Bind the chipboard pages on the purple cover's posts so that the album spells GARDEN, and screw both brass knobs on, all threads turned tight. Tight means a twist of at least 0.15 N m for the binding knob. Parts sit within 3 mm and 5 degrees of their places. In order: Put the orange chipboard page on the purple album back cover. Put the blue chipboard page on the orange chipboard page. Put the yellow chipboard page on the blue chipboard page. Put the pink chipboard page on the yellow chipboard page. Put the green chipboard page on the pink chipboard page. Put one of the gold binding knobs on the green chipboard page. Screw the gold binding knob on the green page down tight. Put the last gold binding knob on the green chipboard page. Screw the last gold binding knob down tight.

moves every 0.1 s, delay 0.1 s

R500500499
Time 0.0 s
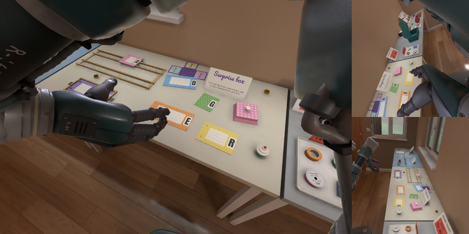C551 R480554303526545585585531457096t515488623i521606624m504606625r487607622l472604602e516493277 E511550

B500502499
B501508497
B503516494
B505524492
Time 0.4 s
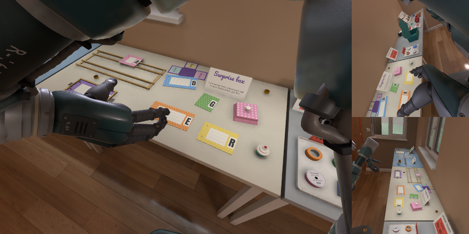C550 R480554303526545585585532457096t515488623i521606624m504606625r487607622l472604602e516493277 E511550

B507531489
B508537487
B509543484
B510549483
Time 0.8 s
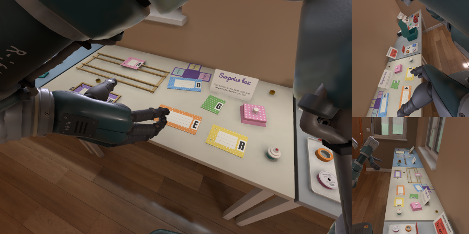C551 R480554304526545585585531457096t515488623i521606624m504606625r487607622l472604602e516493277 E511550

B511554481
B512557480
B513559478
B513561478
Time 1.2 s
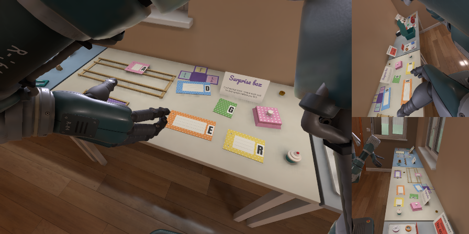C551 R480554304526545585585531457096t515488623i521606624m504606625r487607622l472604602e517493277 E511550

B513562477
B513562477
B513561478
B512560479
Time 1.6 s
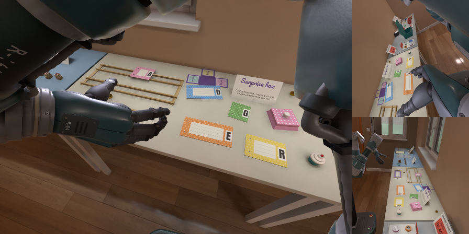C551 R480554304526545585585531457096t515488623i521606624m504606625r487607622l472604602e517493277 E511550

B512557480
B511553481
B510548482
B509542484
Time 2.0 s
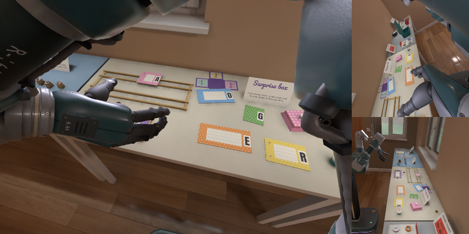C551 R480554303526545585585531457096t515488623i521606624m504606625r487607622l472604602e517493277 E511550

B508536487
B506530490
B504523492
B503515494
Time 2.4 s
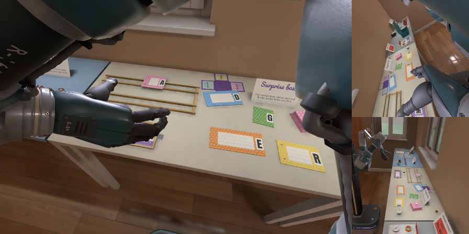C551 R480554303526545585585531457096t515488623i521606624m504606625r487607622l472604602e517493277 E511550

B502507497
hold
hold
hold
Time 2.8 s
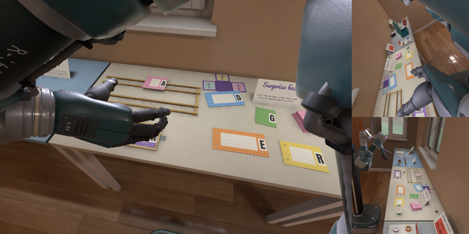C551 R480554303526545585585531457096t515488623i521606624m504606625r487607622l472604602e517493277 E511550

hold
hold
hold
hold
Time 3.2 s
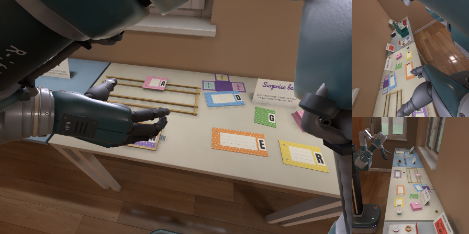C551 R480554303526545585585531457096t515488623i521606624m504606625r487607622l472604602e516493277 E511550

R500499499
R500495499e500495500
R500488499e500488500
R500480498e501482500
R500475498e502479499
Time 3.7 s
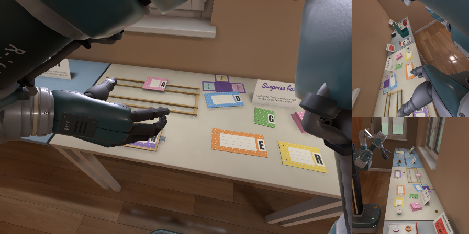C551 R480554303526545585585531457096t515488623i521606624m504606625r487607622l472604602e517492277 E511550

R500475499e502478499
R500479499e500479500
R500480499e500480501
R500480499e500480501
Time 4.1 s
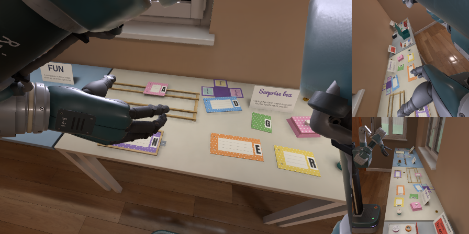C551 R480552303526545585585531457096t515488623i521606624m504606625r487607622l472604602e517491277 E511550

R500480499e500479500
R500480499e500479500
R500483499e499481501
R500489499e498486502
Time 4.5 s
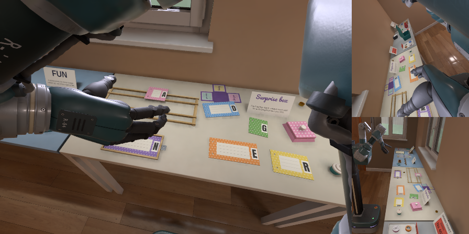C551 R480552303526545585585531457096t515488623i521606624m504606625r487607622l472604602e517491277 E511550

hold
hold
hold
hold
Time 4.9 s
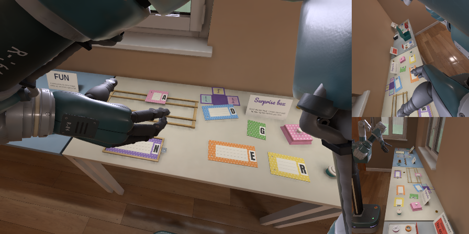C551 R480554303526545585585531457096t515488623i521606624m504606625r487607622l472604602e516493277 E511550

hold
hold
R500501498499500501500
R499503497498500501500
R498505497496499502500
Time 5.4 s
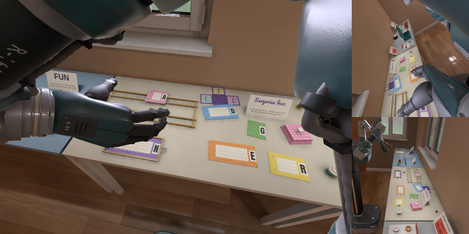C551 R480555303526547584584531457096t515488623i521606624m504606625r487607622l472604602e517493277 E511550

R497508496493499504500
R497510495491499505500
R496512494490499506500
R494514492488499507500
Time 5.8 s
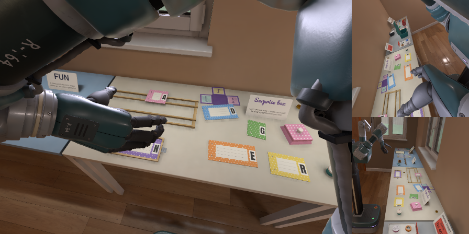C551 R478559301521559578583532454096t515488623i521606624m504606625r487607622l472604602e519496281 E511550

R493516490486498508500
R492516488484498510500
R490516486482498511500
R489516484480498512500
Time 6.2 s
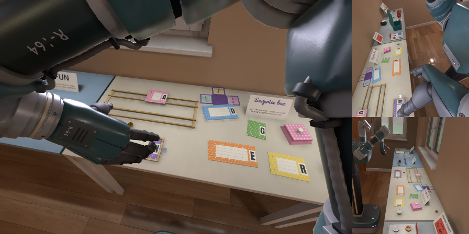C551 R474567296509578562580531449096t515488623i521606624m504606625r487607622l472604602e523501288 E511550

R487516482479498513500
R486514480478499515500
R484511478477499516500
R483507476475499517500
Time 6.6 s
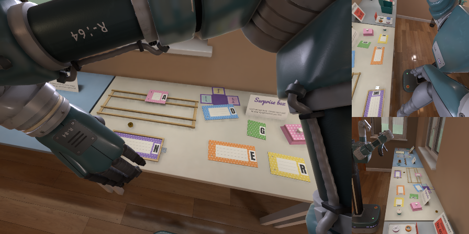C551 R467574286489594533574530440096t515488623i521606624m504606625r487607622l472604602e529511296 E511550

R482503475474499519500
R482499476473500520500
R481494477472501521500
R481488479472502522500
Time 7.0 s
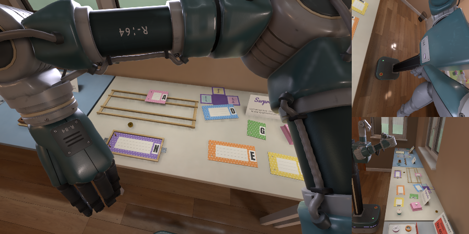C551 R458573274461592494566524429096t515488623i521606624m504606625r487607622l472604602e537527304 E511550

R482481482471503523500
R484475486470504525500
R486470492469505526500e520550506
R489466499468507526500e521551503
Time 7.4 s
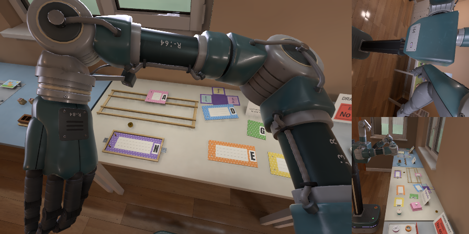C551 R450561268431561462555511417096t515488623i521606624m504606625r487607622l472604602e545547308 E511550

R493462507467509526500e519554499
R497461516467511527500e520559494
R503462527467514526500e519560489
R509465538467516525500e518559484
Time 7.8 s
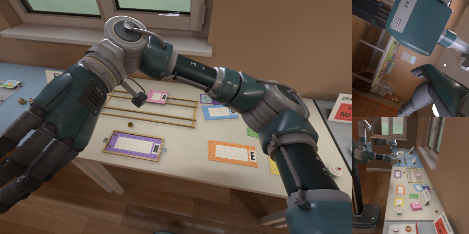C551 R448542275410508458541486410096t515488623i521606624m504606625r487607622l472604602e553572306 E511550

R515472548467517524500e517559479
R521481557466519523500e517557474
R528490565465521521500e517555469
R536499570464523519500e516553464
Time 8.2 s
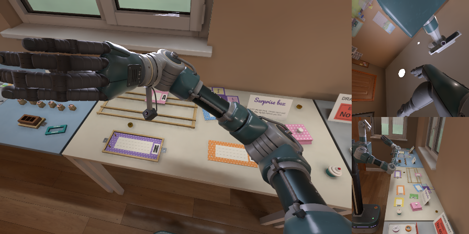C551 R457531301408462493526451417096t515488623i521606624m504606625r487607622l472604602e560596295 E511550

R545508575462525518500e517550460
R551516573462526516500e517543458
R551521564464525513500e516533461
R546523551468521508500e515524466
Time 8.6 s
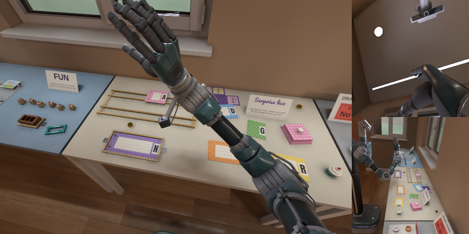C551 R480537335426455550516416447096t515488623i521606624m504606625r487607622l472604602e568614278 E511550

R538525539472516503500e514518471
R532526529475512500500e513513474
R526527520477509498500e513510476
R519527511479505495500e512508477
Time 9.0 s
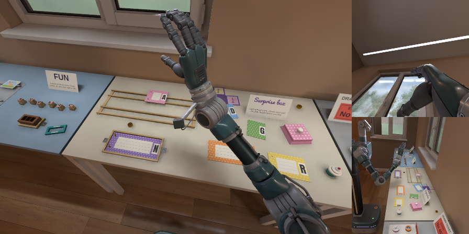C551 R495550351439479576510402482096t515488623i521606624m504606625r487607622l472604602e574620266 E511550

R513527503481501493500e512507478
R508527495483498492500e513506479
R504527489486495491500e513504479
R502527483488493489500e513502479
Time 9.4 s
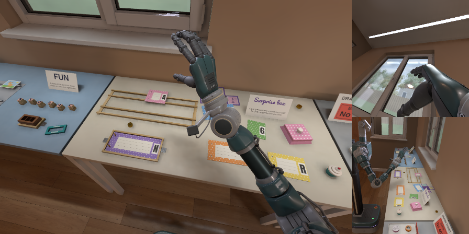C551 R500563350436507576498400507096t515488623i521606624m504606625r487607622l472604602e579622257 E511550

R501528479490491486500e515500479
R502530477493489483500e517498480
R504532478497487480500e518495483
R509534485499489478500e515494488
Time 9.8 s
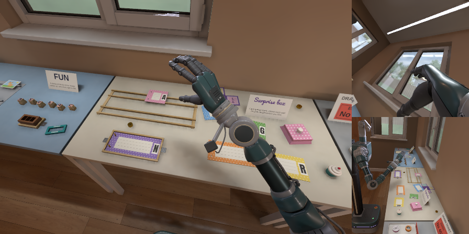C551 R501577341430531564472405515096t515488623i521606624m504606625r487607622l472604602e586622248 E511550

R515537494499492476500e513494492
R521539501499495475500e512492495
R528541506499496475500e511491497
R534541508497498475500e511492498
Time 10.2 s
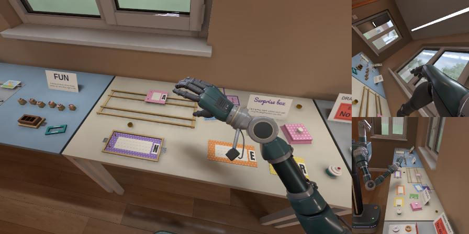C551 R511596340440556557438422512096t515488623i521606624m504606625r487607622l472604602e591619245 E511550

R538540509496500475500e510492500
R541537509495500476500e509491501
R543534508494501478500e509491501
R544531506493502480500e508492501
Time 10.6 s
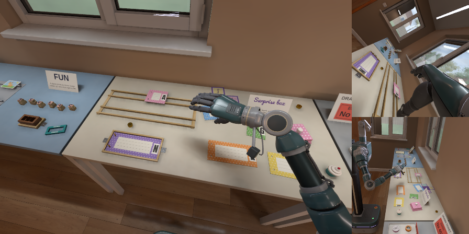C551 R530613344464577553416449517096t515488623i521606624m504606625r487607622l472604602e595615245 E511550

R543528503493502482500e507493501
R541523502493502483500e506494501
R538520500493503485500e506494501
R535516498493503487500e505495501
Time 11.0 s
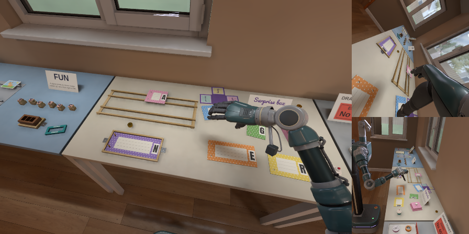C551 R549625345487589544407474524096t515488623i521606624m504606625r487607622l472604602e598613245 E511550

R531513497494502489500e504495501
R526510497494502491500e503496501
R521508497495502492500e503497501
R516505497496501494500e502497501
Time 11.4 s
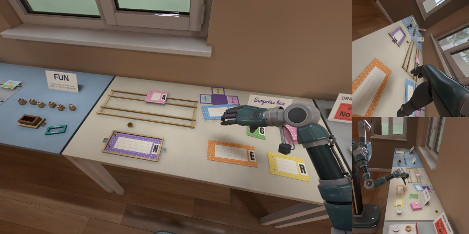C551 R562630344501593536405490529096t515488623i521606624m504606625r487607622l472604602e599611246 E511550

R511503497497501496500e502498500
R506502498
hold
hold
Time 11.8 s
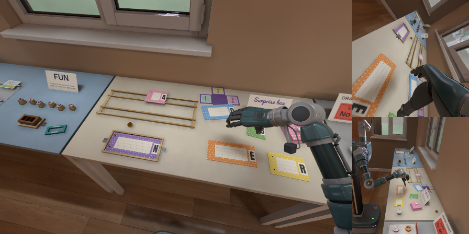C551 R566631343504594534405494530096t515488623i521606624m504606625r487607622l472604602e600610246 E511550

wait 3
R498499499
hold
R498499499
hold
hold
E499500
R499499499 E487500
E467499
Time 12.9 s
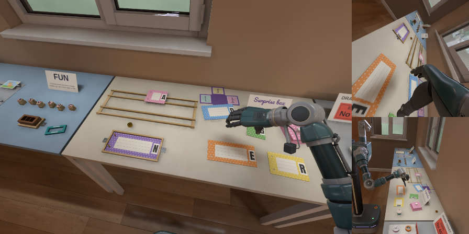C551 R564631344504594534404494529096t515488623i521606624m504606625r487607622l472604602e599610247 E511550

E453499
E458499
hold
hold
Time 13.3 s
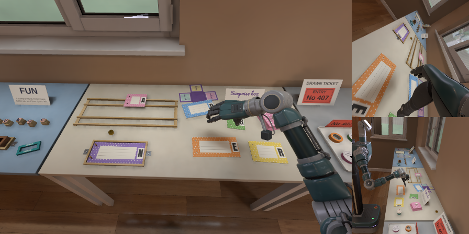C550 R544631353498594534401494512096t515488623i521606624m504606625r487607622l472604602e595610264 E501550

hold
hold
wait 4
Ri501500500r500489501l500498501
Ri502500500m501500500r500458494l502476507
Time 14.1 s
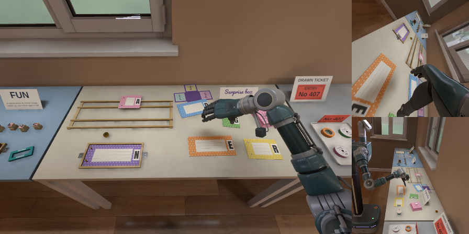C550 R542631354498594534401494511096t515488623i521606624m504606625r488604622l472604603e595610265 E500550

Ri502500500m502500500r502437467l506446496
Rm502500500r503451448l507440468
Rl505463455
Rl501490466
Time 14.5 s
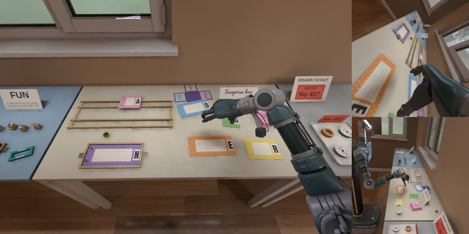C550 R542631354498594534401494511096t515488623i523606624m506606625r490540574l479538576e595610265 E500550

Rl500500486
Ri500498501r500501495l500501494
R498505499t500506501i500491501m500494500
R498513500t500511501i500486501m500488500r500500497
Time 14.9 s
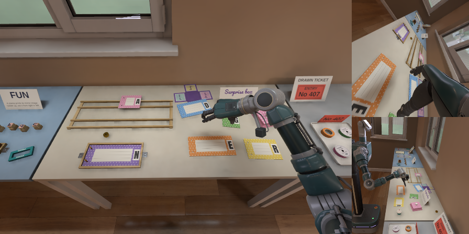C550 R542632354498594534401494511096t515489623i523602625m506605625r490541567l479539560e594611265 E500550

R497521501t500512501i501488500m500488500
R496527502t500513500i501490500m500488500
R497526501500500499500t500512500i500489500m500488500
R498518500t500513500i500490500m500488500
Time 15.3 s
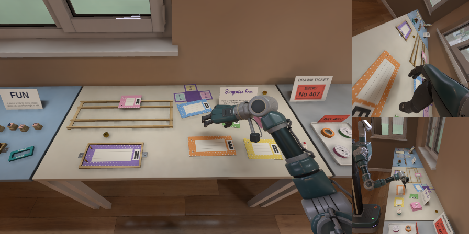C550 R541643354498594534401494511066t515506624i524585626m506588625r490540566l479539560e592614263 E500550

R498510500t500505500i500496500m500495500
R498505500t500504500i500498500m500495500
R499503500t500502500i500498500m500498500
Rt500511499i499493499m500494499r500500498l500501498
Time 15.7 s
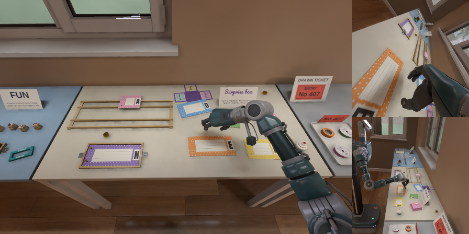C550 R541646355498594534401494511052t515513624i524580626m506580625r490540566l479539560e591615263 E500550

Rt500502500i500498500m500499500r499500500l501500500
Rt500499500i500502500
Rr500500501l500500501
hold
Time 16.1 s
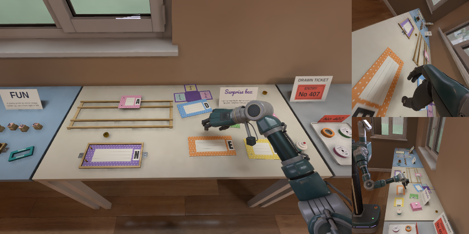C550 R541646355498594534401494511049t515515624i524579625m506579625r490540566l479539560e591615263 E500550

Rt500499500
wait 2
R500505500
R502514502501500500500
R502519503
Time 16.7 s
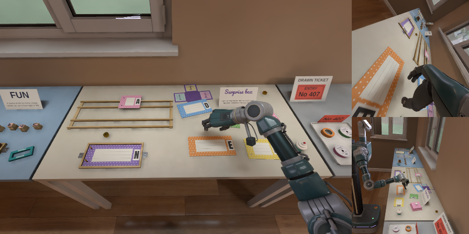C550 R542649356498594534401494511049t515515624i524579625m506579625r490540566l478539560e591615263 E500550

R502519503500501500500
R501516501
R500512498
R500507493501501500500
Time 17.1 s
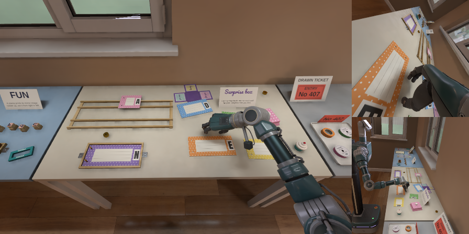C550 R543657356498594534401494511049t515515624i524579625m506579625r490540566l478539560e589617262 E500550

R501502485500503500500
R502502476499506500500
R503502468498508500500
R503502463498509500500t503499501i501499500
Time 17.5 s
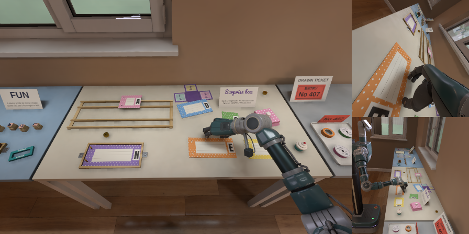C550 R544657348501594534402494519049t513515624i523580625m506579625r490540566l478539560e593617253 E500550

R502501461498510500500e511500461
R500501462498510501500t504499500
R499502465498509501500
R499502469498508500500t505499500
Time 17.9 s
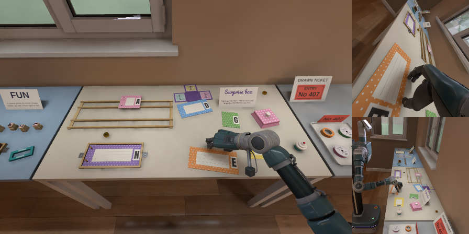C550 R545657333505595531406494533049t513515624i524579625m506579625r490540566l478539560e597617237 E500550

R498501473498508500500
R498501478499506500500t505499501
R499501483499504500500
R499502489499503501500t505499500
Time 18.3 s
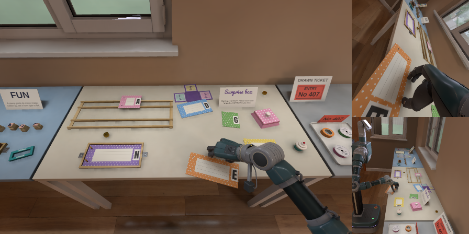C550 R545657324508595529409495542049t514515625i524579625m506579625r490540566l478539560e599616228 E500550

R499502494
R499502496t505498500
hold
hold
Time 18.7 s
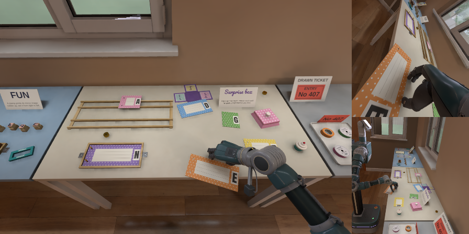C550 R545657322508595529410494543049t515515624i524579625m506579625r490540566l478539560e599616227 E500550

Rt505499501m500499500
R499501500t501504500i500495500m500495500
R500499502t501505500
R500492503500501500500t500505500i500495500m500495500
R500484502499502501500t500504500i500496500m500496500
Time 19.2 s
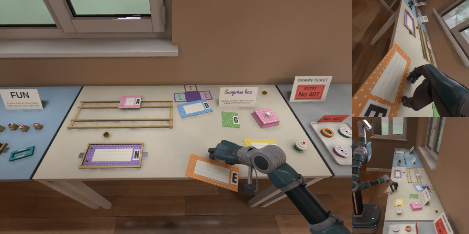C550 R545656323508596529410494543040t516519624i524574625m506574625r490540566l478539560e599615228 E500550

R502483499493508505500t499500500i500499500m500499500e500500502
R504488495486517510500t500506499i499497499m500497499r500500499l500500499
R506490493480526515500t500501500i500499500m500499500r500501500l501500500
R508491491476531518500t500503500i500498500m500498500
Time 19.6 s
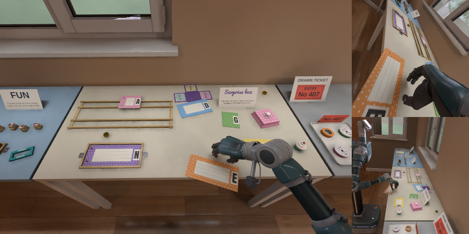C550 R547650321498600509424493565033t515523624i524571625m506571625r490540566l479539559e598617228 E500550

R509492490474534518500t500507499i500496500m500496499r500500498l500500498
R510493489473535518500t500500501i500501500m500501500r500499500l500499500
R510494488473536517500t500498500i500502500l500500501
R510496487473536516500r500500501l500500501e491507490
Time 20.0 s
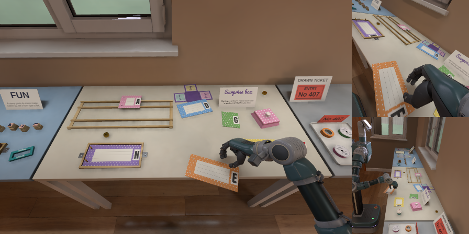C550 R550647315467592479467510594032t515524624i524571625m506571625r490540566l479539559e595619225 E500550

R509497487474536515500
R509498486474537515500
R509499486474537514500
R509500485474537513500
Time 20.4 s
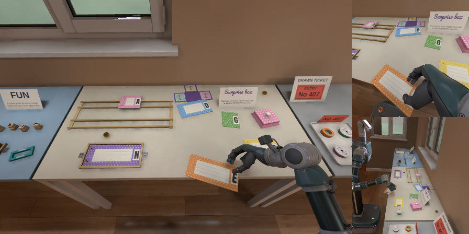C550 R554645309433570475513545588034t515522624i524571625m506572625r490540566l478539560e591622220 E500550

R509501484474538512500
R508502483475539512500
R507502483475539511500e482508483
R507503483475539510500e481509485
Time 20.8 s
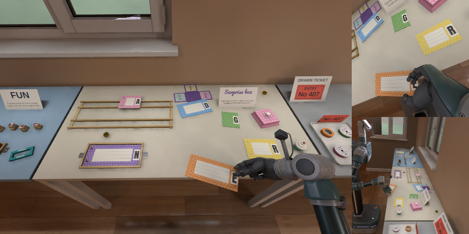C550 R557645303413549498542577547034t515522624i524571625m506572625r490540566l478539560e584624212 E500550

R506504483475539509500e481507486
R505503484476537508500e493498484
R504503487482529506500e501494486
R502503492489519503500e500497492
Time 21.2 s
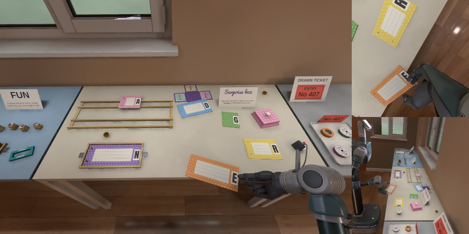C550 R560647297414543529543590494034t515522624i524571625m506572625r490540566l478539560e580625205 E500550

R501502496493511502500e500498496
R500501498496506501500e504496497
R499501499498503500500e508494497
R499500499499501500500e509494497
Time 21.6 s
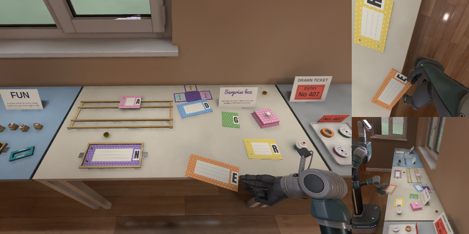C550 R560648296418544536540590483034t515522624i524571625m506572625r490540566l478539560e581623203 E500550

Re506496499
hold
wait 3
R499500501
hold
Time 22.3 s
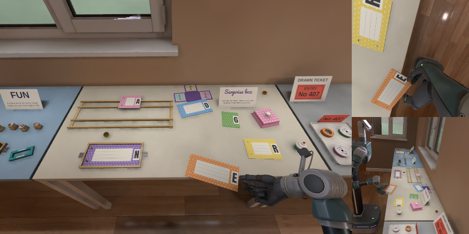C550 R560647297418544536540590483034t515522624i524571625m506572625r490540566l478539560e582622203 E500550

hold
hold
R499511500500501500500
R499521501500502500500
R495522503
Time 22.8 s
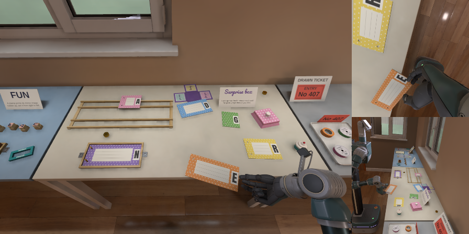C550 R560651297418543537539590482034t515522624i524571625m506572625r490540566l478539560e581623202 E500550

R491518505
R485510507
R481502508
R482499507
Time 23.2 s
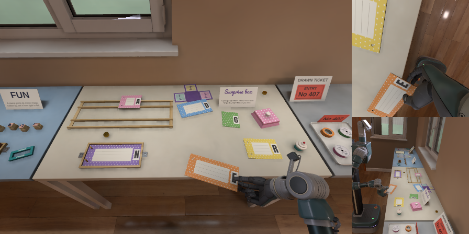C550 R556657299418543537539590482034t515522624i524571625m506572625r490540566l478539560e578626204 E500550

R486499505
R492499503
hold
hold
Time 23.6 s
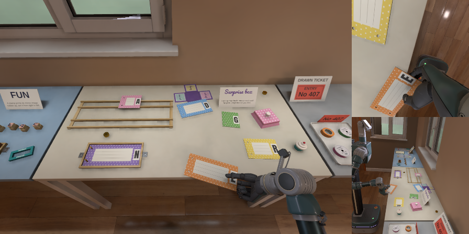C550 R551657301418544537540590482034t515522624i524572625m506572625r490540566l478539560e577627206 E500550

hold
Rt500504501
Rt501511498
Rt502515496
Rt502515496
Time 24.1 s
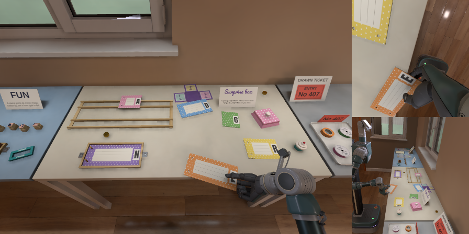C550 R551657301418543537539590482027t516529623i524572625m506572625r490540566l478539560e577627206 E500550

Rt502513495
Rt502512496
Rt502510496
Rt501508497
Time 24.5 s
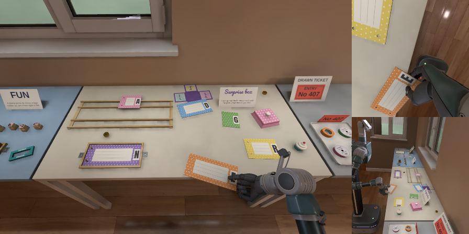C550 R551657301418543537539590482010t519546618i524572625m506572625r490540566l478539560e577627206 E500550

Rt501508497
Rt501507498
Rt501507498
Rt501507497
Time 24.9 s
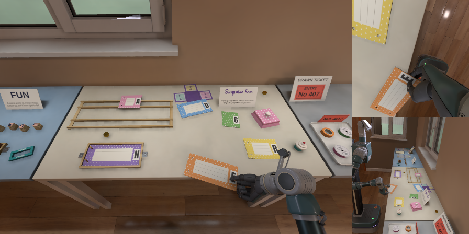C550 R551657301418543537539590482001t520556615i524572625m506572625r490540566l478539560e577627206 E500550

Rt501507496
Rt501507497
R499499500t500505498
R499494500t500504499i500499500
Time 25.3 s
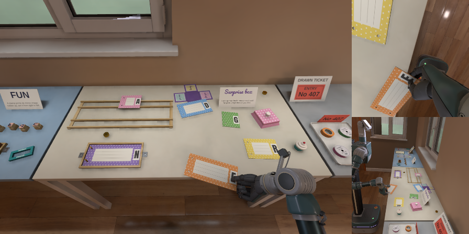C550 R551657301418543537539590482000t521561613i524572625m506572625r490540566l478539560e577627206 E500550

R499488500t500503499i500498500m500499500
R499482500t500502499
R499477499
R499476499
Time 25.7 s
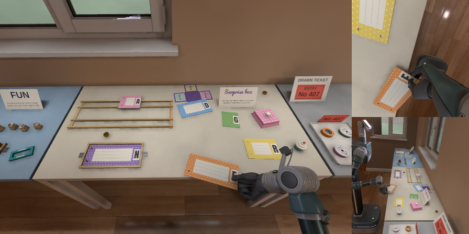C550 R551651301418544538539590482000t521562613i524573625m506573626r490540566l478539560e579626207 E500550

R499479500
R499483500e510495505
R499487500e513493503
R499492500e512492501
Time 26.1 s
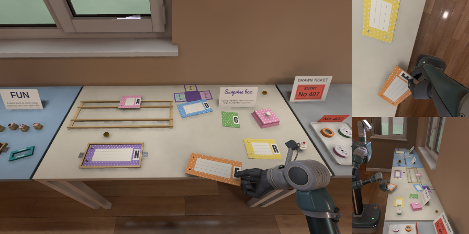C550 R551642301418544537540590482000t521562613i524574626m506573626r490540566l478539560e583625210 E500550

R499496499e510493499
R499498499e506495499
hold
hold
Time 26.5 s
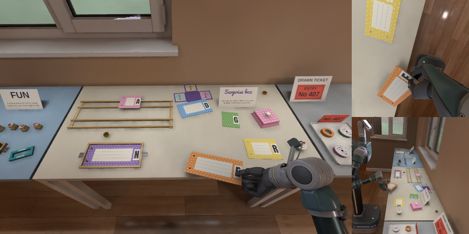C550 R551641301418544537540590482000t521562613i524574626m506573626r490540566l478539560e585623210 E500550

hold
B500502500
B500510500
B501522501
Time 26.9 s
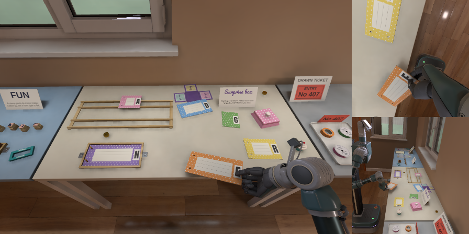C550 R551641301418543537539590482000t521562613i524574626m506573626r490540566l478539560e584623210 E500550

B502534502
B502545502
B502553502
B502559502
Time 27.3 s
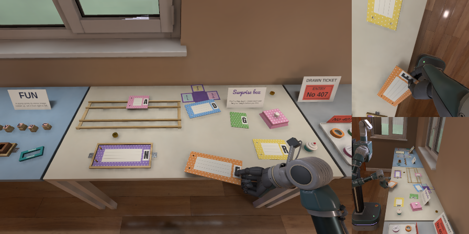C550 R550641301418544537540590482000t521562613i524574626m506573626r490540566l478539560e581623210 E500550

B503562502
B503565502
B503565502
B502563503
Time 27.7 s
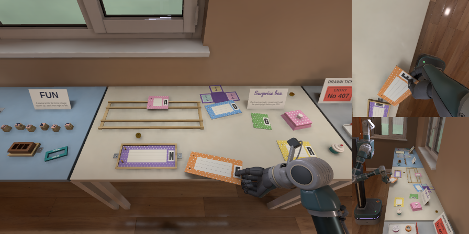C550 R551641301418544537540590482000t521562613i524574626m506573626r490540566l478539560e582623210 E500550

B502558502
B502552502
B502544501
B502534502
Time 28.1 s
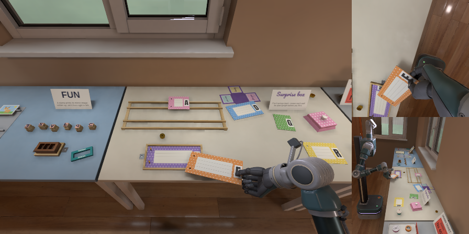C550 R552641301418544537540590482000t521562613i524574626m506573626r490540566l478539560e584623210 E500550

B501523501
B501512501
hold
hold
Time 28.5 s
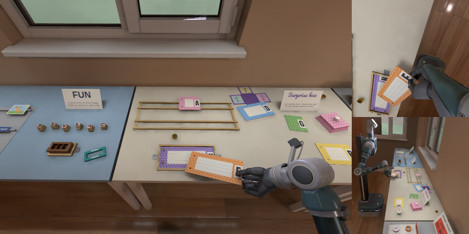C550 R552641301418544537540590482000t521562613i524574626m506573626r490540566l478539560e587623209 E500550

hold
hold
hold
hold
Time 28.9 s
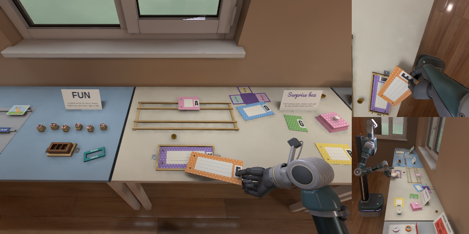C550 R551641301418544537540590482000t521562613i524574626m506573626r490540566l478539560e585623210 E500550

hold
hold
R492500505501496500500
R483500510503492501500
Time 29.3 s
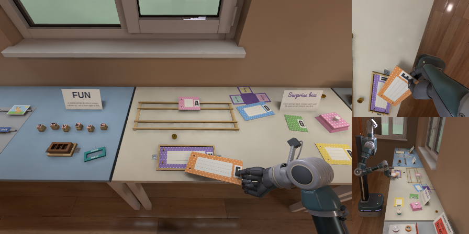C550 R551641302418543537540590482000t521562613i524574626m506573626r490540566l478539560e586623211 E500550

R476501515504489501500
R471501518504487501500
R469501519505485501500
R471501518505486502500
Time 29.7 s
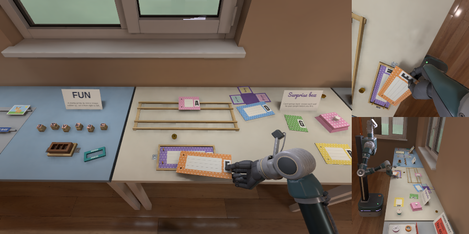C550 R540641308412540524540591495000t521562613i524574626m506573626r490540566l478539560e586626222 E500550

R478500513504490502500
R485500508503493501500
R491500504502496500500
R495500502501498500500
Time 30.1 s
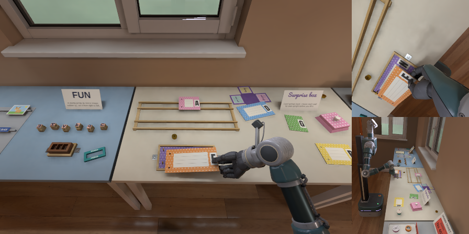C550 R531641313408538513539592506000t521562613i524574626m506573626r490540566l478539560e584627229 E500550

R497499501
R498499500
hold
hold
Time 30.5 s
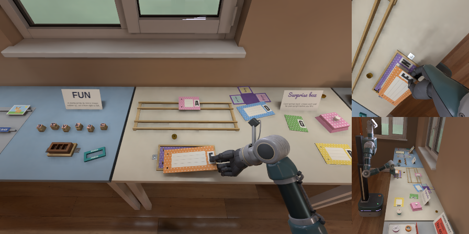C550 R530641314408538512538592506000t521562613i524574626m506573626r490540566l478539560e584627230 E500550

hold
hold
hold
hold
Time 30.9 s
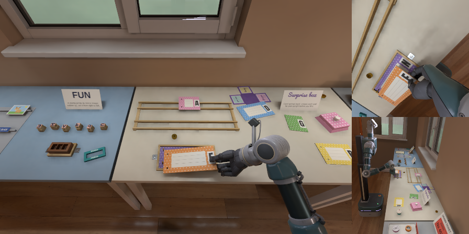C550 R530641314408538512539592506000t521562613i524574626m506573626r490540566l478539560e584627230 E500550

R499500498
hold
hold
hold
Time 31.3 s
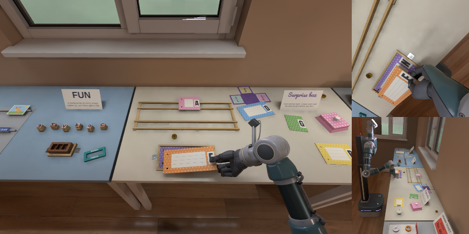C550 R530641313408538512539592506000t521562613i524574626m506573626r490540566l478539560e584627230 E500550

R494499507501500501500
R489499514
R488499516500501501500
R489500513500501501500
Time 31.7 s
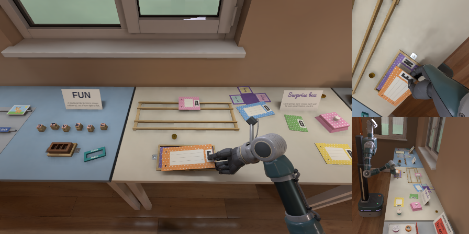C550 R527641318408537512538592507000t521562613i524574626m506573626r490540566l478539560e582629235 E500550

R493503507
R497505502
R499504500
R499502500
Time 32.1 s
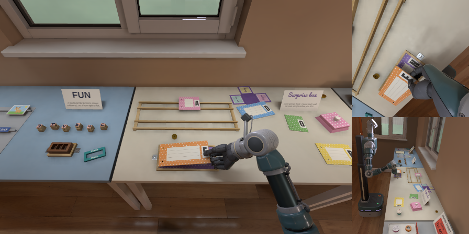C550 R525642321407536513537593507000t521562613i524574626m506573626r490540566l478539560e581629236 E500550

hold
hold
hold
R499500499501501501500
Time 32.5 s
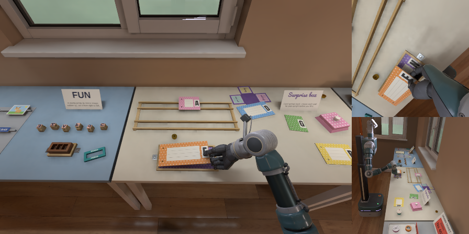C550 R525643321408536513537593507000t521562613i524574626m506573626r490540566l478539560e580629236 E500550

R498501499
R498501499500501501500
R499500500
hold
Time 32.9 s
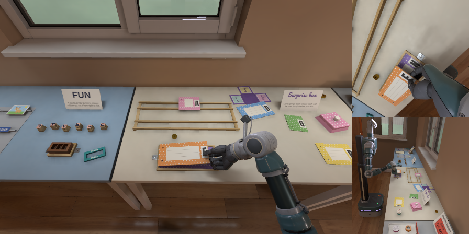C550 R525643321407534514536593507000t521562613i524574626m506573626r490540566l478539560e580630236 E500550

hold
hold
R500500499
R500501499500499499500
R499503499
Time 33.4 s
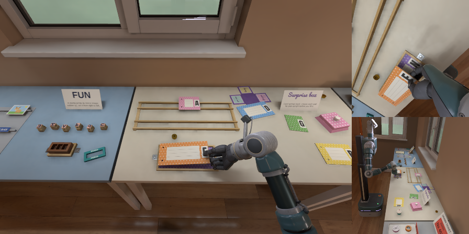C550 R525644321407535514536593507000t521562613i524574626m506573626r490540566l478539560e580630236 E500550

R499504499
R499505499
R499505499
R499505499
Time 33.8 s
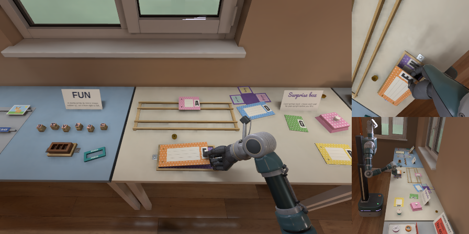C550 R525646321407535514536593507000t521562613i524574626m506573626r490540566l478539560e580630235 E500550

R499504499
R499502499
R499501499
hold
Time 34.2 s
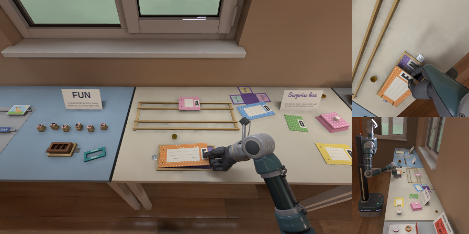C550 R525647321407535514536593507000t521562613i524574626m506573626r490540566l478539560e580630235 E500550

hold
hold
Rt500501499i500498500m500499500
R499499499500500499500t500499500i500500501m500499500
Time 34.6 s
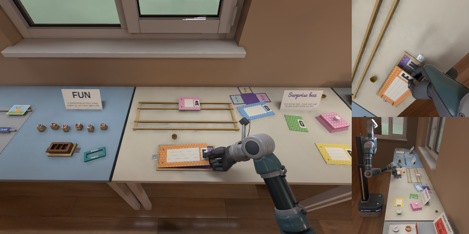C550 R525647321407535514536593507000t521561613i524574626m506573626r490540566l478539560e580630235 E500550

R499500499499500497500i500501500m500501500
R499500500498501494500t500499500i500502500m500502500
R498500501496502490500t500498500i500503499m500503500
R497501501495502487500t500497501i500503500m500503500
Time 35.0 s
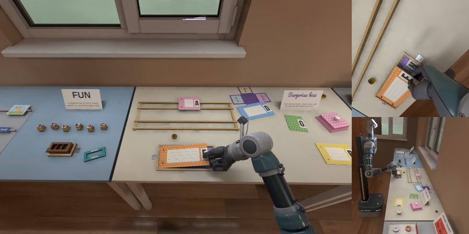C550 R525648321411544513544590503001t520560614i524576626m506575626r490540566l478539560e580630238 E500550

R497502501494503485500t498482507i500504500m500504500
R498502501494503484500t496472509i500502500e504494525
R497501501494502484500t496473508m500500499e509489528
R499502501494502484500t497481504m500497499e510487530
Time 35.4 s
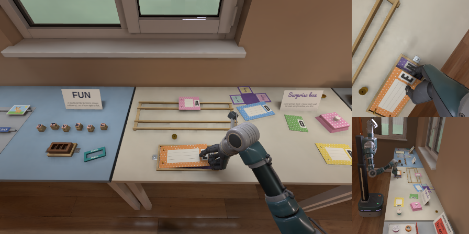C550 R524649322424564512564577493029t517535622i524580626m506578626r490540566l478539560e581627249 E500550

R503502500495502484500t498489502i499500500m500496500e510486527
R508501499497501485500t499494501m500496500e513484522
R514494499i500499499e520482512
R518486498500500500500t500498500i500497500e527479502
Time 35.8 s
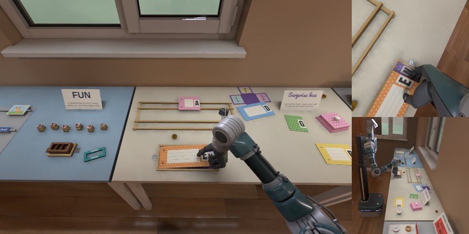C550 R529650322438578510577563489037t515524624i524579625m506574625r490540566l478539560e587620258 E500550

R516479498501500505500i500497500e528478498
R510476499501499507500i500496500m500499500e524479499
R506480499501499506500i500496500m500498500e518482500
R503485499500500504500i500495500e513487499
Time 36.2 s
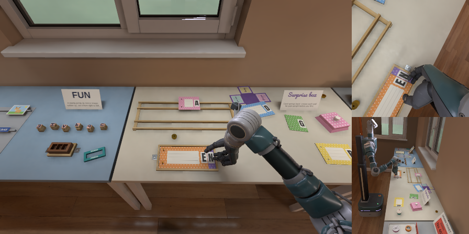C550 R534641322432573510572569490036t515522624i524575625m506572625r490540566l478539560e597612258 E500550

R502491499500500502500e508492499
R501495499500500501500
hold
R499499499
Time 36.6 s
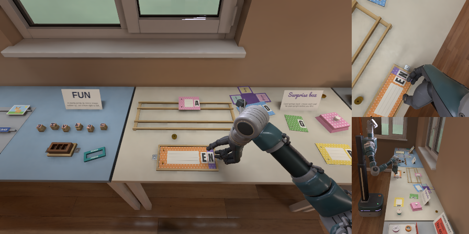C550 R535638322430571510570570490033t515522624i524571625m506571625r490540566l478539560e599609258 E500550

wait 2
B500498500
B500492500
B500485500
B500477500
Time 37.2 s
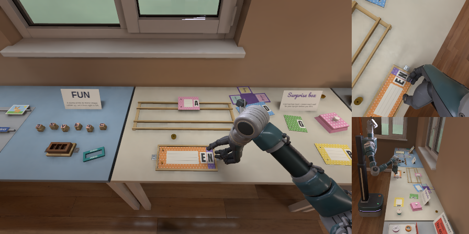C550 R535638322431571510570570490033t515522624i524571625m506571625r490540566l478539560e600610257 E500550

B500469499
B500462499
B499458499
B499454500
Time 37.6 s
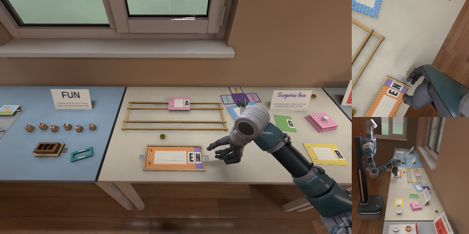C550 R535638322430571510570570489033t515522624i524571625m506571625r490540566l478539560e600609257 E500550

B500451500
B500449500
B500449499
B500450499
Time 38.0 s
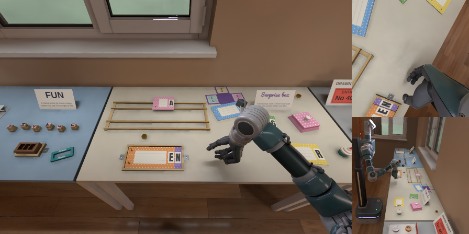C550 R535638322430571510570570489033t515522624i524571625m506571625r490540566l478539560e599610257 E500550

B500452499
B500456499
B500460499
B500465500
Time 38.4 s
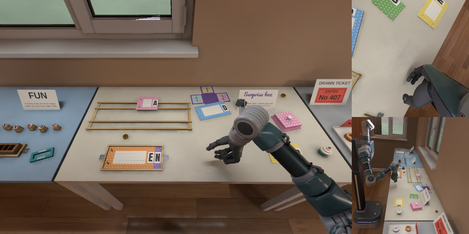C550 R534638322430571510570570490033t515522624i524571625m506571625r490540566l478539560e599610258 E500550

B499472500
B499479500
B500487500
B500494500
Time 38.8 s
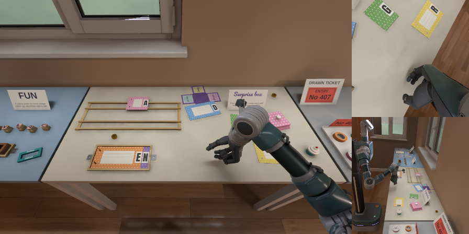C550 R534638322430571510570570490033t515522624i524571625m506571625r490540566l478539560e598610258 E500550

hold
hold
hold
hold
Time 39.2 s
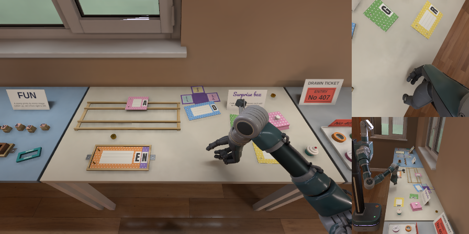C550 R534638322430571510570570490033t515522624i524571625m506571625r490540566l478539560e599610258 E500550

R497498511504491500500t500497500i500503500m500503500
R493496524509481500500t500492500i500509500m500508500
R490496536513472498500t500487500i500513500m500513500
R489497543516467497500t500483500i500516500m500516500
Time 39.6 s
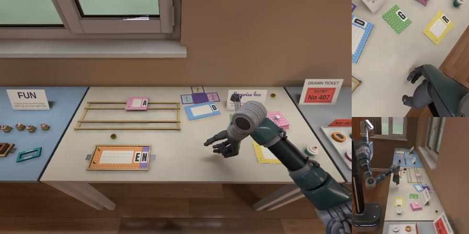C550 R532637331430571500570569516049t515515624i524580625m506579625r490540566l478539560e597608264 E500550

R488498546517464495500t500482500i500517500m500517500
R487500546517464494500t500483500i500517500m500517500
R486501546518465492500t500484499i500514499m500516500
R487503545518466490500i500508498
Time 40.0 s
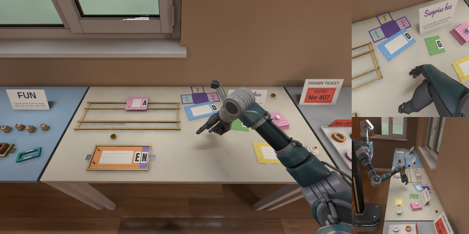C550 R527637350441579484553553566094t515492624i524602625m506602626r490540566l478539560e591605276 E500550

R486504544518466489500
R486506544518467488500
R485508543518468486500
R485510542518469484500e480490524
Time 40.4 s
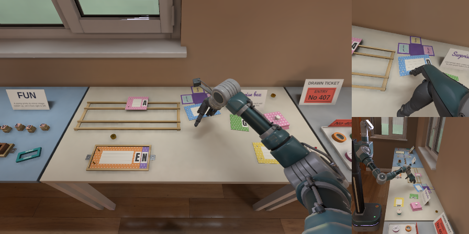C550 R523641370466592482518525595096t515488623i523601626m506606625r490540566l478539560e583602287 E500550

R485511541518470483500
R486512539517472483500
R489510528513479487500
R493507517509487491500
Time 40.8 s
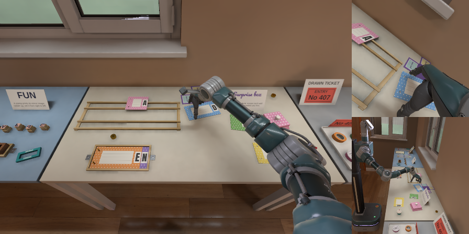C550 R518646386494600496482503598096t515488623i523601626m506606625r490540566l478539560e574598295 E500550

R496504509506493495500
R497503505503496497500
R498502502502498499500
R498501500501499499500
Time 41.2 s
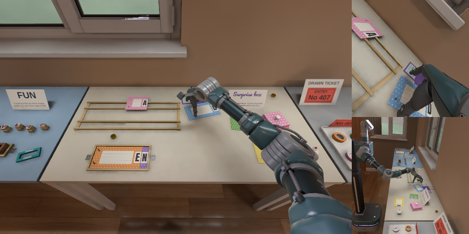C550 R518647390499600501474498597096t515488623i523601626m506606625r490540566l478539560e572598297 E500550

hold
hold
R499499499
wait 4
R498499499
hold
hold
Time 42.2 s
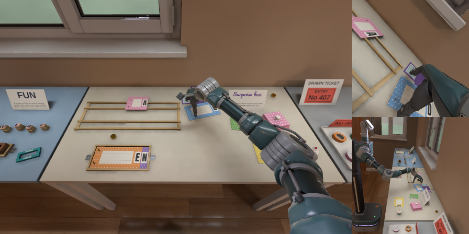C550 R517647390500600502474498597096t515488623i523601626m506606625r490540566l478539560e572598297 E500550

R499499499
hold
R499500499
R498508498
R497517497
R497519497500500501500
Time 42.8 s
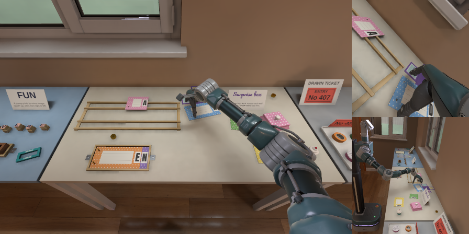C550 R517651390500600502474498597096t515488623i523601626m506606625r490540566l478539560e571600296 E500550

R498517497
R499513498501500500500
R500510498
R499504499
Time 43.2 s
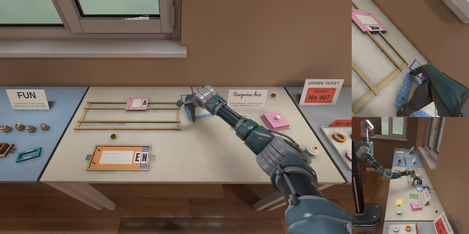C550 R516657389499600502474498597096t515488623i523601626m506606625r490540566l478539560e570602295 E500550

Ri500505498
R499501499i500506498
hold
Ri500504499
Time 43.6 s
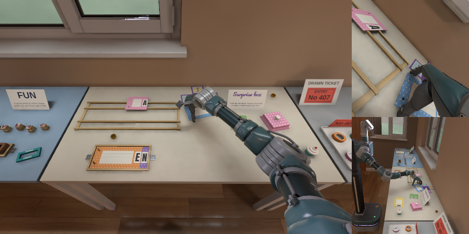C550 R516657390499600503474497597096t515487623i523606624m506606625r490540566l478539560e570602295 E500550

Rt500505501i500495501m500495500
hold
Rt500505501i500497501m500499500
Rt500509502i500497501m500498501r500500499l501500499
Rt500507502i500497501r500500497l501500498
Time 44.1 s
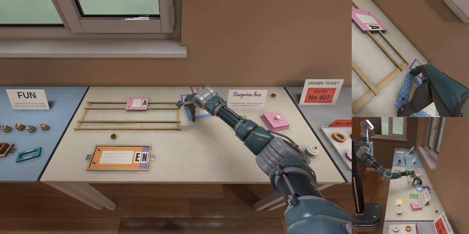C550 R516657390499600503474497597096t515490623i523602625m506604625r490540566l478539560e570602295 E500550

hold
Rm500497500r500501498l500501498
Rt500506501i500497500r500501498
Rl500501498
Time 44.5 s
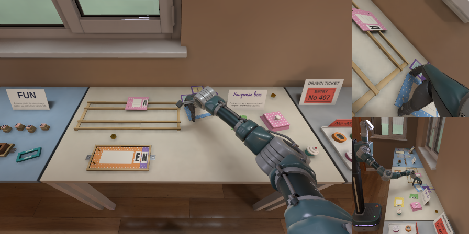C550 R516657390499600502474497597094t515492624i523601625m506603625r490541563l479540557e570602295 E500550

R500502494
R500502486500501500500t501505501i500498501m500499500r500500499
R501502476499503500500t501503501i500499501
R502503465499504500500t501498500r500500501l500499501e520507483
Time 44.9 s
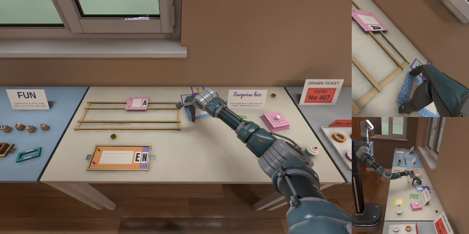C550 R517657385499600502476497597089t514498625i523600626m506604625r490541561l479540555e573604292 E500550

R502503459500504500500t501495499i500501499m500497500r500499505l500499504e523508479
R502503456499505499500t501494499m500496501e521509477
R502503455499507499500m500496501r500500502l500500502e518510477
R501503455499508500500t501497499m501496501r500500501l500500501e516510477
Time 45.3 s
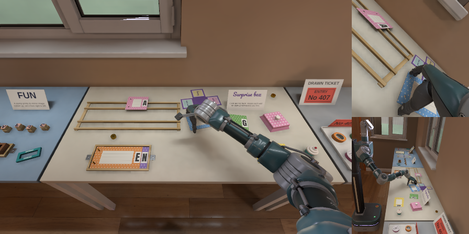C550 R518657368499600503484497599095t515491624i523601625m506603625r490540566l479539559e582608283 E500550

R501503455499509500500i500499501m501495501e514509477
R502502455499509500500i500500501m500494501
R502502455498510500500t501500500m500494501
R502502456498510500500t500501501
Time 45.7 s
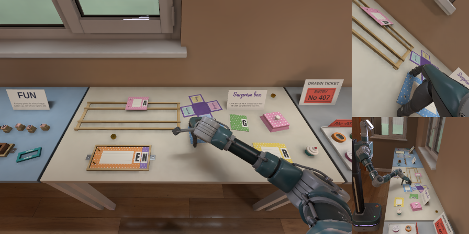C550 R519657349499600503498497600095t516491624i523601626m507601625r490540566l478539560e588612273 E500550

R502502457498510499500
R502502460499509499500i500501499
R502502464499508500500t500501500m499495500e507504485
R502502469498507500500t500501500i501501499
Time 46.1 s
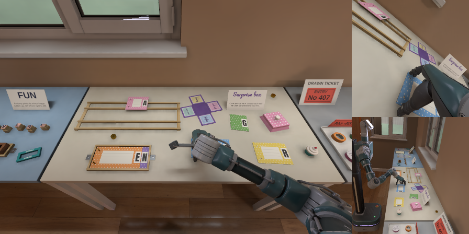C550 R520657333499600504511496599093t516492624i523601625m507600625r490540566l478539560e591614265 E500550

R502502475498506499500
R501502480499505499500t499500500
R501502485499503500500i500500501m500498501
Rm500499501
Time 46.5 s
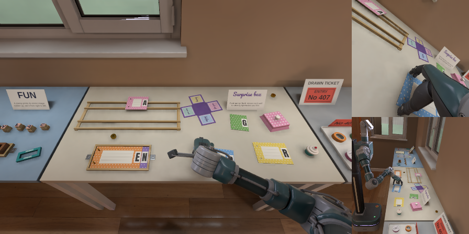C550 R521657325500600503518497598093t515493624i524602625m506599625r490540566l478539560e591616261 E500550

hold
hold
Rt500497499i499502499m499502501
Rt500494498i499505498m499506500
Rt500494498i499506498m499507500
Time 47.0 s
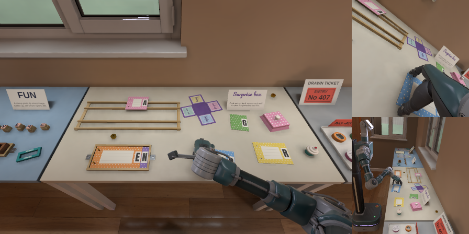C550 R521657325500600503518497598094t515491624i524601626m506600626r490540566l478539560e591616261 E500550

Rt500497499i500507497m499507500
Rm500505500
Ri501501499
Rt500501501i501501500
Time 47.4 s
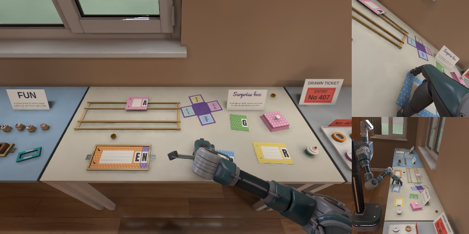C550 R521657325500600503518497598096t515487622i523605625m506607626r490540566l478539560e591616261 E500550

hold
hold
hold
R499501499m501500500
Rt501500500
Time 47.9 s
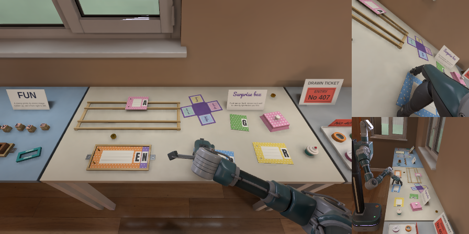C550 R521657325500600503518497598096t515488623i524606624m506608625r490540566l478539560e591616261 E500550

hold
Rm501499500
hold
hold
Rm501498500
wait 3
Rm500498501
Rt500501500
Rm500497501
hold
hold
Rt500500499
Rt500502500
hold
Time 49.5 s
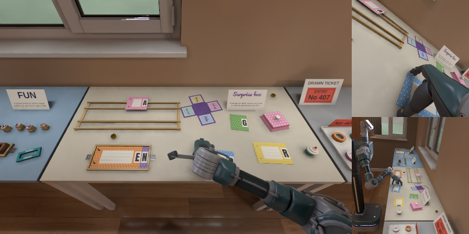C550 R521657325500600503518497598096t515489622i524606624m506607625r490540566l478539560e591616261 E500550

Rt500500501m500497500
hold
hold
Rt500499500m500497501
hold
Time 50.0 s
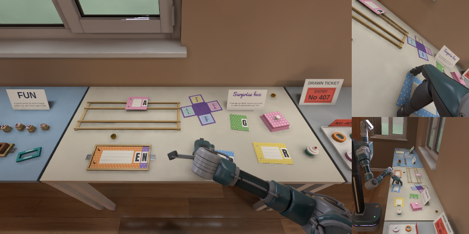C550 R521657325500600503518498598096t515488623i524606624m506606625r490540566l478539560e591616261 E500550

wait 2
Rm500498501
R499500498
R499497498
R499493499
R500489500m500500499
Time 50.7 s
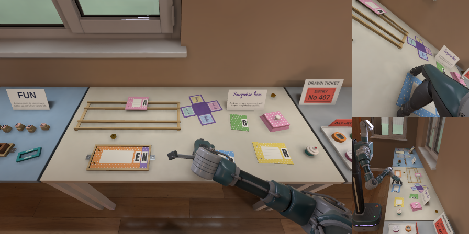C550 R521656325500600502518498598096t515488623i524606624m506604626r490540566l478539560e591616261 E500550

R500487499m500502499
R499490499
R499495500
hold
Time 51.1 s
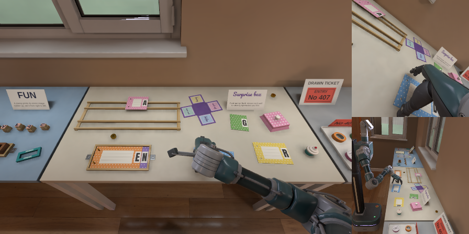C550 R521652325500600502518498598096t515488623i524606624m506606625r490540566l478539560e591615262 E500550

R499499499
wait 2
R502495510498490498500t500503501i500495501m500497500
R505489523497479496500t500505501i500493501m500495500
R508486535496468494500t500505501i500493501m500495500
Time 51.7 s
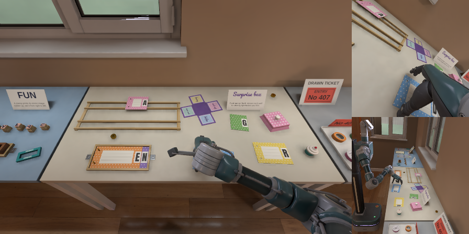C550 R522651328502600500508500600096t515489623i524602625m506604625r490540566l478539560e594611266 E500550

R509487540497461493500t500505501m500495500
R510488543499457494500t500504501m500498500e515464521
R510489543502456494500t500512502i499495501m500495501r500501498l501500498e511467520
R510492541505459496500t500501500i499500500m500499500r500501500l501500500e506472518
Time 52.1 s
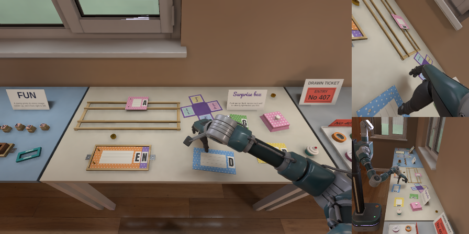C550 R526646345512599501451505587087t515496625i524597626m506599625r490540566l478539560e599597275 E500550

R510496538507462497500t500506501i500497500m500496500r500500499l500500499e503477516
R510498535509465498500t500496499i500502499m500500499r500500501l500500501
R510500533510467499500t500502500i501500500m500498500r499500500
R509502532511468499500t500496499i500503500m500502500
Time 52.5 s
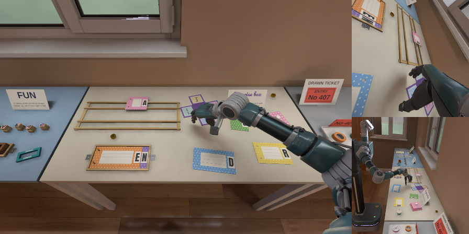C550 R530644362512597519412501548081t515499625i523595626m506596625r491540566l479539559e599590281 E500550

R509503532512469500500m500501500
R509505531513469501500
R509507528514471501500
R507507521512478501500
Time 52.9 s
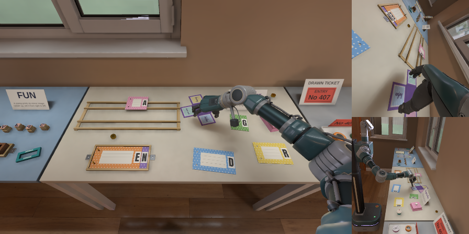C550 R534646377498592539400496504085t515497625i523598626m506597625r490540566l479539560e591592287 E500550

R504505514509485501500
R502503509506491500500
R501502505503494500500
R501500502502497500500
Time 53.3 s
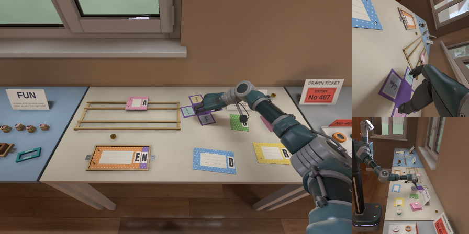C550 R536648384487587547402495483085t515497625i523598626m506597625r490540566l479539560e586594290 E500550

hold
hold
hold
R499500499
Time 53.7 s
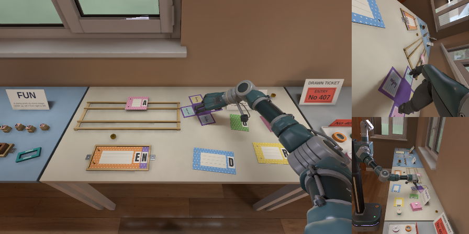C550 R536648384486587548402495481085t515497625i523598626m506597625r490540566l479539560e586594290 E500550

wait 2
R498507499
R497514499
R497516499
R499513500
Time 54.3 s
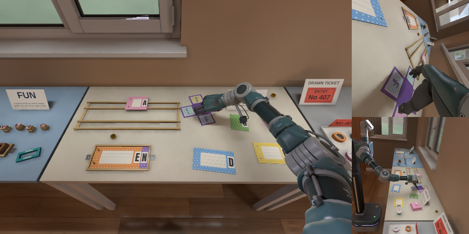C550 R535652384486587548402495481085t515497625i523598626m506597625r490540566l479539560e584596291 E500550

R499511500
R499508501
R499504508502501500500
R498502516504504500500
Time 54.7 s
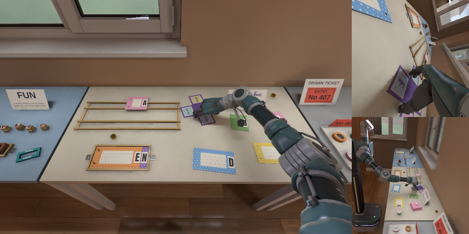C550 R535657385486586549402495481086t515496625i523598626m506597625r490540566l479539560e581598292 E500550

R498502524506506501500i500499500
R498502528507506501500i501498500
R498502527507506501500
R497502526507507500500i500499499
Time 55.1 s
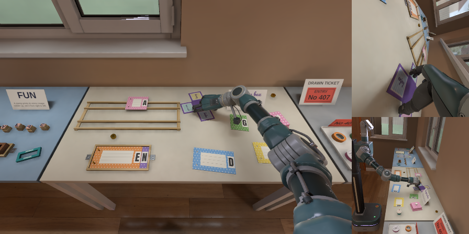C550 R535656396488582557401494488085t515496625i525595626m506597625r490540566l479539560e573598297 E500550

R495503523507506500500i499503499
R494503517505505499500i499508499
R494503509503503499500i500512499
Ri499516498
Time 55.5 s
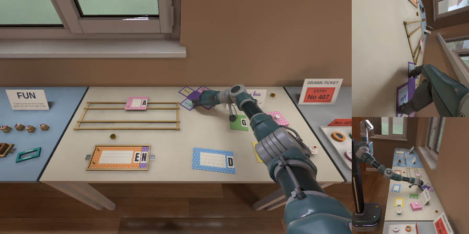C550 R535656404491577563400493494080t515496625i525585626m506597625r490540566l479539560e567597300 E500550

R495503503i498517498
R494501500i498519498
R493493497i498522497e514500493
R493486495i498523496
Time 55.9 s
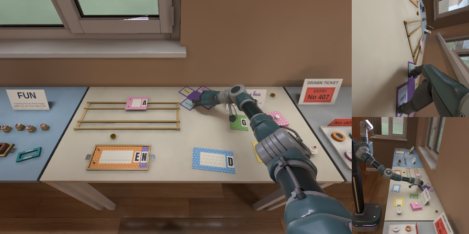C550 R536656403492577563400494495081t515496625i524587626m506597625r490540566l479539560e570597298 E500550

R494488495i499509498
R500494495i501493502
Ri501490502
hold
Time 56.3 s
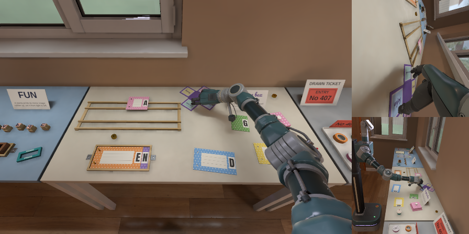C550 R535652402493577564400494495088t515496625i523602625m506597625r490540566l479539560e575597296 E500550

hold
hold
R492496501496508500500t500498499i500502500m500502500
R485494504491518501500
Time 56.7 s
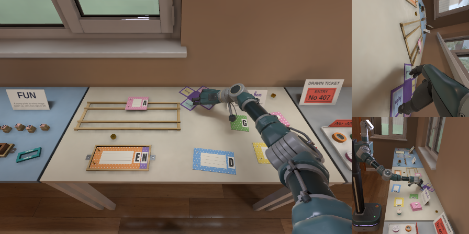C550 R535653402494577563400494497086t515496625i523598625m506597625r490540566l479539560e575597296 E500550

R480493506489524501500t500498500
R479494507488527502500m500501500
R478495507489529503500
R478496508491530504500e478498511
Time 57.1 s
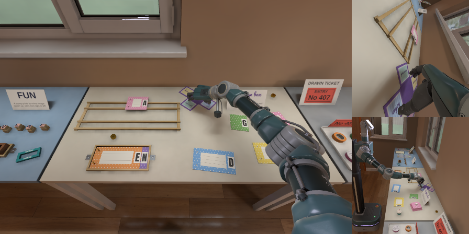C550 R527651405512587548406495534090t515494624i523600625m506599625r490540566l479539560e572592301 E500550

R479496507492529504500e471509507
R484499504494523503500e473510505
R490499503497517502500e481505504
R495500501499511501500
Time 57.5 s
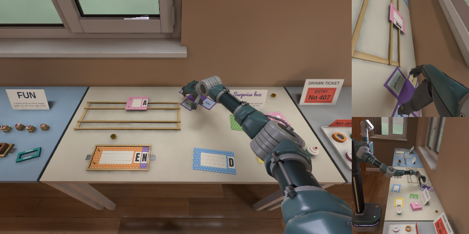C550 R520650407523592531425496566090t515494624i523600625m506599625r490540566l479539560e562594303 E500550

R496500500499506501500
hold
R498499499500501500500
hold
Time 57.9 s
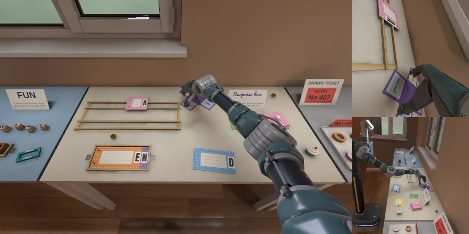C550 R519650407524593528431496572090t515494624i523600625m506599625r490540566l479539560e561594303 E500550

hold
hold
R498509498
R497518499
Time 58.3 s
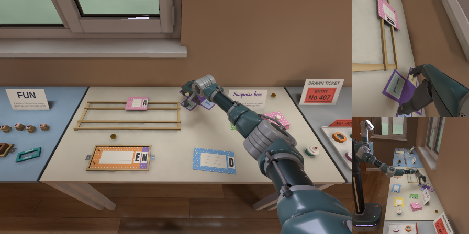C550 R519651407524593528431496573090t515494624i523600625m506599625r490540566l479539560e560595303 E500550

R497519499500500499500
R497512499
R499506498
hold
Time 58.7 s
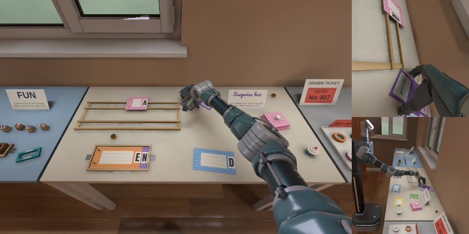C550 R518657408525593528431496573091t514493624i523600625m506599625r490540566l479539560e557596303 E500550

Rt501501500i501500501
hold
Rt501503500i501495500m500497500
Rt501509500i501490500m500491500
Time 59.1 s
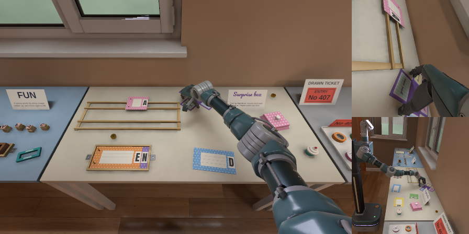C550 R518657408525593529431496573090t514493624i523600625m506599625r490540566l479539560e557596304 E500550

Rt501513500i501488500m500488500
Rt501505501i501498501m500499500
Rt501507501i500495501m500498500r500500498l500500498
Rt501507501i500495500m500498500r500500497
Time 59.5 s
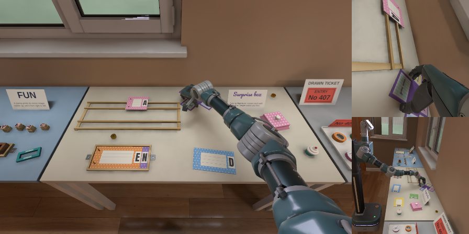C550 R518657408525593529431496572076t514502625i523594626m506592625r490540565l479539559e557596304 E500550

Rl500500497
Rr500501497
hold
R502503498l501501499
R508503496500502500500
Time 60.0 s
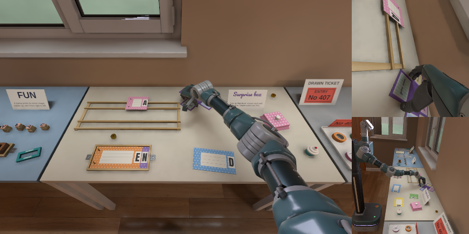C550 R518657408525593529431496573070t513504625i523592625m506588625r490541561l478540556e557596304 E500550

R513503495500505500500
R512504496499509500500t501503500i500497501m500498500r500500499l500500499
R506504498499514500500t501501500i500497500m500497500
R500504499500517499500i500496500
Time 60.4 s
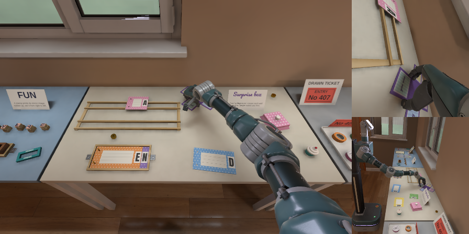C550 R522656407528593525441496581063t514510625i523590625m506586625r490541561l478540555e558597303 E500550

R497504501500518499500t502501500m500498500
R496503503500518499500
R497503504500518499500t502500500m500501500r500500501l501500501
R497503505500518500500t502497500i501501500r500500502
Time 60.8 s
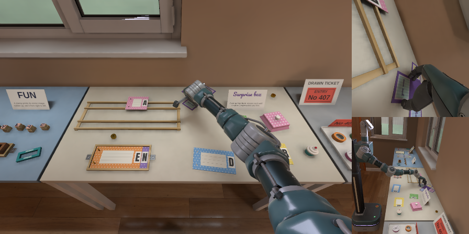C550 R520657409533593517464496593060t513510625i523585625m506585625r490541561l479540555e550597305 E500550

R497503505500517500500r500500503l500499502
R497503505499514499500t502499500l500499502
R498503503499511499500t502502500i501501500m500498500r500500502l500499502
R499503500
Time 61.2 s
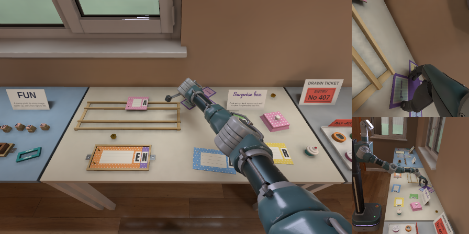C550 R519657411536593510483496599063t514506624i523583625m506586625r490541564l478539558e538593308 E500550

hold
R501503498
hold
Rr500500501
Rt501501500i501505501m500503500l501500501
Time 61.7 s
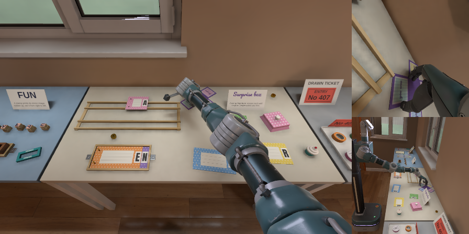C550 R519657411536593510485496599063t513506624i523583625m506584625r490541564l478539558e537593308 E500550

Rt501496500i501509501m500508500
Rt501493500i500511500m500510500r500499501l500500501
Rt501493500i501513500m500508500
Ri501515499
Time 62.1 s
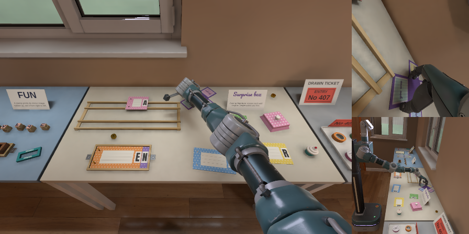C550 R519657411536593510485496599076t514500624i523588626m506594625r490540566l478539559e537593308 E500550

Rt502497500i502512499
Ri502512499
Ri502511498
Ri501510498
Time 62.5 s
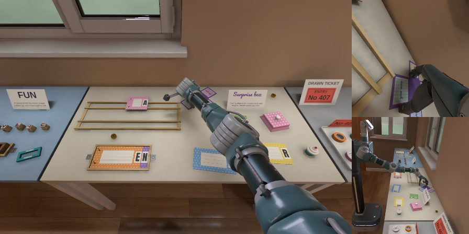C550 R519657411536593510484495599083t515497624i524595626m506595625r490540566l478539559e538593308 E500550

R502502498
R502499498i500504499
R502495498t501501500i500501500m500499500
R501489498t500506501i499493502m500497500r500500499l501500499
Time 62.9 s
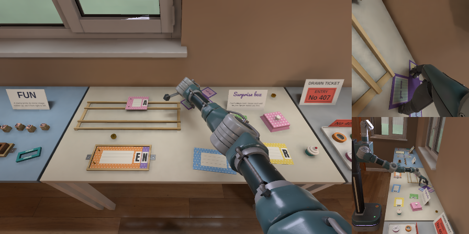C550 R519656410536593509485497599086t515497624i524602624m506595625r490540566l478539559e538593307 E500550

R500485497t500511501i499490502m500495500r500500497l501500497
R499488498t500499500i500496500m500501500r500500501l500500501
R499492498
Rr500500502l500500502
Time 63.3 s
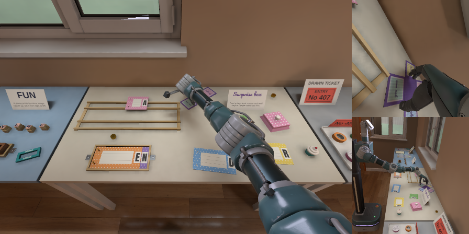C550 R519652410536593509485496599079t515500625i524595625m506594625r490540566l478539559e541592307 E500550

hold
hold
hold
R502496496498491499500t500497500i500503500m500504500
R506492494496479499500t500492499i500508500m500509500
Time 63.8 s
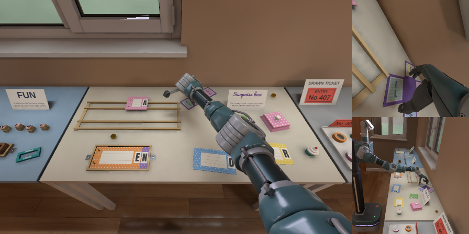C550 R520651410536593510480498598084t515497625i524597625m506596625r490540566l479539560e544593307 E500550

R511491491495469499500t500490498i499507500m500510500e539501495
R513493489496463498500i499505499m500507500e540499494
R513495489499461499500t500497499i500502499
R512497489501461500500
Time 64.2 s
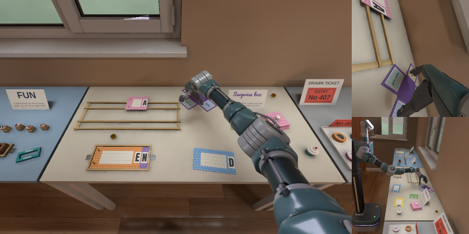C550 R524648407530593523434503575096t515488623i523605625m506606625r490540566l479539560e560594304 E500550

R512500489504462500500
R513503490506463501500
R512505491506469501500
R509505493506475502500
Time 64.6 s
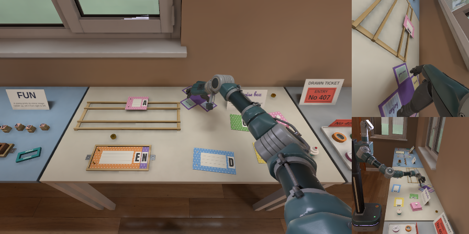C550 R529649404513590542405499532096t515488623i524606624m506606625r490540566l479539560e568595300 E500550

R505504495505484502500
hold
hold
hold
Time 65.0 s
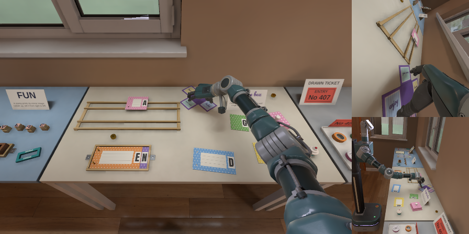C550 R530650403505588547402496518096t515488623i524606624m506606625r490540566l479539560e568596299 E500550

Ri500501500
Rt500496499i499505498m500502499r500500501
Rt500488495i499513493m499509495r499501514l501499507
Rt500482489i498518488m498515490r496527543l498509532
Rt501482487i498519486m498516488r495569543l494545544
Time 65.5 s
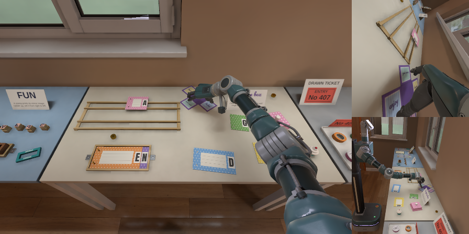C550 R530650403505588547402496518096t515479620i523613621m506612622r490539576l479538565e568596299 E500550

Rt500488489i498512489m499515488r498580522l490582517
Ri499506493m499510492r501561495l492572493
Rt498498497i500503497r502528490l497540479
Rr501512494l500511489
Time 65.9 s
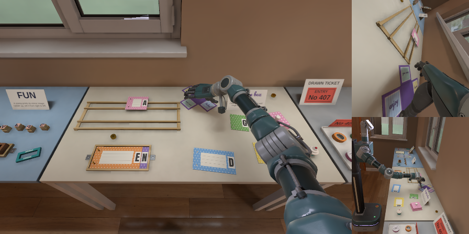C550 R530650403505588547402496518096t515464607i521629608m504629609r487624609l469618592e568596299 E500550

Rt500503502i500496503m500496503r500498503l503496504
Rt501508507i500490508m500491508r500490508l502497504
Rt501509508i500495504m500496504r500495504
Rt500505503i500498501m500499499r500497502l501499501
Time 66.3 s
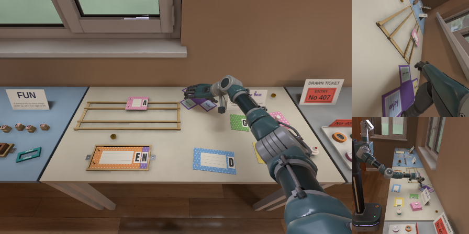C550 R530650403505588547402496518096t515469611i521623613m504624614r487622612l471619591e568596299 E500550

Rt500498499i500498502m500497502r500498502l501497503
Rt500499500i500496504m500496504r500496503
Rt500500501
Rt500503502i500497502m500496503
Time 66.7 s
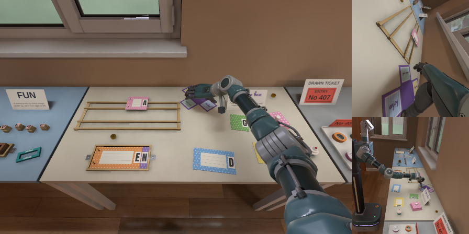C550 R530650403505588547402496518096t515471613i521620615m504621616r488620614l472616594e568596299 E500550

Rt500503502i500498501
Rt500503502i500496502
Rt500511505i500492503m500496501
Rt500502500i500499500m500499500
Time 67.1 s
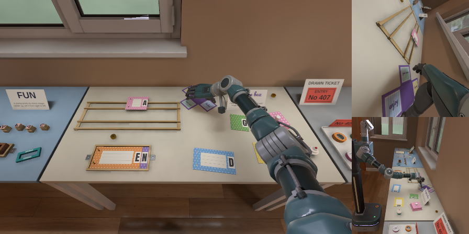C550 R530650403505588547402496518096t515475616i521616618m504618618r488619614l472616594e568596299 E500550

Rt500499499i500503499m500501500
Ri500505498
hold
B501501500
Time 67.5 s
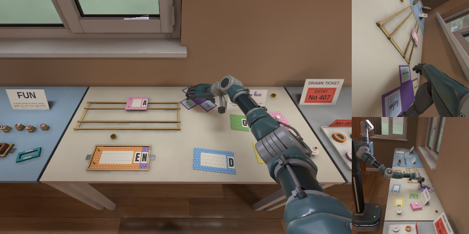C550 R530650403505588547402496518096t515477616i521617617m504618618r488619614l472616594e568596299 E500550

Rt500499500 B508500500
B519500501
B529500501
B533500501
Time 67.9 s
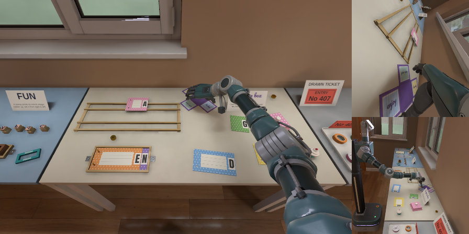C550 R530650404505588547402496518096t515476616i521618617m504618618r488619614l472616594e568596303 E500550

B528500501
R499497497 B516500500
hold
hold
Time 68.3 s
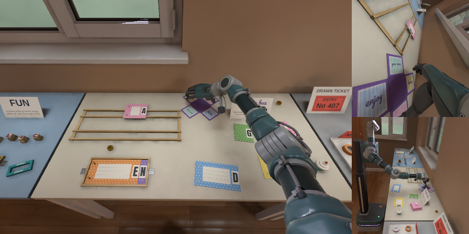C551 R530651402505588546402496518096t515476616i521618617m504618618r488619614l472616594e569596297 E500550

hold
hold
hold
hold
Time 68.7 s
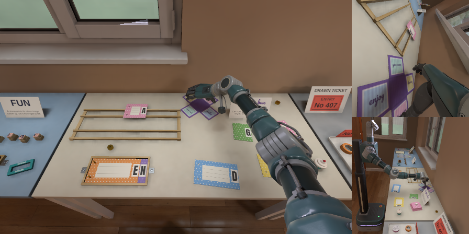C550 R530650403505588547402496518096t515476616i521618617m504618618r488619614l472616594e568596300 E500550

hold
hold
hold
hold
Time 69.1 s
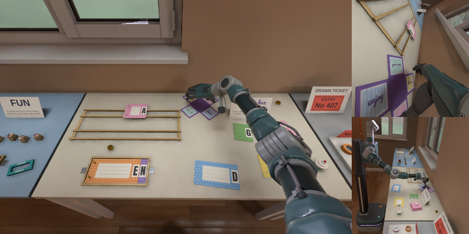C550 R530650403505588547402496518096t515476616i521618617m504618618r488619614l472616594e568596299 E500550

R500507500500500499500
R501515501500500498500
R501517501
R501514500500499499500
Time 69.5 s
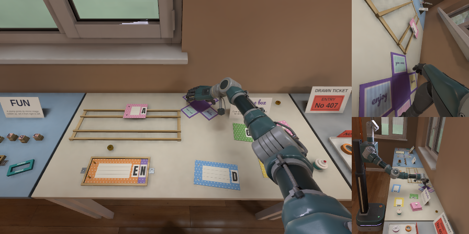C550 R531656404506588547402497518096t515476616i521618617m504618618r488619614l472616594e565597300 E500550

R500510499
R499507499
hold
R499500498
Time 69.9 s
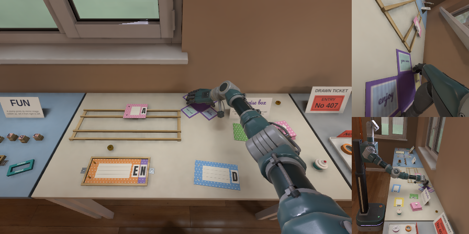C550 R531659404506588547402498517096t515476616i520618617m504618618r488619614l472616594e562597301 E500550

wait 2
Rt500505503i501494504m500495503r500495503l500495504
hold
Rt501505503i501493504m500495503r500495503l500495504
R500501499i501493504m500496503r500496502l500497502
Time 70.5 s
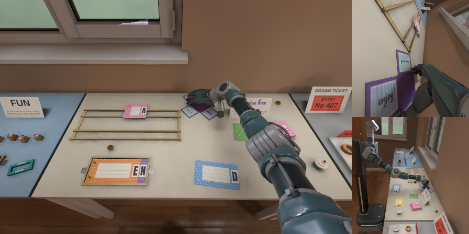C550 R531659404506588547402497517096t514479618i520616619m504613621r488614617l472611598e562597302 E500550

hold
Rt501503502m500499501r500499501
Rt501503501m500499500
Rt501512504i501491503m500497500
Rt501519505i500487504m500495500
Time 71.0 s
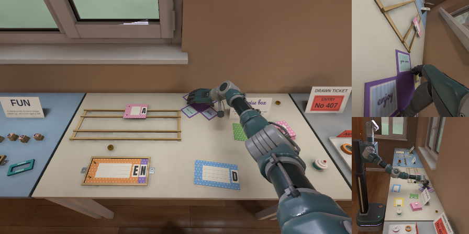C550 R531659405506588547402497517096t514479619i520615620m504611623r488612619l472608599e562597302 E500550

Rt501514504i501490503m500497500
R503504497500502499500t502508502i501494502
R509504495500505499500t503505502m500501500
R512505494499508499500t503505502
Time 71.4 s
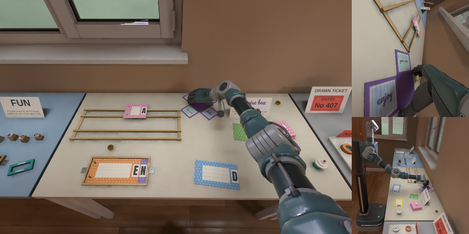C550 R532658405507588547402498519096t511490622i520611621m504607623r488612619l472609599e565598301 E500550

R510505495499513500500t504502501
R505505495500516500500t505499500i501495502m500501500
R502505495500517499500t505497499i500496502
R501505496499517499500t505495499m500502500
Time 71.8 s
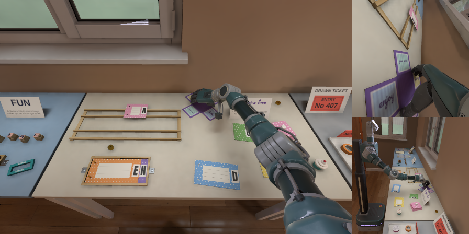C550 R535658403516588545407497537096t510492622i520611621m504608623r488612619l472609599e570601296 E500550

R500505497499517500500t505495499i500497502
R500505498500517499500
R499505499500516499500t504497500
R499505500499514499500t504497500i500496501e496501500
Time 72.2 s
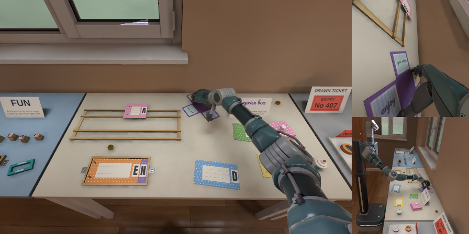C550 R535658403525588540418497558096t512487621i521613621m504610623r488612619l472609599e572602295 E500550

R500505500499512499500m500501500
R501505499499509498500
Ri500498501
R501503499499502499500
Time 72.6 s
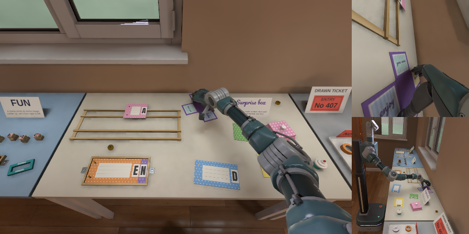C550 R535658403530588536427497568096t512485621i521612621m504610623r488612619l472609599e571603295 E500550

R501500499
R501495499
R501489499
R500486498
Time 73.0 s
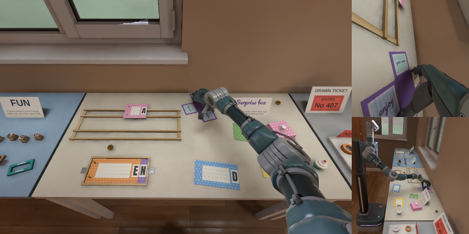C550 R535657402531588535427498569096t515484621i521611622m504610623r488612619l472609599e571602295 E500550

R499488498t500499500
R499494499
R499497500
hold
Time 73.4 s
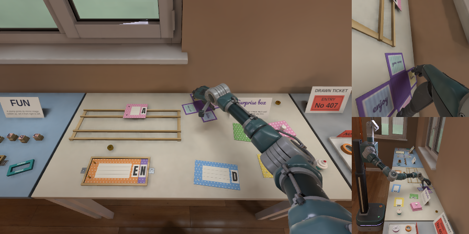C550 R535653402531588535428498569096t515483621i521610622m504610623r488612619l472609599e572601295 E500550

hold
hold
B495500500
B483499499
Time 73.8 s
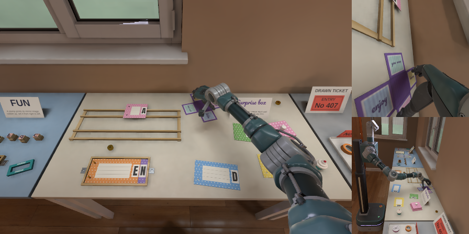C551 R535653402531588535428498569096t515483621i521610622m504610623r488612619l472609599e572601294 E500550

B470499497
B463499497
B469499497
B484499499
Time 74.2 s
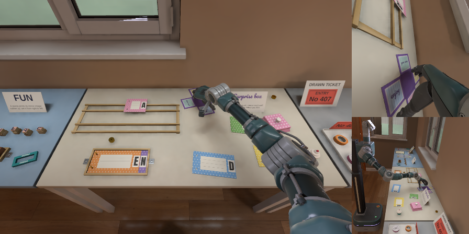C550 R535652402531588535428498569096t515483621i521610622m504610623r488612619l472609599e573601296 E500550

hold
hold
hold
hold
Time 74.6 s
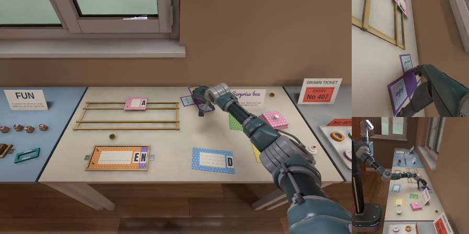C551 R535654402531589535428499569096t515483621i521610622m504610623r488612619l472609599e572601294 E500550

hold
hold
hold
hold
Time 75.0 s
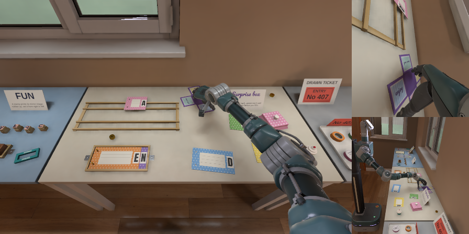C550 R535653402531588535428498569096t515483621i521610622m504610623r488612619l472609599e572601295 E500550

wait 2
Rr500499500
Rt500501500i501498501m501499500r500482502l500494504
Rt500503501i502497502m502498501r500449492l502466508
Rt500504502i503496502m502496502r502434463l506437490
Rr503453447l506441462
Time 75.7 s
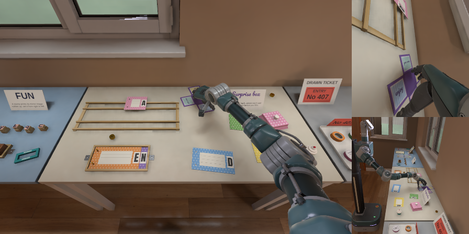C550 R535653402531588535428498569096t515485622i522608623m505609624r487572616l473584608e572601295 E500550

Rl505470456
Rl501494472
Rr500500495
R499499497t500502501i500494501m500498500l501500496
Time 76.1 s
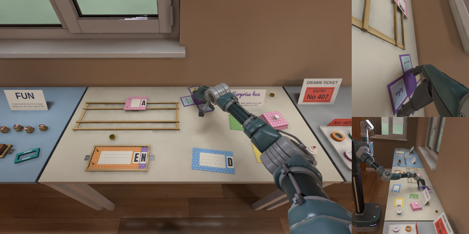C550 R535653402531588535428498569096t515488623i524606624m506606625r490540568l478539562e572601295 E500550

R500494488499498500500t500507501i500488501m500492500
R502489477498495501500t500511501i500485501m500488500
R504485465498492501500t500512501i500488500m500488500
R505484456497490502500t500512500i500488500m500488500
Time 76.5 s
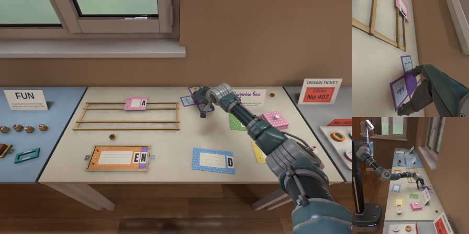C550 R536650395529589535424499565082t515497624i524591625m506596625r490540566l479539560e581601289 E500550

R505485451497489502500t500512500i500490500m500488500
R505488450497489502500t500512500i500495500m500488500
R505491450496489503500t500503500m500499500
R505494450496489503500t500511499i499493499m500496499r500501498l500501498
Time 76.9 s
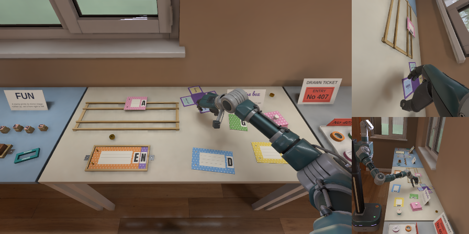C550 R538644375520591536415498552055t515511625i524581625m506582625r490540566l479539560e597599276 E500550

R505497450497489503500t500502500i500498500m500498500r500501500l500501500
R505500449498488503500t500507500i500496500m500494500
R505503450498488503500t500498500i500503500m500499500r500500501l500500501
R505505452497489503500i500502500
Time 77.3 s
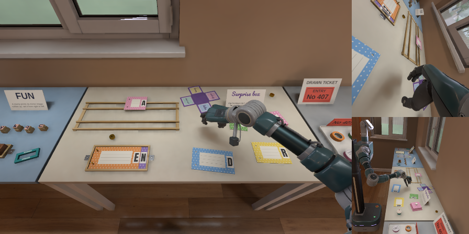C550 R540644354511593536407496537045t515517624i524577625m506578625r490541566l479540559e609593262 E500550

R504506463498492502500
R502505476499495502500
R501504486499497501500
R500502491499498501500
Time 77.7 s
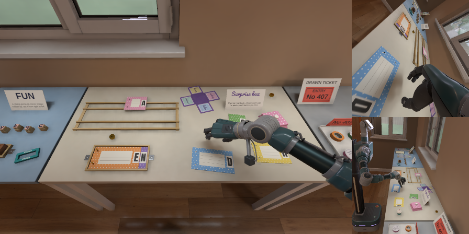C550 R542646340504594535404494527049t515514624i524579625m506579625r490541566l479539560e614589255 E500550

R500501495
R500500497
hold
hold
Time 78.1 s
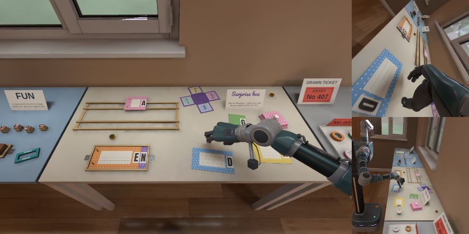C550 R542647338503594534404494525050t515514624i524579625m506579625r490541566l479539560e614588254 E500550

hold
hold
R498508501500499499500
R498517502500498499500
R499519501
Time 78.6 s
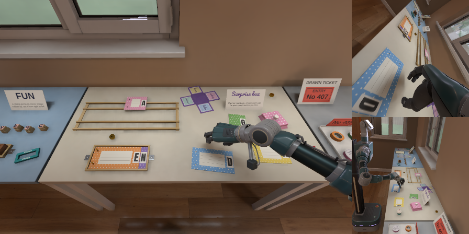C550 R542651339503594534403494524050t515514624i524579625m506579625r490541566l479539560e613590255 E500550

R499516500500499500500
R498513498
R499510496
R499505489500502500500
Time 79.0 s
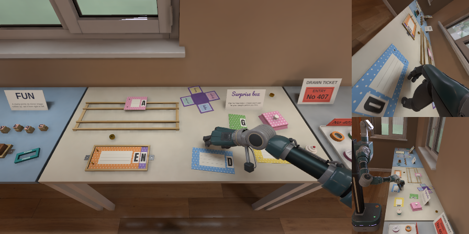C550 R542656339502594534403494523050t515514624i524579625m506579625r490541566l479539560e612592255 E500550

R500502481499505500500
R500501472498507500500
R499501467497508500500
R499501468497508500500
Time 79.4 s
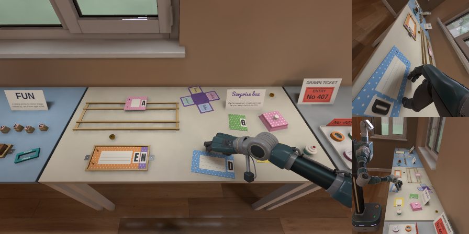C550 R542657329505595532406495532049t514515624i523579625m506579625r490541566l479539560e615589249 E500550

R499501473498507500500t503499500
R498501480499506500500t503499501
R498501485499504500500
R499501490499502500500
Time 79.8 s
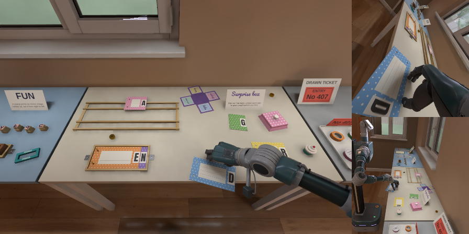C550 R542657320508595530409495540050t514515624i523579625m506579625r490541566l479539560e617587243 E500550

R499501494499501500500i501500500
R500501496499501500500t504499500
hold
hold
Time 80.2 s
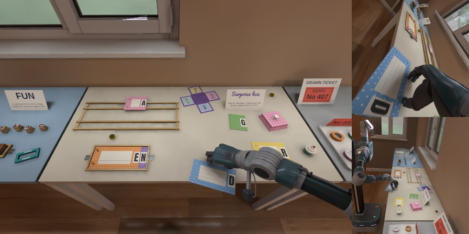C550 R542657319508595529409495541049t515515624i524580625m506579625r490541566l479539560e618586243 E500550

Rt503498500
Ri499500500
hold
Rt502502500i500497500m500498500
R499500501t501505500i500495500m500496500
R500498503t500505500m500496500
R500491503i500495500m500496500
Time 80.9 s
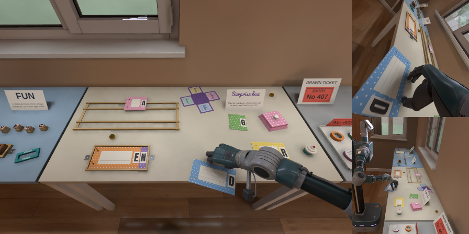C550 R542656320508596528409495541042t515518624i524576625m506576625r490541566l479539560e617586243 E500550

R501484502499501501500t500504500i500496500m500496500
R502484498493509505500t500502500i500499500m500499500
R503488495487517510500t500508499i500497500m500497500r500500498l500500498
R505490492480526515500t499500500i500500501m501500500r500499500l500499500
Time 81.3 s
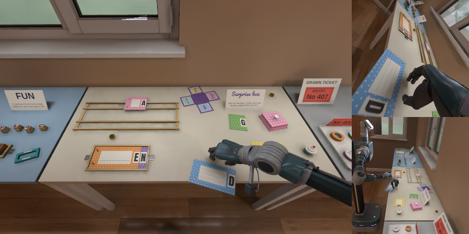C550 R544651319503598518416493553035t515522624i524572625m506573625r490540565l479539559e619582243 E500550

R508491491475532517500t500505500i500497500m500497500r499500500l500500499
R509492490474534518500t500498501i500500499m500499501r500500501l500500501
R508493489474535518500i500500499
R508494488473536516500i500501500
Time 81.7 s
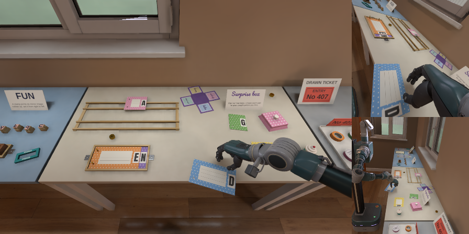C550 R546647313476596484453503588032t515523625i524571625m506571626r490540566l478539559e621576240 E500550

R509496487473536515500t500499500
R509497487474537515500
R509498486474538514500
R508499485474538514500
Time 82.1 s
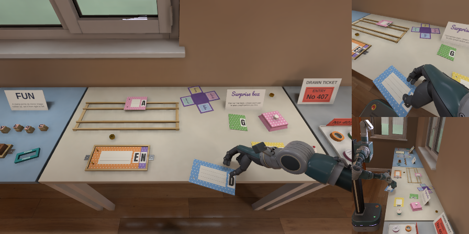C550 R550645307442576471501536593033t515523625i524571625m506571626r490540566l478539560e623567237 E500550

R508500484475538513500
R508501483475538512500
R507502483474538511500
R506503483474539510500
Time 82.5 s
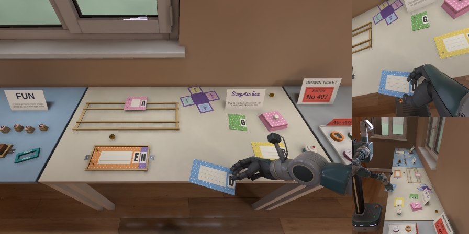C550 R552645301417554488537570561033t515523625i524571625m506571626r490540566l478539560e624556235 E500550

R506503482475540509500
R506503482476540509500
R504503483477538508500
R503503487482529505500
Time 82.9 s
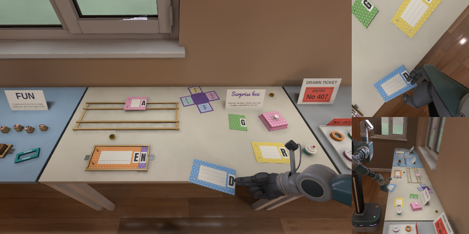C550 R555646295412543522545589505033t515523625i524571625m506571626r490540566l478539560e624547235 E500550

R501503491488519503500
R500502495493511502500
R499501497496507501500
hold
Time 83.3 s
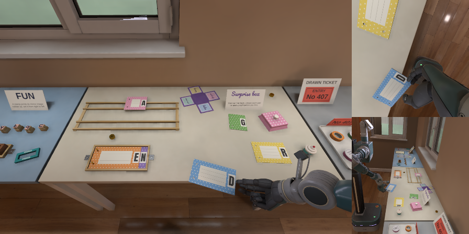C550 R556647293417544534541590484033t515523625i524571625m506571626r490540566l478539560e623546235 E500550

R498500498499501500500
hold
hold
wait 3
R499501500
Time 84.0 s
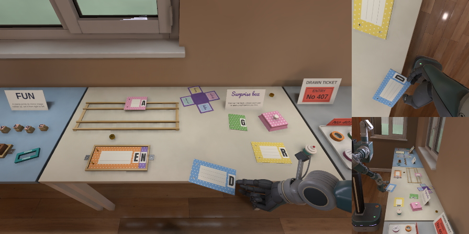C550 R556647293417544534541590483033t515523625i524571625m506571626r490540566l478539560e623546235 E500550

hold
hold
hold
R497510500
R496520501500501500500
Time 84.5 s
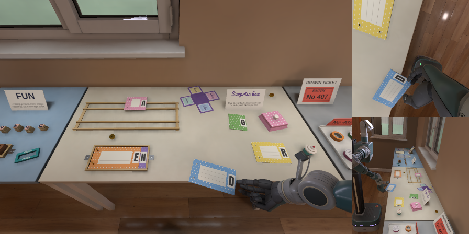C550 R556648293417544534541590483033t515522625i524571625m506571626r490540566l478539560e624548235 E500550

R493523502
R490519503
R485510506
R481502507
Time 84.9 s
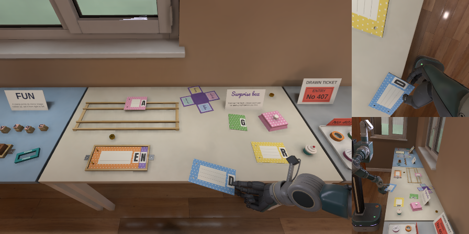C550 R553657295417544535540590483033t515523625i524571625m506571626r490540566l478539560e624561235 E500550

R481499506
R485499505
R491499503
hold
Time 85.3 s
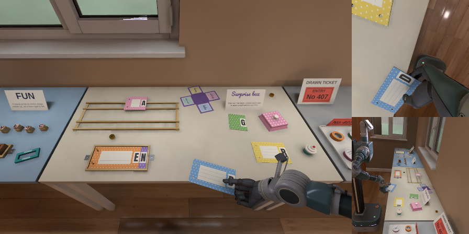C550 R546657298417544535540590483033t515523625i524571625m506571626r490540566l478539560e623568235 E500550

hold
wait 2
Rt501508499
Rt501510499
Rt502515496
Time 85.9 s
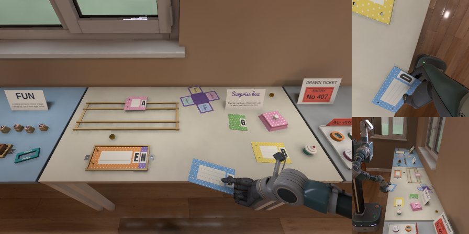C550 R546657298417544535540590483029t515526624i524571625m506571626r490540566l478539560e623568235 E500550

Rt502515495
Rt502514495
Rt502512495
Rt502510496
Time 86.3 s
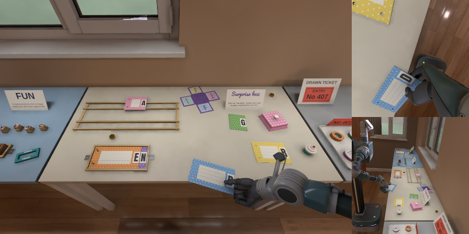C550 R546657298417544535540590483012t518544619i524571625m506571626r490540566l478539560e623568235 E500550

Rt502509496
Rt501508497
Rt501507497
Rt501507497
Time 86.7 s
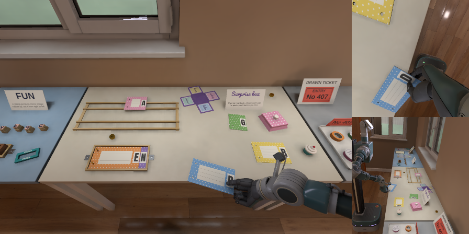C550 R546657298417544535540590483001t520555614i524571625m506571626r490540566l478539560e623568235 E500550

Rt501506497
Rt501505498
hold
R499499499t500504499
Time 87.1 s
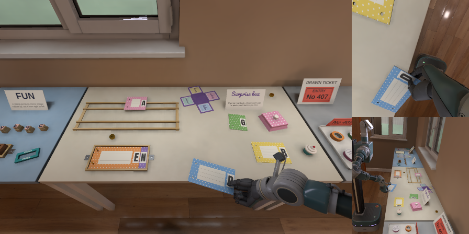C550 R546657298417544535540590483000t521560613i524572625m506571626r490540566l478539560e623568235 E500550

R499494499
R499488499i500498500
R499481499t500502499
R498476499
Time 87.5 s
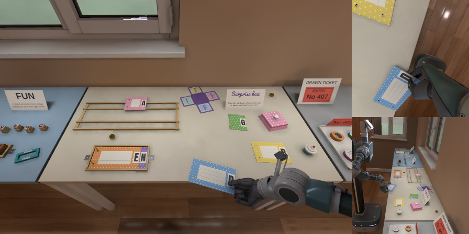C550 R546653298417544535540590483000t521561614i524572625m506572626r490540566l478539560e624563235 E500550

R498476500
R499479500
R499483499
R499487499
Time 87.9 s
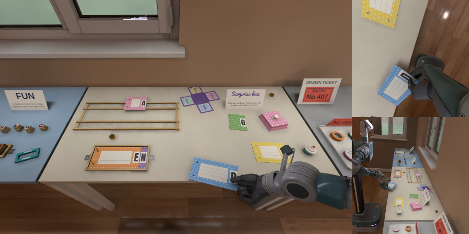C550 R547643298417544535541590483000t521561614i524573626m506572626r490540566l478539560e624555235 E500550

R498492499
R499496500
hold
R498499499
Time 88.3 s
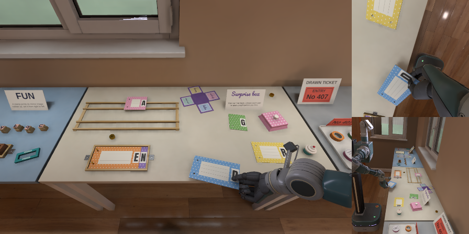C550 R546640298417544535540590483000t521561614i524573626m506572626r490540566l478539560e624553235 E500550

R498499499
hold
hold
hold
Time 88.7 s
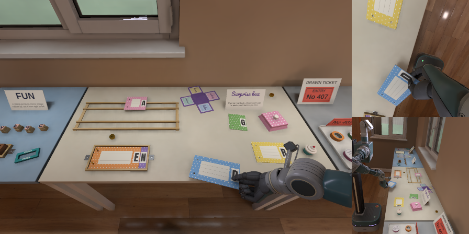C550 R546640298417544535540590483000t521561614i524573626m506572626r490540566l478539560e624553235 E500550

B500506500
B501516500
B501529500
B501539500
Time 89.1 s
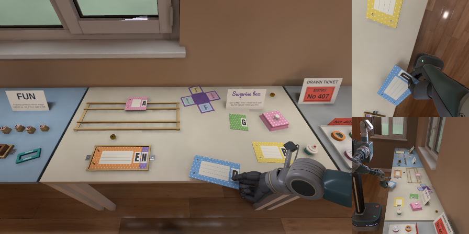C550 R545640298417544535540590483000t521561614i524573626m506572626r490540566l478539560e621553235 E500550

B500549500
R498500499 B501556500
B501561500
B501564500
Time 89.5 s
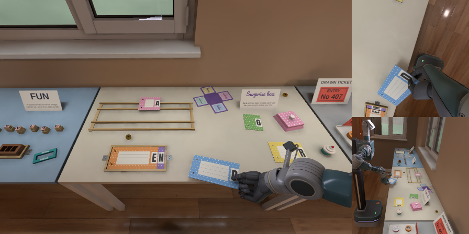C550 R546640298417544535540590483000t521561614i524573626m506572626r490540566l478539560e620553235 E500550

B501565501
B501564500
B501561500
B501557500
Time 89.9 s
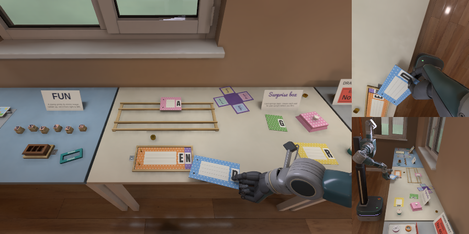C550 R546640298417544535540590483000t521561614i524573626m506572626r490540566l478539560e621553235 E500550

B501550500
B501541500
B500531500
B500520500
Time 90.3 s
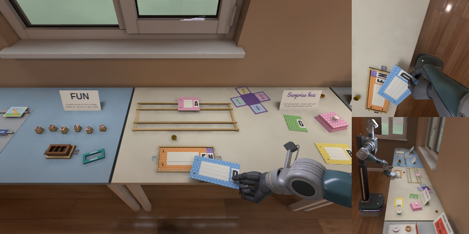C550 R547640298417544535541590483000t521561614i524573626m506572626r490540566l478539560e624552235 E500550

B500509500
hold
hold
R491500505501496500500 B500500500
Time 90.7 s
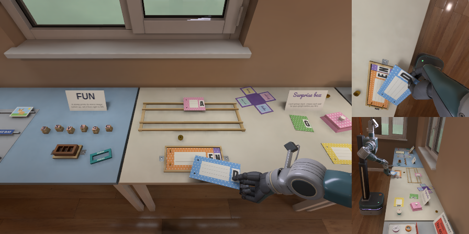C550 R547641298417544535540590483000t521561614i524573626m506572626r490540566l478539560e624552235 E500550

R482500512502492500500
R476501518504490500500
R473502520504487500500
R472503522505486500500
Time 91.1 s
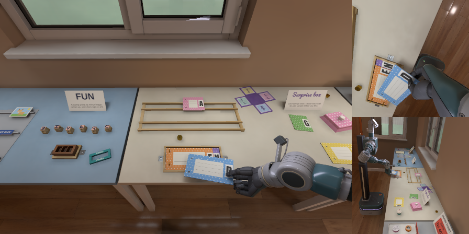C550 R539641303413543526542590491000t521561614i524573626m506572626r490540566l478539560e622571238 E500550

R473502521505487500500
R479501516504490500500
R486501510502494500500
R492501505501497500500
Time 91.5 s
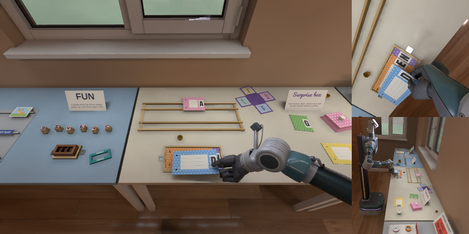C550 R529642311410541513542591504000t521561614i524573626m506572626r490540566l478539560e617587244 E500550

R495500502501498500500
R497500501
hold
hold
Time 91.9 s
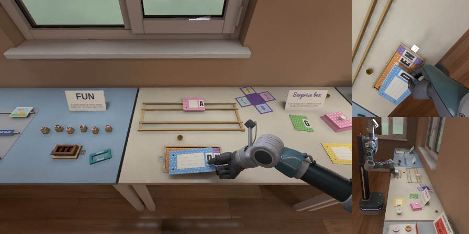C550 R528642312410541511542591506000t521561614i524573626m506572626r490540566l478539560e616589245 E500550

R499499499
hold
hold
R494499507500500499500
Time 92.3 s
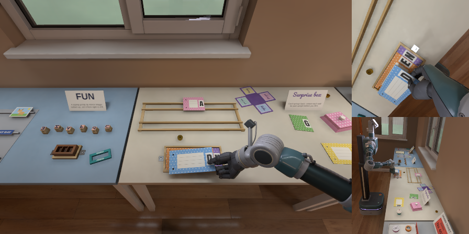C550 R528642312410541511542591506000t521561614i524573626m506572626r490540566l478539560e616589245 E500550

R490499514
R489499516
R491500512501501500500
R494502506
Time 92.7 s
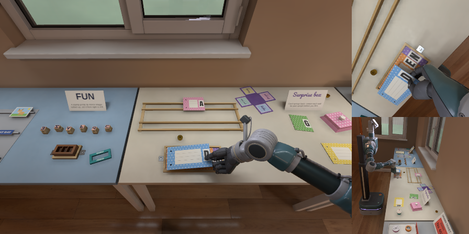C550 R524642318410542511543590506000t521561614i524573626m506572626r490540566l478539560e612595250 E500550

R497505501
R499504500
R499502500
hold
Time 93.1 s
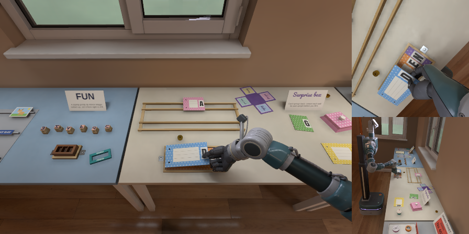C550 R523643319410542512543590506000t521561614i524573626m506572626r490540566l478539560e611596250 E500550

R499500499500500499500
hold
hold
R500501499500500501500
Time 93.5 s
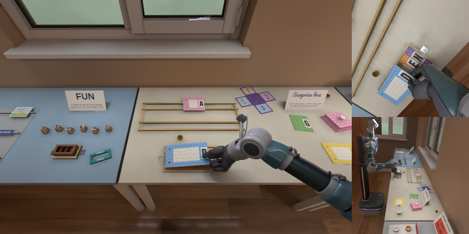C550 R523643319410543512543590506000t521561614i524573626m506572626r490540566l478539560e611596250 E500550

R501502498
R501503498
R499503499
R498504499
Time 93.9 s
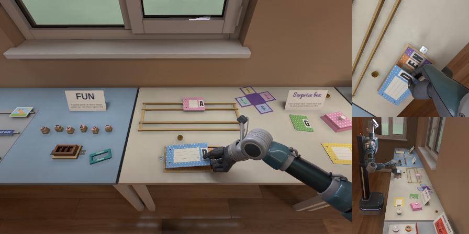C550 R524645319410542512543590506000t521561614i524573626m506572626r490540566l478539560e611596250 E500550

R499504499
R499504499
R499503499
R499502499
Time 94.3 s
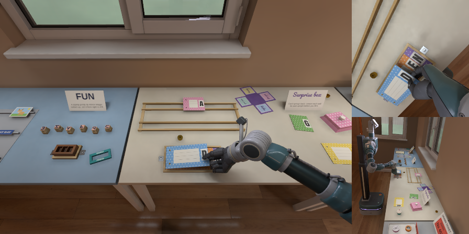C550 R524647319410542512542590506000t521561614i524573626m506572626r490540566l478539560e611597249 E500550

hold
hold
hold
Rt500501499i500499500
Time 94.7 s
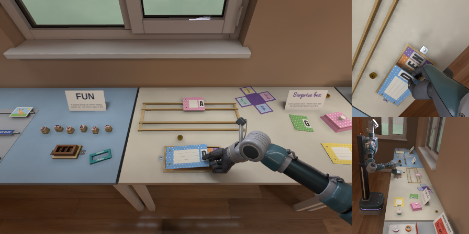C550 R524647319410542512543590506000t521561614i524573626m506572626r490540566l478539560e611597249 E500550

Rt501500500i500500501m500499500
R499500500498501497500t500499500i500501500m500501500
R499501500497501494500t500498500i500501499m500502500
R498501500496502489500t499497500i500502499m500503500
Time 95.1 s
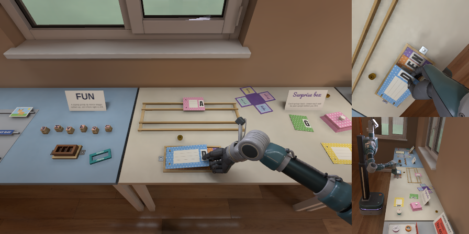C550 R524647319412546512546589503000t521560614i524574626m506573626r490540566l478539560e610598251 E500550

R498502500494503486500t499497501i500503500m500504500
R497502502493503484500t497482506i500505500m500505499
R498503502493503483500t496473509m500502499
R501503501495502482500t496473508i500502500m500499500
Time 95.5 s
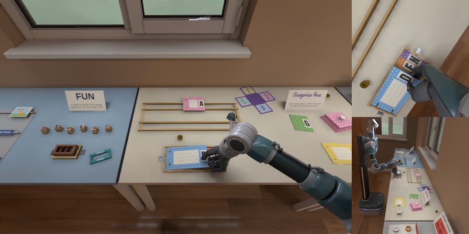C550 R524649320425566510565576492020t518543620i524579625m506578625r490540566l478539560e604602261 E500550

R506502500497501483500t498482504m500496500e489500521
R513495500498500490500t499490502m500496500
R518488499t499494501i500498500
R517481499501500503500i500497500
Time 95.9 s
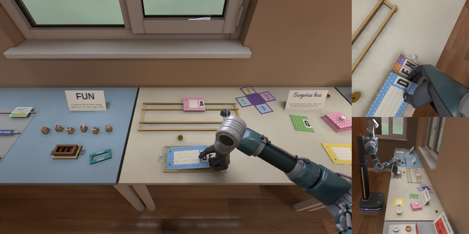C550 R530648320436577508576564489037t515524624i524579626m506574625r490540566l478539560e603600265 E500550

R511476499501500506500i500496500m500499500
R506478499501500506500t500499500i500495500m500498500
R504484499501500504500i500495500
R502490499
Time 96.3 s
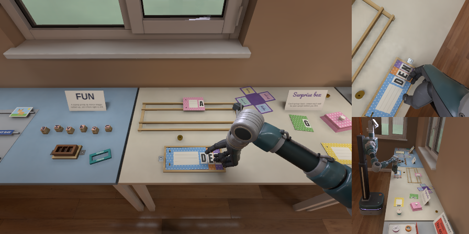C550 R533639320431572509571570490035t515523624i524573626m506572625r490540566l478539560e608595261 E500550

R501494499500500501500
hold
hold
hold
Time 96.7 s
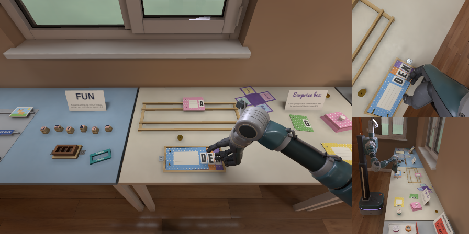C550 R534638320430571509570571490034t515523624i524572626m506571625r490540566l478539560e609594261 E500550

hold
B500496500
B500491500
B500486500
B500482500
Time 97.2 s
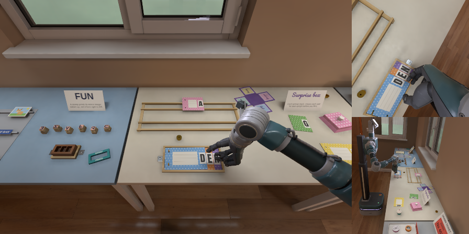C550 R534638320430571509570570490034t515522624i524572626m506571625r490540566l478539560e610594261 E500550

B500477500
B500473500
B500469501
B500465501
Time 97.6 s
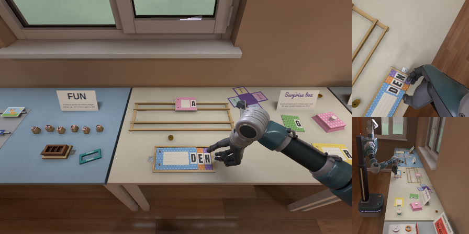C550 R534638320430571509570570490034t515522624i524572626m506571625r490540566l478539560e609594261 E500550

B500462501
B500459500
B500456500
B500453500
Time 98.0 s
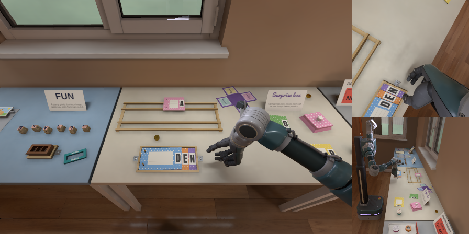C550 R534638320430571509570570490034t515522624i524572626m506571625r490540566l478539560e609594261 E500550

B500451501
B499449501
B499447501
B500446500
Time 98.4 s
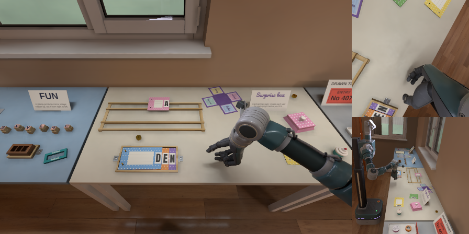C550 R534638320430571509570570490034t515522624i524572626m506571625r490540566l478539560e609594261 E500550

B500446500
B500446501
B500445501
B500445501
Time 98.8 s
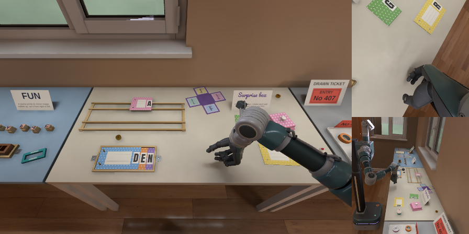C550 R534638320430571509570570490034t515522624i524572626m506571625r490540566l478539560e609594261 E500550

B500447500
B500448500
B500450500
B500452501
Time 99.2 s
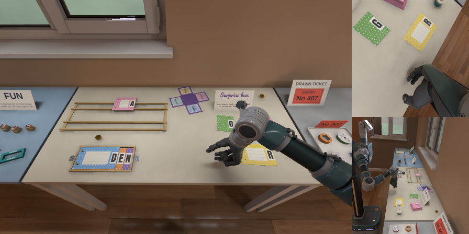C550 R534638320430571509570571490034t515522624i524572626m506571625r490540566l478539560e609594261 E500550

B500454501
B500457501
B500460501
B499463500
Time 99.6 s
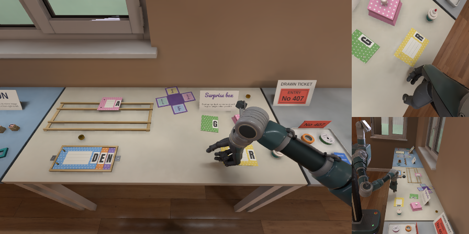C550 R534638320430571509570571490034t515523624i524572626m506571625r490540566l478539560e608594261 E500550

B499466500
B500471500
B500475501
B500479500
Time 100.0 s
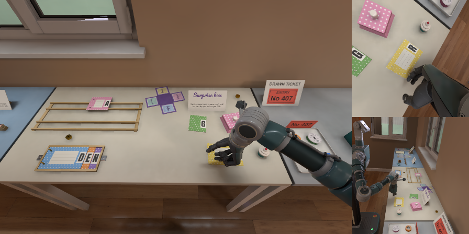C550 R534638320430571509570571490034t515523624i524572626m506571625r490540566l478539560e608594261 E500550

B500483500
B500488500
B500493501
hold
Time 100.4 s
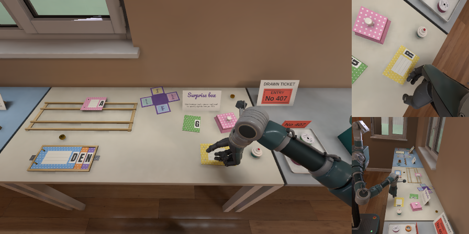C550 R533638320430571509570571490034t515523624i524572626m506571625r490540566l478539560e608594261 E500550

hold
hold
hold
hold
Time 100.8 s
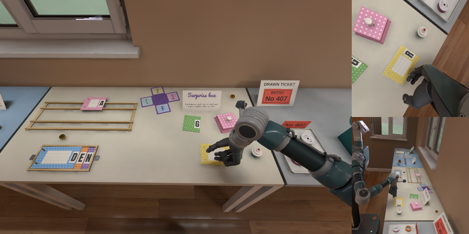C550 R534638320430571509570570490034t515523624i524572626m506571625r490540566l478539560e609594261 E500550

R502499503503489502500t500497500i500502500m500503500
R503498508507476503500t500492500i500508500m500508500
R505498512511465504500i500507500
R506499515514458504500
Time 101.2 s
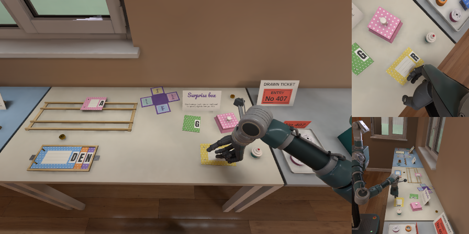C550 R535637322427568493566573519046t515516624i524578626m506578625r490540566l478539560e611592260 E500550

R506499515516456504500
R505500515517455503500
R505500514519456501500
R504501513520456500500
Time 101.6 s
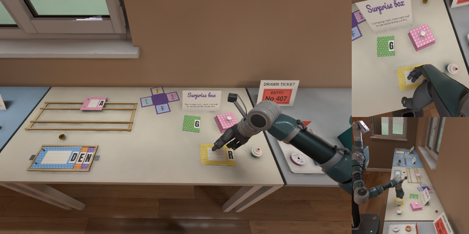C550 R538637328439571464532563571049t515515624i524579626m506579625r490540566l478539560e611590260 E500550

R504501513521457499500
R504502512522457499500
R504503511524458498500
R503503510525459497500
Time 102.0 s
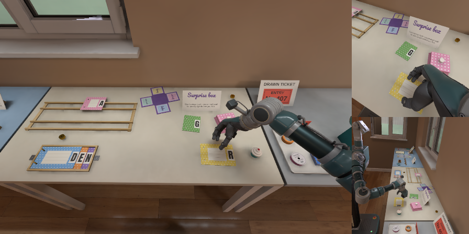C550 R542639334466585459478535591049t515515624i524579626m506579625r490540566l478539560e610590262 E500550

R504504509526460495500
R504505508527461495500
R505507508528461494500
R505508508529462493500e503498494
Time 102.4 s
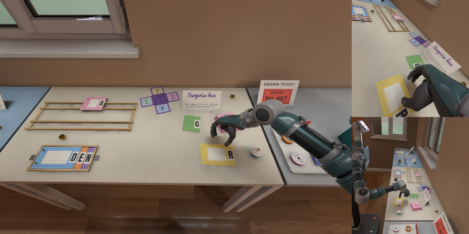C550 R545642339491598485429505571049t515515624i524579626m506579625r490540566l478539560e610591261 E500550

R505509507530463492500
R506509506530466492500
R505508505523475493500
R503505503515484495500
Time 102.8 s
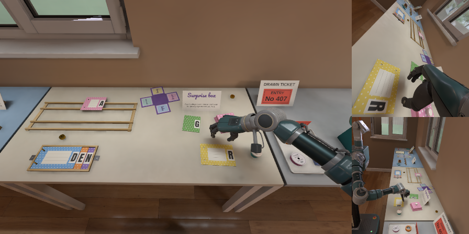C550 R548646344501597524405493529049t515515624i524579626m506579625r490540566l478539560e612591257 E500550

R500503502509490497500
R500502500506494498500
R499501499503497499500
R499500499
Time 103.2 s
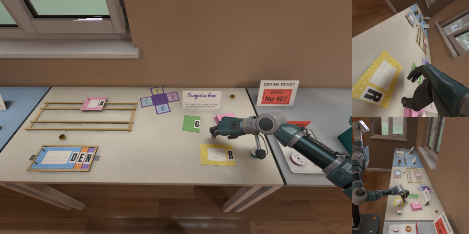C550 R548647345501594534402494519049t515515624i524579626m506579625r490540566l478539560e612592256 E500550

hold
hold
hold
R498508500501499500500
R498516501
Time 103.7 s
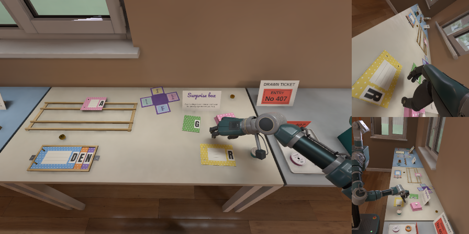C550 R548649345500594534402494518049t515515624i524579626m506579625r490540566l478539560e611592256 E500550

R498519501
R498516500
R498513499500499499500
R499509497500500499500
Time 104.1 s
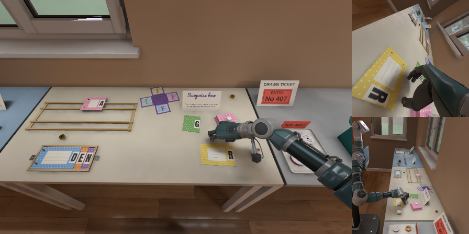C550 R548656346500594534402494517049t515515624i524579626m506579625r490540566l478539560e609596257 E500550

R498505489500502500500
R498502479499505500500
R498502468498507500500
R498502462498509500500
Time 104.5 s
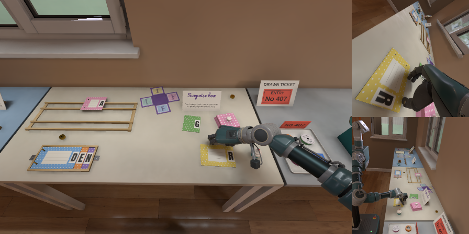C550 R547657338502594534403494524049t513515624i523579625m506579625r490540566l478539560e613593252 E500550

R496502460498510500500t502499500
R495502461497511500500t503499500
R494502465497510500500
R495502471498508501500
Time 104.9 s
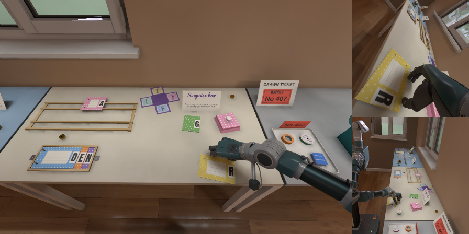C550 R546657323507595530408495538050t514515624i523579625m506579625r490540566l478539560e617587243 E500550

R496502478498506501500
R497502484499504500500t503499501
R497501489499502500500t504499501
R498501493499501500500
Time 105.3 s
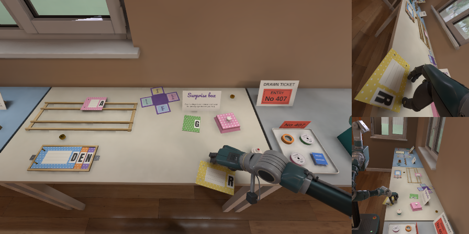C550 R545657317508595529410494544049t513515624i524579625m506579625r490540566l478539560e618585239 E500550

hold
Rt505499500
hold
hold
hold
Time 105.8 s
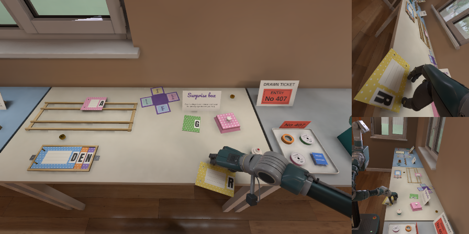C550 R545657316509595529411495544050t515514624i524579626m506579625r490540566l478539560e618585239 E500550

R500501500t501505500i500495500m500495500
R500499502
R500491503500501500500t500505500i500495500m500495500
R500484502499502501500t500504500i500496500m500496500
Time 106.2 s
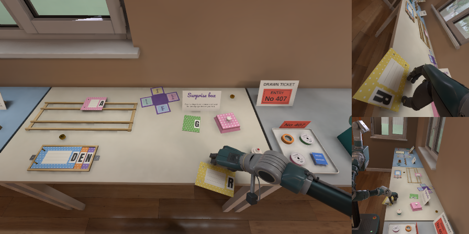C550 R545655317509596528411495545041t516518624i524574626m506574625r490540566l478539560e618585239 E500550

R501484498493509505500t499500500i500499500m500499500
R502488495487517511500t500506499i499497499m500497499l501500499
R504491492481525515500t500502500i500499500m500499500l501500500
R506491491476531518500t500503500i500498500m500498500
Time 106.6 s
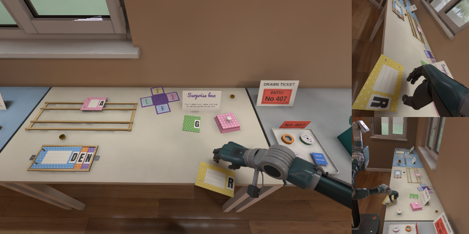C550 R547650315499600509425493565033t515523624i523571625m506571625r490540566l479539559e620580238 E500550

R506492490474534519500t500507499i500496500m500496499r500500498l500500498
R507493489474535518500t499500500i500501500m500501500r500500501l500500501
R507494488474536517500t500498500i500502500m500501500r500500501l500500501
R507496488474537516500i500502500m500502501
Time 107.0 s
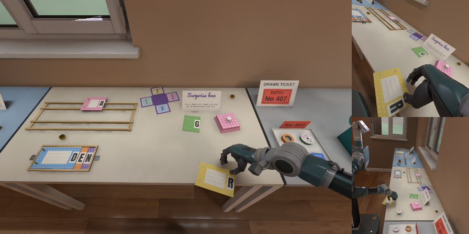C550 R549647309467592479468510594032t515524624i524571625m506571625r490540566l479539560e622572236 E500550

R506497487474537515500
R506498486475537515500
R506499485475537514500
R506500485475538513500
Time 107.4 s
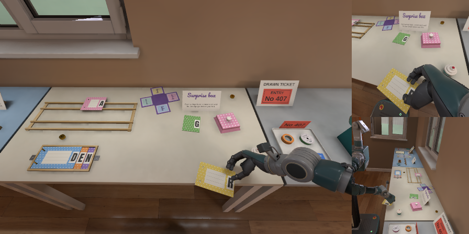C550 R551645303434571475515545588034t515522624i524571625m506571626r490540566l479539560e624561235 E500550

R505501485475539512500
R505502484475539512500
R505503483475539511500
R504503482475540510500
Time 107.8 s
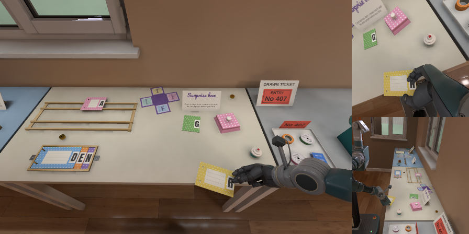C550 R553646298414551497544577546034t515522624i524571625m506571626r490540566l479539560e624551236 E500550

R503503482476540509500
R502504483477538508500
R501504487483529505500
R500502491489519503500
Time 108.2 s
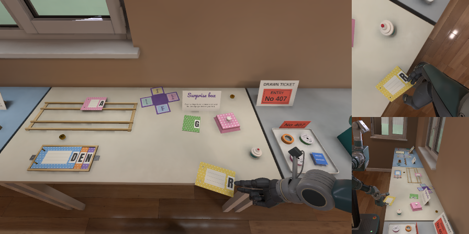C550 R555647292415545529545589494034t515522624i524571625m506571626r490540566l479539560e623545237 E500550

R499501495493512502500
R498501497496507501500
R498501498498503500500
R499500498499501500500
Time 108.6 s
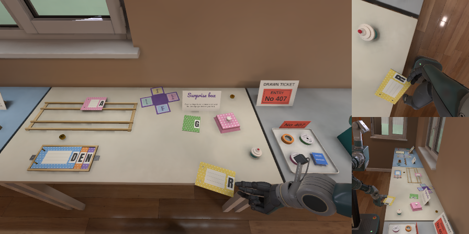C550 R555648291418545536542589482034t515522624i524571625m506571626r490540566l479539560e623545237 E500550

hold
hold
hold
R497510500
R495520500500501500500
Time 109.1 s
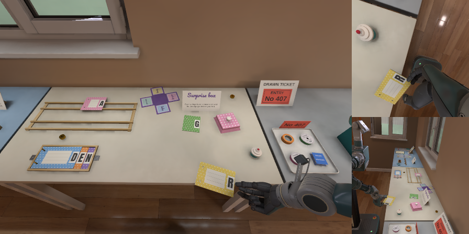C550 R555648291419545536542589482034t515522624i524571625m506571626r490540566l479539560e624547236 E500550

R492522501
R490518503
R486510506
R482503507
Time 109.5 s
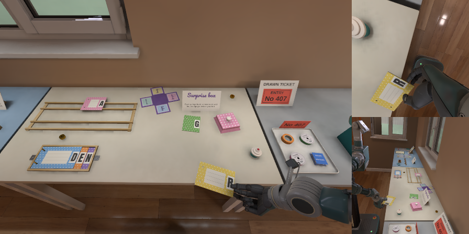C550 R551657292419545537541589481034t515522624i524571625m506571626r490540566l479539560e624561235 E500550

R482499506
R486499505
R493499503
R497499501
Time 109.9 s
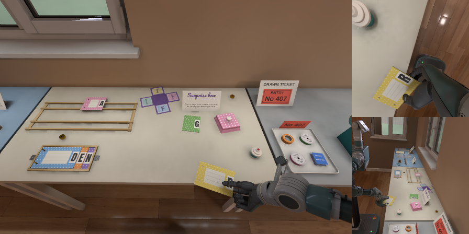C550 R545657295419545537541589481034t515522624i524571625m506571626r490540566l479539560e623568234 E500550

hold
hold
Rt501506500
Rt500506501
Rt501515496
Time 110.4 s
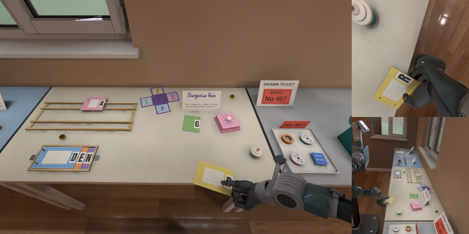C550 R545657296419545537541589481030t516527624i524571625m506571626r490540566l479539560e623568234 E500550

Rt502515496
R499500499t502514495
Rt502513495
Rt502511496
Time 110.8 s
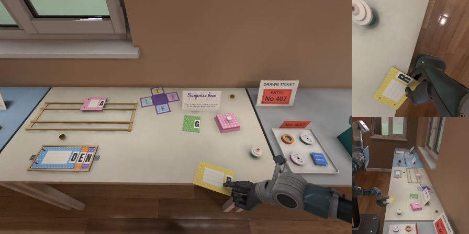C550 R545657295419545537541589481012t518544619i524571625m506571626r490540566l479539560e623568234 E500550

Rt502510496
Rt502508497
Rt502508497
Rt501507497
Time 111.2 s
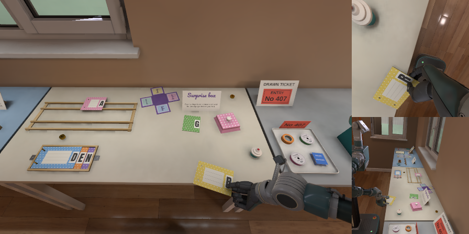C550 R545657295419545537541589481001t520556615i524571625m506571626r490540566l479539560e623568234 E500550

Rt501507497
Rt501507497
hold
R499499499
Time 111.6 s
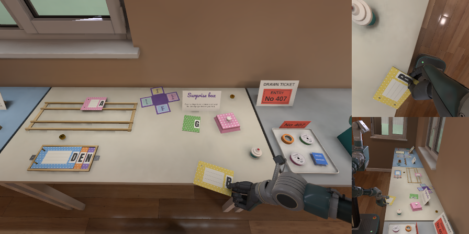C550 R545657296419545537541589481000t521561613i524572625m506572626r490540566l479539560e623568234 E500550

R499494499t500503499
R499488499i500498500
R498481499
R498477499
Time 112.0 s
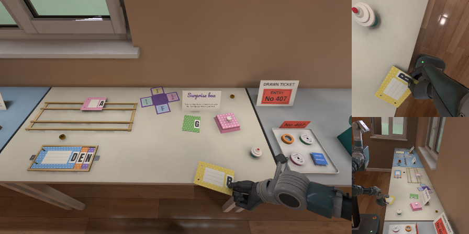C550 R545652295419545537541589481000t521562613i524573626m506572626r490540566l479539560e624563235 E500550

R499477500
R499478500
R499482500
R498487499
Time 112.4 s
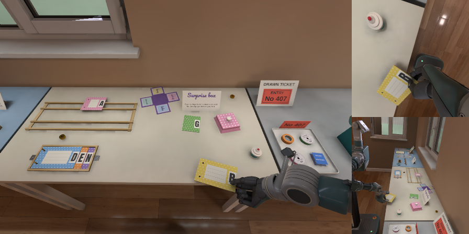C550 R545643295419546537541589481000t521562613i524573626m506572626r490540566l479539560e624554236 E500550

R498493499
R498496499
hold
R499499500
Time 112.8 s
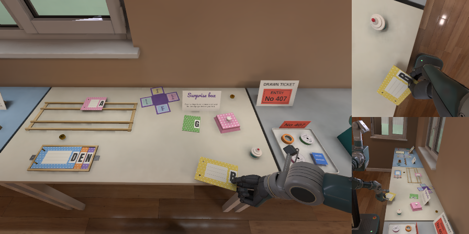C550 R545640295419545537541589481000t521562613i524573626m506572626r490540566l479539560e624552236 E500550

hold
hold
hold
B500502500
B500507500
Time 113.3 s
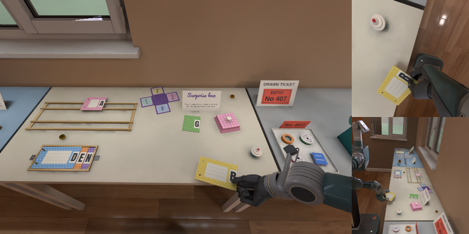C550 R545640296419545537541589481000t521562613i524573626m506572626r490540566l479539560e624552236 E500550

B500514500
R497499499 B501522500
B501530500
B501537500
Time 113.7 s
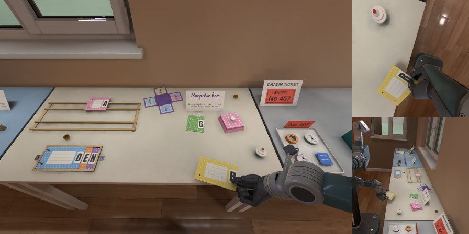C550 R545640295419545537541589481000t521562613i524573626m506572626r490540566l479539560e623552236 E500550

B501543500
B501548500
B501553499
B502558499
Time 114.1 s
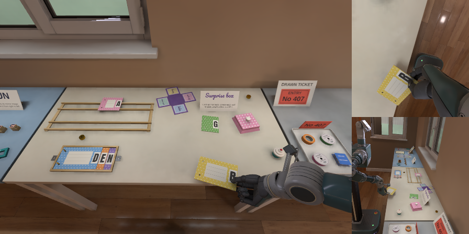C550 R545640295419545537541589481000t521562613i524573626m506572626r490540566l479539560e624552236 E500550

B502563500
B502566500
B502568500
B502570500
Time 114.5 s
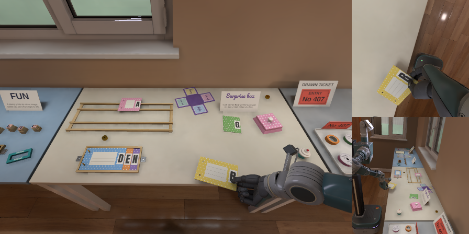C550 R545640295419545537541589481000t521562613i524573626m506572626r490540566l479539560e624552236 E500550

B501571500
B501571499
B502570499
B502569500
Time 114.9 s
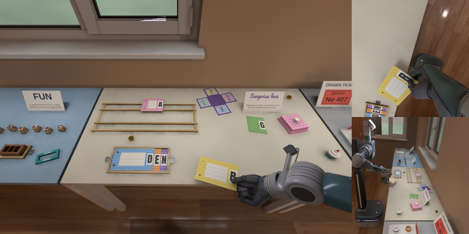C550 R545640296419545537541589481000t521562613i524573626m506572626r490540566l479539560e624552236 E500550

B502567500
B501564500
B501560500
B501556500
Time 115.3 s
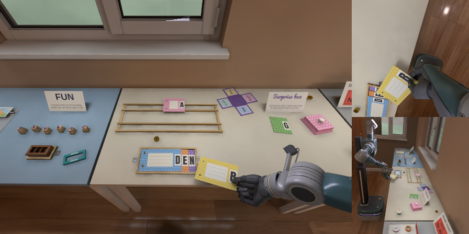C550 R546640295419545537541589481000t521562613i524573626m506572626r490540566l479539560e624551236 E500550

B502551499
B502546499
B501539500
B501532500
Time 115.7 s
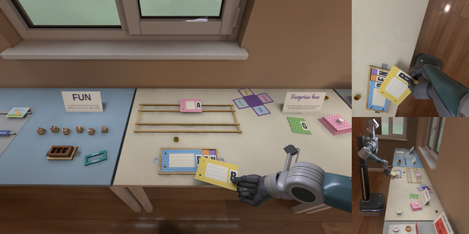C550 R546640295419545537541589481000t521562613i524573626m506572626r490540566l479539560e625551236 E500550

B501526500
B500519500
B500511500
hold
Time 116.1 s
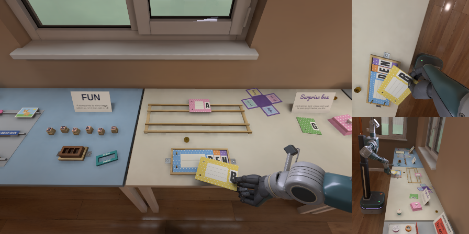C550 R546640295419546537541589481000t521562613i524573626m506572626r490540566l479539560e625551236 E500550

hold
hold
hold
hold
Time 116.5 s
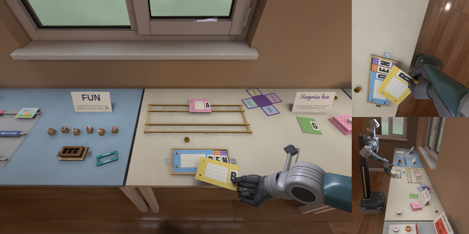C550 R545641295419545537541589481000t521562613i524573626m506572626r490540566l479539560e624551236 E500550

R493500504501497499500
R489502510502493498500
R485503516504490498500
R482504519505488498500
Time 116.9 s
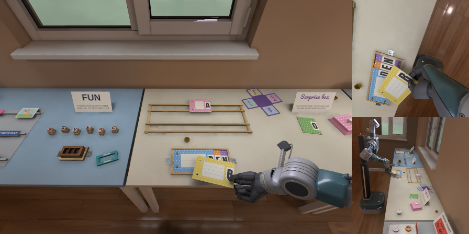C550 R542641299417546531544589488000t521562613i524573626m506572626r490540566l479539560e624563236 E500550

R480504519504487498500
R480503519504487498500
R484502514503490498500
R490501508502494498500
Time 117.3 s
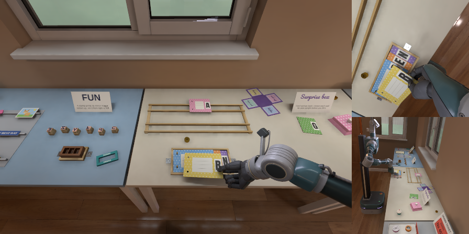C550 R534643307414547517548588501000t521562613i524573626m506572626r490540566l479539560e619582239 E500550

R494500504502497499500
R496500502502498500500
R498500501
hold
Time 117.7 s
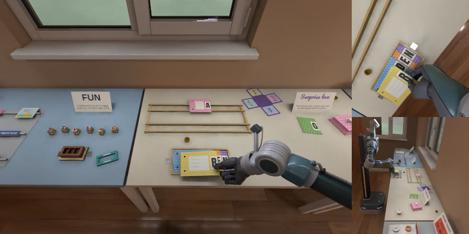C550 R532643308413547515549587505000t521562613i524573626m506572626r490540566l479539560e618585240 E500550

hold
hold
R498500499
hold
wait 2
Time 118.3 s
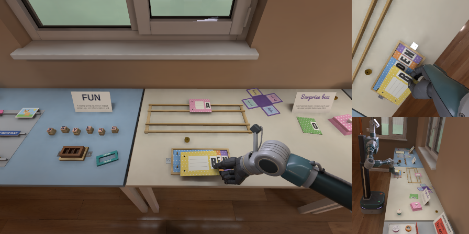C550 R532643308413547516549587505000t521562613i524573626m506572626r490540566l479539560e618586240 E500550

hold
hold
R500499499
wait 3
R492500507500499499500
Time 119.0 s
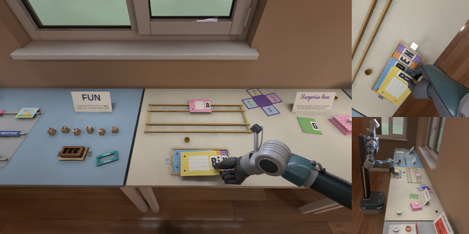C550 R532643308413547516549587505000t521562613i524573626m506572626r490540566l479539560e618585240 E500550

R486500514499498499500
R484499516499498500500
R485500514500498500500
R490503508
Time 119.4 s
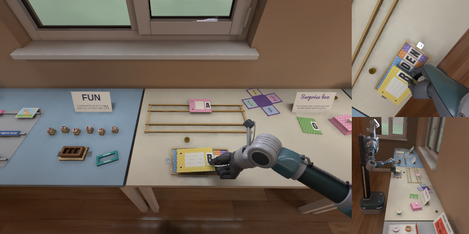C550 R527643314413548513549587505000t521562613i524573626m506572626r490540566l479539560e613595247 E500550

R495505502
R499504500
R499503500
R499501500
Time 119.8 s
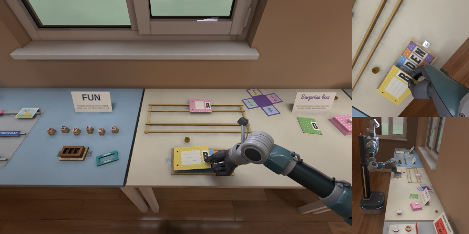C550 R526645315413548512549587506000t521562613i524573626m506572626r490540566l479539560e612597247 E500550

hold
hold
R498500499
R497501499500501500500
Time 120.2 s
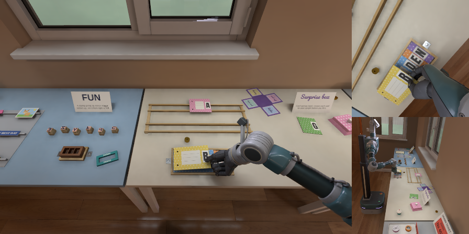C550 R525645315413548512549587506000t521562613i524573626m506572626r490540566l479539560e611597248 E500550

hold
hold
hold
hold
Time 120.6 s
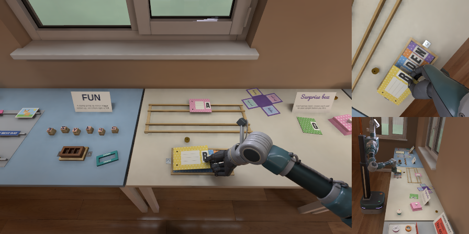C550 R525645315413548513549587505000t521562613i524573626m506572626r490540566l479539560e611598248 E500550

hold
R499500499501499500500
R499501499
R499503499
R499504499
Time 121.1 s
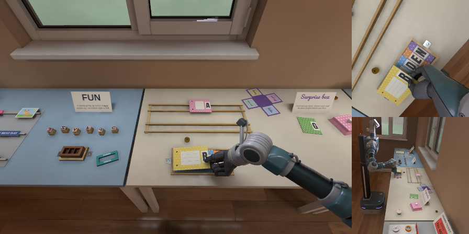C550 R525646315413548513549587506000t521562613i524573626m506572626r490540566l479539560e611598247 E500550

R499505499
R499505499
hold
hold
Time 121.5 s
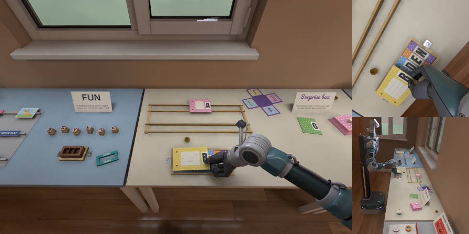C550 R525648315413548513549587506000t521562613i524573626m506572626r490540566l479539560e611598247 E500550

hold
R499497499
R499494499
R499493499
R499494499
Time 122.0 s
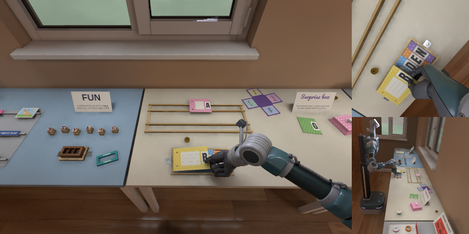C550 R525646315413548513549587506000t521562613i524573626m506572626r490540566l479539560e611598247 E500550

R499495499
hold
hold
hold
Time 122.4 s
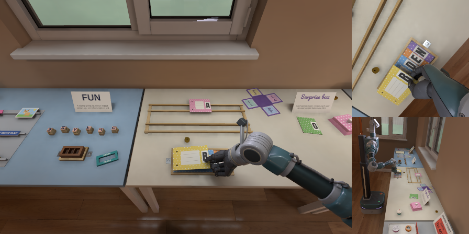C550 R525645315413548513549587506000t521562613i524573626m506572626r490540566l479539560e611597247 E500550

hold
R500501500498500500500
R500503501497501500500
R499504501498501500500
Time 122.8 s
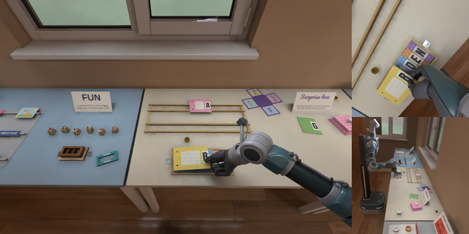C550 R525646316413548512549587504000t521562613i524573626m506572626r490540566l479539560e611598248 E500550

R498505499
R499505499
R499505499
R499503499
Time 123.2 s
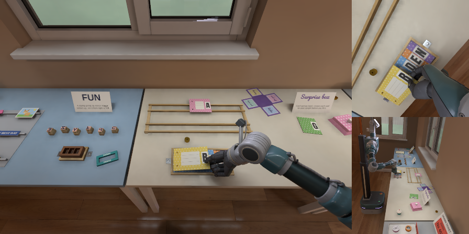C550 R525648316413548512549587503000t521562613i524573626m506572626r490540566l479539560e610599248 E500550

hold
hold
Rt500502499i500498500
R499499499500500499500t500501500i500499500
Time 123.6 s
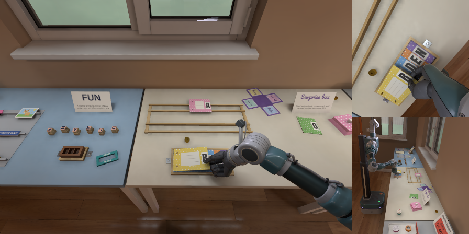C550 R525648316413548512549587503000t521562613i524573626m506572626r490540566l479539560e610599248 E500550

R498500499499500497500t500499500i500501500m500501500
R498500500497501494500i500501500m500502500
R497501501496502490500t500498500i500502500m500503500
R496501501495503488500t500497501i500503500m500503500
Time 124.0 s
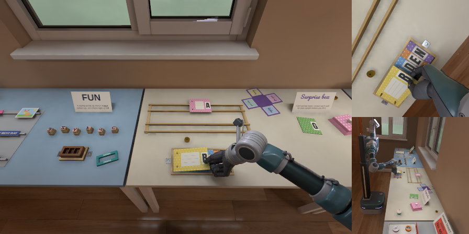C550 R525649316418556511556583499000t521561613i524575626m506574626r490540566l479539560e608601252 E500550

R497502501494503486500t499489504i500505500m500505500
R498502501494503484500t497475508m500502500
R502503501496502484500t496472508
R507501500497501485500t496477506m500500499
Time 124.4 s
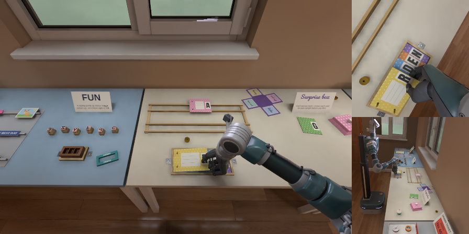C550 R525651316433573509573568490024t518539621i524579626m506577626r490540566l479539560e601606261 E500550

R514494499499500492500t497485503i500501499m500499499
R517485499500500501500m500499500e516483494
R515479498501500505500t499495501i500498500
R509477498501500506500i500497500m500498500
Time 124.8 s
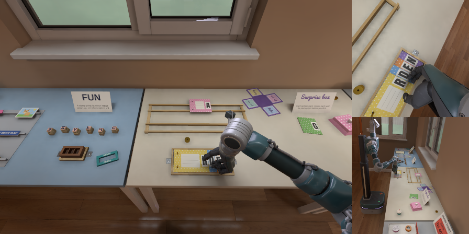C550 R532645316435576509575565490038t515524624i524579625m506576625r490540566l479539560e605600260 E500550

R505481499501500505500i500496500m500497500
R503485500501499504500i500496500m500496500
R502491499500499503500i500496500m500497500
R501495499i500496500
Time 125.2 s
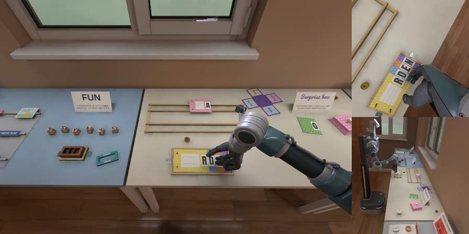C550 R534639316431572509571570491035t515522625i524574625m506572625r490540566l479539560e609596258 E500550

hold
hold
hold
R498498511504494499500t500494500i500506500m500506500
R498496525507486499500t500489500i500511500m500511500
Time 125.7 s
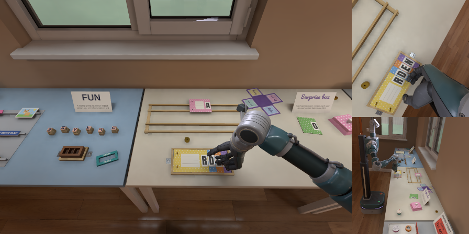C550 R534638317430571509571570492034t515522625i524571625m506572625r490540566l479539560e608596259 E500550

R498496538510479497500t500484500i500516500m500515500
R497496545512475496500t500483500i500517500m500517500
R497497547512474495500t500482500i500516500m500517500
R497498548513473493500t500483499i500514500m500517500
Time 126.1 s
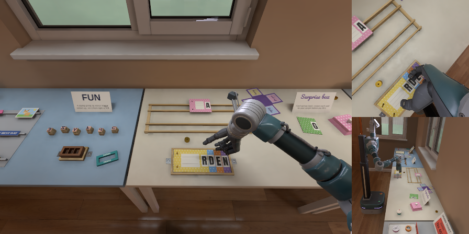C550 R533637334433574497571566526073t515503625i524591625m506591626r490540566l479539560e603597269 E500550

R496499548513473492500t500488498i500509500m500512500
R496500547513474491500i500506499e484494527
R496502547513474490500i500503499
R496503547512474490500
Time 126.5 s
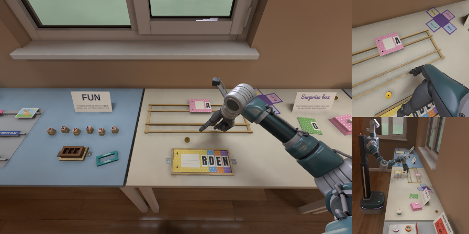C550 R533637354446583487560549563096t515489623i524604625m506606626r490540566l479539560e595595281 E500550

R495505547512475489500
R495506546512476487500
R495507545511476486500
R495508545511476486500
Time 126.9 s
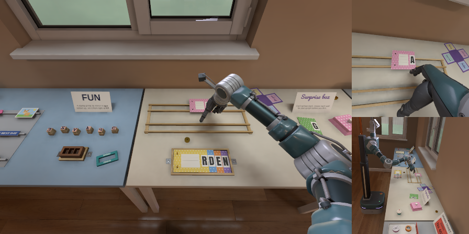C550 R532640374467593484537528589096t515488623i524604625m506606626r490540566l479539560e585593292 E500550

R495510545511476485500e472491524
R495511543511478485500e471491523
R496509534509483487500
R497507523506488490500
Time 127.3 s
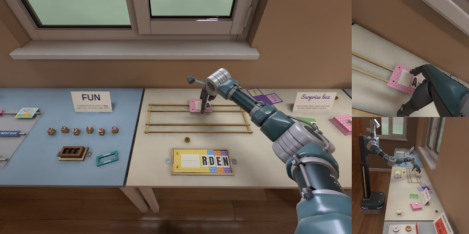C550 R531644394493599491508509599096t515488623i524604625m506606626r490540566l479539560e573590301 E500550

R498504512504494495500
hold
hold
R500500498500500500500
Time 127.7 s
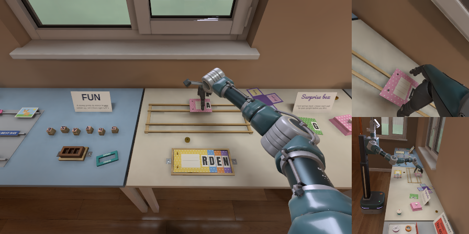C550 R531646399500600495501505600096t515488623i524604625m506606626r490540566l479539560e571589302 E500550

hold
R499499499
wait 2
Rt500499500i500504499m500501500
Rt500493497i499510495m500505497r500499505l500500501
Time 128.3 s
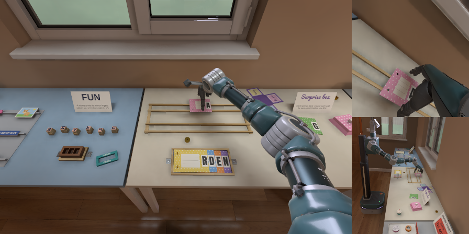C550 R531646399500600495501505600096t515488623i524604625m506606626r490540566l479539560e570589302 E500550

Rt500485492i498518490m499512493r498509528l500499514
Rt502481488i498520486m498519487r495543547l497519540
Rt504483486i498513489m498518486r497582533l492561538
Rt500490490i499509491m499512490r498579507l488583508
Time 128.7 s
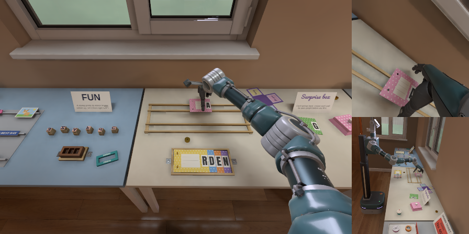C550 R531646399500600495501505600096t516471613i522624613m505622616r487564609l478547592e570589302 E500550

Rt500495495r501548489l493560487
Rt498499499i500503498l500525484
Rl501508491
R499502499t499505505i500494505m500494505r501494506l503494505
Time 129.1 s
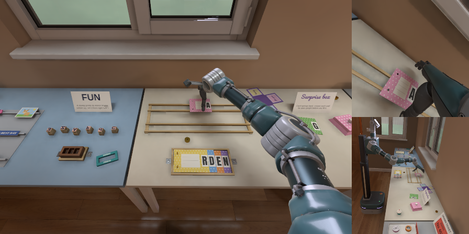C550 R531646399500600495501505600096t516464607i521630607m504630608r487630605l470621588e570589302 E500550

R498506499t499511508i500488509m500489509r501489510l502492508
R498509498t500512509i500487510m500488510r500488509
R498509498t500510507i500490508m500490508r500494504
R498509499i500496503m500495503r500495503l500497502
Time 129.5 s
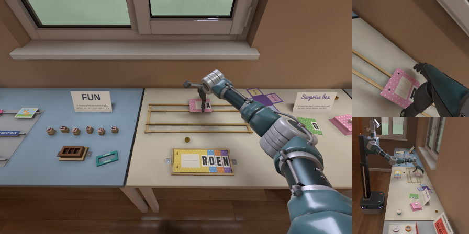C550 R531649399500600495501505600096t515475615i521618617m504619618r488619614l472614595e569591302 E500550

R498510499t500504502i500497502m500497502
R498510498t500496498i500497501m500498500l500499501
R498510498t500494496i500499501m500499500
R499509499501500499500t500499499
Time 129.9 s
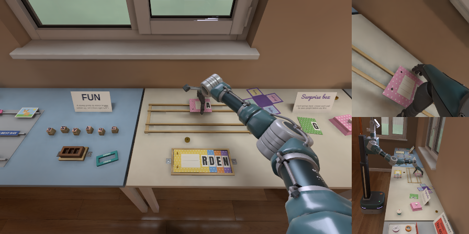C550 R530654398500600495501505600096t515477617i521613620m504614621r488615617l472612596e568593302 E500550

R499508499t500503502i500499500
R499506499t500506503i500497501m500499501
Rt500501501i500501500m500500501
Rt500501500i500500501
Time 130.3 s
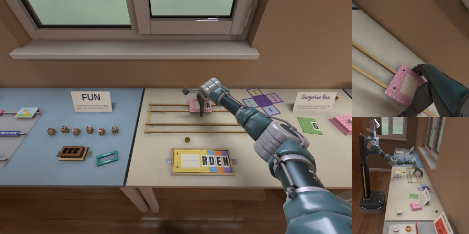C550 R530657399500600495501505600096t515480618i521612620m504614621r488615617l472612597e567594302 E500550

Ri500501499m500501500
hold
Rt500504502i500501499
Rt500509504
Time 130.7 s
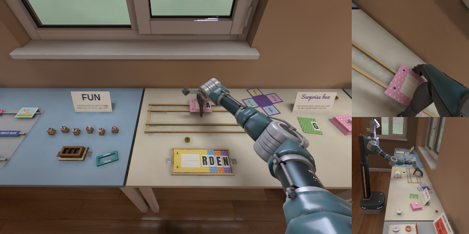C550 R530657399500600496501504600096t515480618i521613620m504614621r488615617l472612597e567594302 E500550

Rt500505502
Rt501507503
Rt501510503
hold
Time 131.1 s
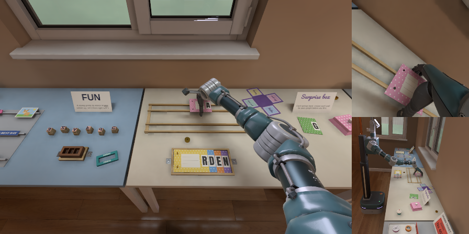C550 R530657399500600496501504600096t515488622i521614619m504614621r488615617l472612597e567594302 E500550

Rt501510503
Rt502510502
Rt502510502
Rt501510502
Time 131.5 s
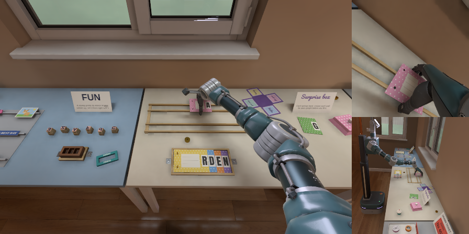C550 R530657399500600496501504600096t517501626i521614619m504614621r488615617l472612597e567594302 E500550

Rt501510502
Rt501510502
hold
R499498499t500507501
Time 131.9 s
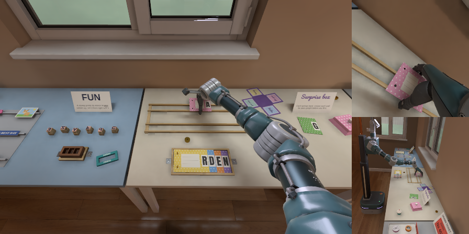C550 R530657399500600495501505600096t518504627i521617618m504615621r488616617l472612597e567594302 E500550

R499496499t499504501
R499492499
R499486499
R498485492500500500500
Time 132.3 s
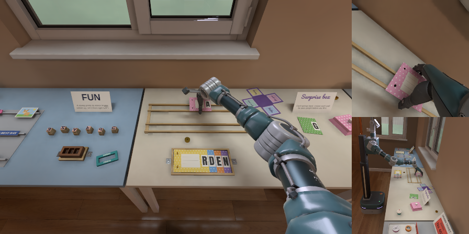C550 R530655399500600495501505600096t518503627i521617618m504615621r488616616l472612597e568593302 E500550

R495488481
R492491469e523502487
R490491459500500499500e526502485
R488492453
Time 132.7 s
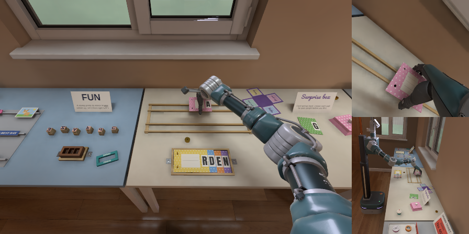C550 R528650389500600496501504600096t517503627i521617618m504615621r488616616l472612597e578593297 E500550

R487493451499499499500
R487495451
R487497451499500499500
R487498451e514504486
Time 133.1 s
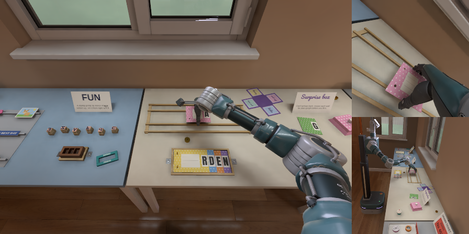C550 R523647369502600496500504600096t517503627i521617618m504615621r488616616l472612597e586596289 E500550

R487499451e512504487
R487502451499499499500e509506487
R487503452e506507488
R487504452500500499500e504508488
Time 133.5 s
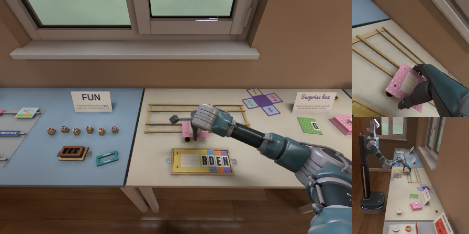C550 R518647348503600496500504600096t517503627i521617618m504615621r488616616l472612597e591599283 E500550

R488506452500500498500
R490506459
R492505472
R495503483
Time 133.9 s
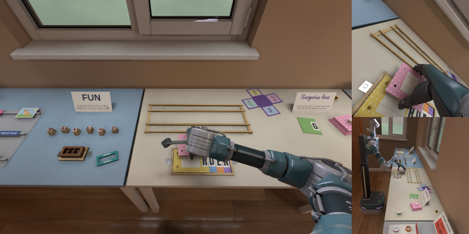C550 R514650330505600496500504600096t517503627i521617618m504615621r488616616l472612597e591603279 E500550

R497502490
R498501494
R498501496
hold
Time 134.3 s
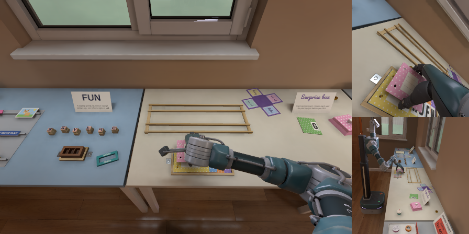C550 R513651326505600496500504600096t517503627i521617618m504615621r488616616l472612597e591604278 E500550

hold
hold
hold
R496498492499500500500
R493498485498500500500
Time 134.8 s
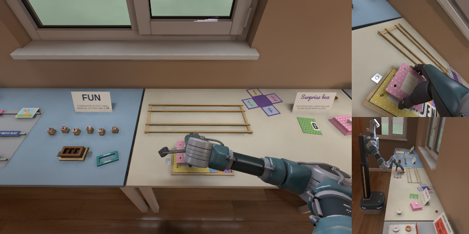C550 R512651324505600495500505600096t517503627i521617618m504615621r488616616l472612597e591605278 E500550

R492499484498500499500
R492500486498499499500
R495503491
R498505496e501499500
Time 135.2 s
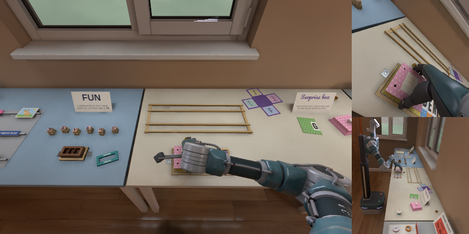C550 R510651319505600493499507600096t517503627i521617618m504615621r488616616l472612597e589607278 E500550

R499504499
R499502500
R499501499
hold
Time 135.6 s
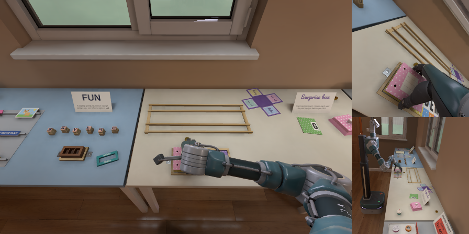C550 R509653319505600493499507600096t517503627i521617618m504615621r488616616l472612597e589606278 E500550

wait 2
R499501498500501501500
R499503498
R500504498
R500504499500500499500
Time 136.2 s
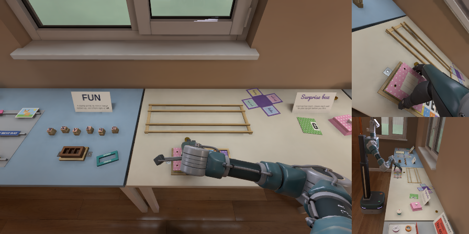C550 R509653319504600492500508600096t517503627i521617618m504615621r488616616l472612597e589607277 E500550

R499503500500500496500
R497502500500500494500
R497502499500500492500
R498502499500500492500
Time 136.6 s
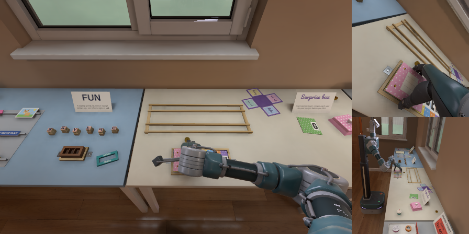C550 R509655319511599492501508600096t517503627i521617618m504615621r488616616l472612597e585608280 E500550

R498500499500500495500
hold
hold
hold
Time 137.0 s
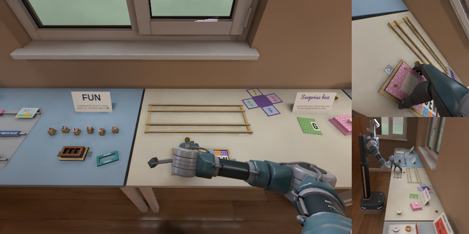C550 R509655318517598492501508600096t517503627i521617618m504615621r488616616l472612597e583609281 E500550

R499500499t500502500i500499500
Rt500499500i500500501m500500501
Ri500501499m500501499r500501499l500501499
Rt500499500i500502499m500502499r500502498l500502498
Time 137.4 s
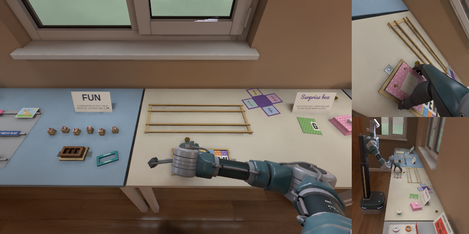C550 R509655319517598492501508600096t517502627i521618618m504616621r488616616l472612597e583609281 E500550

Rt500499500i500502498m500503498r500503498l500503498
Rt500495499i500503497m500504497r500504497l500504497
Rt499482493i500507493m500508493r500509494l499507493
Rt499477490i500505495m500505495r500506495l499505495
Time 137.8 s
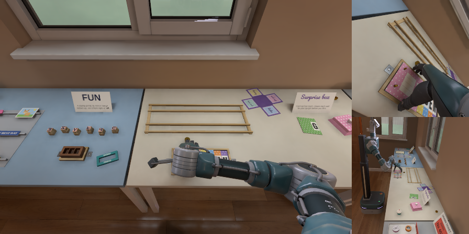C550 R509655318517598492501508600096t517495625i521621614m504621617r488622612l471617592e583609281 E500550

Rt499481491i500501499m500501498r500502498l500503497
Rt497489495i500497503m500497502r500498502l500500499
Rt499495497i500496504m500496503r500497503l500498502
R499500500i500496503r500496503
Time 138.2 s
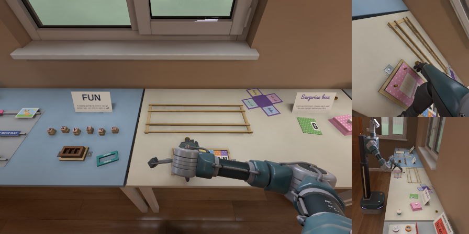C550 R509655318517598492501508600096t515476616i521622614m504621616r488623612l471618591e583609281 E500550

R499500501t500499499
R499499502l501499501
R499499502
hold
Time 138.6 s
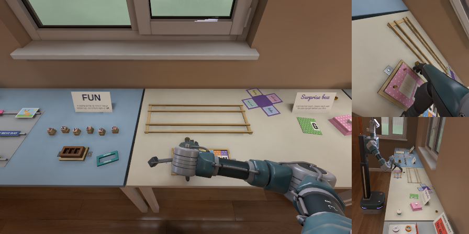C550 R509655319517598492501508600096t515475615i521619616m504619617r488620613l472617593e583609281 E500550

R500499501
R500497500
R499491500
R499481499
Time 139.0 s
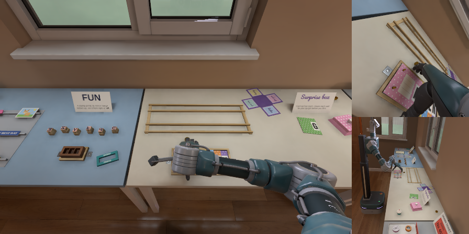C550 R509654320517598492501508600096t515475615i521619616m504619617r488620613l472617593e583608282 E500550

R499476499
R499479499e501492508
R499485500
R499492500
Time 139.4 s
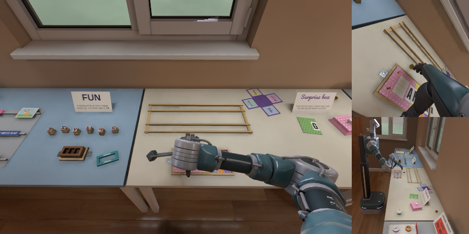C550 R509645320517598492501508600096t515475615i521619616m504619617r488620613l472617593e583605284 E500550

R499496499
hold
hold
hold
B500498500
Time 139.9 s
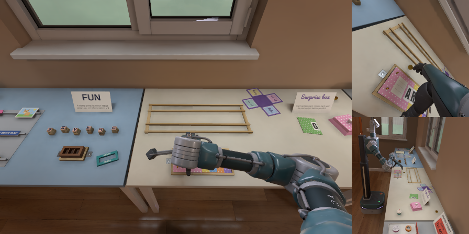C550 R509644320517598492501508600096t515475615i521619616m504619617r488620613l472617593e583605285 E500550

B500494500
B499489500
B499483500
B499477499
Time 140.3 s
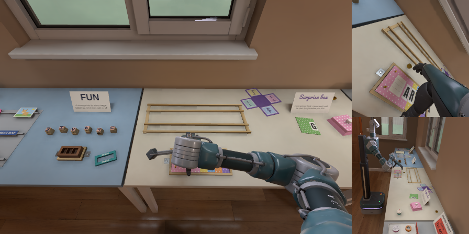C550 R510644320517598492501508600096t515475615i521619616m504619617r488620613l472617593e584605285 E500550

B499471499
B498466499
B498462500
B498458499
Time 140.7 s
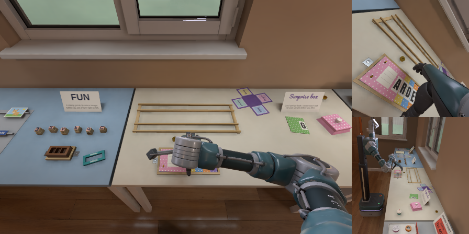C550 R510644320517598492501508600096t515475615i521619616m504619617r488620613l472617593e584605285 E500550

B498454499
B498451499
B497448499
B497446499
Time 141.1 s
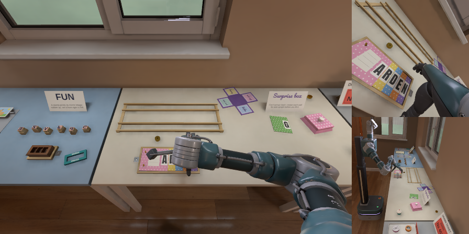C550 R510644320517598492501508600096t515475615i521619616m504619617r488620613l472617593e584605284 E500550

B497444499
B497443499
B497442499
B498442499
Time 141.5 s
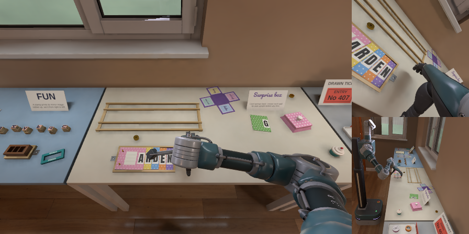C550 R510644320517598492501508600096t515475615i521619616m504619617r488620613l472617593e583605285 E500550

B498443499
B497445499
B497447499
B497449499
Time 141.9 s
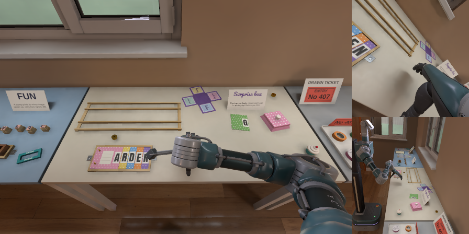C550 R509644320517598492501508600096t515475615i521619616m504619617r488620613l472617593e583605285 E500550

B498452499
B498456499
B498460499
B498464499
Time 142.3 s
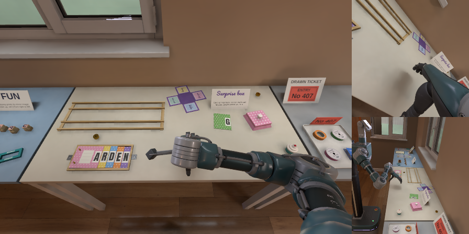C550 R509644320516598492501508600096t515475615i521619616m504619617r488620613l472617593e583605285 E500550

B498468499
B499474500
B499479500
B499485500
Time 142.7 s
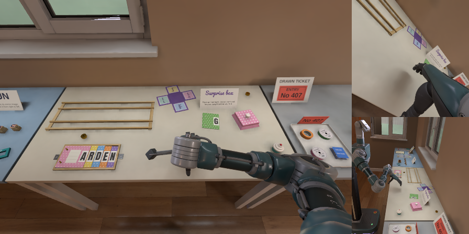C550 R509644320516598492501508600096t515475615i521619616m504619617r488620613l472617593e582605285 E500550

B500491500
hold
hold
hold
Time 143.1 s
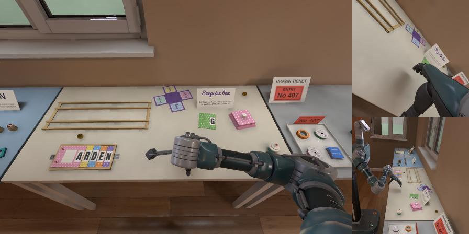C550 R509644320517598492501508600096t515475615i521619616m504619617r488620613l472617593e583605285 E500550

hold
hold
hold
hold
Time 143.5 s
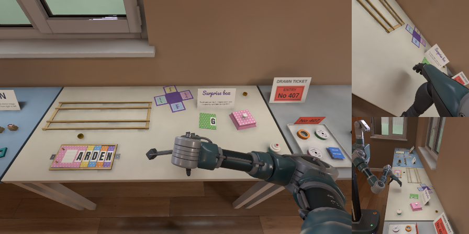C550 R509644320517598492501508600096t515475615i521619616m504619617r488620613l472617593e583605285 E500550

hold
Ri500499501
Rt500503502i501496503m500498501r500491503l500498502
Rt502506505i502491506m501494504r500457503l501478512
Rt500510506i502490506m502490506r501428478l504443508
Rt500510506i501489506m502490507r502436453l507429479
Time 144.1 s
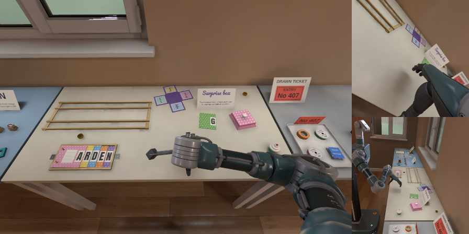C550 R509644320517598492501508600096t516479619i523613620m505615620r488589618l473601603e583605285 E500550

Ri501495503m501493504r501468457l505451457
Rr501493478l502482463
Rl501498484
Rr501500498
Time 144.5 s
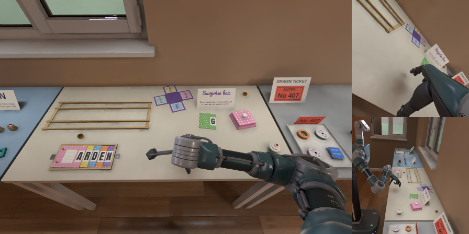C550 R509644320517598492501508600096t515487623i524605624m506607625r489540571l478539564e583605285 E500550

R502499505500497500500t500506501i500494501m500494500r501500496l501500496
R507497517500490500500t500511501i500489501m500488500r500500496
R512495529500484499500t500512501i500489500m500487500
R516495539500479499500t500512500m500487500
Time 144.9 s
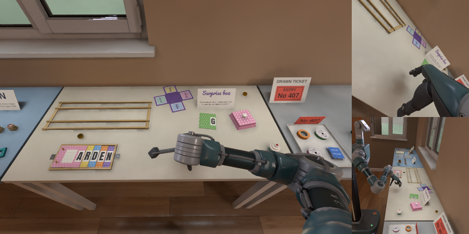C550 R512643325518598494491508599086t515496624i524595627m506598625r490540567l479539560e588600285 E500550

R518496544501475499500t500509500i500493499m500487500
R520497545503474499500t500508500i500489500m500488500
R520498544504474499500t500510500i500489500m500495500e518477497
R519499544505474499500t500505500i500495500m500496500e514479499
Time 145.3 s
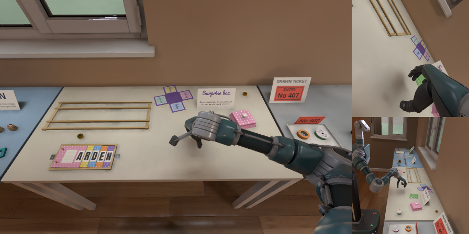C550 R520642344521598503456507590060t515508624i524584625m506582625r490540566l479539559e596590284 E500550

R519501545506475499500t500504500i500497500e510483500
R520503544507475499500t500502500i500498500
R520504544509475499500t500509499i500494499m500495499r500501498l500501498
R520506544510476499500t500501500i500499500m500499500r500501500l500500501
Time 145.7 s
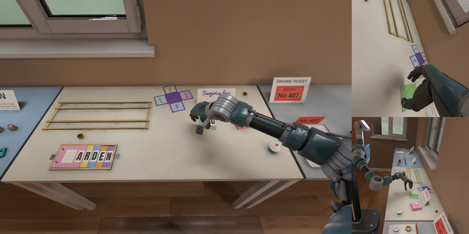C550 R528642365519596519426501567050t515514624i524579625m506579625r490540566l479539559e599584285 E500550

R519506542510478500500i500501500m500501500l500500501e494492510
R518506537510480499500m500502501r500500501e491496511
R516505534510482499500
R512505525508486499500i500501500
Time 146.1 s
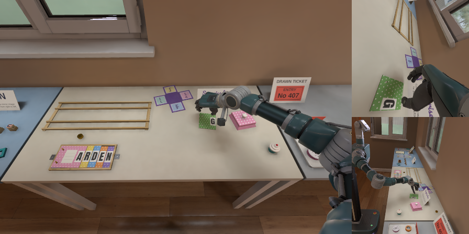C550 R537646383511592538408495540049t515514624i524579625m506579625r490541566l479539560e595583289 E500550

R508504517506490500500
R504503510504493500500
R502502506503496499500
R500501502502498499500
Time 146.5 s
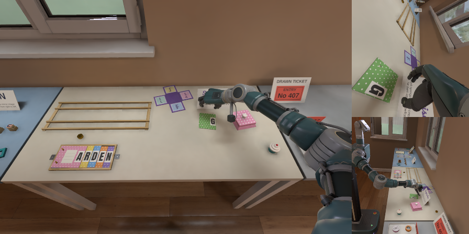C550 R540647391505589546404492527050t515514624i524579625m506579626r490540566l479539560e591587291 E500550

R500499501
hold
hold
hold
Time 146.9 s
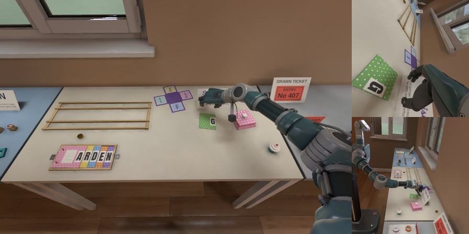C550 R540647392505588547404492526050t515514624i524579625m506579626r490540566l479539560e590587291 E500550

hold
hold
R498499498
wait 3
R498507499500499501500
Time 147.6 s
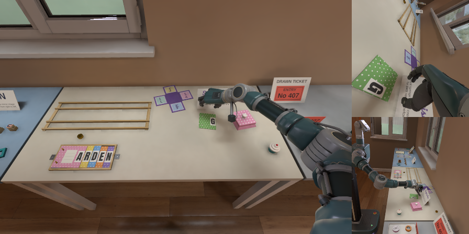C550 R540647392505588547404492526050t515514624i524579625m506579626r490540566l479539560e591587291 E500550

R497515499500498501500
R497518499500498501500
R497515499501498501500
R498513498
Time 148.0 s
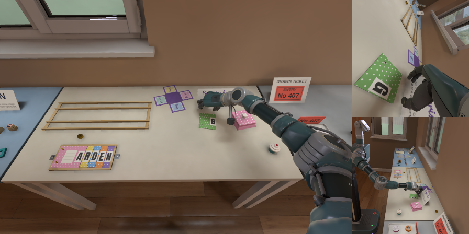C550 R539654392502588547403490523050t515514624i524579625m506579626r490540566l479539560e587592291 E500550

R499509496
R499504489499501500500
R498503479498501500500e515496491
R497502470498502500500
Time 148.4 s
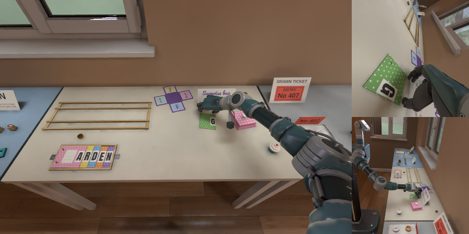C550 R539657388502588547403490523049t512515624i524579625m506579626r490540566l479539560e590592289 E500550

R497501462497502501500t504500500
R496501458496502501500t505500500
R496501458496503501500
R495501458497503501500t506499501
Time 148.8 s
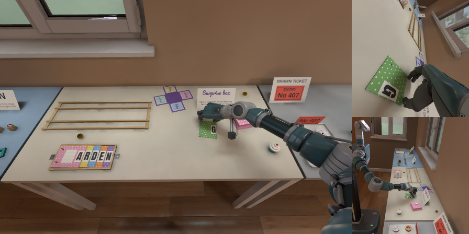C550 R538656372503590543404491527049t513515624i524579625m506579626r490540566l479539560e600588281 E500550

R495501458496503501500
R496501458496503501500t506498501e517490481
R496502457496503501500
R496502457496503501500
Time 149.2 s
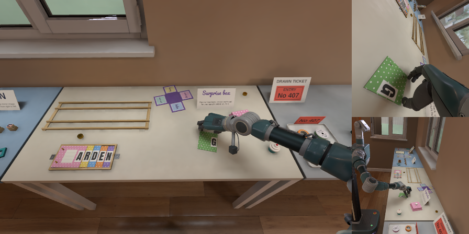C550 R537656355504592539406491532049t514515625i524579625m506579626r490540566l479539560e608584272 E500550

R496502457496504501500t505498500
R496502457496504501500
R496502458496503501500
R495502460496503501500t505499500
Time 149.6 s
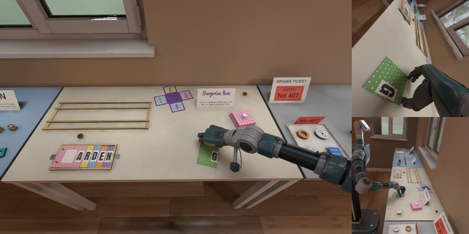C550 R535656338505594534407492537050t515514624i524579625m506579626r490540566l479539560e613584262 E500550

R495502462497504501500
R496502467497503501500
R496502472497502501500
R497502479498502501500
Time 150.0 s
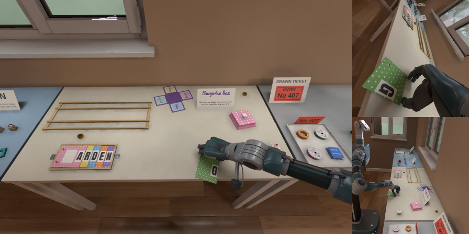C550 R534657325506595531409492541050t515514624i524579625m506579626r490540566l479539560e616584255 E500550

R498502484499502501500
R498502489
R498502493
hold
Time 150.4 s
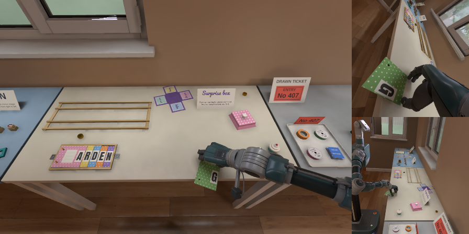C550 R534657321506595530410492542050t515514624i524579625m506579626r490540566l479539560e617583253 E500550

R499502497t504499501
hold
hold
R500501500t501504500i500495500m500495500
R501499502t500505500
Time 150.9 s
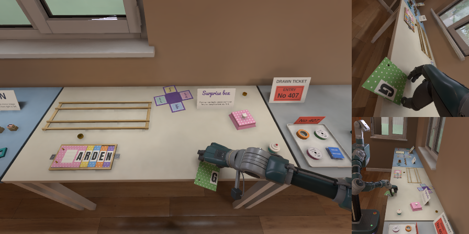C550 R534656321506595530410492542048t516515625i524578625m506578626r490540566l479539560e617583253 E500550

R501492503i500495500m500495500
R500484502499502501500t499505500i500496500m500496500
R500484499492509505500t500502499i500499500m500498499
R501489495485517510500t500508499i500496500m500496499r500500498l500500498
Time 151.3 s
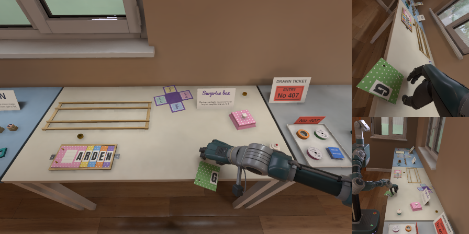C550 R534652321504597524413492548036t515521625i524573625m506572625r490540566l479539560e617581253 E500550

R502491493479526514500t500501500i500499500m500499500r500500499l501500500
R503491491475532517500t500505500i500497500m500497500r500500499l500500499
R504491490473535517500t500498500i500501500m500501500r500500501l500500501
R504493489473536516500m500501500
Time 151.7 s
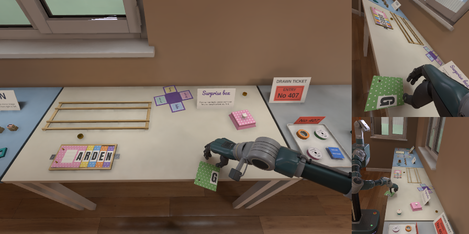C550 R535648317483598491444498583030t516525624i524570625m506570625r490540565l478539559e619578250 E500550

R503495489473536516500i500501500
R504496488474537515500
R504497488474538514500
R504498486474538513500
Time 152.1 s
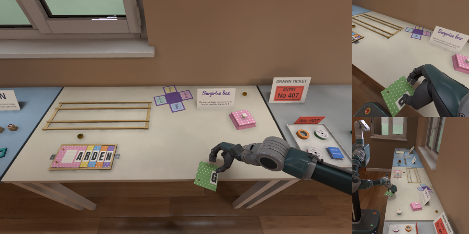C550 R536646311450582472493528596034t515522624i524572625m506571625r490540566l478539560e620575246 E500550

R504499486475539512500
R504500485475540511500
R503501484476540511500
R502502484476540510500
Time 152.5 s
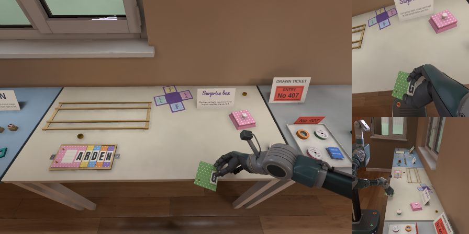C550 R537645305423562483535563569034t515522624i524572625m506571625r490540566l478539560e622571242 E500550

R502502484476541509500
R501503483477541508500
R501504483478542507500
R500504483479541506500
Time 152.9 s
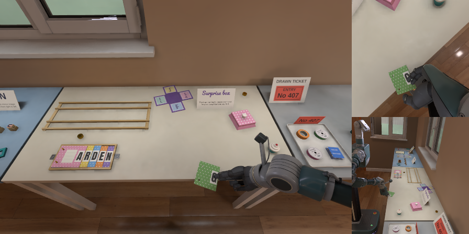C550 R538646300415550516552584514034t515522624i524572625m506571625r490540566l478539560e623568239 E500550

R499503487484531504500
R499502492489520502500
R499502496494512501500
R499501497496507501500
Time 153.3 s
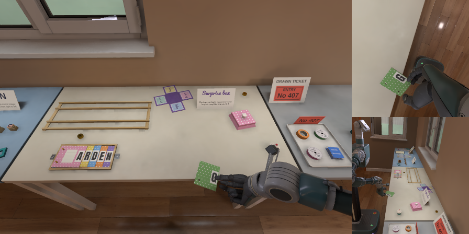C550 R538647297422551535548586481034t515522624i524572625m506571625r490540566l478539560e623569238 E500550

hold
R499500499499501500500
R499500499
hold
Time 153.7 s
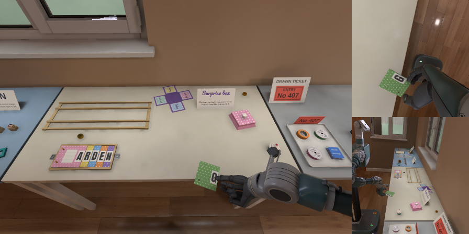C550 R539648296423552537546586477034t515522624i524572625m506571625r490540566l478539560e623569238 E500550

hold
R499509500501501500500
R499518502
R498522502
R495520502
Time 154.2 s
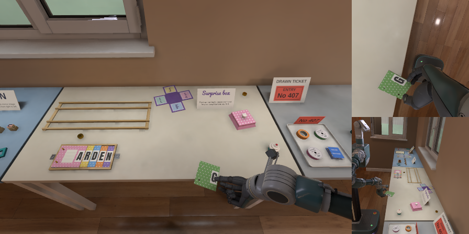C550 R538653297423551538546586478034t515522624i524571625m506571625r490540566l478539560e622573239 E500550

R490512504e495521501
R486504507e494523500
R485500506e493522500
R488498505e494516500
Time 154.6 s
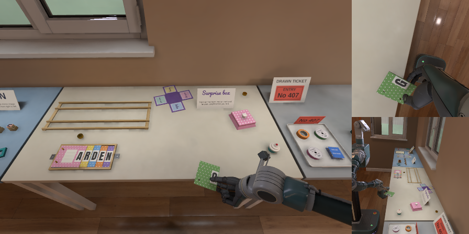C550 R534657299423551538546586478034t515522624i524571625m506571625r490540566l478539560e619583240 E500550

R493498502
hold
R499500499
hold
hold
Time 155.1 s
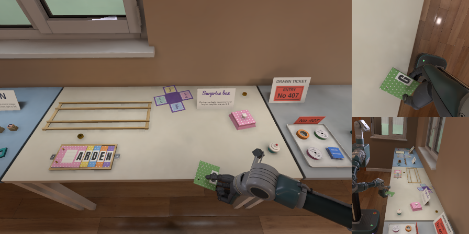C550 R532657301423551538546586477034t515522624i524571625m506571625r490540566l478539560e618586240 E500550

hold
R499500500
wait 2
R498500499
hold
R499500499
Rt500505501
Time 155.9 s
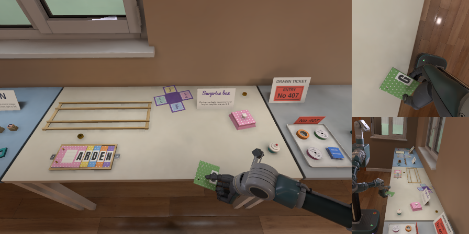C550 R532657301423551538546586477034t515522624i524571625m506571625r490540566l478539560e618586240 E500550

Rt501512498
Rt501515496
Rt502515496
Rt502514495
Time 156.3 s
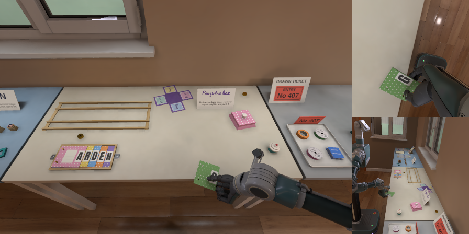C550 R532657301423551538546586477019t517537621i524571625m506571625r490540566l478539560e618586240 E500550

Rt502512495
Rt502511496
Rt502509497
Rt501507497
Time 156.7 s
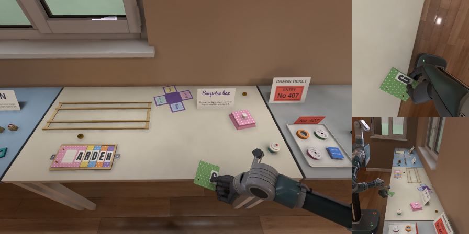C550 R532657301423551538546586477004t519552616i524571625m506571625r490540566l478539560e618586240 E500550

Rt501508497
Rt501507497
Rt501507497
Rt501506497
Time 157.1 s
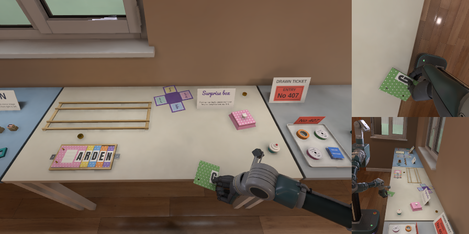C550 R532657301423551538546586477000t520559613i524572625m506571625r490540566l478539560e618586240 E500550

Rt501505498
Rt500504499
R499499499t500503499
R499494499i500499500m500498500
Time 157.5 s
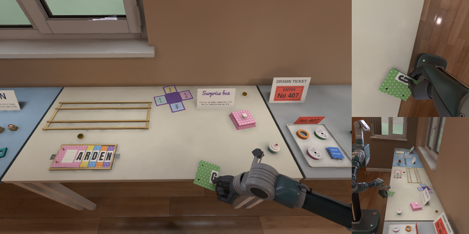C550 R532657301423551538546586478000t521561613i524572625m506572625r490540566l478539560e618586240 E500550

R499488499
R499481500t500502499i500498500m500499500e503493497
R499477500e503493496
R498477499e503493496
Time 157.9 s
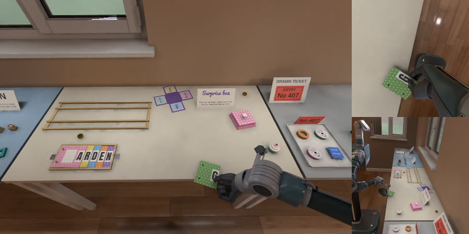C550 R532649301423551538546586477000t521562613i524573626m506572626r490540566l478539560e619584239 E500550

R498478499e503493496
R499483499e502494497
R499487500e502495498
R499492500
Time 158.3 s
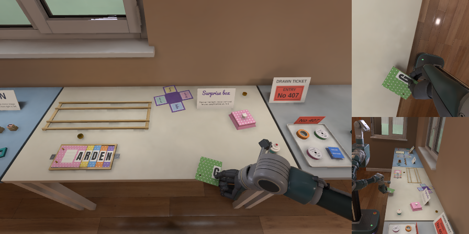C550 R532642301423551538546586477000t521562613i524573626m506572626r490540566l478539560e620582238 E500550

R498496499
R499498500
R499499500
hold
hold
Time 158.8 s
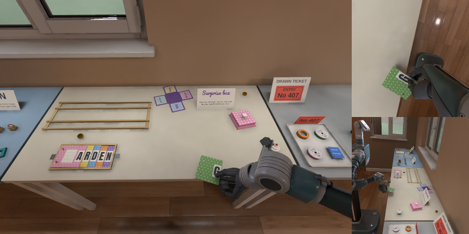C550 R532641301423551538546586477000t521562613i524573626m506572626r490540566l478539560e620582238 E500550

B500502500
B500507500
B500515500
B501523500
B501531500
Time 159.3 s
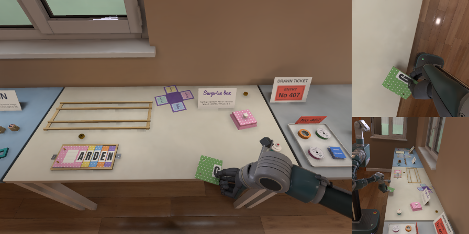C550 R531641301423551538546586477000t521562613i524573626m506572626r490540566l478539560e617582238 E500550

B501538500
B501545500
B501550500
B501555500
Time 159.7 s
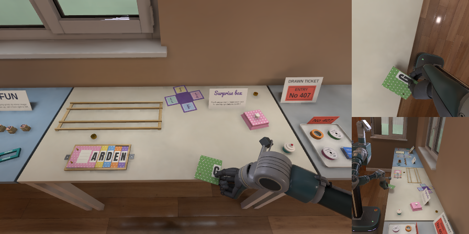C550 R531641301423551538546586477000t521562613i524573626m506572626r490540566l478539560e616582238 E500550

B501560500
B501564500
B501566500
B501568500
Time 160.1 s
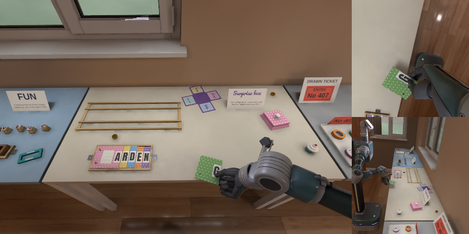C550 R532641301423551538546586477000t521562613i524573626m506572626r490540566l478539560e616582238 E500550

B501570500
B501571501
B502571501
B502569500
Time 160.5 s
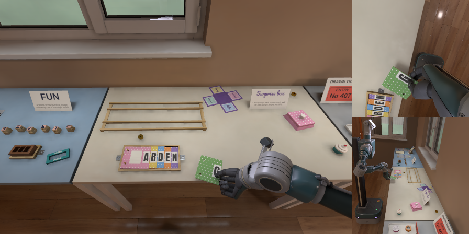C550 R532641301423551538546586477000t521562613i524573626m506572626r490540566l478539560e616582238 E500550

B501567499
B501564500
B501560500
B501555500
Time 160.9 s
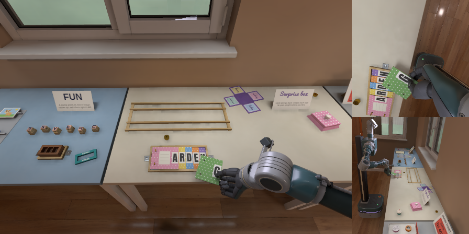C550 R532641301423551538546586477000t521562613i524573626m506572626r490540566l478539560e617581238 E500550

B501550500
B501545500
B501539500
B501531500
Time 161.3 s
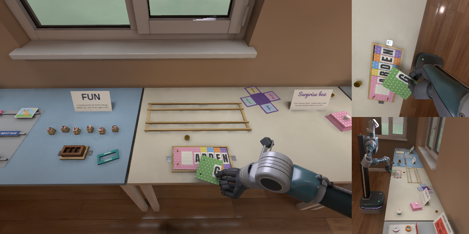C550 R532641301423551538546586477000t521562613i524573626m506572626r490540566l478539560e618581238 E500550

B501524500
B500516500
B500508500
hold
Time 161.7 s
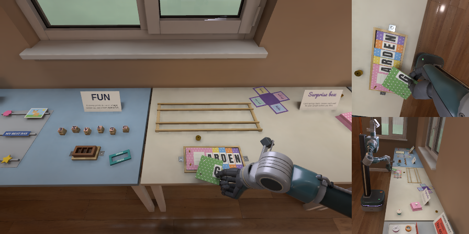C550 R533641301423551538546586477000t521562613i524573626m506572626r490540566l478539560e621581238 E500550

hold
hold
hold
hold
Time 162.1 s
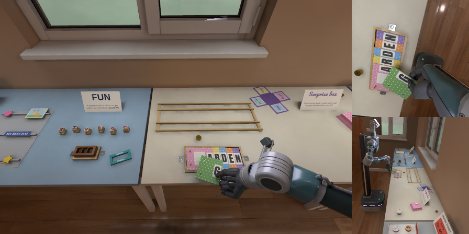C550 R532641301423551538546586477000t521562613i524573626m506572626r490540566l478539560e619582238 E500550

R498501504501496498500
R497502509502492496500
R496503514502488494500
R495504517502485493500
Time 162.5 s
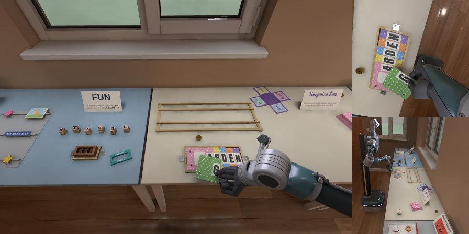C550 R531641303422554532551584483000t521562613i524573626m506572626r490540566l478539560e617587241 E500550

R494504519502484492500
R494504518502485492500
R495503513502488495500
R497501507501493497500
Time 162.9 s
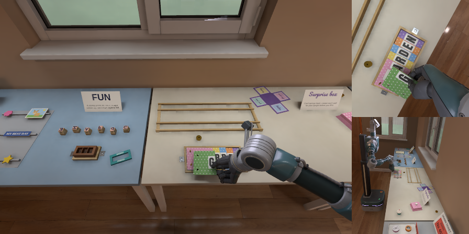C550 R529643311423562516562578498000t521562613i524573626m506572626r490540566l478539560e612595249 E500550

R498500503501496498500
R498500502
R499500501500499499500
R499500500
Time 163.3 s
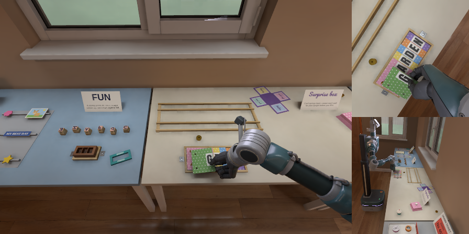C550 R529644312423563512564577503000t521562613i524573626m506572626r490540566l478539560e611596251 E500550

hold
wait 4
R500500499
hold
R500499499
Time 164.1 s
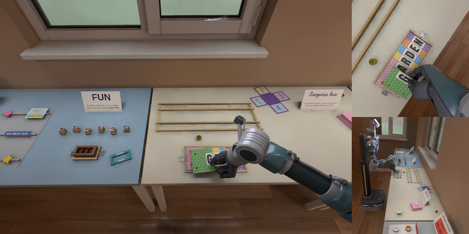C550 R529644312424564512564577503000t521562613i524573626m506572626r490540566l478539560e611596251 E500550

hold
hold
R493499506
R488499512501500499500
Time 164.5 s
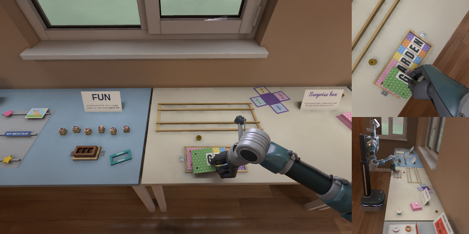C550 R528644313424564512564577503000t521562613i524573626m506572626r490540566l478539560e610597253 E500550

R487500513
R489500511500500499500
R493502506500500499500
R497504501
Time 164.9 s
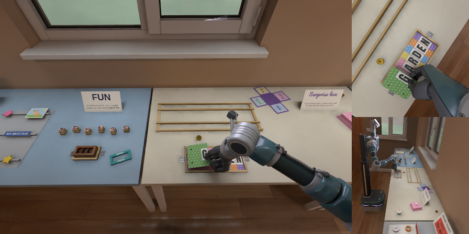C550 R524644318425565512565576503000t521562613i524573626m506572626r490540566l478539560e606602257 E500550

R499504499
R499503499
hold
hold
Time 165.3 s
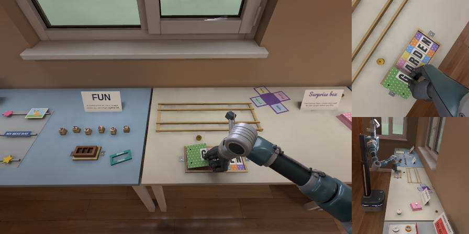C550 R524646318425565512565576503000t521562613i524573626m506572626r490540566l478539560e605602257 E500550

hold
R499500499500501500500
R499502499
R499503499
R499504499
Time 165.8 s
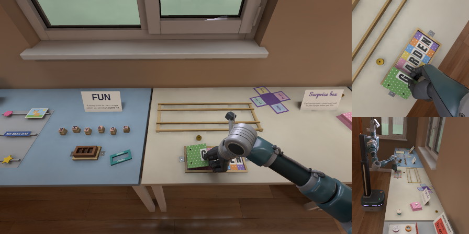C550 R524647318425565513565576502000t521562613i524573626m506572626r490540566l478539560e605603257 E500550

R499503499
R499503499
hold
hold
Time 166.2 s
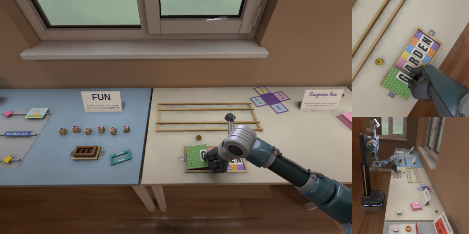C550 R524648318425565513565576502000t521562613i524573626m506572626r490540566l478539560e605603257 E500550

hold
Rt500501499i500499500
Rt500501500i500499500
R499500500498502499500t500499500i500501500m500501500
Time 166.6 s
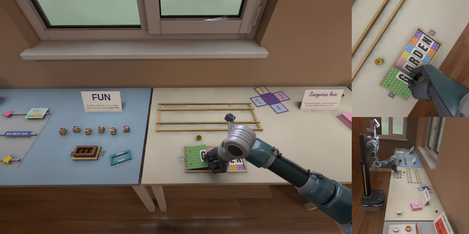C550 R524648318425565513565576502000t521561614i524573626m506572626r490540566l478539560e605603257 E500550

R499500501496504498500t500498500i500502500m500502500
R500501502493506496500t500497500i500503500m500503500
R500501502492506493500t500497501i500503500m500503500
R503502501494504489500t498481507i500504500m500505500
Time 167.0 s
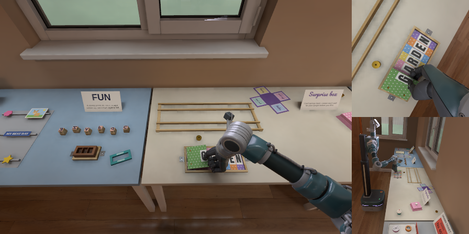C550 R524649319430570512570571490002t521559614i524576626m506575626r490540566l478539560e601605261 E500550

R507501500496502487500t496472509i500501500
R512492499498500494500t496473508i500498500
R515484499500500501500t497481504i500497500e515484495
R514479499501500505500t498489502i500496500
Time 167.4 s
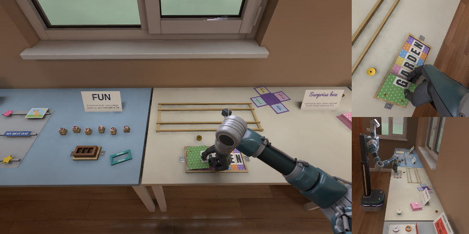C550 R530646319437577510576564487033t516529623i524576626m506579626r490540566l478539560e602602263 E500550

R509477499502500506500t499494501i500496500m500498500
R505481499501500505500m500497500
R503486499501500504500t500498500m500496500
R502491499m500496500
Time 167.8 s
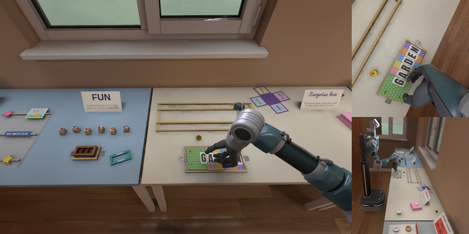C550 R533638319431572512571570488035t515523624i524572626m506576626r490540566l478539560e607597261 E500550

R501495499500500501500m500496500
Rm500497500
hold
hold
R501496506507489498500t500497500i500502500m500503500
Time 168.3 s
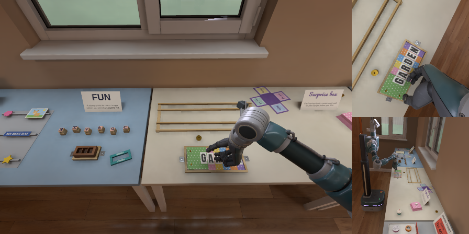C550 R533637319430571512570571488034t515522624i524572626m506572626r490540566l478539560e608597260 E500550

R502492515514478496500
R504489522520469492500
R505488526523463488500
R504489528524461484500
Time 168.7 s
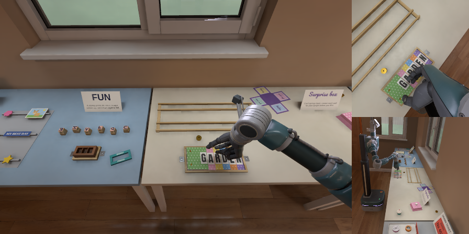C550 R535634326434575504573562530039t515520624i524574626m506575626r490540566l478539560e609593261 E500550

R503489528524461481500
R502490527523462477500
R502492526522464474500e501491508
R502494525521466471500e499493509
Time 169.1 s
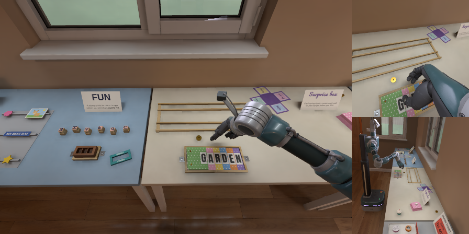C550 R538630339460592501552522583040t515519624i524574626m506575626r490540566l478539560e609590265 E500550

R502496524520469469500e498496509
R500498519516476473500
R500499513511484480500
R500500506506492489500
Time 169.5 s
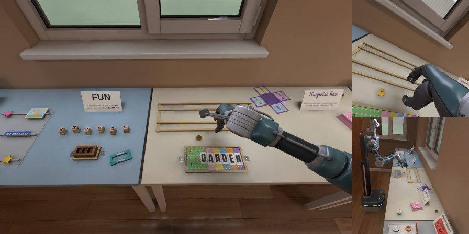C550 R540628349497598517514483598040t515519624i524574626m506575626r490540566l478539560e608589269 E500550

hold
hold
hold
B500499500
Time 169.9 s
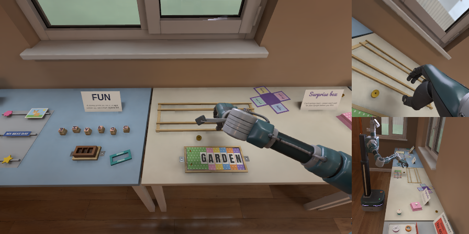C550 R541629350502598521509479597040t515519624i524574626m506575626r490540566l478539560e607589269 E500550

B500498500
B500495500
B501491500
B501487500
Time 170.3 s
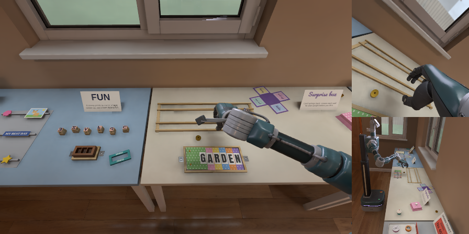C550 R541629350502598521509479597040t515519624i524574626m506575626r490540566l478539560e608589269 E500550

B501484500
B501481501
B502478501
B502475500
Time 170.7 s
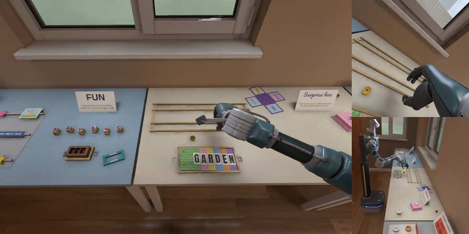C550 R541629350502598521509479597040t515519624i524574626m506575626r490540566l478539560e608589269 E500550

B502472500
B502468501
R499499499 B502465501
B502463501
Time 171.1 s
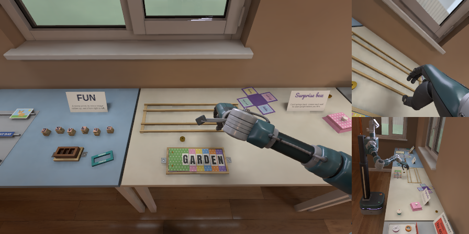C550 R541629350502598520509479597040t515519624i524574626m506575626r490540566l478539560e608589269 E500550

B503461500
B503458500
B503455501
B503453501
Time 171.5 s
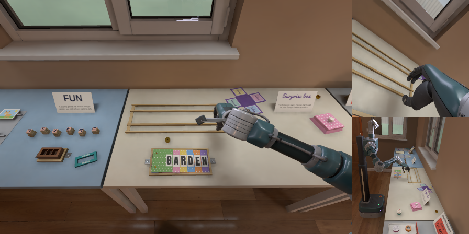C550 R541629350502598520509479597040t515519624i524574626m506575626r490540566l478539560e608589269 E500550

B503452501
B504450501
B504448501
B504447501
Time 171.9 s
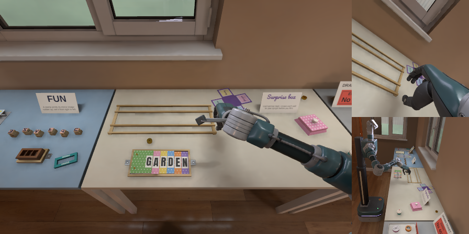C550 R541629350502598520509479597040t515519624i524574626m506575626r490540566l478539560e608589269 E500550

B503446501
B504445501
B504444501
B504444501
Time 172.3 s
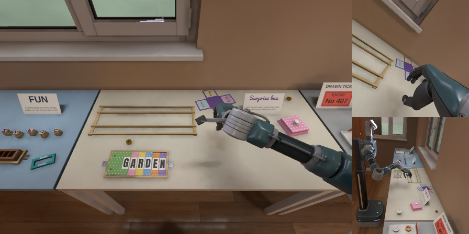C550 R541629350502598521509479597040t515519624i524574626m506575626r490540566l478539560e608589269 E500550

B504444501
B504444501
B504444501
B504444501
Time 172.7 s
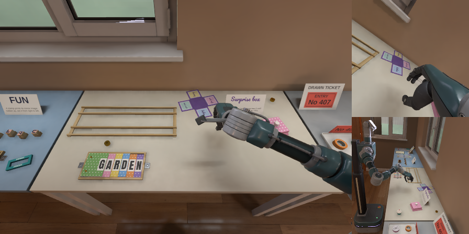C550 R541629350502598520509479597040t515519624i524574626m506575626r490540566l478539560e607589269 E500550

B504445501
B504446501
B503447501
B503448501
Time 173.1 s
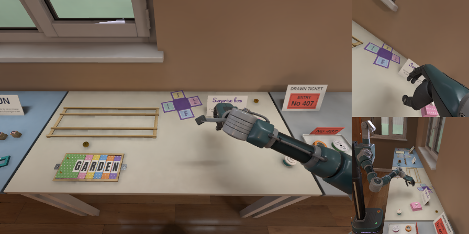C550 R541629350502598520509479597040t515519624i524574626m506575626r490540566l478539560e607589269 E500550

B503449501
B503451501
B503453501
B503456500
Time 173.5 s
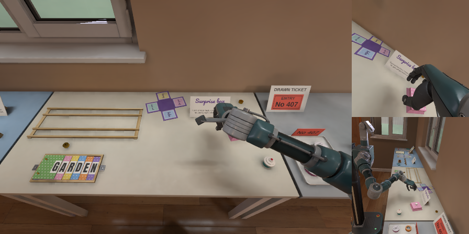C550 R540629350502598520509479597040t515519624i524574626m506575626r490540566l478539560e607589269 E500550

B503458500
B503460501
B503462501
B503465501
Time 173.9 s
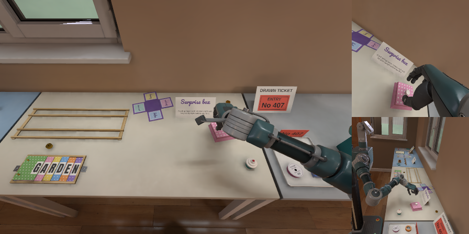C550 R540629350502598520509479597040t515519624i524574626m506575626r490540566l478539560e607589269 E500550

B502468500
B502471501
B502474501
B502477501
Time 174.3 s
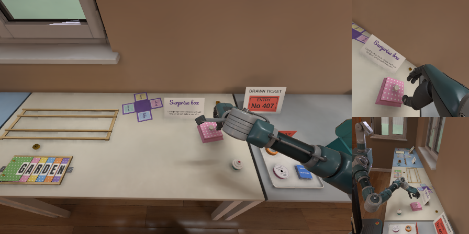C550 R540629350502598521509479597040t515519624i524574626m506575626r490540566l478539560e607589269 E500550

B501481500
B501484500
B501488500
B501491500
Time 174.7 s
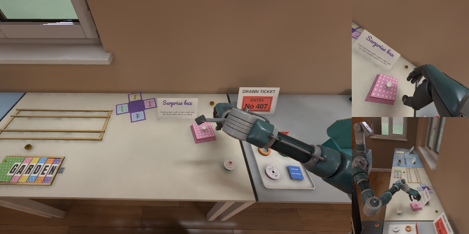C550 R540629350502598521509479597040t515519624i524574626m506575626r490540566l478539560e607589269 E500550

B500494500
hold
hold
hold
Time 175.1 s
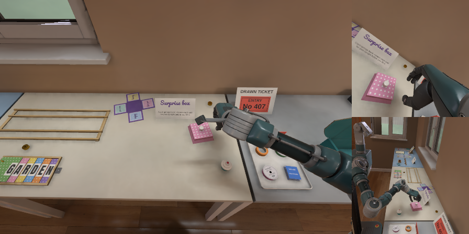C550 R540629350502598521509479597040t515519624i524574626m506575626r490540566l478539560e607589269 E500550

hold
hold
hold
R500499511499500500500
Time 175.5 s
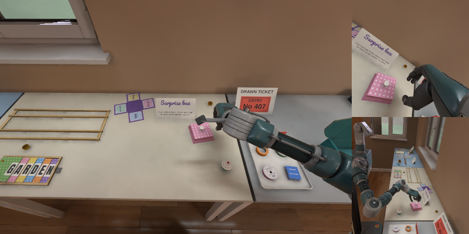C550 R541629350502598520509479597040t515519624i524574626m506575626r490540566l478539560e607589269 E500550

R501500524498500500500
R502503535496500500500
R504506541496501500500
R504507544496501501500
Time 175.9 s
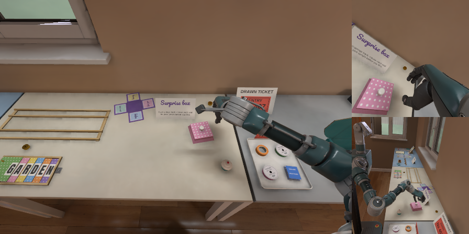C550 R542630364502599515509485598040t515519624i524574626m506575626r490540566l478539560e602590277 E500550

R504510543496500501500e481500524
R504512542496500500500e479499525
R504514542496501500500e475501525
R503517541497501500500e472501525
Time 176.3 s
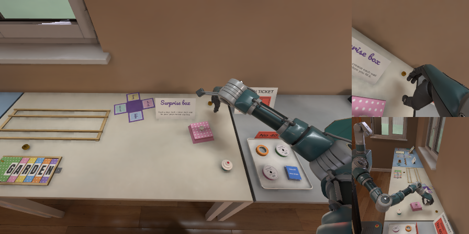C550 R544636383501600507510493599040t515519624i524574626m506575626r490540566l478539560e592590288 E500550

R503519540497500500500
R504520539497500500500
R504521537497500500500
R502516527498501500500
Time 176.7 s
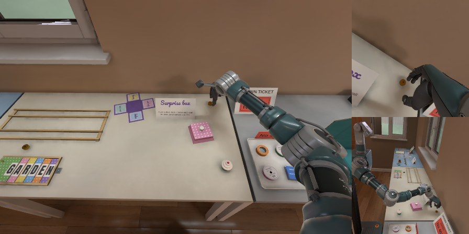C550 R545645400500600501510499599040t515519624i524574626m506575626r490540566l478539560e578590298 E500550

R501511516
R501506508500500500500
R500503504
R500501502
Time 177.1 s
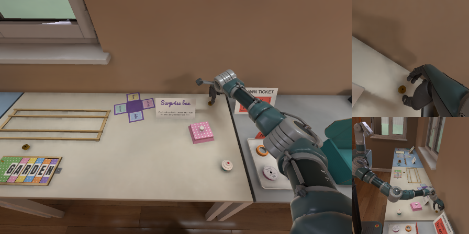C550 R546649405499600500510500599040t515519624i524574626m506575626r490540566l478539560e571590302 E500550

R499500501
hold
hold
hold
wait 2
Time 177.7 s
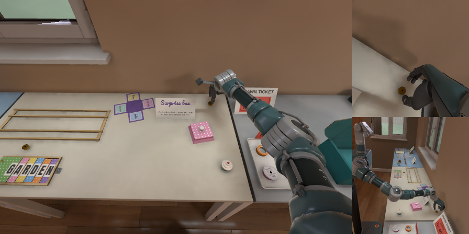C550 R546649406500600500510500599040t515519624i524574626m506575626r490540566l478539560e571590302 E500550

R498499498
hold
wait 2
R497506497500500499500t500502500i500498500m500499500
R495513496t500507499i499495499m500496499r500500499l501500499
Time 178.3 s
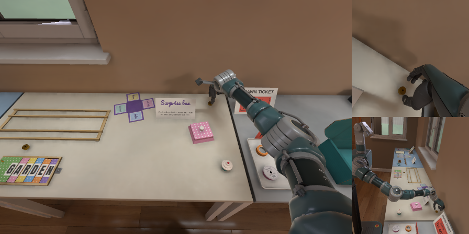C550 R546649406500600500510500599040t515519624i524574626m506575626r490540566l478539560e570590302 E500550

R495517497t500502500i500498500m500499500r500499500l501500500
R497515498t500506499i500496499m500497499r500500499l500500499
R498512498t500499500i500501500m500499500r500500501l500500501
R499508498
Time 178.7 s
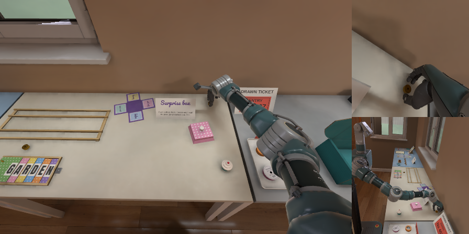C550 R544656405500600500510500599030t515525624i524569625m506572625r490540566l479539559e568593302 E500550

Rt500497501
R500502498
Rt500497501r500500499
Ri500502500
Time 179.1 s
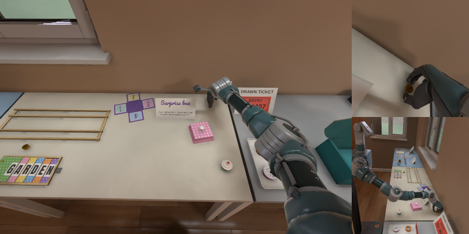C550 R545657405500600500510500599032t515524624i523571625m506571625r490540567l479539560e567593302 E500550

hold
Rt499497500
Rt499496500
R500500498t499496501i500499500
R500498498
Rt500501500m500499500l500500499
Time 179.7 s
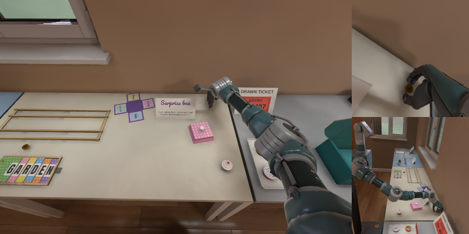C550 R545657405500600500510500599035t515521625i523571625m506571625r490540566l479539560e567593302 E500550

R499498498t500501500m500500501
R499498498t500501500m500500501
Rm500501500
Rt500503500i500498500m500496499
Rt500506500i500496501m500494500
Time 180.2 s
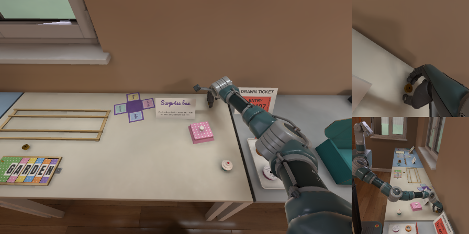C550 R545657405500600500510500599034t515522625i523571625m506571626r490540566l478539559e568593302 E500550

Rt500506500i500496500m500495500
Rt500505500i500495500m500495500
Rt500505500i500494500m500494500
Rt500505500
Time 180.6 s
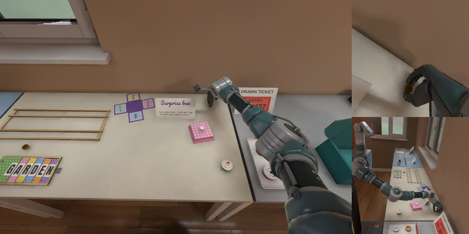C550 R545657405500600500510500599021t515529625i523565625m506565626r490540566l478539559e568593302 E500550

Rt500500499i500494500m500500499
Rt500500499i500494500
Rt500505499i500498499m500497499
Rt501512498i500498499m500494499r500500499l500500499
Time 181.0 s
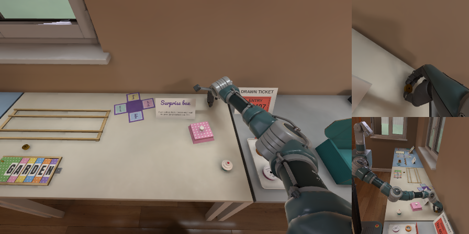C550 R545657405500600500510500599019t515528624i524560626m506564625r490540566l478539559e568593302 E500550

Rt501513498r500500497l501500497
Rt501512497i499496499m500494498
Rt501512497i499495498m500492497r500500497l501501497
Rr500500497
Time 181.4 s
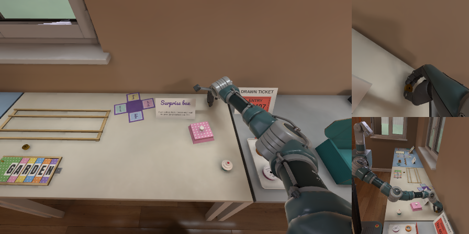C550 R545657405500600500510500599016t516531625i524561626m507563626r490540563l479539557e568593302 E500550

Rl500500498
Rt500513496m499492497r500500497l500500498
R499495499l500500498
R499491499r500501497l500501498
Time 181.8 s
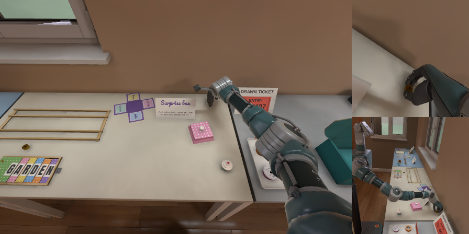C550 R545656405500600500510500599016t516531625i524560625m506563626r490540559l479540554e568593302 E500550

R499484499l500501498
R499478497500498500500t501513496i499495498m500491496
R498474490500486500500t501514496r500501499l500501499
R497474479499474500500e531491489
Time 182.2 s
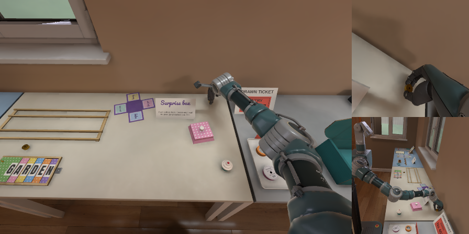C550 R544649404500600500507500600015t516531625i524560625m506563626r490541557l478541552e573591300 E500550

R496473464499467501500t500515495i499494498r499501499e542491480
R494471451500465501500t500516495m499490496r499501499
R492474443500466501500r500502499
R491478440499468500500
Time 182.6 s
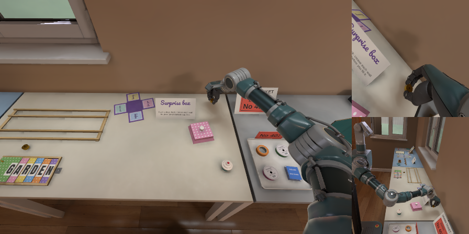C550 R543637388500600501460499591015t516531625i524560625m506563625r490542556l478542551e592587289 E500550

R491484439499469500500
R491488439499468501500
R492496439498463501500
R493503442498460500500
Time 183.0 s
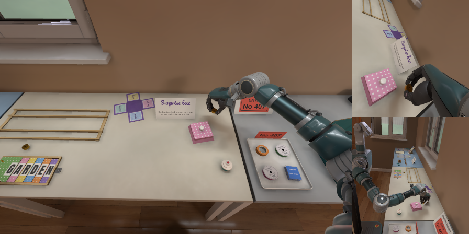C550 R540631362500600501422500562015t516531625i524560625m506563625r490543556l478542551e604585278 E500550

R494507460499465501500
R496510479499473501500
R497508492499485500500
R499503497499495500500
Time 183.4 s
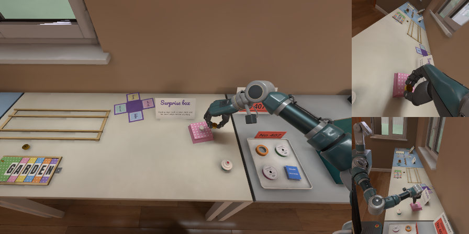C550 R538634348500600501402500521015t516531625i524560625m506563625r490543556l478542551e604587276 E500550

hold
hold
hold
B500504500
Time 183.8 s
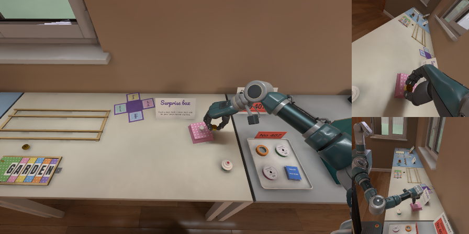C550 R538634348500600500402500519015t516531625i524560625m506563625r490543556l478542551e604587276 E500550

B499510500
B498517500
B497523500
B496530499
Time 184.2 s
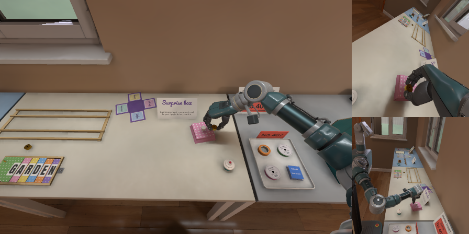C550 R538635348500600500402500519015t516531625i524560625m506563625r490543556l478542551e602587276 E500550

B496536499
B496542499
B495547499
B494552499
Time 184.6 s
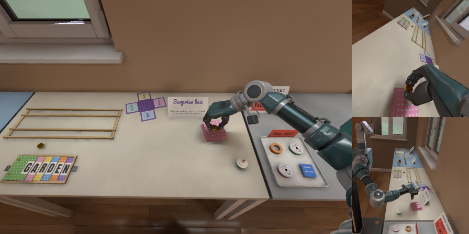C550 R538635348500600500402500519015t516531625i524560625m506563625r490543556l478542551e601587276 E500550

Rt499515496i498495499m500489495 B493556499
B493560499
R499499499 B493563499
B493566499
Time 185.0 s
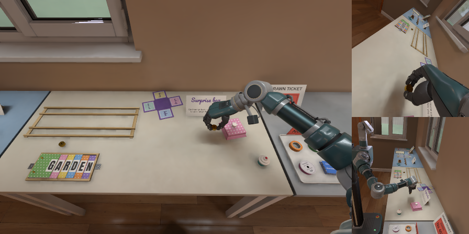C550 R538634348500600500402500519015t515531625i523560625m506562625r490543556l478542551e600587276 E500550

B492569499
B492571499
B492572499
B492572499
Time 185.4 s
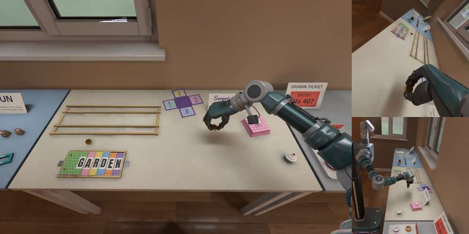C550 R538634348500600500402500519015t515531625i523560625m506562625r490543556l478542551e600587276 E500550

B492571499
B492570499
B493568498
B493566498
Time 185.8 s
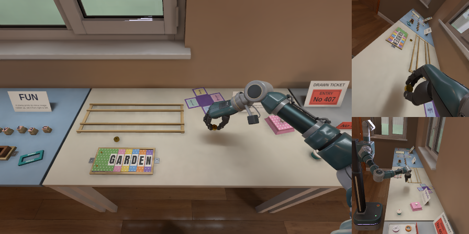C550 R538634348500600500402500519015t515531625i523560625m506562625r490543556l478542551e601587276 E500550

B493564499
B493561499
B493557499
B494552499
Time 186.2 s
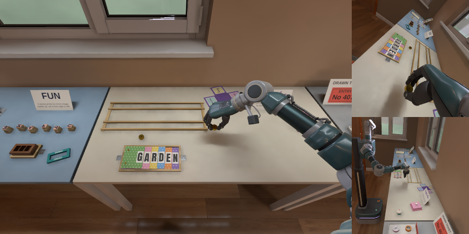C550 R538634348500600500402500519015t515531625i523560625m506562625r490543556l478542551e602587276 E500550

B495547500
B496541499
B496535499
B496529499
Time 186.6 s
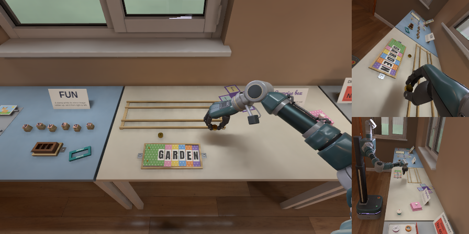C550 R539634348500600500402500519015t515531625i523560625m506562625r490543556l478542551e603587276 E500550

B497524500
B498517500
B499510500
hold
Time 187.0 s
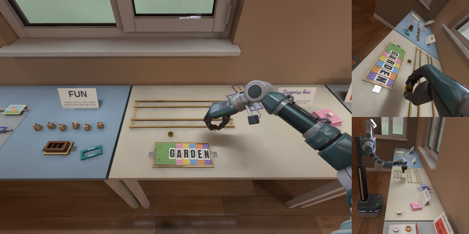C550 R539634348500600500402500519015t515531625i523560625m506562625r490543556l478542551e605587276 E500550

hold
hold
hold
hold
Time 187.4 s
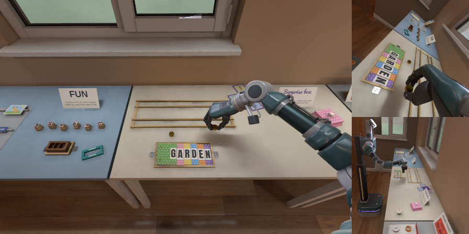C550 R538635348500600500402500519015t515531625i523560625m506562625r490543556l478542551e604587276 E500550

R494498498500487500500
R488497497500474500500
R474499495500465500500
R461502492500460500500
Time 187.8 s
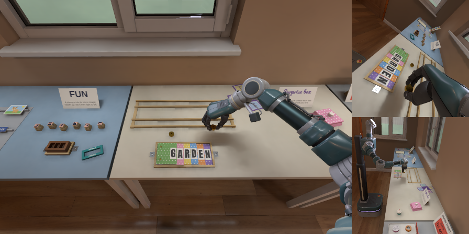C550 R535634347500600500400500494015t515531625i523560625m506562625r490543556l478542551e597588284 E500550

R451506490500460500500
R448508489500462500500
R447511488500464499500e451502531
R447512489500465500500
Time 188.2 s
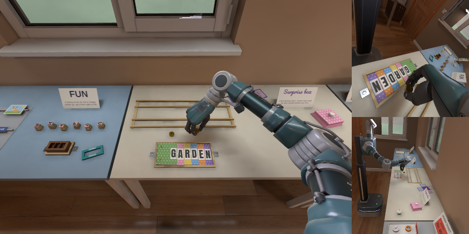C550 R514637343500600500421500439015t515531625i523560625m506562625r490543556l478542551e578591298 E500550

R448514489500465500500
R449516489500464500500
R453517490500461500500e436490520
R461516492501460500500e440485515
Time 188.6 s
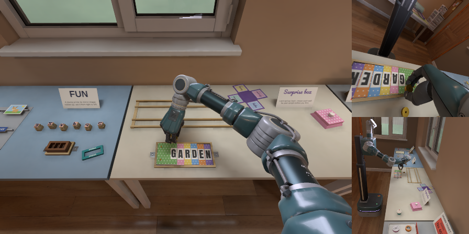C550 R492644338500600499465499406015t515531625i523560625m506562625r490543556l478542551e551590308 E500550

R477511496501468500500e455490507
R490506497500479500500e473495502
R497503498500488501500e486496502
R498501499500494501500i500496499
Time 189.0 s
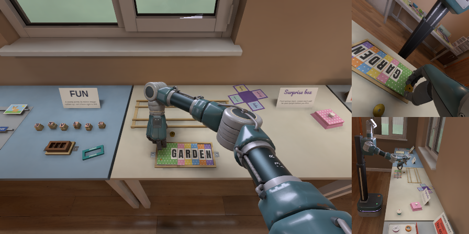C550 R483649336500600500506500400015t515531625i523560625m506562625r490543556l478542551e538587310 E500550

R499500499500497500500
hold
hold
hold
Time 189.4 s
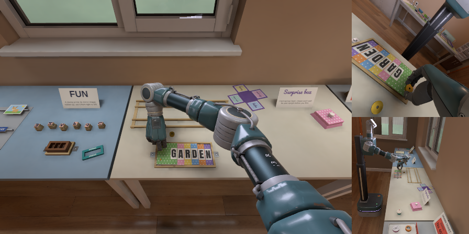C550 R483649337500600500510500401015t515531625i524560625m506562625r490543556l478542551e537586310 E500550

hold
hold
hold
R500500500
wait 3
R499501497
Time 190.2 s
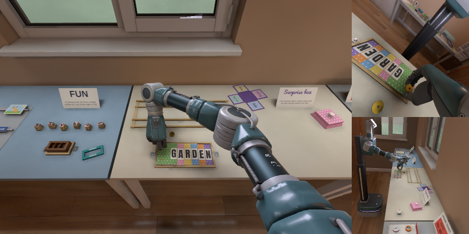C550 R483649337500600500510500401015t515531625i524560625m506562625r490543556l478542551e537586310 E500550

R498502496
R498502497501501500500
R498501498
hold
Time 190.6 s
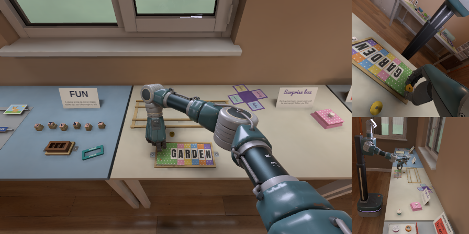C550 R483650336500600501509501400015t515531625i524560625m506562625r490543556l478542551e538587310 E500550

hold
hold
R499500498499499499500
R499501498
R499502498
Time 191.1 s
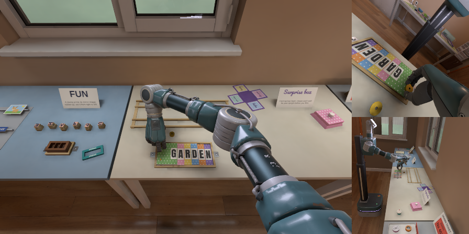C550 R482650336500600500510500401015t515531625i524560625m506562625r490543556l478542551e537587310 E500550

R500503499
R500504499
R499504499
hold
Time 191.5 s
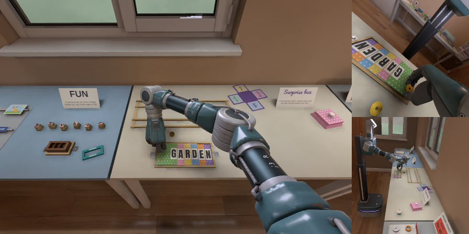C550 R482652336500600500510500401015t515531625i524560625m506562625r490543556l478542551e536588309 E500550

hold
hold
R499501498500508500500
R499501498501518501500
R500501498501532501500e528508497
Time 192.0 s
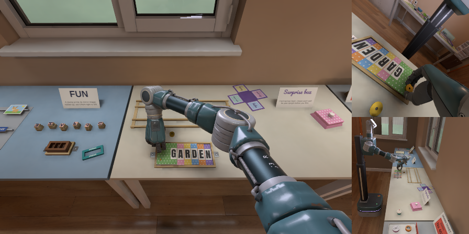C550 R482652336500600500502500400015t515531625i524560625m506562625r490543556l478542551e539589309 E500550

R499501498500544500500
R499501498500550500500
R498501498500551500500e547513485
R498502498500551500500
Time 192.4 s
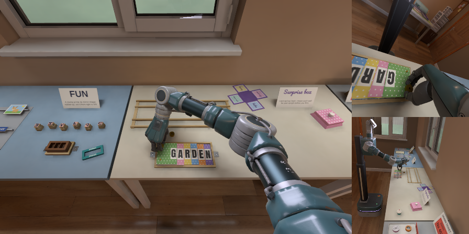C550 R482652336500600500441500419015t515531625i524560625m506562625r490543556l478542551e557594305 E500550

R498502498500551500500
R498501499501551500500
R498501499501550500500
R498502499500548501500
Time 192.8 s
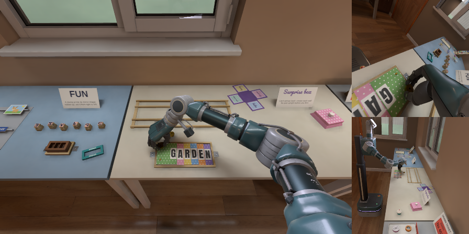C550 R481652336501600500402501481015t514531625i524560625m506562625r490543556l478542551e573598297 E500550

R498502499500546501500e517512482
R498501499501545500500
R498502499501545499500
R498502500501547500500
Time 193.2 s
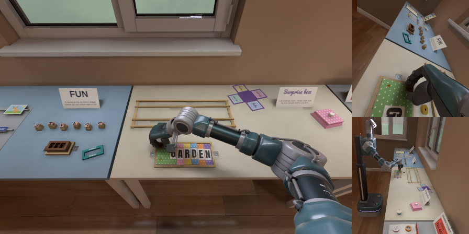C550 R481652336500600500412500547015t514531625i524559625m506562625r490543556l478542551e577604290 E500550

R498501500501549500500t502516495
R498501500501551499500
R499501501500551499500
R499501501501551500500
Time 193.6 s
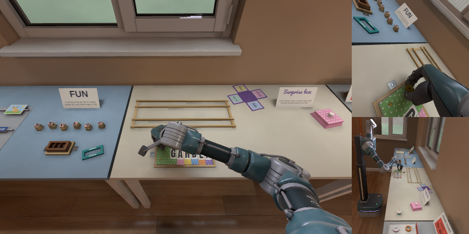C550 R481652336500600499466501594015t514531625i524559625m506562625r490543556l478542551e565617284 E500550

R499501501501552499500
R500501501501552499500e448514496
R500501501501551499500
R500500500501540499500
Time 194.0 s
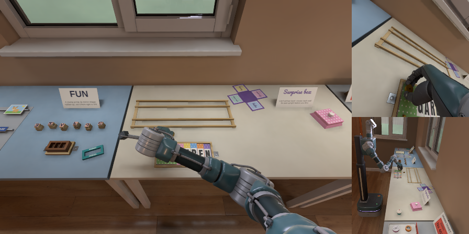C550 R481652337499600500540501591015t515530625i524559625m506562625r490543556l478542551e544624282 E500550

R500500499500520499500
hold
hold
Rt501512497i499497499m500492497
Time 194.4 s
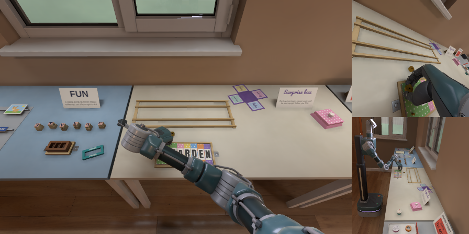C550 R482652337499600500563501577015t515531625i524560625m506562625r490543556l478542551e539624281 E500550

Rt500504499i500499500m500497499
Rt500499500i500501500m500501500
Rt500499500i500501500m500501500
Rt500498500i500502500m500502500
Rt500498500i500502500m500502500
Rt500495500i500507500m500505500r500499501l500499501
Rt500495500i500508500m500506500r500499502l500500503
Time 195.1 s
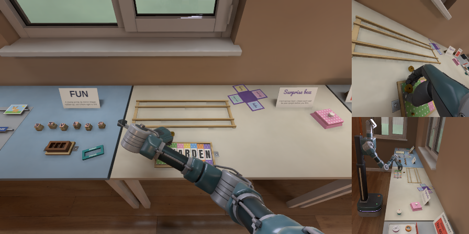C550 R482652337500600500563501577024t515526625i524564626m506566625r490543556l478541551e539624281 E500550

Rm500504500r500498506l500499504
Rt500499499r500499504
Rr500499506l501497504
Rr500499505l501498503
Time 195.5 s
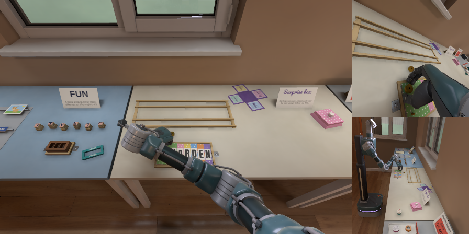C550 R482652337500600500563501577032t515523624i524570626m506570625r490541562l478540556e539624281 E500550

Rr500499503l501499503
Rr500500502
hold
Rl500500501
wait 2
R500502499
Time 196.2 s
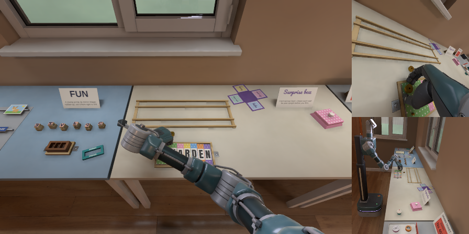C550 R482652337500600500563501577032t515523624i524570626m506570625r491540566l479539559e539624281 E500550

R500504499
hold
R499501499
hold
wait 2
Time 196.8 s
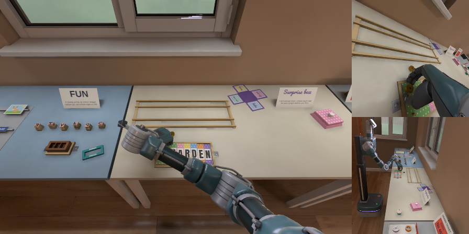C550 R482653337500600500563500577032t515523624i524570626m506570625r491540566l479539560e539624281 E500550

R499499499500499500500t500500501
R499497499500496500500
R499497499500487500500
R500498498500477500500e526496505
R500499498500466500500t500500499
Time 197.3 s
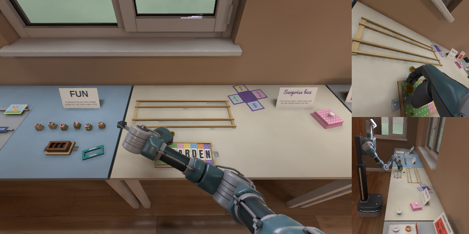C550 R482652337500600500552500585032t515523625i524570626m506570625r491540566l479539560e545623282 E500550

R499500498500458500500
R499500498500454500500
R499499498499454501500e545481506
R499499498499454501500
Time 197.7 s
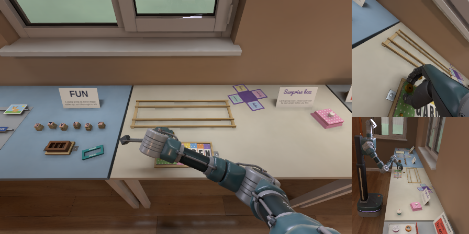C550 R481652336501600500492500600032t515523624i524570626m506570625r491540566l479539560e563618284 E500550

R499499498500454501500
R499500498500454501500
R500499499499454501500
R500499500499454501500
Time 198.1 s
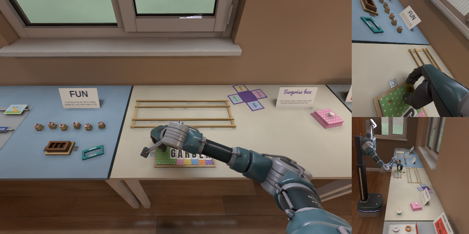C550 R481652336501600500430501571032t515523624i524570626m506570625r491540566l479539560e576607288 E500550

R500499500500457501500
R499498501500473501500
hold
hold
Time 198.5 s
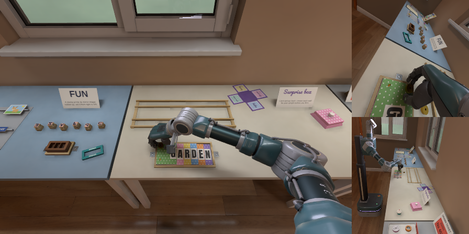C550 R481652336500600500404500529032t515523624i524570626m506570625r491540566l479539560e578600292 E500550

hold
hold
R500501499500482500500e497488510
R500501499500464500500
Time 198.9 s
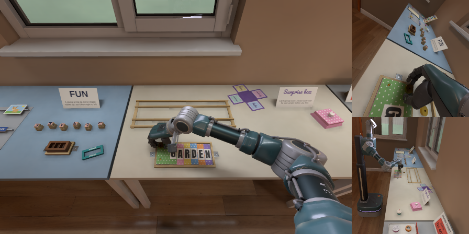C550 R481652336501600500402501519032t515523624i524570626m506570625r491540566l479539560e577598294 E500550

R500499500500455500500
R499499499499450500500
R500498499500448501500
R500499499500448501500
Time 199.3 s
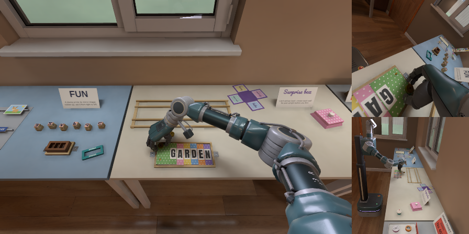C550 R482652335500600500414500449032t515523624i524570626m506570625r491540566l479539560e565595302 E500550

R500499499500448500500e452485521
R500499500500447499500
R500499501500447499500e448482514
R500499500500448499500
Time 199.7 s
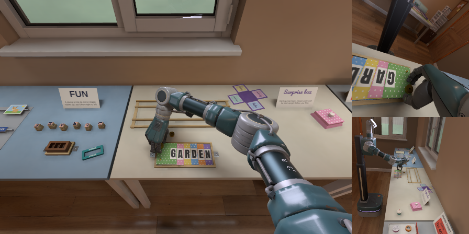C550 R482652335499600500475500403032t515523624i524570626m506570625r491540566l479539560e545588309 E500550

R501499500500462499500
R501500500500482499500
R501500500
hold
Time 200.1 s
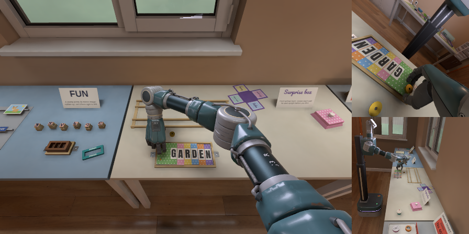C550 R482652336499600499510499401032t515523624i524570626m506570625r491540566l479539560e537586310 E500550

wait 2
R499500499t500502500i500499500m500498500
R498500499t500503500i500497500
Rt500501500i500499500m500499500
Rt500503500i500498500m500498500
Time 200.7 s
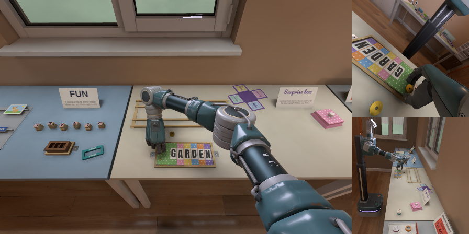C550 R482652336500600500510500401028t515525624i524568626m506569625r491540566l479539560e536586310 E500550

Rt500499500i500501500m501500500
Rt500499500m500501500
Rt500501500i500496500m500497500
Rt500504500i500494500m500495500
R500499499501501500500i500494500m500495500
Rt500504500i500494500m500495500
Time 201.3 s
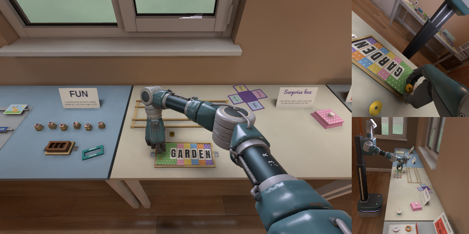C550 R482652336500600500510500400022t515527624i524564626m506565625r491540566l479539560e537586310 E500550

R500499499500501500500t500503500i500494500m500495500
R499500499500502500500t500498500i500494500m500500499
R499500499500503500500t500501500i500498499m500498499
R499500499500505500500t501508498i499497498m500496498r500500499l500501499
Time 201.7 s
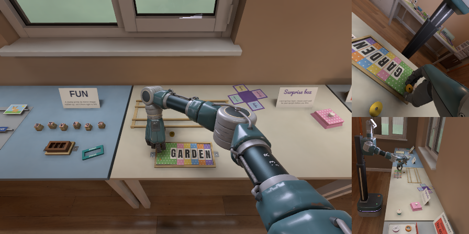C550 R482652336500600500507500400018t515527624i524559626m506563625r491540566l479539560e537586310 E500550

R499500499500511500500t501512497i499496498m500494498r500500497l501500497
R499500499500526500500l501500497
R499500498501542500500r499500497l501500497e536508496
R499500498501549500500r499500497l501500497
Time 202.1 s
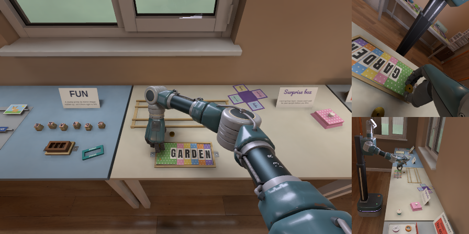C550 R482652336500600500478500402016t515529624i524559625m507562625r491540563l479539557e547589309 E500550

R499500499500551500500i499495498r500500497
R499500499500551500500t501512497m499494498r500500497l500500498
R499500499501551500500t502513496i498494498m499493497r500501497l500500498e545507483
R499500499501550500500t502514496l500501498
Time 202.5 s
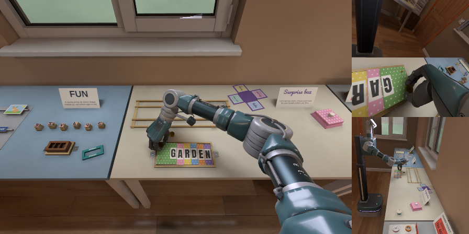C550 R482652336501600500417501444016t515529624i524558625m506562625r490540560l479539554e566593302 E500550

R499500499501548500500r500501498
R499500499500546500500r500501498l500501499
R499500499500544500500l500501499e519508485
R498500499501542500500
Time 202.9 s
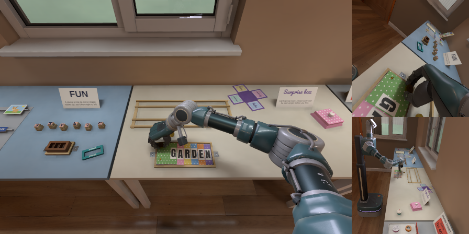C550 R481652336501600500401501512015t515530624i523559625m506562625r490542557l479540552e578595296 E500550

R498500499501542500500r499501499l500501499
R498500499500543500500
R498501499500547499500
R499501500501550499500
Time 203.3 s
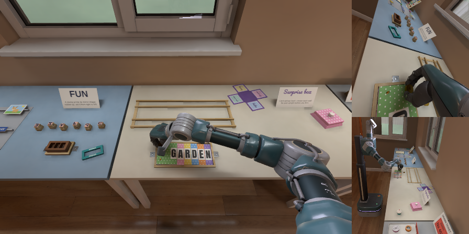C550 R481652336500600499428500569015t515530624i523558625m506562625r490542556l478541551e576604290 E500550

R499500500501551499500
R499500500500551498500
R499500500500551498500
R499500500501552499500e449518497
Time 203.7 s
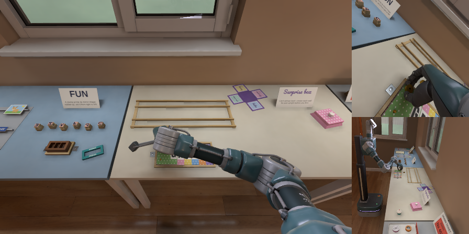C550 R481652337499600499495501600015t515530624i523558625m506562625r490542556l478541551e560617286 E500550

R500500499500552499500
R500500499500546498500
R499500498500528498500
hold
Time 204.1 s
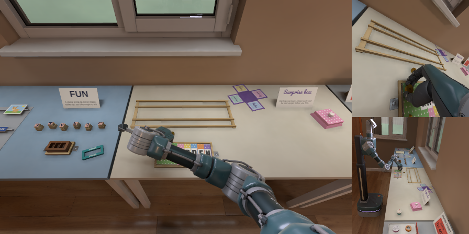C550 R482652337499600500560500580015t515530624i523558625m506562625r490542556l478541551e542621285 E500550

hold
Rm500493498r500501500
Rt501506498i500497499m500497499
R500499499499498500500t499500500i500501500m499500500r500499500
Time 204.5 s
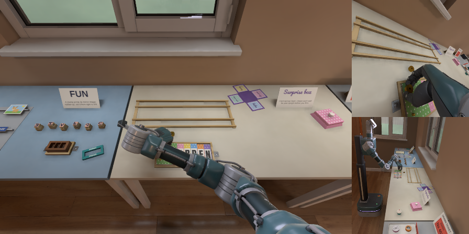C550 R482652337500600500563500578015t515530624i523559625m506562625r490543556l478541551e542621285 E500550

R499499499499493500500t500499500m500501500r500499500
R499499499500485500500t500499500i499501500m500502500e515496504
R500500498500471500500t500498500i500502500m500502500
R500500498500457500500t500497500i500503500m500503500
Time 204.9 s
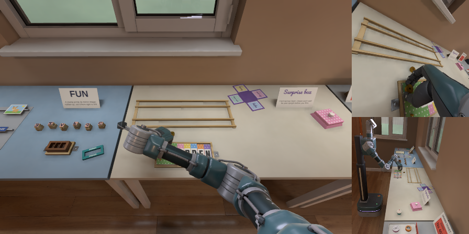C550 R481652337500600500549500587020t515528624i523561626m506564625r490542556l478541551e549620286 E500550

R500500498500451500500t500495500i500509500m500504500r500498502l500499503e550483505
R499500498499449500500r500499506
R499500498499449501500t500499500i500504500r500500505l501498506
R499499498499449501500t500501500r500500503l501499503
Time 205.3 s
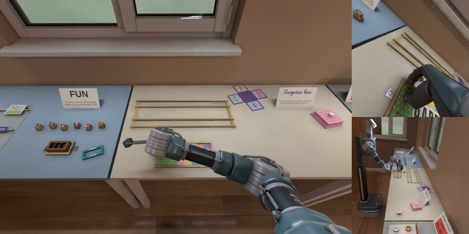C550 R481653337501600499478501598030t515523624i523569626m506568625r490541560l478540553e569612288 E500550

R499499498500449501500r500500502e533468511
R499499499500450501500r500500502l500500502
R500499500499454501500r500500502
R500499500499457501500r500500502
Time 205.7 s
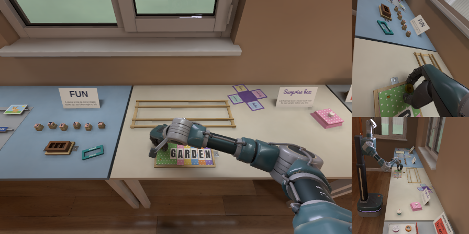C550 R481652336501600500417501556029t515524624i523569625m506569625r490541563l478539557e578598293 E500550

R500499500499458501500r500500502l500500502e497476517
R499499500500459501500
R499499500500458501500r500499501l501500501
R500499499499455501500
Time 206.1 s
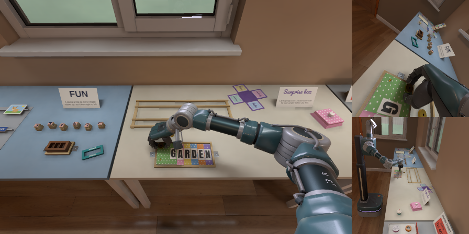C550 R481652336501600501400501497029t515524624i523569625m506569625r490541565l478539559e574591300 E500550

R499499499499451501500
R499499499500449500500
R499498500500449500500
R500499500500449500500e451487516
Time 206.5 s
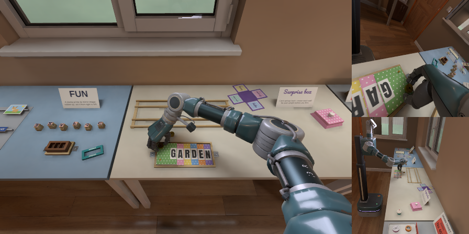C550 R482652336500600500428500431029t515524624i523569625m506569625r490540566l479539559e557590306 E500550

R500500500500449500500e449482515
R500500500500449499500
R500499500500454499500
R500499499501473499500
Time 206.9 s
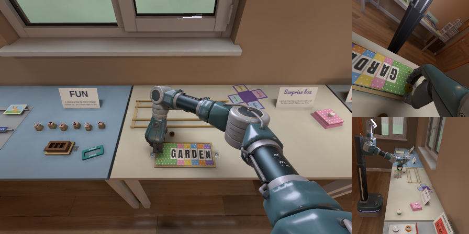C550 R482652336499600499494499400029t515524624i523569625m506569625r490540566l479539559e538585311 E500550

R501499499501491499500
R501500499
hold
Rt500502500i500496500m500497500
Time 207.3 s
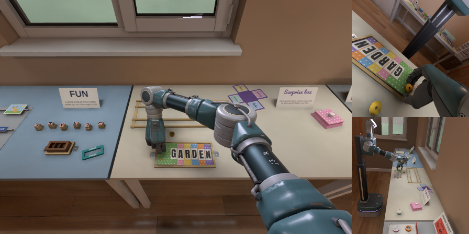C550 R482652336499600500510500401029t515524624i523569625m506569625r490540566l479539559e536584311 E500550

Rt500504500i500495500m500495500
R499500499500501500500i500495500m500495500
Rt500504500i500494500m500495500
R500499499500502500500i500495500m500500499
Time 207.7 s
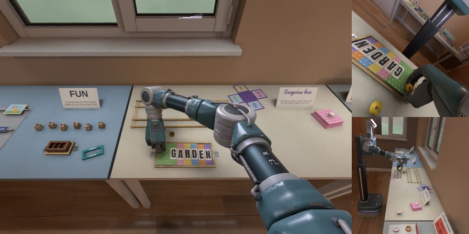C550 R482652336499600500509500400021t515528624i523563626m506564626r490540566l479539559e536584311 E500550

Rt500503501i500494500m500501500
R500500499501503500500t500503499i500498499m500497499
R499500499501506500500t501508498i499497498m500494499r500501498l500500498
R499500499500512499500r500500497
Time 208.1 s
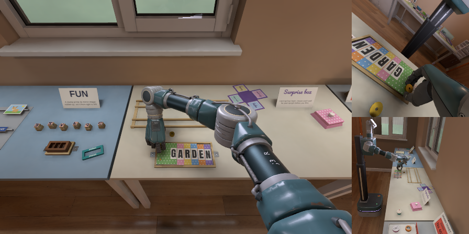C550 R482652336499600500505500400018t515529624i524560626m506564625r490540566l479539559e538585311 E500550

R499500499500528500500t501508498i499496499r500500497l501500497e521503499
R499500498500543500500t501509498m500495498r500500497
R499500498500549500500t501510497r500500497l501501498
R499500498500551500500t501511497i499495498m500494498r500500497l500500498e548510488
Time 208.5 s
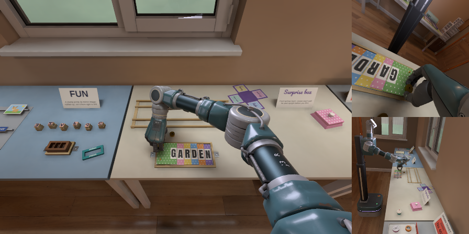C550 R482652336500600500459500409017t515529624i523560625m506563625r490540562l479539556e552588309 E500550

R499500499501551500500t502513496m500494497r500500497l500500498
R499500499501551500500i499494498m499493497l500500498
R499500498501549500500r500501497l500501498e540501484
R499500499500547501500l500501498
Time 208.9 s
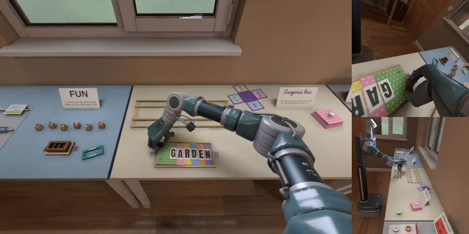C550 R481652336501600500407501463016t515530624i523560625m506563625r490540559l479540553e571590302 E500550

R498500499500543501500
R498500499501540500500e518504489
R498500498501539499500r500502499l500501499
R499500498500539500500
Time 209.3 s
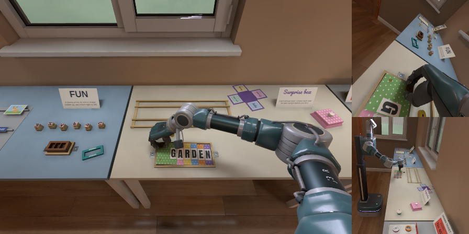C550 R481652336501600500403501525016t515530624i523560625m506563625r490541557l478541552e579591298 E500550

R499501499500540500500
R499501500500543499500
R498500500500548499500
R499500500501551499500
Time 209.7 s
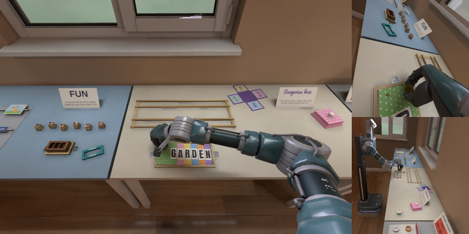C550 R481652336500600499436501577016t515530624i523560625m506563625r490543556l478542551e576602293 E500550

R499500500501551499500
R499500500501551499500e457525497
R499500500500551499500
R499500500500552499500
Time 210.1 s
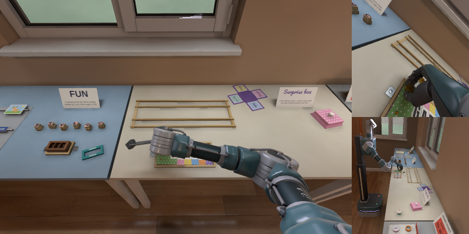C550 R481652337499600500507500600016t515530624i523560625m506563625r490543556l478542551e559613290 E500550

R500500499500551498500e447514497
R500500498500536498500t500512496i499495498r499501500
R499500498499516498500
hold
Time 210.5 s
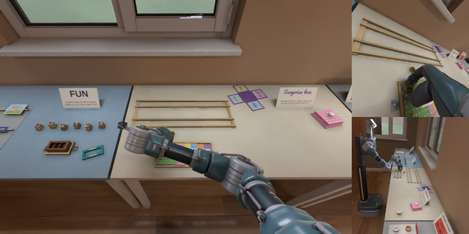C550 R482652337499600500563500578016t515530624i523560625m506563625r490543556l478542551e544617289 E500550

hold
R500499498500498500500t501508498i500497499m500496499
R500499499500497500500t500502500i500499500m500499500
R499499499500493500500t500499500i500501500m500501500
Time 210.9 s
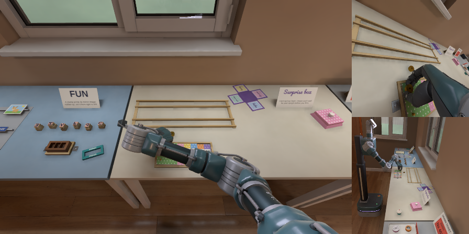C550 R482652337500600500562500578016t515530624i524560625m506563625r490543556l478542551e544617289 E500550

R499499499500486500500t500499500i500501500m500501500
R499500499500471500500t500498500i500502500m500502500e530491504
R500500499499457500500t500498500i500503500m500503500
R500500498499451500500t500497500i500503500m500503500
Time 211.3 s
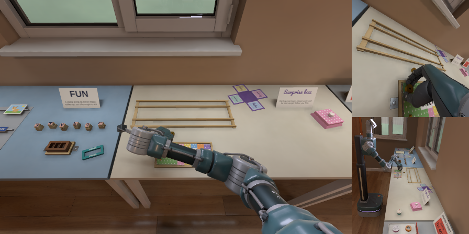C550 R481653337500600500534500594021t515527624i524562625m506565625r490543556l478542551e556614290 E500550

R500500498500450501500t500498500e548478504
R499500498500449501500i500504500m500502500r500499502l500499501
R499499498499449501500i500504500r500498506l501497503
R499499498499450501500r500499504l501498505
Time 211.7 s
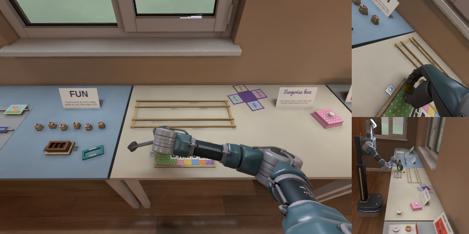C550 R481653336501600500460501592027t515525624i524566625m506568625r490543557l478541552e574604292 E500550

R500499499499452501500i500502500l500500504e522465512
R500499499500456501500m501500500r500500502l500500503e513461517
R500499500500460501500
R500499500499462501500r500500502l501499502
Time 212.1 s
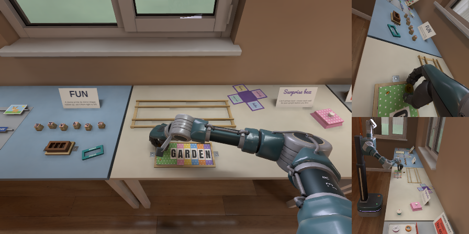C550 R481653336501600500411501545028t515525624i524569625m506568625r490542562l478539556e579589298 E500550

R500499500499463501500r500500502l501500502
R499499500500463501500m500501500
R499499500500460501500l500500501
R499499499500454500500r500499501l500500501
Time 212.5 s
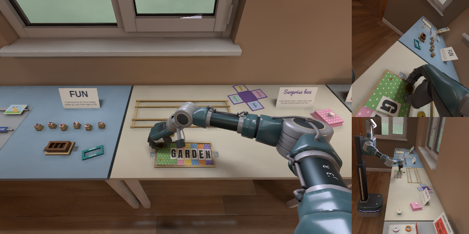C550 R481653336501600500400501490029t515525624i524569625m507569625r490542564l479539559e573587302 E500550

R499499499500450500500
R499499499499449500500r500499501
R500499499499449500500r500499501
R500499499500449500500e449491513
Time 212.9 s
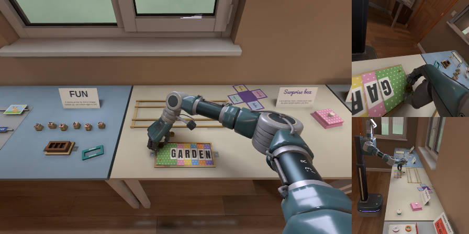C550 R482652336500600500433500426029t515525624i524569625m507569625r490541565l478539559e555587308 E500550

R500500499500449500500e449485512
R500499500501449499500
R500499501501461499500
R500499500500481499500
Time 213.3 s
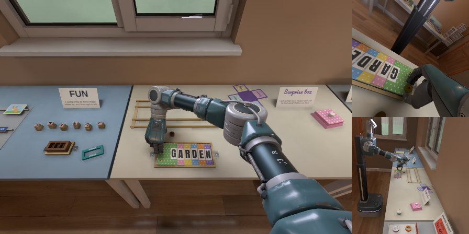C550 R482652335499600500501500400029t515525624i524569625m507569625r490540566l478539559e538582311 E500550

hold
hold
hold
hold
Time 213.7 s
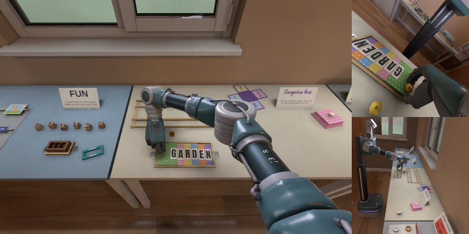C550 R482652336500600500510500400029t515525624i524569625m507569625r490540566l478539559e536582312 E500550

R500500499t500502500i500498500m500497500
R501500499501501500500t500504500i500496500m500495500
Rm500495500
R500500498500501500500t500503500i500496500m500495500
R499500499500502500500t500503500i500496500m500499500
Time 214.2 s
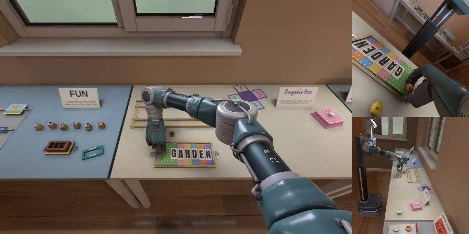C550 R482652336499600500509500400021t515528624i524565625m507565626r490540566l478539559e537582312 E500550

R499499499500503500500t500501500i500496500
R499499499500505499500t500498500i500496500m500501499
R499500499500511500500i500495500e506499500
R499500499500527500500t500502500i500499500m500498500
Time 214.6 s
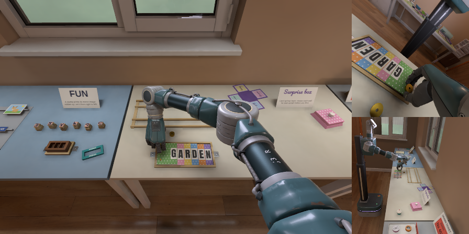C550 R482652336500600500502500400020t515528624i524561625m507565625r490540566l478539559e539582312 E500550

R500500499501542500500t500508499i499499499m500496499r500500499l501500499
R500500498501549500500i499499499r500500497l501500497e547508493
R499500498500550500500i499497499m499496499
R498500499500551500500t501506498i499496498m499495498r500500497l501500497
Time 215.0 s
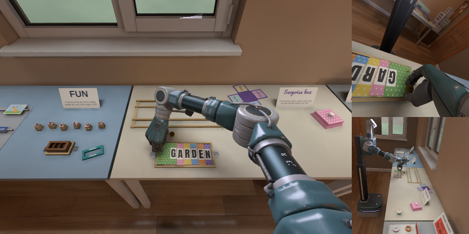C550 R482652336501600501444501417017t515531624i523560625m507564625r490540564l479539557e557585309 E500550

R498500499500551500500t501507498m499494498r500500497l501501497e545503485
R498500499501548501500t501508498m500494498
R499500499501545501500t501510497i499495499m500493497r500500497l500500498e533492489
R499500500500542500500l500500498
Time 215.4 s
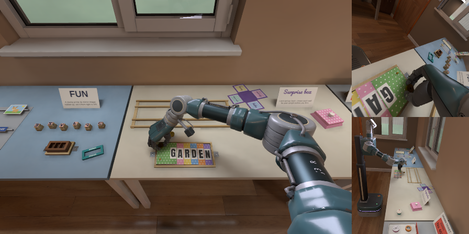C550 R482653336500600501403501477016t515531624i523560624m506564625r490540560l479540554e574585303 E500550

R499500500500538500500r500501497e516498493
R499500500500535500500t500507498i500497499m500494498l500501498
R499500500500535500500
R499500499500536499500r500501499l500501499
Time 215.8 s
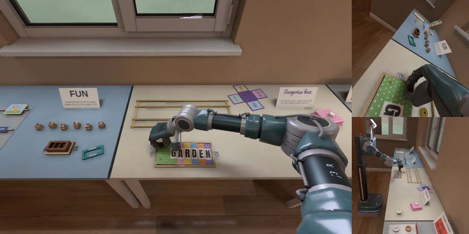C550 R481652336500600500405500532016t515531624i523559625m506564625r490541557l479540552e580585300 E500550

R499500499500538499500l500501499
R499500500501543499500
R499500501501548499500t501509498i499496499m499493497r499501499
R500500501501551499500t501511497m499492497l500501500
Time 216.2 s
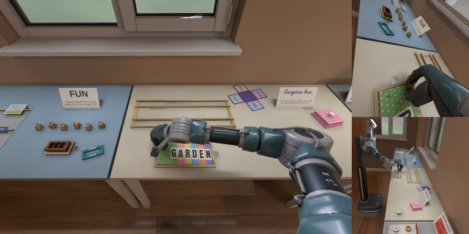C550 R481652336500600499441501580016t515531624i524559625m507564625r490541557l478541551e576597296 E500550

R500500501501551499500i499495499r500502499
R500500500501551499500t500506498i499497499m500494498e458524499
R501500500501551499500
R501500500501551499500t500507498
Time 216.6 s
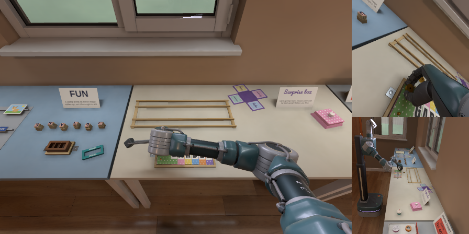C550 R481652337499600500513500599016t515531624i523560625m506564625r490543556l478542551e559609294 E500550

R501500499500547499500e454515497
R501499498500530499500
hold
R501500498500501499500
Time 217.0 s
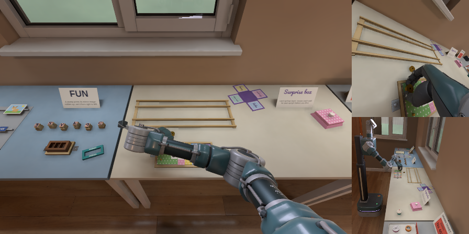C550 R482652337499600500563501577016t515530624i523560625m506563625r490543556l478542551e546613293 E500550

Rt499510498i500496499m500494498
Rt499508498i500497499m500495498
R500499499t500503499i500499499m500498499
R500499499500497500500t500499500i499501500m500501500
R500499499500492500500t500498500i499501500m500501500
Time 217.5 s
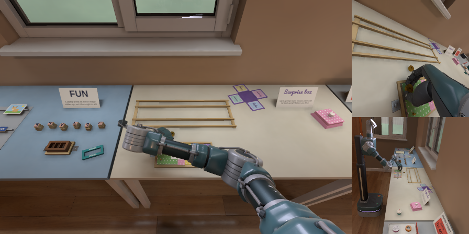C550 R482652337500600500564500577017t516530624i524560625m507564625r490543556l478542551e546613293 E500550

R500499499500484500500i500502500m500502500
R500500499499470500500t499498500i500502500m500503500
R500500499499457500500t500496500i500504500m500504500e542483505
R500500498500451500500i500503500
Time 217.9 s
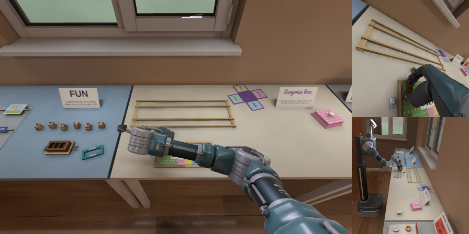C550 R482652337500600499534501594023t516527624i523563625m507566625r490543556l478542551e558609295 E500550

R499499498500449501500t500498500
R498499498499449501500t499500500i500503500r500499502l500500503e543473502
R499499498499449501500r500498506l501498505
R499500498500450501500i500503500r500498504l501497506
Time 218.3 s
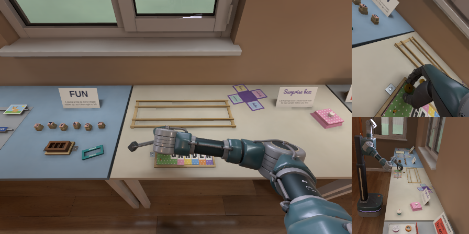C550 R481652336501600499461501592028t515524624i523567625m507569625r490543557l478542552e575598296 E500550

R499500498500451501500r500498506l500499503e520464510
R499499499499457501500r500499505l500500502e510459516
R500499500499463501500r500499503l500500502
R500499500499466501500r500500501
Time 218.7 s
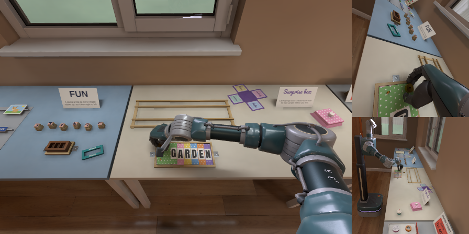C550 R481653336502600500412501547028t515525624i523569625m507568625r490540564l478540557e579583301 E500550

R500499500500467501500
R499499500500466501500m500501500
R499499499500465501500m500501500r500500501
R499499498500460501500e479515504
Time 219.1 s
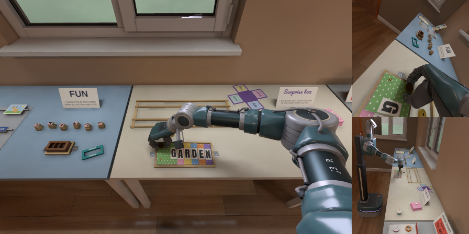C550 R482652336501600500400501498029t515525624i523569625m507569625r490540565l478540559e575581304 E500550

R499499498500453500500l501499501
R499499499500450500500
R499500499500449500500
R500500499500449500500e450495514
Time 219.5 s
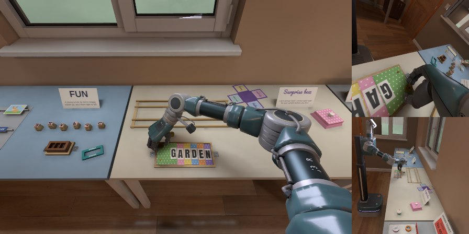C550 R482652336500600501425500434029t515525624i523569625m507569625r490540566l479539559e559585308 E500550

R500499499500449499500
R500499500500449499500
R500500500500451499500
R500499500501468499500e471492502
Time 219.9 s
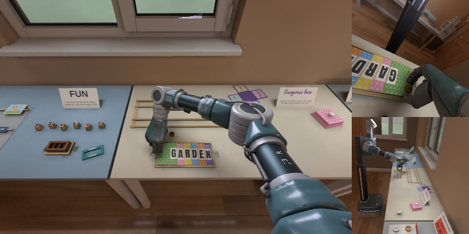C550 R482652335499600499491499400029t515525624i523569625m507569625r490540566l479539559e539583311 E500550

R501499500501488499500
hold
hold
hold
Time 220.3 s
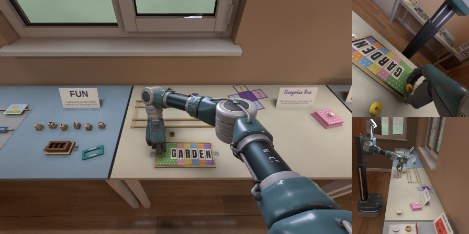C550 R482652336499600500510500400029t515525624i523569625m507569625r490540566l479539559e536581312 E500550

hold
Rt500504500i500497500m500496500
hold
R499500499500501500500t500504500i500497500m500495500
R499500499500502500500t500504500i500497500m500495500
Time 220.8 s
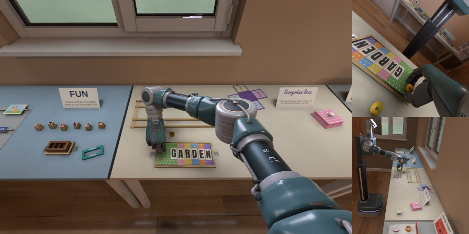C550 R482653336500600500509500400022t515528624i523566625m507565625r490540566l479539559e537581312 E500550

R500500499500502500500t500504500i500497500m500495500
R500499499500503500500t500499500i500497500m500501500
R500499499500505499500i500497501
R499500499500510499500i500497501
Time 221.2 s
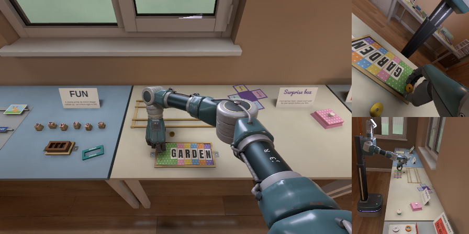C550 R482652336500600500504500400020t515528624i524562625m507565626r490540566l479539559e538582312 E500550

R499500498501526500500i500495500
R499500498501542500500t500503499i500498499m500498499e540506496
R500500499500550500500t501509498i499496498m500496498r500500499l500501499
R499500499500551501500t501514497i499495498m499494498r500500497l500500497
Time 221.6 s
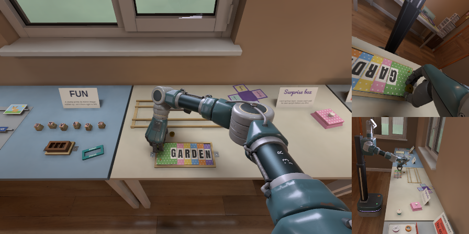C550 R482652336501600500452501412017t515530624i524560625m507565625r490540566l479539559e552584310 E500550

R498500499501551500500t501511497m499494498e548503487
R498499499501550500500t500507499i499496499r500500497l501500497
R498499499500548500500t500506498r500500497
R498500500500546501500l501501498e531493490
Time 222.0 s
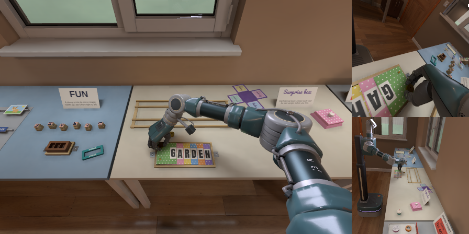C550 R482653336501600500405501468015t515532624i524559625m506564625r491540562l479539556e571585305 E500550

R499500501501542500500t501508497r500500497l500500498
R500500500501537500500t501510497i499495498m500494498l500500498e517496493
R500500500500534500500t501511497i499494498m500493498r499501497l500500498
R499500500500535500500t500510497l500501498
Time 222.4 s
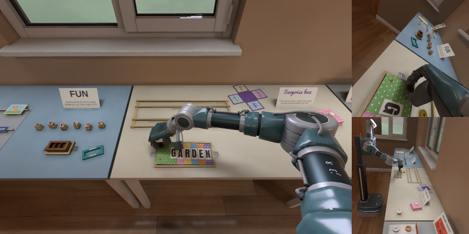C550 R482653336500600500403500525015t515532623i524559625m506564625r490540559l479540553e579582302 E500550

R499500500500536499500t500507498i499497499m500495498
R499500500500537499500r500501499l500501499
R499500501501542499500m500494498l500501499
R500500501501548499500t501509498i499495499m500493498r500501499
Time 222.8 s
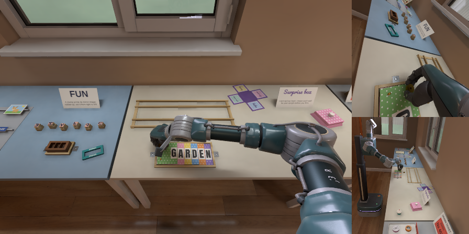C550 R481653336500600499432501573015t515532623i523560625m506565625r490541557l478541551e578592298 E500550

R500500501501551499500t501510497i499494498m500492497r500501499
R500500501501551499500t500510497i499493498r500502499e465528498
R501500501501551499500
R501500500501551499500
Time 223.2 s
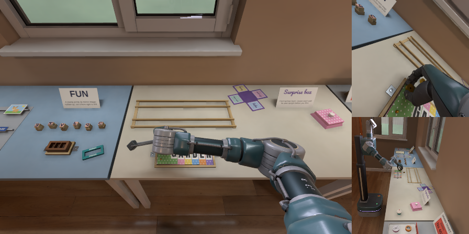C550 R481653337499600499502501600015t516532624i524559625m507564625r490543556l478541551e565605296 E500550

R501500500501551498500e452519498
R502500499500549498500
R502500498500532499500
hold
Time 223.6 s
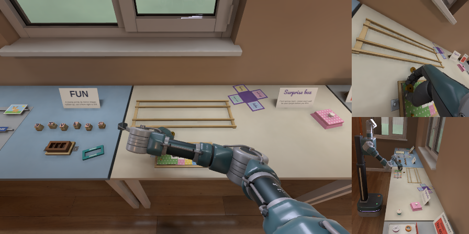C550 R482653337499600500562500578015t516531624i524559625m507564625r490543556l478541551e547612294 E500550

hold
R502500499499499499500t499510497i499496498m499495498
R501500499499497499500t499504499i500499499m500498499
R501500499499492499500t499500500i500501500m500501500
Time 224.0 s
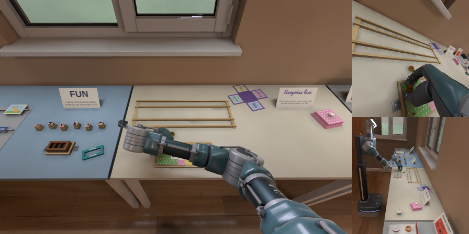C550 R482653337499600500562500578016t516530624i524559625m506563625r490543556l478541551e547612294 E500550

R501500499500485499500t500499500m500502500
R501500499500470500500t499499500i500501500m500502500e529488506
R500500499499456500500t499499499i500502500m500503500
R500500498499450500500t499497499i500504500m500504500e547478505
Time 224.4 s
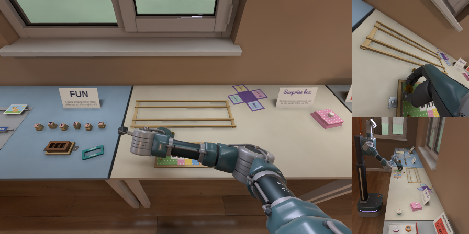C550 R482653337500600500527500596022t516527624i524562625m507566625r490543556l478541551e558608295 E500550

R499500498499448500500m500502500
R498500498499447500500
R498499497499448501500t500500501i500503500r500499502l500499501e537469502
R499499497499449501500
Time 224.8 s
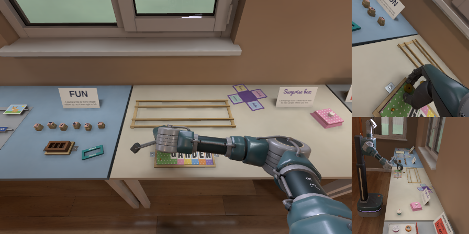C550 R481652336501600500453501588026t516525624i524566625m507568625r490543556l478541551e575597297 E500550

R499500498499451501500i500503500l500500502
R499499499499456502500t499500500m500501500r500500503l500500503e509461514
R499499500499463502500r500500503
R500499501500467501500m500501501r500500503l500500503
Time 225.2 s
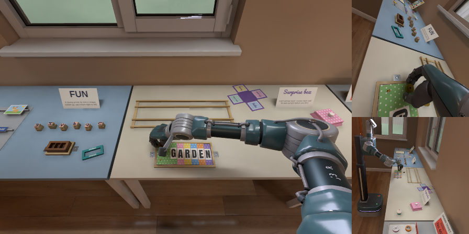C550 R481653336501600499409501542028t515526624i524568625m507568624r490542560l478540554e579582301 E500550

R500498500500467501500
R499499500500467501500r500500502
R499499499500467501500l501500501
R499499499500463501500r500500502
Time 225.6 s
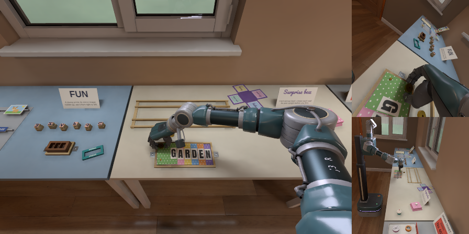C550 R482653336501600500400501494028t515525624i524568625m507569626r490542562l478541556e575580304 E500550

R500499499500456500500l500500501
R499499499500452500500r500500502l500500502
R499499499500450500500r500499501
R499499499500449500500r500499501
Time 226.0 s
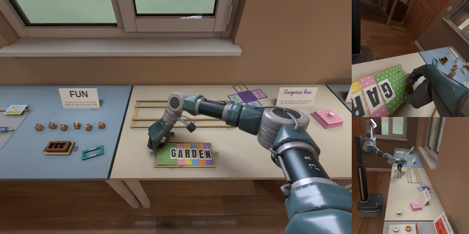C550 R482653336500600500427500431028t515525624i524568625m507569626r490542564l478540558e560584308 E500550

R500499500500449500500l500499501e449495511
R500500500500449500500r500499501
R500500500501450499500
R500499500501463499500r500499501l501499500e465492503
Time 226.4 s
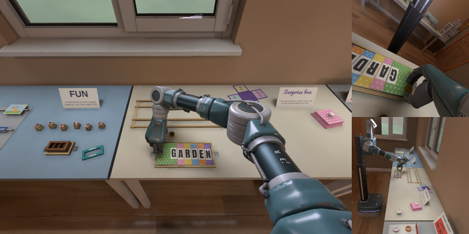C550 R482653335499600500495500400028t515525624i524568625m507569626r490540565l478540559e540582312 E500550

R501499501501483499500
hold
R501500500500499499500
hold
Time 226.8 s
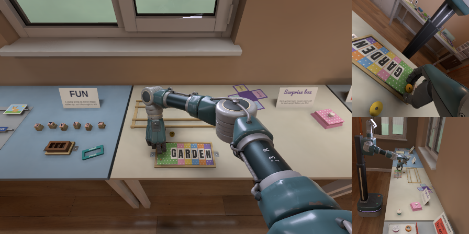C550 R482652336500600500510500401028t515525624i524568625m507569626r490540566l479539559e536581312 E500550

hold
Rm500499500
R499500499501501500500t500504500i500495500m500494500
hold
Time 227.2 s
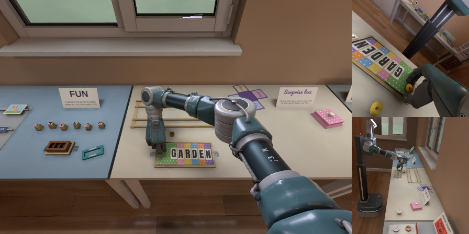C550 R482653336500600500510500400026t515526624i524567625m507567626r490540566l479539559e536581312 E500550

R500499499500501500500t500504500i500495500m500494500
R500499498500501500500t500504500i500495500
R500500499500502500500t500499500i500495500m500499499
R500500499500503500500i500495500
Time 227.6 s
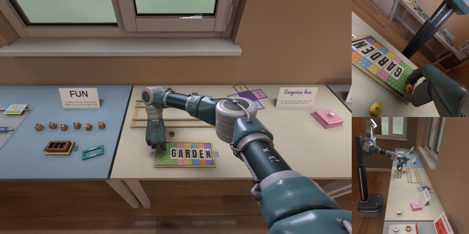C550 R482652336500600500508500400018t515528625i524561626m507563626r490540566l479539559e537581312 E500550

R499500499500505500500t500502500i499499500m500497499
R499500499500511500500t501509498i499498499m500495499r500500499
R499500499501526500500t501514497i499496498m499493498r500500497l500500498
R499500498501542500500t501514496i499495498l501500497e538505497
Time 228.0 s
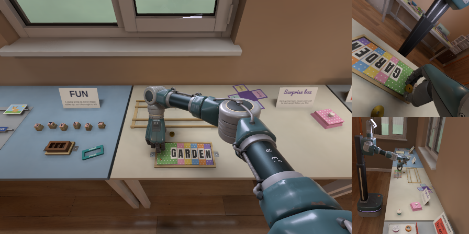C550 R482653336500600500487500401016t515529624i524560625m507563626r490540565l479539559e542582312 E500550

R500500498500549500500i499494498m499492497r500500497
R499500498500551500500t501514496r500500497l501501497
R499500498500551500500t502514496r500500497e548504488
R499500499500550500500r500500497l500500498
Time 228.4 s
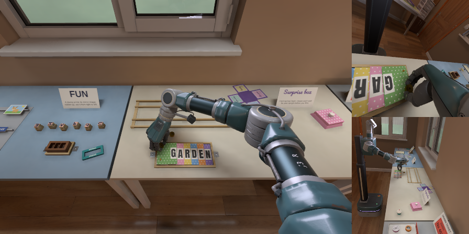C550 R482653336500600500423500437015t514530624i524559625m506562626r491540561l480540555e562584308 E500550

R499500499501548500500r500500497l500500498
R499500499501546500500e532491490
R499500499501541500500
R499500499500536500500r499501499l500501499
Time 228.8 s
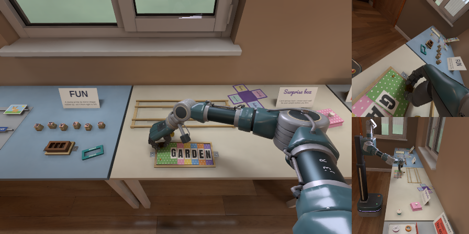C550 R481652336501600500400501500015t515530624i524559625m506562626r491540558l479540553e576580304 E500550

R499500499500533500500e511500494
R499501498500533500500
R499501498500534500500r500501499l500501499
R499501499500535499500
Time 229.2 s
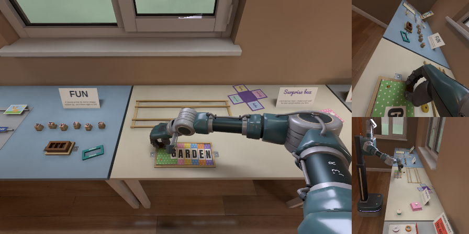C550 R481653336500600500412500548015t515530624i524559625m506563626r490541557l479541552e580583301 E500550

R499501499500540499500
R499501500501547499500r500501499
R499501500501551499500e474532495
R499501500500552499500
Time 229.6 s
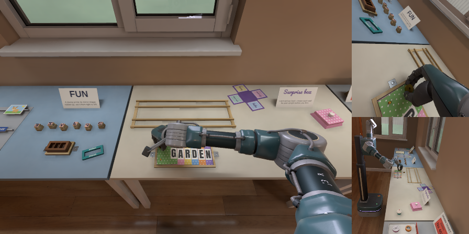C550 R481653336499600500460500592015t515530624i524559625m506563626r490542556l478541551e574597297 E500550

R500501500500551498500r499501499
R500500500500551498500e455524500
R500500500500551498500
R500500499500551499500
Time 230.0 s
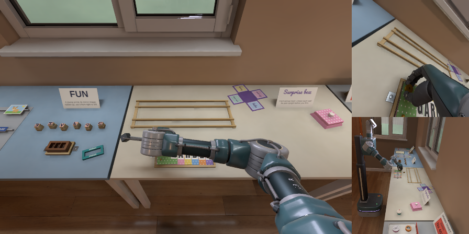C550 R482653337499600500535501594015t515530624i524559625m506562626r489542556l478541551e556607296 E500550

R500500498500536499500e465511497
R500500498500515499500
hold
hold
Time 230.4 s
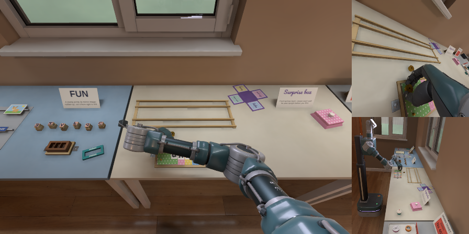C550 R482653337499600500564501577015t515530624i524559625m506562626r489542556l478541551e547610295 E500550

R500500499500499499500t500509498i499496499m500495498
R500499499500497500500t500502500i500499500m500499500
R500499499500492500500t500499500i500501500m500501500
R499500499500486500500t500499500i500501500m500502500
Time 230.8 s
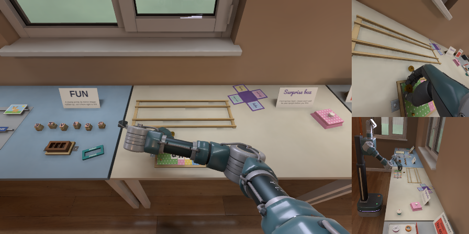C550 R482653337500600500559500581018t516529625i524560625m506563626r489542556l478541551e548610296 E500550

R499500499500471500500t499499500i500502500m500502500
R499500498500457500500t499498500i500502500m500503500e541483505
R500499498500451500500t499495500i500507500m500505500r500499502l500499502
R500500498499449501500r500498506l500499504
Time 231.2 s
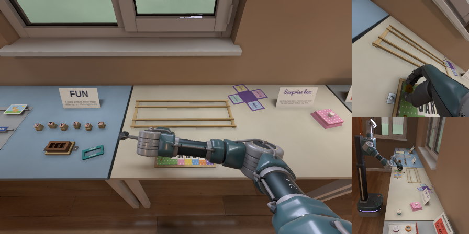C550 R482652337501600500507500600024t515526625i524564625m506567626r490542556l478541552e563604297 E500550

R499500498499449501500r500499505l500499503e542472501
R498499498499449501500t500500499l501499505
R498500498499450501500t500501500i500502500r500500502
R499500498499452501500r500500502l501499503e518465508
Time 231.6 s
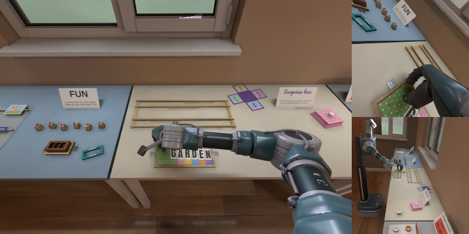C550 R481653336501600500436501577030t515524624i524569625m506571626r490541562l478540557e577592298 E500550

R499499498500458502500t500501500i499500500m501498499r500500502l500500502e508460514
R499499498500464502500r500500502
R498499496499467501500i500499500m501495498r500500502
R498499495499468501500m502494498r500500502l501500501
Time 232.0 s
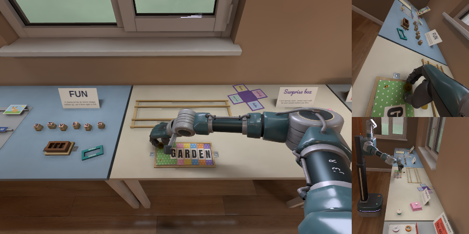C550 R481653336501600500405501531030t515525624i523569625m506571626r490541564l478539559e578577303 E500550

R499499499500469500500
R499499500500469500500m500500501e490516500
R498499499500464501500m499501501e484529498
R500500499499456501500
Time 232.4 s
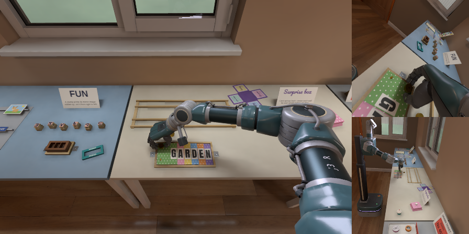C550 R482652336500600500402501482028t515525624i524569625m507568626r490541566l479539560e573582304 E500550

R500500499500450500500
R499499499500449500500
R499499499500449500500
R500499500500449500500e448493512
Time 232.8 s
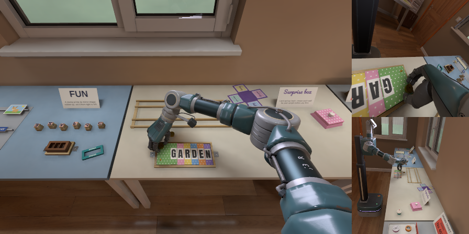C550 R482652335499600500440499420028t515525624i524569625m506568626r490541566l479539560e556585309 E500550

R500500500501449499500
R500499500501449499500e449486508
R500499500501460499500
R500499501501481499500
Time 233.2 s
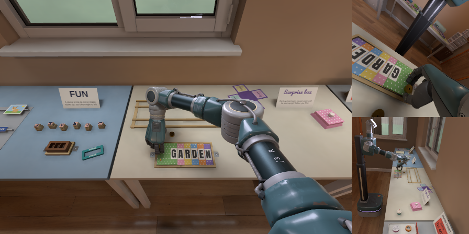C550 R482652335499600500506500400028t515525624i524569625m506568626r490541566l479539560e538580312 E500550

R501500500
hold
hold
hold
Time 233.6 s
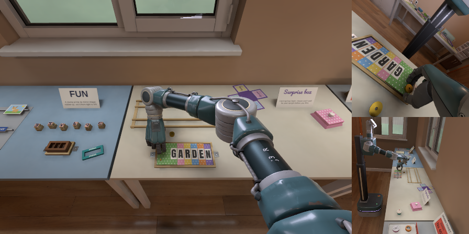C550 R482652336500600500510500400028t515525624i524569625m506568626r490541566l479539560e536580312 E500550

Rt500502500i500497500m500497500
Rt500504500i500495500m500494500
R500500499500501500500t500504500i500495500
Rt500504500i500495500m500494500
R500500499500502500500t500504500i500495500m500499499
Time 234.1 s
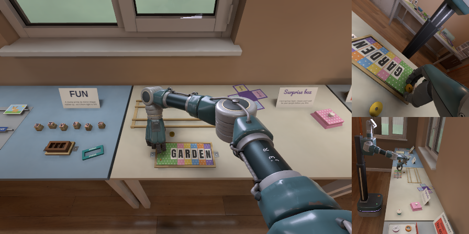C550 R482653336499600500509500400019t515528624i524563626m506563626r490541566l479539560e537580312 E500550

R500499499500503500500t500499500i500494500
R499500499500505500500i500494500
R499500499500511499500t500504499i499498499m500496499
R499500499501527499500t501511498i499498499m500495499r500500498l500500498
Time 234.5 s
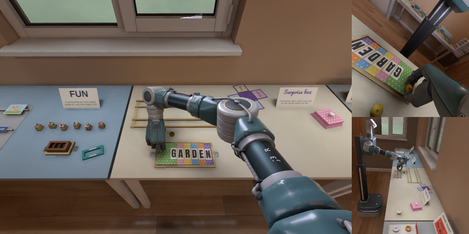C550 R482652336500600500499500400018t515528624i524558626m506563625r490541566l479539560e538581312 E500550

R499500498501542500500t501513497i499498498m500494498r500500497e539504497
R500500498500549501500i499496498l501500497
R499500498500551500500t502513496m500493497r500500497
R499500498500551500500t502514496i499495498m500492497r500500497l501501497e548503488
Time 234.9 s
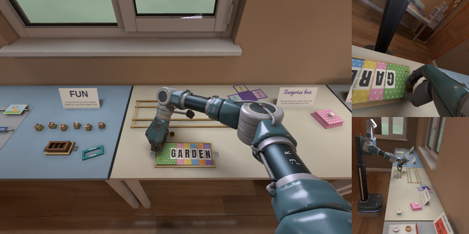C550 R482653336501600500436500423016t515530624i524559625m506563625r490541562l479539557e557583309 E500550

R499500499501550500500t502514496
R499500499501547500500r500501497l500500498
R499500499500544501500l500500498e530491491
R499500499500540500500r500501497l500500498
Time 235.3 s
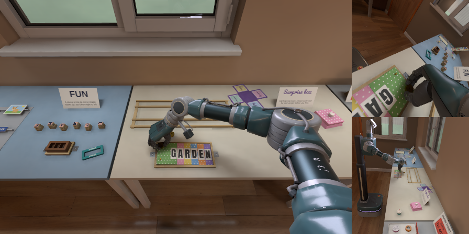C550 R482653336500600500401500484015t515530624i524559625m507563625r490541559l479540554e573581305 E500550

R499500499501535500500
R499500498501532500500r500501498l500501498e511498495
R499500498500532500500
R499501498500533500500
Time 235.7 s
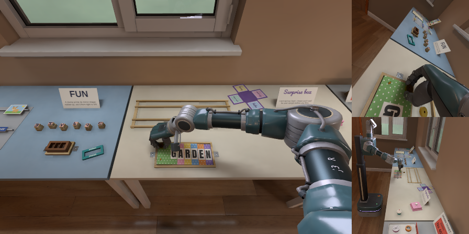C550 R481653336500600500406500534015t515530624i524559625m507563625r490542557l478541552e579579303 E500550

R499501499500534499500
R499500499500538499500
R499501500500544499500
R499501500501549499500
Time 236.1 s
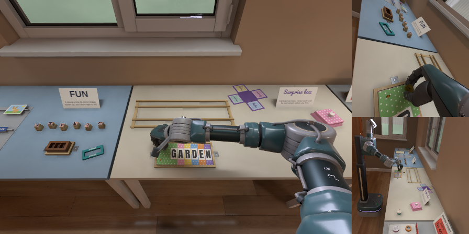C550 R481653336500600499439500579015t515530624i524559625m507563625r490542556l478541551e577591299 E500550

R500500500501551499500e469530498
R500501500500552499500
R500501500500552499500e456524501
R500500500500551499500
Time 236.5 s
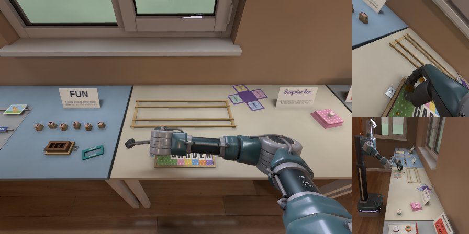C550 R481652337499600500511501599015t516530624i524559625m507563625r490542556l478541551e562603298 E500550

R500500500500551499500i499495499m499491496r500501499l500501499
R500500499500541498500
R500500498500521498500
hold
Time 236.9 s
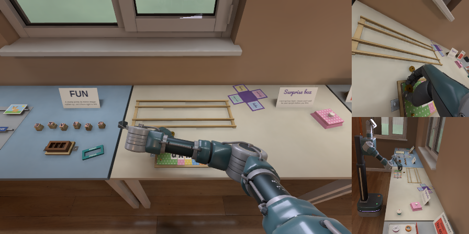C550 R482653337500600499563501578015t515530624i524559625m506563625r490543555l478542551e547610296 E500550

hold
R500500498502499498500t501511497i499496499m500493497e500496503
R499499498504499497500t500504499i500498499m500497499
R500499499503498498500t500499500i500501500m500501500
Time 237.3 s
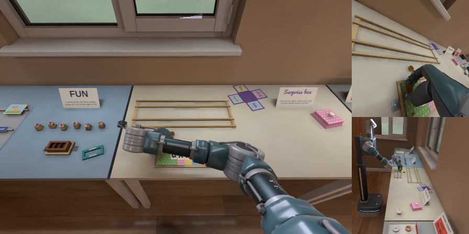C550 R482653336502600502563497578016t516530624i524559625m507563625r490543555l478542551e546609297 E500550

R500499499501496499500t500499500i500501500m500501500
R500500499500492500500t500498500i500502500m500502500
R500500499500486500500t500498500i500502500m500502500
R499500499500472500500t499495500i500506500m500504500r500499501l500500501
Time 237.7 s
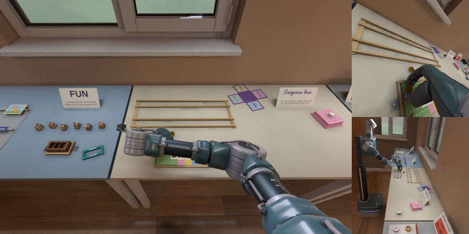C550 R482653337502600504553496585021t516527624i524562625m506565625r490543555l478542551e550608297 E500550

R499500499499459500500i500507500r500498504l501498503e540482505
R500500498499453500500t499497500l501497504
R500500498500452501500r500499507l500499503
R499500497500453501500t499499500r500499505l500500502e542474499
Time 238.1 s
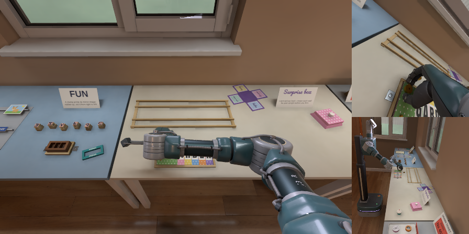C550 R481652337500600504490496599029t516524624i524568625m506568625r490541560l478540554e567600298 E500550

R499500498500458501500r500500504l500500502
R499500499500472501500r500500502
R500500499500487501500r500500502l500500502
hold
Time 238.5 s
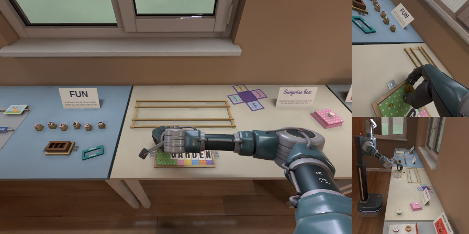C550 R481653336498600504450495586029t515524624i524569625m506569625r490541565l478540557e577592298 E500550

Rl501500502
hold
Rt499499501
Rl500499501
R499500499
hold
R498500500
hold
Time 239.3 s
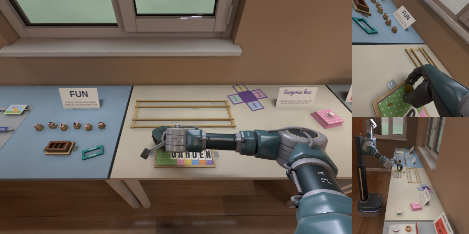C550 R481652336497600504449495586029t515524625i524569625m506569625r490540566l479539559e577592298 E500550

R498501500
Rt500499499
Rt500500499
hold
Rt500503500i500497500m500497500
Rt501505500i500495500m500495500
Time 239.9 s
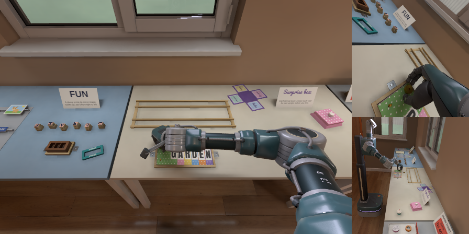C550 R481653337498600504449496586031t514523624i524569625m506568625r490540566l479539559e577592298 E500550

Ri500495500m500495500
R499500500500501500500t501505500i500495500m500495500
Rt500505500i500495500m500495500
R499500499500501500500t500499500i500494500m500494500
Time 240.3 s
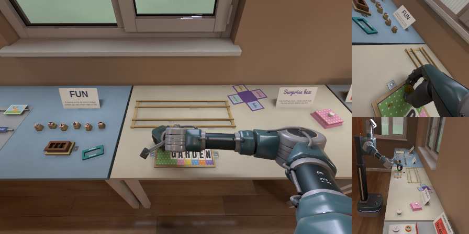C550 R481653337498600503450496586021t515526625i524562626m506562626r490540566l479539559e576592298 E500550

R499500499500502500500i500494500m500500499
Rt500503500i499499500m500498499
R499500499500503500500t502518496i498495498m499492497r500500499l500501499
R499500499501509499500t503531490i497489495m499486494r500500497l501500497
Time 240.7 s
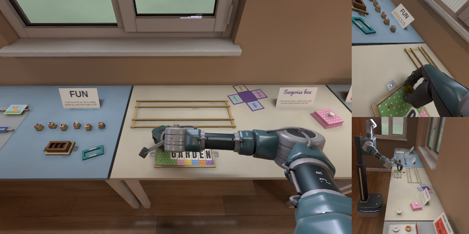C550 R481653337498600503452496588019t515526625i524559626m507561626r490540566l479539559e576593298 E500550

R499500499501517499500t504533487i497485493m499484492l501501497e488510501
R499500500500530500500t502525491i498488495m499486493r500500497
R500500500500540500500m499485493r500500497l500500498e468521501
R501500500501545499500t499522492i498491497l500500498
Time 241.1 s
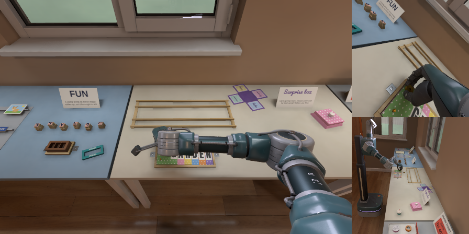C550 R481652337499600503484496599012t517531624i524556624m506561626r490541562l479540556e567600298 E500550

R501500500501546498500r500500497l500500498
R502500499500546499500e455519497
R502500499500543499500m500484492r500501497l500501498
R502500498500527499500t500526490i498490496m500482492l500501498
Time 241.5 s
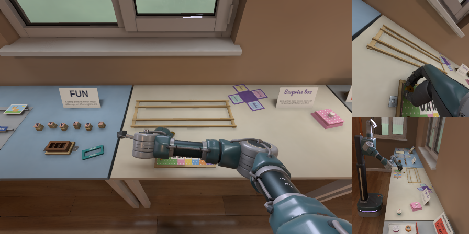C550 R481652337501600504550496586012t516531624i523556625m506562626r491540559l479540554e549608297 E500550

Rt501529487i498489495m499480490
R502500497500501499500t503532485i497488494m498478488r499501499l500501499
Rr499501499l500501499
Rt501524491i498491497m500483492
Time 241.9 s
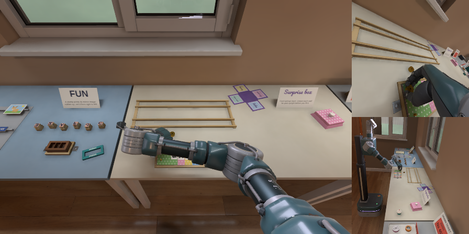C550 R482652337502600504564496577012t516532624i523555624m508563626r490542557l478541552e546609296 E500550

R502500498t500509498i500497499m495492497r501500500
Rt499500500i501500500m495499500r501499501l500499501
R503500498499498500500t500499500i500501500m498500500
R502500498500496500500t500499500i500502500m499501500
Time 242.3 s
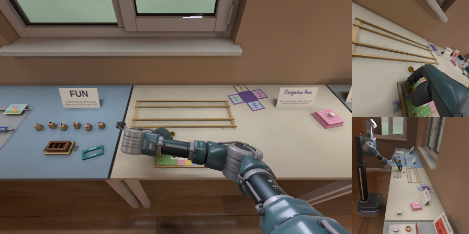C550 R482652337502600503563496577014t516530624i524556625m505564627r491541557l478541552e546609296 E500550

R502500499500492499500t499498500i499502500m499502500
R502500499500485499500t499495500i500507500m499505499r500500501l501500501
R501500499499471500500t499493500i500511500m500505499r499500503l500500503e530487505
R500500499499459500500t499494500i500511500m501503499r499499503l500499503
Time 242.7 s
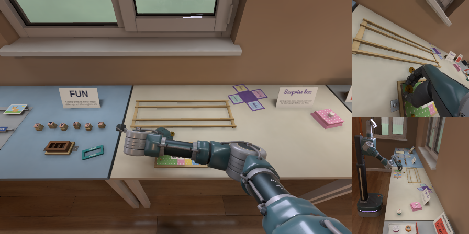C550 R482652337502600504549495587023t515526624i524562625m504567626r491541558l478541553e553607298 E500550

R500500499499456500500i499506501m502501500e544479503
R499500498500459501500t500499500i499501500r500500502l500500502
R499500498500472501500t500501500m501500500r500500502
R499500498500486500500i500499500r500500502l501500502
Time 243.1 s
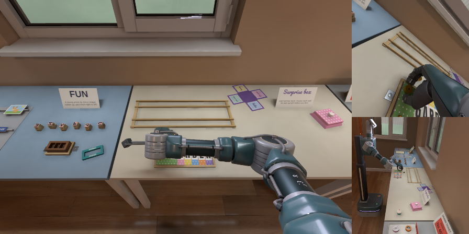C550 R481653337500600504492496600032t515522624i523570625m506569626r490540562l478540556e568600298 E500550

Rr500500502
Rt499501500r500500502l500500502
Rr500500502
Rr500500502l500500501
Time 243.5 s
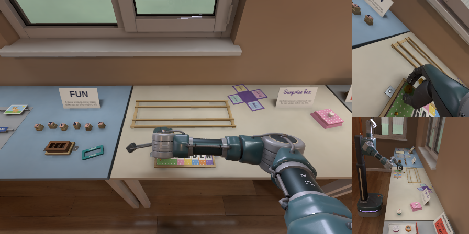C550 R481653337500600504485496599031t515523624i524569625m506569626r490540565l478540559e569599298 E500550

hold
Rt500501501
Rt500503501i500497500m500497500l501499501
Rt500505500i500495500m500494500
Rt500507500i500495500
R499501500500501500500t500507500i500495500m500494500
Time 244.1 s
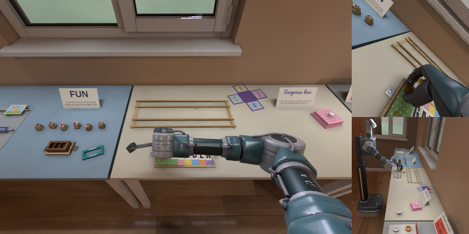C550 R481653337500600504485496599023t515526625i524565625m506564626r490540566l479539560e569599298 E500550

Rt500502500i500495500m500494500
R499501500500501500500i500495500m500494500
R499501499500502500500t501501499i500495500m500500499
Ri500495500
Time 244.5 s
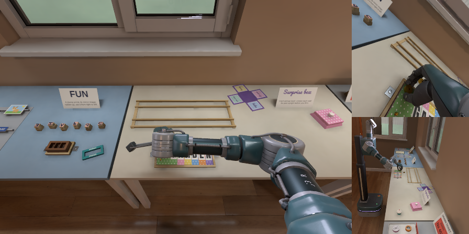C550 R481652337499600504487496599019t514526625i524559626m506561626r490540566l479539560e568599298 E500550

R499501499501503500500t501506499i500499500m500496499
R499501499501509500500t502518495i499493497m499489496r500500499l500500499e492503502
R500501499500517500500t504531489i497487494m499484493r500500497l500500497
R500501499500529499500t505539483i496482492m499480490
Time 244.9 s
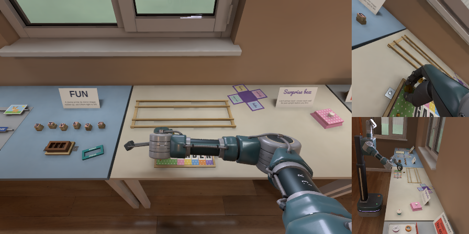C550 R481652337499600504501496600015t514529624i524557625m506561626r490540565l479539558e565601298 E500550

R500500499501539499500t506537484m499479490r500500497l501500497
R501500499501543499500i497484493m497479489r500500497e459516497
R502500499500540499500t511537484i498486493m496478488l501501498
R503500498500526499500t511536484r500500497l500501498
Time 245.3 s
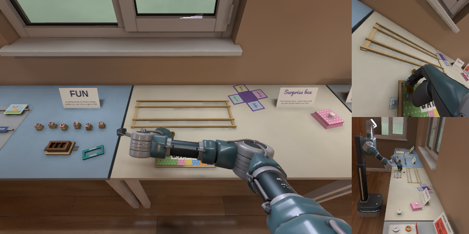C550 R482653337502600503556496583012t510531624i524556625m503560626r490540561l479539555e549608297 E500550

hold
Ri496485493r500501497l500500498
hold
Rt509527490i496488495m501484492l500500499
R501499500t503509498i498496499m501494498r500500501
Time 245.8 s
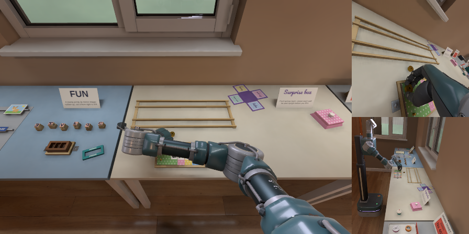C550 R482653336503600503563496577012t510531624i526556625m504560626r490541558l479540553e547609296 E500550

R500499501500499500500t500499500i499501500m500501500l500500501
R500499500500498500500t500499500i500501500m500501500r500499501
R500499500500497500500t500499500i500502500m499502500
R500499500500493500500t500499500i500502500m500502500
R500499499500486500500t501496500i500507500m500505500r500500501l500500501
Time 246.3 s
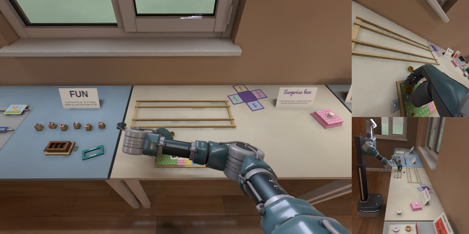C550 R482653337503600503560496580018t510528624i526559625m503562626r490540559l478540553e548609297 E500550

R500500499500472500500t503495500i499510500m501506500r500500502l501499502e528488505
R499500499500460500500t504496500i498508500m502505499l501498503
R499500499500456501500t504499500r500501504
R499500498500459501500t502501500l500500502e540480501
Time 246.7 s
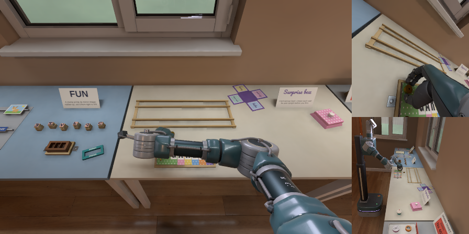C550 R482653337501600504519496598030t514523624i524568625m505568625r491540561l479538556e562603298 E500550

R499500498500473500500t501501500m501500500r499501503l500500502
R499500499500487500500t501501500r499500502
Rr500500502l500500502
hold
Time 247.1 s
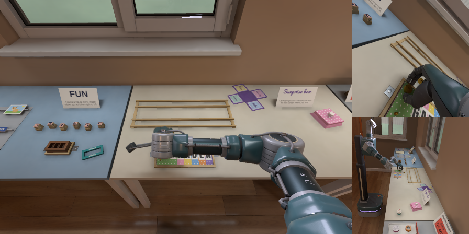C550 R482652337500600504485496599029t515524624i524569625m506569625r490541565l479538558e569598298 E500550

Rr500500501l500501501
Rt500501500
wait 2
R498500498
R497500497
hold
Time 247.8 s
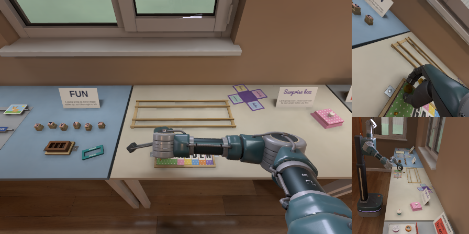C550 R481652337500600504485496599028t515525624i524569625m506569625r490541566l478539560e569599298 E500550

Rt500500501
Rt500499501
hold
Rt500503500i500499500m500497500
Rt500506500i500496501m500495500
R499501499500501500500i500496500m500495500
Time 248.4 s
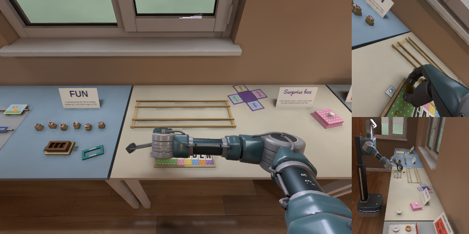C550 R481652336500600504485496599026t515527625i524568625m506567625r490541566l478539560e569599298 E500550

Rt500506499i500495500m500495500
R499501500500501500500t500501499i500494500m500500499
R499501500500501500500t500501499m500500499
R500501500500502500500i500494500
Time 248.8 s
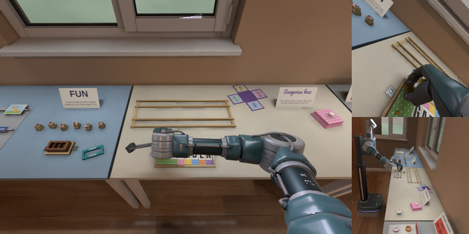C550 R481652336499600504486496599020t515528625i524562626m506565625r490541566l478539560e568599299 E500550

R500500499t500501500i500494500
R499500499501503500500t501506499i499497499m500498500
R499500499501509500500t502520494i498492496m500492497r500500498l501500498
R500500500500517500500t504529489i497488494m499488495r500500497
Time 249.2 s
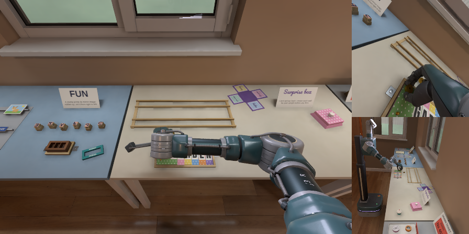C550 R481652336499600504491496599017t515529624i524558626m506565625r490541566l478539560e566600298 E500550

R500500501500529499500t503525490r500500497l501500497e473512500
R502500501501539499500t501523491m499487495r500500497
R503500500501543499500t500524490i497488495m500485493r500500497l501500497
R504500500500541499500t501528487i497488495m500483492r500500497e462514497
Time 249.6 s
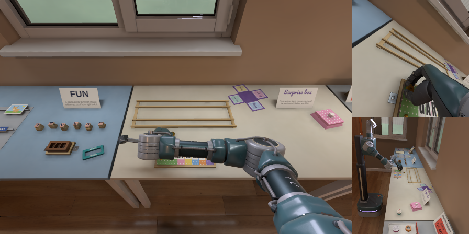C550 R481653336501600504536496593010t516534623i523555624m505565625r490540562l479539556e553608297 E500550

R505500499500526499500t502530486m500482491r500500497l500500498
R505500498500510498500m499481491r500501497l500500498
R505500498500503499500l500501498
hold
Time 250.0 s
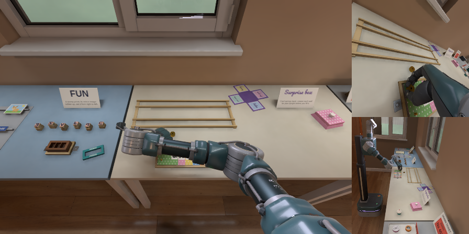C550 R481653336502600503562496578010t513534623i522553624m506566625r490541558l479539553e547609296 E500550

R506500498t504523491i499493497m499485494r500501499
R507499498t501508498i500497499m500495498r500499500
R508499498500501498500t500499500i500501500m501500500r500499501l500499501
R507500498500500498500m501501500
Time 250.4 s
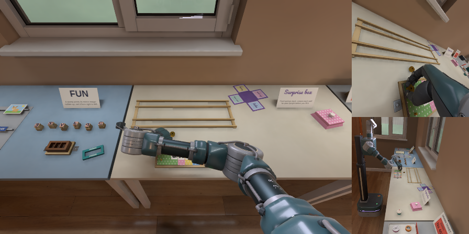C550 R481652336502600503563496578012t514533624i523554624m506566625r490541558l479540552e547609296 E500550

R507500498500498499500t499499500i499502500m500502500
R506500498500493499500t499499500i499502500m500503500
R506500498500487499500t499495500i499507500m500506500r500500501l500500501
R505500498499473499500t500493500i499512501m500504500r500500503l500500503
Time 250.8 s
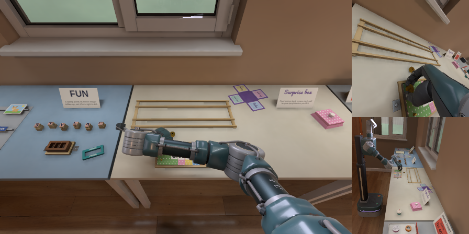C550 R482652336503600504557495582019t514529624i524559625m507569625r490540559l479539553e550608297 E500550

R501500498499460500500t501495500i500511500m500501500r500500504l500500503e540482505
R499500499500456500500m500498500r500500504l500500503
R498500499500459501500t501500500i501502500m500497500r499501503l501500503
R499500498500472501500i501499501r500500502
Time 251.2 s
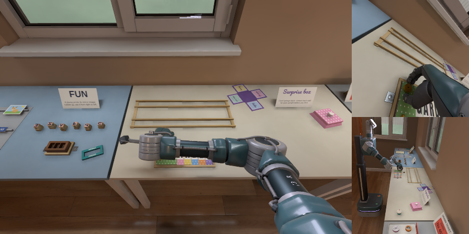C550 R482652337501600505505495600032t515524624i523571625m507570625r490540563l478539557e565601298 E500550

R499500498500487500500r500500502l500500502
R498500499500495500500l500500501
Rt500500501
hold
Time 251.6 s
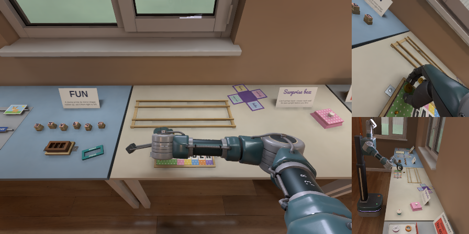C550 R482652336500600505485495599029t515524624i524569626m507569625r490540565l479539559e569599298 E500550

hold
R500500499
hold
R499500499t500504500i500496500m500497500
R498500499500501500500t500507500i500494500m500495500
R498501499i500493500m500495500
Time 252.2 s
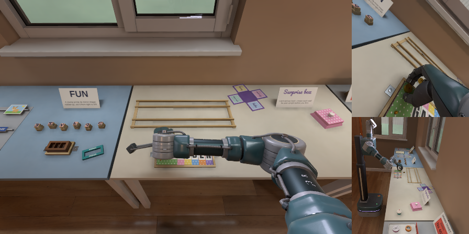C550 R481652336500600505486495599023t515528625i524566626m507566625r490540566l479539559e569599298 E500550

R498501499500501500500t500506500i500493500m500495500
Rt500501499i500493500m500499500
R499501500500501500500i500493499
R499501499500502500500t501511497i499496498m500495498
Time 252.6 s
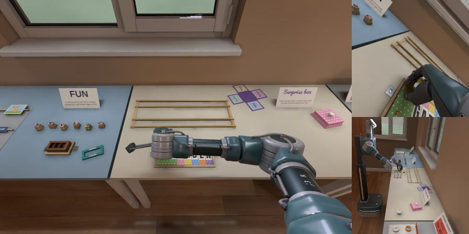C550 R481652336500600504487496599018t514528625i525559626m507564626r490540566l479539559e568600298 E500550

R499500499500502500500t503526492i497491496m499489496r500500498l500500498e498498502
R500500499501503500500t505537484i496485493m499484492r500500497l501500497
R500500500501509500500t506538482i496482492m499482491
R501500500500517499500t506536483m499481491r500500497l501501497
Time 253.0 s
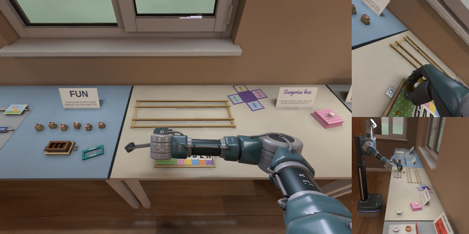C550 R481653336500600505494495600014t513533624i523559625m507564625r490540563l479539557e567600298 E500550

R502500500500529499500r500500497
R503500500501539499500l500500498e464516499
R504500500501544499500t510536483i498484493r500500497l500500498
R505500500500542499500
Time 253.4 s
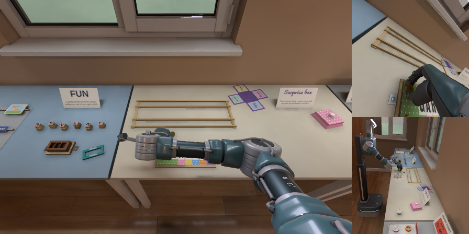C550 R482653336502600504544496590012t507533624i523556624m507565626r490540560l479540554e553607297 E500550

R505500499500527499500t515536483i497486494m498479490r500501497l500501498
Rt518535484i496488495l500501498
hold
Rt519535483i496487494r499501499l500501499
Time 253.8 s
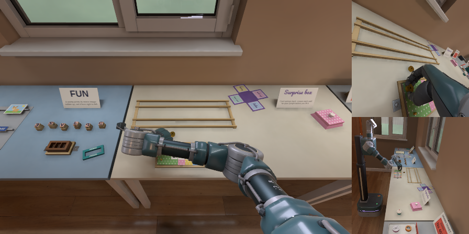C550 R482653336502600503563496578011t507534623i524556625m504564626r491541557l479541552e547610296 E500550

hold
hold
R506500499500502499500t518535483i496484493r500501499
hold
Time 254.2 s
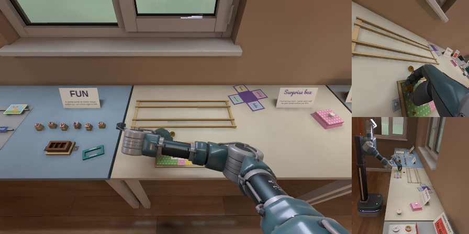C550 R482653336503600503563496578012t510533624i525558625m504563625r490542556l478542551e547610296 E500550

R505500500
hold
hold
Ri495482492m501482491
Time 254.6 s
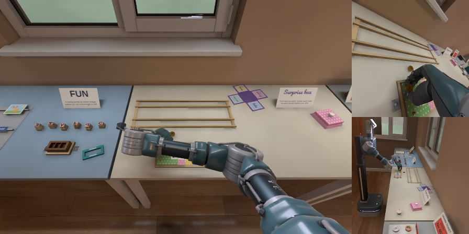C550 R482653336503600503563496577012t512533624i525558625m504562625r490543556l478542551e547610296 E500550

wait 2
Rt513532486i495484493m500484492
Rt506514496i498493498m500493497
Rt500499500i501500500m499500500
Ri500501500m500501500
Rt500499500i499502500m500502500
Rt500500499i499501499m500503500
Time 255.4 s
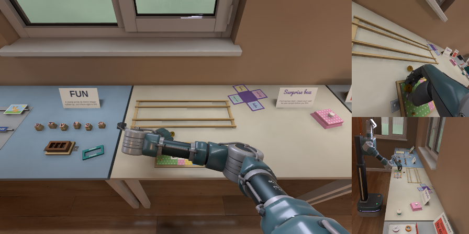C550 R482653336503600503564496577018t512529625i526561626m505563625r490543556l478542551e546610296 E500550

Rt500498499i500504499m500505500r500500501
Rt501493499i499511499m500510500r500497503l500499501
Rt502489500i499513500m501511500r500498506l501498505
Rt503489500i499509501m501506500r500499504l500499504
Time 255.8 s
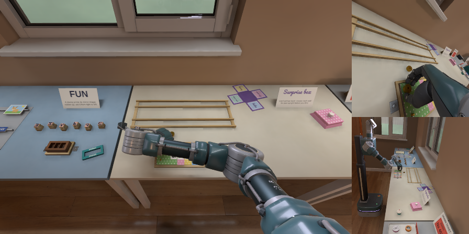C550 R483653336503600503564495577031t513524624i525569625m505571625r490541558l478541552e546610296 E500550

Rt503492500i499503501m501501500r500500503l500499503
Rt501498500i499500500r500500502l500500502
Rt500502501r500500502
R499499499500499500500t499504501r500500502l501500502
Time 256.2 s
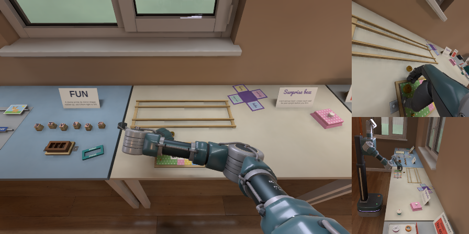C550 R483653336503600503564495577044t516515624i524574625m506574625r490540562l478540556e546610296 E500550

R499498499r500500502
R500496500500497500500r500500502l500500502
R500493499500493500500r500500502
R499488499500488500500e512490507
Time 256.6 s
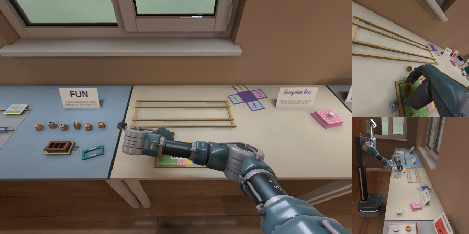C550 R483652336503600503561496579040t515519625i524574625m506574625r490540565l478540558e548609297 E500550

R499484499500484500500e516486509
R501485502496481500500l501499501
R503487506492479499500
R505489511488472499500
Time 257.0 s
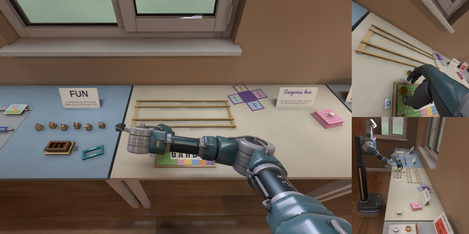C550 R483645337503600500539499592040t515519625i524574625m506574625r490540566l479539560e556602300 E500550

R505491513486465500500
R506492513488461501500e531477504
R506494513490460502500e529478502
R506497512493459503500e525483499
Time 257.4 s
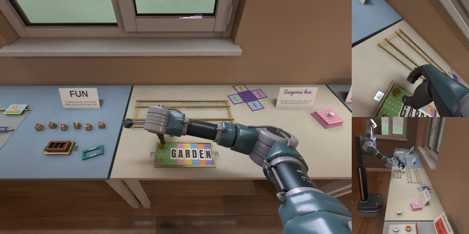C550 R486642342508599485487516598040t515519625i524574625m506574625r490540566l479539560e568593302 E500550

R506500512496459504500e522487497
R507504512498459506500
R507506512500459507500
R507509511504460508500
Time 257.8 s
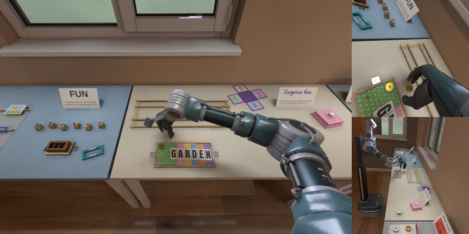C550 R489642348512598486432519571040t515519625i524574625m506574625r490540566l479539560e576589300 E500550

R508511510506462510500
R507511507506470509500
R505509505505479507500
R502507503503487504500
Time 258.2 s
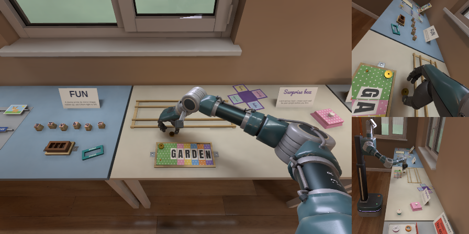C550 R492647352503600498405504530040t515519625i524574625m506574625r490540566l479539560e578591298 E500550

R500504501502492502500
R499502500502495501500
hold
R500500499
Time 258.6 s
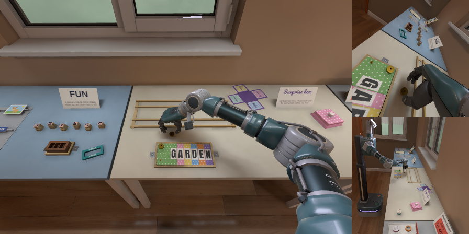C550 R492649354500600501402500519040t515519625i524574625m506574625r490540566l479539560e578592297 E500550

R500500499500500500500
hold
hold
R499501499t500502499m500499500
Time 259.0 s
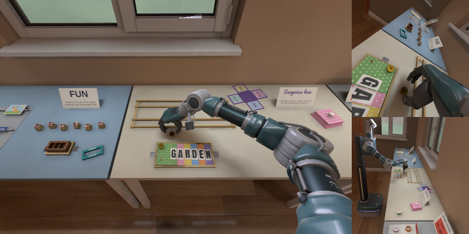C550 R492649354500600501402500519040t515519625i524574625m506574625r490540566l479539560e578592297 E500550

R500507500500499500500t500503499
R501514501499499500500t501507499i500497500m500497499r500500499l500500499
R500516500t501500500i500499500m500499500r499500500l500501500
R499515500t500505500i500497500m500497500r500500499l500500499
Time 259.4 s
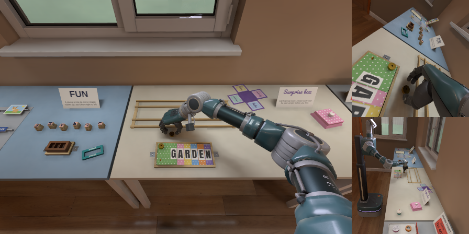C550 R493654354500600500402500518033t515524624i524572625m506572625r490540566l479539559e576595297 E500550

R499512499t500498500i500499500m500499500r500500501l500500501
R499508499t500503500i500498500m500498500r501500500l500500499
R500504499t500498500i500501500m500501500r500500501l500500501
Rt499498500i500501500
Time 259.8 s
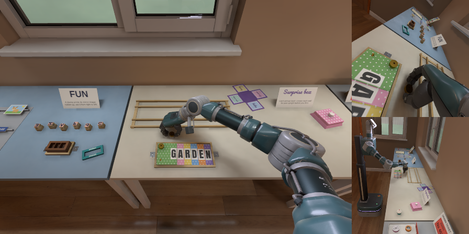C550 R492657355499600500402499518031t515524624i524571625m506570625r490540566l479539559e575596297 E500550

hold
Rt499497501
Rt499497501i500501501m500501501
hold
Rt499496501l500500499
R501502497i500502501
R501499494t499496501
R500499492i500502500m501501500
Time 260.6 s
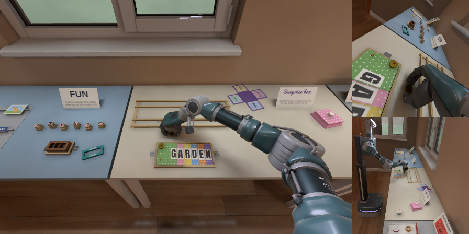C550 R493656354499600500402500518034t515522625i523571626m506571626r490540566l478539559e576596296 E500550

R499499492t500500499
Rt500502500m500499500
Rt500502500i500499500m500499500
Rt500501500
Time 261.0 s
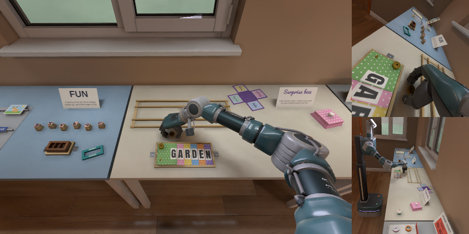C550 R493656352500600500402500518036t515521625i524572626m507571626r490540566l478539559e577596295 E500550

hold
Rt500505500i500496500m500497500
Rt500506500i500494500m500494500
Rt500506500i500494500
Rt500506500i500493500m500494500
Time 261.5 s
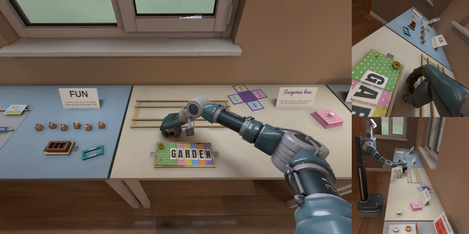C550 R493656352500600500402500518025t515527625i523567626m507567626r490540566l478539559e577596295 E500550

Rt500505500i500494500m500494500
Rt500505500i500493500m500494500
Rt500501499i500493499m500500499
Ri500493499
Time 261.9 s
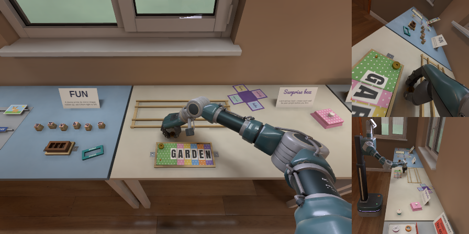C550 R493656352500600500402500518013t515532625i524559626m507561626r490540566l478539559e577596295 E500550

Ri500494500
Rt500499500i500495500
Rt500503500i500500499m499498500r500500499
Rt501509498i499498498m499495499r500500498l501500499
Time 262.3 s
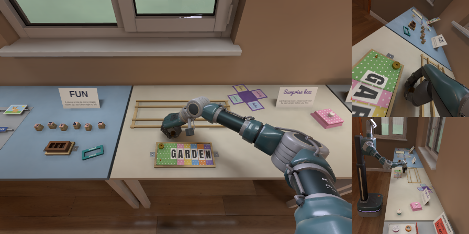C550 R493656352500600500402500518012t515531624i524551626m507564625r490540566l478539559e577596295 E500550

Rt500504500i500499500m500496500r500500499l501500500
Rt500498500m500496500r500500501
Rm500496501r500500501
Rm500496500
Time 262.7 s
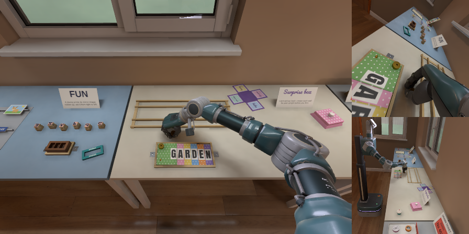C550 R493656352500600500402500518005t515534624i524551625m506559625r490540566l479539559e577596295 E500550

Rt500499501m500495500
Rm500495500
Rm500497500
Rt500507498i499497499m500498498r500500499
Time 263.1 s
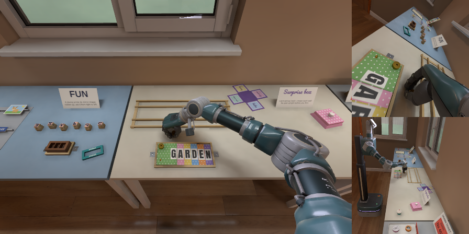C550 R493656352500600500402500518004t515532625i524550625m506553626r490540566l479539559e577596295 E500550

Rt500504500i500500501m500498500r500501500
Rt500506500r500501500
hold
Rt500505500r500499500
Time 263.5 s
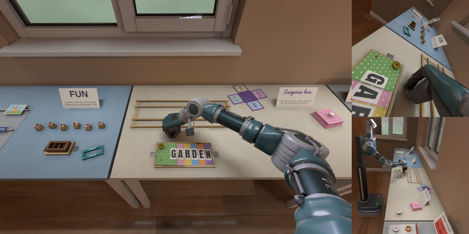C550 R493656352500600500402500518000t515538624i524551626m506551626r490541566l479539559e577596295 E500550

Rt500503500
Rt500503499i500498499m500498499
R499496499t500497500i501506501m500504500
R499492499t500487500i501514501m500516501
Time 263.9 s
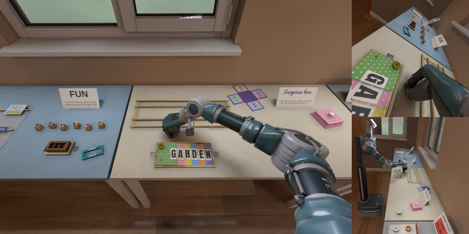C550 R493656352500600500402500518000t515540624i524550626m506551625r490540566l479539559e577596295 E500550

R499488499t500480500i501521500m500520500e503492503
R500487500t500483500i500516500m500518500
R504489502i499511499m500510499
R507492504
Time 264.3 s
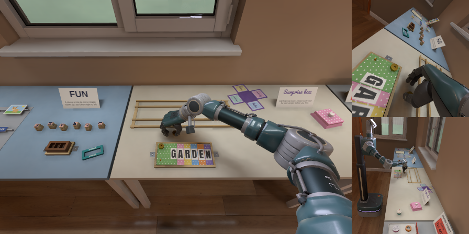C550 R493651352500600500402500518035t515521625i525571626m506572626r490540566l479539559e579593296 E500550

R508494505
R506495504501501500500
R504497502
R502498500
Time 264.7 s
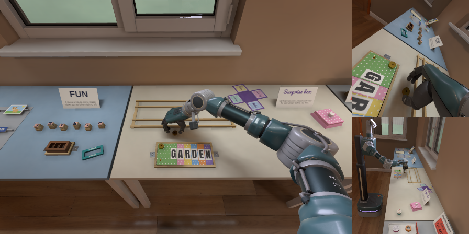C550 R496649354500600501402499519040t515519625i524574625m506574625r490540566l479539559e580592296 E500550

hold
hold
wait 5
R498507502500499500500t500503500i500499500
R497514505t500508499i500497500m500498500r500501499
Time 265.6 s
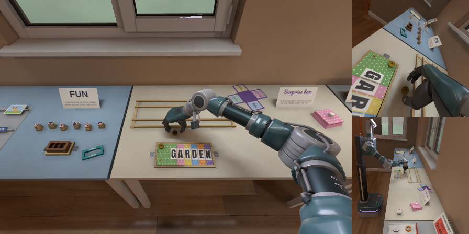C550 R497649355500600501402499519040t515519625i524574625m506574625r490540566l479539559e580592296 E500550

R497516504499499499500t500502500r500501500
R499514501t500503500
R500512499t500498500m500498500
R500508499501500500500m500499500
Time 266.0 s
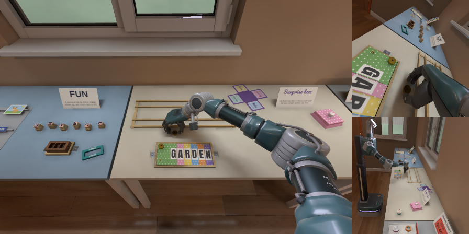C550 R496656356500600499402500518033t515524624i524571625m506572625r490541566l479539559e577595296 E500550

R499504499
hold
hold
R500501499
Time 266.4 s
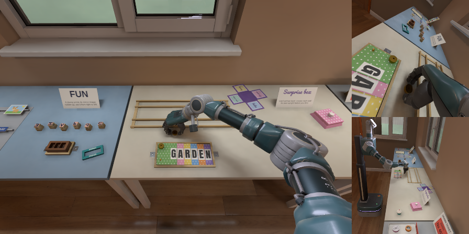C550 R496657357500600500402500517033t515523624i524570625m506571625r490541566l479539559e576595297 E500550

R501499499
R501498499
Ri500501500
hold
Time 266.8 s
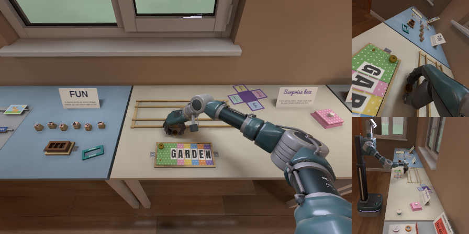C550 R496656356500600500402500518034t515522624i524572625m506571625r490541566l479539559e577595296 E500550

hold
Rt500504500i500495500m500496500
hold
Rt500504500i500495500m500496500
Rt500503500i500495500m500496500
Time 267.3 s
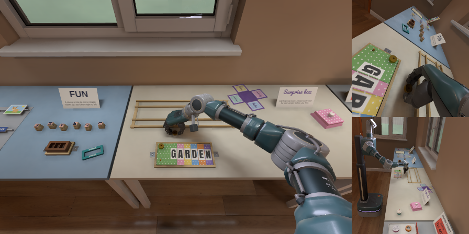C550 R496656356500600500402500517026t515526624i524567625m506568625r490541566l479539559e577595296 E500550

Rt500503500i500495500m500496500
Rt500503500i500495500m500496500
Rt500504500i500495500m500496500
Rt500499500i500499500m500495500
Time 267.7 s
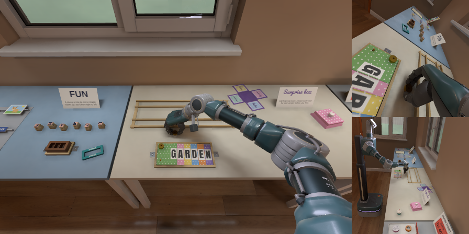C550 R496656356500600500402500517019t515528624i524562626m506563625r490541566l479539559e577595296 E500550

Rt500503499i499498499m500499499
Rt500509498i499496499m500498499r500500498l500500499
Rt501514496i499494498m500497498r500500497l500500497
Rm500496498
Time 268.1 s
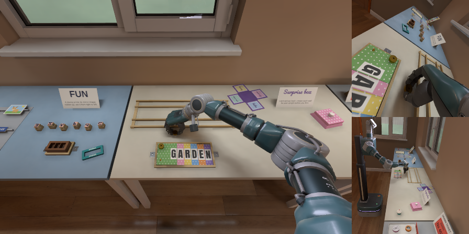C550 R496656356500600500402500517017t515529624i524561626m506563625r490541564l479539558e577595296 E500550

Rt501512497i499493498m500494498r500500497l501500497
Rr500500497
Rt501512497m499493498l501501498
Rr500500497l500500498
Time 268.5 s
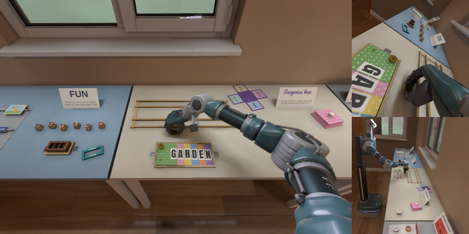C550 R496656356500600500402500518016t515530624i524560625m506562625r491540561l479539555e577595296 E500550

Rt502513497l500500498
R499498499t502514496r499501497l500500498
R499494499i499493498m500494497l500501498
R499487499
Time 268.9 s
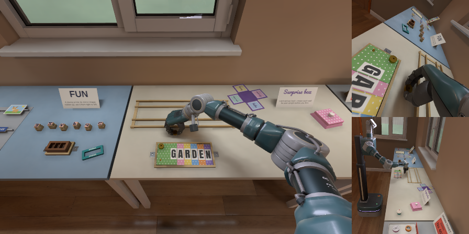C550 R496655356500600500402500517016t515530624i524560626m506562625r490541558l479540552e577595296 E500550

R499481499r500501498l500501499
R499480498500494500500
R498483495500482500500
R495486490500471500500
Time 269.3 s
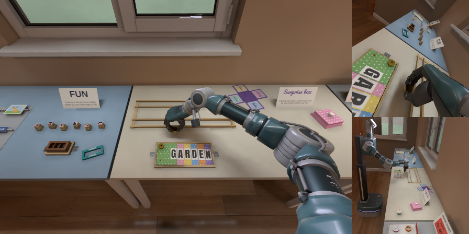C550 R496648355500600500400500505016t515530624i524560626m506562625r490542556l478541551e577592298 E500550

R492486482500463501500e483492513
R489487474500460501500e481492514
R487489468500459500500e479494513
R486493464499458499500e476497511
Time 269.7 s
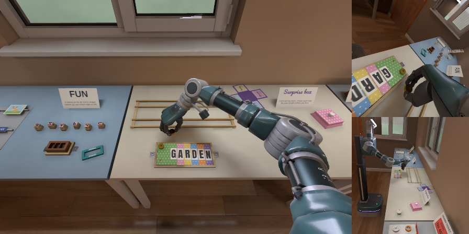C550 R492642345499600501414499450016t515530624i524560626m506562625r490542556l478541551e570589303 E500550

R485497461499458499500e474498510
R484502461499459500500e473500509
R485506463500459500500e472501508
R488510468500458500500e469502507
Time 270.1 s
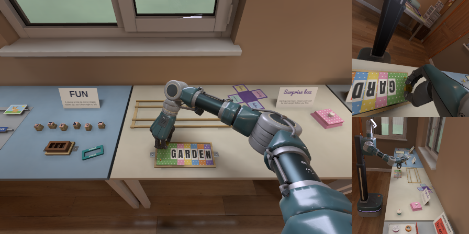C550 R486643329499600500460500408016t515530624i524560626m506562625r490542556l478541551e559589307 E500550

R490512474500458499500e467501506
R492512481499465499500e470500505
R496509490499475500500
R499506496500484500500
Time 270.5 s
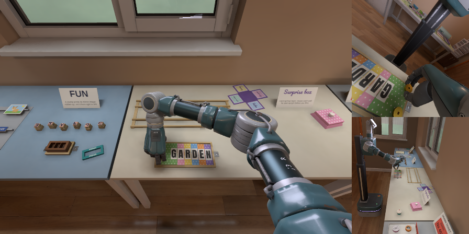C550 R484648321499600499511499401016t515530624i524560626m506562625r490542556l478541551e548589309 E500550

R499503498500491500500e492496502
hold
R499500499500499500500
hold
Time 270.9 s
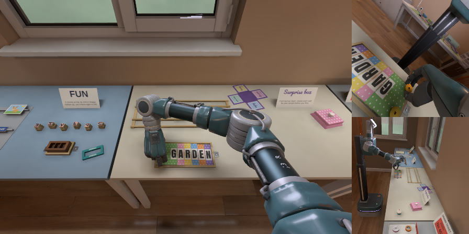C550 R483649321499600499520499402016t515530624i524560626m506562625r490542556l478541551e546588309 E500550

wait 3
R498501499
R496502500501500499500
R496502500
R497501499
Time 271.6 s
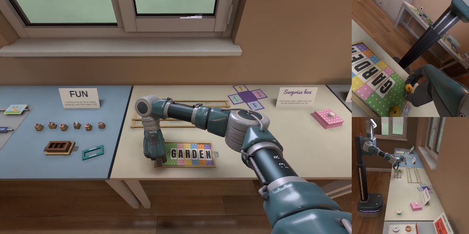C550 R482650321500600500520500402016t515530624i524560626m506562625r490542556l478541551e545588309 E500550

hold
hold
hold
R499501499500499500500i498492497r500501500l500501500
R499502499
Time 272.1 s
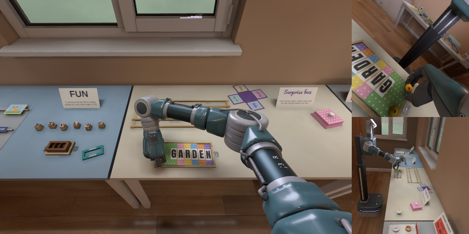C550 R482650321500600500520500402016t515530624i524560626m506562625r490542556l478541551e544588309 E500550

R499503499
R499503499
R499503498
R499503499
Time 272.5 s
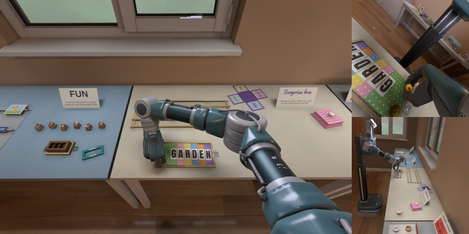C550 R482651321500600500521500402016t516530624i524560625m506562625r490543556l478542551e544589309 E500550

hold
hold
hold
R499501498500508500500
R499501498500519501500e514503498
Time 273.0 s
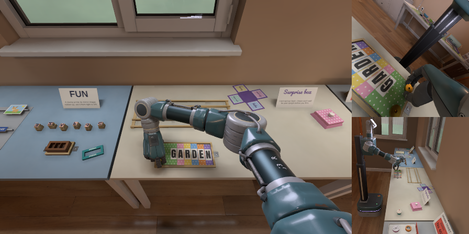C550 R482652321500600500519500402016t516530624i524560625m506562625r490543556l478542551e545590309 E500550

R499501498500533501500
R498501498500544500500
R498501498500549500500
R498501498500551500500e542510484
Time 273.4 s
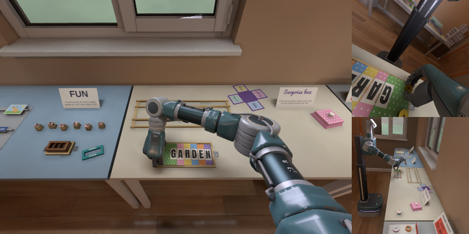C550 R482652321500600500467500406016t516529624i524559625m506562624r490543556l478542551e558593305 E500550

R498502499500551500500
R498502499500551500500
R498501499500551500500
R498501499500551500500
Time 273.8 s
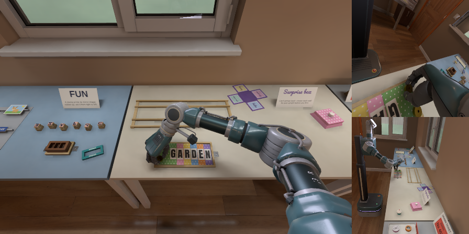C550 R481652321500600500411500454016t515529624i524559625m506562624r490543556l478542551e575596297 E500550

R497501499501549500500e522522470
R498501499501548500500e512534465
R499501499501550500500
R499502499501551500500
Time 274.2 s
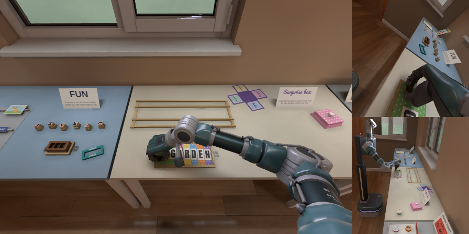C550 R481652321500600500403500526016t515529624i524559625m506562624r490543556l478542551e581607284 E500550

R498501500501551500500
R499501500501551499500
R499501500501551499500
R499501500501551499500
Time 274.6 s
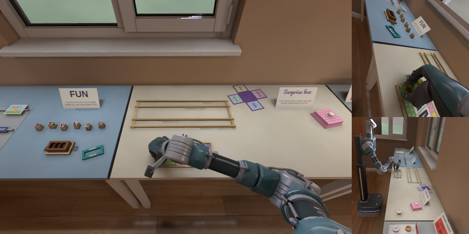C550 R481652322500600500447500585016t515530624i524559625m506562624r490543556l478542551e570621275 E500550

R500501500501551499500
R500501500501551499500
R500500500501547499500e451514493
R500500500500541499500
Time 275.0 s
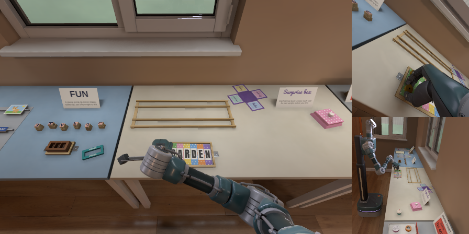C550 R481652322500600500519500598016t515530624i524559625m506562624r490543556l478542551e550630270 E500550

R500500499500534499500t502515496i499495499m500495499e455511483
R500500499500519499500
R500500498500506499500
R500501499i498493497m500493497
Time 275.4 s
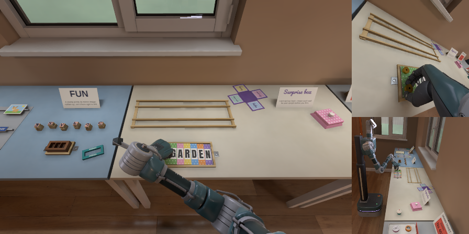C550 R482652322500600500555500583016t515530624i524560626m506563625r490543556l478542551e538633266 E500550

hold
Rt502509498i499495499m500496499
Rt500502499i500499500m500499500
R499500498t500499500i501501501m500501501e498501496
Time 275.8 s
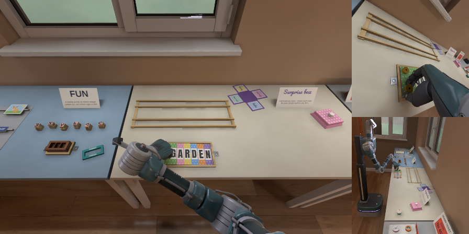C550 R482652322501600500555500583017t515529624i524560626m506563625r490543556l478542551e538633266 E500550

Rt500499500i500502500m500502500
R499500499t500499500i500502500m500502500
Rt500498500i500502500m500502500
Rt500494500i500509500m500506500r500499502l500499501
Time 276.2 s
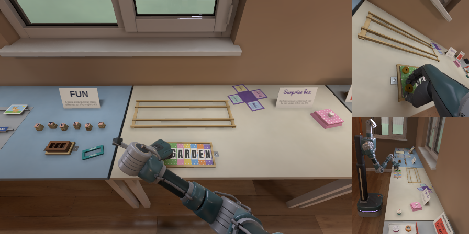C550 R482653322501600499555500583021t514528624i524563626m506566626r490543556l478542551e537633265 E500550

Rr500499504l500500503
Rt500497500i500505499l500499503
Rr500499506l501498505
Rr500499505l501498504
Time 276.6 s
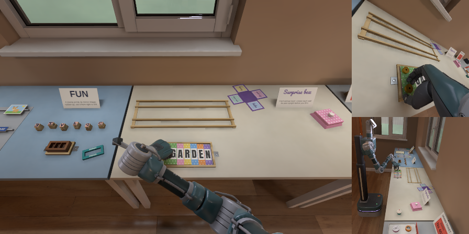C550 R482652322501600499555500583032t514523624i524570625m506571626r490541561l478540555e537633265 E500550

Rr500499505l500500503
Rr500500502l500500502
Rr500500501
hold
Rl501500501
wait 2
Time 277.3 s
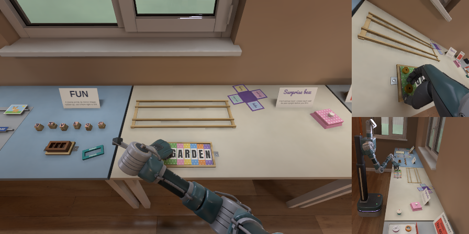C550 R482652322501600500555500583032t514523624i524570625m506571626r490540566l479539559e537633265 E500550

R500502499
R500504499
hold
R499502499
Rt501500500m500499500
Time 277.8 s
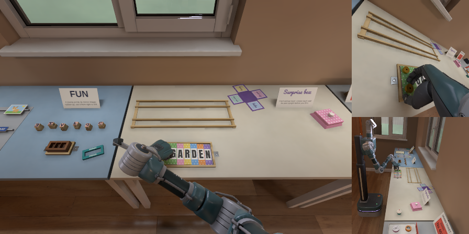C550 R482653322501600500555500583032t515523624i524570625m506571625r490540566l479539559e538634264 E500550

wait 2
R499499499500499500500i500501501
R499497498500497500500t500501500
R499497499500487500500
R499498499500476500500
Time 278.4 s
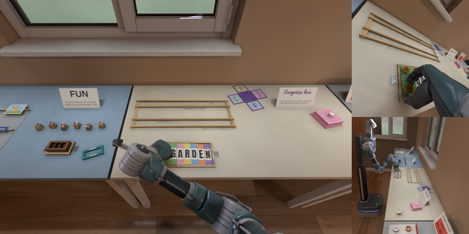C550 R482653322501600500548500588032t515523624i524571626m506570625r490540566l479539559e540633265 E500550

R500499499500466500500
R499500498499458501500e547491509
R499500498499454501500
R499499498500454501500m500501500
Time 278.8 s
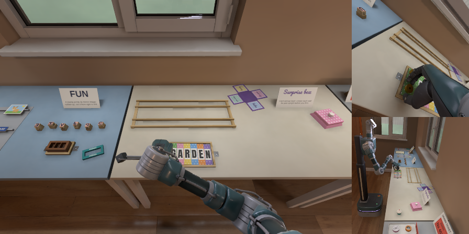C550 R481652322501600500491500600032t515524624i524571626m506570625r490540566l479539559e558630268 E500550

R499499498500454501500
R499500498499454500500
R499500499499454500500e536469522
R500500499499454501500
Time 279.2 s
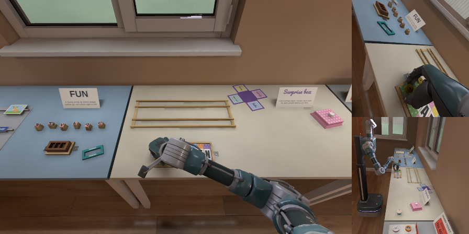C550 R481652321501600501429501571032t515524624i524571626m506571625r490540566l479539559e575619275 E500550

R500499499499454501500
R500499499499457502500
R499499500500473502500
R499499500
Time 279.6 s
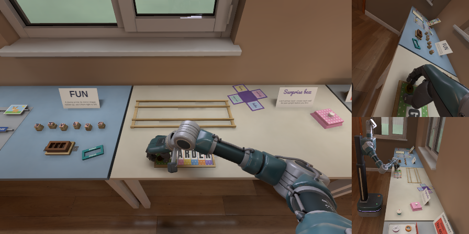C550 R481652321500600501402499521032t515524624i524571626m506571625r490540566l479539559e580608284 E500550

hold
hold
hold
hold
hold
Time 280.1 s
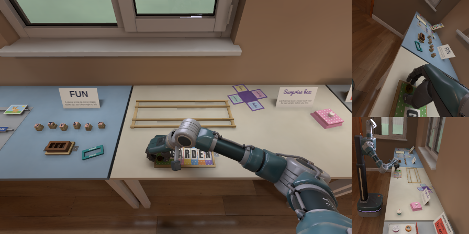C550 R481652321499600501402499520032t515524624i524571626m506571625r490540566l479539559e580608284 E500550

R500500499500478499500
R500500499500456499500
R499499501500449500500
R499499500499448501500
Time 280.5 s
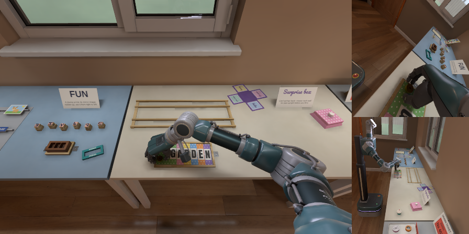C550 R481653321500600501405500469032t515524624i524571626m506571625r490540566l479539559e575603292 E500550

R500499499499447500500
R500499499500447500500
R499499500500448500500
R500499500499448500500
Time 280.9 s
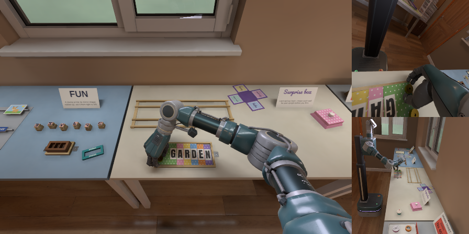C550 R482652321499600500455500411032t515524624i524571626m506571625r490540566l479539559e559598302 E500550

R500499500500448499500e457483518
R500499500500451499500e462477517
R500499500500469499500
hold
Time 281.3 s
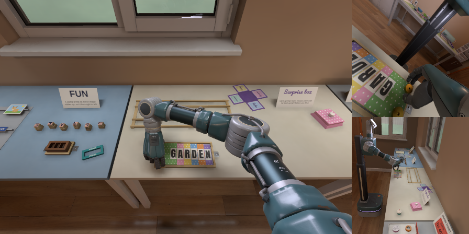C550 R482652321499600499518499402032t515524624i524571626m506571625r490540566l479539559e545591308 E500550

hold
hold
R499500499500500500500
hold
Ri500498499
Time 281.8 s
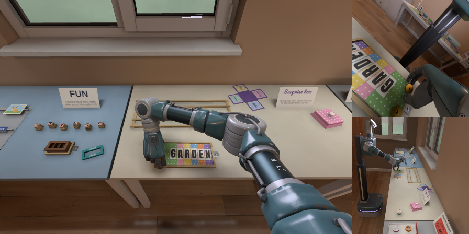C550 R482652321499600499519499402032t515524624i524571626m506571625r490540566l479539559e544591308 E500550

Rt500504499i500496499m500498499
R498500499t500501500i500499500m500498500
Rt500503500i500498500m500498500
Rt501507499i499497499m500497499r500500498l500500498
Rt500499500i500501500m500500501r500500501l500499500
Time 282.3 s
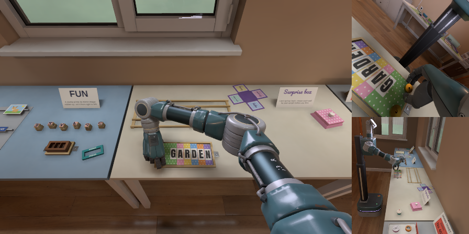C550 R482652321499600499519499402027t515526624i524568625m506569625r490540566l479539559e544591308 E500550

Rm500501501r500500501l500500501
Ri500499501m500499501
Ri500496500m500494499
R500499499500501500500i500495500
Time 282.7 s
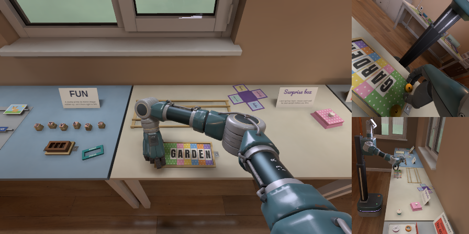C550 R482652321499600499519499402027t515525624i524567626m506568626r490540566l479539560e544591308 E500550

Ri500495500m500494500
R499500499500501500500i500495500m500495500
R499500499501502500500i500495500m500501500
R499500500501503500500i500494500
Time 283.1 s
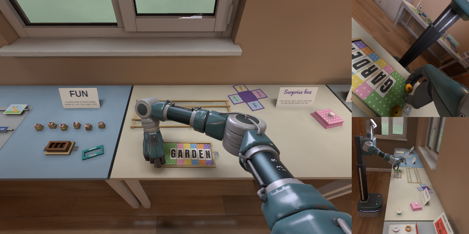C550 R482652321499600499518499402021t515525624i524561626m506561626r490540566l479539560e544591308 E500550

R500500500500505500500i500499500m500499500
R500500499500511500500t500505500i499498499m500495499r500500499l500500499
R499500499500527500500t501510498i499496498m500493498r500500497l500500497e519504496
R499500499500542500500t501514497i499494497m499492497
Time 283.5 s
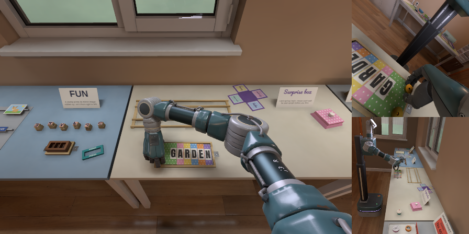C550 R482652321499600500504500400019t515526624i524559626m507561625r490540566l479539559e549592307 E500550

R500500500500549500500t501510498i499494498m499494498r500500497l501500497
R500500499500550500500t501511497m500493497r500500497
R500500499501551500500t502511497m500493497l501501498e543509481
R500500499501551500500r500500497l500500498
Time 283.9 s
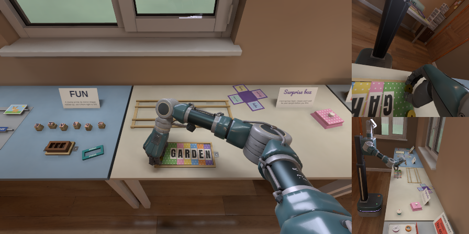C550 R482653321500600500436500423016t514528624i524559625m506561625r490540562l479539556e567597300 E500550

R500500499500551500500t503511497i498494498l500500498
R500500499500550500500r500500497l500500498
R500500499501549500500e525513475
R500500499501549500500r499501498l500501498e515522472
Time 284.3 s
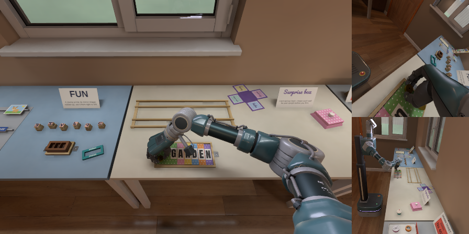C550 R482652321500600500401500488016t515529624i523559625m506561625r491540559l479540553e580601290 E500550

R500500499501549499500
R500500499501548499500
R500500499501549499500t502510498i499492497r500501499l500501499e485533475
R499500499501550499500
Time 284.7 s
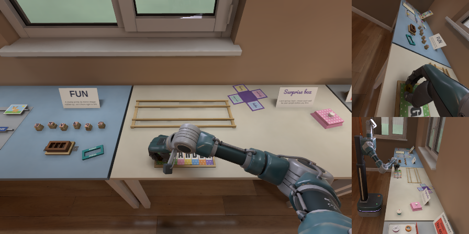C550 R482652322500600500418500557016t515529624i523560625m506561625r490541557l478541552e579613279 E500550

R499500499501551499500
R499500499501552499500r500502499
R499500499501552498500e450526487
R499500499501551498500
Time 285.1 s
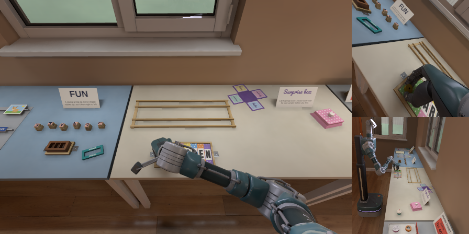C550 R482652322499600500481500598016t515529624i524559625m506561625r490543556l478542551e562627271 E500550

R499500499501548498500
R498499498500544499500
R498499498500535499500e452510485
R498499498500519499500
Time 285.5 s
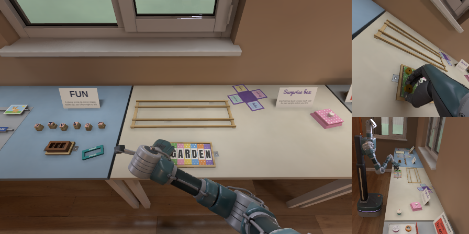C550 R482653322499600500547500588016t515528624i524559625m506560625r490543556l478542551e541633266 E500550

hold
hold
R499499498500499499500t501507499i499496499m500496499
R499499498500497499500t500501500i500499500m500499500
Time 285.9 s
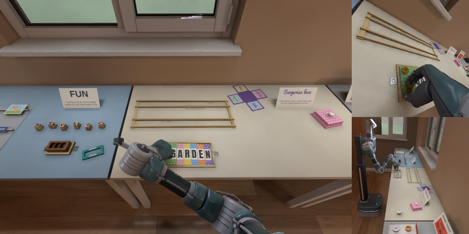C550 R482653322500600500556500583016t515528624i524559625m506560625r490543556l478542551e538633265 E500550

R499499498500492499500t500499500i500501500m500501500
R499499498500486500500t500498500
R500500499500471500500t500498499i500501499m500502499
R500500499499457500500t500497499i500502499m500502499
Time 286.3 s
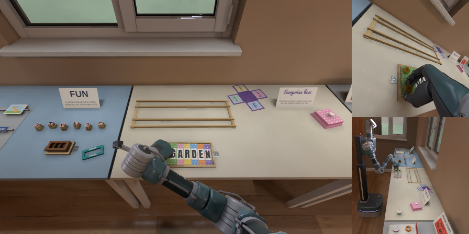C550 R482653322501600500541500591020t515527624i524561626m506563626r490543556l478542551e546633266 E500550

R500500499499451500500t500496500i500508500m500506500r500498502l500499502
R500499499500450501500t500499500i499508500r500499504l500499503
R500500499500449501500t500500501r500498507l501497504e552475516
R500500499500449501500i500501501l501499505
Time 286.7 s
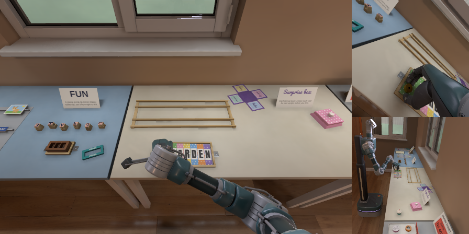C550 R482653322501600500469500595030t515524624i524569625m506568626r490542559l478540553e568626270 E500550

R500499500499450501500r500500504
R500499500499450501500i500499500r500500502l500500503
R500499500499450501500r500500502
R500499500499450501500l500500502
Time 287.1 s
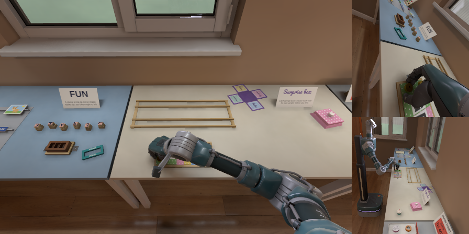C550 R482653321501600501412500547029t515524625i524569626m506569626r490541564l479539558e580611281 E500550

R499499501500450501500r500499501
R499499501500449501500r500499501e484484526
R499499500499449501500
R498499499499449500500
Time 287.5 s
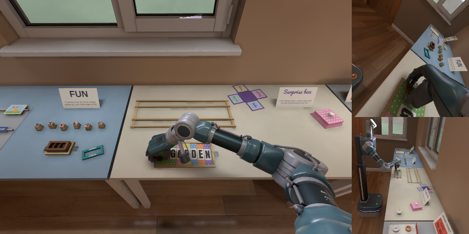C550 R482652321500600501404500474029t515524625i524569625m506569626r490540566l478539559e574603292 E500550

R499499499499450500500
R499499499499450500500
R499499500500449500500
R499499499500449500500
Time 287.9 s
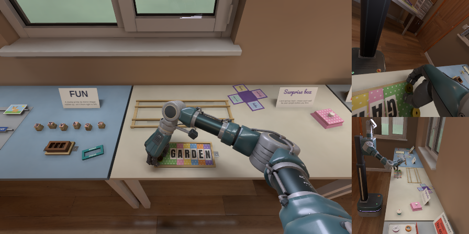C550 R482652321499600500448499415029t515524625i524569625m506569626r490540566l478539559e558599302 E500550

R499499499500449500500e458481518
R499500500500453499500e463475517
R499499500500471499500
R500499499500490499500
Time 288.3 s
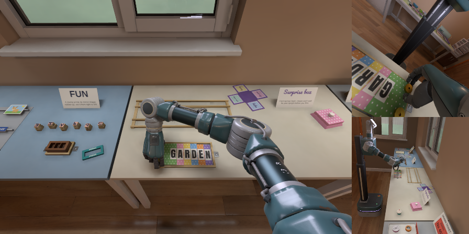C550 R482652321499600499516499401029t515524625i524569625m506569626r490540566l478539559e544591308 E500550

R501500499
hold
hold
hold
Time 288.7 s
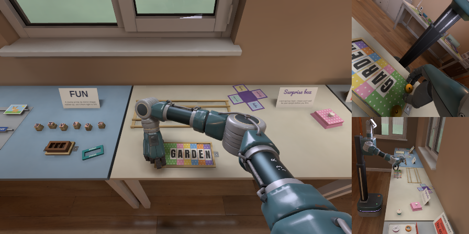C550 R482652321500600499519499402029t515524625i524569625m506569626r490540566l478539559e544591308 E500550

Rt500506500i500495500m500494500
R499500499
R499500499500501500500t500506500i500495500m500494500
Rt500500499i500495500m500494500
R500500499500502500500i500495500m500499499
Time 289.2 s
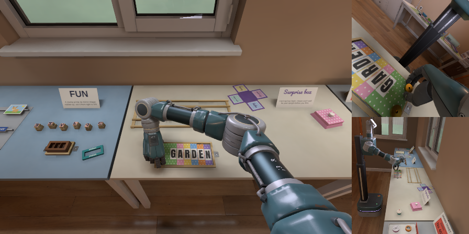C550 R482652321500600499518499402019t515528625i524563626m506563626r490540566l478539559e544591308 E500550

R500500499501503500500t500501500i500499500m500498499
R499499500501505500500t501508498i499499499m500497498
R499499500500511500500t501513497i499497498m500494498r500500497l501500497
R499500499500527500500e520505496
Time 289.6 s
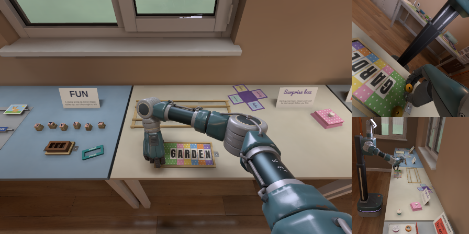C550 R482652321500600500509500400017t515530624i524562625m506562625r490540565l479539559e546592307 E500550

R500500498500542500500t501510498i499495499r500500497
R500500498500549500500r500500497l500500498
R500500499500550500500t501512497m500494498r500500497l500500498
R500500499501551500500t502513496i499495498r500500497l500501498e543509480
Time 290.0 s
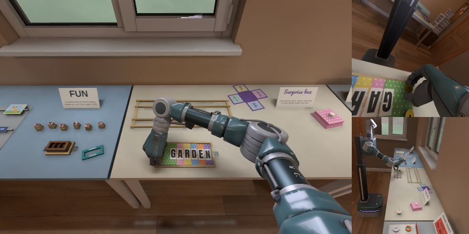C550 R482652321500600500444499417017t514530624i524562625m506562625r490540561l479539555e562597302 E500550

R500500499501551500500t502514496i499494498m500492497r500500497l501501498
R500500499501551500500i499493498l500501498
R500500499500550500500r500501498l500501498
R499500499500549500500l500501498e524513476
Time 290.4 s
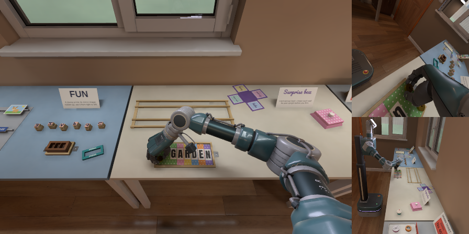C550 R482653321500600500402500479016t514531624i524562625m506562626r490540558l479541553e578600293 E500550

R499500499501549500500e515522472
R499500499501549500500t503514496r499501499l500501499
R499500499501548499500
R498501500501549499500
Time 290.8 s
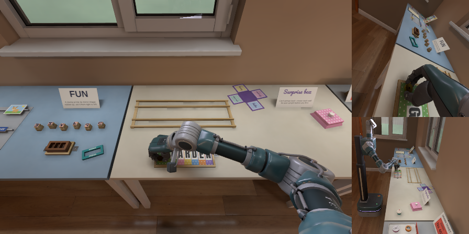C550 R482652322500600500413500550016t515531624i524562625m506562626r490541557l478542551e581610282 E500550

R498500500501550499500r500502499
R498500500501551499500
R498500500501551499500
R498500499501551498500
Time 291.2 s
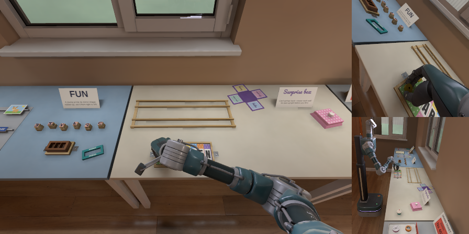C550 R482652322499600500471500596016t516530624i524562625m506561625r490543556l478542551e567624273 E500550

R498500499501551498500
R498500499501549498500
R499499499501545499500
R499499499500535499500e454510485
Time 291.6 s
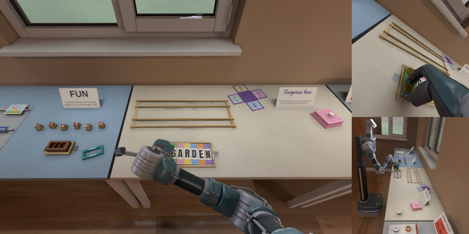C550 R482653322499600500542500591016t516530624i524562625m506561625r490543556l478542551e545632268 E500550

R499499498500518499500
R499500498
Rt500512497i499494498m500494498
R499499499500500499500t500509497i499495498m500495498
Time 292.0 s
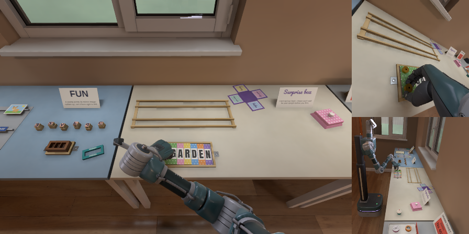C550 R482653322500600500555500583016t516530624i524562625m506561626r490543556l478542551e539633265 E500550

hold
hold
R499499499500499500500t500506499i499498499m500497499
R499499499500497500500t500501500i500499500m500499500
R499499499500493500500t500499500i500501500m500501500
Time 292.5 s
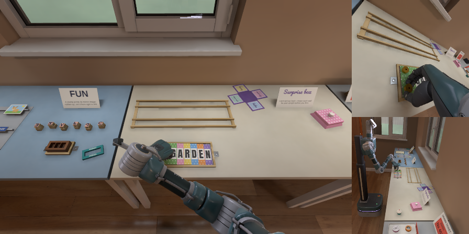C550 R482653322501600500555500584017t516529624i524562625m506562626r490543556l478542551e539633265 E500550

R500499499500486500500t500499500i500501500m500502500
R500500499500471500500t500498500i500502500m500502500
R500500499499457500500t500498500i500503500m500503500
R500500499499451500500t500496500i500505500m500506499r500499502l500499501
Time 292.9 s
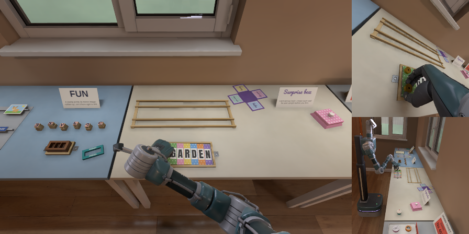C550 R482653322501600500525500597021t516527624i524564625m506564626r490543556l478542551e551632266 E500550

R500500499500449501500m500505499r500499504l501498505e555480513
R500500499500449501500t499499500r500497505l500499503
R500500499499450501500i499501500r500498506l500498505
R500499499499450501500r500500504l500499504
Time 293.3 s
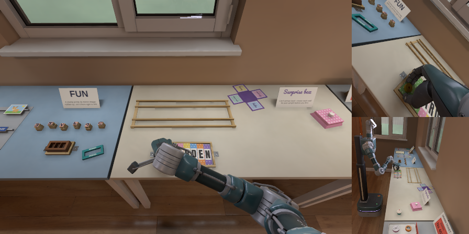C550 R482653322501600501451500587029t515524624i524568625m506569625r490541561l478541555e572622273 E500550

R500499499499449501500m500499500r500501503
R500500500499449501500r500500502
R500499500500450501500l501500501
R500499500500450501500r500499501
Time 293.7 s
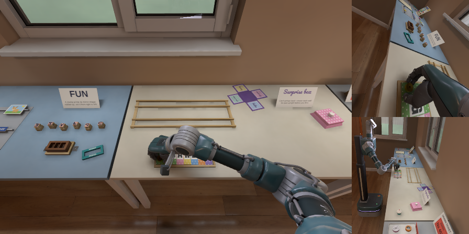C550 R482653321501600501404501530029t515525624i523569625m506569625r490541565l478539559e580608284 E500550

R499499500499450501500r500500501
R498499500499450501500
R498499500499449500500
R499499499499449500500
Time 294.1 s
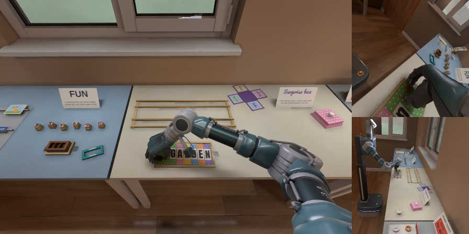C550 R482653321500600501410500456028t515525624i523569625m506569625r490540566l479539559e571602295 E500550

R499499499499449500500
R499500499500449500500
R499499499500450500500
R499499499500450500500e458483517
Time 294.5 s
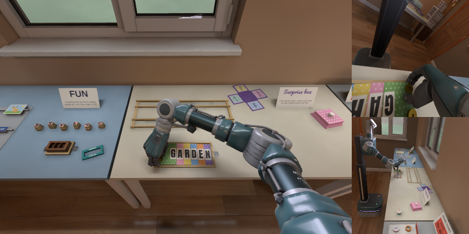C550 R482652321499600500466500406028t515525624i523569625m506569625r490540566l479539559e554597304 E500550

R499500499500453499500e463476517
R499500500500470499500
R500499500
hold
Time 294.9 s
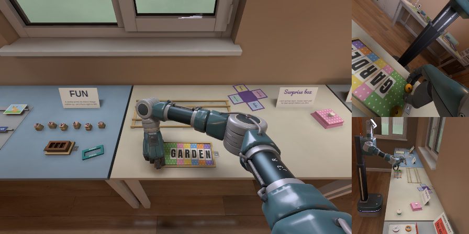C550 R482652321499600499520499402028t515525624i523569625m506569625r490540566l479539559e544590308 E500550

hold
Rt500503500i500498500m500498500
R499500499500501500500t500505500i500496500m500496500
Ri500496500m500496500
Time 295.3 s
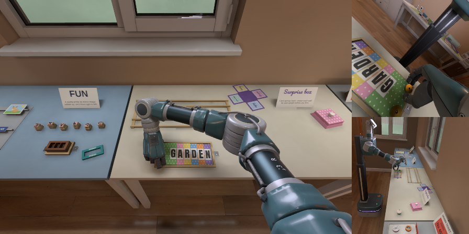C550 R482652321499600499519499402026t515526624i523568625m506567625r490540566l479539559e544591308 E500550

R500500499500501500500t500502500i500496500m500496500
R500500499500502500500t500499500i500496500m500496500
R499500499500503500500i500496500m500495500
R499500499501505500500i500495500m500501500
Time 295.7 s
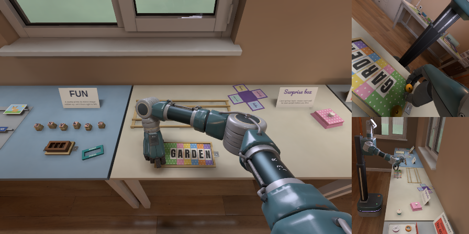C550 R482652321499600499517499401020t515527625i523562625m506563625r490540566l479539559e545591308 E500550

R500500499501511500500t501503499i500499499m500499499
R500500499500527500500t501509498i499497499m500497498r500500499l500500499
R499500499500542500500t501512497i499496498m500495498r500500497l500500497e532509491
R500500499500549500500t501509498i499496499m500496499
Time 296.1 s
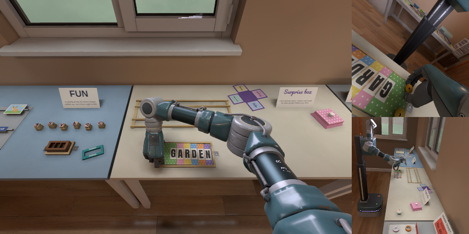C550 R482652321499600500487500401018t514528624i523561625m506562625r490540565l479539559e553594306 E500550

R500500499500551500500t502510498m500495499r500500497l501500497
R500500499500551500500t503511497i499495498m500494498r500500497
R500500499501551500500t503512497m500493497r500500497l501501498e542507479
R500500500501551500500t502512497i499495499m500492497r500500497l500500498
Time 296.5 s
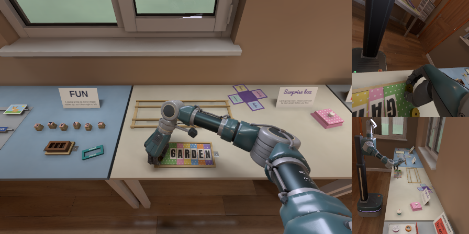C550 R482652321500600500423500437016t515530624i523560625m506563625r490540561l479540555e571598298 E500550

R500500500500551500500t501512497r500500497l500500498
R499500499500550500500l500500498e524513475
R499501499501548500500r500501498l500501498e511531465
R499501499501549499500e501539463
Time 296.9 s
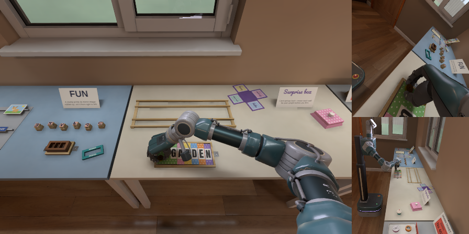C550 R482652321500600500400500507016t515530624i523560625m507563625r491540558l479540553e581605286 E500550

R499501499501551499500
R499501500501551499500m499491496r499501499l500501499
R500500500501551499500
R500500500501551499500
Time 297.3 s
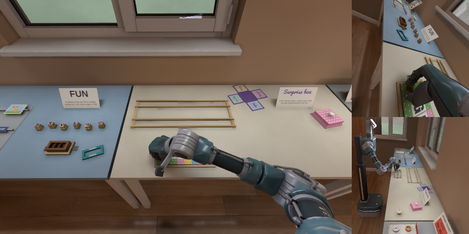C550 R482652322500600500432500573016t515530624i523560625m507563625r490541557l478541551e574620274 E500550

R500500500501551499500i500495498r500502499
R500500499501551499500
R500500499501551499500e449516494
R499500499500551498500
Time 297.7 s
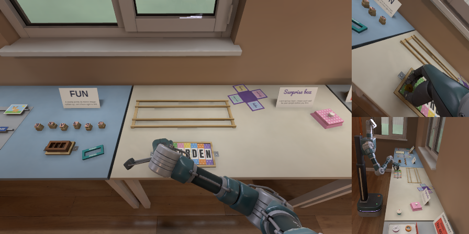C550 R482653322499600500502500600016t516530624i524560625m506562625r490543556l478542551e555631268 E500550

R499500500500548499500t499507498i499498499m500493497
R499500499501531499500e461506490
R499499498501512499500t499509497i499497499
Rt500508498i500498500
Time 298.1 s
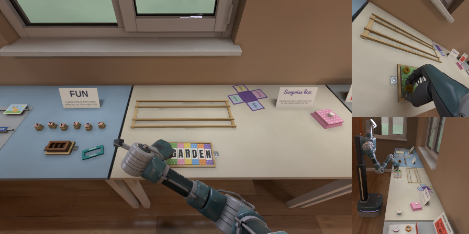C550 R482653322500600500555500583016t515530624i524560625m507563625r490543556l478542551e539633265 E500550

R500500499t500508498
Rt500507498m499494497
R500499499500498500500t500503499i499499499m500498499
R500499499500497500500t500499500i500501500m500501500
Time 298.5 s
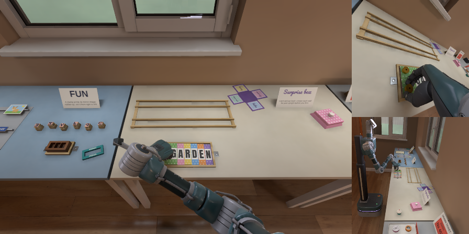C550 R482653322500600500556500583017t515530624i524560625m507563625r490543556l478542551e539633265 E500550

R500499499500493500500t500499500i500502500m500501500
R499499499500487500500t500498500i500502500m500502500
R499500499500473500500t500498500i500502500m500502500
R500500499499458500500t500497500i500503500m500503500
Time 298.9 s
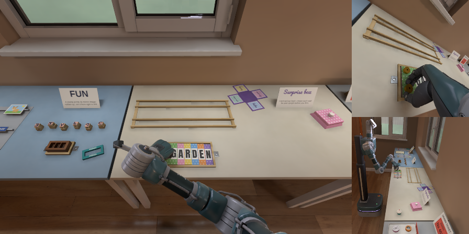C550 R482653322500600500542500591021t515528624i524563625m507565625r490543556l478542551e546633265 E500550

R501500499499451500500i500503500m500503500e555486511
R500500499500449500500i500504500r500498504l500499504
R500500499500449501500l500499503
R499499499499449501500i500502500r500498506l501498506
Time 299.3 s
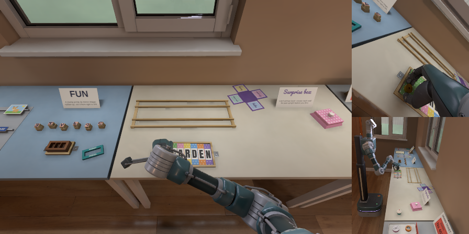C550 R482653322501600500471500596027t515525624i524567625m507568625r490542558l478541553e567625270 E500550

R499499499499449501500r500499504
R500499499499450501500i500501500r500500504l500500503
R500499499499450501500r500500502l500500502
R500499500499450501500r500500502l500500502
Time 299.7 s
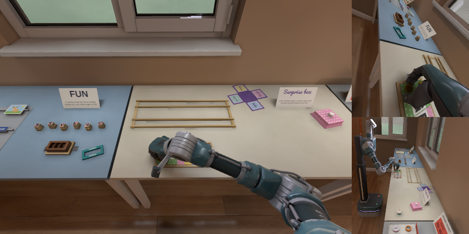C550 R482653321501600500413501549028t515525624i524568625m507568625r490541564l478540558e580612281 E500550

R499499501499450502500r500500502
R499499500499449502500
R499499500500449501500
R498499499500449501500
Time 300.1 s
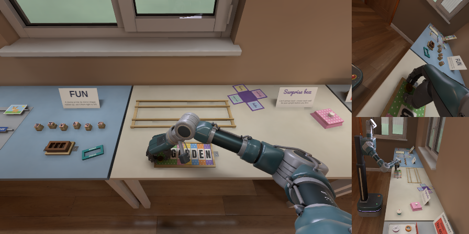C550 R482653321500600501403500476028t515525624i524569625m507568625r490541566l478539559e575603292 E500550

R498499499499449500500
R498499499499450500500
R499499499499450500500
R499499499500449500500
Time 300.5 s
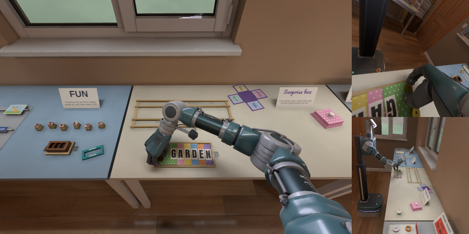C550 R482653321499600500446499416028t515525624i524569625m507568625r490541566l478539559e559599302 E500550

R499499499500449500500e457483518
R499499499500452499500e462476517
R499499500500469499500
R499500500500488499500
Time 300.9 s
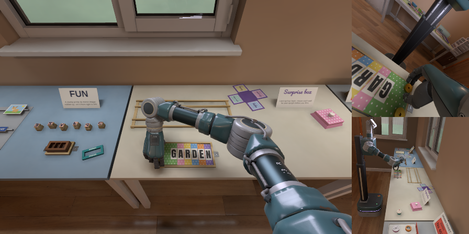C550 R482652321499600499515499401028t515525624i524569625m507568625r490541566l478539559e544591308 E500550

hold
hold
R500499499501501500500t500501500i500499500m500498500
Rt500504500i500496500m500496500
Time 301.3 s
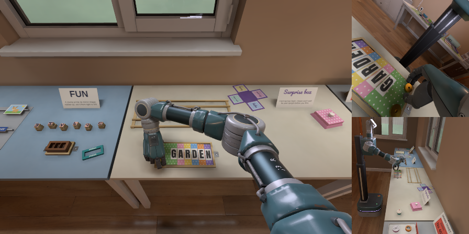C550 R482653321500600499520499402028t515525624i524569625m507568625r490541566l478539559e544591308 E500550

R499500499500501500500m500495500
R499500499500502500500t500504500i500496500m500495500
R499500499500502500500t500503500i500496500m500495500
R500500499500503500500t500498500i500496500m499500500
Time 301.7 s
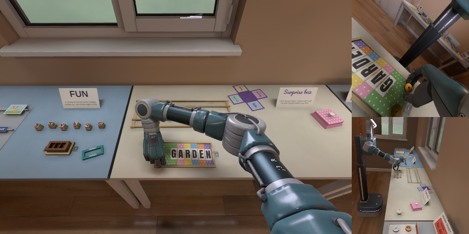C550 R482653321500600500518500402020t515528624i524564625m507563625r490541566l478539559e544591308 E500550

R500500499500505500500i500496500
R499500499500511500500t500504499i499500500m500497499
R499500500501526500500t501510498i499498499m500494498r500500498l501500498e519504496
R499500499501542500500t501512497i499496498m500494498r500500497
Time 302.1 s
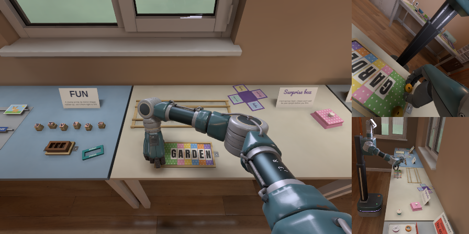C550 R482653321500600499504499400019t515528624i524562626m506562625r490541566l478539559e549592307 E500550

R500500499500549500500t501510498i499494498l501500497
R500500499500551500500t502511497i499494498m500495498r500500497e544510484
R500500499500551500500t502512497i499494498r500500497l500500498
R500500499500551500500t503513497i499493498m500494498r500500497l500500498
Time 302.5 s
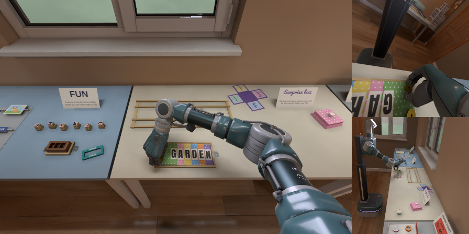C550 R482653321500600500436500423016t514530624i524562625m506561625r490541562l479539556e567597300 E500550

R500500499501551500500r500500497l500500498
R500500499501551500500l500501498
R499500498501550500500r500501497l500501498e525512475
R499500498501548500500e512531466
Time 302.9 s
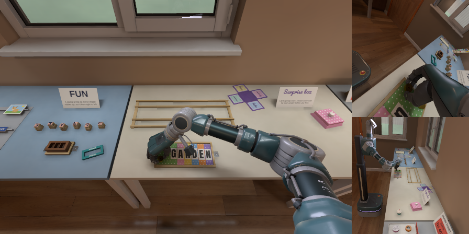C550 R482653322500600500401500489016t514531624i524562625m506561625r490540559l479540553e580601290 E500550

R499500498501549500500l500501498e502539463
R499500499501551500500r499501499
R498500499501551500500
R498500499501551499500
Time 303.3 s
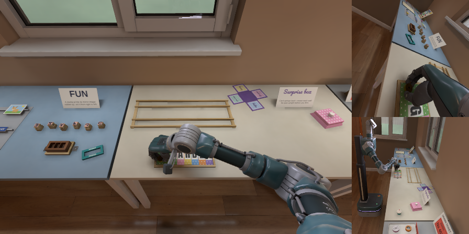C550 R482653322500600500419500559016t514530624i524562625m506561625r490542557l478541551e578616277 E500550

R498500499501551499500t503512496i498493498r500501499
R498500500501551499500
R498500500501552499500
R498500499501552499500e448517493
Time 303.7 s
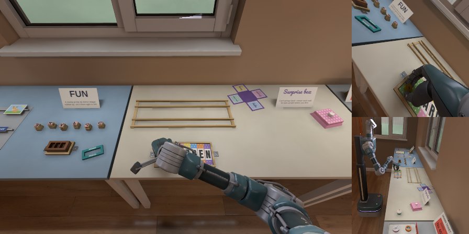C550 R482653322500600500482500598016t515530624i524562625m506561625r490543556l478541551e560629269 E500550

R498500499501551499500
R498499500501549499500
R498499498500532499500e458507490
R499499498500513499500
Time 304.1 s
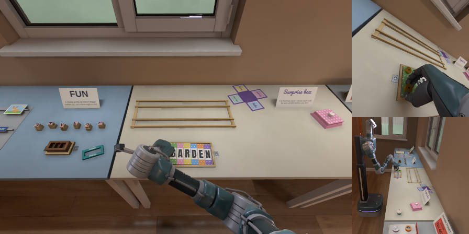C550 R482653322499600500551500586016t515530624i524562625m506561625r490543556l478541551e540633265 E500550

hold
R499499498500500499500
Rt502510497i499494498m500495498
R499499499500499499500t501504499i500498499m500498499
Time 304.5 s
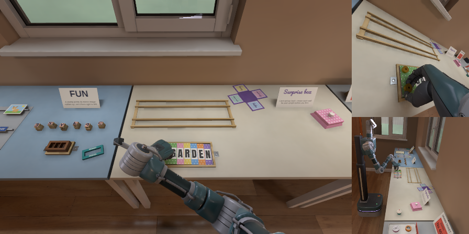C550 R482653322500600500556500583016t515530624i524562625m506561625r490543556l478541551e539633265 E500550

R499499499500498500500t500499500i500501500m500501500
R499499499500493500500t500499500i500501500
R499499499500487500500t500498500i500502500m500502500
R499499500500473500500t500498500i500502500m500502500
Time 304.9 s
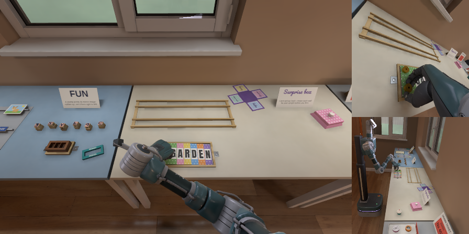C550 R482653322501600500549500587020t515528624i524564625m506563625r490543556l478541551e542633265 E500550

R500500500500458500500t500496500i500504500m500504500
R501500499499451500500t500498500e555486510
R501500499499450500500r500500501
R500500499499449501500m500502500r500497503l501498503
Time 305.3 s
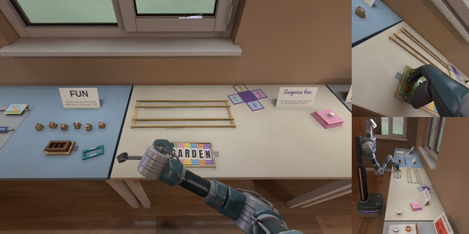C550 R482653322501600500490500599027t515525624i524568625m506567625r490543556l478541551e562628269 E500550

R499500498500449501500m500502500r500498506l500498505e547471517
R500499498500450501500r500500504l500499504
R500500499499450501500r500500503
R500500500499450501500r500500502l501500502
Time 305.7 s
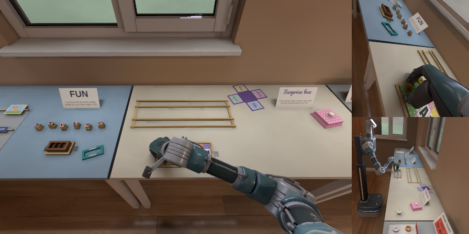C550 R482653322501600501424500565028t515525624i524568625m506569625r490541561l478539556e578615278 E500550

R500499501499450501500r500500502
R500499500499450501500r500500502l500500502
R499499500499449501500r500500502l500500502e485484525
R499499500499449501500t500499501r500500502
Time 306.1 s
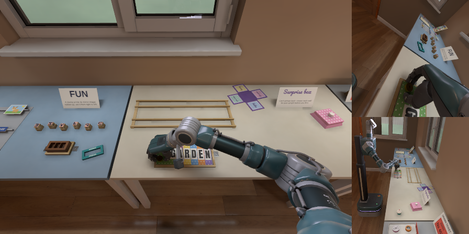C550 R482653321500600501400500495028t515525624i524568625m506569625r490541564l478539558e578604289 E500550

R498499499499449500500
R498499499500449500500
R499499499500450500500r500499501
R499500499500450500500l501500501
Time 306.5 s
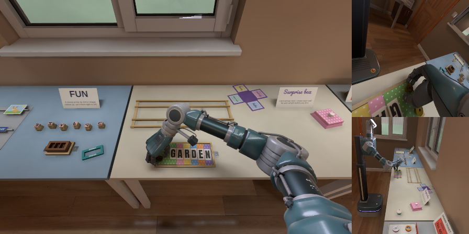C550 R482653321499600500432500427029t515524625i524568625m506569625r490541565l478539559e563600300 E500550

R499500499500449500500
R499499499500449500500e457483518
R499499500500452499500e462475518
R500500500500469499500
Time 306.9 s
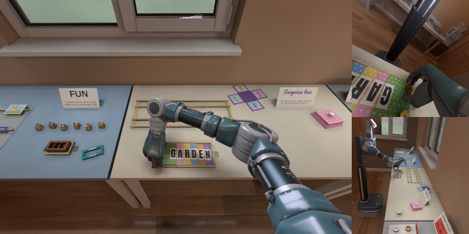C550 R482652321498600500501500400029t515524625i524568625m506569625r490540566l479539560e546592307 E500550

R500500500500488499500
hold
hold
R499500499500501500500t500504500i499498500m500497500
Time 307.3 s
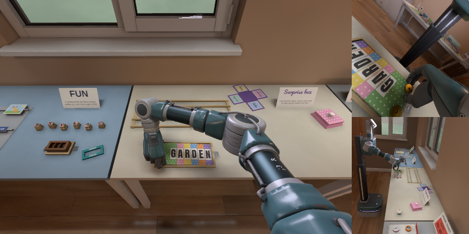C550 R482652321500600499520499402029t515524625i524568625m506569625r490540566l479539560e544591308 E500550

Rt500507500i499495500m500495500
R500500499500501500500i500495500m500495500
R500500499500502500500t500501500i500495500m500495500
R500500499500502500500i500495500m500499500
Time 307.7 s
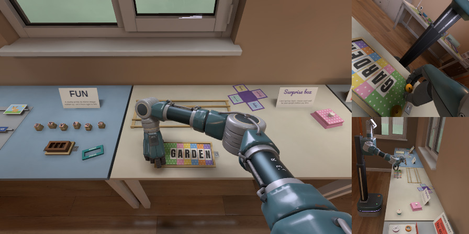C550 R482652321499600499518499402020t515529625i524564625m506564626r490540566l479539560e544591308 E500550

R500500499500503500500i500495500
R499500499501505500500t501503499i500499500m500498499
R499500499501511500500t501509498i500498499m500495498r500501499l500500499
R499500499500526500500t501513497i499496499m500493498r500500497l500500497e519504496
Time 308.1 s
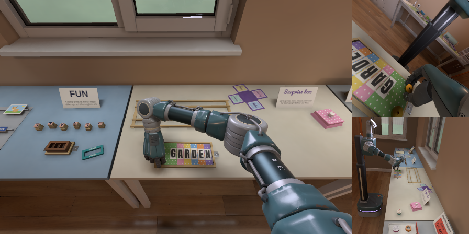C550 R482653321499600500512500401019t515528625i524561626m506563626r490540566l479539560e546592308 E500550

R500500499500542500500i499496498
R500500499500549500500i499495498r500500497l501500497
R500500499500550500500t502512497i499494498r500500497
R500500499501551500500t503514496m499492497r500500497l501500498e543508481
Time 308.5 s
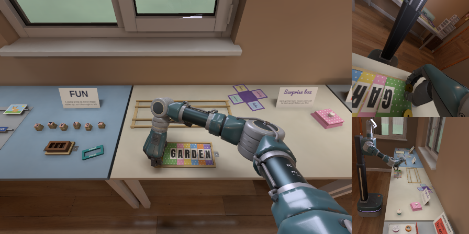C550 R482653321499600500452499412017t514530625i524561625m507563626r490540563l479539556e562596302 E500550

R500500500501551500500t503515496i498493498r500500497l500500498
R500500500500551500500r500500497l500500498
R500500499500551500500l500500498
R499500499501549500500r500501498l500501498e525513475
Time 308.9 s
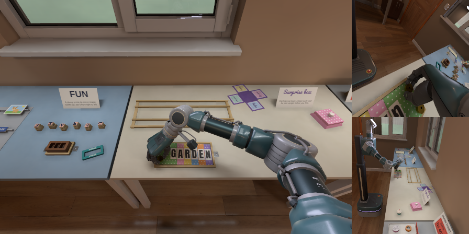C550 R482653322500600500404500470016t514531624i524561625m506563626r491540559l479539554e578599293 E500550

R499500499501548500500e512531467
R499500499501549499500e502538464
R499500499501551499500r499501499l500501499
R499500500501551499500
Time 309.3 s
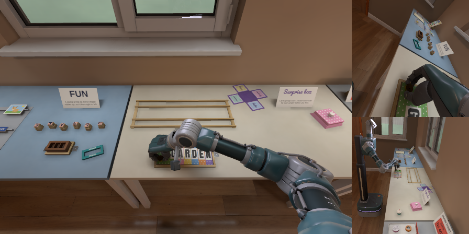C550 R482653322500600500409500542016t515531625i524561626m506563626r491541558l479541552e580612280 E500550

R499500500501551499500
R499500500501551499500r500501499l500501499
R499500500501551499500
R499500500501551498500
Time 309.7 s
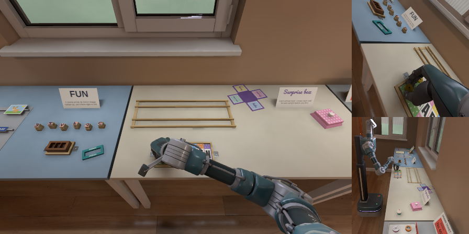C550 R482653322499600500464500593016t515531625i524561626m506562626r490542556l478542551e566626270 E500550

R499500500501551498500e448517495
R499500500501551499500
R499499500501548499500
R499499499500532499500e460506490
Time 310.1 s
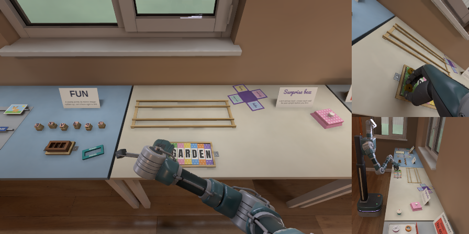C550 R482653322500600500539500592016t515531625i524561625m506562626r490542556l478542551e543632267 E500550

R499499499500512499500t500514496r500501500
hold
hold
R499499499500499500500t500511497i499494498m500494498
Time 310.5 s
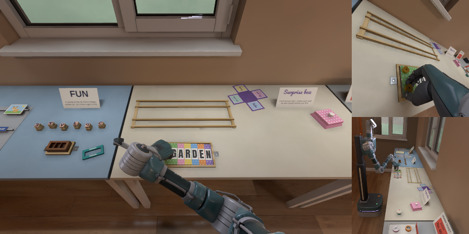C550 R482653322500600500556500583016t515531625i524561625m506562626r490543556l478542551e539633265 E500550

R499499499500497500500t500504499i500498499m500498499
R500499499500492500500t500499500i500501500m500501500
R500499499500486500500t500499500i500501500
R500499499500471500500t500498500i500502500m500502500
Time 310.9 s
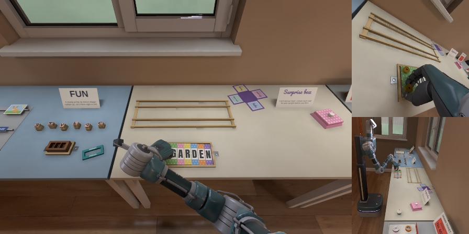C550 R482653322500600500549500587019t515529625i524562626m506563626r490543556l478542551e542633265 E500550

R500500499500457500500t500498500i500502500m500502500
R500500499500451500500t500495500i500506500m500505500r500499501l500500501e555486510
R500500499500449500500r500497503l500498504
R500500499499449501500t500498500r500498506l500499503
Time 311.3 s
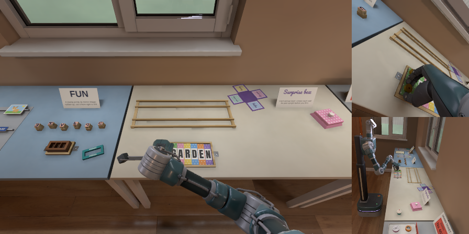C550 R482653322501600501488500599027t515525625i524566625m506567626r490542557l478542551e563628270 E500550

R500500499499449501500m501501499l500499504
R499499499499449501500l500500503
R500499499499450501500r500500502l501498505
R500500500499450501500t500501499r500500502
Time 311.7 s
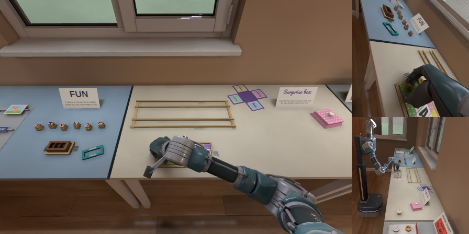C550 R482653322501600501422501563030t515524625i524568625m506569625r490540562l478540556e578615278 E500550

R500500500499450501500r500500502
R500499500499450501500r500500502
R499499500499449501500r500500502
R498499499499449501500
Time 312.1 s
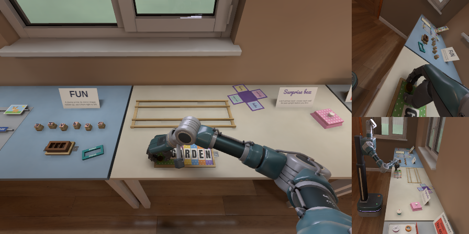C550 R482653322501600501400501493029t515525624i524569626m507569625r490540565l479539559e578604290 E500550

R498499499499449501500
R499499499499449500500
R499499499500450500500
R499500499500450500500
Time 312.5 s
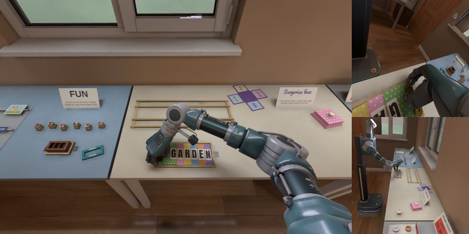C550 R482653321499600500433500426029t515525624i524569626m507569625r490540566l479539559e563599300 E500550

R499500499500449500500
R498499499500449500500e457483518
R499499499500453499500e463476517
R500499500500471499500
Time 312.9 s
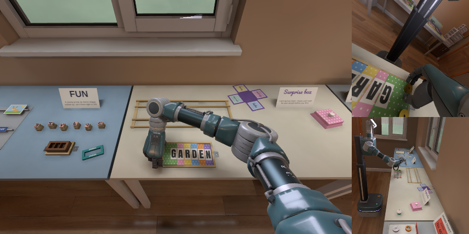C550 R482652321499600500502500400029t515525624i524569626m507569625r490540566l479539559e546592308 E500550

R500499500500490499500
R500500499
R499500499500500500500
hold
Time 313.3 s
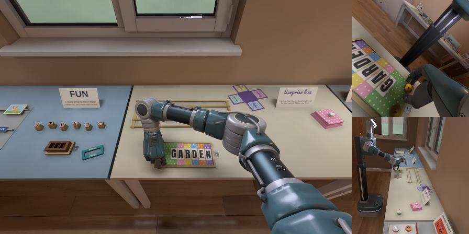C550 R482652321500600500520500402029t515525624i524569626m507569625r490540566l479539559e544591308 E500550

R499500499
Rt500501500i500497500m500498500
R500500499500501500500t500504500i500494500m500496500
Rm500496500
R499500499500501500500i500494500m500496501
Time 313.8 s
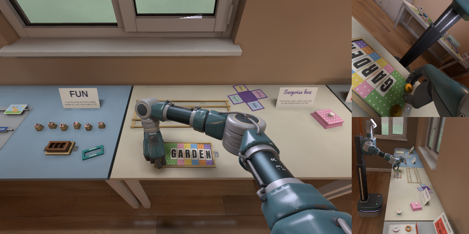C550 R482653321499600499519499402023t515527624i524565626m507566625r490540566l479539559e544591308 E500550

Rt500500501i500494500m500496500
R499500499500502500500t500498500i499499500m500495500
R499499499501503500500m500494500
R499500499501505500500t500502500i499497499m500499500
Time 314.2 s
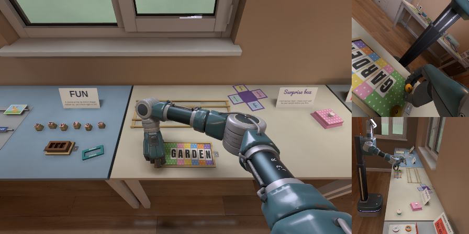C550 R482653321499600499517499401020t515526624i524562626m507562626r490540566l479539559e545591308 E500550

R500500499500511500500t500508499i500494499m500498499r500500499
R500500499500527500500t501511498i500493498m500497498r500500497l501500497
R500500499500542500500t502511497i499494498e533508492
R500500499500549500500t503512497i498493498m499496498r500500497
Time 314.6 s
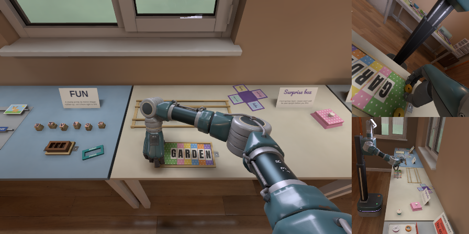C550 R482653321499600500487500401017t513528624i524560626m507560625r490540564l479539558e553593306 E500550

R501500499500551500500t504513497i498493498m499495498r500500497l501500497
R500500499501551500500t504514496i498491497r500500497
R500500499501551500500t504515496m500495497r500500497l500500498
R501500499500551500500r500500497l500500498e538505478
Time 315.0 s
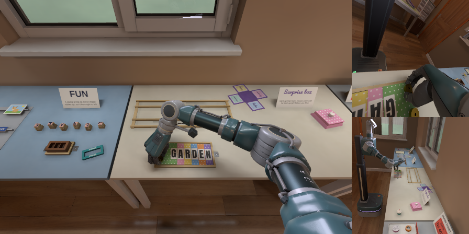C550 R482653321500600501423500437016t513529624i524560626m506560625r491540560l480539554e571598297 E500550

R501500499500551500500l500501498
R500500499501549500500i498490497m500494498r499501498e525512476
R499500499501548500500e512531466
R499500499501549500500t505513497l500501499e501538464
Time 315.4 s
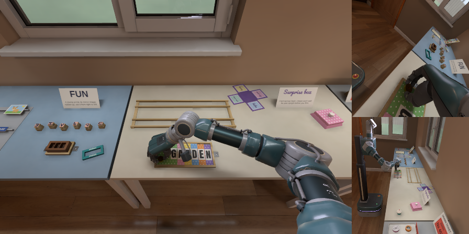C550 R482653321500600500400500506016t514530624i524561626m506561625r490540558l479540552e581605286 E500550

R499500499501551499500
R499500499501551499500i498489496r500501499l500501499
R499500499501551499500
R499500499501552499500
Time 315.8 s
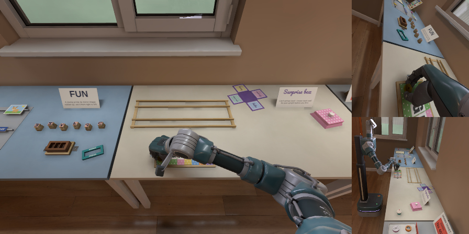C550 R482653322500600500431500573016t515529624i524561626m506561625r490541557l478541551e575619275 E500550

R499500499501552499500t504514496r500502499
R498500499501551499500
R498500499501551499500e448517494
R498500499501551498500
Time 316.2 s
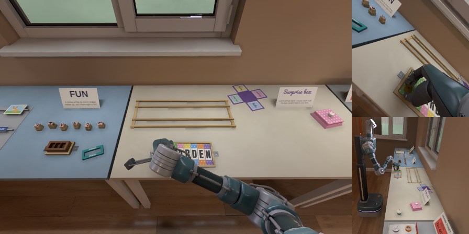C550 R482653322499600500501500600016t515529624i524561626m506560625r490543556l478541551e555630269 E500550

R498499500501549498500
R498499499500533499500m500497499l500501500e458507489
hold
hold
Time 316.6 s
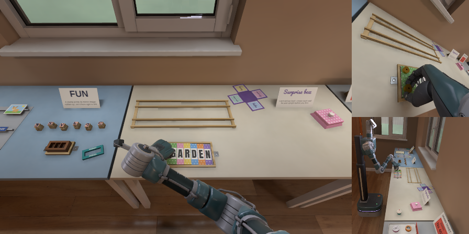C550 R483653322500600500555500583016t515529624i524561626m506560625r490543556l478542551e539633265 E500550

Rt503512497i498490497
Rt503508498i499493498m500498499
R499499498502500498500t501503499i500497499m500499499
R499499498504499497500t500499500i500500499m500501500
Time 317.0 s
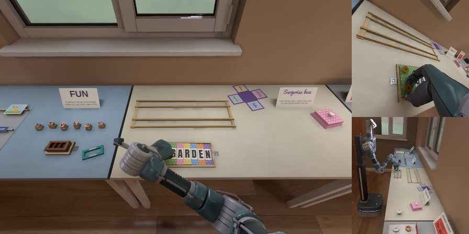C550 R482653322501600500555500583017t515528624i524561626m506561625r490543556l478542551e539633265 E500550

Rt500499500i500501500m500501500
R499499499501498500500t500499500i499502500m500502500
R499500499500493500500t500498500i499502500m500503500
R499500499500487500500t500495500i500506500m500506500r500499501l500499501
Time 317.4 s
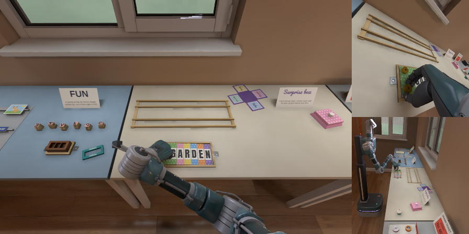C550 R482653322502600504553496585021t515527624i524563626m507563625r490543556l478542551e541633265 E500550

R500500499500474500500t500496500i500506500m500506500r500498504l501498503
R500500499500460500500t500499500i500504500r500499503l501497504
R501500499500453500500r500499506l501499505e556486510
R501499499500452500500t500502500r500499505l500499503
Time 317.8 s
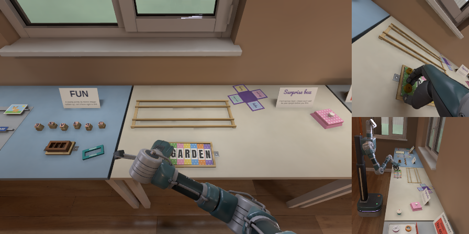C550 R482653322501600505509495599030t515523624i524569626m507569625r490541559l479539554e558630268 E500550

R500500499499453501500r500500504
R499499499499457501500r500500502l500500502
R500499500500471501500r500500502
R500499500500486501500
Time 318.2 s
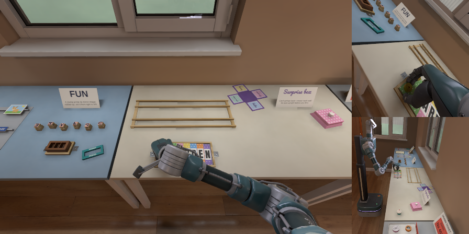C550 R482652322499600504447496585030t515524625i523569626m507569625r490541564l478539558e574621272 E500550

Rl501500501
hold
R500500499500500500500l500500501
hold
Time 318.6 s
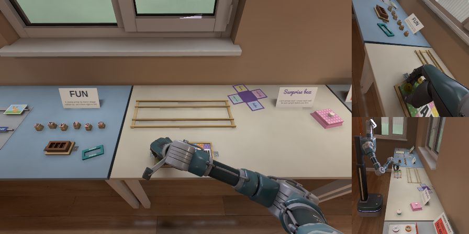C550 R482652322498600504441495581029t515525625i523569626m507569625r490541566l479539559e576620273 E500550

hold
hold
R497500500
R495500501e498498504
hold
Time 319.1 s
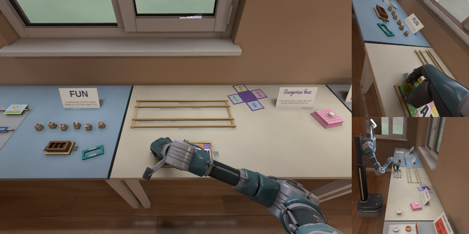C550 R482653322498600504441495581029t515525625i523569626m507569625r490541566l478539559e575620274 E500550

R498500500
Rt501500500
hold
Rt501504500i500496500m500498500
Rt500506500i500494500m500495500
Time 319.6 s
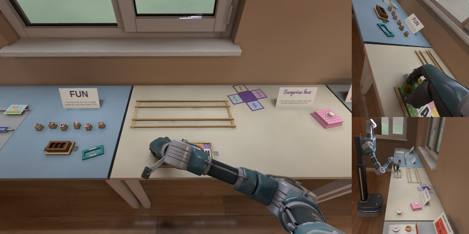C550 R481653322498600504441496581028t515525625i523568626m507569625r490541566l478539559e575620274 E500550

R499500499500501500500i500494500
Rt500506500i500494500m500495500
R499501500501501500500t500500499i500494499m500495500
R499501500501501500500i500493499m500495500
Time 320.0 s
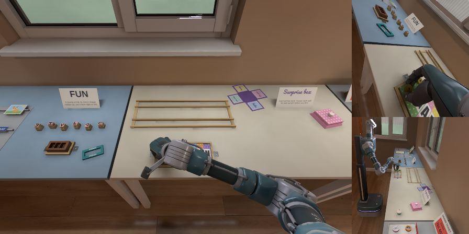C550 R481653323498600504442495581019t515528625i524560626m507563625r490541566l478539559e575620274 E500550

R499501499500501500500t501510498i500496499m500498499
R499500499500502500500t502525493i498492497m499493496r500500498l501500498
R499500499500503500500t504536486i497486494m499487493r500500497
R499500499501509500500t505538483i497483493m499484492l501500497
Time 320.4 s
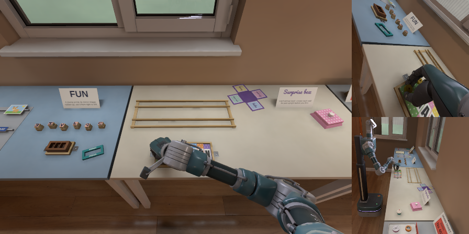C550 R481653322498600504445496583015t514530624i524559625m506562625r490541564l479539558e574621273 E500550

R499500500501517500500m499483492r500500497
R499500500500530500500r500500497l501500498
R499500500500541499500r500500497l500500498e459521489
R499500501501545499500i495484493r500500497l500500498
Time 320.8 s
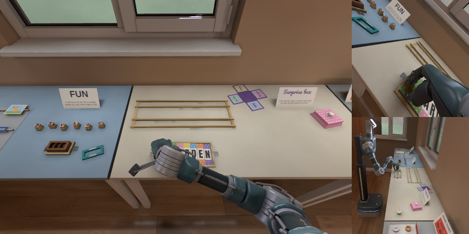C550 R481653322499600504483496598013t511532624i526557625m506562625r490540561l479539555e562628269 E500550

R499500501501546499500
R500499500501547499500t510535484m500483491r500501497l500501498e447512493
R501499500501544499500
R500499499501528499500t512535484l500501498
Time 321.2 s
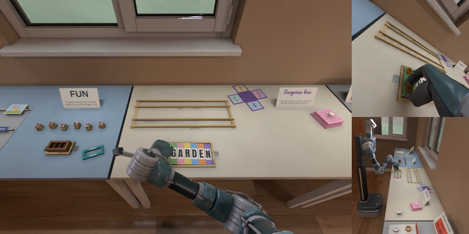C550 R482653322502600504548496588013t510532624i524557625m507562625r491541557l479540553e541633265 E500550

Rm498482491r499501499
hold
R500499499500500500500
Rt513535484i496483492r500501499l500501499
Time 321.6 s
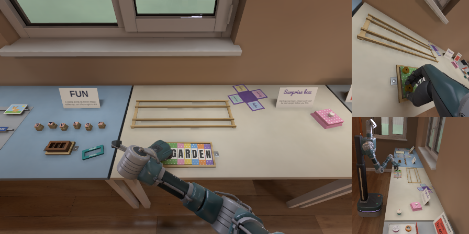C550 R482653322503600504555495583013t511532624i524558625m504562625r490542556l478541552e538633265 E500550

R500499500t507521493i498490496m501490495l500501500
Rt500502500i500499500m500499500r500499500l500500501
R500499500500499500500t499499500i499501500m500501500r500499501l500499501
R500499500500498500500t499499500i499501500m500502500
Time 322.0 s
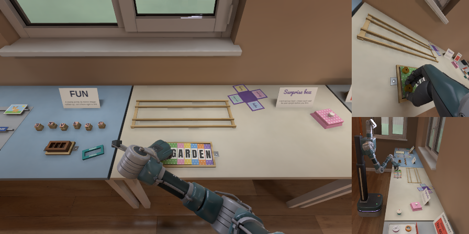C550 R482653322503600503555495584016t511530624i525559626m504563625r490541556l478541552e539633265 E500550

R500499500500496500500t500499499i499502499
R500500499500491500500t500499499i500502500m500503500
R500500499500481500500t502495500i500509500m500507500r500500502l501500502
R499500499500467500500t504495500m501505500r500500504l501500503e539494506
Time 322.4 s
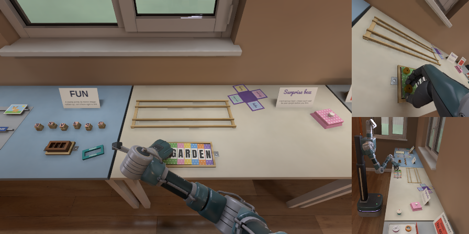C550 R482653323502600504541495591023t511527624i524563625m505567625r490541557l478540552e544633265 E500550

R499500499500458500500t504497500m501502500r500499503l501499503
R500500499500456500500t502500500i499502500r500499506l501498503
R499500498499464501500m501499500l501498503
R499499498499479501500r500500504
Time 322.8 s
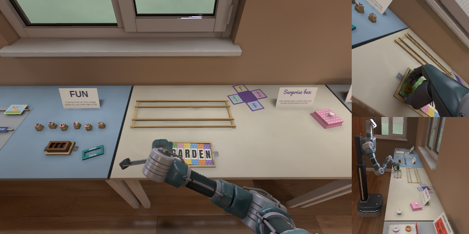C550 R482653323500600505483495598030t514524624i524569625m506569625r490540564l479538557e562628269 E500550

R498499499500492501500r500500502l500500502
hold
R499500499500500500500
Rl500501501
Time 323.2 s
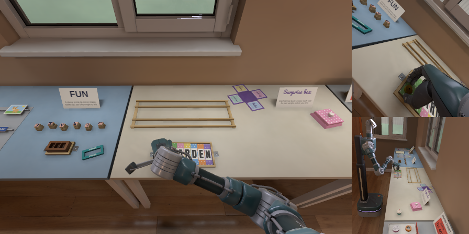C550 R482653323499600504476496597029t515524624i523569625m506569625r490540566l479539559e565627269 E500550

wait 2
Rt500504500i500495500m500495500
R498500499
R498500499500501500500t500504500i500495500m500495500
R499500499500502500500t501499500i500495500m500495500
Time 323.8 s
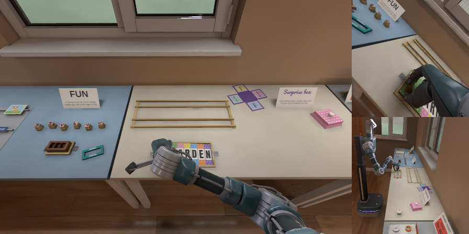C550 R481653322499600504476496597022t514527624i523564625m506564625r490540566l479539560e564627269 E500550

Ri500495500m500495500e500499503
R499500499500501500500i500495500m500500499
R499500499500501500500i500495500m500501499
R499500499501503500500i500495500
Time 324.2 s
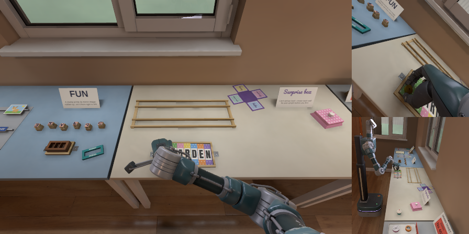C550 R481653322499600504478496598020t515525624i524559626m507563625r490540566l479539560e564627269 E500550

R499499499501509500500t501512498i499495498m499493498r500500499l500500499
R499500499500517499500t502521494i498492496m499489496r500500497l501500497
R500500499500529499500t501517496i498494497m500491497
R501500500500539499500t501518494i498492496m500490496r500500497l501501497e458511493
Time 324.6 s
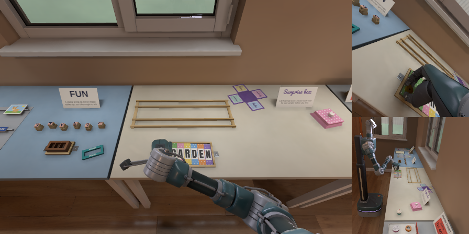C550 R481653322500600504504496600014t516529624i523556624m506561625r490540563l479539557e556631267 E500550

R502499500501543500500t501520493i498492496m500488495r500500497
R502499500501540499500t502523491i498491496m499486493r500500497l500500498
R503500499500525499500t503526490i498491496m499484492r500500497l500500498
R502500498500509499500t504529488i498489495m498482491l500500498
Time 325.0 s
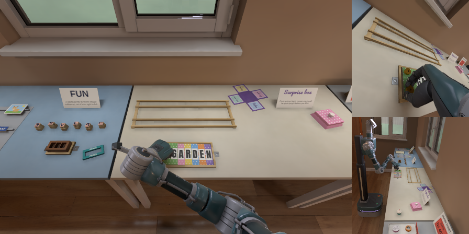C550 R482653322502600504554496584012t515531623i523554623m507562625r490540560l479540554e539633264 E500550

Rt504529487m498480490r500501497l500501498
Rt504531487i498487495m498478490l500501498
Rt503524491i498490497m499483493
Rt500508498i499497499m499494498r500500501l500500501
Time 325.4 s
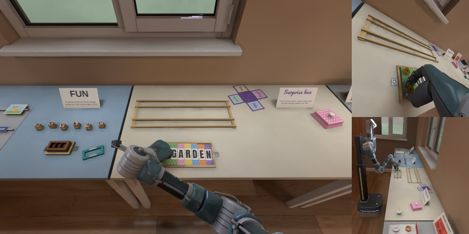C550 R482653322503600504555495583011t515531623i523553624m507562626r490541557l478541552e538633264 E500550

R503500498t499500500i500502500m499500500
R503500498499498500500t500499500m500501500r500499501
R503500498499496500500t500499499i500502499m500502499l500499500
R502500498500492500500t500498499i500502499m500502499
R501500499500486500500t499495500i500507500m500505500r500500501l500499501e518498505
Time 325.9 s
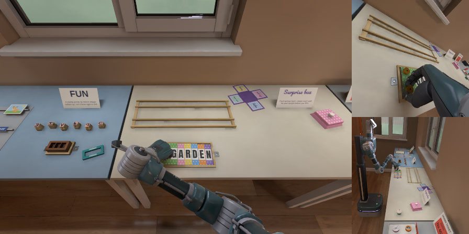C550 R482653322503600504552496585017t515528623i524558624m506565625r491540559l478540553e540633264 E500550

R501500500500472500500t499495501i500510501m500504500r500500503l500500503
R500500500500460500500i499511501r500500503
R499500499500456500500t500499501i499506501l500500503e551487509
R498499499500458500500t500501500i500501500r500500502
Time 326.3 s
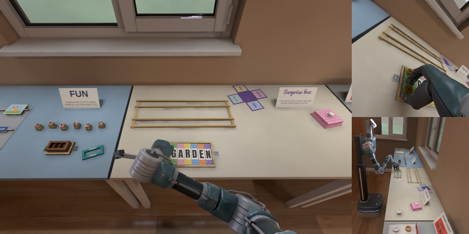C550 R482653323501600505510495599030t515523624i524569625m506569625r491540561l478540556e557630268 E500550

R499500499499472500500i500499500r500500502
R499500499499487501500r500500502l501500502
R498499499500495501500r499501503l501499502
Rr500500502l500500501
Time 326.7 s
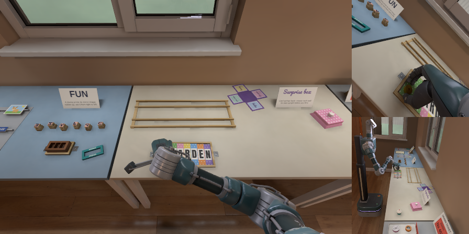C550 R482653322500600504476496597029t515524624i524569625m506569625r491540564l479540558e565627269 E500550

Rr500500502l500500501
Rr500500501
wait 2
R499500499t500504500i500496500m500495500
R498500499500501500500
Rt500499500i500496500m500495500
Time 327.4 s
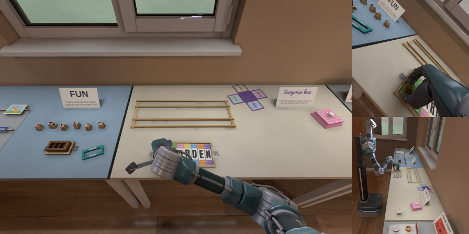C550 R482653322499600504476496597026t515525624i524567625m506566625r490540566l478539560e565627269 E500550

R499500500500501500500i500496500m500495500
Ri500496500m500495500
R499500499501502500500i500496500m500495500
Ri500496500m500495500
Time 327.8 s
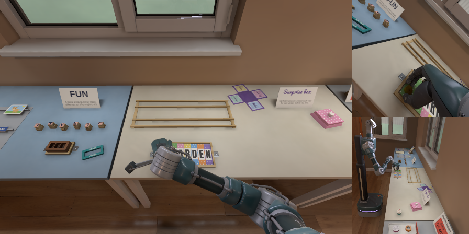C550 R481653323499600504477495597022t515524624i524561625m506560625r490540566l478539560e564627269 E500550

R499500498500503500500i500496500m500500499
R499500498500509500500i500496500m500501499
R500500499500517499500i500496500
R500500499500528499500i500495500
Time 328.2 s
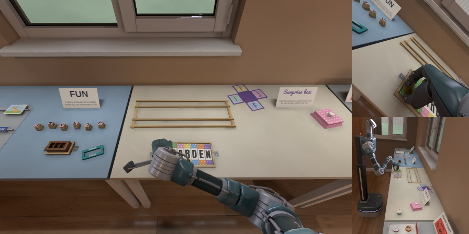C550 R481653322499600505488495599020t515524624i524557625m507561625r490540566l478539560e560629268 E500550

R500500499500538500500t501507499i499498499m500497499e458511494
R500500498500543500500t502521495i498492496m499491496r500500498l500500498
R501500498500541499500t504532489i497486493m499484493r500500497l501500497
R502500498500526498500t503532487i497484492m499481490r500500497
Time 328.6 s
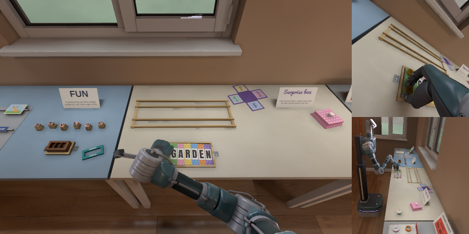C550 R482653322501600504542496591013t516530623i524554625m506562625r490540565l478539558e541633264 E500550

R502499498t503530487i496484493m498478489r500500497l501501497
Rt502530487i495487494m497476488r500500497
R502500498500500500500i495488495r500500497l500500498
Rt503530487r500500497l500500498
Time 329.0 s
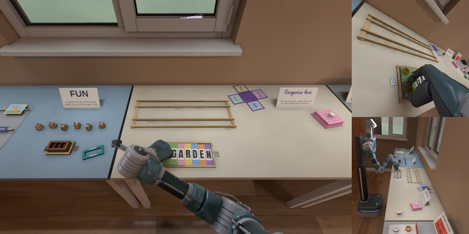C550 R482653322503600504555496583010t515532623i522552624m507562626r490540561l479540555e538633264 E500550

Rt503523492i499490496m500482492
Rt501508498i500497499m502494498r500500501l500501500
R504500496500499499500t500499500i499501500m501501500l500500501
R504500497t500499500i500502500m501501500
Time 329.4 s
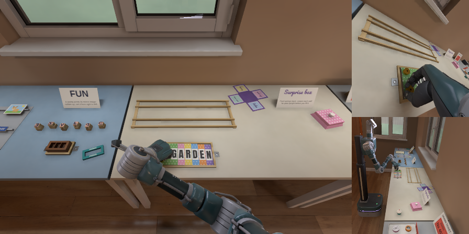C550 R482653322502600504555495583011t515531624i523552625m506563627r490540560l479541554e539634264 E500550

R504500498499497499500t499498499i499501499m501501499
R504500498499493500500t500498500i499501499m501501499
R504500498500486500500t500495500i499506500m500504499r500500501l501500501e519498504
R503500499500473499500t500495501i500513500m500505499r500500502l501499502e535495507
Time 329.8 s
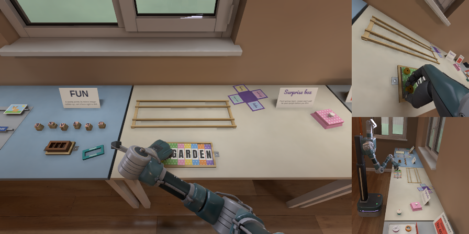C550 R482652322502600504548496588017t515529623i523556625m507566626r490540561l479540554e543633265 E500550

R503501500499460499500t500497501i500514500r500501504l501498503
R501500500499455500500m500501500
R499499500500459501500i501502500m500499500r500500502l500500502
R498500499500473501500i501498501r499500502e532487508
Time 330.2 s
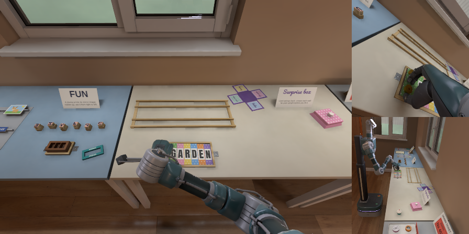C550 R482653323501600505494496600031t515525624i523571625m506570625r491540565l479538558e561629268 E500550

R498500499500487501500l500500501
R499499500500495500500r500500501l500500501
R499499500500498500500
hold
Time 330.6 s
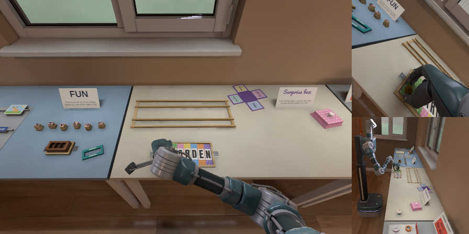C550 R482653323500600504476496597029t515524624i524569626m506569625r490540566l479539559e565627270 E500550

hold
R500500498
R501500497
R501500497
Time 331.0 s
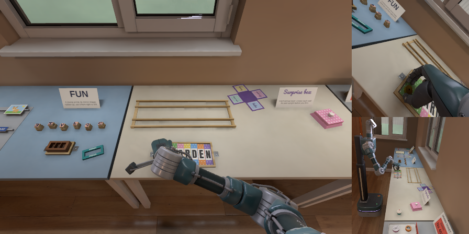C550 R482653322499600504475495597029t515524624i524569626m506569625r490540566l479539559e565627269 E500550

hold
R499500499
hold
Rt500502500i500496500m500497500
Rt500505500i500494500m500495500
R499500499500501500500i500494500m500495500
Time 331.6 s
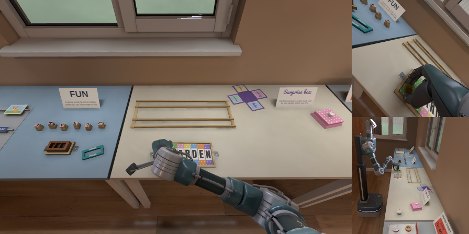C550 R482653322499600504475496597026t515526624i524566626m506568625r490540566l479539559e566627269 E500550

Rt500504500i500493500m500495500
R499500499500501500500t500499500i500494500m500495500
R499500500500502500500i500493500m500497500
Rt501509498i499496498m500497498r500500499
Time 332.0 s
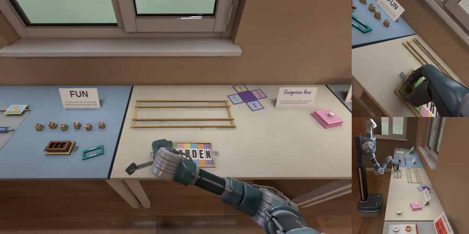C550 R482653322499600504477496597019t515527625i524560626m506562626r490540566l479539559e565627269 E500550

R500500498500501500500t502524493i498491496m499492496r500500497l500501498
R500500498501503500500t504536486i497486493m499486493l501500497
R500500499501509500500t504535484i497482492m499484492r500500497l501500497
R500500500500517499500t504535484i496481492m499482491r500500497l501500498
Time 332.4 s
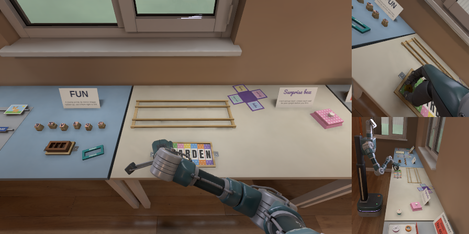C550 R482653322499600505482495598014t515531624i524559625m506562625r490540563l479539557e563628268 E500550

R500500500500529499500r500500497l500500498
R501499500501539499500m499481491r500500497l500500498e457512493
R503499499501543499500t509535484i497484493r500500497l500500498
R503499499501541499500
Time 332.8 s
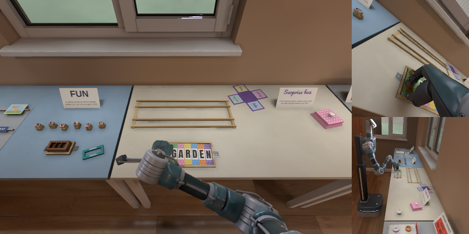C550 R482653322501600504527496596013t509532623i524557625m505563625r491540560l479539554e547633265 E500550

R503500499500527499500t513534485i496483493r500501498l500501498
Rt515533485m499480490
hold
Rt518533485m500479490r499501499l500501499
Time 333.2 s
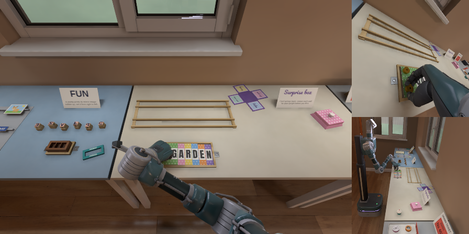C550 R482653322503600504555495584011t506533623i524556625m504563625r491541558l479540552e539634264 E500550

Rt514526491i497487495m502484493
Rt504509498i499495498m501495498r500500499
R504499499500500500500t499500500i500500499m501501500r501499501l500499501
R503499499500499500500t499499500i499501500m500502500
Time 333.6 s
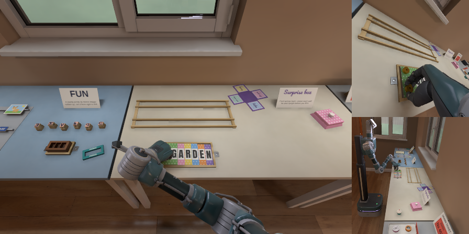C550 R482653322503600504555495584013t508531624i525557625m503562625r490541557l478541551e539634264 E500550

R503500499500498500500t499499499i499501500m500503500
R501500499500493500500t499499499i499501500m499503500e510499504
R500500499500486500500t501496499i499505499m500506500r500500501l501500501
R499500499500473499500t505494501i500509499m501506500r499500503l500500502
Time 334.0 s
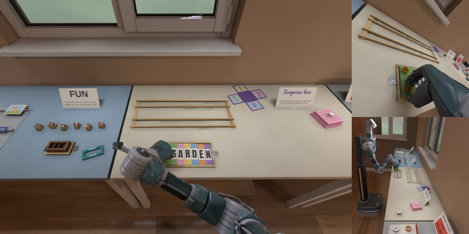C550 R483653322502600504548495588020t506529623i524561626m503566625r491540558l478540552e543633265 E500550

R499500499500460500500t507496501i499509499m502503500r499499504l500499505
R499500499499456500500t506499501i500504500m502500500e551486509
R499499499499459500500r500500502l501500504
R499499499500473501500m501499500r500500502
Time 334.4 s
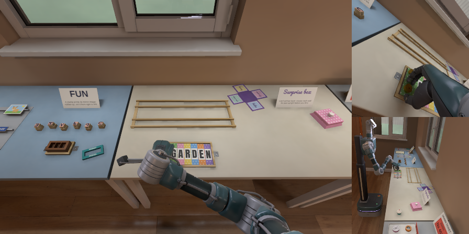C550 R482653322501600505494495600030t513524624i524570625m505570625r490539562l478539557e562629268 E500550

R498499499500488501500t501500500r500500502
R498499499500496501500r500500502l500500501
Rr500500502
hold
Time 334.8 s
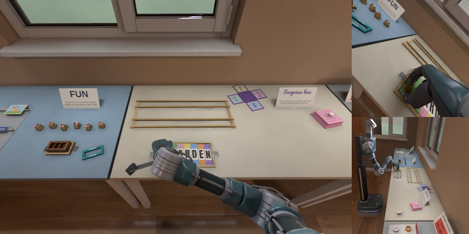C550 R482653322499600505475495597029t515525624i524569625m506569625r490540565l479539559e566627269 E500550

Rr500501501
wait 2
R499501499t500504500i500496500m500495500
R498501499500501499500
Rt500504500i500496500m500495500
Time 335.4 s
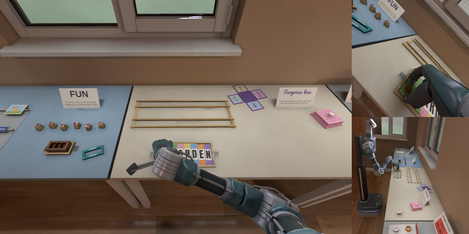C550 R482653322499600505476495597025t515526624i524567625m506566626r490540566l479539559e565627268 E500550

R499499499500501500500t500499500i500496500m500495500
Ri500496500m500495500
R499500499500501500500i500496500m500499500
R499500499500502500500i500496500
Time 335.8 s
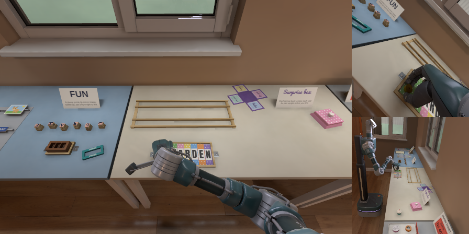C550 R482653322499600505477495597021t514526624i524562625m506562626r490540566l479539559e565628268 E500550

R499500499500504500500i500495500
R499500499500509500500t501507499i499497499m500495498
R500500498500517500500t502520495i498492497m500489496r500500498l500500498
R500500498501528499500t503526491i497489495m499487494r500500497e470511495
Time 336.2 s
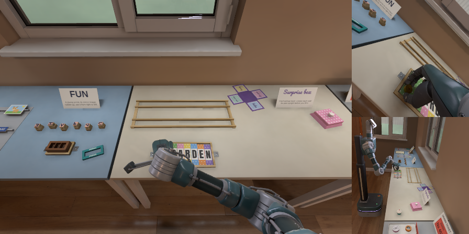C550 R482653322499600504488496599018t515528624i524560625m506561625r490540566l479539559e560630267 E500550

R500500499501538499500t503526490i497487495m499485493r500500497l501500497
R502500499500543499500t504528489i497486494m499482491r500500497
R503499499500541499500t506530487i498485494m499479489r500500497l501501498e455505496
R503499498501526499500r500500497l500500498
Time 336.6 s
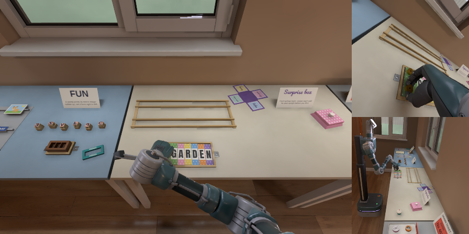C550 R483653322502600504542496591014t511531623i524558625m506562626r490540562l479539556e542634264 E500550

R503499499501510499500r500500497l500500498
Rt511529488l500500498
Rr500501497l500501498
hold
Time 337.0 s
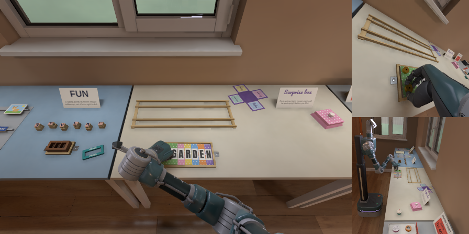C550 R483653321503600504555495584011t509532623i526557624m502560625r490540559l479540553e539634264 E500550

hold
Rt512529487i495486493r499501499l500501499
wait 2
Rt512529487i494485493r500501499l500500499
hold
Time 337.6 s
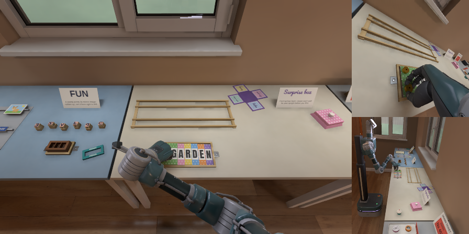C550 R483653321503600504554495584011t511532623i525558624m502560625r490542556l478542551e539634264 E500550

hold
hold
hold
R502499500t507526490i497483494m503484492
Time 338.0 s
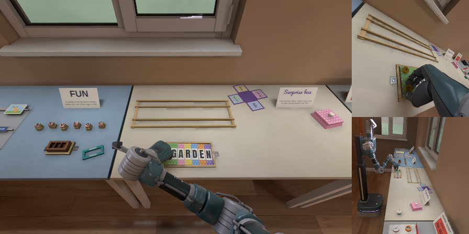C550 R483653321503600504555495584012t514532623i523560625m502558624r490542556l478541551e539634264 E500550

Rt503511497i499493498m502494498
R502499501500499500500t500499500i500500499m500501500
R502499501500497500500i500501500
R501499500500493500500t500499500i499502500m499502500
R500499500500487500500t500499500i499502500m499503500
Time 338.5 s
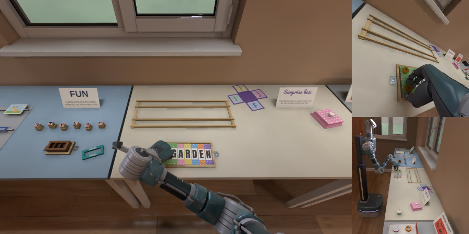C550 R483653322502600504552495585017t514528624i524562625m502560625r490542556l478541551e541634264 E500550

R500500500500473500500t500497500i500504500m499505500r500500501
R500500499500460500500t500496500i500506500m502507500r500498503l500499501e547491508
R500500498500456500500t501497500i500504500m503506500r500498506l501498505
R499499499499459500500i500502500r500499504
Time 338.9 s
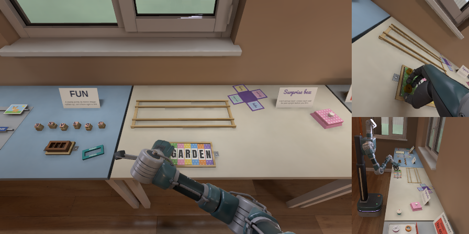C550 R483653322501600505509495599027t514525624i523568625m502566625r490541558l478541552e558630267 E500550

R498499498499473500500t501500500m503502500r500500503
R498499499500487501500r500500502l500500502
Rr500500502
Rr500500502l500500502
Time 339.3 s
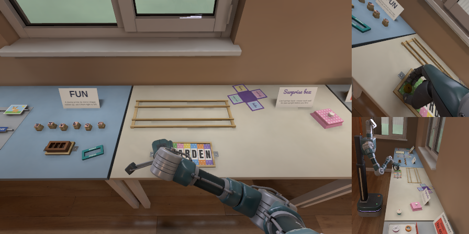C550 R482653322499600504475495597029t515524624i523568625m505569625r490541562l478539556e565627268 E500550

R500500499r500500502
Rr500500502l500500502
Rm501500500r500500502
hold
Rt500501500i500498500m500498500l501500501
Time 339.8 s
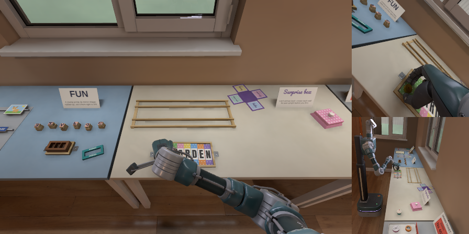C550 R482653322499600504476495597029t515524624i523568625m506569625r490541566l478539559e566627268 E500550

R499500499t500504500i500496500m500496500
R498501499500501500500i500496500
Ri500496500m500496500
R499500499500501499500t500503500i500496500m500496500
Rt500498500i500496500m500496500
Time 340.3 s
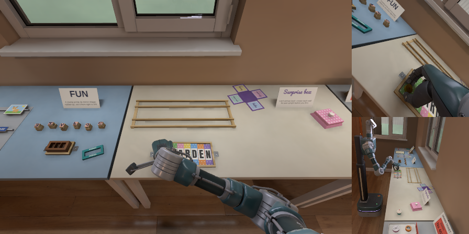C550 R482653322499600504477496597021t515528624i523563625m506564625r490541566l479539560e565628268 E500550

R499499499500501500500i500498500m500501500
R499500499500502500500t501512497i499495498m500495498r500500499l500500499
R499500499500504500500t503526492i498489496m499489495r500500497l500500497
R499499499501509500500t503530489i498486495m499486494
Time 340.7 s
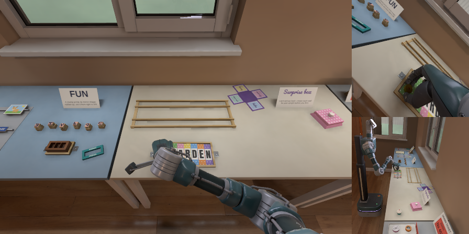C550 R482653322500600504479496598017t515529624i523561625m506562625r490541565l479539559e564628268 E500550

R500499499501517500500t503522492i498489496m499489495r500500497l501500497e484506497
R500500500500528500500t504524491i498487495m500488495r500500497
R501500500500538499500t506527489i497485494m500486493l501501498
R501499500501543499500t508531486i497483493m500485492r500500497l500500498e451510494
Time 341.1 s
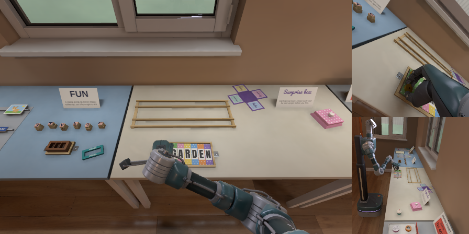C550 R482653322500600504511496599015t511531623i524561625m506562625r490540561l479539555e551632265 E500550

R501499499501541499500l500500498
R500499499500526499500t511530487m499486494r500501497l500500498
Ri495482493m499488495l500501498
Rt515528488i494482492r500501498
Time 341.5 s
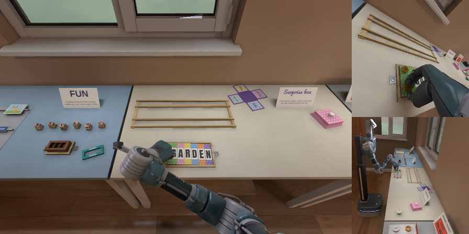C550 R483653322503600503556495583010t507534622i526561625m506559623r490541558l479540553e539634264 E500550

hold
Rt513521492i497485494m500493496
R496499501t503504499i501494498m500505502
R495498502501499501500t498496500i503500500m500509504r500500501
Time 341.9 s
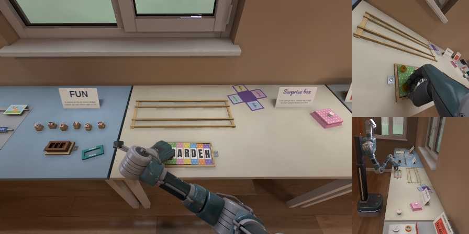C550 R484653322504600503556495583004t509537621i524561625m506550620r490541557l479541552e538634264 E500550

R495498502501497501500t498496500i501501500m500509503
R496499501500496500500t500496501i501502500m500506502
R498499499500492500500t501497501i501502500m500504501
R499499499500486500500t503494501i500505500m500506501r500500501l500499501
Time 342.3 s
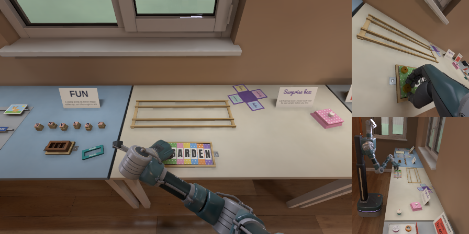C550 R483653322503600504552495585016t506531622i525564625m506561623r491541558l479541552e540634264 E500550

R500500499500473500500t506494501i499505500m500507501r500500503l501498503e533495505
R499500499500460500500t507495501r500500504l500499505
R500500498499456500500t505498501i499501500r499500504
R500500498499459501500r499500503l500500502
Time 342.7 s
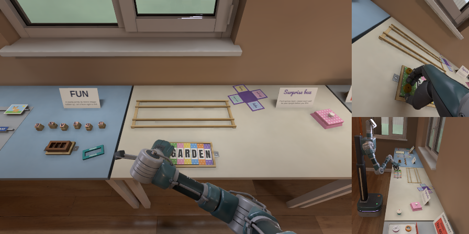C550 R482653322502600505509495599028t513525623i525569625m506568625r491541561l479539556e557631267 E500550

R499500498500473501500t502500501l500500502e532488507
R499500498500488501500i499500500r500500502
R498500499500496500500l500500502
hold
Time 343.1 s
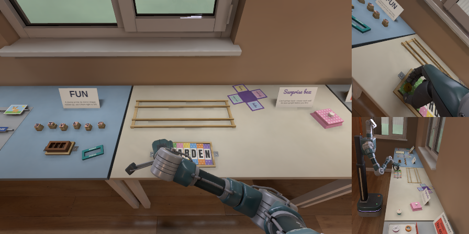C550 R482653322499600505476495597028t515525624i524568625m506568625r490541564l478539558e565627269 E500550

Rr500499501l501500501
hold
R500500499r500499501
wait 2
R498500500
R497500500
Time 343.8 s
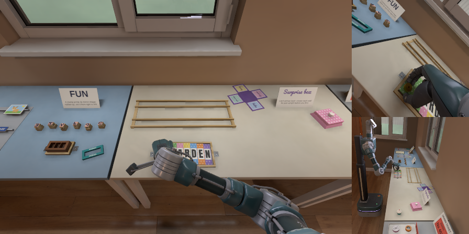C550 R482653322499600505476495597028t515525624i523569625m506568625r490540566l479539559e565627269 E500550

hold
hold
hold
Rt500505500i500496500m500496501
R499500500500501500500
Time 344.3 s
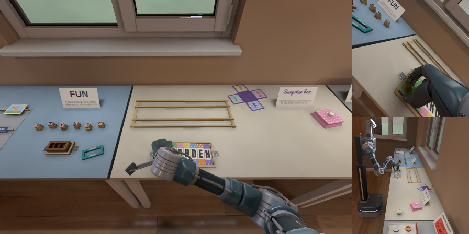C550 R482653322499600505476495597026t515526624i523568625m506567625r490540566l479539559e565627269 E500550

Rt500505500i500496500m501496500
R499500499500501500500t500505500i500496500m501494500
R499500499500501500500t500505500i500496500
R499500499500501500500t500502499i501500500m500499499
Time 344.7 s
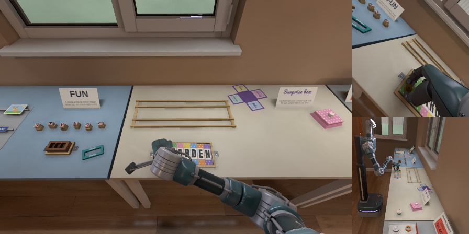C550 R482653322499600505477495597019t515529625i524563625m507563626r490540566l479539559e564627269 E500550

R499500499500502500500t501515495i499495498m499494496r500500499l500500499
R499500499500503500500t503528489i498488496m499487494r500500497l500500497
R499500499500509500500t504536484i497483494m499483492l501500497
R499500500501517500500r500500497
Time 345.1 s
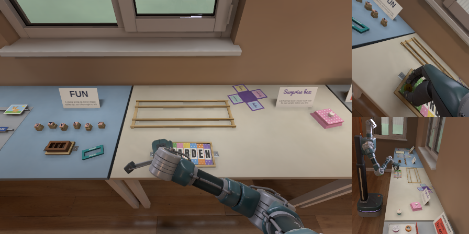C550 R482653322499600504484496599015t514532624i524562625m506562625r490540563l479539557e562629268 E500550

R500500500501528499500t506535484i497484494m499483492r500500497l501501497
R501499500500538499500e458511494
R500499500500543500500t509535484r500500497l500500498
R500499500501541499500t511534484r500501497l500500498
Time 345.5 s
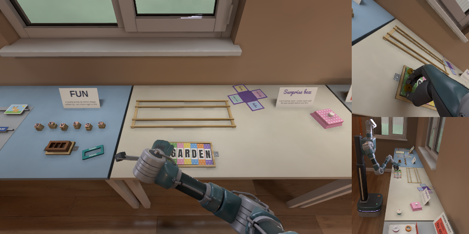C550 R482653322501600504535496594013t508532623i524560625m507562625r490540560l479540554e546633265 E500550

R500500499501526499500t515534484l500500498
hold
R499499500t518532485i497482492m499487493r500501498l500501499
Rt517528487i497481492m499492496l500501499
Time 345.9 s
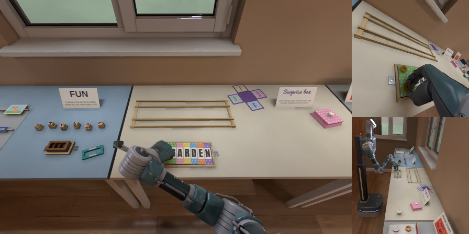C550 R483653322503600504556495583002t508539621i524562625m506550620r490541558l479540552e538634264 E500550

Rt516526488r500501499
Rt510515495i497490497m500498499
R495499503t501502500i500499500m500500499r500500501l500500501
R495499503500498500500t500499500i501501500m500501500
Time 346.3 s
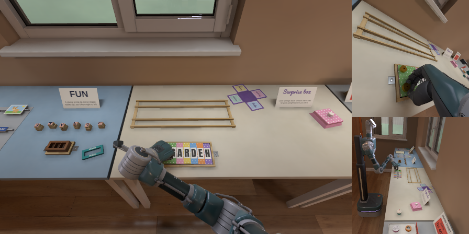C550 R483653322503600503556495583004t507537622i523562625m506550620r490542557l478541552e538634264 E500550

R495499503500497500500i501501500m500502500
R495499502500494501500t502499499i500502499m501503500
R495499502501489501500t502498500i500503500m501504501e512498505
R495499502501483501500t505491501i500508500m501514503r500500502l501499502e520497506
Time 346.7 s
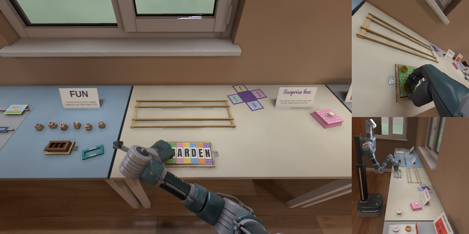C550 R483653322503600503550495587007t507535621i524565625m506551619r490541558l478541552e540634265 E500550

R495498502500475501500t508488502m501520505r500498503l501499504
R495499502500470500500t509487503i500503500m501524507r500499506l500499503
R497500499500470500500t508492502i499499500l500500503
R500499498500476500500t502499501m500501501l500500503
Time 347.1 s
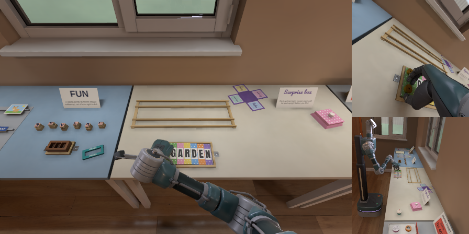C550 R482653322501600505513495599035t516522624i524570625m507574626r490540563l478540556e553632266 E500550

R500499498500486500500t499502500m499495500r500500502l500500502
R499500499500494500500t498503500r500500502l500500502
hold
hold
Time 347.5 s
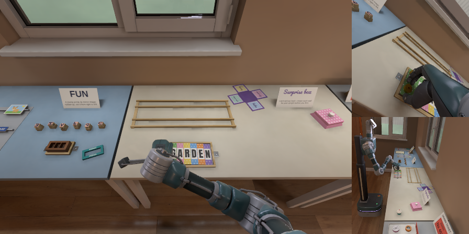C550 R482653322501600505499495600030t515524624i523569625m506569625r490540566l478540559e557631267 E500550

hold
R499500499500501500500t500502500i500499500m500497500
R498500499t500505500i500496500m500495500
R498500499500501500500m500495500
R499500499500501500500t500505500i500496500m500495500
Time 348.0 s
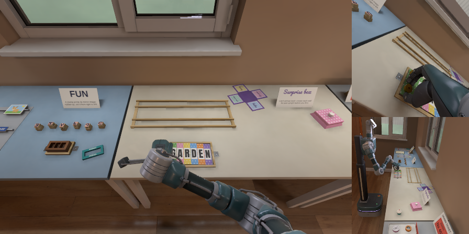C550 R482653322501600505501495600023t515527625i523566625m506564626r490540566l478540559e556631267 E500550

R499500500500501500500t500499500i500496501m500495500
R499500500500502500500t500499500m500497500
Ri500495500m500500499
R499500499500503500500i500493499
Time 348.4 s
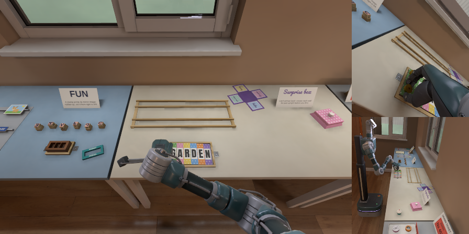C550 R482653323501600504503496600020t515526625i523562626m506562626r490540566l478540559e556631266 E500550

R500500499500509500500i500493500e492501500
R500500499501518500500t501515496i499494498m500493498r500500499l501500499
R500500499501533500500t503529490i498488495m500487495r500500497l501500498
R501500499500543499500t504531489i497488494m500487495l501500497e452506495
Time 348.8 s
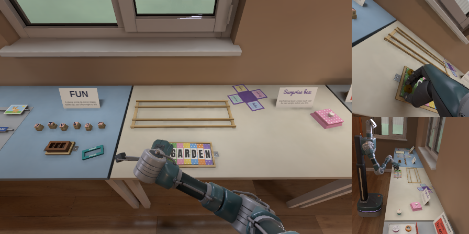C550 R482653322501600504531495595018t512527624i524559626m506561625r490540565l479540558e547633265 E500550

R500500499500531499500t508532488i497487494m499486493r500500497
Rt513535486i497487494m498483492r500500497l500500498
Rt517538483i497487494m498481490l500500498
Rt518538483m499482491r500500497l500500498
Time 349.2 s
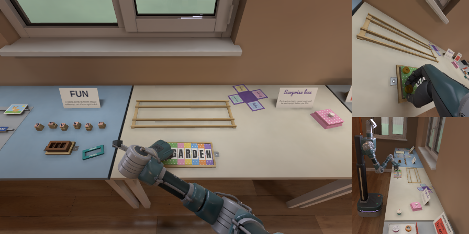C550 R482653322503600503555496583015t506529624i524557625m505560625r491540561l479540555e538634264 E500550

Ri497485494m501484492l500501498
Rt516535484i497484493r499500497l500501498
Rt512533485l500501498
Rt510533485i494482492m498482491r500501498l500501498
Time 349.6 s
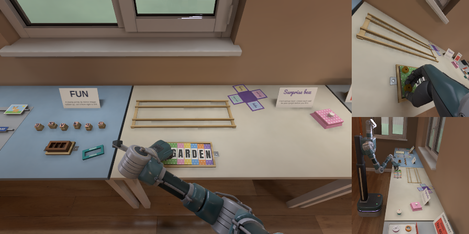C550 R483653322503600503555496583013t514531624i526558625m508561625r490540558l478541553e538634264 E500550

hold
hold
Rt510534485m500483491r500501499
hold
hold
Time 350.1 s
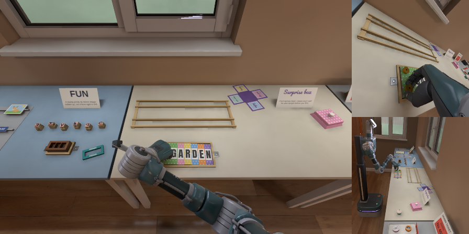C550 R482653322503600503555496584013t514531624i522559625m503560625r490543556l478542551e539634264 E500550

Rr499502499
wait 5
R501499500500506500500e490502494
R501499500501511500500e478505484
R501499500501512499500e472506480
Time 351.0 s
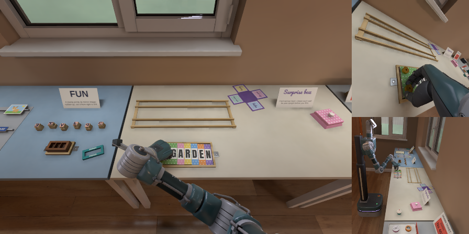C550 R482653322503600503561496579013t514531624i522559625m503560625r490543556l478542551e534635261 E500550

R501499500500511499500e474503482
R501499499500508500500
hold
hold
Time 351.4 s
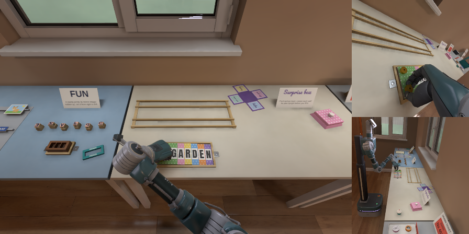C550 R483653322503600502569496573013t514531624i522559625m503560625r490543556l478542551e527635256 E500550

Rt508526491i499486495m502486493
Rt503509498i500495499m501495498
Rt500499500i499501500m499500500
Ri499502500m499501500
Rt500499500i499502500m499502500
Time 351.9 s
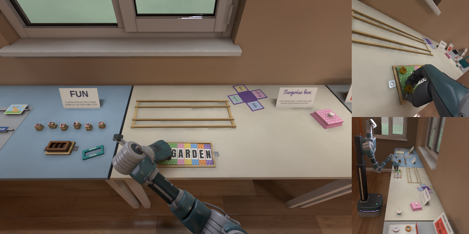C550 R483653322503600503569496572018t513528624i523561626m503561625r490543556l478542551e527635256 E500550

Rt500499500i499502500m500503500
Rt501496500i499506500m500506500r500499501l500499501
Rt501491499i500513499m501511500r500499502l500498504
Rt501487500i501516500m502515500r500498506l500499503
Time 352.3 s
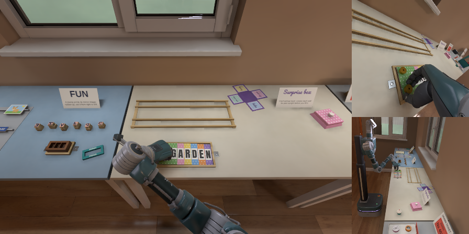C550 R483653322503600503569496572030t514523624i522568625m503568625r490542557l478540553e527635256 E500550

Rt501486500i501516500m502517500r500499504l501499505
Ri501510500m502511500r500499507
Rl501499504
Rr500499503l500500502
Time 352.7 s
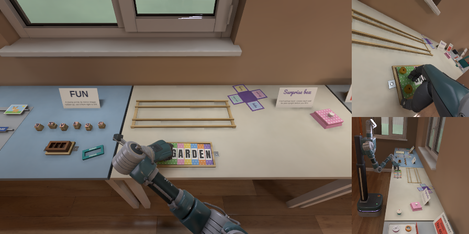C550 R483653322503600503569496572059t515510624i523584625m506584625r490540565l479539558e527635256 E500550

Rr500500501l500500502
Rr500500501
R499499499
R499498499500498500500
R500495500500496500500
R500492500501493499500
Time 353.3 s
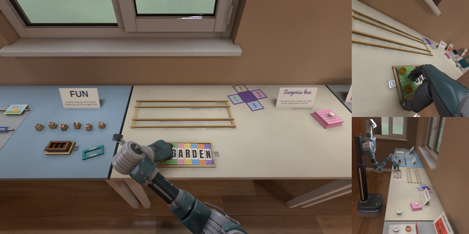C550 R482652322503600503568496574060t515509624i524584625m506584625r490540566l478539560e528635257 E500550

R500487499500488500500e515499511
R502484499500484500500
R513485501501488499500e518501502
R524486503503495499500
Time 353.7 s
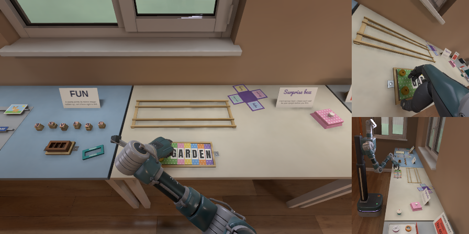C550 R484647323503600504553495585060t515509624i524584625m506584625r490540566l478539560e535635259 E500550

R535484504504497499500
R542482506505496499500
R545482507505494498500
R546481506505491497500e549494498
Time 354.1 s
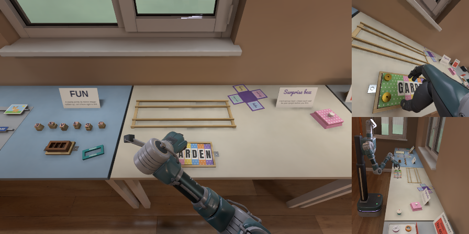C550 R500640326504599511548489587060t515509624i524584625m506584625r490540566l478539560e550635258 E500550

R545481506505488498500e555490496
R544481506505486498500
R540483505504486498500
R535485505504487498500
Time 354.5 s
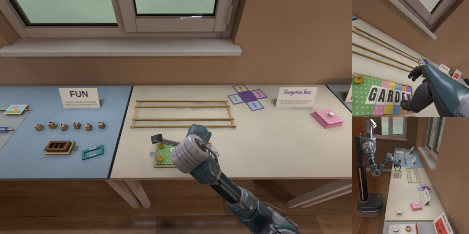C550 R520632329505598519530481593060t515509624i524584625m506584625r490540566l478539560e572630255 E500550

R530487504504489498500
R525488503503491499500
R519491502502493499500
R513494502502495499500
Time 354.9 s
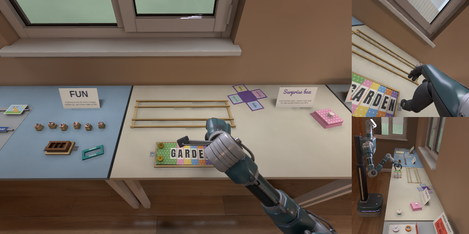C550 R532626331503597524515476596060t515509624i524584625m506584625r490540566l478539560e587623250 E500550

R508496501501497499500
R504498500
R501499499501499500500
R500499499
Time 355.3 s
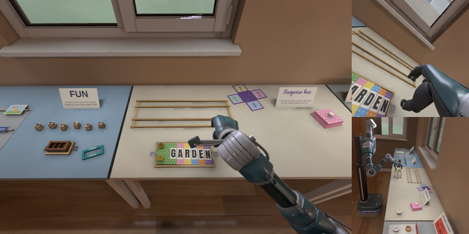C550 R536625332503597526510474596060t515509624i524584625m506584625r490540566l478539560e591621248 E500550

R500499499500500500500
hold
hold
hold
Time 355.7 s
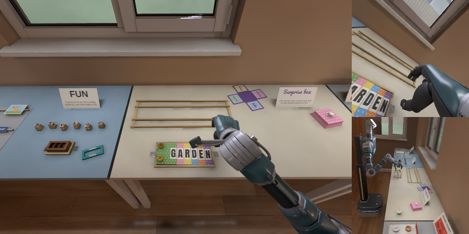C550 R536625332503597526510474596060t515509624i524584625m506584625r490540566l478539560e591621248 E500550

hold
hold
hold
hold
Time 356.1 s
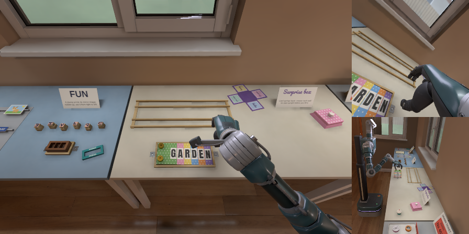C550 R536625332503597526510474596060t515509624i524584625m506584625r490540566l478539560e591621248 E500550

hold
hold
hold
hold
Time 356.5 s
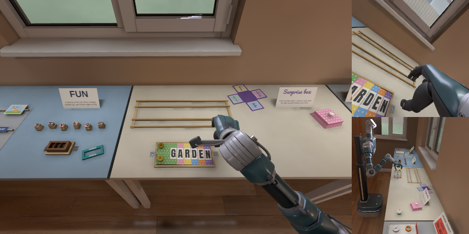C550 R536625332503597526510474596060t515509624i524584625m506584625r490540566l478539560e591621248 E500550

done
